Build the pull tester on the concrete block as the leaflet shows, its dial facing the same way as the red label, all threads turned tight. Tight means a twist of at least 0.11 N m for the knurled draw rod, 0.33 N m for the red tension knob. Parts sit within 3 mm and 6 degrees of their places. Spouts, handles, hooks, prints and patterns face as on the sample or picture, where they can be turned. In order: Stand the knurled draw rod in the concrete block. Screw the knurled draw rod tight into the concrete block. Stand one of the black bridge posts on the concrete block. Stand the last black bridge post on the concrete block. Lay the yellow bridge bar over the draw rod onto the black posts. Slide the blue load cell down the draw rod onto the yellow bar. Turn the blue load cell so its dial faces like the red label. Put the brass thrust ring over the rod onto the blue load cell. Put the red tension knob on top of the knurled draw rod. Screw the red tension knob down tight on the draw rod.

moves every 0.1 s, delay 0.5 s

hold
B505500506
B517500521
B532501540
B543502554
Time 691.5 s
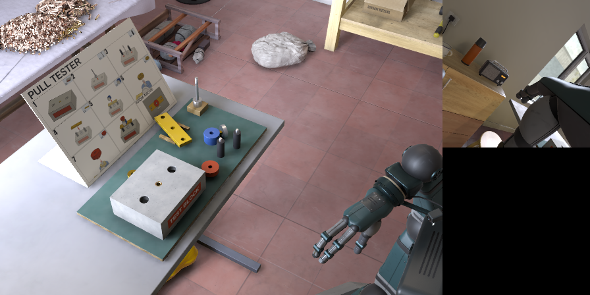C545 R563708384461588471424452456096t515488623i521606624m504606625e635757434

B547502558
R500500499 B543502553
B532501541
B517501522
hold
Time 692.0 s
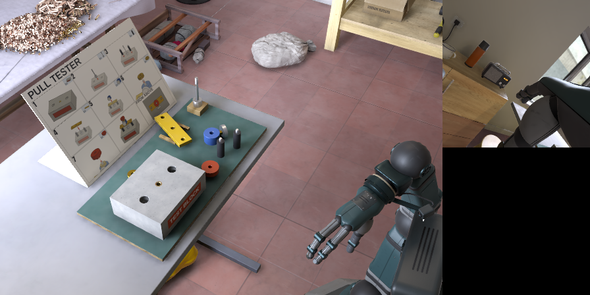C545 R558708384464588468428452449096t515488623i521606624m504606625e624757441

R501500500
R500500501
hold
hold
hold
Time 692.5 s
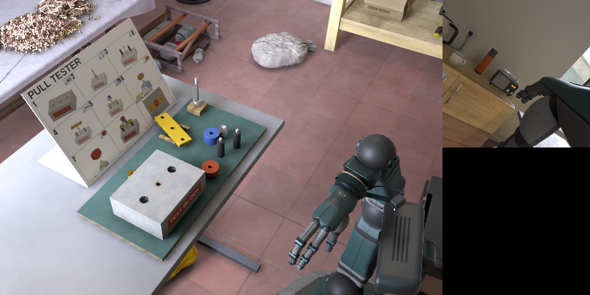C545 R550708383469588464435452441096t515488623i521606624m504606625e609757448

R500499500
R500496500e500496500
R500493500e500493500
R500490500e501489501
R500487500e501486501
R500483500e501482501
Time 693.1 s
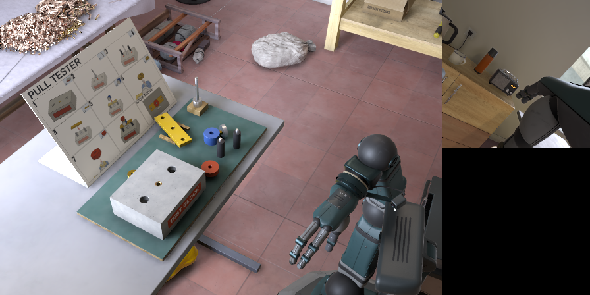C545 R551708383469588464435452441096t515488623i521606624m504606625e609757448

R500480500e500480500
R500477500e498479498
R500474500e495478495
R500474500e495477495
R500477500e498478498
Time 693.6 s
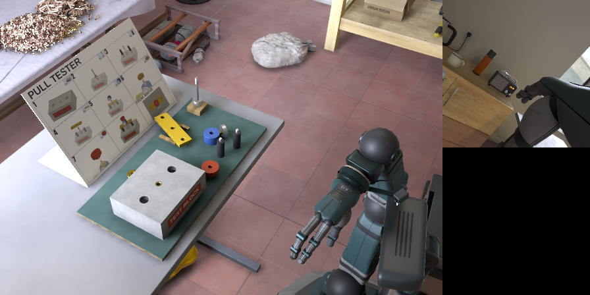C545 R551702383469588464435452441096t515488623i521606624m504606625e609751448

R500479500e501479501
R500478500e500479500
R500478500e500478500
R500478500e500478500
R500478500e500479500
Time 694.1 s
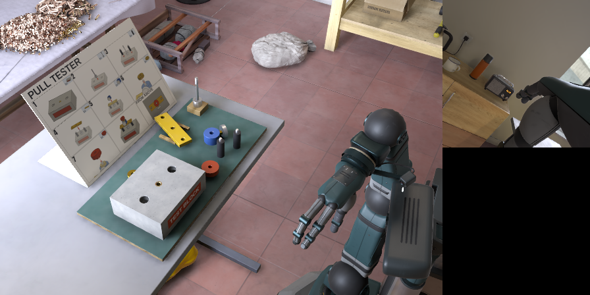C545 R551689383469588464435452441096t515488623i521606624m504606625e607739446

R500479500e501479501
R500479500e501479501
R500479500e501479501
R500478500e500479500
R500479500e501479501
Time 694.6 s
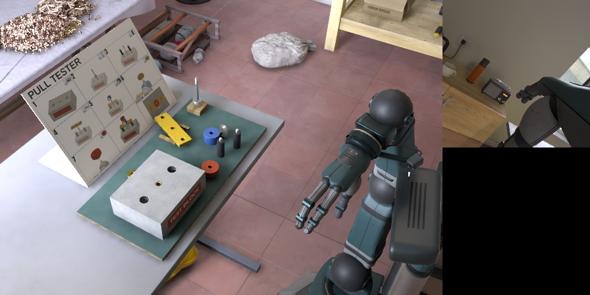C545 R551677383469588464435452441096t515488623i521606624m504606625e607728446

R500478500e499478499
R500478500e500479500
R500479500e501479501
R500480501e502479502
R500478500e499479499
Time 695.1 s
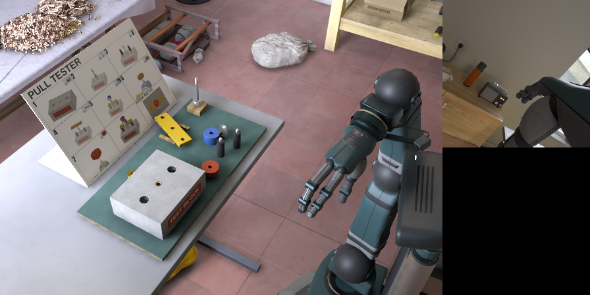C545 R551666383469588464435452441096t515488623i521606624m504606625e607716446

R500478500e499479499
R500479500e500479500
R500480501e502479502
R500478500e500479500
R500479500e500479500
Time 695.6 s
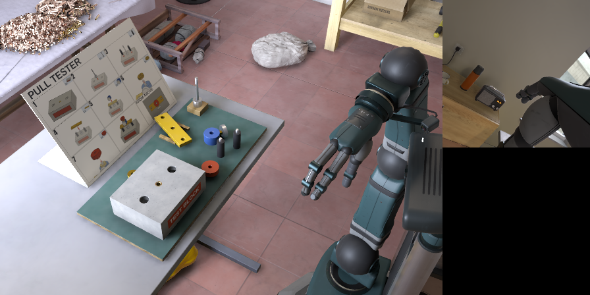C545 R551655383469588464435452441096t515488623i521606624m504606625e607705446

R500480500e501480501
R500479500e500479500
R500478500e500479500
R500478500e500478500
R500479500e501479501
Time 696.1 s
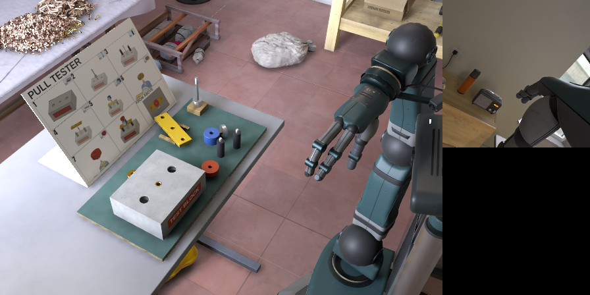C545 R551643383469588464435452441096t515488623i521606624m504606625e607694446

R500479500e501479501
R500479500e500479500
R500478501e499479499
R500479500e499479500
R500480500e501479501
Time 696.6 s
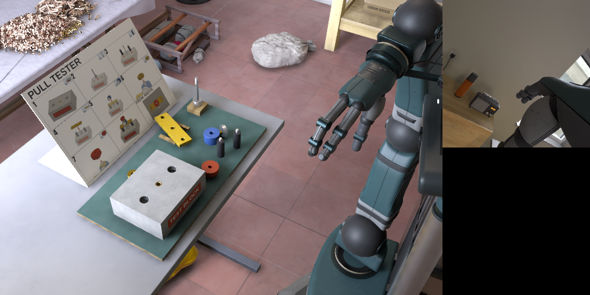C545 R551632383469588464435452441096t515488623i521606624m504606625e607682446

R500480500e501479501
R500479500e501479501
R500479500e502479502
R500481500e504479504
R501484501e506481506
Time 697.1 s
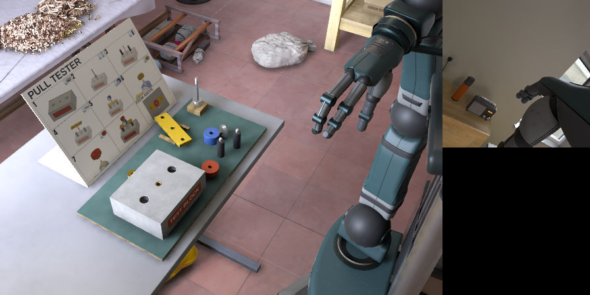C545 R551621383469588464435452441096t515488623i521606624m504606625e607671446

R500488500e504485504
R500491500e501490501
R500494500e499494499
Re499497499
R500498500
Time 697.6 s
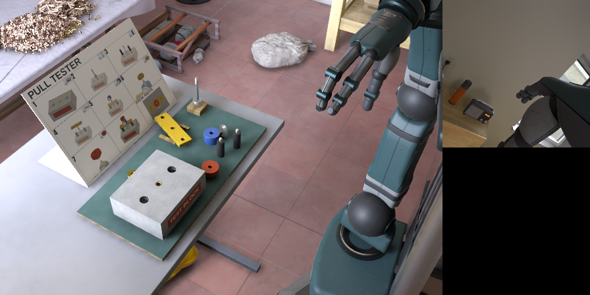C545 R551611383469588464435452441096t515488623i521606624m504606625e609660448

hold
hold
hold
hold
hold
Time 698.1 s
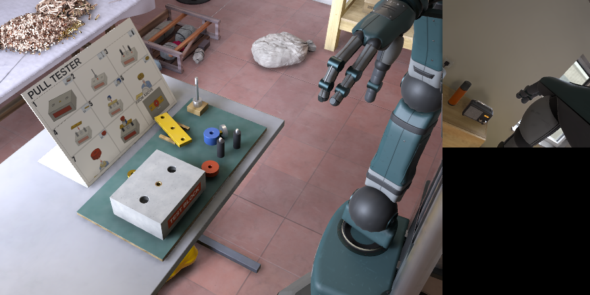C545 R551608383469588464435452441096t515488623i521606624m504606625e609657448

Ri501500500m501500500
Ri502500500m502500500
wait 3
Ri501500500
hold
R498501501500501500500t500505501i500493501m500494500
R486503505500506499500t500511501i500485501m500488500
R472506510500512497500t500513501i500486501m500488500
R461511515499516496500t500513500i500489500m500488500
R454514521499519496500t500512500i500489500m500488500
R454516527499520496500t500512500i500489500m501488500
R454517530499519496500t500513500i500489500m501488500
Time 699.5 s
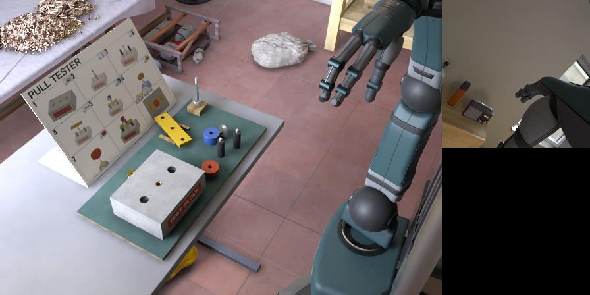C545 R550609383468588464434452442096t515491624i524601625m506603625e609657448

R457518533499519496500i500495500m500495500
R459520536499518496500t500503500i500496500m500495500
R461521539498518497500t500502500m500496500
R464521541498518497500t500505499i500495499m500495499
R467521543498517497500t500502500i500499500m500498500
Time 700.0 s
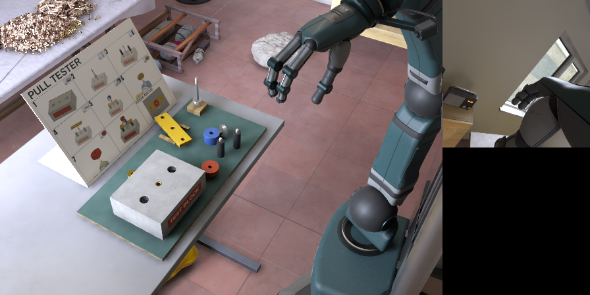C545 R528615393466590473416458466056t515511624i524581626m506583625e610657442

R468521544498516497500
R471522546498516497500i500502500
R474522548498516497500t500499500
R477523549498516497500
R479524549497515498500
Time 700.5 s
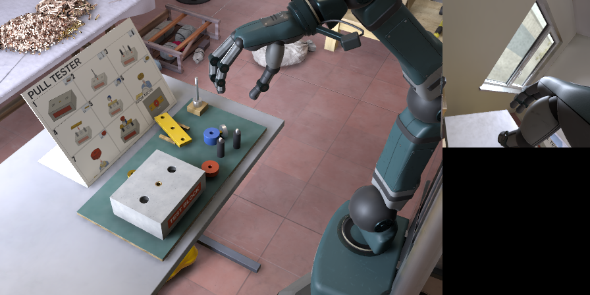C545 R508626411465591480407463496040t515519624i524574625m507575625e609657438

R481524550497515498500
R484523551497515498500
R486524552498514498500
R488525552498514498500
R490526552497514498500
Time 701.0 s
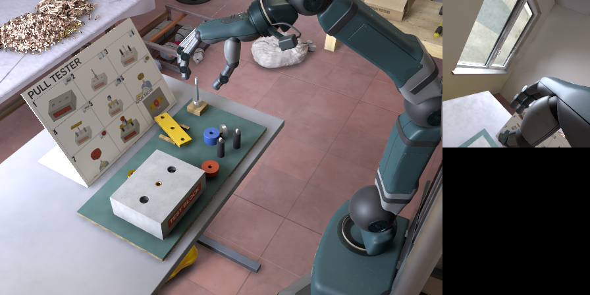C545 R494638434466593486408470524042t515518624i524575625m507575625e607656435

R492526552497514498500
R494526552497513498500
R496527552497513499500
R498528552497513499500
R500528551497513499500
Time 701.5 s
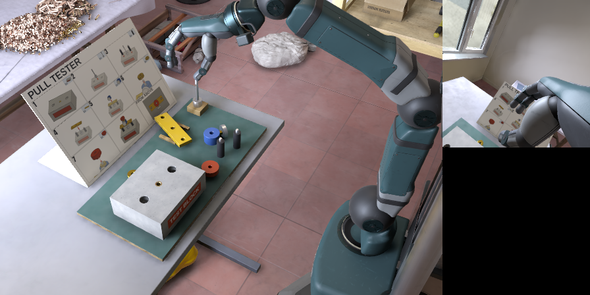C545 R485651459466593489416475549042t515518624i524575625m507575625e602656435

R501529551497512498500
R502529551496512499500
R503530550496512499500
R505531550496512499500
R506532549497511499500
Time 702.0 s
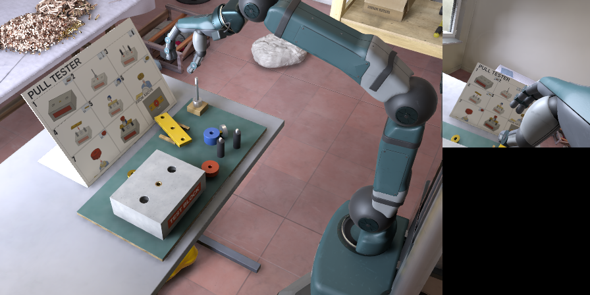C545 R482665485466594491429481568042t515518624i524575625m507575625e595656437

R506532548497511499500
R505533547496511500500
R505535546496511500500
R504537544496510499500
R502538540496509499500
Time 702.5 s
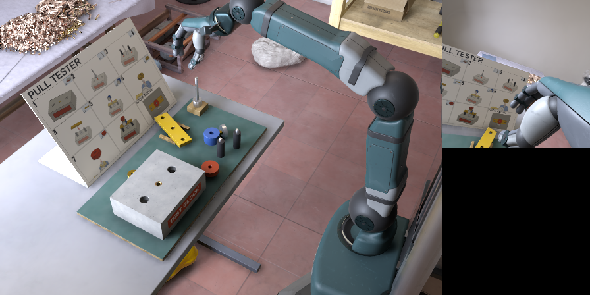C545 R482680510467594491446489583042t515518624i524575625m507575625e588656443

R499534533496507500500
R498527524497505500500
R499515513
R501505505
hold
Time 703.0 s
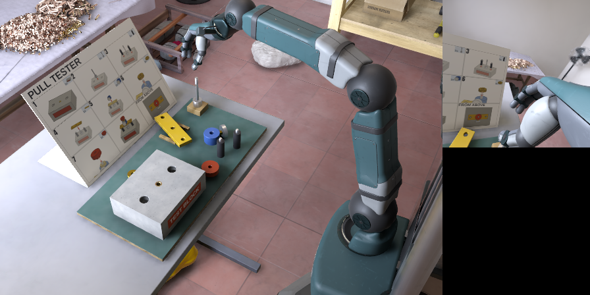C545 R484699533466593489462497592042t515518624i524575625m507575625e579660454

hold
R506502492
R512504484
R512512484
R507522491
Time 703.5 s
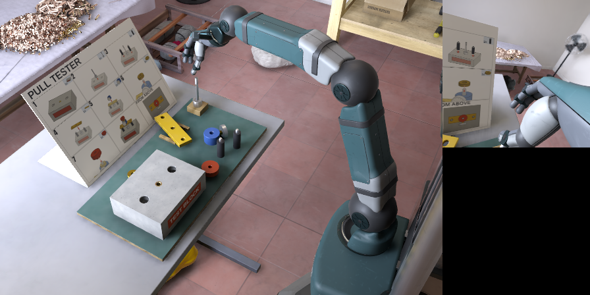C545 R483708541466593488468500595042t515518624i524575625m507575625e576661458

R502529497
R501530499
R500531500
R500531500
R500529500
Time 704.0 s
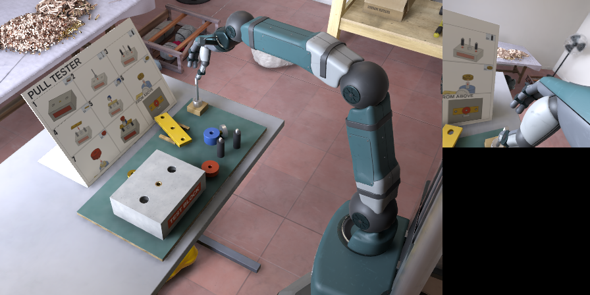C545 R487712536465593488467500595042t515518624i524575625m507575625e580659453

R500527500
R500521500
R501514500
R501507500
hold
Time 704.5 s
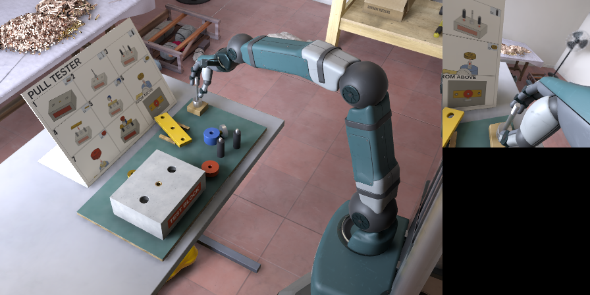C545 R487728536465593488467500595042t515518624i524575625m507575625e578660455

hold
hold
Rt500505500i500496500m500495500
hold
Rt500505500i500496500m500495500
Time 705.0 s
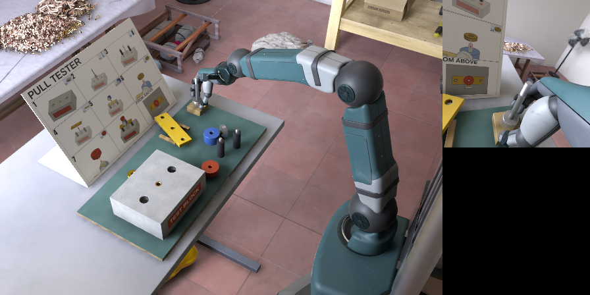C545 R487736536465593488467500595042t515518624i524575625m507575625e577661456

Rt500504500i500496500m500495500
Rt500504500i500496500m500495500
Rt500504500i500496500m500495500
Rt500504500i500496500m500495500
Rt500504500i500496500m500495500
Rt500499500i500495500m500499500
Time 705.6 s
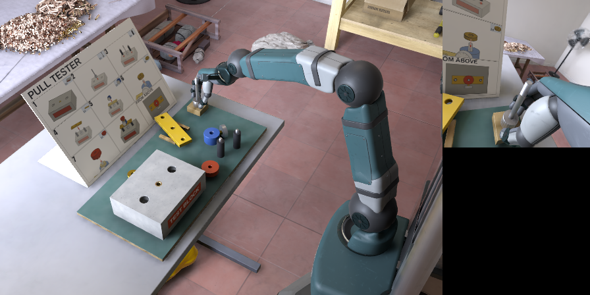C545 R487736536466593488467500595031t515523624i524571625m507569625e577661456

Rt500509498i500497499m500495498
Rt501519495i499493498m499491496
Rt502527490i498489496m499488494
R500497500t503525491
R500491500t503525491i498487496m500486494
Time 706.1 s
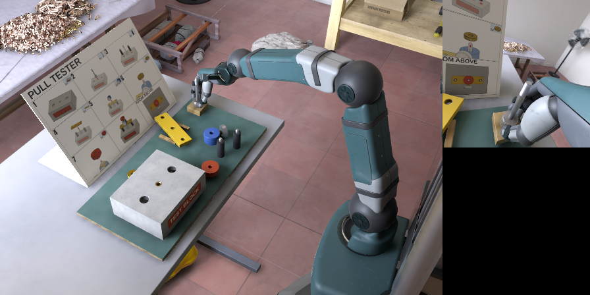C545 R487736536465593488467500595024t515526625i524566626m507564626e577661456

R498485495500499500500
R496482485500497500500
R493482472500495500500
R490486458500492500500
R487490450500491500500
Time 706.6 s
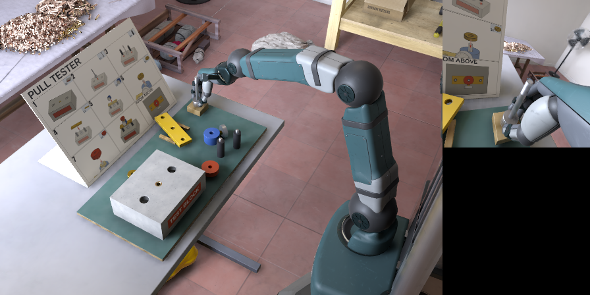C545 R487735536466593488467500595020t515530624i524566625m506564625e577660456

R486492447500490500500
R485492446500489500500
R485492445500489500500
R485492445499489500500
R485492446499489500500
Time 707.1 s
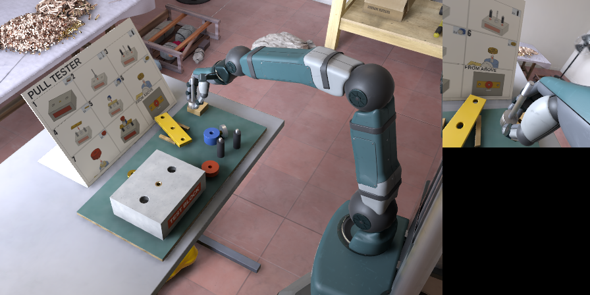C545 R484728519467593485458500591020t515529624i524566625m507564626e582658448

R485492445499488500500
R485492445500488500500
R485492444500488500500
R485492444499488500500
R485492444499488500500
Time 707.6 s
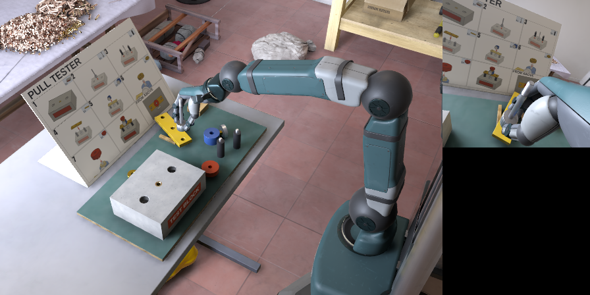C545 R477724492471593479441500581020t515529624i524566625m507564626e588656441

R485492445499488500500
R487495452500489501500
R490501462500492501500
R493503475499495500500
hold
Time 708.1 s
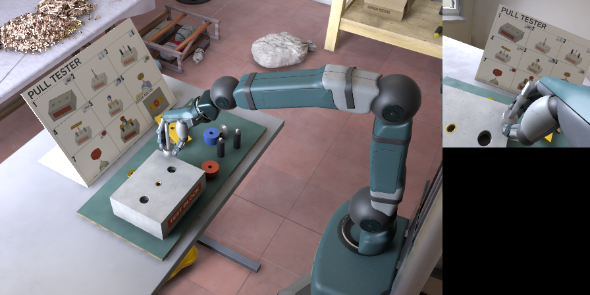C545 R471720464477593473425500566020t515529624i524566625m507564626e591656438

hold
hold
R500499499
hold
R500499499
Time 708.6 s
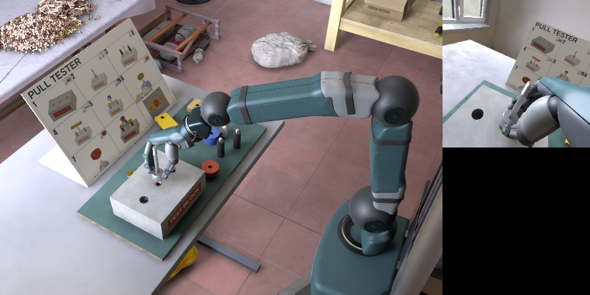C545 R467720448480593470417500556020t515529624i524566625m507564626e589656437

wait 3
R500501500502497500500
R500503500504495500500t504524492
R500505500
R500506500501499500500
R500507500
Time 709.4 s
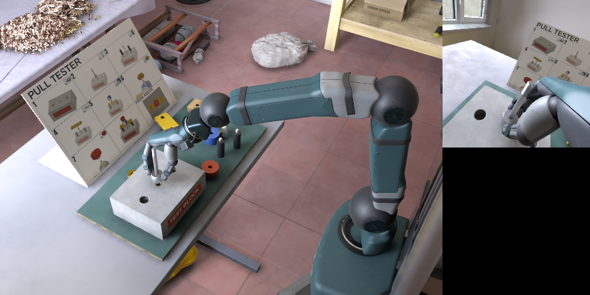C545 R466720447480593470417500556020t515529624i524566625m507564626e589656437

R500506500
R501503500
hold
R500500500
hold
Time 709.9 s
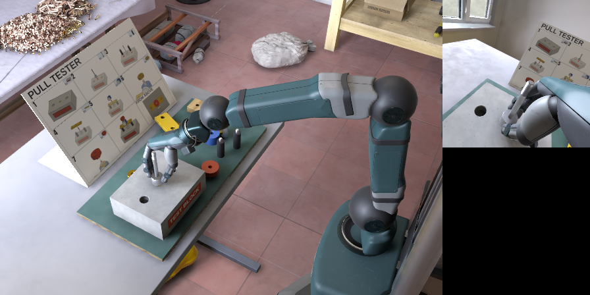C545 R466723447481594473415498552020t517529624i524566625m507563625e588656437

Rt502519494i499490497m499489495
R500501499t501507498i500497499m499496498
Rt500499500i500501500m500501500
Rt500497500i500503500m500503500
R500498499t500495500i499505500m501505500
R500487499t500493500i499507500m500508500
R499473499501499499500t500495500i500504500
R498462498505493496500t499498500i500501500m499503500
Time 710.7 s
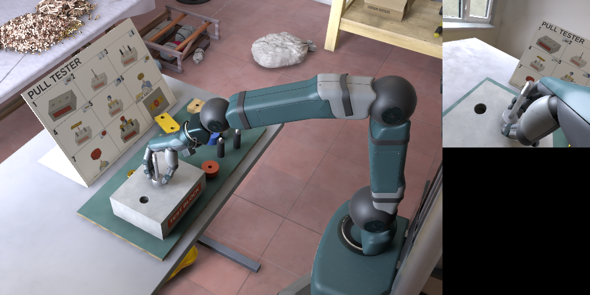C545 R467724448481594473415498552021t516528624i524566625m507564625e588656437

R497460497510485491500i500498500
R496472496517473485500
R495488495522463481500i500499500
R494498494522457479500m500499500
R496501494520454479500
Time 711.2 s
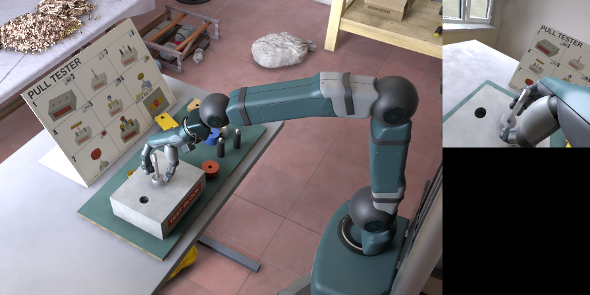C545 R466716447483595473414499551036t516521624i524573625m507573626e588656437

R498501494517453479500
R499501495514452480500
R499501495512450480500
R501501496509450481500
R502501496506449482500
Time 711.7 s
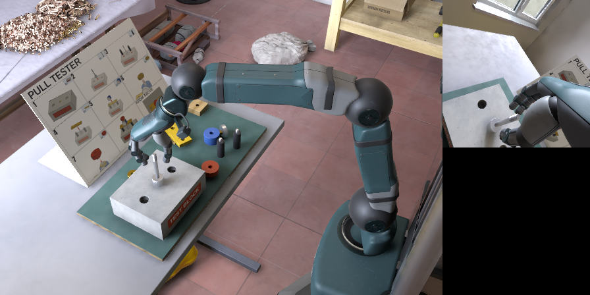C545 R466707446518598508402518496035t515522624i524571625m506572626e570660438

R503500497504448485500
R504500499502448490500
R506500500501447495500
R507500501500446498500
R506500503500446500500
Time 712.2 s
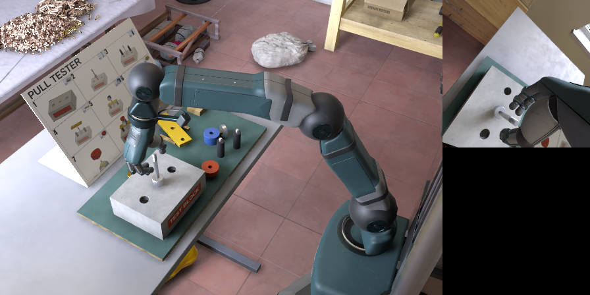C545 R466706445522583551450555433035t515522624i524571625m506571626e550670437

R505500504500446500500
R505499504500446500500
R504500505500447500500
R502500505500453500500
R501500503500471500500
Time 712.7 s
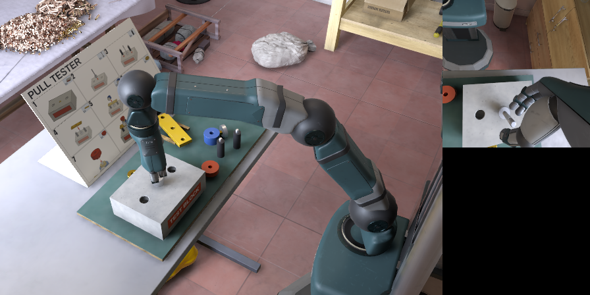C545 R466706445476580555532560427035t515522624i524571625m506571626e554667436

R500500501500489500500
hold
hold
hold
hold
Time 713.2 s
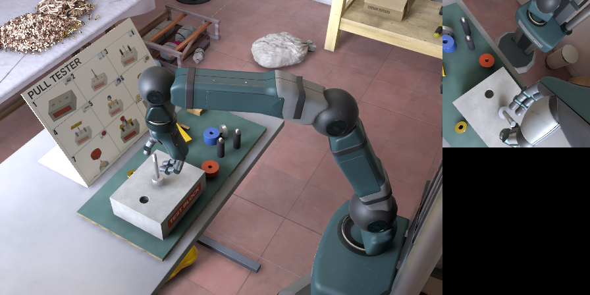C545 R467706446442580515577560480035t515522624i524571625m506571626e562663437

Rt500505500i500495500m500494500
hold
R500501501500501500500i500495500m500494500
Rt500504500i500495500m500494500
R500500500500501500500t500504500i500495500m500494500
Rt500504500i500495500m500494500
Rt500504500i500495500m500494500
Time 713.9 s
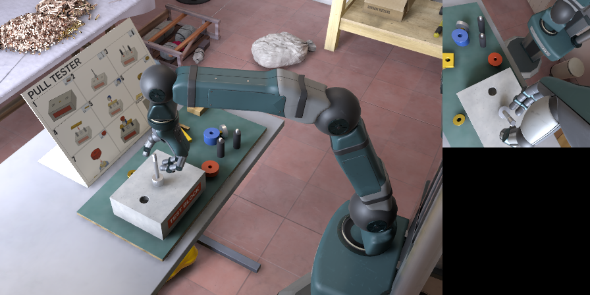C545 R467706446441580513578560483030t515524624i524569625m506569626e562663437

R500500500500501500500t500499500i500495500m500494500
Ri500495500m500494500
R500500500i500494500m500494500
Ri500494500m500495499
R500500500500504500500i500494500
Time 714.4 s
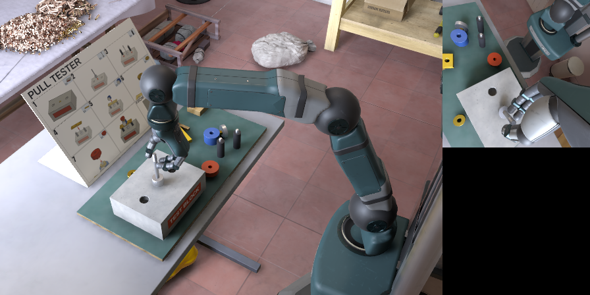C545 R467706446441580513578560482016t515529624i524562625m506560626e562663437

R499500498500520500500t500505499i499498499
R497500497500538500500t500509498i499497498m500496498
R496500496500551500500t501513497i498496497m499494497
R495500496500557500500i499496498
R495500497500559500500t501511497
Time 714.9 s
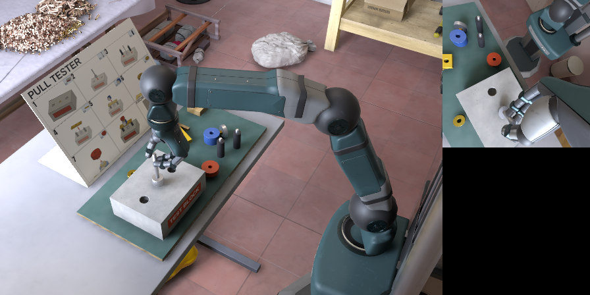C545 R467707446441580514578560481010t515528624i524554626m506553626e562663437

R494500498500559500500
R494501499500559500500t502511497i499494498m500497499
R494501500500559500500
R494500501500559501500
R495500503500559501500
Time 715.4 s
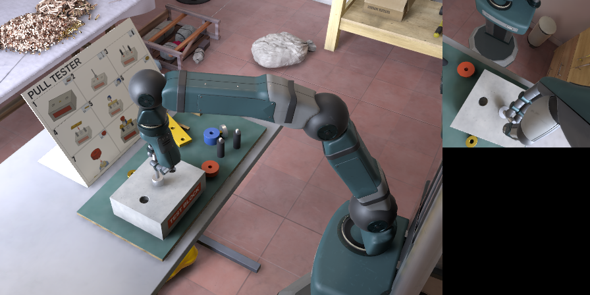C545 R466706446469580552541560431004t514532624i524554625m506548624e553668436

R495500504500559500500
R496501505500558500500
R497501505500558500500
R499501506500559500500
R499501506500559500500
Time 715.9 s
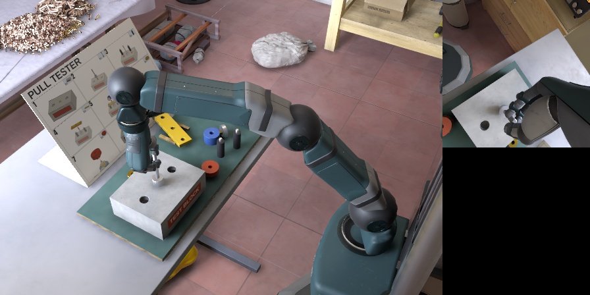C545 R465706446531580552459560431001t513533623i524552625m506547624e542676438

R501500506500559500500
R502501506500559500500
R504501506500559500500
R505501505500559500500
R505501504500559500500t503507499i498497499m500499500
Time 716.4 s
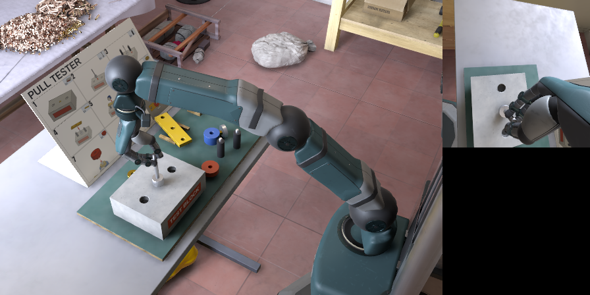C545 R465707447560580498420560503001t513534623i524552625m506546624e541677442

R506500502500559500500t503508498m500499499
R507500501500559500500t503509498i498496499
R507501500500559499500t503511497i499494498m500497499
R507501499500559499500
R506501497500559499500
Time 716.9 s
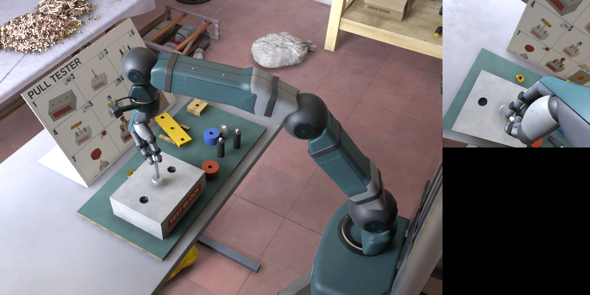C545 R466707447526580446465560572000t513534623i524552625m506546623e552669443

R506500496500559500500
R504500495500558499500
R503500495500554499500
R502501497500534499500
R502500499500513500500
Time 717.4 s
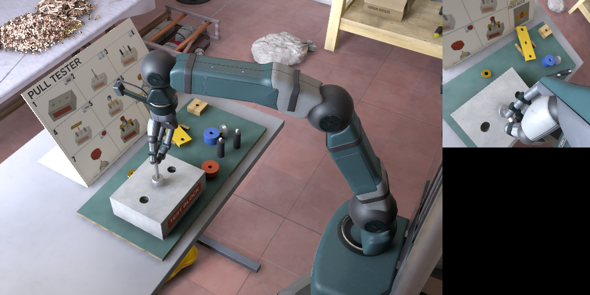C545 R466707447465580451546560565000t513533624i524551625m506546624e562663440

R502500500500502500500
hold
R501500501500498500500m500499499
R501500502500489500500t503508498i499500499m500504500
R501500503500477500500t503501500i500507501m501512502
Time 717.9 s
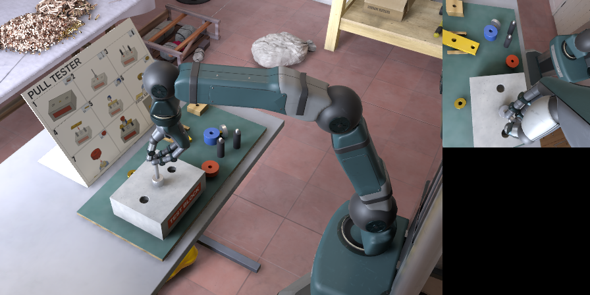C545 R466707447440580493579560509000t513533624i524551625m506545624e563663438

R500500504500462500500t502497501i500512501m501518502
R499501505500451500500t502496501i500512501m501517502
R497501506500445500500i499510500m500514502
R495500505500443500500i499504500m500505501
R494499503500443500500i499500500m500501500
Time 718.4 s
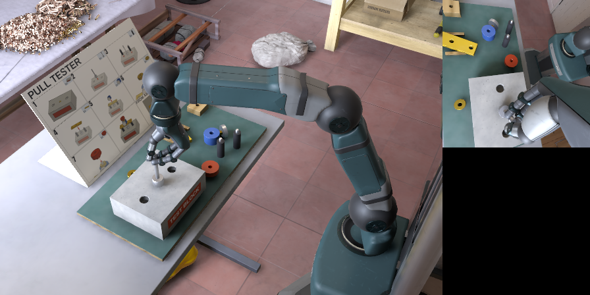C545 R466707447441580487578560517001t513533624i524552625m506546623e563663439

R494500502500443500500i500499500m500499500
R494500500500443501500
R494500499500443501500m500499500
R494500498500444500500
R494500497500444500500
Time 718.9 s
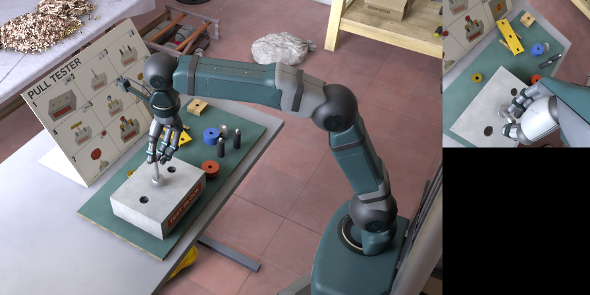C545 R466707447475580446535560572022t515529625i524566626m506566626e559665442

R495500496500444500500
R497500495500443500500
R498500494500443500500
R499500494500444500500
R500500494500444500500
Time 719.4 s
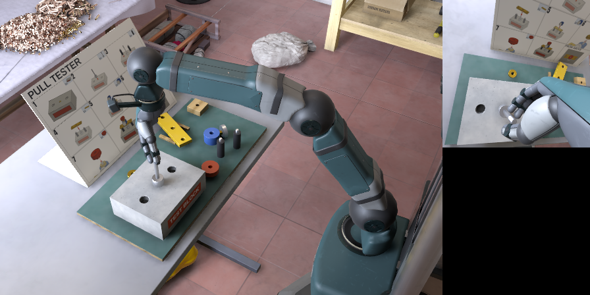C545 R465707447534580450456560566021t515529625i524565626m506565625e548672443

R501500494500443500500
R503500495500443500500
R504500495500443500500
R505499496500444500500
R506500497500444500500
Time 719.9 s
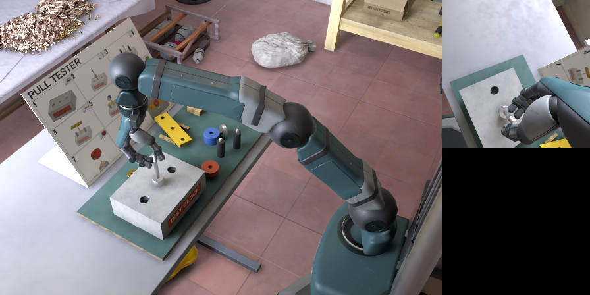C545 R465707446560580503420560496021t515529625i524565626m506564625e540678441

R506500498500444500500
R506500499500443500500
R506499500500443500500
R507499502500443500500
R506500503500444499500
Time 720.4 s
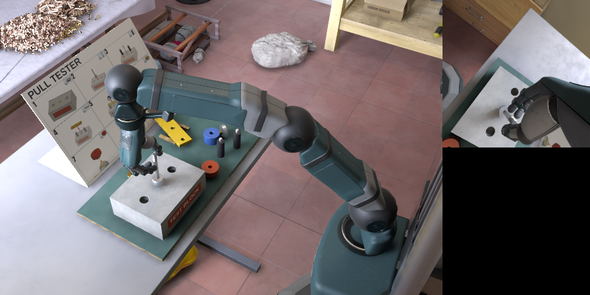C545 R465707446528580553463560429021t515529625i524565626m506564625e544674437

R505500504500443499500
R504500505500444500500
R503499505500449500500
R501499503500467500500
R500500501500487500500
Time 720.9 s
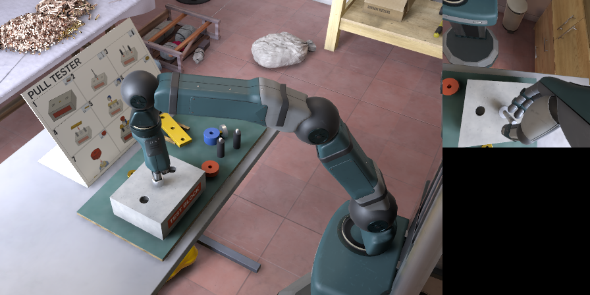C545 R466707446468580551542560432021t515529625i524565626m506564625e556666436

R500500500
hold
hold
hold
hold
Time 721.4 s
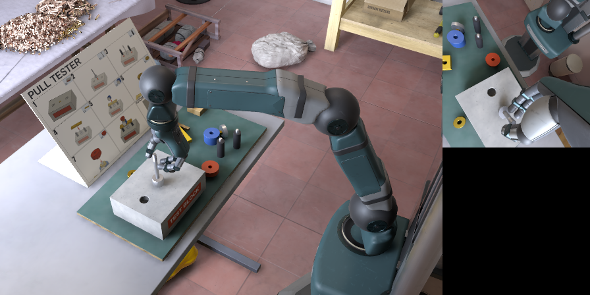C545 R467707446441580513578560483021t515529625i524565626m506564625e562663437

R500500501
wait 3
Rt500506500i500494500m500495500
R501501500
R501501500500501500500t500502500i500494500m500495500
Ri500494500m500494500
R500500500500501500500t500501499i500494500m500495500
R500500500500501500500i500494500m500499500
R500500500500501500500t500506498i500498499m500498498
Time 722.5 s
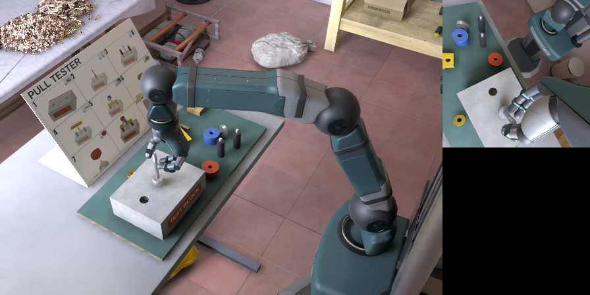C545 R467707446441580513578560483017t515530625i524562626m507562626e562663437

R499500500500504500500t500511497i499497498m500496497
R499500498500520500500t500512497i499497498m500495498
R498500496500538500500
R497500496500551500500
R495500496500556501500t501512497m499493498
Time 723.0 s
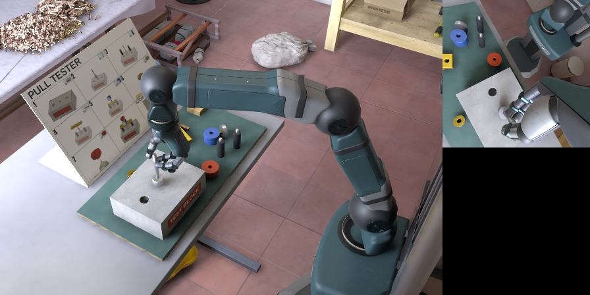C545 R467707446441580514578560482012t515529625i524554626m507558626e562663437

R495501497500559501500t501513497i499497499m499493497
R494501498500559501500t501514496i499496498
R494500499500559500500m500494497
R494500500500559500500
R494501501500559500500
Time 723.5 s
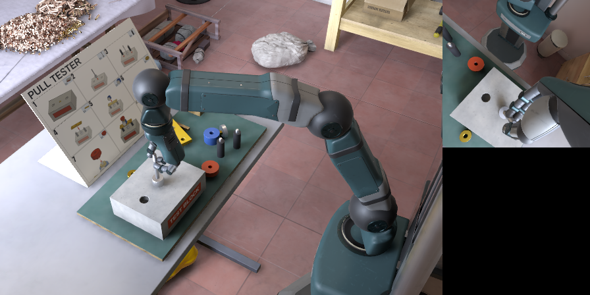C545 R466707446459580544555560442010t515531624i524553625m507559626e555667436

R495500503500558501500
R495500504500559501500
R496500505500559500500
R497501506500559500500
R498501507500559500500
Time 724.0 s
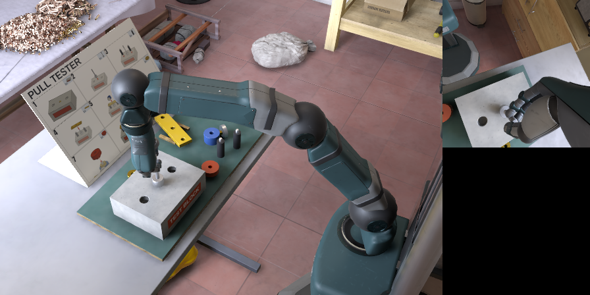C545 R466707446520580557475560424005t514534624i524553625m506555624e543675438

R499500507500559500500
R501501507500559500500t502509498i499497499m500497499
R502501506500558500500t502511497i499496499
R503500506500558500500m500497499
R505501505500559500500
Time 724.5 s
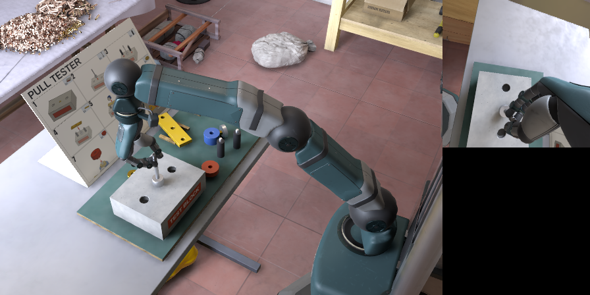C545 R465707446559580510421560486005t514534624i524553625m506555624e540678442

R506501504500559500500
R506500503500559500500
R507501502500559499500
R507501501500559499500
R507501499500559499500
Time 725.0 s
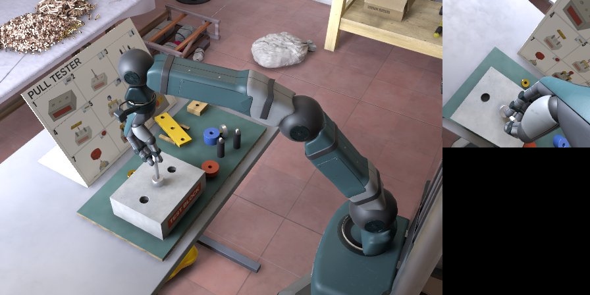C545 R465707447537580453450560563004t514534624i524553625m506554624e550670443

R507500498500559500500
R506500497500558500500
R505500496500558499500
R504501495500554499500
R503501497500535500500
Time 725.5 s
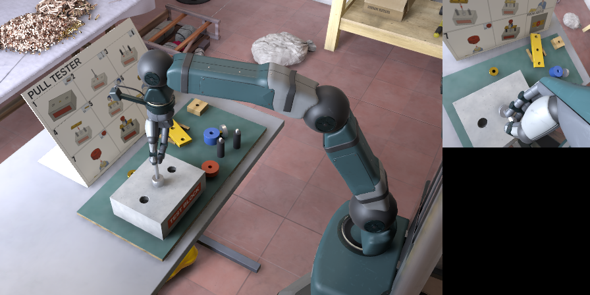C545 R466707447476580445531560573005t513534624i524553625m506554624e561664441

hold
hold
hold
R502500502500489500500t503511497i499498499m500499499
R501500503500476500500t503505499i500503500m500504500
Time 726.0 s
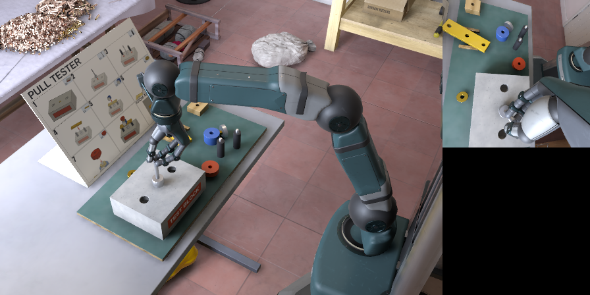C545 R466707447440580491579560513005t513533624i524553625m506553624e563663438

R500500505500462500500t502499500i501509500m500509501
R499500506500451500500t501496501i500511501m500511502
R498500506500444500500t501497500i500510501m500510502
R496500504500442500500t500498500i499505501m500504501
R495500503500443500500i499501500
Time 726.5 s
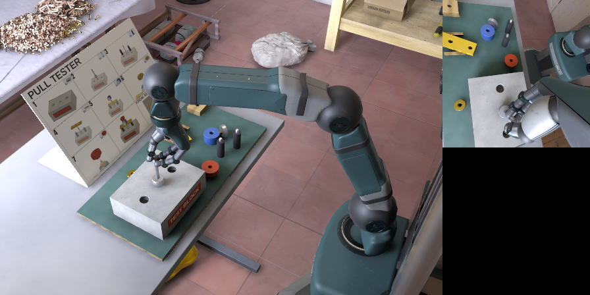C545 R466707447441580488578560517005t513533624i524553625m506553624e563663439

R494500502500444501500
R494500501500444501500t500501500
R494500499500443500500
R494500498500443500500
R495500497500443500500
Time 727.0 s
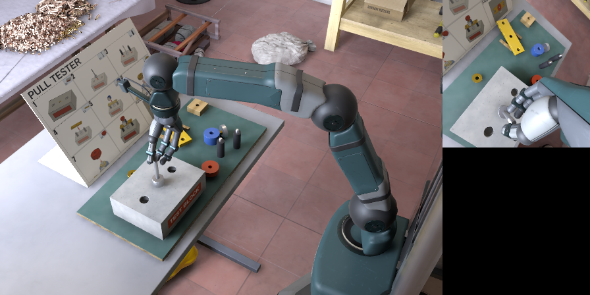C545 R466707447475580445534560572021t515529625i524565626m506565626e559665442

R496500496500444500500
R496500495500444500500
R497500494500443500500
R499500494500443500500
R501500494500444500500
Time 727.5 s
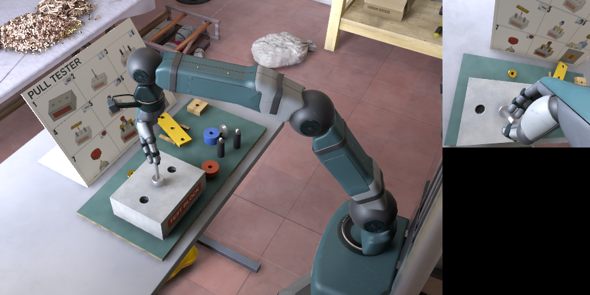C545 R465707447534580450456560566020t515529625i523565626m506565626e548672443

R502500494500444500500
R503500494500443500500
R503500495500443500500
R505500496500443500500
R506500497500443500500
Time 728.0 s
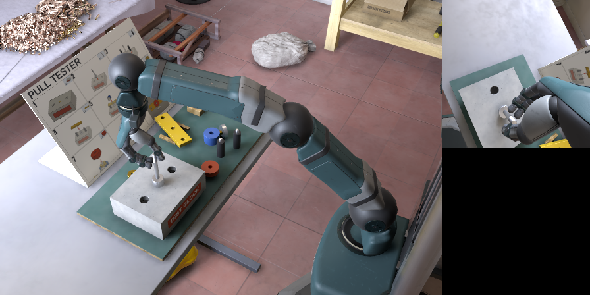C545 R465707447560580503420560496020t515529625i523565626m506565626e540678441

R506499498500444500500
R506499499500444500500
R506500500500444500500
R506500502500443500500
R506500503500443499500
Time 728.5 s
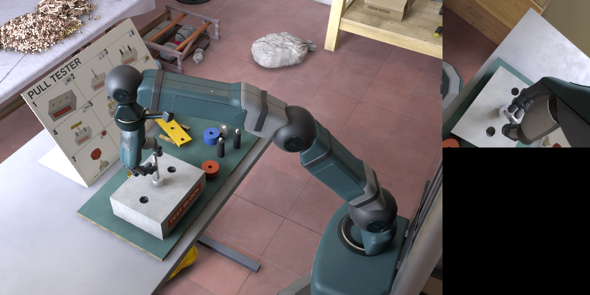C545 R465707446528580553463560429020t515529625i523565626m506565626e545674437

R505499504500444500500
R504499505500444500500
R503499505500448500500
R502500503500467500500
hold
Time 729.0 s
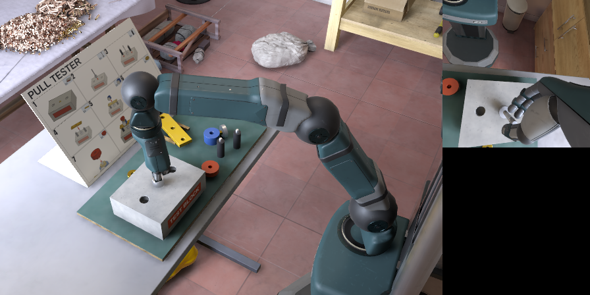C545 R466707446468580551542560432020t515529625i523565626m506565626e556666436

R500500500
hold
Ri500495500m500494500
hold
Ri500494500m500494500
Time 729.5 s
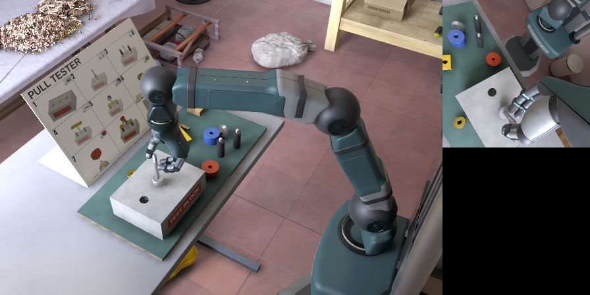C545 R467707446441580513578560483021t515529625i523565626m506565626e562663437

R500499500500501500500i500494500m500494500
Ri500494500m500494500
R500500500500501500500i500494500m500494500
Rt500502500m500498499
R500500500500501500500t500507499i500498499m500497498
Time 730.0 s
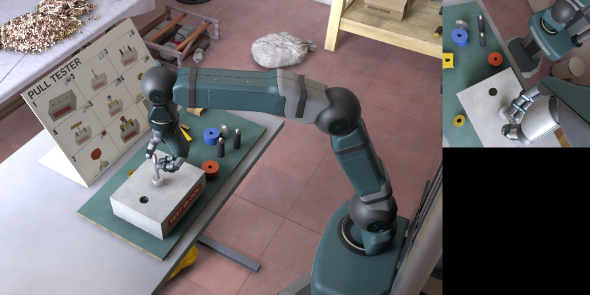C545 R467707446441580513578560483015t515529625i523560626m506559626e562663437

R500500500500504500500t500511497i499496497m500496496
R499500498500520500500i499497498m500496497
R498500496500538500500t500510497i499496498m500495498
R497500495500551500500t501511498i499495499m500495499
R496500496500557500500t501511497m500494498
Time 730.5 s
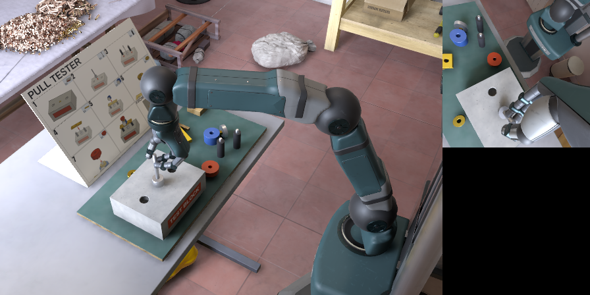C545 R467707446441580514578560481010t515529625i524554626m506555626e562663437

R495500497500559500500t501513497i499494498
R495501498500559500500
R495500500500559501500i498495498
R494500501500559501500
R495500502500559500500
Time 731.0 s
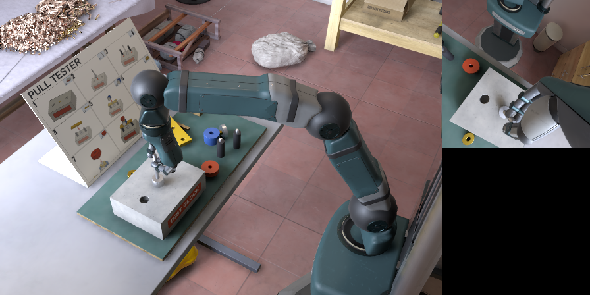C545 R466707446464580548548560436006t515532624i524553625m506553625e555667436

R495501503500559500500
R496501505500559500500
R497500506500559500500
R498501506500559500500
R499500507500559500500
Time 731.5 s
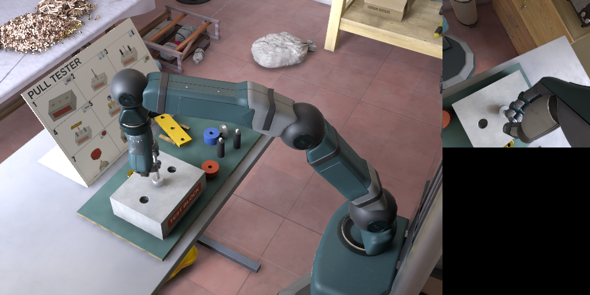C545 R465707446525580555467560427006t515532624i524553625m506553625e544675437

R501500507500559500500
R502501507500559500500
R503501506500559500500t501508498i499496499m499496499
R504501505500559500500t501509497i499495498m499496498
R505500505500558500500
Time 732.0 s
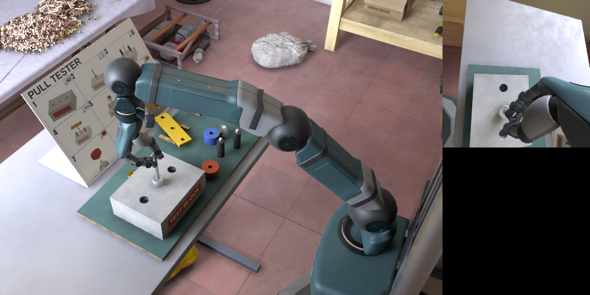C545 R465707447560580504420560495006t515532624i524553625m507553625e540678442

R506500504500558499500t502510497
R507500503500559499500t502508498
R507501502500559500500t502509498
R507500500500559500500t502510497i498495498m500499500
R507500499500559499500t502511497
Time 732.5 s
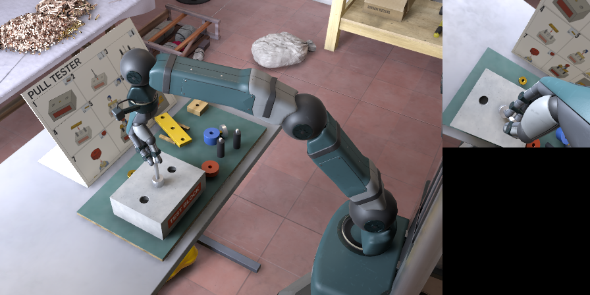C545 R465707447532580449457560568004t514533624i524553625m506551624e550670443

R506501497500559499500
R506500496500559500500
R505500496500558500500
R504500495500554499500
R503500497500534499500
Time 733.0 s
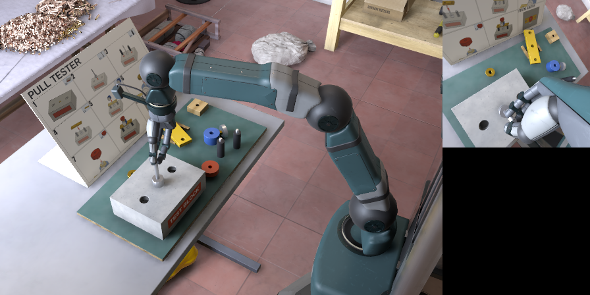C545 R466707447470580448539560570002t513533624i524553625m505549623e561664441

R502500499500513500500
hold
hold
R502500502500489500500
R501500503500476500500t503508498i499499499m501504501
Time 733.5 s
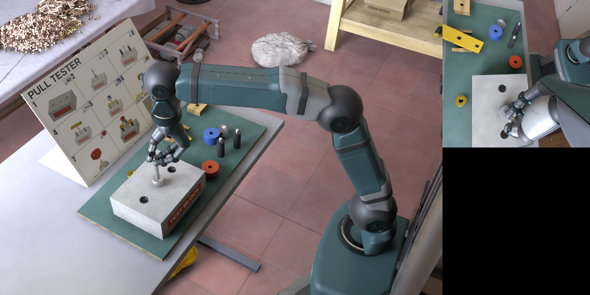C545 R466707447440580492579560510002t513533624i524553625m505548623e563663438

R500500505500461500500t502501499i500506500m501511502
R499500506500450500500t502497500i501511500m501516502
R498500506500445500500t501496500i501510500m501516503
R496500505500443500500i500508500m500512502
R495499503500442500500i499503500m500503501
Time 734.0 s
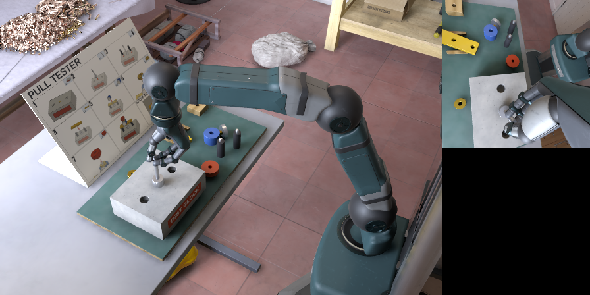C545 R466707447442580484577560521002t514533624i524553625m506548623e564663439

R494500502500443500500
R493500501500443501500
R493500499500443501500m500499500
R494500498500444500500
R495500497500444500500
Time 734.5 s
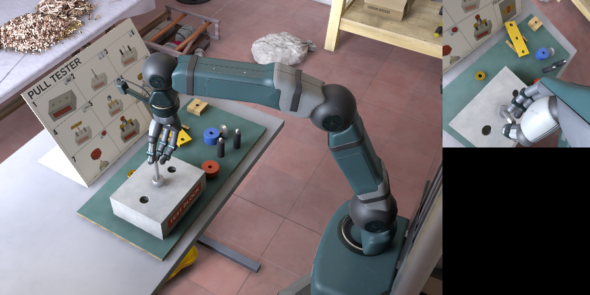C545 R466707447480580443527560575022t516529624i524565625m506566625e559665442

R496500496500443500500
R497500495500443500500
R497500494500444500500
R499500494500443500500
R500500494500443500500
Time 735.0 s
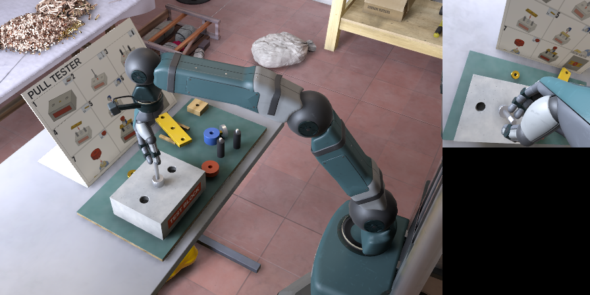C545 R465707447538580454449560562021t516528624i524565625m506564625e548672443

R501500494500444500500
R503500494500444500500
R504500495500443500500
R505500496500443500500
R505500497500444500500
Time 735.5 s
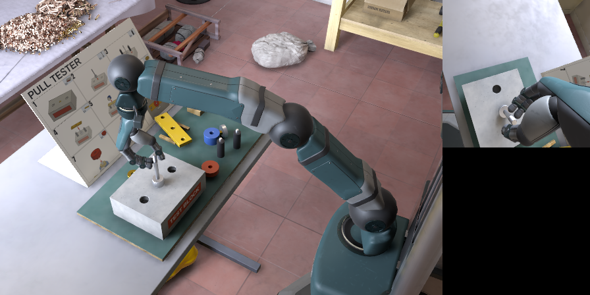C545 R465707446559580510421560487021t516528624i524565625m506564625e540678441

R506499498500444500500
R507499499500444500500
R507500500500443500500
R506500502500443500500
R505500503500444499500
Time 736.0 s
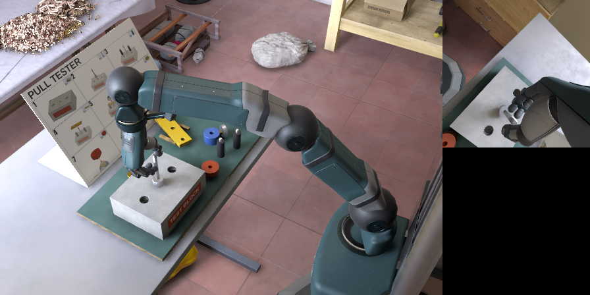C545 R466708446522580556470560426021t516528624i524565625m506564625e545674437

R505500504500444499500
R504499505500444500500
R503499505500448500500
R501500503500467500500
R500500501500488500500
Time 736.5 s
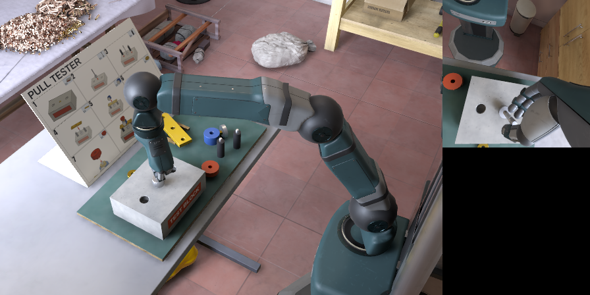C545 R466708446463580548548560437021t516528624i524565625m506564625e556666436

R500500500500498500500
hold
Rt500504501i500497501m500495500
hold
R500500500500501500500t500505500i500496500m500495500
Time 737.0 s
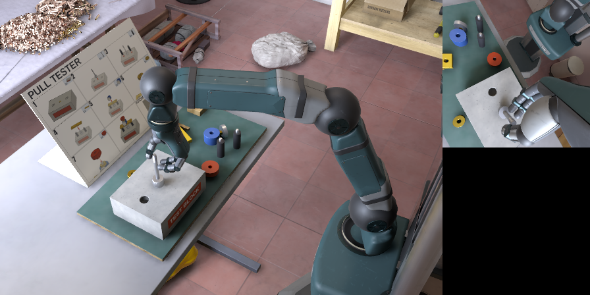C545 R467708446441580513578560483021t516528624i524565625m506564625e562663437

Rt500499500i500494500m500495500
R501500500500501500500t500499499i500494500m500495500
R501500500500501500500i500494500m500494500
R500499500500501500500i500494499m500494499
R500499500500501500500i500494499m500494499
R500500500500504500500t500506499i500498499m500498498
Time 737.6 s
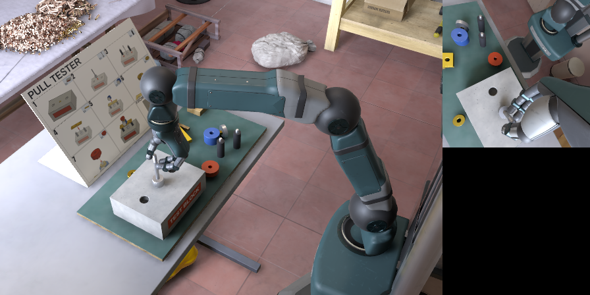C545 R467707446441580513578560483015t515530625i524561626m506559625e562663437

R499500499500520500500t500510498i499497499m500498498
R498500497500538500500t501511498
R497500496500550500500i499497499m499496498
R496500496500556500500t501510497i499496498
R495500497500559500500t502511497m499495498
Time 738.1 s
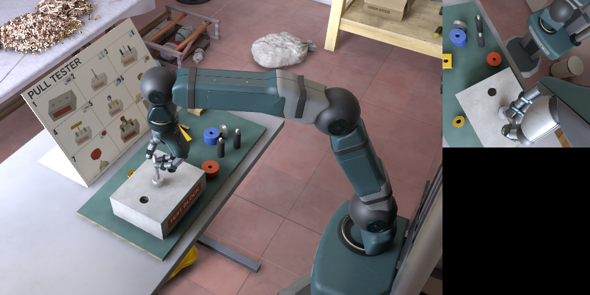C545 R467707446442580514578560481010t515528624i524554626m507553626e562663437

R495500498500559500500m500496498
R494501499500559501500
R494501501500558501500
R495501502500559500500
R495501503500559500500t504510498i499496499m500498500
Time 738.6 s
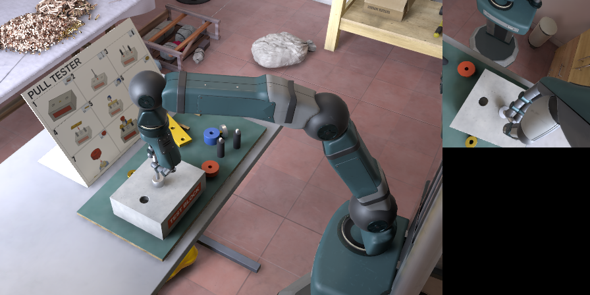C545 R466707446469580551542560432006t513532624i524553625m506553624e553668436

R495501504500559500500
R496501505500559501500
R496501505500559501500
R497501506500559501500
R498502506500559500500
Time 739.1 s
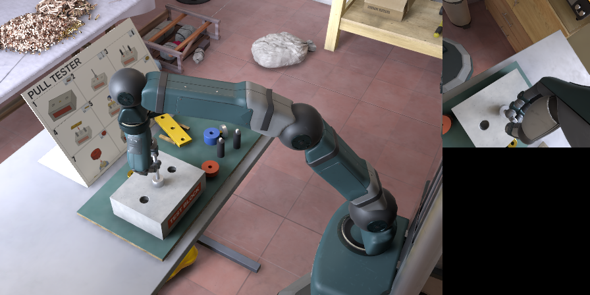C545 R465707446530580553461560430001t511534623i524552624m506549622e542676438

R500501506500559500500
R501502507500559500500
R502502507500559500500t505509498i499499500m500497500
R503502507500559500500
R504501506500559500500
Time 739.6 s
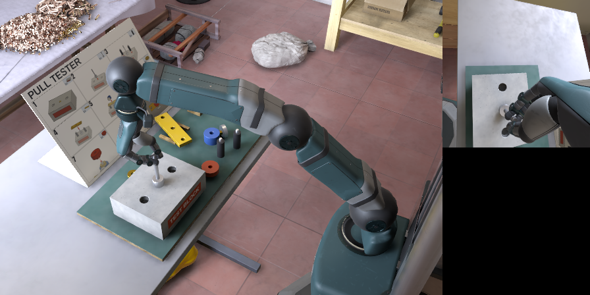C545 R466707447560580500420560500000t511536623i523548623m506549623e542677442

R506501505500558500500
R506501505500555500500t504510497i500498499m500498499
R505501505500535500500
R503501504500514499500
hold
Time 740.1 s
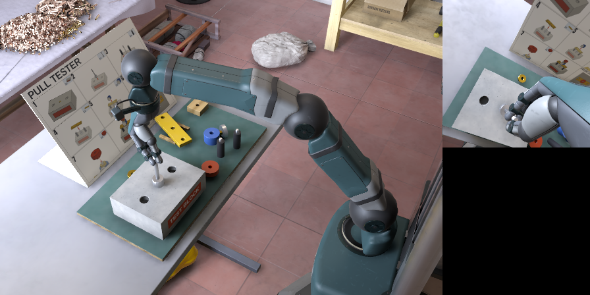C545 R466707446529580448461560570000t512537623i523547624m506548623e552669443

hold
R503501504500515500500
R505501503500531500500
R506501502500542500500
R507501501500546499500
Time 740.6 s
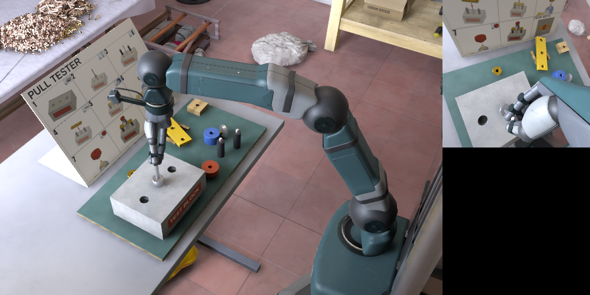C545 R466707446493580440509560579000t512537623i523546623m506547623e557666442

R507501500500548499500
R507501499500549499500
R506501498500548499500
R505501497500544499500
R505501498500529499500
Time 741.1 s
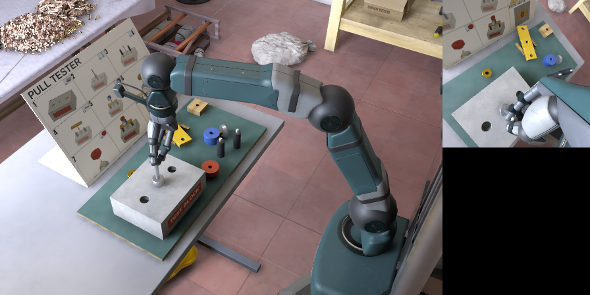C545 R466707447467580450543560567000t511537623i523546623m506547623e562663440

hold
R504500500
hold
Ri499500500m500498500
R504501500t505504499i501505502m501505502
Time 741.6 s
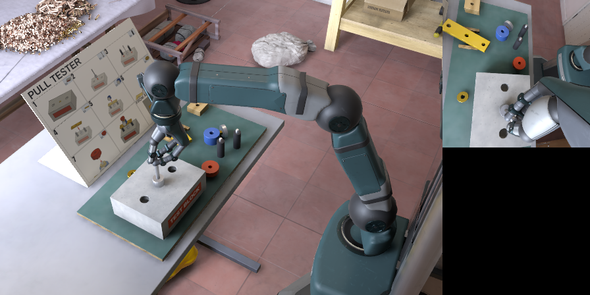C545 R466708447441580489578560515000t510537623i523546623m506547623e563663438

Rt505493501i502516503m501516503
R504501500500500500500t504486501i502521502m501523502
R504501501500498500500t503485501i501528503m501524503
R504502502500486500500t501490500i500527502m501526504
R503504504500472499500t500496500i500528503m501526505
R501506505500462499500i500527502m501526505
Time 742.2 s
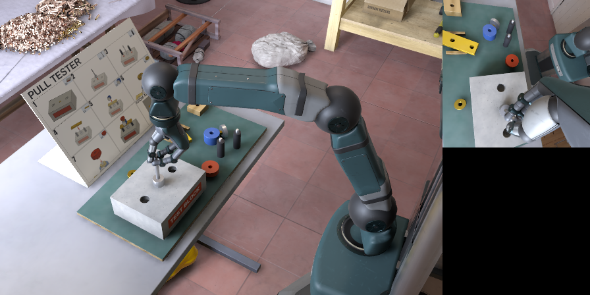C545 R466707447441580491579560511000t512536624i523547623m506547623e563663438

R499508505500457499500i499527502m502526505
R498509506500455499500i499527502m502525505
R495503505500454500500i500502501m501503501
R496499503500454500500i501489501m500489500
R496500502500455500500i501486501m499487499
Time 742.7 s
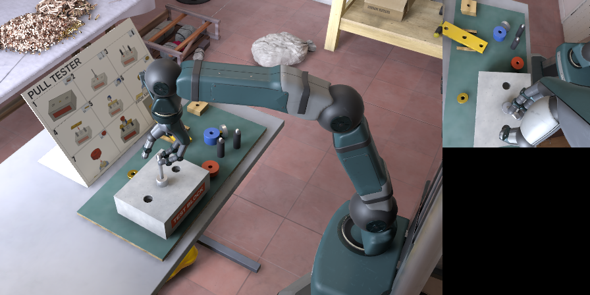C545 R467706446444579476572561532026t515521624i523562622m505563621e564663439

R495500501500455501500m500491499
R495500500501455502500m500496499
R496500500503457507500
R498500499505460514500
R502499498509464523500
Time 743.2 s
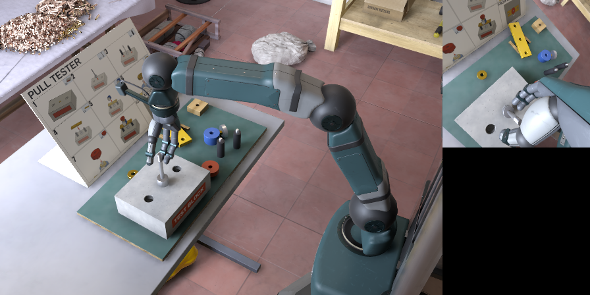C545 R466708448481580443527560575043t515521624i523579625m507579626e559665442

R503500497513469530500
R505504497515473533500
R505510497517477532500
R504523498513485524500
R503534499508492514500
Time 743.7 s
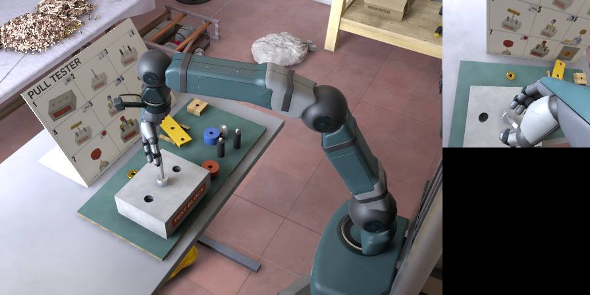C545 R466708448514584448457553573037t515521624i523573625m507573625e564663441

R501535500504497506500
R500527500501499502500
R500514500
hold
hold
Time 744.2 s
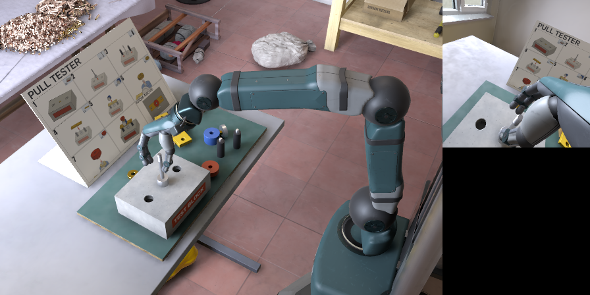C545 R466715447486594471416504554037t515521624i523573625m507573625e587656437

hold
Rt499500500i500495500m500495500
Rt499500500
Rt500500499i500495500
Rt500501500i500495500m500495500
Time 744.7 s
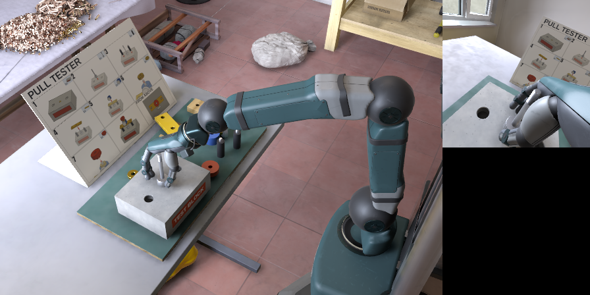C545 R466724447483595472415500552038t515520625i523573625m507573625e587656437

Ri500495500
Rt500500501i500495500m500495500
Rt499500500i500495500m500495500
Rt500500499i500495500m500495500
Rt500500499i500495500m500495500
Ri500494500m500495500
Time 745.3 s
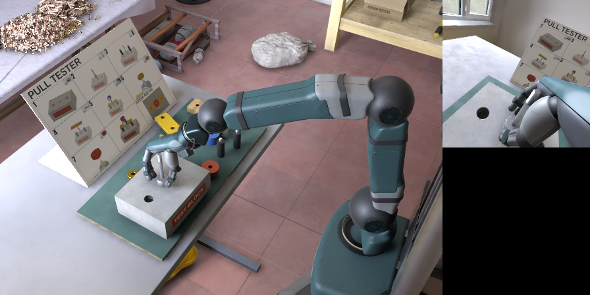C545 R466725447483595472415500552032t515519624i523566625m507566625e587656437

Ri500494500m499500500
Ri500494500m500501500
Rt500503500i500498499m500498499
Rt501515498i499495497m500492497
Rt502524495i498491496m499488495
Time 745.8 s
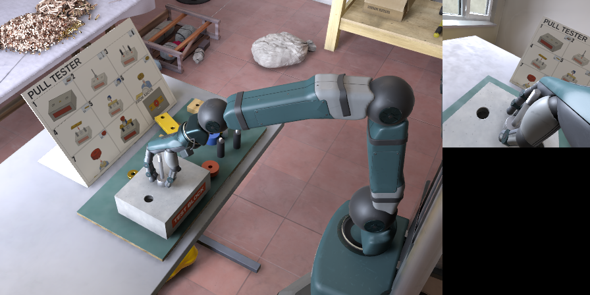C545 R466725447483595472415500552025t515519624i524559626m507560625e587656437

Rt502524494i498491496m499488495
Rt502524493i498490496m499487494
Rt502527492i497489495m499485493
Rt502530491i497488495m499483492
Rt503532489i496488494m498482491
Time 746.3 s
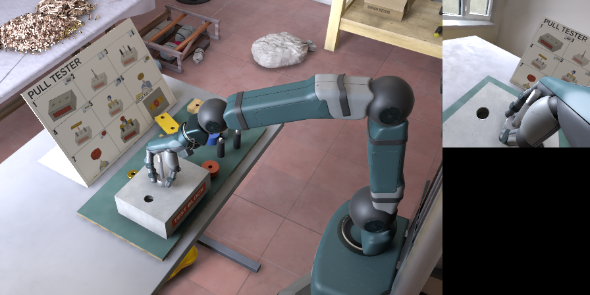C545 R466725447483595472415500552019t515521624i524553625m507559625e587656438

hold
R500500500
R501500501498502501500t502532489
R503500502495507504500
R503501503491511506500
R504501503489513507500t499531489i498489495m505483491
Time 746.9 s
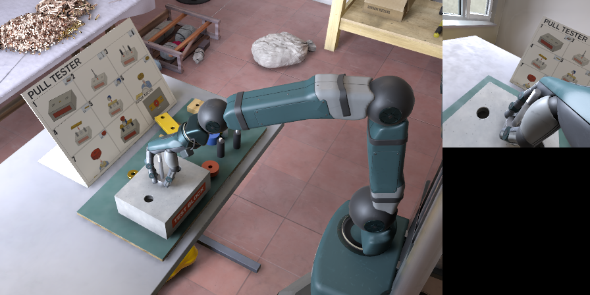C545 R466725447483595472415500552016t516523624i523551624m502558625e587656437

R504501502489513509500
R505502502488513510500
R505503502488513511500
R505503501488512511500
R505504501489510511500
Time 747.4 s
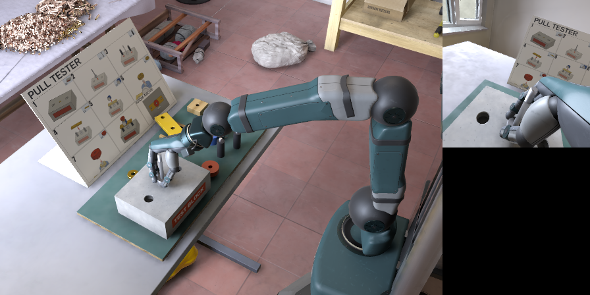C545 R466724447471589466422499563014t516524624i522550624m500557624e590656437

R505505500490508511500t501531489m505481491
R504504500492506508500
hold
hold
R502503500
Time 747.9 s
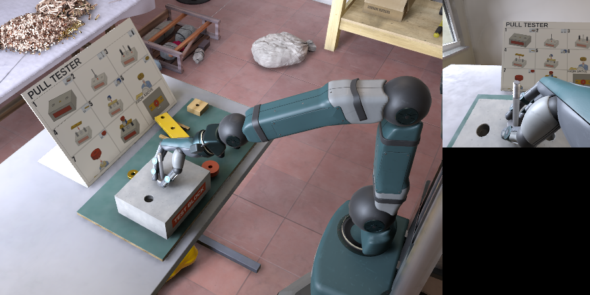C545 R466724447447573458437498577014t513524624i522549624m500558624e595656436

Rt501529490i498491496m499481491
Rt500515496i499495498m500490496
Rt500499500i500499500m499500500
R502502500502499497500t500497500i500502500m497502500
R501502500505496493500t500496500i500504500m499504499
R500501500509493488500t500491500i501517500m499511499
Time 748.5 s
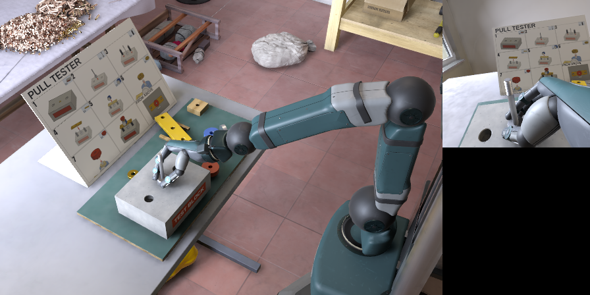C545 R466724447439566456441499581014t513525624i522549624m506559625e597656436

R498499500512489485500t501492501i501523501m499514499
R496497499515485484500t502498501i500521500m499510500
R496498499516482484500t502504500i500509500m500503500
R497498499515483487500t501505500i501500500
R498498498512485490500
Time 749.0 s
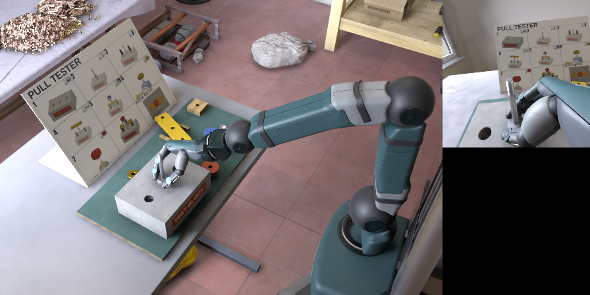C545 R467725447445572457438499578021t513522624i522554625m507563626e595656436

R498499498508490494500
Rt500502500i500499500
R500500500501499500500
R500500500500500500500
Rt500503500
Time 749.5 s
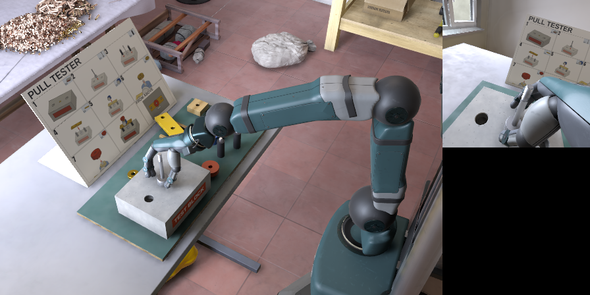C545 R466725447477592469418500558039t515519624i524574625m506573625e588656437

hold
Rt500501500i500496500m500495500
hold
Ri500496500m500495500
Ri500496500m500495500
Ri500496500m500495500
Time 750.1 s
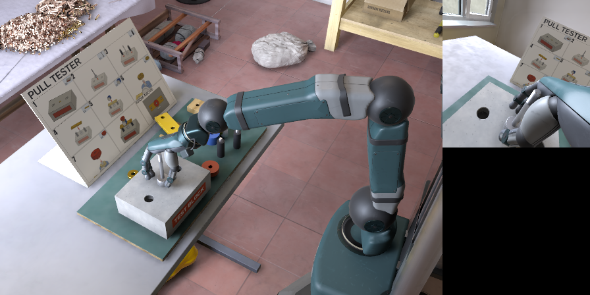C545 R466725447483595472415500552037t515520625i524572625m506573625e587656437

Ri500496500m500495500
Rt500501500i500495500m500495500
Ri500495500m500495500
Ri500495500m500495500
Ri500495500m500495500
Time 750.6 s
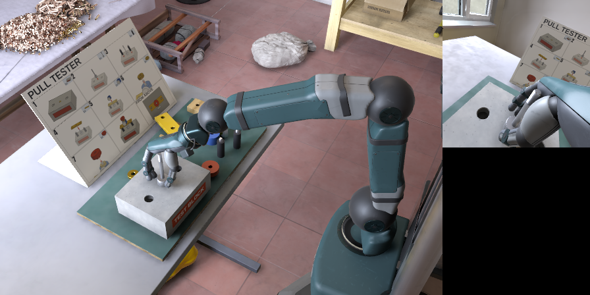C545 R466724447483594472415500552031t515520625i524566625m506565625e587656437

Ri500495500m500500499
Ri500495500m500500499
Ri500495500
Ri500495500
Rt500510499i499498499m500497499
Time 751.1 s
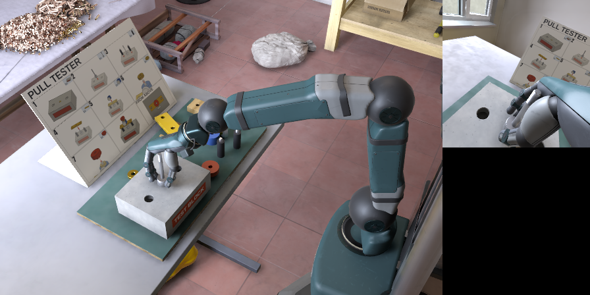C545 R466724447483594472415500552024t515519625i524559625m506559626e587656437

Rt501520496i498495497m499493497
Rt501524494i498493496m499491496
Rt501525493i498491496m499489495
Rt502527492i498490496m500487494
Rt502530490i497490495m500486493
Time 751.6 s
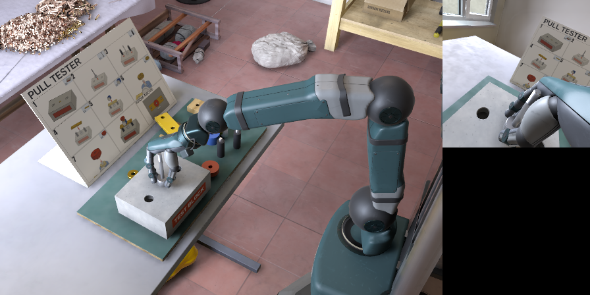C545 R466725447483594472415500552021t515520625i524552626m506560625e587656437

Rt502533488i497489494m499485492
hold
Ri497489495
Rm499484492
R500499502498502501500
R501500502495507504500
R501500503492511507500
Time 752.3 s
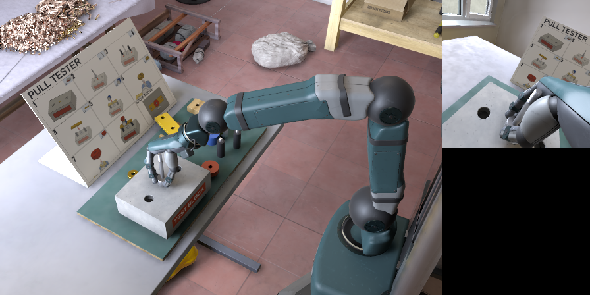C545 R466725447483595472415500552016t516524624i524551624m506559625e587656437

R502501503490513508500
R502501503489513509500
R503502503488513510500
R503502503488513512500
R503503503488512512500t507530489m500482491
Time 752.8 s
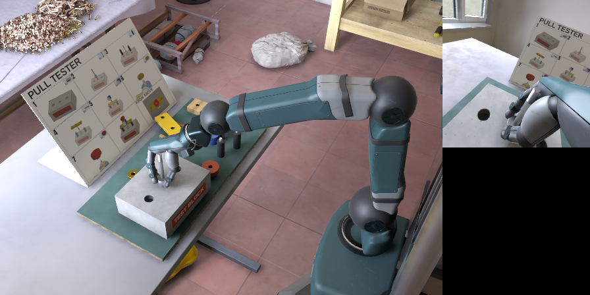C545 R466725447476592468419499559016t514524624i523551624m505560625e589656437

R504502503489510512500i498492496m500482491
R504503503491508511500
R503502502493506508500
R503501502496503504500t504530489i497489495m496479490
hold
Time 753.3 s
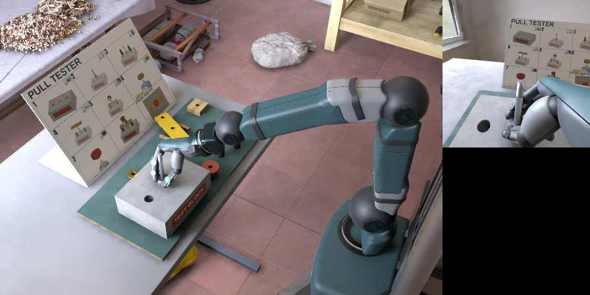C545 R466725447452577458434499575013t513526624i523549624m506560625e595656436

hold
hold
Rt502515496i500495498m499489496
R502501501500500498500t501500500i500501500m501500500
R502500501503498495500t500498500i500503500m500502500
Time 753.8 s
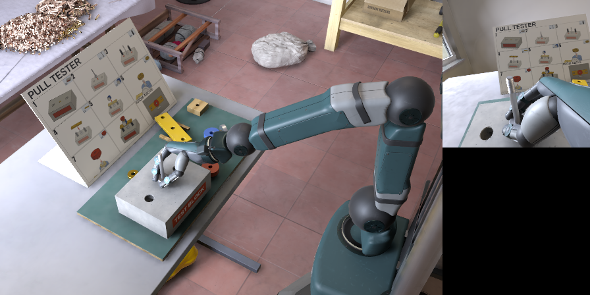C545 R466725447439566456441499580010t514528623i521549624m507559625e596656436

R500500501506495491500t500497499i500504500m500504499
R499499500510491486500t500491499i501519501m500511499
R498498500514487483500t500489500i501518500m499514499
R497497499516483484500t500491501i501519500m499509500
R496497498516482485500t500500502i501508501
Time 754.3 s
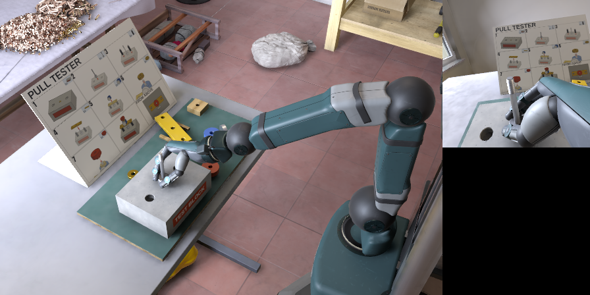C545 R467725447442568456440499580014t515526624i522550624m508560626e596656436

R497498498513484489500t500505501
R498499498510487492500
R499499499506492496500
hold
hold
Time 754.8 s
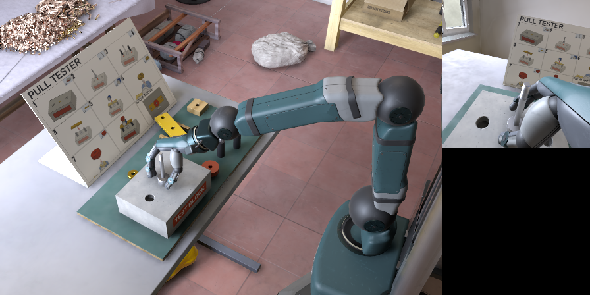C545 R467725447472590466422500563042t515515624i523573625m507573625e590656437

hold
Ri500495500m500496501
hold
Ri500495500m500495500
Ri500495500m500494500
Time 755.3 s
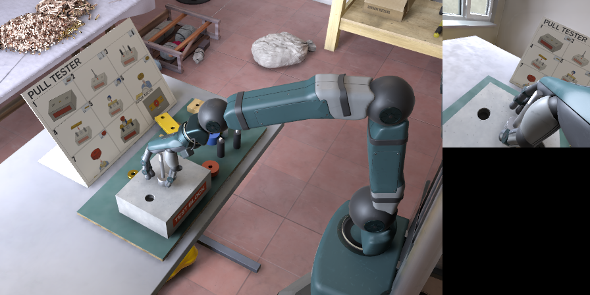C545 R466724447483595472415500552038t515520624i523573625m507573625e587656437

Ri500495500m500494500
Ri500495500m500495500
Ri500494500m500494500
Ri500494500m500494500
Ri500494500m500494500
Ri500494500m500494500
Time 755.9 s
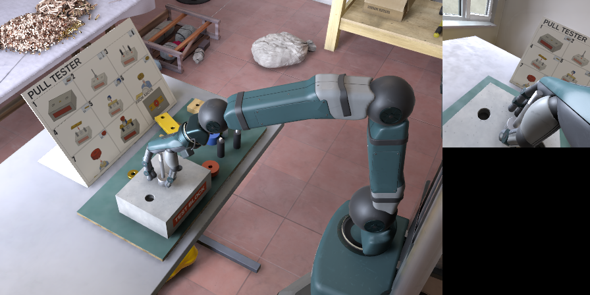C545 R466724447483595472415500552030t515520625i523565626m507565626e587656437

Ri500494500m500499500
Rt500503500m500498499
Rt501515497i499495497m499493496
Rt502527493i498491495m499487493
Rt503534488i497488493m498482491
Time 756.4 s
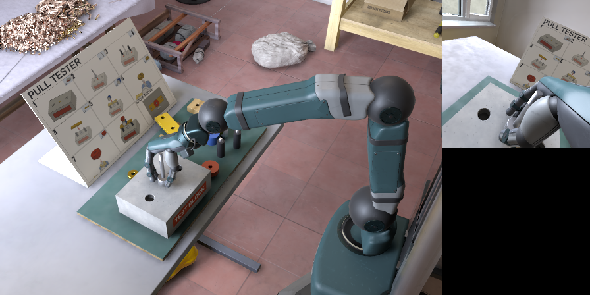C545 R466724447483594472415500552022t515520625i524556626m507559626e587656437

Ri498490495
Rt503533488m500481490
Rt500528490i498495498m504479489
Rt499524491i498494499m504482492
Rt498525490i498493498
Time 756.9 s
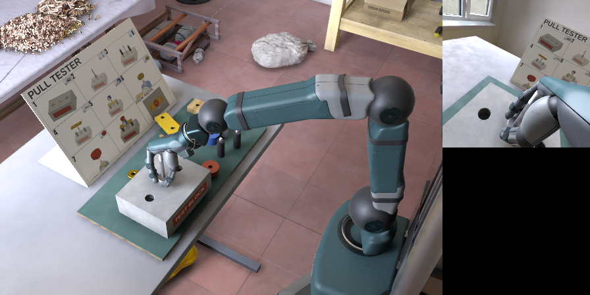C545 R466725447483595472415500552014t515524624i523549623m505558626e587656437

Rt497525490i497490496m498481491
Rt497525489i495488495m495481491
R503501501498503501500t497526489
R504502502494507503500m497481490
R505502501491510505500t498525489i493486493m497481490
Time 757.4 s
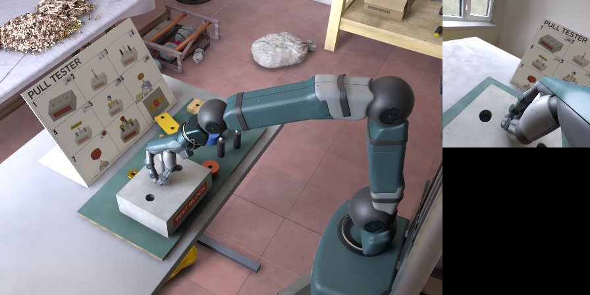C545 R466724447482594472415499552000t522536622i523546623m509554625e587656437

R506503501490512507500m497481490
R507503501489513508500m497481490
R507504500488513509500t499525488i494484492
R506504500488512510500
R506505499488511511500
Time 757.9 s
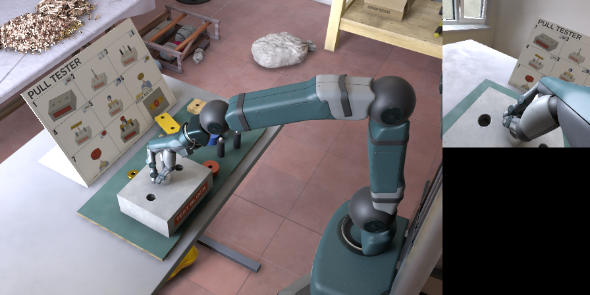C545 R465724447475591468420499559000t521539622i525547625m507551626e589656437

R506505500489510512500t500526488
R506505499490508511500
R505504499493505507500
R504503499496502503500t499525488
R503502499498501501500t500525488
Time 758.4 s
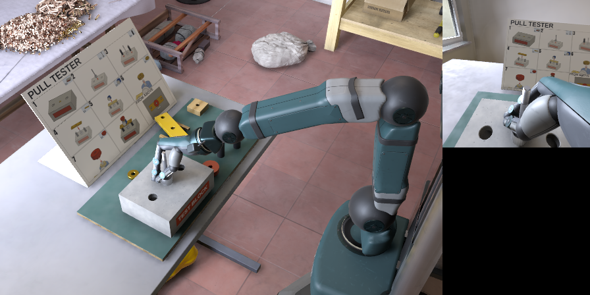C545 R466724448451577459434499575000t520540622i524547625m506548626e595656436

hold
hold
Rt500521490i495488494m499491493
R502502499500499499500t498506497i499502499m500506499
R502501499503497495500t496488501i500518501m501521501
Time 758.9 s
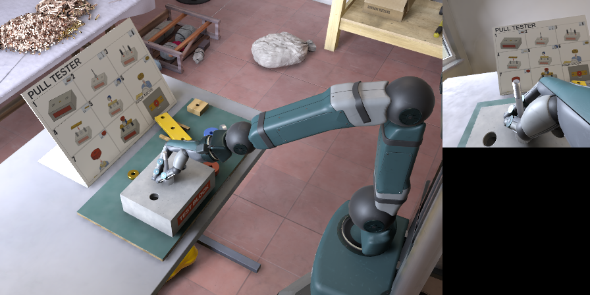C545 R466724448439566456441499581000t519540622i524548625m506544624e596656436

R501500499506494491500t496480502i500521501m501525502
R499498499510490487500t496477503i500516501m500523501
R497498498514486484500t496481501i499511500m500512500
R496498498516483483500t498493500
R496498498516482485500t500501500m501500500
R497498498513484489500m500499500
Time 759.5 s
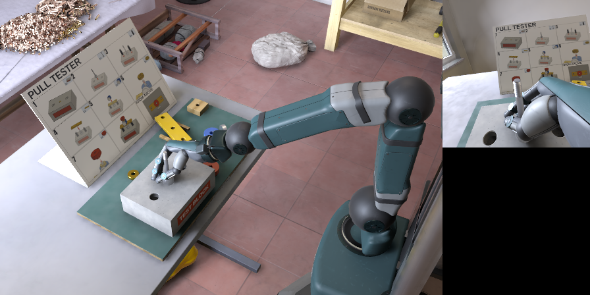C545 R467725448443570457439499579004t519537622i524557625m506557625e596656436

R498498499510487492500t501503500
R499499499506493496500t500502500
hold
R499500500500500499500t500502500
hold
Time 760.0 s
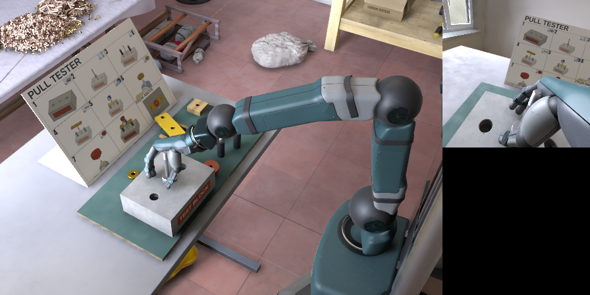C545 R466725447475591468420500560039t515518624i524572626m507573625e589656437

hold
Ri500494500m500495500
Rt500499500
Ri500494500m500495500
Ri500494500m500495500
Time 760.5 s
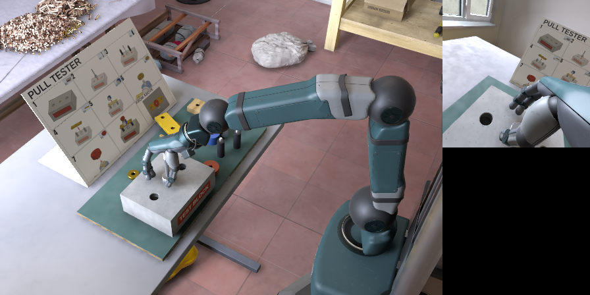C545 R467725447483595472415500552036t515521624i524572626m506573625e587656437

Ri500494500m500495500
Ri500494500m500495500
Ri500494500m500495500
Ri500494500m500495500
Ri500493499m500495500
Ri500493499m500495500
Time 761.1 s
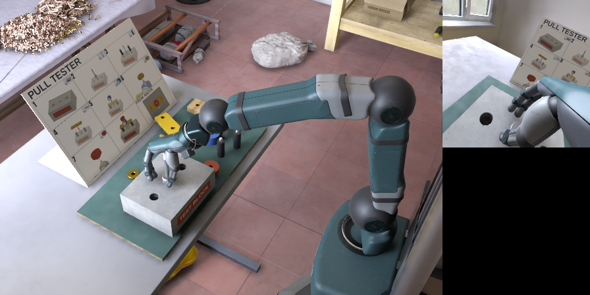C545 R467725447483595472415500552030t515520624i524564626m506566625e587656437

Rm500495500
Ri500497500m500495500
Rm500495500
Rt501511499i499498499m500498498
Rt502522496i498493497m499494496
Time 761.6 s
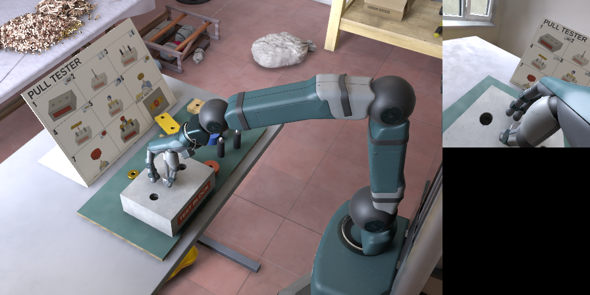C545 R467725447483595472415500552021t515520624i524554625m506558625e587656437

Rt503531491i497488494m499489493
Rt502526490i497489494m499487492
R498499501t499522492i497490496m498483491
Rt498519493
Rt498517494i496488495m500484491
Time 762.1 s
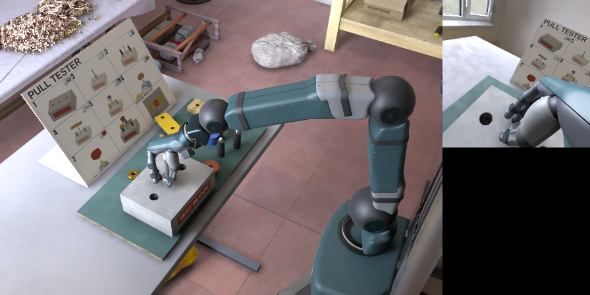C545 R467725447483595472415500552011t515524624i523549625m506552625e587656437

Rt498519493i497485493m499483491
R500500501t498521492
R500500501499501497500m498483491
R501501501496505499500t497523491i495488494m498482490
R501501500492509502500
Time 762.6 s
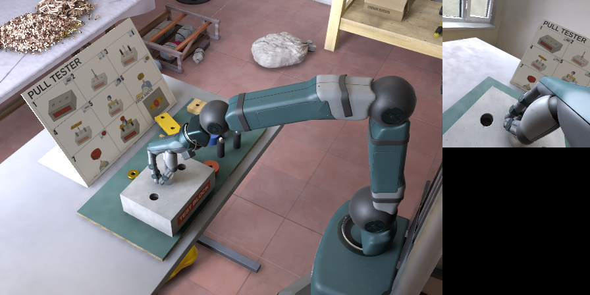C545 R466725447481594473415498552000t518537622i520546624m506549624e588656437

R502501499489512504500
R503502498487513505500t499522491
R504503497487513507500t500522491
R504503497487512509500
R505503498487512511500t504524489m498488492
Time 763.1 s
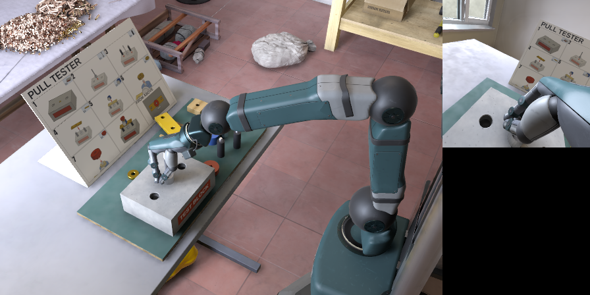C545 R466724448477593471417496556000t517537622i523544624m506546625e589656437

R505503498488511512500i496492495m499492493
R504502499490509512500
R503502500491507510500t503523489m499492493
R503502500494504506500
hold
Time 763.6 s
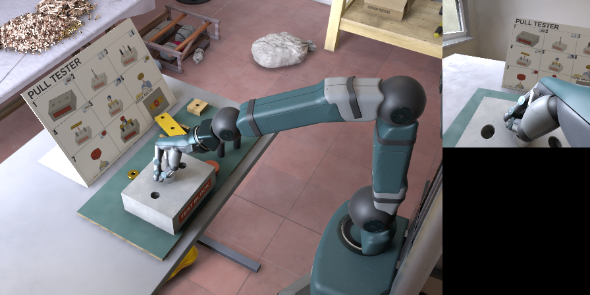C545 R466725448457581460431499573000t515540622i524544624m506543624e594656437

R502500501499501501500
hold
hold
Rt502518491m499492494
R501500501500500499500t501509496i497496498m500500498
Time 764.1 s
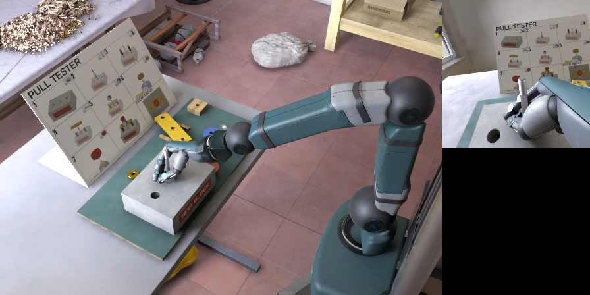C545 R467725447440567456440500580000t516544621i525547624m505545623e596656436

R500500501503498496500t500491502i499510501m501514502
R499499501507495492500t499478504i500522501m501525503
R498497500511491487500t499477504i500520501m501520502
R497497499514487484500t499484502i500516500m500516501
R496497498515484484500i499507500
R496498498515483485500
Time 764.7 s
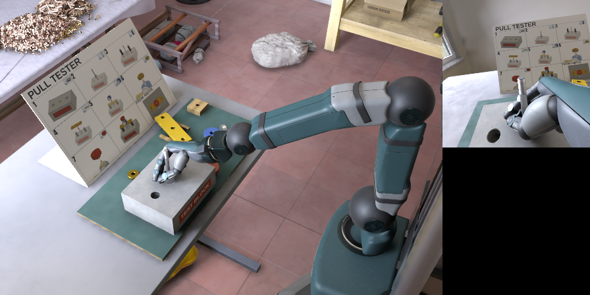C545 R467725447442569456439500580000t517544621i525551625m506548623e596656436

R497498499513484489500m500501500
R498499499511487492500
R499499499506492496500
hold
hold
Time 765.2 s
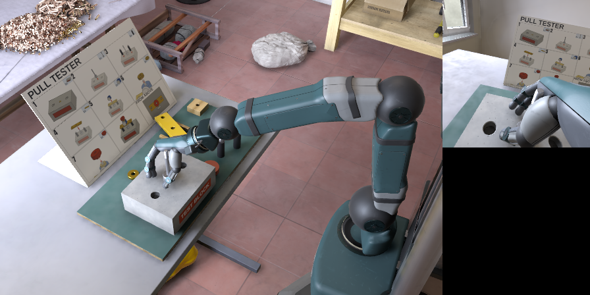C545 R466725447472590466422500563036t515522625i524572626m507573625e590656437

Rt500501500i500494500m500495500
hold
Ri500494500m500495500
Ri500494500m500495500
Ri500494500m500495500
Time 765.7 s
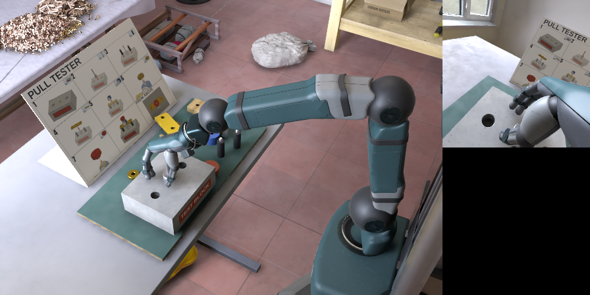C545 R467724447483595473415499552036t515521625i524572626m507573625e587656437

Ri500494500m500495500
R499500499i500494500m500495500
Ri500494500m500495500
Ri500493500m500495500
Ri500493500m500495500
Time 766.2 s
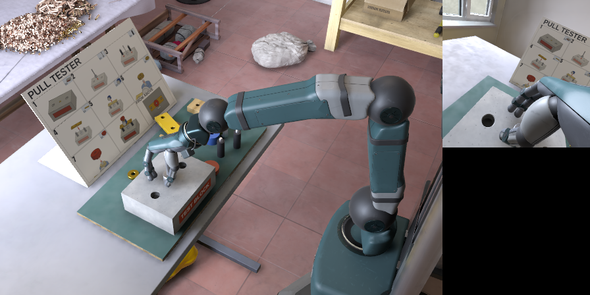C545 R467724447483595473415499552027t515521625i524563626m507565625e587656437

Rm500495500
Rm500495500
Rm500495500
Rt500511498i499494498m500497498
Rt501522495i497489496m499494496
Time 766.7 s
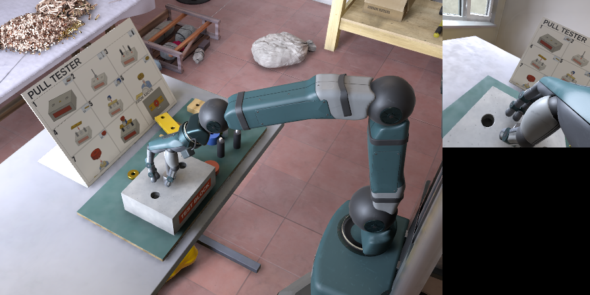C545 R467724448483595473415499552019t515522625i524554626m507557626e587656437

Rt503531490i495485493m499490493
Rt502528489i496488494m499490493
Rt501524490i496489494m498486493
Rt500521491
Rt501520492i495487493
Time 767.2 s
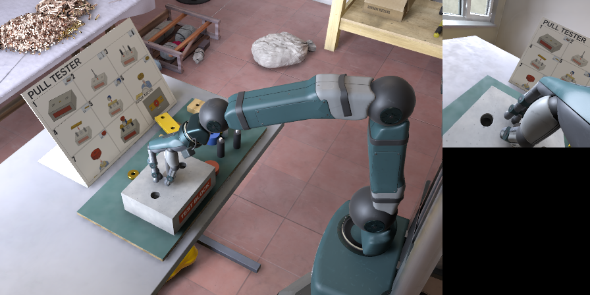C545 R467725448483595474414499552005t516528624i523546624m506551624e587656437

Rt502521492m498488493
hold
Rt502521492m498487493
Ri494488494m498486493
R500500498498501498500m498486492
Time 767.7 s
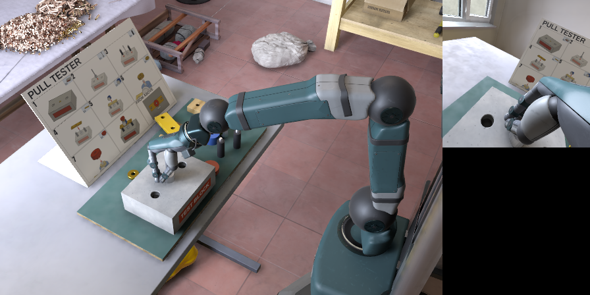C545 R466724448481594473415498552000t516538621i522545624m506547623e588656437

R500500498495505500500t502521491m498485492
R501501499492509502500m497485491
R502501499489512505500
R503502497487513507500
R503502494486513508500t502523490m498488493
R503502494487512510500t502523489
R503502497488512512500t503524489i495491495m499493494
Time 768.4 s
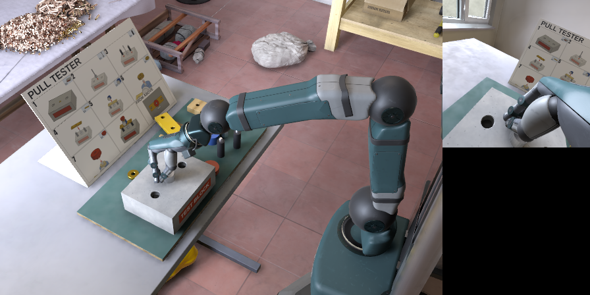C545 R466724448478593471417497556000t516540622i524545624m506545624e589656437

R503502500488511512500
R503502500490509511500
R503502500492506510500i493486493m499490494
R502501500495504506500
hold
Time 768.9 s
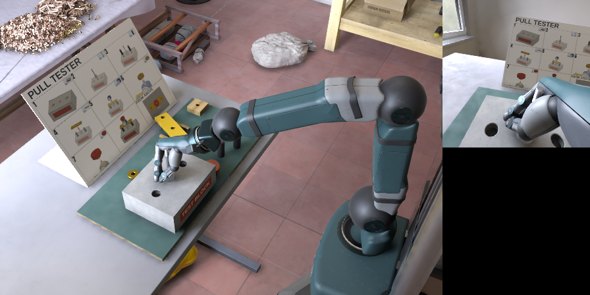C545 R467725448456581460431499573000t516541622i525545624m506543623e594656437

Rt502513493i495487494m499493496
Rt500505497i497491496m499496499
Rt499501498i498494497m499499500
R501501501t499495500i500501500m500506502
R502502501501500499500t499484502i503514503m502518503
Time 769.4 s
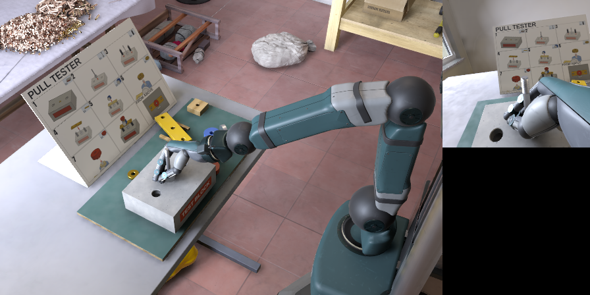C545 R467725447440566456441500581000t516545621i524548625m505543622e597656436

R501500501504497496500t498477503i501525502m500525503
R499498501507495491500m500526503
R497498500511491487500t500489501i499516499m501521500
R496498499514487484500i499505499m501516500
R496498499516484484500m502507499
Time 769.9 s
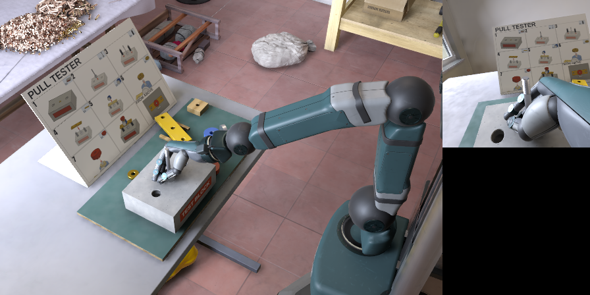C545 R467725447440566456441500581000t516542621i524549625m504545623e596656436

R496498499516482485500m501498500
R497498498513484489500m500495500
R497499498511487492500t501501501i499499499m500495500
R499501501507492495500
hold
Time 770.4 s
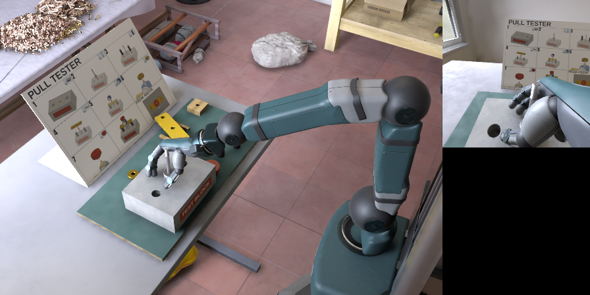C545 R467725447462584462428500570040t514520624i525574626m506578625e592656437

hold
hold
Rt500505500i500496500m500495500
hold
Rt500505500i500496500
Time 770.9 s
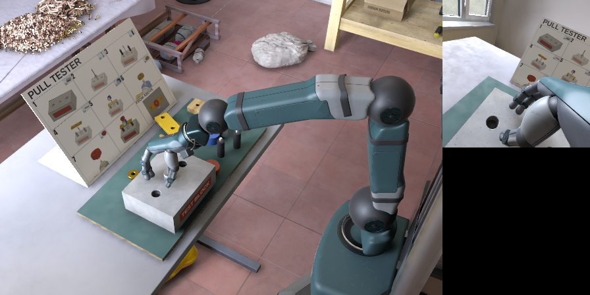C545 R466724447483595472415500552037t515521624i524572625m507573625e587656437

Rt500505500i500496500m500495500
Rt500505500i500496500
Rt500505500i500496500m500495500
Rt500505500i500496500m500495500
Rt500504500i500496500m500495500
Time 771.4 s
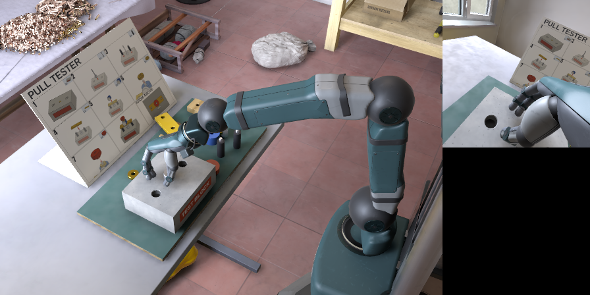C545 R466724447483595472415500552028t515525625i524569625m507568625e587656437

Rt500505500i500496500m500495500
Rt500505500i500496500m500495500
Rt500500499i500496500m500495500
Rt500498500i500496500m500495500
Ri500496500m500495500
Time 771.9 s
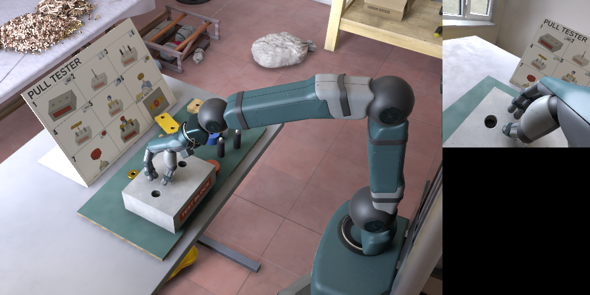C545 R466724447483595472415500552014t515532625i524563625m507561625e587656438

Ri500495500m500495500
Ri500495500
Ri500495500
Rt500509498i499498499m499497499
Rt502519494i498494497m499493496
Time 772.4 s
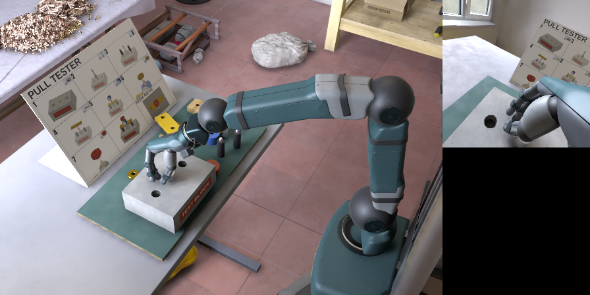C545 R466724447483595473415500552006t515534624i524557625m507554625e587656438

Rt503529487i497490494m499488492
Rt503526487i497490494m499489492
hold
R500500498t503519490
R500500498499501500500t503519490i498487494m500490494
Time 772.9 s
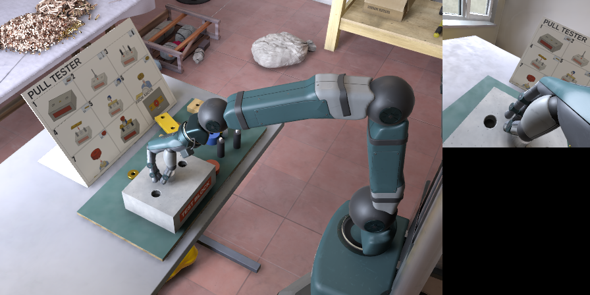C545 R466724448483595473415500552000t516540623i523550624m506548624e587656438

R500500498496505502500i499486494
R501500498492509505500
R502501497489512507500t503520490m499490494
R502502495488513509500
R502503495487513510500t503520490i495488495m499490494
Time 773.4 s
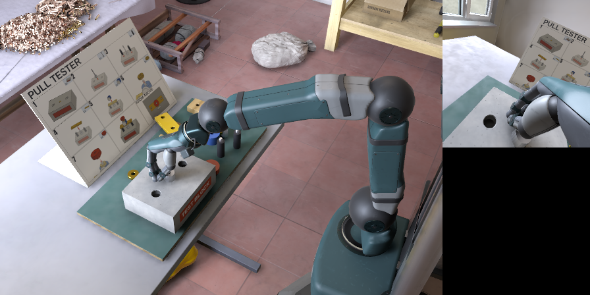C545 R466725448482595473415499552000t515546621i521553624m505546623e587656438

R503502496488512511500
R503502499488511512500t502521489
R503502500489511512500i497485493m499492495
R502502500490509512500
R502501500492507510500
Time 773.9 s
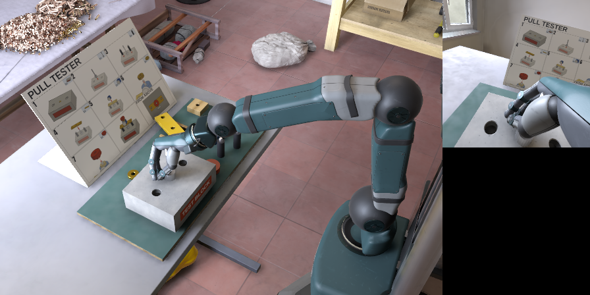C545 R467725448464586463427499568000t517546621i525551624m506545622e592656437

R501501501496504506500i494490495
Rm499490495
Rt502516492i494492496m499492496
R501500500500500500500t500508496i497494498m499495498
Rt499501499i499497499m499499500
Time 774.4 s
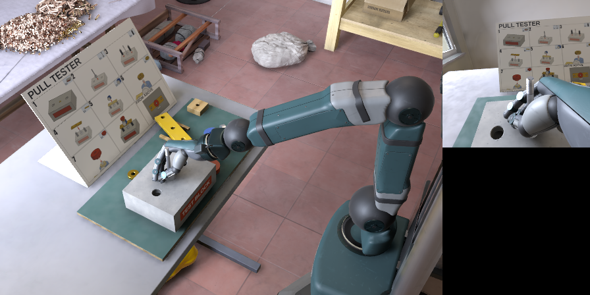C545 R467725447441568456440500580000t517548620i526548624m506544622e596656436

R500500500t499493501i501499500m500503502
Rt499491502i500501501m502503502
Ri500501501m501503502
hold
hold
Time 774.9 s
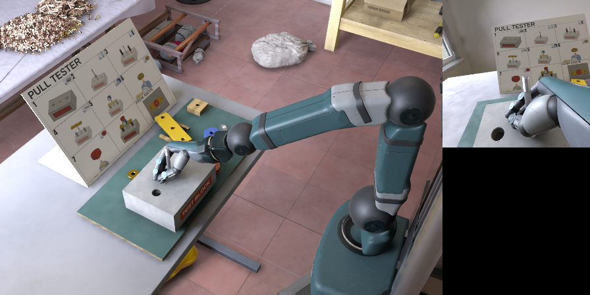C545 R467725447439566456441500581000t515548620i524551625m504544623e597656436

hold
Rt498493502i500501500m500505503
Rt498485502i502511501m500516503
Rt498477502i501518500m500522503
Rt498480502i501518500m500524502
Rt500488501i499512499m501520500
Ri498506499m501517499
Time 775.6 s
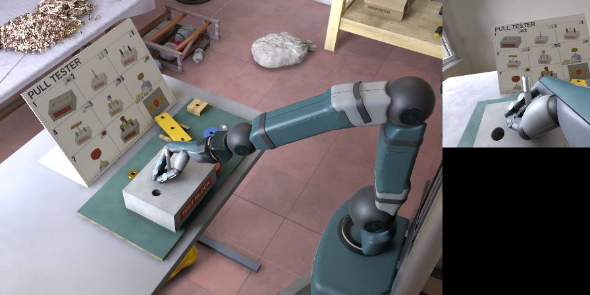C545 R467725447440566456441500581000t516543621i525553626m505545624e597656436

Rm501512499
hold
R504499503501500498500m501503500
R511499508503500496500t501501501i500499500m500496501
R514498511507498492500m500494501
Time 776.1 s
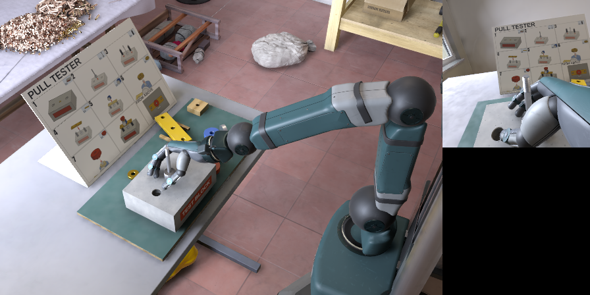C545 R467725447440566456441500581038t514520624i525573626m506574625e597656436

R514498512510495489500m500494501
R509498508513491486500t500501500m500496500
R502498504514486485500
R497499500515483484500
R496499499514483485500
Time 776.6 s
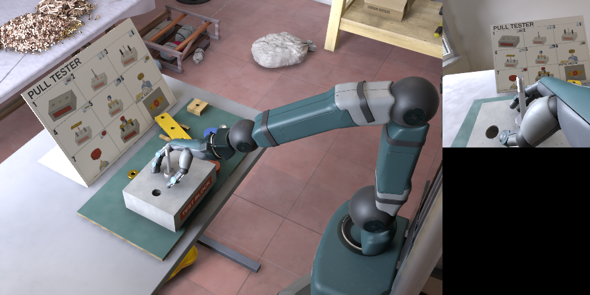C545 R471725450444572459440499580040t515520625i524573625m507577625e599656436

R498499499510487490500
hold
R500499500501499499500
hold
Rt500501500i500499500m500499500
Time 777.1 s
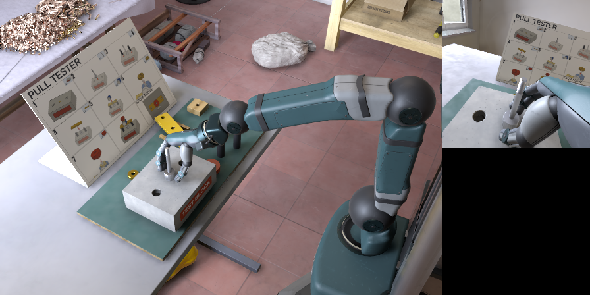C545 R473725453475592470422499562037t515521625i524573625m507573625e595656436

R500500499500500500500t500505500i500495500m500495500
Ri500495500
R500500500t500505500i500495500m500495500
Rt500505500i500495500m500495500
Rt500505500i500495500m500495500
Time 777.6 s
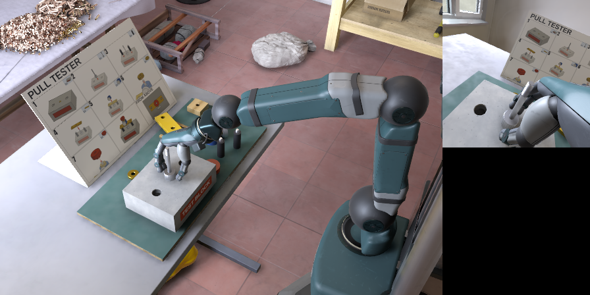C545 R473725453480594472419500558037t515521625i524573625m507573625e593656437

Rt500505500i500499500m500495500
Rt500506498i499496498m499497498
Rt501517494i498491497m499492496
Rt502527490i498485495m499488494
R500500500t503527490m500487495
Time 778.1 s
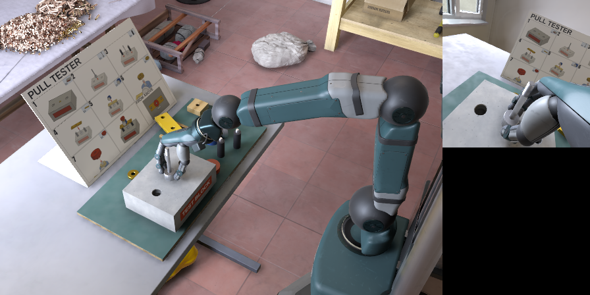C545 R473725453480594472418500558024t515527625i524566626m507566626e593656437

Ri498485496
hold
Rt502527490m499487495
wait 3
R501500500499502501500
R501500500496505503500
R502500501494508505500
R502501501492510506500
R502501501492510507500
R502501501492510508500
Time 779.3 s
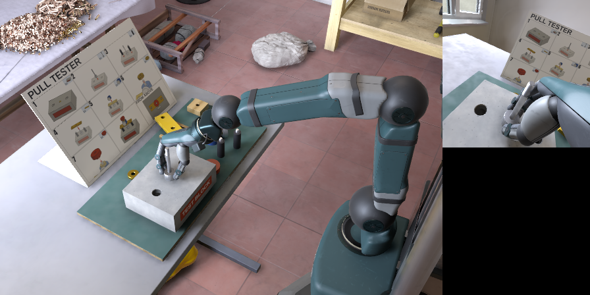C545 R473725453479594472419500559020t515529624i524565626m506565625e594656437

R502501501493509507500
R502501501494507507500t507526490
R502501501496505505500
R501501501
Rt508525491i497484494
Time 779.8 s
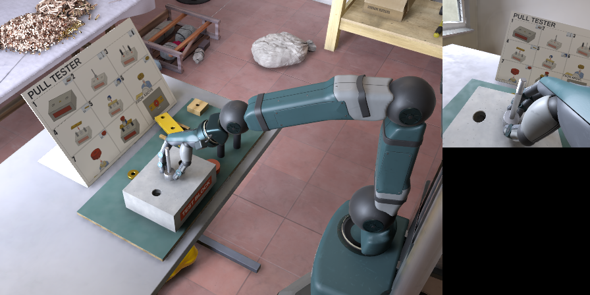C545 R473725452464586465430500571020t512530624i525565626m506565625e598656436

hold
Rt508524491i497485494
Rt504512497i498493498m500493498
Rt500499500i500501500m500501500
Rt500498500i500502500m500502500
Rt500496500i500504500m500504500
R503496502502499500500t501493500i499507500m500507500
R506488506505497499500t502493501m500507500
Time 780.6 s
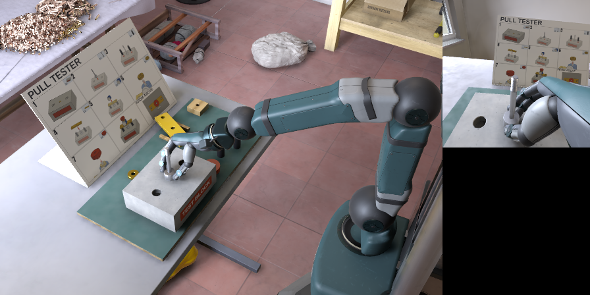C545 R473725452456582462435500576021t512530624i525566626m507566625e599656436

R514483512508496497500t503496501i499503500m500502500
R523485519509496494500i499499500
R529492524509497492500i500498499
R531501527508499490500
R531510528506500489500
R530516527505500489500
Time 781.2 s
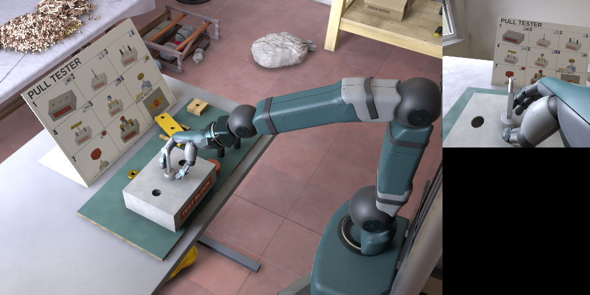C545 R475722454458584465433497574036t513522624i524573626m507574625e603656435

R522522521504500492500
R512527512502500496500
R502523504
R496511498500499500500
R493503495500498500500
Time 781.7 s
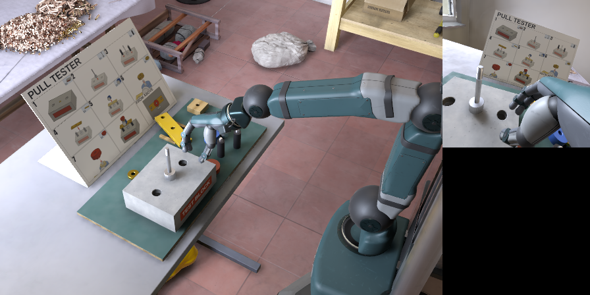C545 R491722467473593476430498571035t515522625i524571625m507572625e609657431

R492500494500497500500
R491500494500497500500
R490500493500498500500t504500500
R489500492500498500500t505501500
R488500491500497500500t506501500i501502501
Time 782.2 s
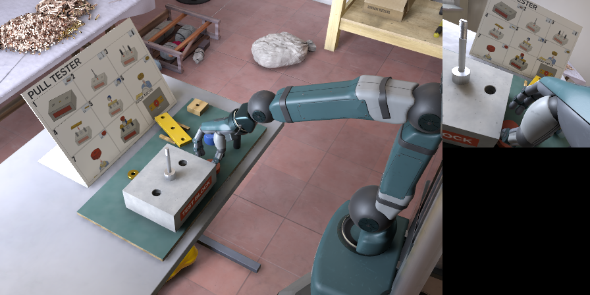C545 R494732471478595478429500570035t514522625i524571625m507572625e606656432

R489500491t506502500i501502501
R490500491500498501500t506502500
R493498495t506502500i502503501
R498494501500500500500t506502500
R501493503500501500500t506502500
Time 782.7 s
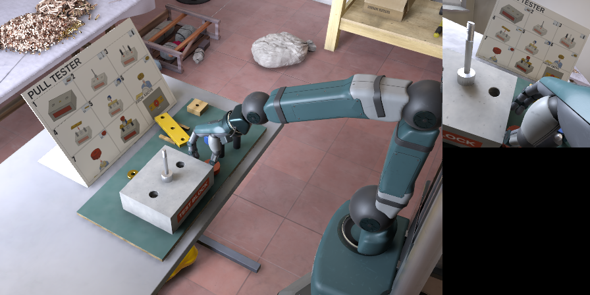C545 R491732468480595478426500567035t512521624i523570625m507572625e603656434

hold
Ri499499500
Rt501500500
Ri499499499
R505498505501500499500t500500499
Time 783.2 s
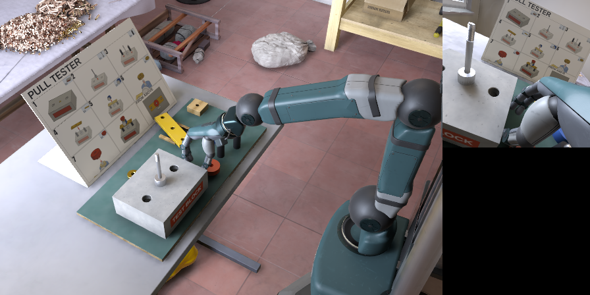C545 R488730467480595477425500566035t517522624i525573626m507572625e603656434

R513495513503499497500
R522491522506499496500t498499500
R527488528508498495500t497499501
R531488532508498494500
R532488533508498493500
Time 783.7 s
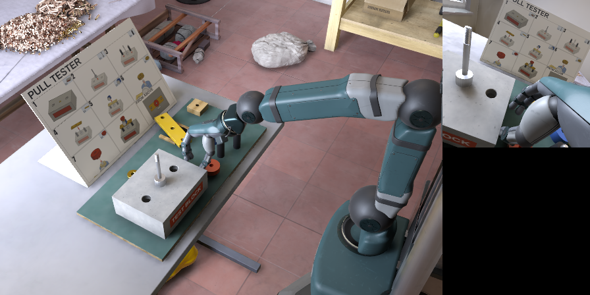C545 R489729467480595478425500566034t518523624i524572625m507572625e603656434

R532488533508498492500
R532489534508498492500
R528493530506499493500
R521500522505499495500
R513503514
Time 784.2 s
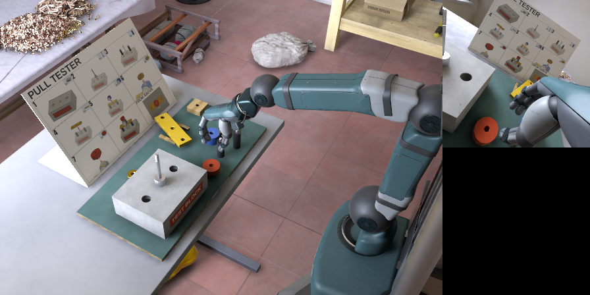C545 R503724482489599490423498563035t515522625i524572625m507572625e609657430

hold
R502501503500500499500
hold
R500500501500500500500
R501506500
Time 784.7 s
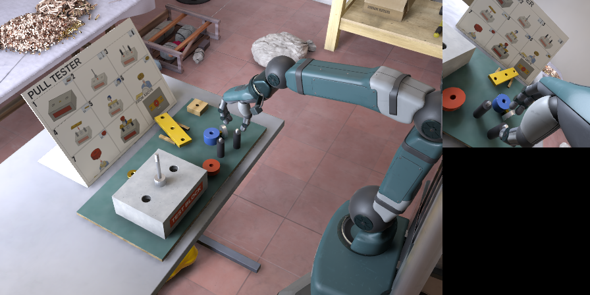C545 R515722494499600500421500561035t515522625i524572625m507572625e610657426

R501516501
R500522501
R500522500
R501517500
R500513500
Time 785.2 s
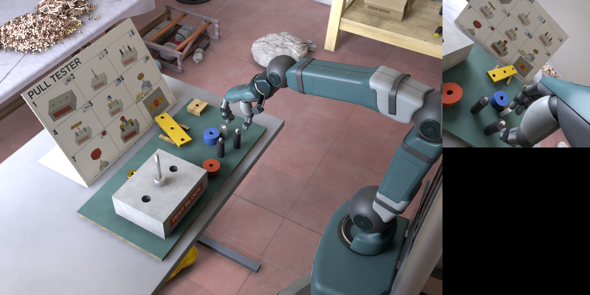C545 R515723495500600500421500562035t515522625i524572625m507572625e610657426

R500508500
hold
hold
Rt500502500m500499500
Rt500506500i500496500m500495500
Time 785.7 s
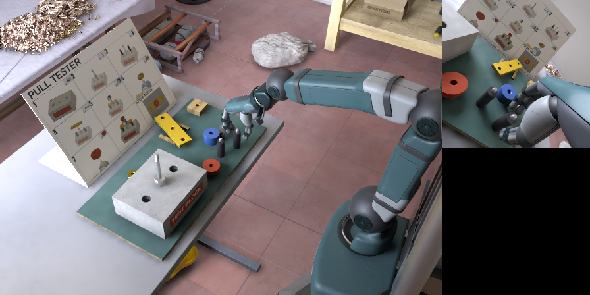C545 R516733495500600500421500562035t515522625i524572625m507572625e608657428

Rm500495500
Rt500506500i500496500m500495500
Rt500505500i500496500m500495500
Rt500505500i500496500m500495500
Rt500505500i500496500m500495500
Rt500505500i500496500m500495500
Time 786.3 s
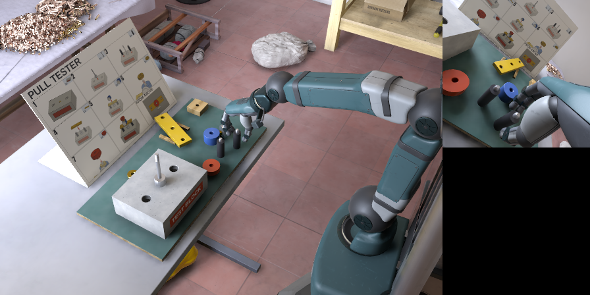C545 R516733495500600500421500562029t515525625i524570625m507570625e608657428

Rt500501499i500496500m500494499
Rt500504499i500499500m500498499
Rt500511497i499497499m499496498
Rt501517494i499495498m499495497
Rt501517494i499494498m499493497
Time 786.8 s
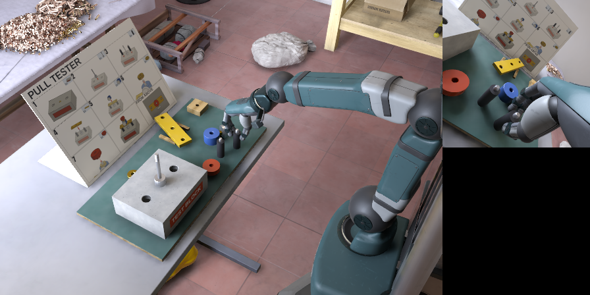C545 R516733495500600500421500562016t516532625i524564625m507563626e608657428

R500494500t501516495i499492498m500492497
R500485500i499491497
R497471498500499500500
R493459493500497500500i498490497m500495498
R485456484500494500500
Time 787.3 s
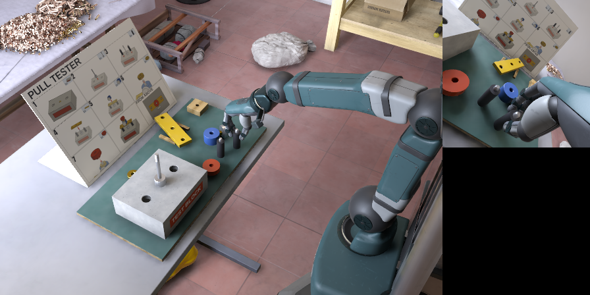C545 R516733495500600500421500562012t516535624i524564625m506561625e608657428

R475463473500490500500t504513496i497487496m500499500
R467470466500488500500
R464474462500487500500t505511496m500498499
R463476460500486500500
R463477460500487500500
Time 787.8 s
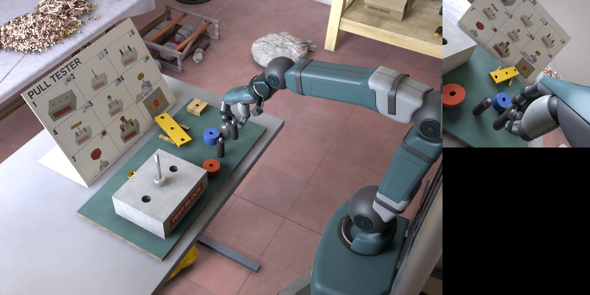C545 R513718492500600500418500558007t513538624i524565626m506555623e610657427

R462477460499488501500
R462476459499488501500
R463477459500488500500
R463477459500489500500
R463477459499490501500
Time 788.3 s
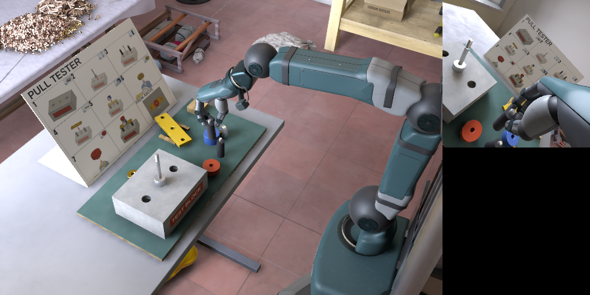C545 R495704474500600501407500537006t514537624i524565626m506553622e605656433

R462476459499490501500
R463479458500490501500
R463485458500490500500
R470504466500493500500
R480531478499496501500
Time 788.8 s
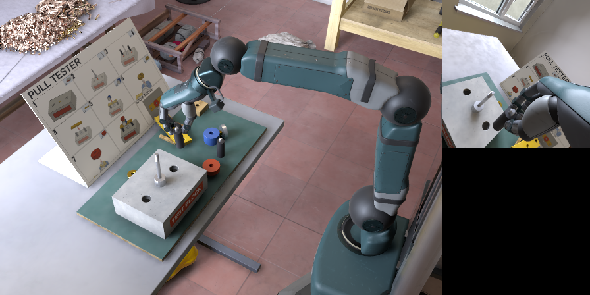C545 R477691454500600500401500517006t514537624i524565626m506553622e591656437

R491549488499498501500
R498554495
R500550499
R501540500
R501524500
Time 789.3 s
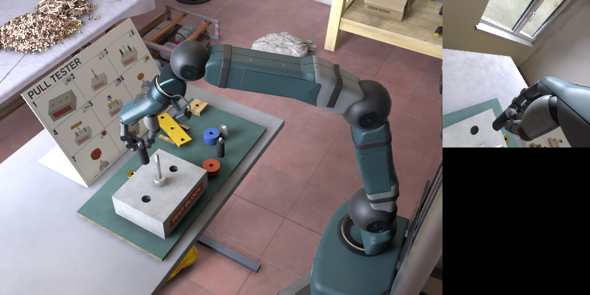C545 R460691437500600500400500503006t515537624i524565626m506553622e576658437

R500509500500500500500
R500501500
hold
Rt505511497i498486496
R501499501498502501500
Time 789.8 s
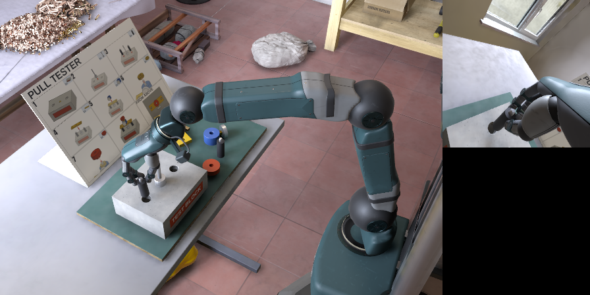C545 R460714435500600500400500502006t515537624i524565626m506553622e577658436

R502499502496506502500
R502500504494508502500
R502501504494509502500
R502501504494509502500t503513496
R503501504494509502500
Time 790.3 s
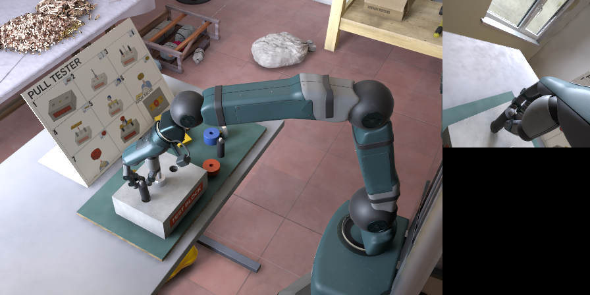C545 R460714435500600499400500503007t516536624i523565626m506553622e578658436

R502502503495507502500
R501504501
R500506500
R500507500
R500508500
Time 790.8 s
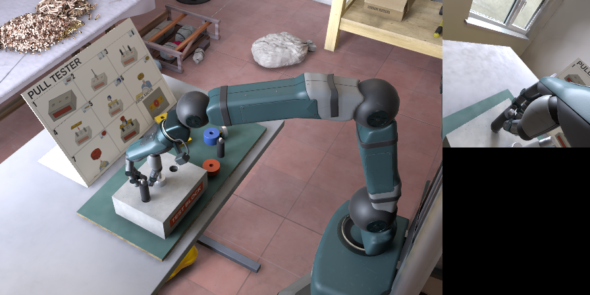C545 R461715437495599489402497519007t516536624i523564626m506553622e581657437

R500508500
R500506500
hold
hold
R500501500t501509497i499491497
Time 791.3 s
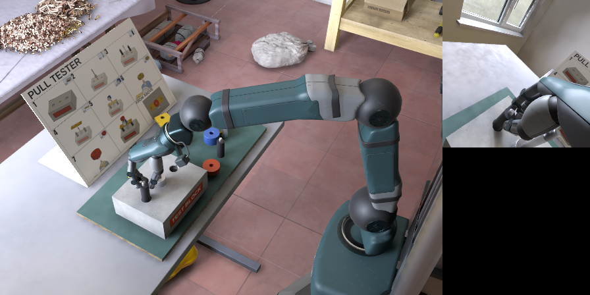C545 R461718437494599487403497522007t516536624i523564626m506553622e581657437

Rt500503499i500497499
Rt500499500i500501500m500501500
R500499500t501496500i500503500m500504500
R500489500t501493500i499505500m500507501
R500475500t500485500i500512499m500515502
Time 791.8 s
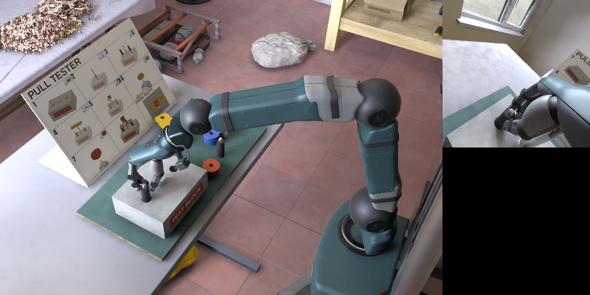C545 R461720437494599487403497522007t516536624i523564626m506553622e581657437

R501459500t499489500i500507499m500514502
R503451502i500501500m500511502
R511455512501502499500
R520466523502503499500i500497500
R529487533502504499500
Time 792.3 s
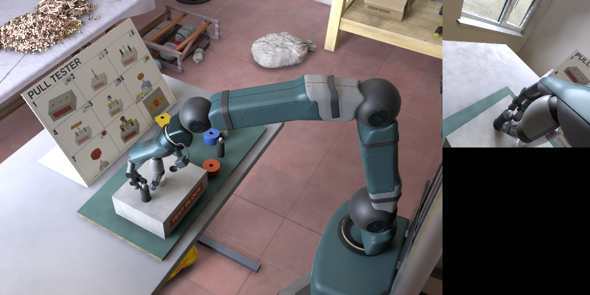C545 R461715437494599487403497522022t516529624i523571626m506560623e581657437

R534506538503505499500
R537515541503506498500
R538516542503507498500
R537516543503507498500
R537517544503508497500
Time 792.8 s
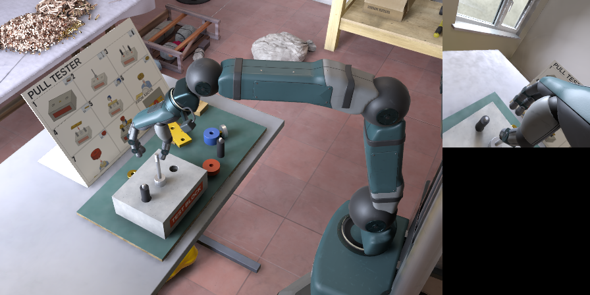C545 R468696445494599489403497526035t515522624i523572625m506571625e588656437

R537517544503508497500
R537517544503508497500
R536521542503509497500
R533525539503508498500
R522530527502506498500
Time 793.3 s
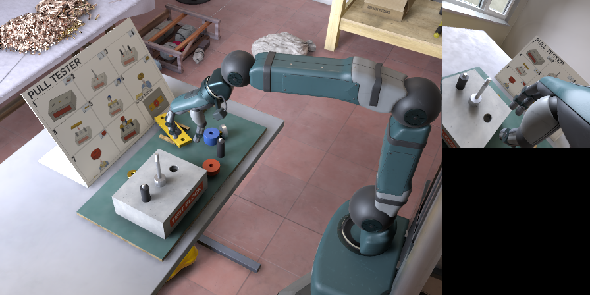C545 R487705467496600495407498538035t515521624i523572625m506571625e602656435

R510531514
R503521506
hold
hold
hold
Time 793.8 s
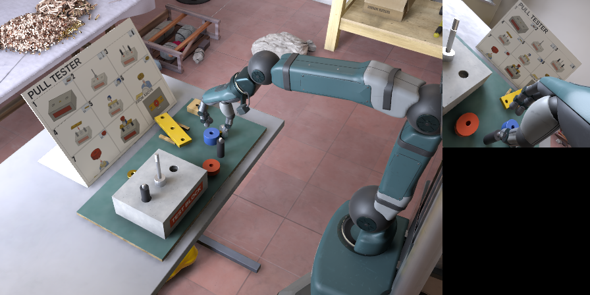C545 R503716485499600500414499550035t515521624i523572625m506571625e607656430

hold
hold
R500510501
R500520501
R500524500
R500521500
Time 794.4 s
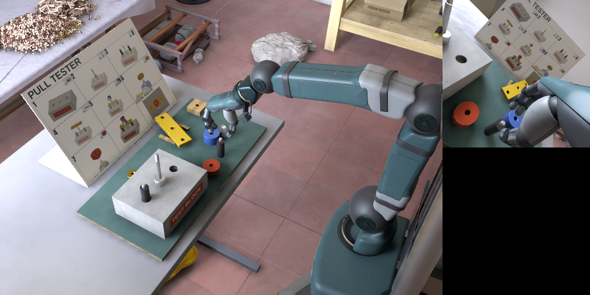C545 R504722486500600500414500551035t515521624i523572625m506571625e606656431

R500516500
R500511500
R500506500
hold
hold
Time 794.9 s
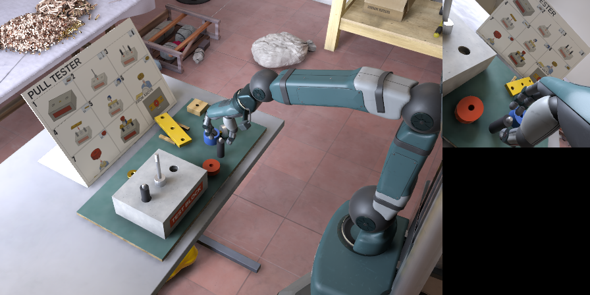C545 R504730487500600500414500551035t515521624i523572625m506571625e605656432

hold
Rt500511500i500490500m500490500
Rt500504500i500499500m500499500
Rt500503500i500497500m500497500
Rt500504500i500495500m500496500
Rt500504500i500496500m500495500
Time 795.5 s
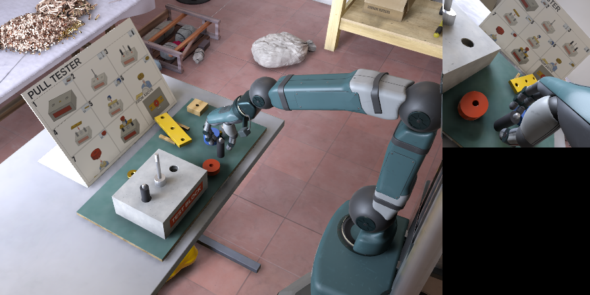C545 R504734487500600500414500551035t515521624i523572625m506571625e604656432

Rt500505500i500495500m500495500
Rt500504499m500498499
Rt501510497i499495499m500496498
Rt501515495i499493497m500494497
Rt501513496
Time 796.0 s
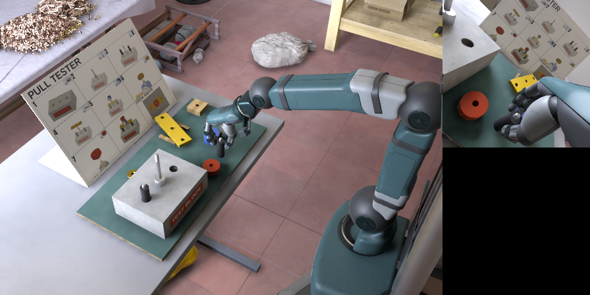C545 R504734487500600500414500551019t515530624i524564625m506564625e604656432

R500495500t501513496i499492498m500494498
R500486500i499492498
R495478495500498500500
R485471487500495500500
R475470478500492500500t501511497i499494498
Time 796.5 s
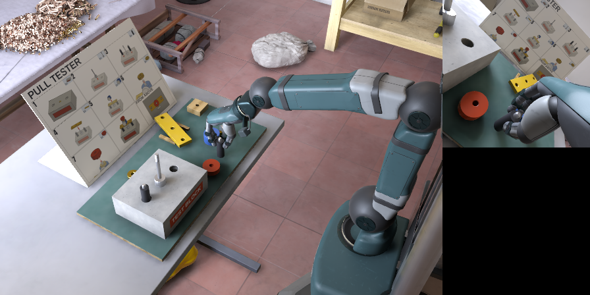C545 R504734487500600500414500551013t515533624i524562625m506561624e604656432

R468474471500490500500t501510497m499495498
R465479467500489500500m499496498
R463480466500489501500t501509498i499495499m500496499
R463481465500489501500
R463482465500490500500m500497499
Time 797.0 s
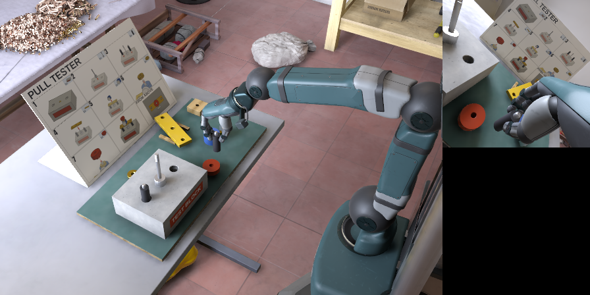C545 R498722482500600500411500545013t515533624i524562625m507561625e604656433

R469491470499492500500t501507498i499496499
R480504480500495501500t501505499i499497499m500498499
R491510489t500503499i499498499m500499499
R497506495t500502499
R499502498500500500500t500501499i500498499m500499500
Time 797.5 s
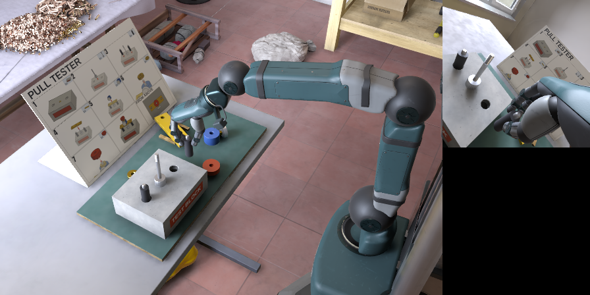C545 R480712465500600500404500526013t515533624i524562626m506561625e594656437

Rt500504499i500497499m500499500
Rt501508498i499496499m500497499
R500501499t501513496i499494498m500495498
R500504499500500500500
R500506499t501511497i499493498m500495498
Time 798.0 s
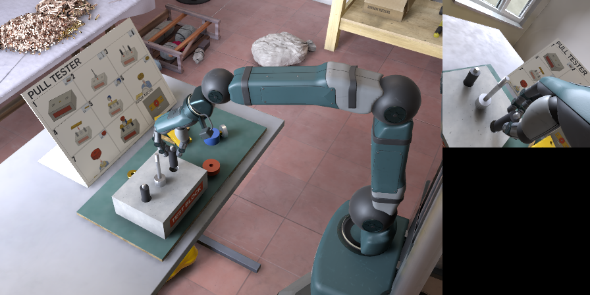C545 R475714460500600500402500522015t515531624i524562625m506561625e590656438

R500507500t501510497
R500507500
R500507500t501509497i499494498
R500508500t501509498
R500508500t501508498m500496499
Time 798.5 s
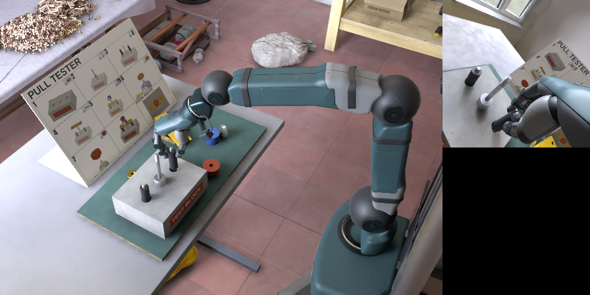C545 R474716459500600500402500521013t516533624i524562625m506561625e590656438

R500506500i499495499
R500503500m500497499
Rt501508498i499496499
Rt500507498m500498499
Rt500506499i499497499
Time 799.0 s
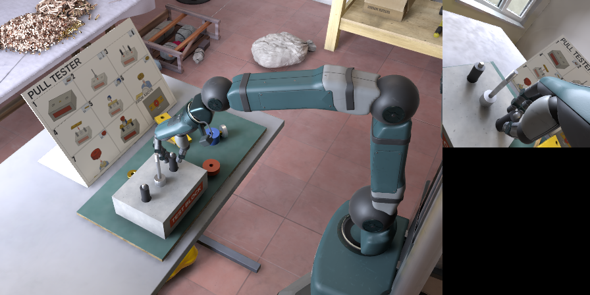C545 R474720459500600500402500521013t516532624i524561625m506560625e589656438

Rt500503500i500498500m500499500
Rt501500500i501500500m500499500
Rt501498500i500502500m500502500
R500502499t500496500i500504500m500504500
R500495500t500490500i500511500m500512500
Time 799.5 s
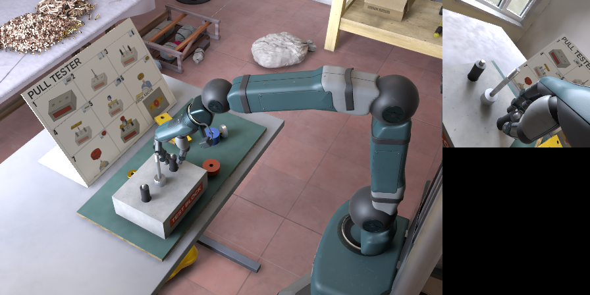C545 R474720459500600500402500522014t515532624i524561625m506561625e589656438

R500482501t500479500i500522500m500525500
R499479512502499500500t500470500i500530500m500527501
R497490531506499500500t500474500i499525500m500526500
R496504547509498499500i499515499
R496513553510497499500t500493499
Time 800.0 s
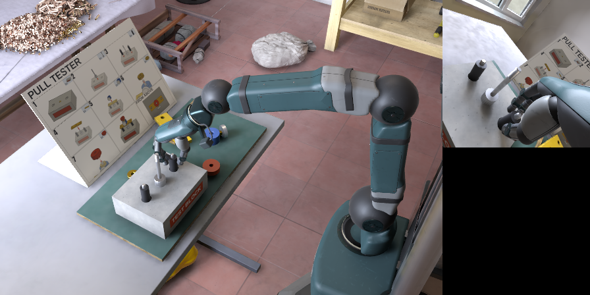C545 R474720459500600500402500521024t515527625i524566625m506566625e589656438

R496518554510497499500
R496520554510497498500
R496521554511496498500
R496521554511496498500
R497521548509497498500
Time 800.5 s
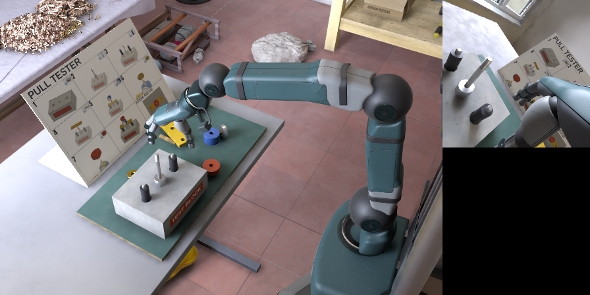C545 R473717476501599511402498518088t515495625i524598625m507599625e585657440

R498520538507497498500
R499515524505498499500
R500508511
hold
hold
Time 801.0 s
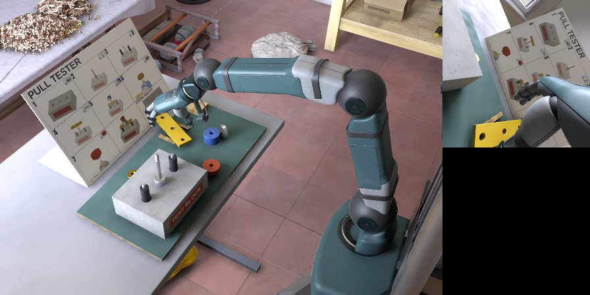C545 R470728503503596528401500512089t515495624i523599625m507599625e574660448

hold
R500507500497503501500t500495499i500502501m500505500
R499514500495506501500
R499517500495505501500i500504500
R500517500497503500500
R500514500
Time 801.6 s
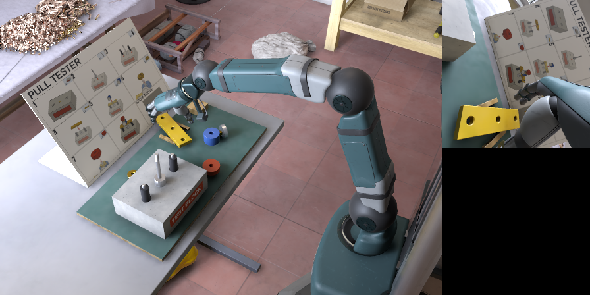C545 R469732510503594533401500511089t515495624i523599625m507599625e571661451

R500511500
hold
hold
R500500500
hold
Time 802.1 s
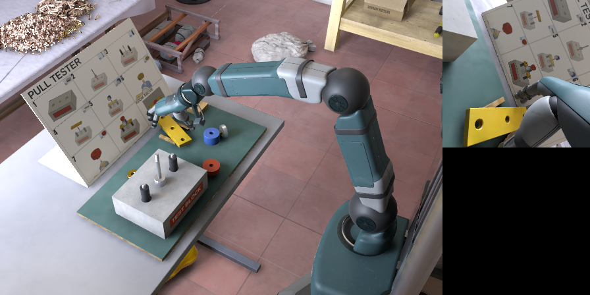C545 R469740509505596526402500518096t515490623i524602626m507604625e569662452

Rt500509501i500496500m500494500
R500500500498503501500t500516501i500490500m500488500
R500499501496505501500m500488500
R500499502495507501500t500512500m500488500
R500500502494509502500t500510500i501494499m500501500
R501500502493511503500t500501500i500490500
R501500502492512503500i500489500
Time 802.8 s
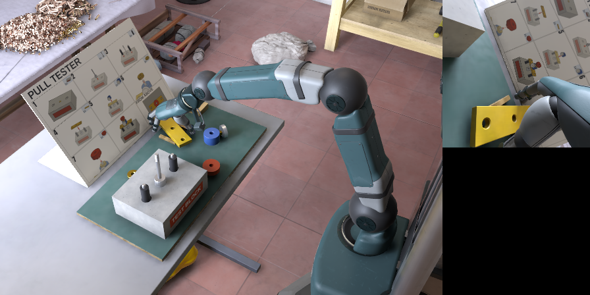C545 R469742509505596526402500518090t515495624i523598627m507601625e569662452

R500500503491513503500t502509500i499500500m499492500
R501500503490515504500t502521498i500498500m499486499
R502500503490516505500t503531496i499494500m499481499
R502500503490516506500
R502500503491516506500t504525494i499487498m499479497
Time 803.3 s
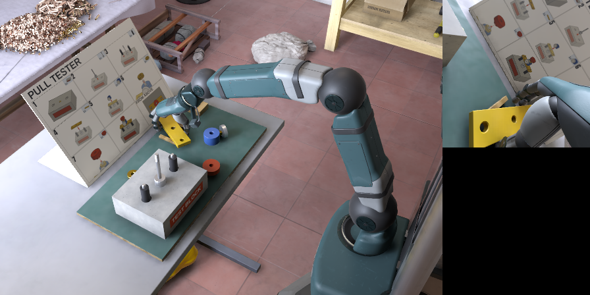C545 R469742509504599515406499533068t514507624i524585626m507596625e568663453

R502500502492515507500t502516496i500489498m499484497
R503500502493514507500t502509498i500493498m499488498
R503500502493513506500t502506499i500497499m499491499
R502500502494511505500t502503500i500499500m500493500
R502500502495509505500t502502500i500500501m500495500
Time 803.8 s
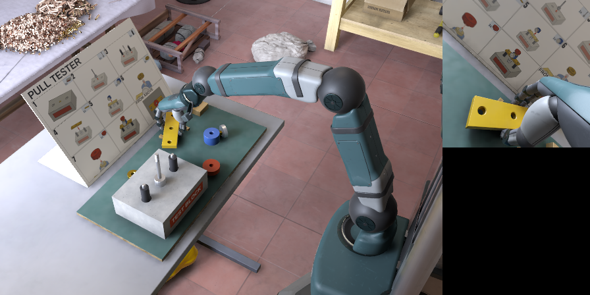C545 R469742510497600496418500557043t514525623i523579626m507586625e568663454

R502500502496508505500t502501500i500501500m500496500
R502501502497507504500t501501500i500502500
R502501501498504502500t501500500m500497500
hold
Rt501500500i500501500m499498500
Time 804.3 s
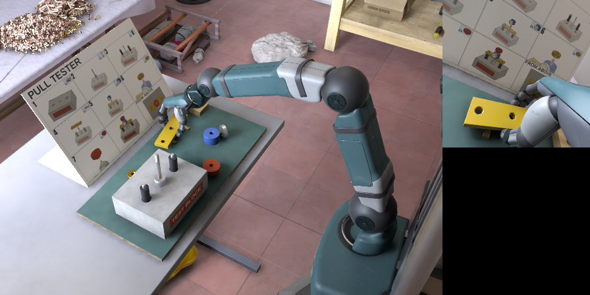C545 R469742510484598486433500574043t514521624i524577625m507584625e570662453

hold
Rm500499500
hold
Rt500499500i500501500m501501500
R499500500502496498500t500497500i500503500m500504500
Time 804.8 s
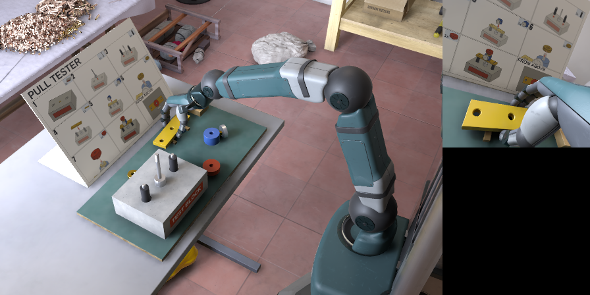C545 R470742510479596484439500579046t514519624i524579625m507583626e571662453

R498500500505491495500t500496500m500505500
R498499499507486492500t500493500m500502500
R498499499509483491500i500501500m500497500
R498499498510481491500i500501500
R498500498511481491500m499497500
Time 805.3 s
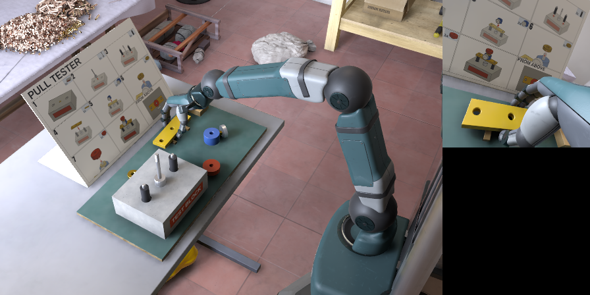C545 R470742510479596484439500579048t515519624i524579625m507584626e571662453

R498500498509484493500
R499500498507488496500
R499499499504493498500
hold
R500500500
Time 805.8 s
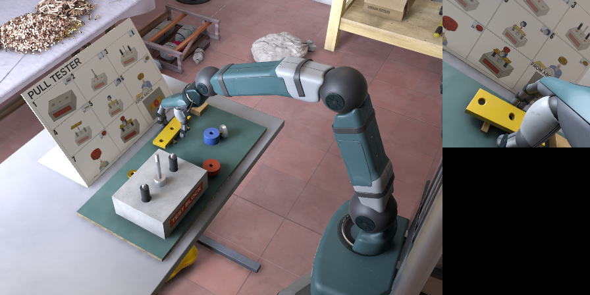C545 R469742510497600496419500558056t515512624i524582625m507584626e568663454

hold
Rt501505500i500495500m500495500
hold
Ri500495500m500495500
Rt500504500i500495500m500494500
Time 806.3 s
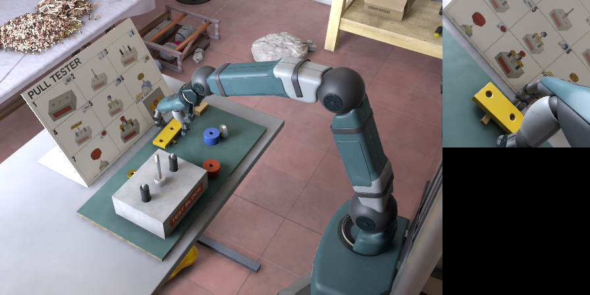C545 R469742510502600505411500545056t515511624i524582625m506583626e568663454

Rt500504500i500495500m500494500
Rt500504500i500495500m500494500
Rt500504500i500501500m500500499
Rt500504500
Rt500501500
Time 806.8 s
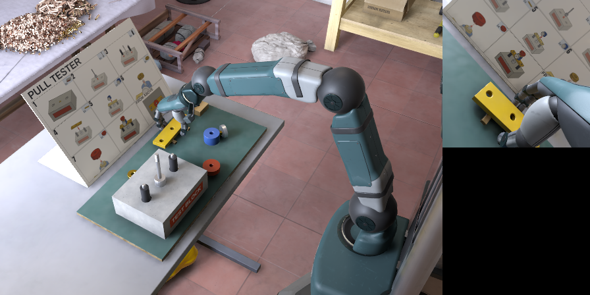C545 R469742510502600505411500546047t515516624i524577625m506578626e568663454

Rt500508498i499493499m500492498
Rt501518495i499488498m500487497
Rt502527492i499484497m500483495
R500500500500501500500
R501500500497505502500
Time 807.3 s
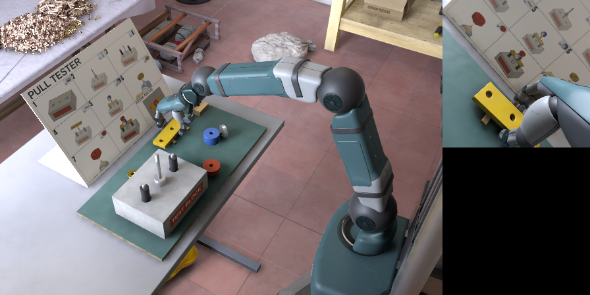C545 R469742510502600505411500546040t515521625i524577625m506576625e568663454

R501499501494511504500t502527492m499485496
R502500502490517507500t503527492
R502500502488521509500
R503500502488522511500
R504501502489522512500t507527492
R504501502490518511500
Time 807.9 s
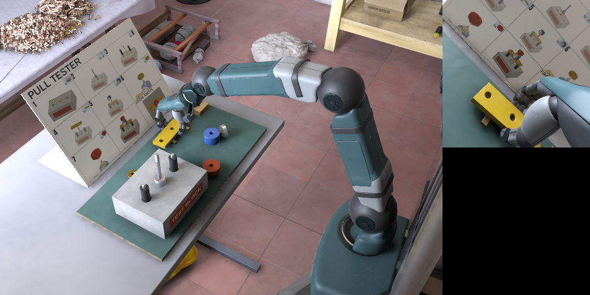C545 R469742510500600500415500552036t514522624i524573625m507573625e568663454

R503499502493514508500t510527492
R502492501496508505500
R501481501
R501465499
R501451495500499500500
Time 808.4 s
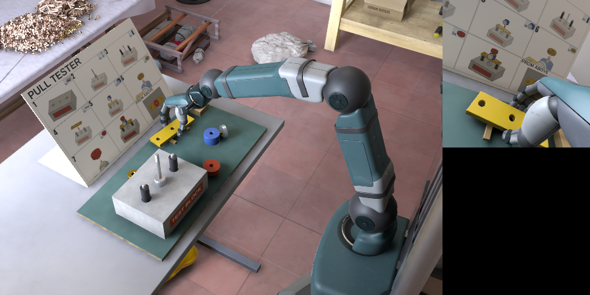C545 R469742510478596484439499579035t511522624i524572625m507574625e571662453

R500450483500497500500
R498456470500495500500t502529491m499487495
R498465460500493500500
R497471454500491500500
R497474451500490500500
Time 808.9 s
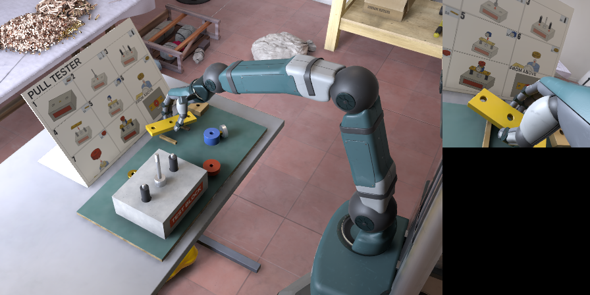C545 R470730509473595482444500583036t518521624i524572625m506572625e575660450

R497474450500490500500
R497474450500490500500
R497474450500489500500
R496475449500489500500
R496475449500489500500t501528491m500487496
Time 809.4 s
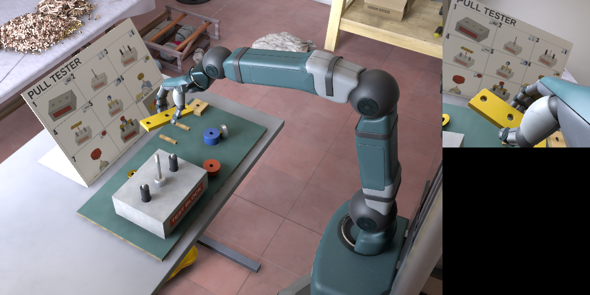C545 R469712489476595479434500575036t517521624i524573625m506572625e583657443

R497476449500489500500
R497479452500489500500
R498493464500492500500
R498506478499495500500
R499508489
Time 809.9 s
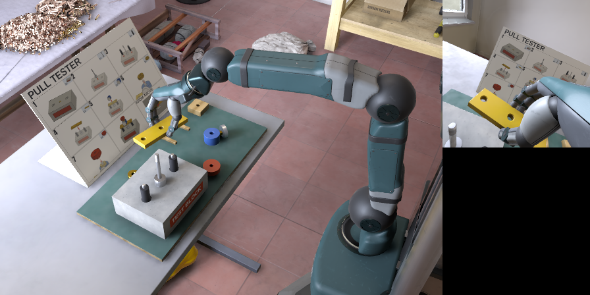C545 R468700464481595476421500561036t517521624i524572625m506572625e589656438

hold
hold
hold
R501499499502497501500
R501501498505494503500
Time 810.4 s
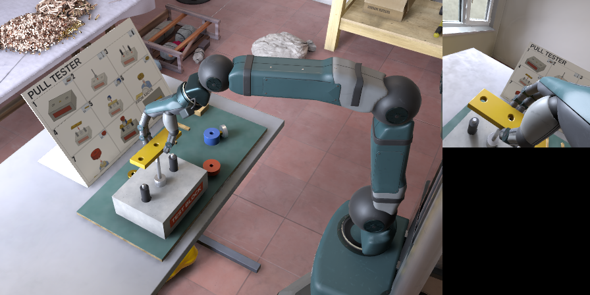C545 R468698449484595474414500551036t516522624i524572625m506572626e590656437

R501503498
R501503499
R500503500
R500504500
R501506500
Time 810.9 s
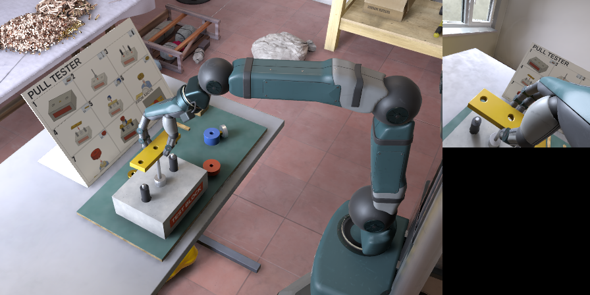C545 R468699448483596476412496548036t516522624i524572625m506573626e591656437

R501508500
R501507500
R500507500
R501509500497504502500
R502511500494507503500
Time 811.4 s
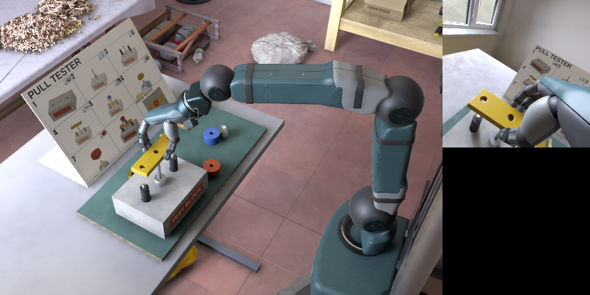C545 R468703448483596477412495547036t516522624i524572625m506573626e591656437

R502511500
R500510500498502501500
R500508500
R501506500
R501505500
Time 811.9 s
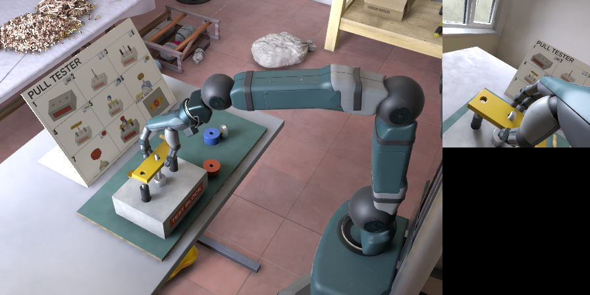C545 R468709448480594474414495551036t515522624i524573625m506573626e592656437

R500505500
R501505500
R501504500
R501502500
hold
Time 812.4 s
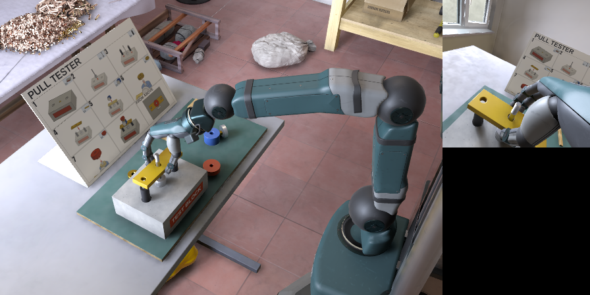C545 R468714448478594473415496553036t515522624i524572625m506573626e592656437

hold
R500501499t501514497i499493499m500493498
Rt499500500i500499500m500499500
Rt500498500i500502500m500502500
R500499499t500496500i500504500m500504500
R500490499t500490500i500511500m500510500
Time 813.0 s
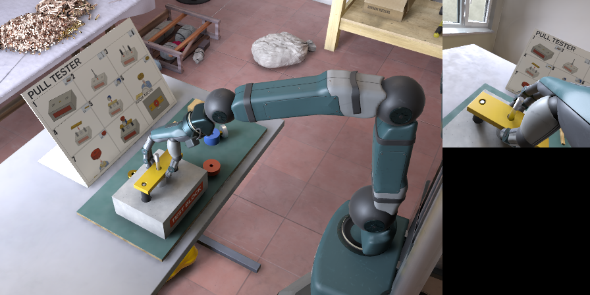C545 R468716448478594473415495553036t515521624i524573625m506573626e592656437

R501479501t500488500i500512500m500512500
R507474512502500499500t500492500i500507500m500507500
R514477524504501498500t500497500i500501500
R520491534506501496500
R523506540507501495500t500501500
R524515544507502495500
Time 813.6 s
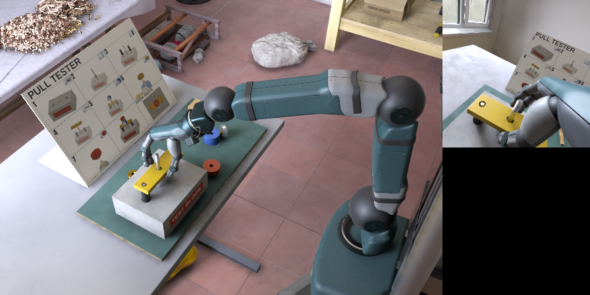C545 R468712448478594473415496553055t515512624i524583626m506582626e592656437

R525516546507502495500
R525515546507502495500
R525516546507502494500
R526516546506502494500
R526516547506502493500
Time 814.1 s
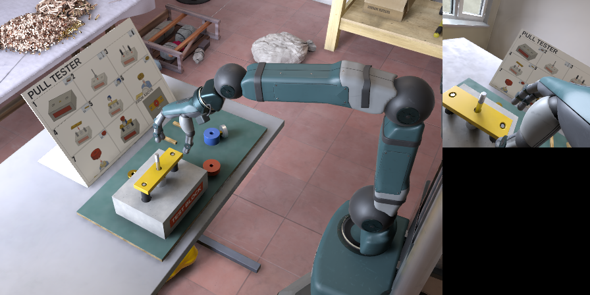C545 R478710465484597483416495554060t515509624i524584626m506585626e597656436

R526517546505502493500
R524519543505502494500
R518523531504502496500
R511524519
R505516509
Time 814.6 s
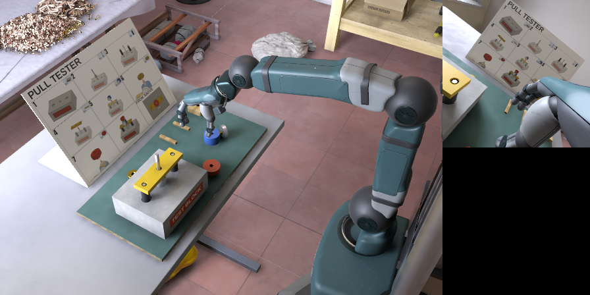C545 R491718489493600495418497557060t515509624i524584626m506585626e597656436

hold
hold
hold
hold
R500500500
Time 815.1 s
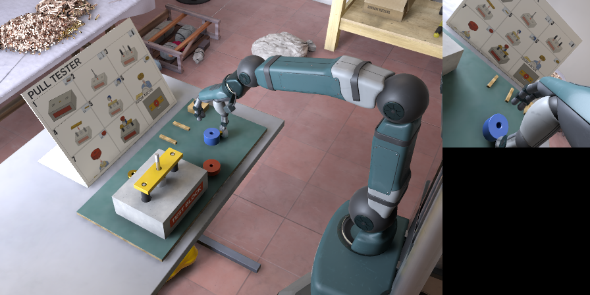C545 R498729502499600500419500559060t515509624i524584626m506585626e594656439

R500505500
R499515499
R499521499500499499500
R499521500
R500518500500500500500
R500513500
R500508500
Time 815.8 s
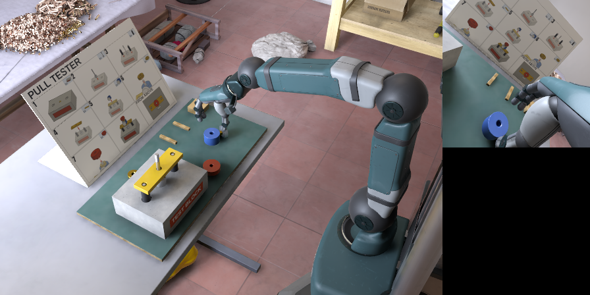C545 R498730503499600500419499559060t515509624i524584626m506585626e593656439

hold
hold
hold
Rt500512500i500489500m500488500
hold
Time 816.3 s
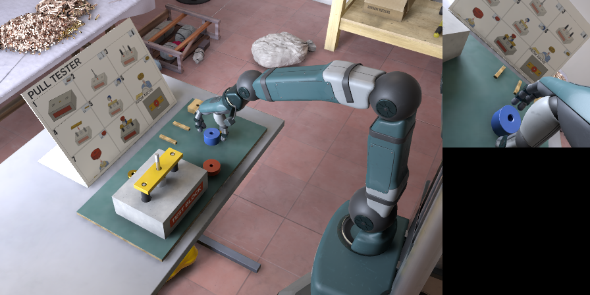C545 R498739503500600500419500558060t515509624i524584626m506585626e591656441

Rt500501500i500500499m500499500
Rt501508499i499496499m500496498
Rt502519496i499491498m500491497
Rt503530492i499484497m500485495
Ri499486497
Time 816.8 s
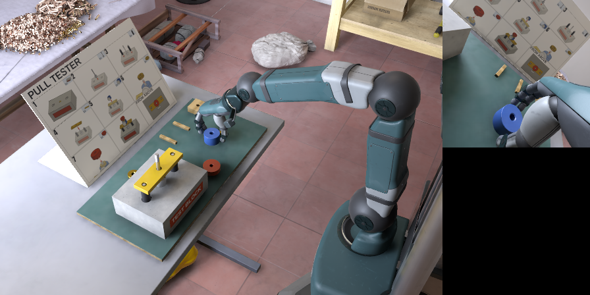C545 R498740503500600500419500558043t515517625i524576626m506576626e591656441

Rt502526493i498485497m500488497
R500494499t501524494i498486498m500489498
R499486497500499500500t501517496i499489498m500493498
R493475488500497500500t501513497i499492499m500495498
R486467476500493500500t501511498i499493499m500496499
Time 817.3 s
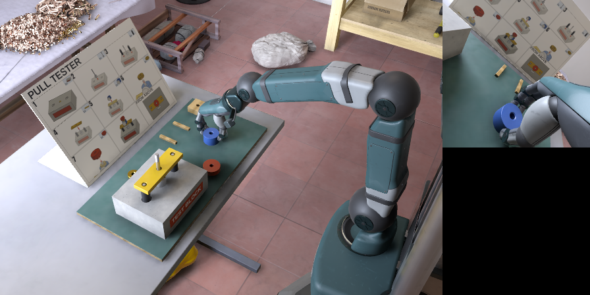C545 R498740503500600500419500558036t516522624i524575625m506573624e591656441

R480463466500491500500t500509498i499494499m500496499
R477464461500489500500
R476464458500489500500t500508498i500495499m500497499
R476465457500489500500t501509499
R475465457500489500500t501511498i499494499m500496499
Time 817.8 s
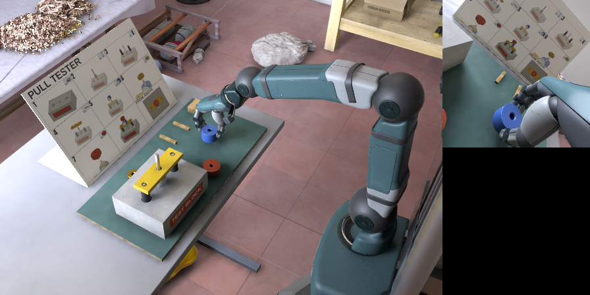C545 R495731498500600500416500554037t515521624i524575625m506573625e593656439

R475465457499489500500t501513498i499493499m500495499
R475465457499489500500i499492499
R476465457500489500500t501514497i499491499m500494498
R475465457500490500500t501513498i499492499
R475466456499490501500t501511498
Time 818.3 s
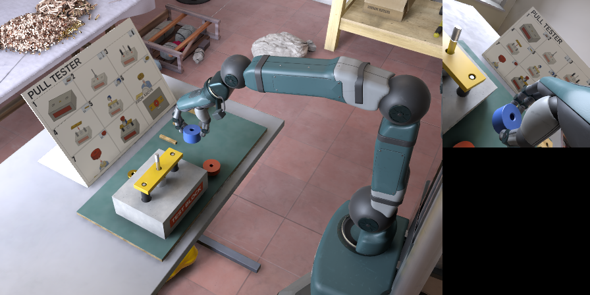C545 R483713477500600501407500536038t515521624i524575625m506573625e594656437

R479477462499492501500t501510498i499493499m500496499
R486495473500494500500t501509498i499494499
R492504485500497500500i499495499m500497499
R497504493t501508499
Rt501509499i499494499
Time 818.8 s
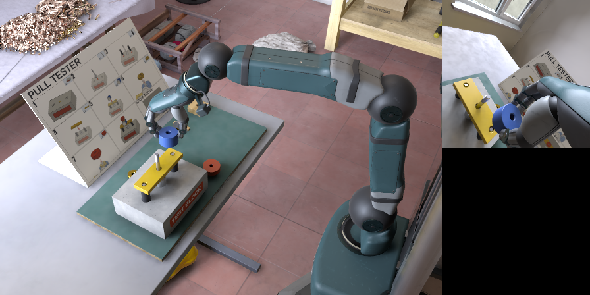C545 R471695455500600500402500518037t515521624i524574625m506572625e586656438

Rt501511498m500496499
Rt501512498i499493499
R500499499501498500500t501511498
R500500499504495500500t501510498i499494499
R500501499505492500500
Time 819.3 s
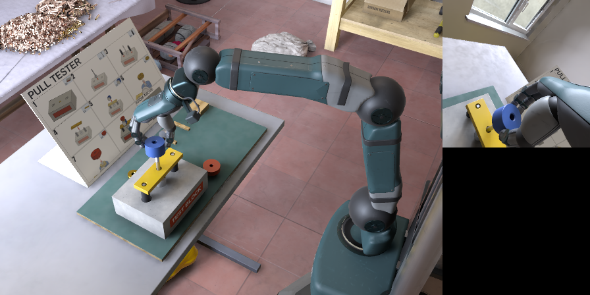C545 R467695448500600500401500512038t515520624i524574625m506572625e583657438

R500501499506491499500t500509498
R500500499506491499500i500494499
R500501499506491500500t500510498
R501502500505493500500
R501504500t501512498i499493499m500496499
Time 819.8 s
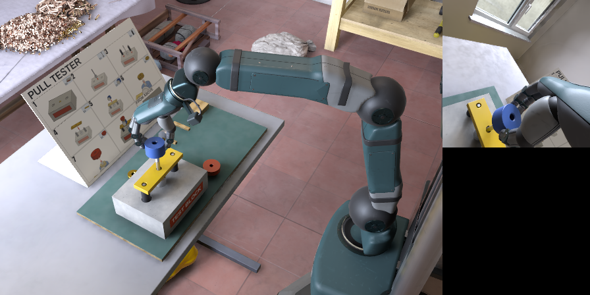C545 R467695448500600504400500505038t516520624i524574625m506572625e583657438

R500506500
R500507500
R501510500t501511498
R501514500
R500517500t500510498i499494499
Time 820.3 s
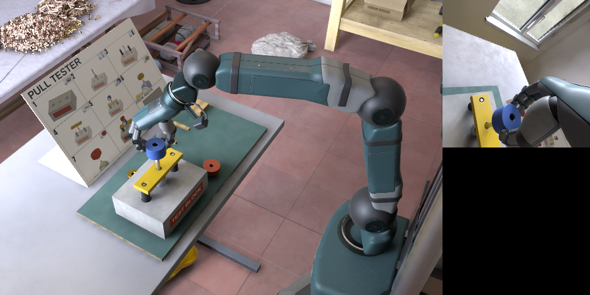C545 R467697448499599513400500493038t516520624i524574625m506572625e583657438

R500518500
R500517500
R500513500
R500507500
R501502500
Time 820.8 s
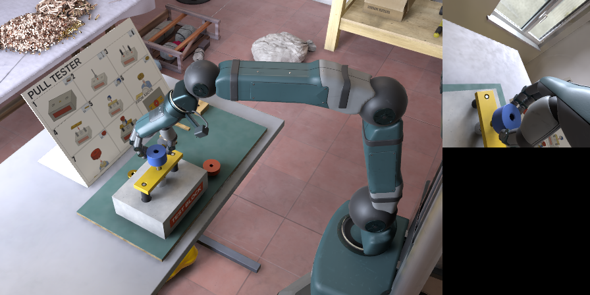C545 R467703448499599513400500493038t516520624i524574625m506572625e584657437

hold
hold
hold
R500501500t500506499i500497499m500498499
Rt501500500i500500501m500499500
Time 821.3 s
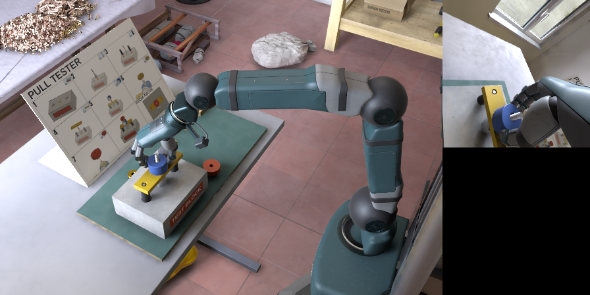C545 R467709448499599513400500493038t515520624i524574625m506572625e584657437

Rt500498500i500502500m500502500
R500500500t500496500i500504500m500505500
R500493500t500490500i500510499m500512500
R499485501500501500500t500478500i500521500m500523500
R493479507498504500500t500479500m500521500
R485478513496507500500t500486500i500512500m500513500
R478485519495511501500
R474493523494513501500
R473502525494513501500
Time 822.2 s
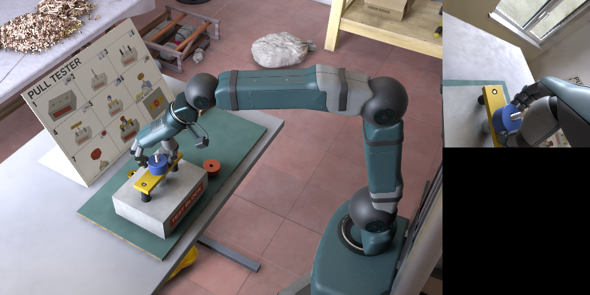C545 R467708448499599513400500493053t515513624i524582625m506581625e584657437

R475511523494512501500
R485521514496508501500
R496525506
R507517503
R515506503
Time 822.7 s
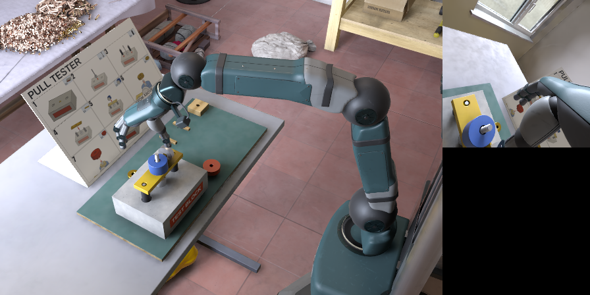C545 R457700455500600505400500510088t515495625i524598626m506598625e571660440

R519500500500501500500
R519499496500500500500
R517500493
R516500490500498500500
R514500487500498500500t500500499
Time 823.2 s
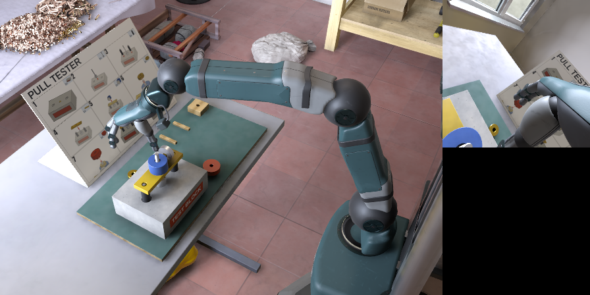C545 R453709461500600500402500519088t515495625i524598626m506598625e570660441

R511500485500497500500
R508500485
R505499486500498499500
R503500489500498499500
R501500491500498500500
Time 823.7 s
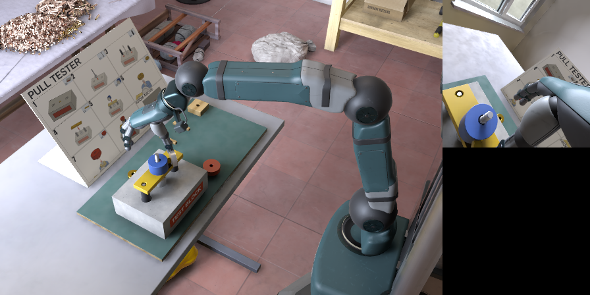C545 R462709457499600500402499518087t515495625i524598626m506598625e580658439

R500500493
R500499496t501500501
R501497501
R502493505500501500500
R502485505
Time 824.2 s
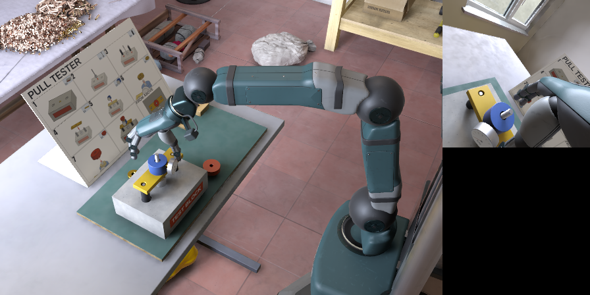C545 R466709451500600500401500514087t515495624i524598626m506598625e583657438

R502477503
R501473502
R500473501
R500483501
hold
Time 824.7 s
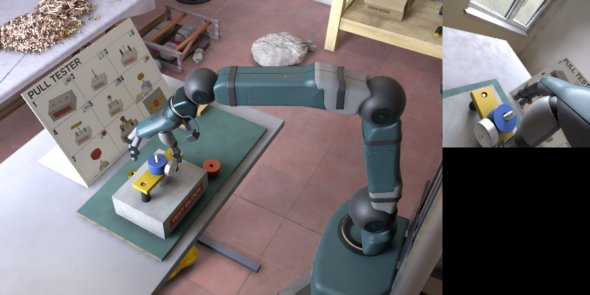C545 R466707451500600500401500514088t515495625i524598626m506598625e583657438

hold
R500500500
hold
Rt517510502i500508497m500504500
Rt546536495i501519493m500514499
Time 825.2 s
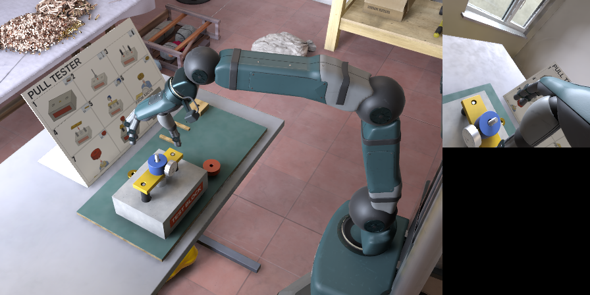C545 R467696451500600500401500514087t515495625i524598626m506598625e583657438

Rt557563478i502536480m499532493
Rt538581459i502535477m498547480
Rt499576454m498534484
Rm499519487
Rt483522486i500503496m499506494
Rt492504499i497492508m499495503
Rt495489508i491463524m499459519
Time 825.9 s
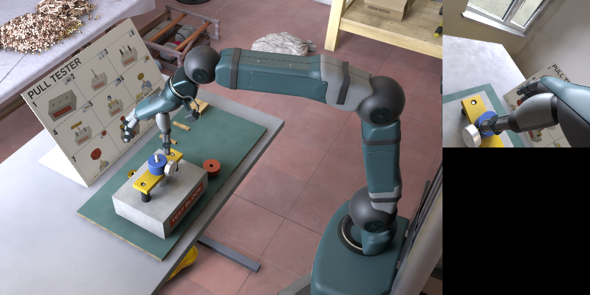C545 R467696451500600500401500514069t569539615i526625613m506622622e583657438

Rt489473512i491431528m500411504
Rt478460508i495422516m502406467
Rt469457496i499442502m503440452
Rt476469493m502480464
Rt485481494
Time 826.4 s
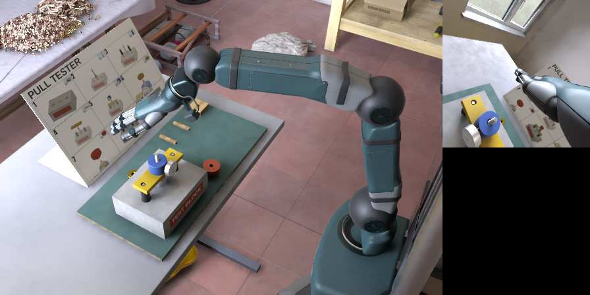C545 R467696451500600500401500514026t559600578i525637604m504645609e583657438

Rt493495497i500495499m500499495
R499502501500500499500t497498498i500498500
R493511506499501496500t498498499i500498499
R486522511499502493500
R479533516498503490500
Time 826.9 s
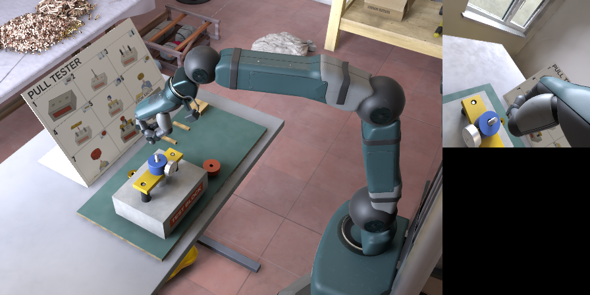C545 R467696451500600500401500514000t527549583i517552626m506544578e583657438

R476539520498503489500i500498500
R475542521498503488500
R475542521497503488500i500499500
R476542521497503488500i500501500
R477541520497503488500
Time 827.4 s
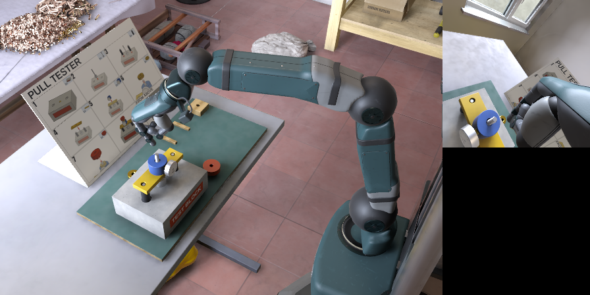C545 R463702454507600499402507516000t521544580i517548624m506544575e573659440

R482535516498502491500
R487528512499501494500
R494515506i500502501
hold
R501500500500500500500
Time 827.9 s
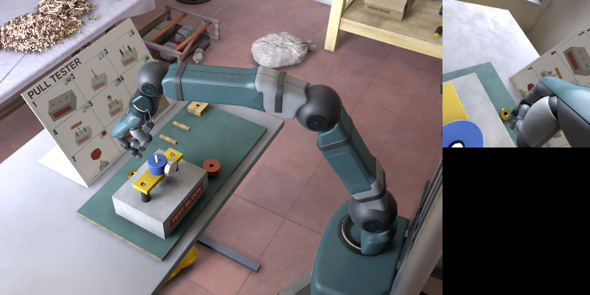C545 R451724464529595493407530521000t521544580i517546624m506544575e547673447

hold
Ri499501500
R500501500
R498508501
R497515502
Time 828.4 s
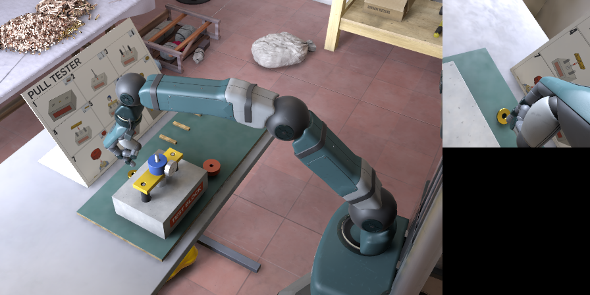C545 R446733468536593491410537521000t521544580i518547624m506544575e541679450

R497517502i500502501
R499514501
R500511500
R501507501
R503503504500501500500
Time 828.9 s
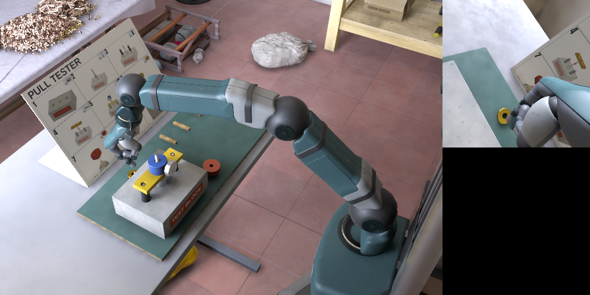C545 R446736469537593491410538521000t521544580i518546624m506544574e540679450

R506503508500502500500
R509503513500503500500i499503501
R511502517500504500500
R512502520500504500500i499505502
R513502521500504500500i499506502
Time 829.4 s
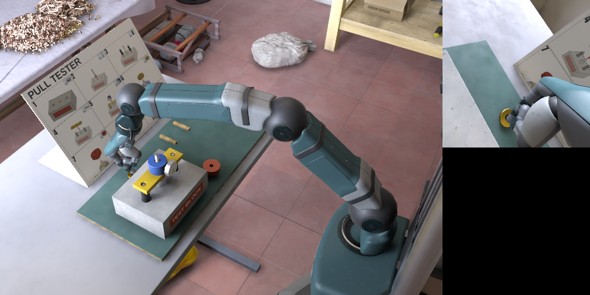C545 R445741469536593491410537522000t521544580i518546624m506544574e540680450

R514502522500504500500
R514502522500504499500i498506502
R514502523500505499500i498507502
R514502523500505500500i498508502
R514502521500504500500
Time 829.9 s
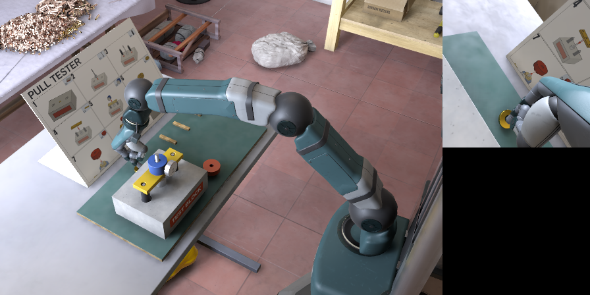C545 R450742476535593489411537527000t521544580i518545623m506544574e544677453

R512503519500504500500
R510503516500503499500i498508502
R509501513500502499500
R506496509
R503488504500501500500
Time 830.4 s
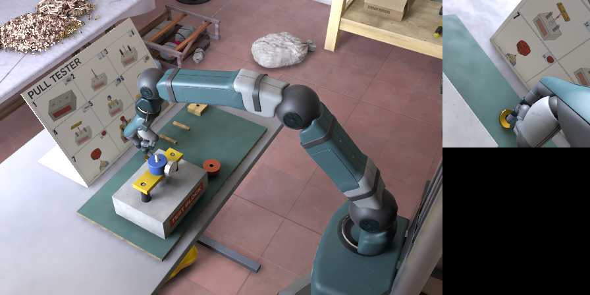C545 R456741487534593486414537534000t521544580i518546624m506544574e548675456

R501476501
R500469500i500501500
R500478501i500499500
hold
hold
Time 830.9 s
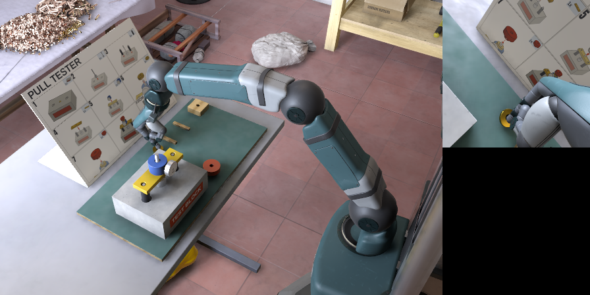C545 R460740493534593485415537538000t521544580i517549625m506544575e549674457

hold
Rt500501502i499503501
Rt499499518i498517504
Rt497481538i497537503
Rt496458540i499544500
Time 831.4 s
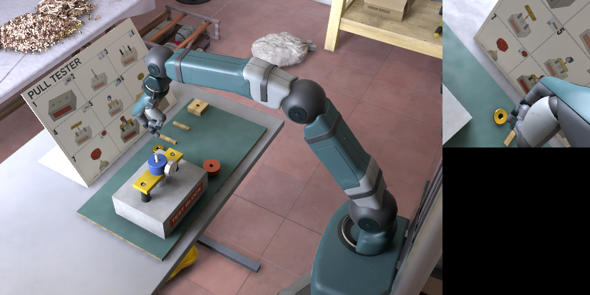C545 R460731493534593485415537538000t521544580i517548625m506544574e550674457

Rt496448525i500542496
hold
Rt499479498
hold
hold
R501501499504494504500t500511501i500492501
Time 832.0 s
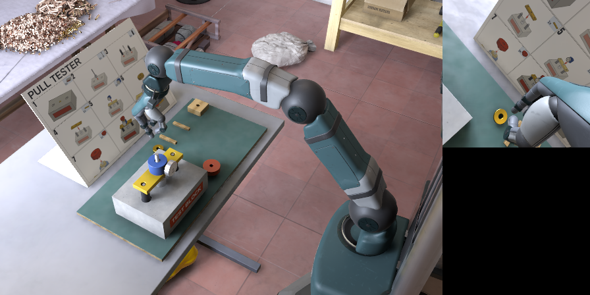C545 R460731493534593485415537538030t517518622i515584628m506544575e550674457

R501503499508487508500t500516500i500487501
R502504498513482512500t500516496
R502506498516479514500t499513490i500494498
R502507497518479514500t500512484i500493489
R502508497518480513500t501511487i501489483
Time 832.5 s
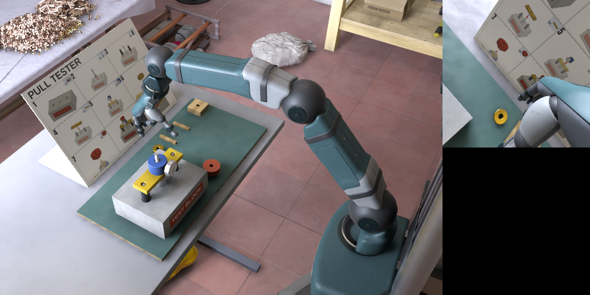C545 R460731493534593485415537537070t515488623i515603624m506544574e551672457

R501510498515485510500t501505492i501490484
R501511499511489507500t500503497i500497492
R501508499506494503500t500502499i500497497
R500503499502498501500t500504499i500500501
R500500500t500508498i500494499m500500497
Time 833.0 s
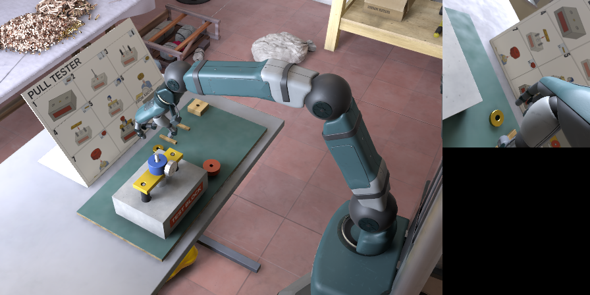C545 R460734493511598519401509511036t516513612i515584620m506544574e565663450

Rt500502500i500497499m500500499
Rt500505499i501492497m500500498
Rt500496501i500501500m500500502
R500507500
R500519499
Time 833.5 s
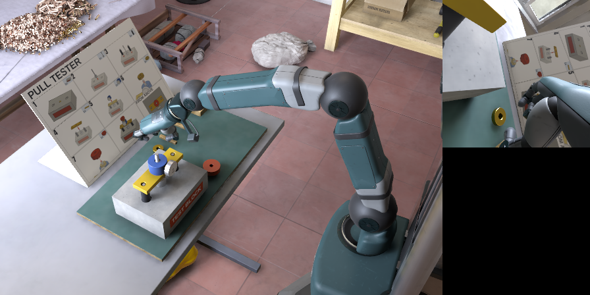C545 R460738493499594533400500498026t516519606i516577609m506544574e568662448

R500524499
R499520499
R500513499
hold
hold
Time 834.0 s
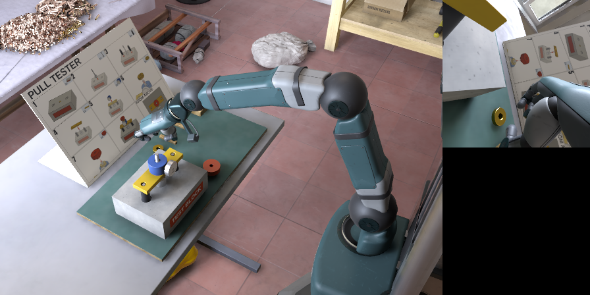C545 R460740494499594533400500498023t516520606i516574607m506544574e567662449

hold
Rt500505500i500495501
hold
Ri501495500
Ri501494500
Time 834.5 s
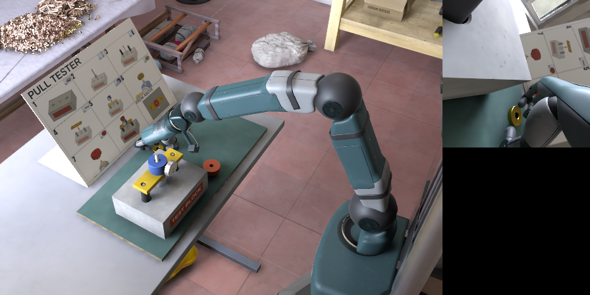C545 R460747493499594533400500498025t516519607i516574607m506544575e565663449

hold
Rt501502500i501495500
Rt501502500i501495500
Rt501503500i500499500
Rt500499499i500499499m500500499
Rt499501499i500497499m500500497
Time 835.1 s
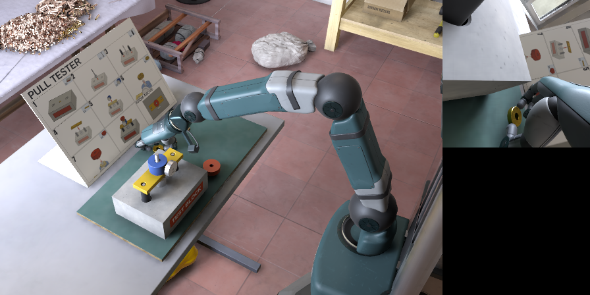C545 R460747493499594533400499498017t516524607i517570608m506544575e565663449

Ri501496499
R501496501t500502499m500500497
R501489501t501503499i501496499m500500497
R500478500m500500497
R500469499t500501500i500497500m500500497
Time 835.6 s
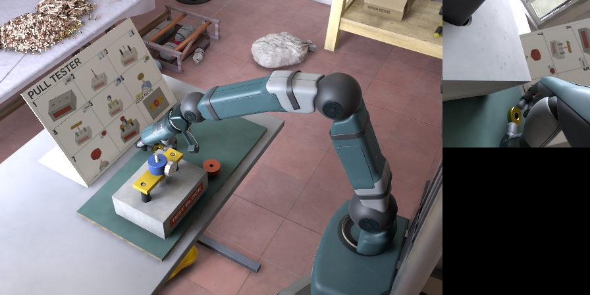C545 R460747493499594533400500498016t517525606i517568607m506544573e565663449

R501459496500499500500
R502453490500498500500
R503455478500496500500
R505461466500494500500
R506468458500493500500
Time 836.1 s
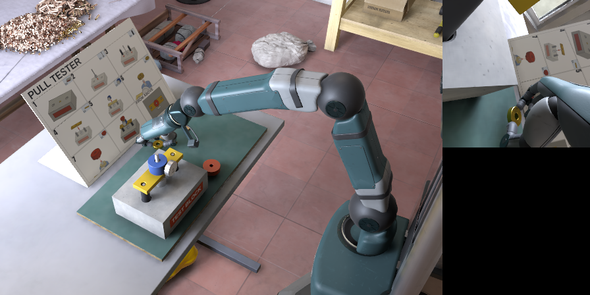C545 R460739493499594533400500498014t518526606i518567608m506544569e567662448

R506472455500492500500
R506474453500491500500t499502499i500497498
R506475452500491500500i501496498m500500499
R506475451499491499500
R506477454499491499500m500501498
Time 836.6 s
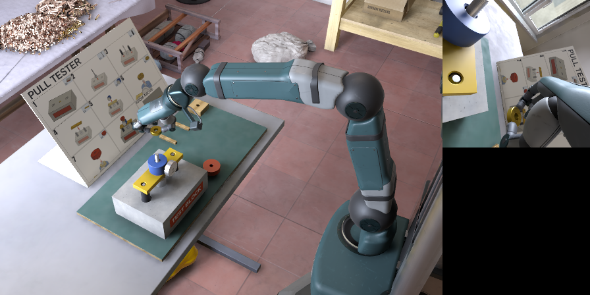C545 R462717480496594533401500489014t517526607i517567608m506544568e577658443

R505484462500492500500
R503493472500494500500m500500498
R501498484t500502499
Rt500501499i500497499m500499500
Rm500500502
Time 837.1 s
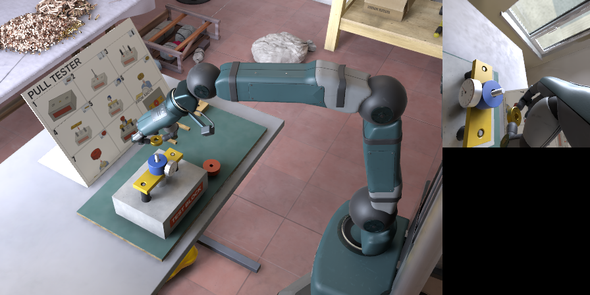C545 R466704456491594532404500473014t517526607i518567608m506544567e585657438

hold
Rm500500502
hold
R500501500
R499502499
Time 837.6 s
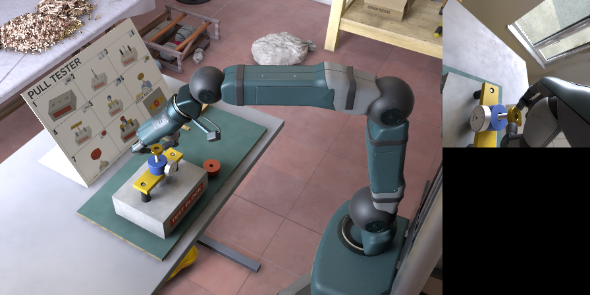C545 R467702448489594531405500468014t517526606i517567608m506544565e587656437

R499504499
R499505500500500500500
R500506500
R500506500
R500507500
R500509500
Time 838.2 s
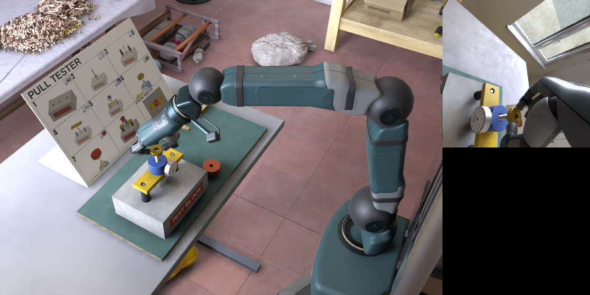C545 R466703448489594531405500468014t517526606i517567608m506544567e586656437

R500510500
R500509500
R500506500
hold
hold
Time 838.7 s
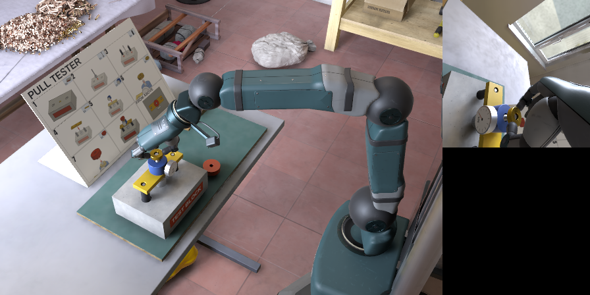C545 R466707448489594531405500468014t517526606i517567608m506544567e586656437

R500501500i501498499
Rt500501500i500499500
Rt500499500i500501500
R500500500t499496500i499503500
R500496500t499494500i499505500
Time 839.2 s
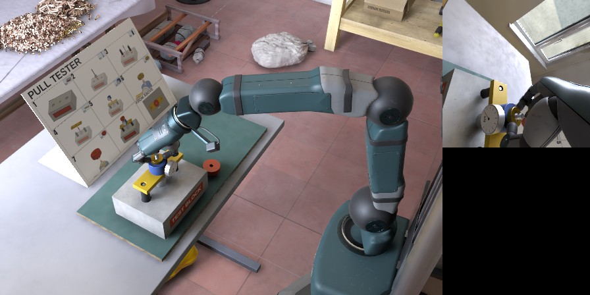C545 R466709448489594531405500468014t517526606i517567608m506544567e586656437

R500490500t499493500i499507500m500500503
R500484501t500497500m500500505
R500482501i500502500m500500505
R500488500m500500504
R500495500
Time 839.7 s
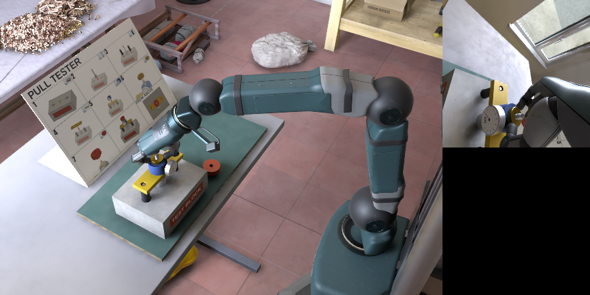C545 R466709448489594531405500468019t516522606i517570608m506544567e586656437

hold
hold
hold
Rt500499504i500503506m500500505
Rt502491513i501513515m499505523
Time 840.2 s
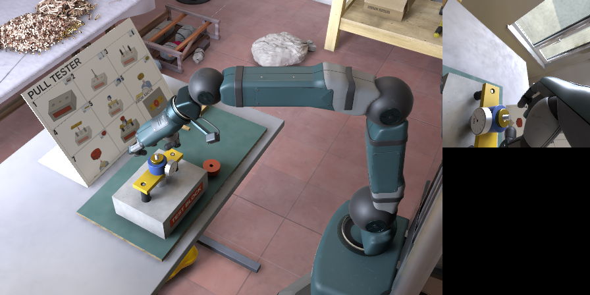C545 R466703448489594531405500468024t516519606i517574608m506544574e586656437

Rt501480517i502524516m499528544
Rt498472512i504526509m500552544
Rt500478505i505514503m501552527
Rt499489500i505505500m502538508
Rt499496499i504502500m501518500
hold
R500499500t499505501i501495501m500497500
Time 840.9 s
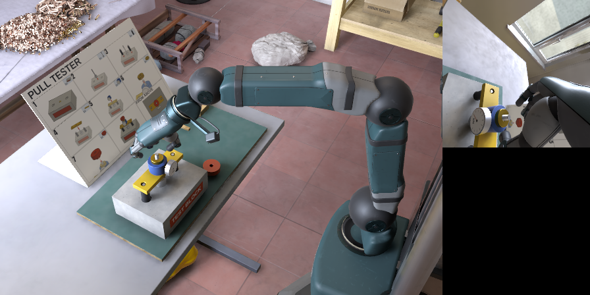C545 R466703448489594531405500468054t518506622i517594624m505556609e586656437

R500493500499501500500i500493501
R500488501498503500500t500506501m500495500
R498493505492511499500t500501500i500501500m500501500
R497502508486519499500t500505501i500499500m500499500
R496510510483523499500t499500500i500499500m500498500
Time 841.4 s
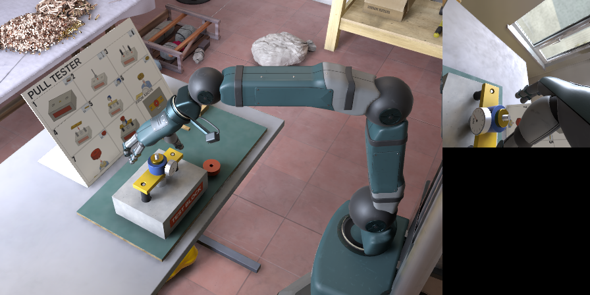C545 R466703448489594531405500468096t516489623i524605625m506605625e586656437

R498515511483524499500t500503501m500498500
R499520510486520499500t500505501i500498500m500497500
R500520507490515499500t500506501
R501513500494508500500
R501505495498502500500t500495499i500502500m500500499
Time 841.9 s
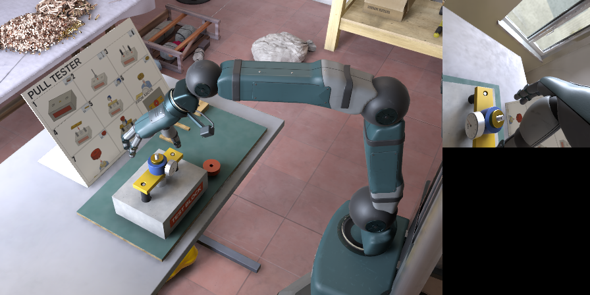C545 R466701450495598519401498487088t516496625i524598626m506601626e584657438

R502501493m500501500
R501500494500498500500m500501500
R500499495t500498499
R500499497
R502497501500500500500
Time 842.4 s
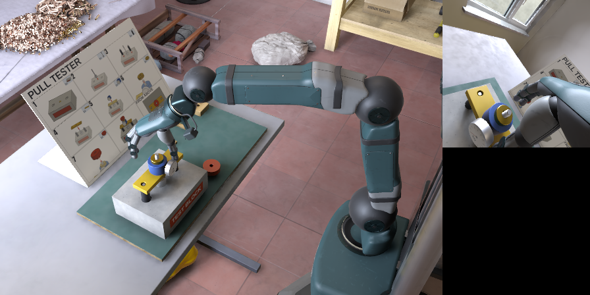C545 R465709451500600500401500515080t515501626i524596626m506598626e582657438

R503494505500501500500
R503485506
R501477504
R501472502
R500473501
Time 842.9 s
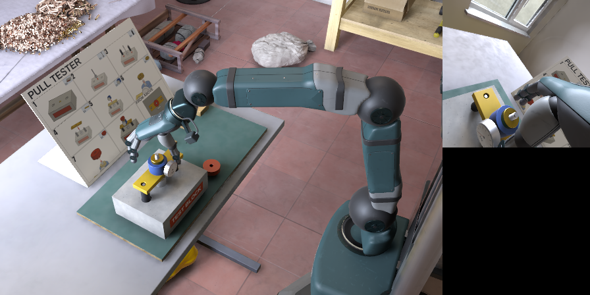C545 R466709449500600500401500513087t515496624i524598626m506599625e583657438

R500483500
R500494500
R500499500500500500500
hold
R502501501t500506500i500496500m500494500
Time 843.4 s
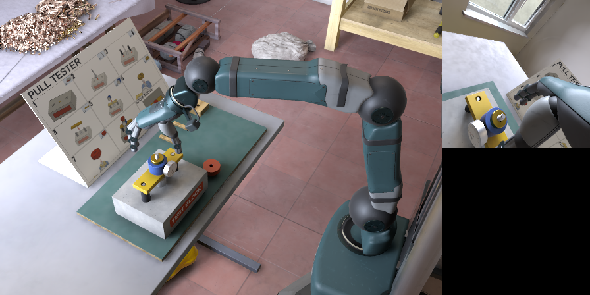C545 R467699451500600500401500514087t515496624i524598626m506599625e583657438

R510507507500502500500t500512500i500489500m500488500
R521512514500504500500t500512500m500488500
R530517520500506500500t500504500i500492500m500495500
R536520523500507500500t500503500i500497500m500497500
R539523526500508500500i500501500m500499500
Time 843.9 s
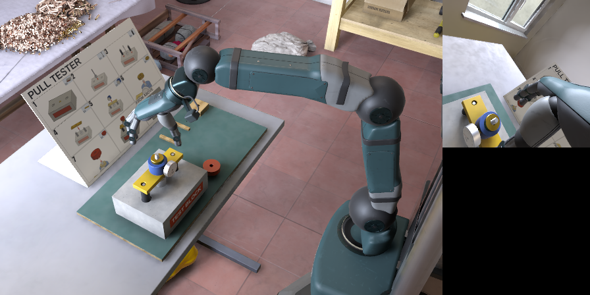C545 R467696451500600500401500514085t515497624i524597626m506597625e583657438

R539523526500508500500t500506500i500500499m500497500
R538525526500509499500t500501500m500499500
R534528524500508499500t500505500i500497500m500497500
R526536519500506499500t500498500i500499500m500501500
R516542513500504499500m500501500
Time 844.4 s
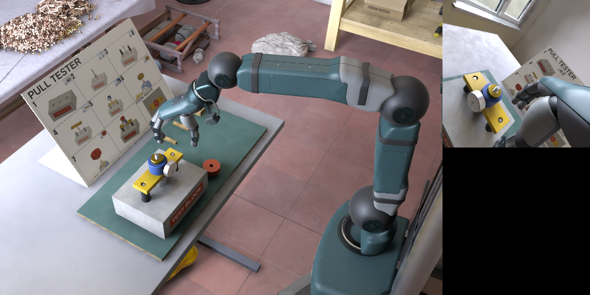C545 R482705461499600500403499525064t515507624i524586626m506586625e597656436

R508539507m500501500
R503531503t500499500
R501517502
R500506501
hold
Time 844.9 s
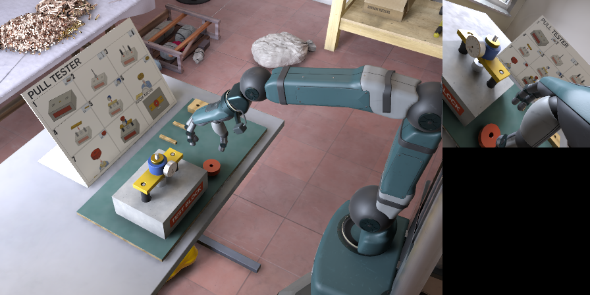C545 R497722471500600500407500537060t515510624i524585625m506585625e607656432

hold
R500512500
R500524500
R500524500
R500516500
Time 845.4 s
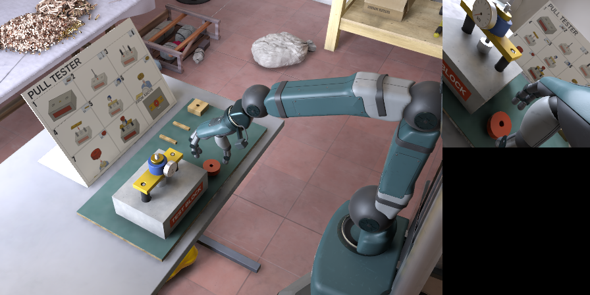C545 R498731472500600500407500537061t515509624i524585625m506585625e605656433

R500508500
R500503500
hold
hold
Rt500505500i500494500m500495500
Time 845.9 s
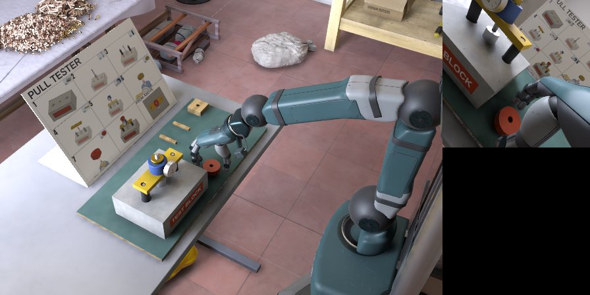C545 R498740472500600500407500537061t515509624i524585625m506585625e603656434

hold
Rm500495500
Rt500504500i500495500m500495500
Rt500504500i500495500m500495500
Rt500504500i500495500m500495500
Rt500504500i500495500m500495500
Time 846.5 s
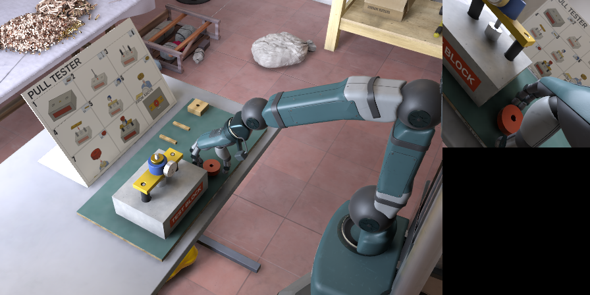C545 R498740472500600500407500537054t515512624i524581625m506582626e602656434

Rt500504500i500496500m500495500
Rt500499500i500501500m500494500
Rt500505499i500499500m500498499
Rt501513498i500495499m500496498
Rt501521496i499491498m500493497
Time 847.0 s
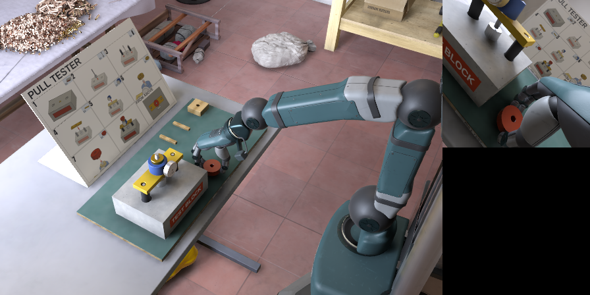C545 R498740472500600500407500537043t515516625i524575625m506575626e602656434

R500498500t501520496i499491498m500491497
R500491500t501520496i499489498m500490497
R500480500
R499466500
R498455498500499500500
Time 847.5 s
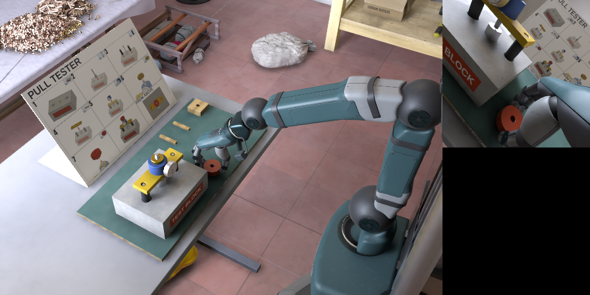C545 R498740472500600500407500537040t515518624i524574625m506573625e602656434

R491452493500497500500
R483453487500495500500
R474460480500493500500
R467465475500491500500
R464470472500491500500
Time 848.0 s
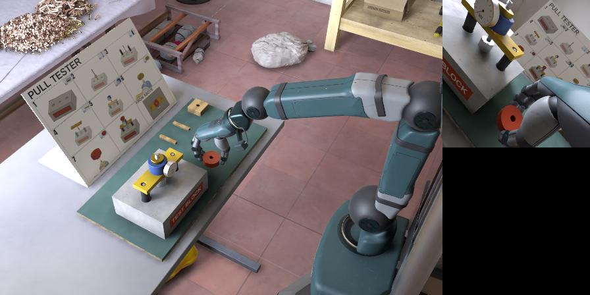C545 R497727471500600500407500537039t515518624i524573625m506572625e606656433

R462471470500491501500
R463471470500492501500
R464473471500492500500
R471482476499494500500
R480492482499496501500
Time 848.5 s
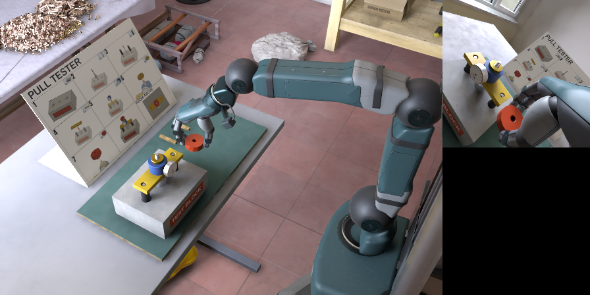C545 R484706461501600500403500524039t515518624i524573625m506572625e598656436

R490497489
hold
hold
Rt503520496
R500500500
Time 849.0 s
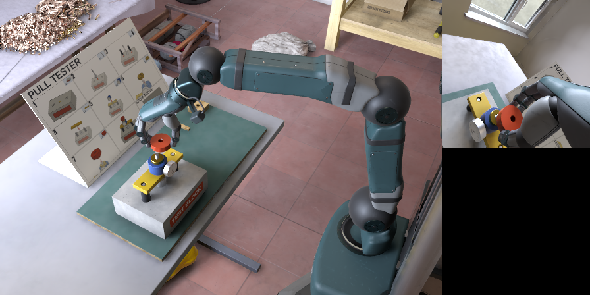C545 R468695448500600500401500512039t515518624i524573625m506572625e584657438

R499503500
R499506500
R499506500
R500505501
R500505501
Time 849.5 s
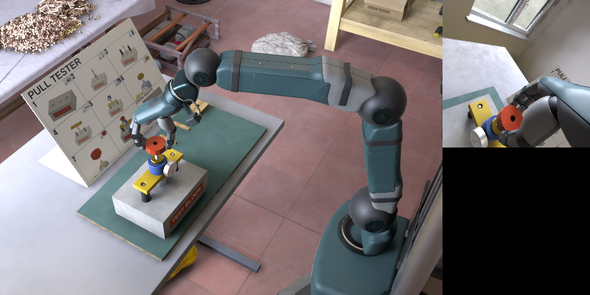C545 R467695447500600500401500512039t516518624i524573625m506572625e583657438

R500506500
R500506500
R500506500
hold
hold
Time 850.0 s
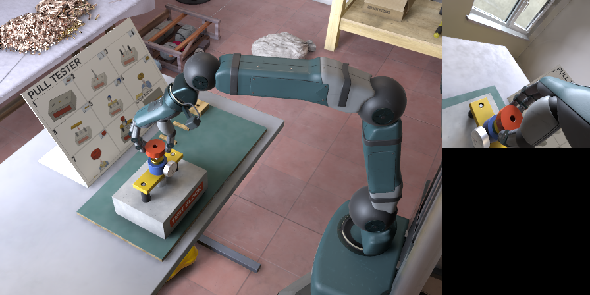C545 R467698447500600500401500512039t516518624i524573625m506572625e583657438

hold
Rt500511498i499495499m500495499
Rt500501500i500500501m500499500
Rt500498500i500502500m500502500
Rt500496500i500504500m500504500
R500497500t500493500i500509500m500510500
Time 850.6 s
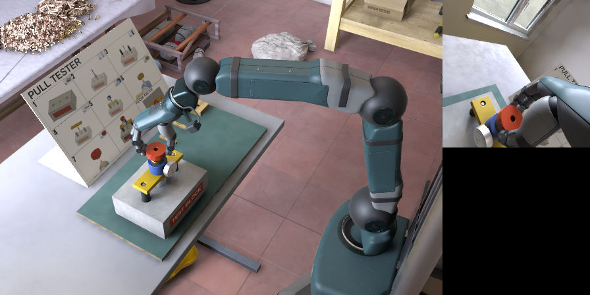C545 R467700447500600500401500512042t516516624i524574626m506573625e584657438

R500490500t500493500i500508500m500510500
R500484500t500497500i500505500m500506500
R500482500
R500487500
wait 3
Rt504503501i500504500
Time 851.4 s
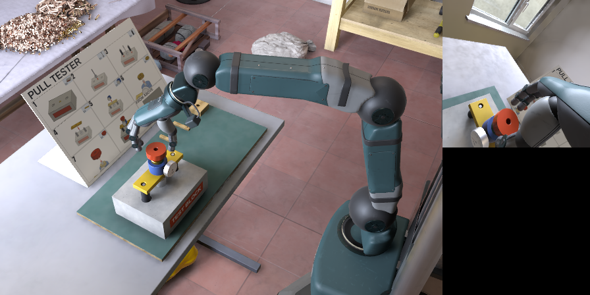C545 R467695447500600500401500512058t516510624i524583626m506583625e583657438

Rt528517499i501519497m500512502
Rt549541487i502538489m500536499
Rt549562469i502546480m499557486
Rt522571456i501537479m498551480
Rt492558460m498529483
Rt484533477i500510492m499511491
Rt492510493i499500500m499502498
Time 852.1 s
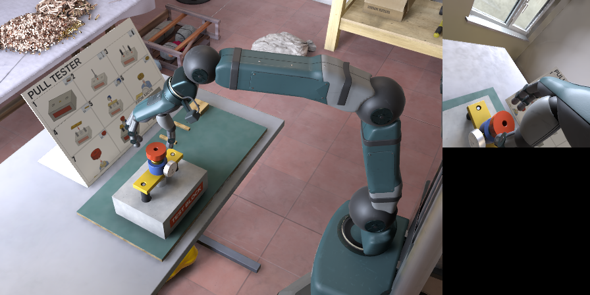C545 R467693447500600500401500512058t532519625i525594624m506590627e583657438

Rt497494505i493478517m499478513
Rt492479513i490446527m499431515
Rt481465512i493421520m501403482
Rt469456501i498431506m502423455
Rt472464493i501458497m502464454
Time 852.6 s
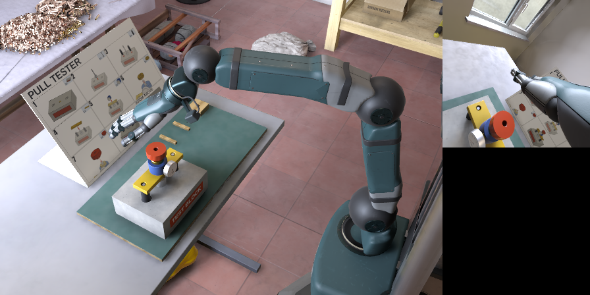C545 R467693447500600500401500512028t561601576i526640601m505648608e583657438

Rt480476495i500485497
Rt490489496i500496499m501499492
Rt497497498i500496499
R500501501t498498499i500498500
Rt498498499i500498500e500495500
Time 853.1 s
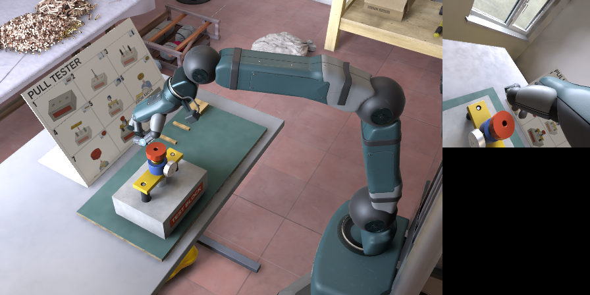C545 R467693447500600500401500512000t537562587i517557627m505546589e583657438

Re501490500
R500500500e501491500
Rt500500499e503476500
Re502480500
Ri500499500e502486500
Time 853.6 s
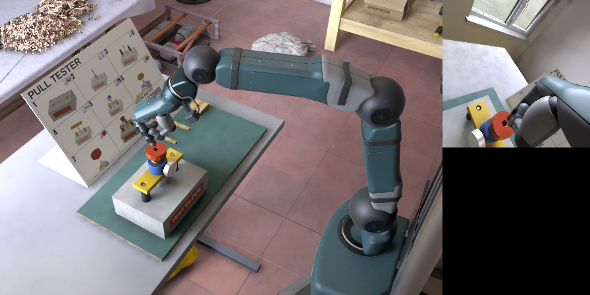C545 R467694447500600500401500512000t522545582i517549625m506544575e583657438

Ri500500501e501485500
Re501485500
Re501485500
Re501485500
Re501485500
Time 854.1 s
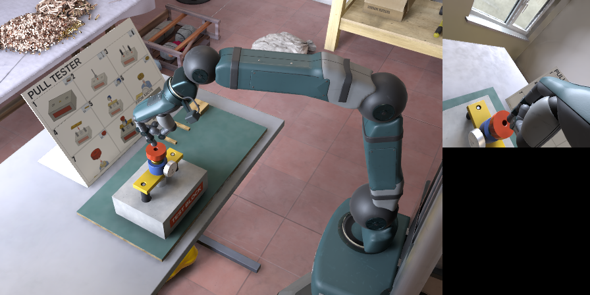C545 R467694447500600500401500512000t521544580i517548624m506544574e583655438

Re501485500
Re502485500
Re502485500
Re502485500
Re502485500
Re502485500
Re502485500
Re502485500
Re502485500
Re502485500
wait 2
R505500500501500510500
R510501500503500520500
R515500499503500526500
R513503499503500527500
R512507499503500525500
R510509500503500521500
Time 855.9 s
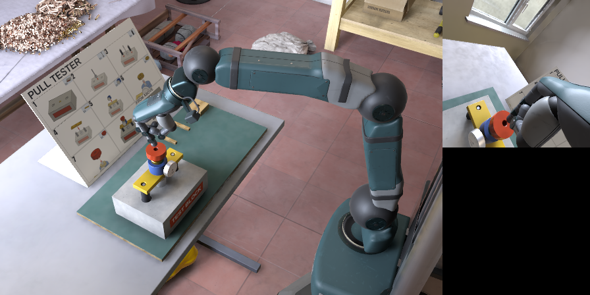C545 R466694447498600500401498512000t521544580i517547624m506544574e586654437

R506510500502500512500
R501509499
R499505493500498501500
R497502487500497500500
R490501487500497499500
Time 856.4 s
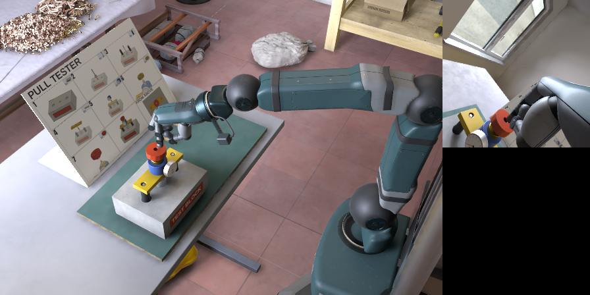C545 R471695447455589505412454511000t521544580i517547624m506544574e609654435

R482501492500498499500
R479501500
R481501507500501500500i499502501
R486502514499503500500i499503501
R493503519499504500500i499504501
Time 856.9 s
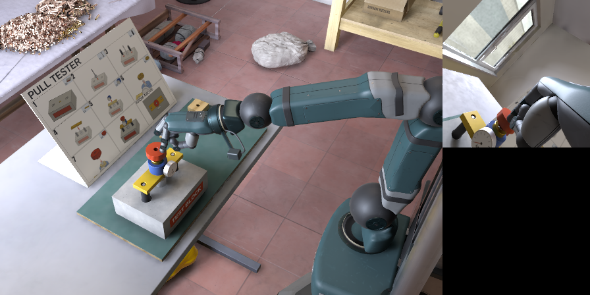C545 R472697444448585505415448508000t521544580i517548624m506544574e610654435

R503504519500504500500
R511504517500504499500
R517504511500503499500i499503501
R521504504
R520503496500499499500
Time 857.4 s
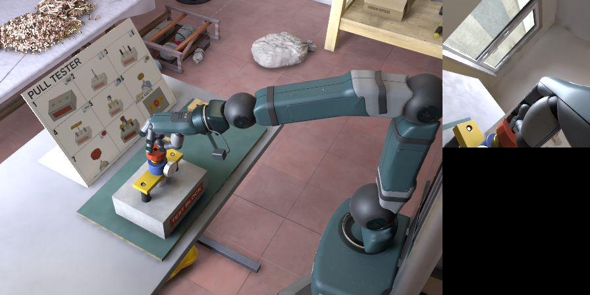C545 R463697447448585505415448510000t521544580i517547624m506544574e602654435

R517503490500498499500
R509502484500496499500i501493498
R501501481500495499500i501492498
R491500482500496499500i501491497
R484500486500496499500i501494498
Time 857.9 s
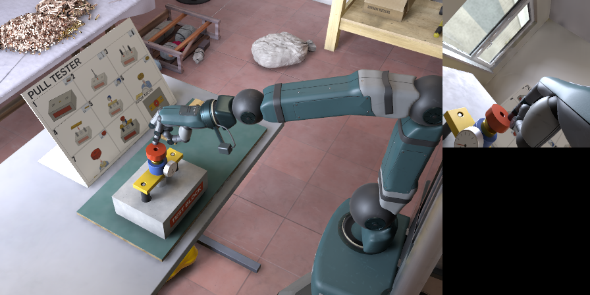C545 R471698451448585508416447513000t521544580i516554626m506544574e610654434

R479500493i501495498
R478501500
R480502508499502500500i500499500
R485503515499503500500
R494504519500504500500
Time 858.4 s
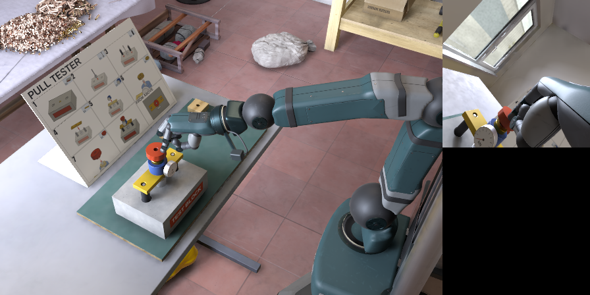C545 R472698444448585505415448508000t521544580i517548624m506544574e610654435

R502505519500504499500i499503501
R511505516500503499500i499503501
R517505512500503499500i500502501
R521504504
R520504496500500499500
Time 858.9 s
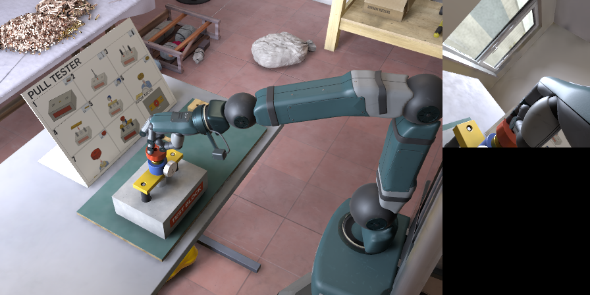C545 R463697447448585505415448510000t521544580i518544623m506544574e602654435

R516503489501498499500i500496499
R509503484501496499500i500495498
R500502482500496499500i501494498
R492500482499496499500i501495498
R484500486500497499500i501494498
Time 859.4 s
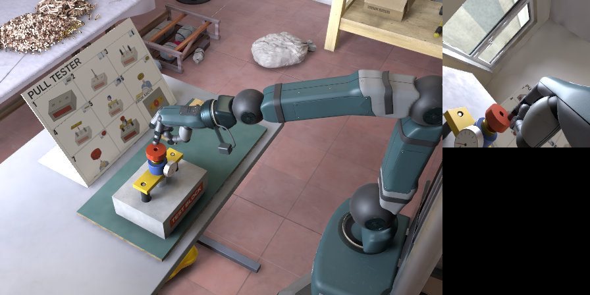C545 R471698451448585507416448514000t521544580i517552626m506544574e610654434

R479501492500498499500i501494498
R478501501i501495499
R480502508500501499500i500497499
R486504514500503500500i500498499
R493504518500504500500i500499500
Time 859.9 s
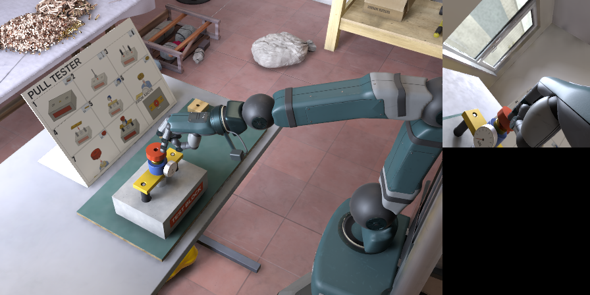C545 R472698444448585505415447508000t521544580i517549625m506544574e610654435

R503505519500504500500
R510505517500504499500
R517505511i499502501
R520505504
R520505496
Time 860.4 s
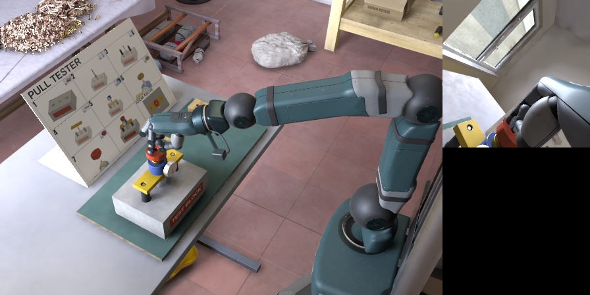C545 R464698446448585505415448509000t521543580i518543623m506544574e602654435

R517504490500498499500
R509503484500497499500
R501502481500496499500i501495498
R492501483500496499500i501494498
R484501486500496499500
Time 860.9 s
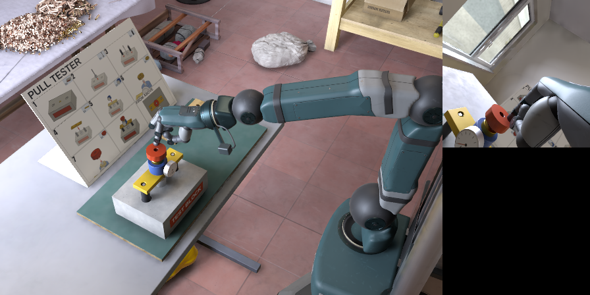C545 R471698451448585508416447513000t521544580i517550625m506544574e610654434

R479501493i500497499
R478502500500500499500i500499499
R480502508500501499500i500499499
R485503514500503499500
R494504518500504500500
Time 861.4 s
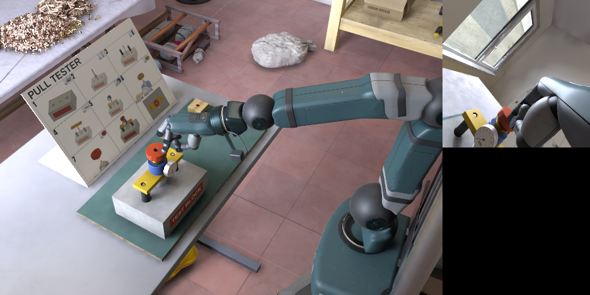C545 R472698444447585505415447508000t521544580i517546624m506544574e610654435

R502505520500504500500i500501500
R511505517500504500500i499502501
R517505512500503499500i500501500
R521505504i499502501
R520505496500500499500i499503501
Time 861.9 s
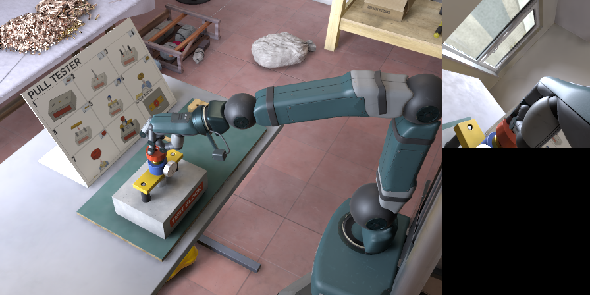C545 R463698446448585505415448509000t521543581i518543623m506544574e602654435

R516504489500498499500i499503501
R510503484500497499500i500498499
R500502482500496499500i500497499
R492500482500496499500i501493498
R484500489500497498500i501491497
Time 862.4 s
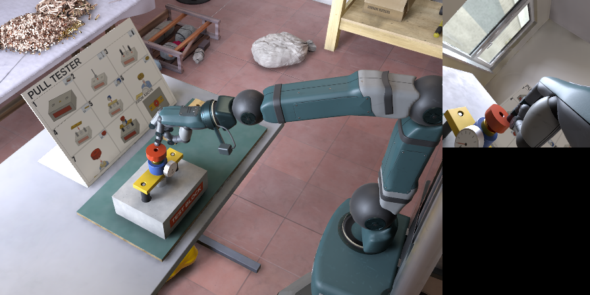C545 R471698451448585508416447513000t521544580i517549625m506544574e610654434

R481500496
R486501499i501496498
Ri500499499
hold
R498503499500500500500i500501501
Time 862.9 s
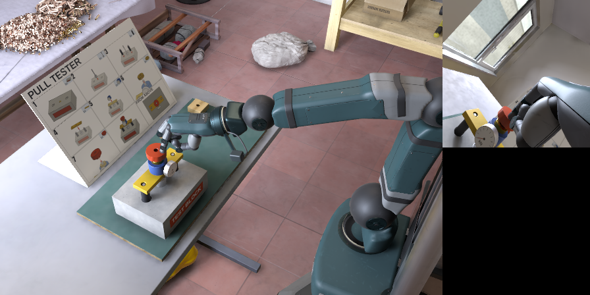C545 R472698444448585505415447508000t521544580i517551625m506543574e610654435

Ri499502501
hold
R499502500i500501500
R499497501505497495500
R498492501512494491500i499502501
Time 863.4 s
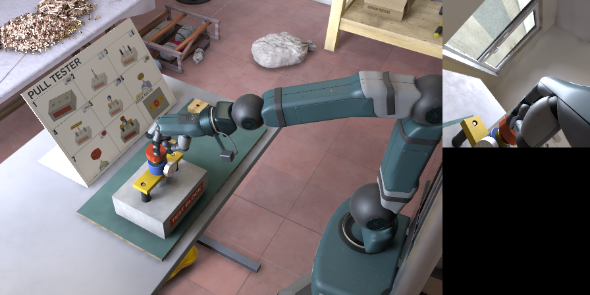C545 R468698444448585504415448508000t521544580i518544622m506544574e607654435

R498490502518490487500i500500501
R499492503522487484500
R499495503523485482500i500501500
R499497503522483482500
R500497503520483484500i500502501
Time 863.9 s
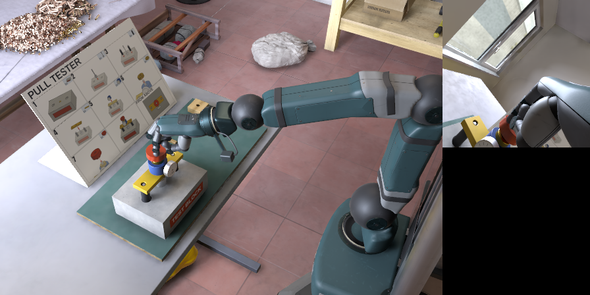C545 R468697444451587508413451503000t521544580i518545623m506544574e606654435

R500497503517484486500
R500498502511489490500
hold
Ri499501500
hold
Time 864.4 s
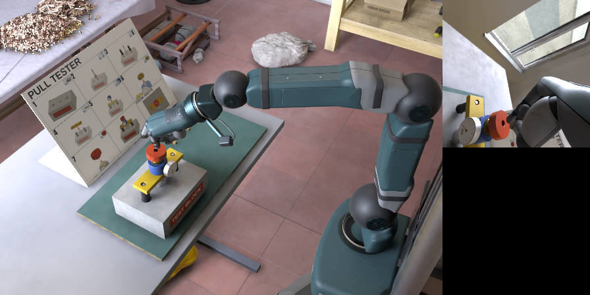C545 R468694446472590533408484465000t521544580i518546624m506544574e596653436

hold
Rt500501505i499508502m500500502
Rt498495524i499520505m499503518
Rt496474541i501544504m498519539
Rt495450537i503550500m499552546
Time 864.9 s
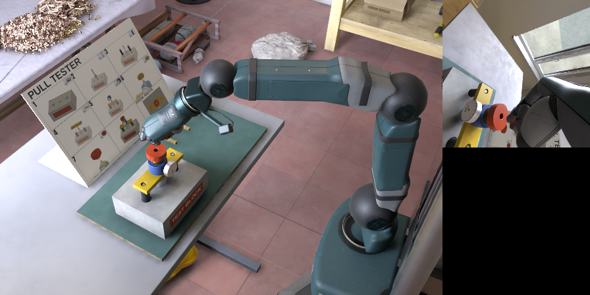C545 R468693447477588542412500452000t521544580i518546624m506544574e592654436

Rt496450519i507539496m501554532
Rt498470504i506522495m502540512
Rt499487499i504510497m502521500
Rt500494499
Rt500496499
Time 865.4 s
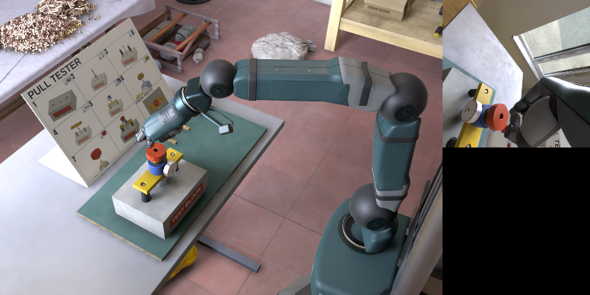C545 R468693447477588542412500452035t517522620i518583629m504561614e592654436

hold
hold
R500504500t500506501i500498500m500496500
R499508500t500517501i500489500m500487500
R499509499t500516501m500487500
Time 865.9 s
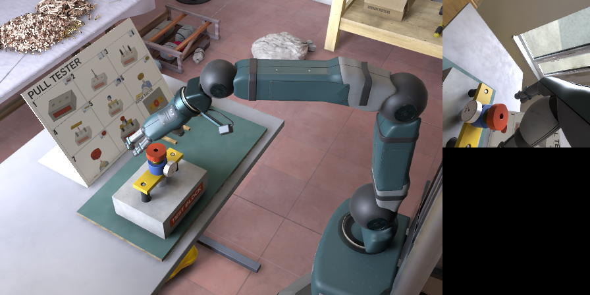C545 R468693447477588542412500452096t515488623i523603625m507606625e592654436

R499509499t500513500m500487500
R499509499i501493499m500487500
R499509499t500504500i501500500m500499500
R499509499t500511500i500496500m500497500
R500509499t500503500i500495500m500497500
Ri500496500
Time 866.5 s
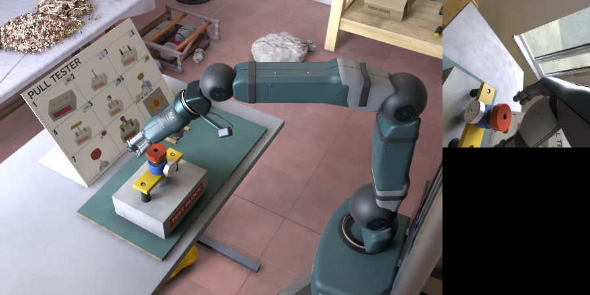C545 R468696447477588542412499452074t516503624i523592626m507594625e592654436

R500502500t499500500i500499500m500499500
R500500500t500499500i500498500m500499500
hold
Rt500505500i500495500m500495500
Rt500505500i500495500
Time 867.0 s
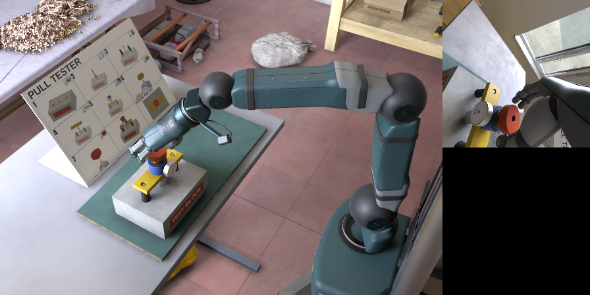C545 R468701447477588541412499452058t515513624i524585625m507585625e592654436

Ri500495500m500495500
Rt500504500i500495500m500495500
R500500500500499500500i500495500m500495500
Rt500503500i500495500m500495500
R500500500500500500500t500503500i499500500m500501500
R500500500500500500500t499500500i500499500m500499500
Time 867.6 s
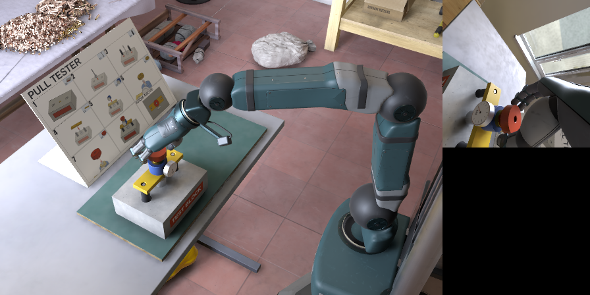C545 R468701447477588541412499452050t515515624i524580625m507580625e592654436

R500500500499501500500t501512498i499493499m500494498
R499500501495506498500t502523494i499486497m499487496
R499499502490511495500t503532491i498483496m499484495
R498498503487514494500
R498499503486516495500t503531490i498483496m500484495
R499499503486517497500
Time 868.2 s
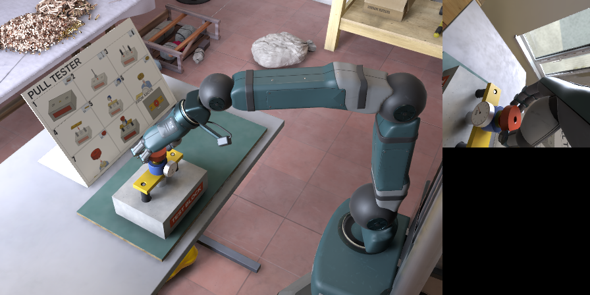C545 R468701446477588542412500452043t515518624i524576626m507577625e592654436

R499499503486518497500t503531490
R499499503487518498500
R499499503487518499500
R500500503487518500500
R500500503487518501500
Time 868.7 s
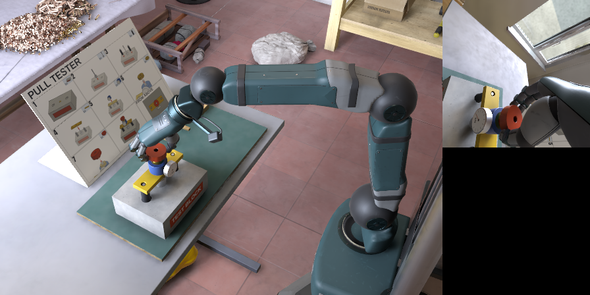C545 R467701447492596527404500473039t515521624i524574625m506575624e586654437

R501500503487518502500
R501500503487519502500
R501500503487518503500
R502500502487518504500
R503500502487518506500t500532490m499486497
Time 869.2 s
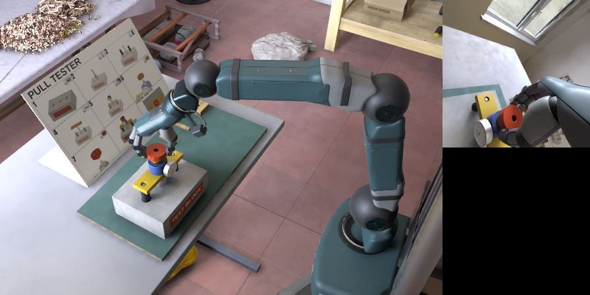C545 R467701447500600504400499505038t516520624i524574625m507574624e584654437

R503501502487518506500
R503501502487517507500
R503501502487516508500
R503501502488515509500
R503501502490513508500
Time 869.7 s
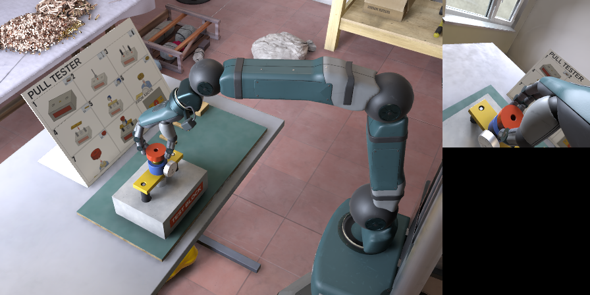C545 R467701447493598482407500538038t517520624i524574625m507574623e588654437

R503500501494507505500
R502500501497503502500
hold
hold
R501500500t499525493i499488497m500490498
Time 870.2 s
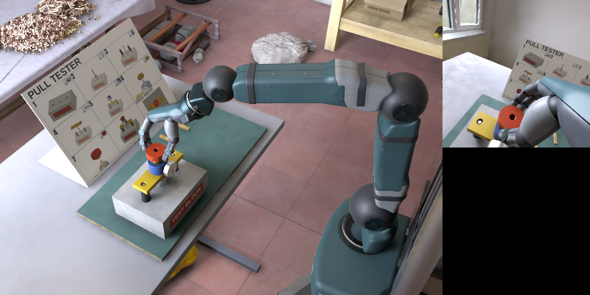C545 R467701448472590466422499563038t517520624i524574625m506574624e595654436

R501500500501499500500t499509499i500496500m500496500
R500499500505494497500t500499500i500501500m500501500
R498499499509489493500t500497500i499503500m500503500
R497499497514482490500t499496500i499505500m500505500
R497498496517477489500t498490500i499510500m500511501
R497499496519474490500t497491499i500507500m500506501
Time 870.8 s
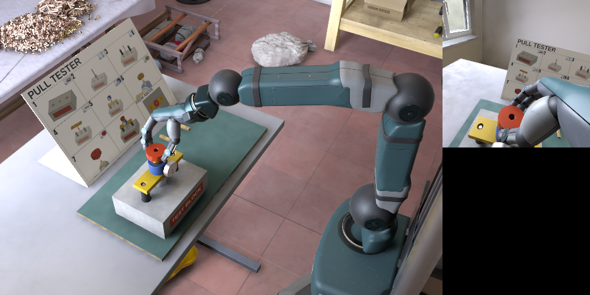C545 R468701448468588464425500566039t517520624i525574625m507574624e595653436

R497499496520472492500t498496500i500503500
R498499495520471495500
R499500495520471497500t500502500
R500500496520472499500
R501501496520472501500
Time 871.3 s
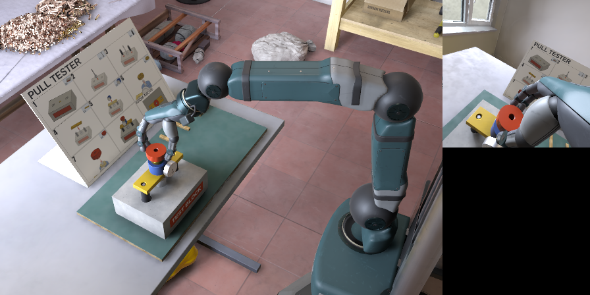C545 R467701448490597479409500542055t517511625i524582626m507582625e587654437

R502501496521472503500
R503501496521474505500
R503501496518478506500
R502501497514484506500
R501501499508491504500
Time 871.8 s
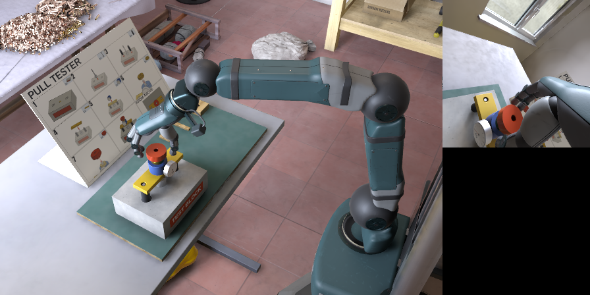C545 R467701447498599515400499491057t515510624i524583626m507583625e585654437

hold
hold
R500500500500500500500t500505500i500496499m500495500
hold
Rt500505500i500495500
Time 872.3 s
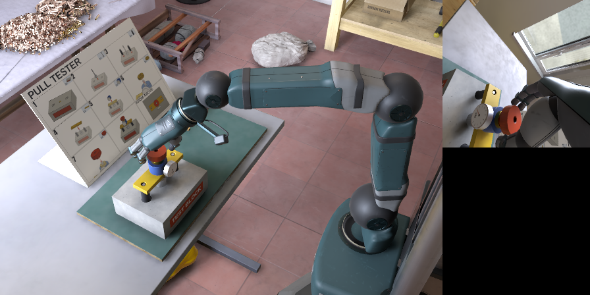C545 R467701447478589541412499453057t515510624i524583626m507583625e591654436

Rt500504500i500495500m500496500
Rt500504500m500496500
Rt500504500i500495500m500496500
Rt499500500i500500501m500496500
R500500500499501500500t500510498i499495499m500496499
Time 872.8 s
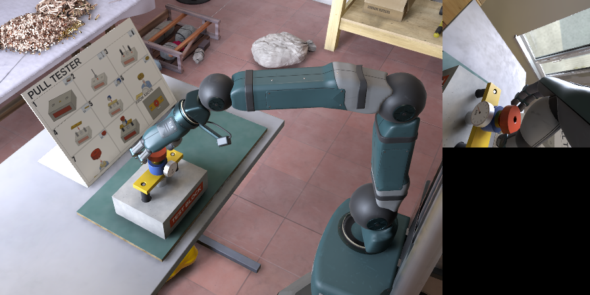C545 R467701447477588542412500452050t515514624i524579625m507579625e592654436

R499499501495505498500t501523495i499489498m499490497
R499499502490511495500t503533490i498484496m499486495
R498498502487515494500t503531491
R498498502486516495500t504532490i498483496m500484495
R498498502486517497500
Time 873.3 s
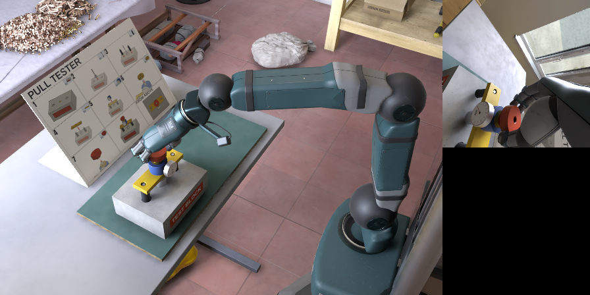C545 R467701446477588541412499452042t515517624i524575626m507575625e592654436

R499499502487517497500m500485496
R499499502487518498500
R499499502487518499500
R500499502487518500500
R500499502487518501500
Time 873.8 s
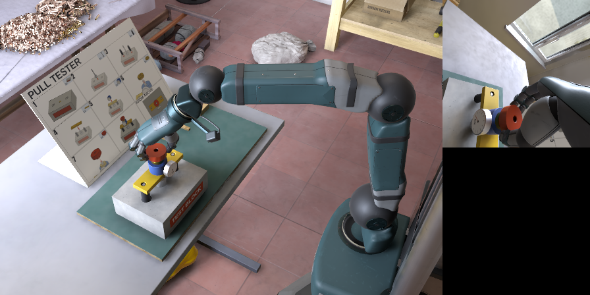C545 R467701447493597525403499476039t515519624i523574625m506573624e586654437

R500499502487518502500
R501500502487518502500
R501500502487518503500
R501500501487518504500
R502500501487518505500
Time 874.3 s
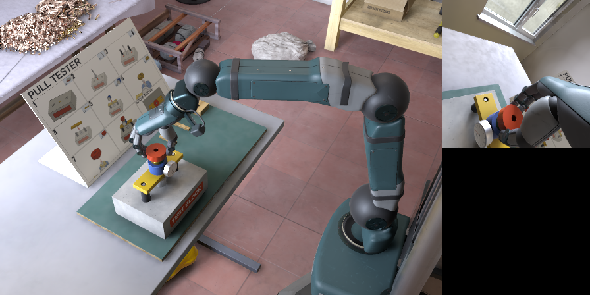C545 R467701447499600502400499509039t516520624i523574625m506573624e584654437

R502500501487517506500
R502500501487517507500
R502501501487516508500
R502501500488515508500
R502501500490512508500
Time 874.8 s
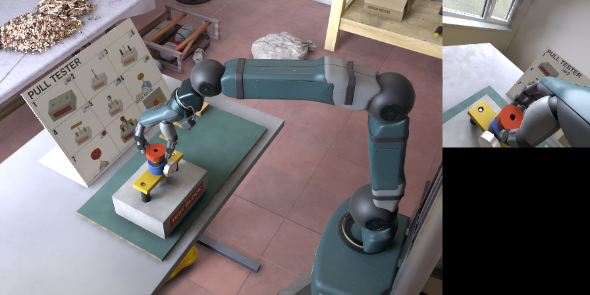C545 R467701448491598480409499541038t516519624i523574625m506573624e588654437

R501500500494507505500
Rt503532490m500487497
hold
hold
R500500499t501517496i499492498m500494499
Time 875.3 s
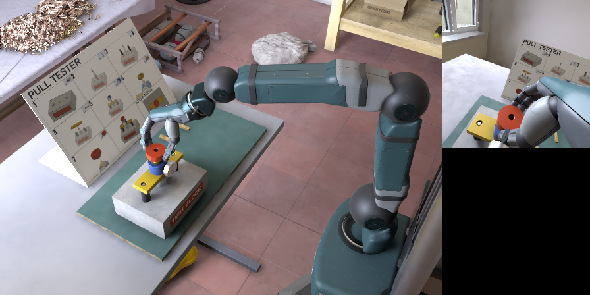C545 R468701448470589465423500564038t515519624i523574625m506572624e595654436

R499500499500499500500t499500500i499500500m500499500
R499499498504495497500t500498500i500502500m500502500
R498499497509489493500t500496500i500504500m500504500
R497499497514482490500t500490500i500510500m500511501
R496499497517477489500t500491500i500510500m500512501
R497499496519474490500t500496500i500505500m500506501
R498499495519473493500
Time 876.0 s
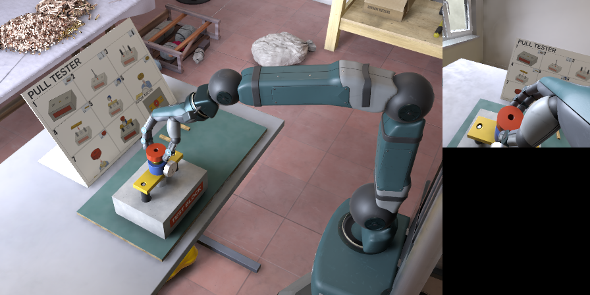C545 R468701448471589466423499564042t515517624i523575625m506573624e595654436

R499499495520472495500i500498500
R499500496520472497500t500501500
R500500496520471499500
R501501496521472501500
R502501496521473503500
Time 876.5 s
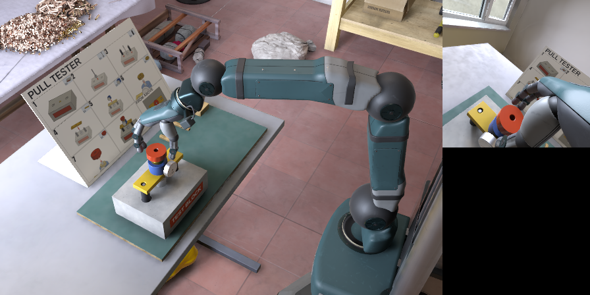C545 R467701447496599489404499527060t515509624i523584625m506584625e586654437

R502501496521474505500
R503501496518478506500
R502501497514484506500
R501501499508491504500
hold
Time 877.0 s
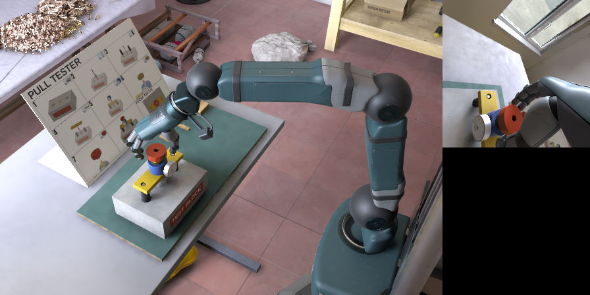C545 R467701447493596525403499475058t515510624i523583625m506584625e586654437

R500500500
R500500500500500500500
hold
Rt500505500i501495500m500495500
hold
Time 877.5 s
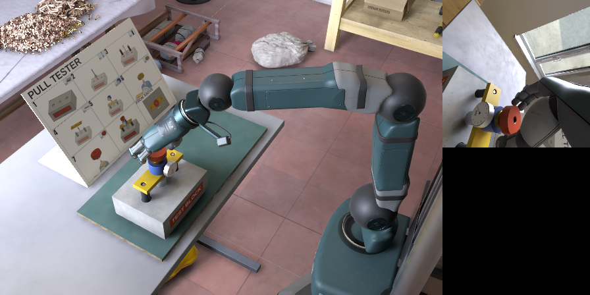C545 R467701447476588542412499452058t515510624i523583625m506584625e592654436

Rt500505500i500495500m500495500
Rt500504500i500495500m500495500
Rt500504500i500495500m500495500
Rt500504500i500495500m500496500
Rt500504500i500499500m500499500
R501500500t500506499i499496499m500498499
R501500500499501499500t501518497i499490498m500492498
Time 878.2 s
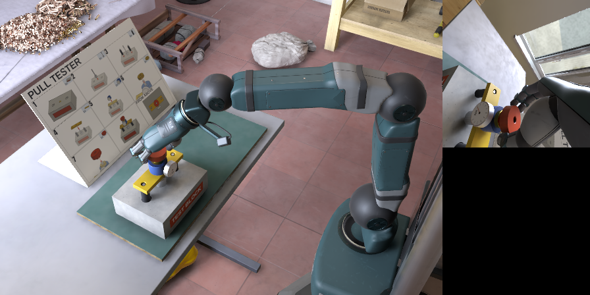C545 R467701447476588542412499452047t515515624i524577626m506578625e592654436

R499499501495505497500t502529492i498484496m500486495
R498499501490511495500t503531491i498483496m500485495
R498498502487515495500t504532490i498481496m500484495
R499498502486517495500i498482496
R499498502486517496500
R499499502487517497500
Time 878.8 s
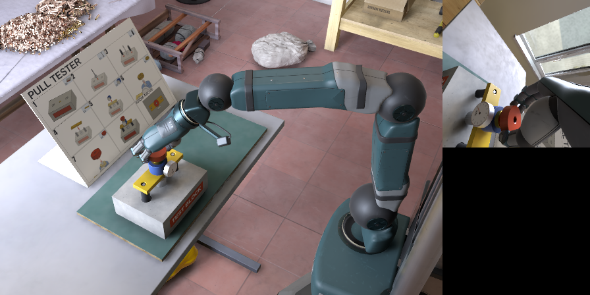C545 R467701447479589540411500455040t515519624i524574625m506574625e591654436

R499499503487518498500
R500499503486519499500
R500499502487519500500
R500499502487518501500
R500499502488517502500
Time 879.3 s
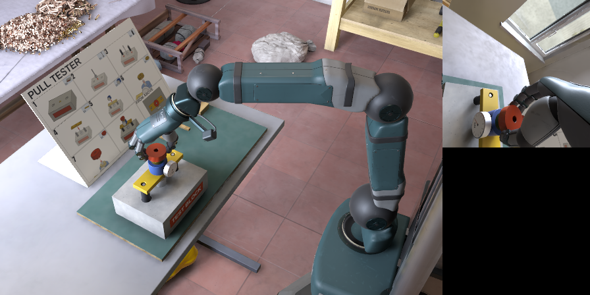C545 R467701447496598520402500483039t514520624i524574626m507574624e585654437

R501499501490514502500
R500499500494509501500
R500499500
hold
hold
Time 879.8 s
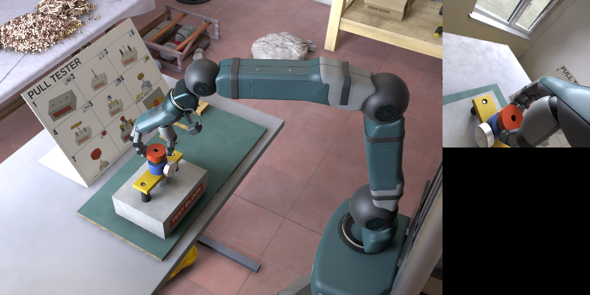C545 R467701447499600497401500516038t514520624i524574626m507573624e584654438

R501500500495507502500
R501500501490514504500t506532490m499486497
R502500501487518505500
R502500501487518506500
R502500501487518507500
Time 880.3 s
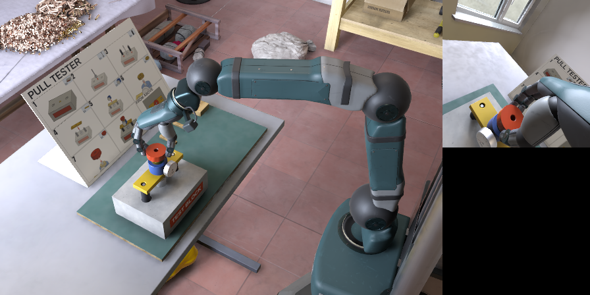C545 R467701447498600492403500523038t514520624i524574626m507573624e585654438

R502500501486518508500
R502501500487516509500
R502501500489513509500
R501501500494508505500
R500500500497503502500
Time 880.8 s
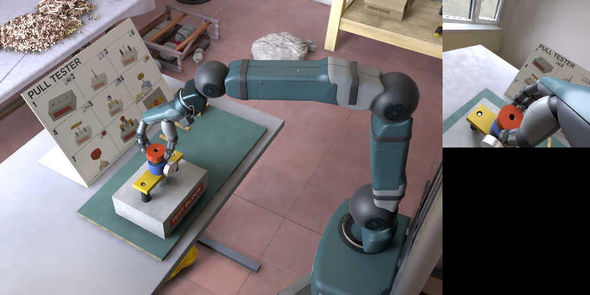C545 R467701448484595474414499551038t515520624i524574626m506572624e590654437

R500500499
hold
Rt504525494i499486497m500490498
R500500499500500500500t501509498i500495499m500497499
R499500499501499499500t500499500i500501500m500501500
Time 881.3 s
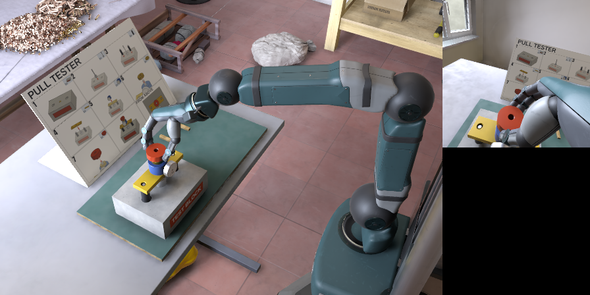C545 R468701448468588464425500566038t515520624i524574626m506572624e595653436

R498500498504495496500t500497500i499503500m500503500
R498499498509489493500t500495500i499505500m500505501
R497499497514482491500t501490500i500510500m500512501
R497499496517477490500t501492500i500507500
R497499496519474490500t501496500m500504501
R497499496519473492500i500500499m500499500
R498499496520472495500t500501500i500499500
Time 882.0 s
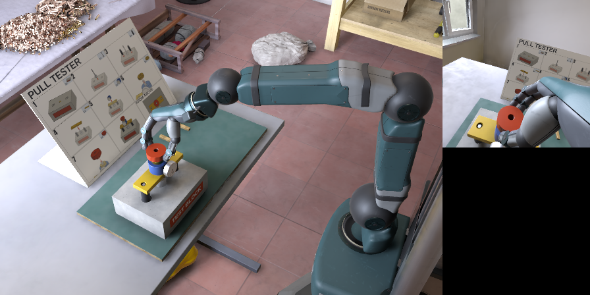C545 R467701448474590467421500562044t514517624i524576626m506575624e593654437

R500500496520471497500t500501500
R501500496520472499500
R501501496520472501500
R501501496521472503500
R502500496521474505500
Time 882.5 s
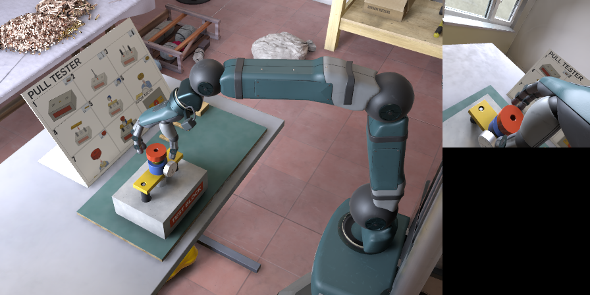C545 R467701447498600493402500522059t515509624i524583625m506583625e585654438

R503501496518478506500
R503501497515483506500
R501501499508491504500
hold
R500500500500500500500
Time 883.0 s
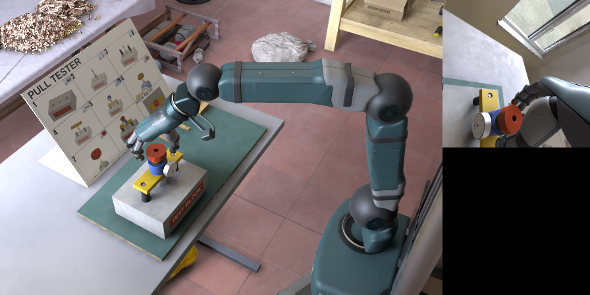C545 R467701447491595529404499471058t515510624i524583626m506583625e588654437

hold
R500500500500500500500t500505500i500496500m501495500
R500500500
R500500500t500505500i500496500m500495500
Rt500504500i500495500m500495500
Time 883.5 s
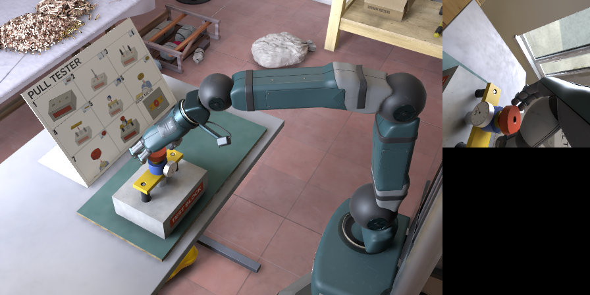C545 R467701447477588541412499452058t515510624i524583626m506583625e592654436

Rt500504500i500495500m500495500
Rt500504500i500494500m500495500
Rt500504500i500499500m500501500
Rt500505499i500496499m500497499
Rt501517497i499490498m499491498
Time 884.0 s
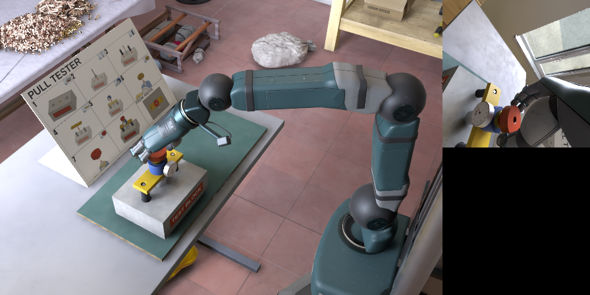C545 R467701446477588542412500452048t516515624i524579626m507578625e592654436

R499500501495505498500t502528492i498484496m499485495
R499499502490511495500t502531491i498483496m499484495
R498498503486515494500t503532491i498482496m500483495
R498498503486517495500
R499498503486518496500t504532490
R499499503486518497500t505533490i498484496
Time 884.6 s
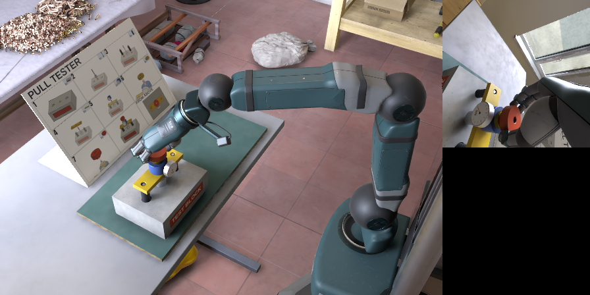C545 R467701446479589540411499454040t515519624i524574625m506574625e591654436

R500499504486518498500
R500499504487518499500
R500499503487519500500
R501499503487519501500t507532490
R501499503488517501500
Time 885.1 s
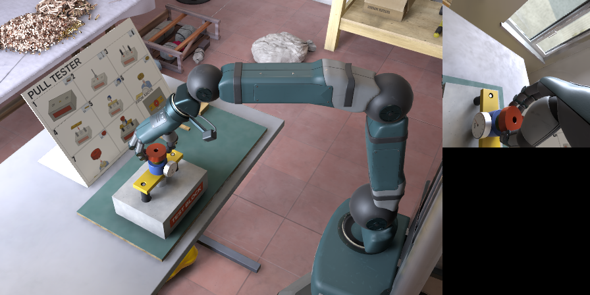C545 R467701447496598520401500483039t513519624i525573625m506573625e585654437

R501500503490515501500
R501500502494509501500
Rt508532490i496483495
hold
hold
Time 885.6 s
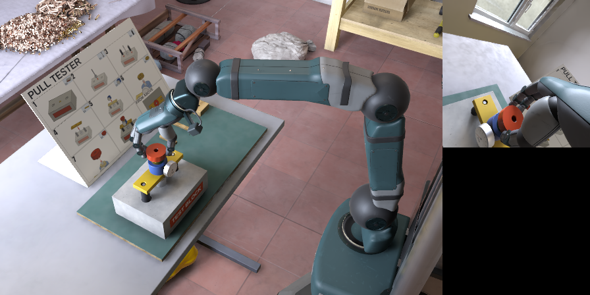C545 R467701447499600497401499516038t513520624i525573626m507574625e585654438

R501499501495508502500
R501500502490515504500
R502500502487518505500
R502500502487518506500
R503500502487518507500t508532490m499485496
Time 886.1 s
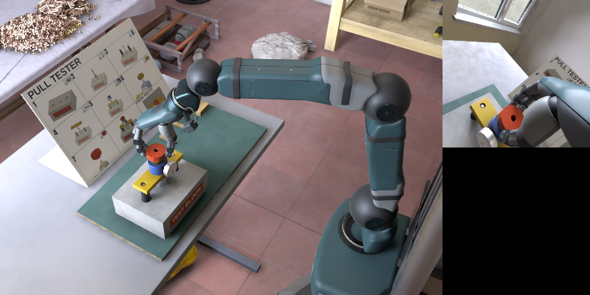C545 R467701447498600492403500523038t514520624i525573626m506573624e585654438

R503501502486518508500
R503501502487516509500
R503501502489514508500
R502501501493508505500
hold
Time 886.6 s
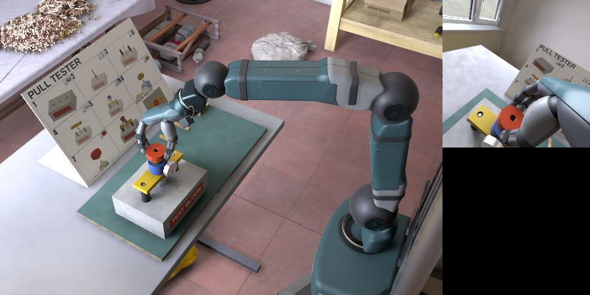C545 R467701447484595474414499550038t514520624i524573626m506573624e590654437

hold
Rt507525494i498486497m500489498
R500500500500500500500t503509498i499495499m500496499
R499500500504495497500t500499500i500501500m500501500
R498499499509489493500t500497500i500503500m500503500
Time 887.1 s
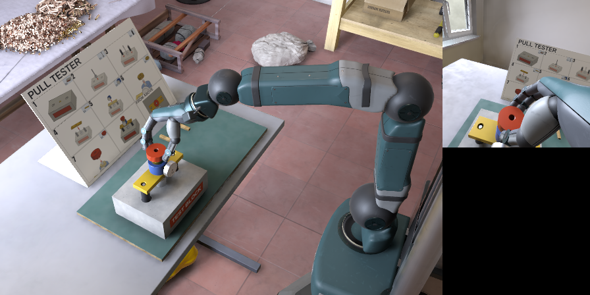C545 R467701448468588464425500566038t514520624i524574626m506573624e595653436

R497499498514483490500t500495500i500505500m500505500
R497499497517477489500t500490500i500510500m500511501
R497499496519474490500t501492500i500507500
R497499496520472492500t501496500i500503500m501504501
R499499496520472495500t501500500
R500500496520472497500
R500500496520472499500
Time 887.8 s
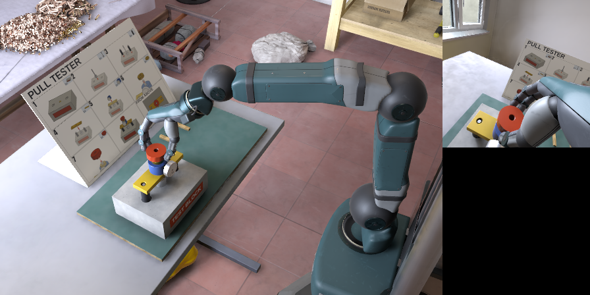C545 R467701448484595474413499550047t514515624i524578626m506578624e589654437

R500501495521472501500t500501500
R501501495521472503500
R503500496521474505500
R503501497518478506500
R503501497514484506500
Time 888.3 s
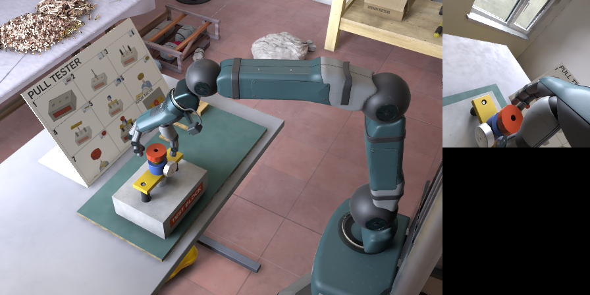C545 R467701447499600507400499501058t515510624i524583626m507584626e584654437

R501501499508491504500
hold
R500500500
hold
hold
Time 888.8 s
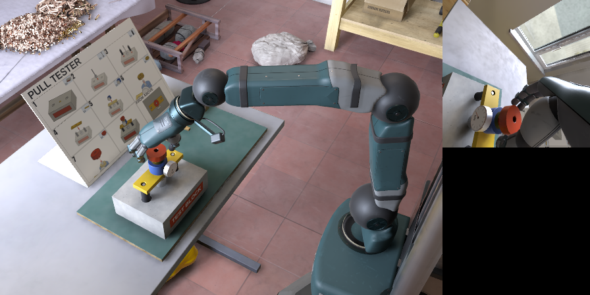C545 R467701447481590538410499456058t515510624i524583626m507583626e591654436

hold
Rt500505500i500496500m500495500
hold
Rt500505500i500496500m500495500
Rt500504500i500495500m500494500
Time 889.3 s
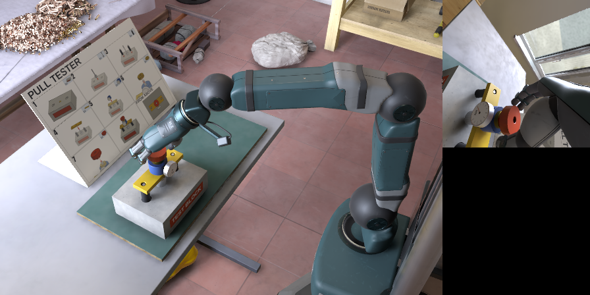C545 R467701446477588541412499452058t515510624i524583626m507583626e592654436

Rt500504500i500495500m500494500
Rt500504500i500494500m500494500
R500500500t500504500i500497499m500500499
Rt500506499i500496499m500496498
R500500501495505497500t502521496i499489498m499489497
R499499502490511495500t503533490i498482496m499482494
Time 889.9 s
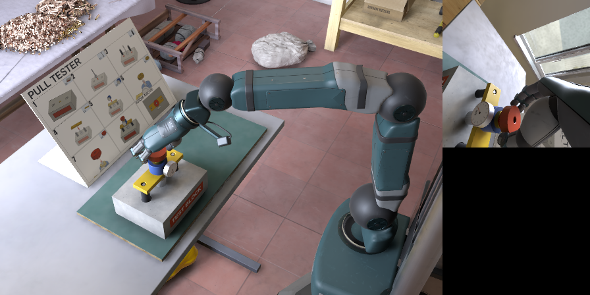C545 R467701446477588541412499452045t515516624i524577626m507576626e592654436

R498498502487515495500t504536488i498481495m499481493
R498498503486517495500t505537487i498480495m499480493
R498498504486518496500t507537487m499481494
R499498504486518497500t510538487
R500498505486519498500
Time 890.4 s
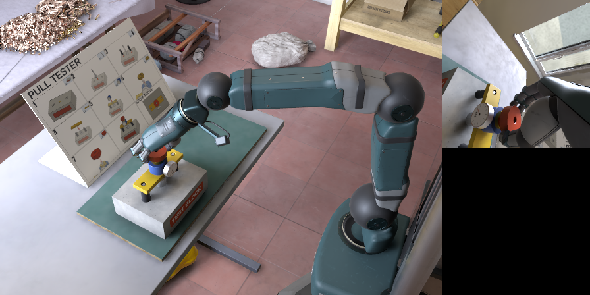C545 R467701446483591537409500459040t514519624i524574625m506574625e589654437

R500499505487519499500
R500499505487519500500
R501499504487519501500t513538487i496482495
R501499504488518501500
R501499504490515501500t515538487
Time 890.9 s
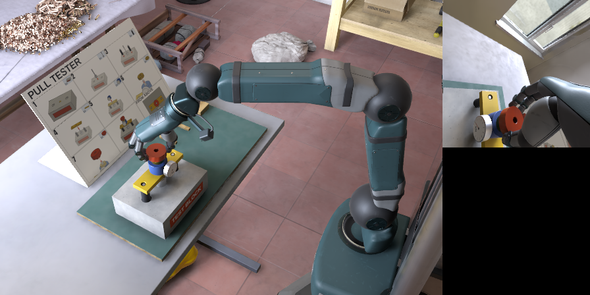C545 R467701446498599515401499489038t509519624i525572625m506573624e585654437

R501500503494510501500
hold
hold
R501500502495508502500t515538486i497480494
R502500503490515503500
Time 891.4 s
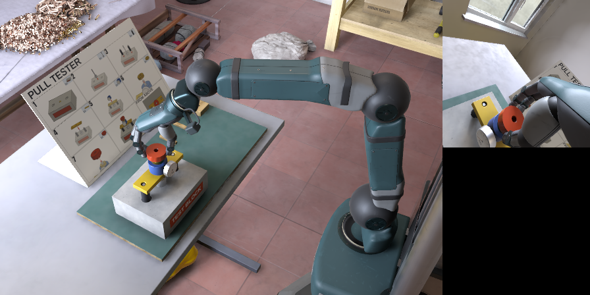C545 R467701447498600494402500520037t509520624i524572625m506573624e585654438

R502500503487518505500
R502500503486519506500
R503501503486519507500
R503501503486519508500t515538486m500482495
R503501502487517509500
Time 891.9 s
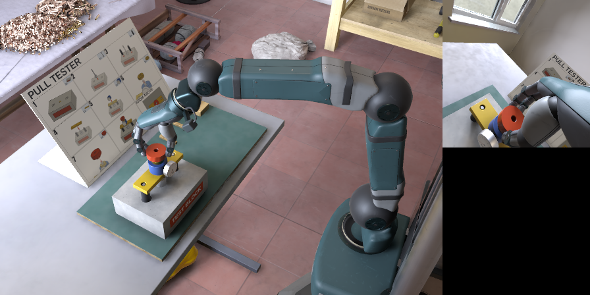C545 R467701447495599486405499532037t511520624i525573626m506573624e586654437

R503502503488515509500t518537486i496479494m499481494
hold
R501502503497505502500t522536486m498478493
hold
Rt524536486i496478493
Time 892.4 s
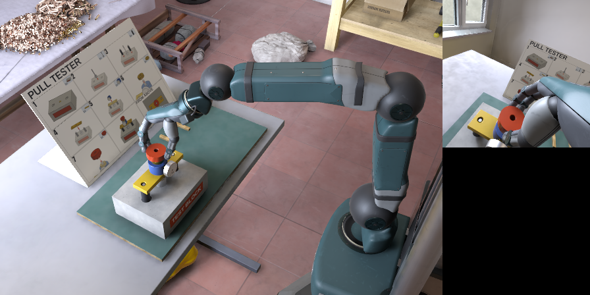C545 R467701447475591468420499559037t508521623i525573626m507574625e593654437

Rt515528492i497483495m498483495
Rt507510499i498494499m499494499
Rt500499500i500501500m500501500
Rt501497500i500503500m501503500
R500500503t501495500i500505500m501504500
R500492502t506482501i499515499m500516500
R501483501501499500500t507468500i499525499m499526500
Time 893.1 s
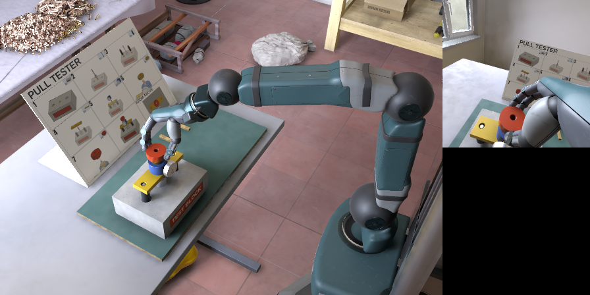C545 R467701447469588464424500565038t506522623i525574626m507576625e595653436

R506474500506494498500t508475501i499522499m499521500
R511469498511487495500t505487499i499512499m499509499
R515472496516481492500t503499500
R518478495518478491500
R519483495519476491500
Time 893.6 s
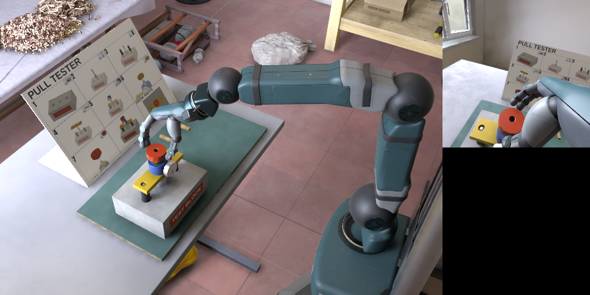C545 R468698447469588464424500565073t510504624i525590626m507593626e595654436

R518484495518476491500
R515487495515479492500
R512491496511484494500
R507495497506491497500
hold
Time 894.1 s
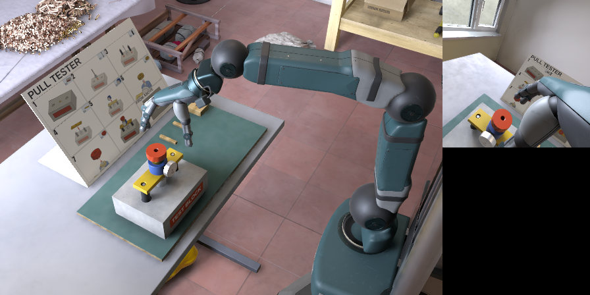C545 R477685447489598484407496536095t515491624i524602625m506602625e596653436

hold
R500500500500500500500
hold
hold
hold
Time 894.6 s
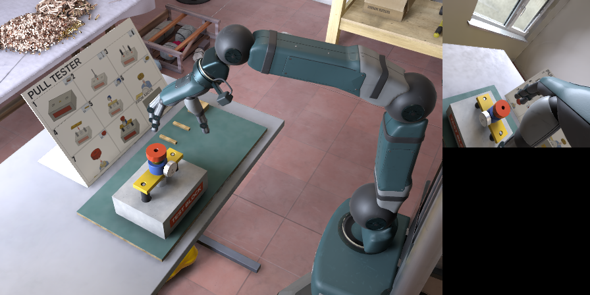C545 R482681446499600500401499512095t515491624i524602625m506602625e596653436

hold
hold
hold
hold
hold
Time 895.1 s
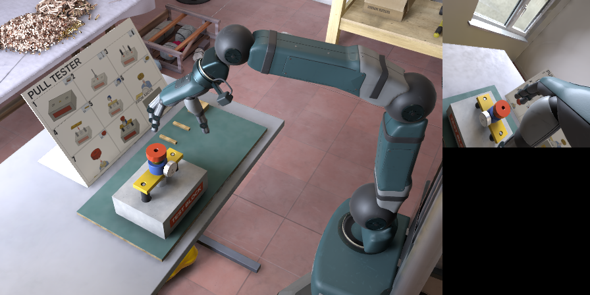C545 R482681446499600500401499512095t515491624i524602625m506602625e596653436

hold
hold
hold
hold
hold
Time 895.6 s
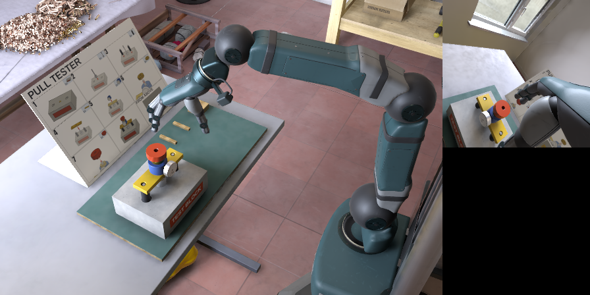C545 R482681446499600500401499512095t515491624i524602625m506602625e596653436

done
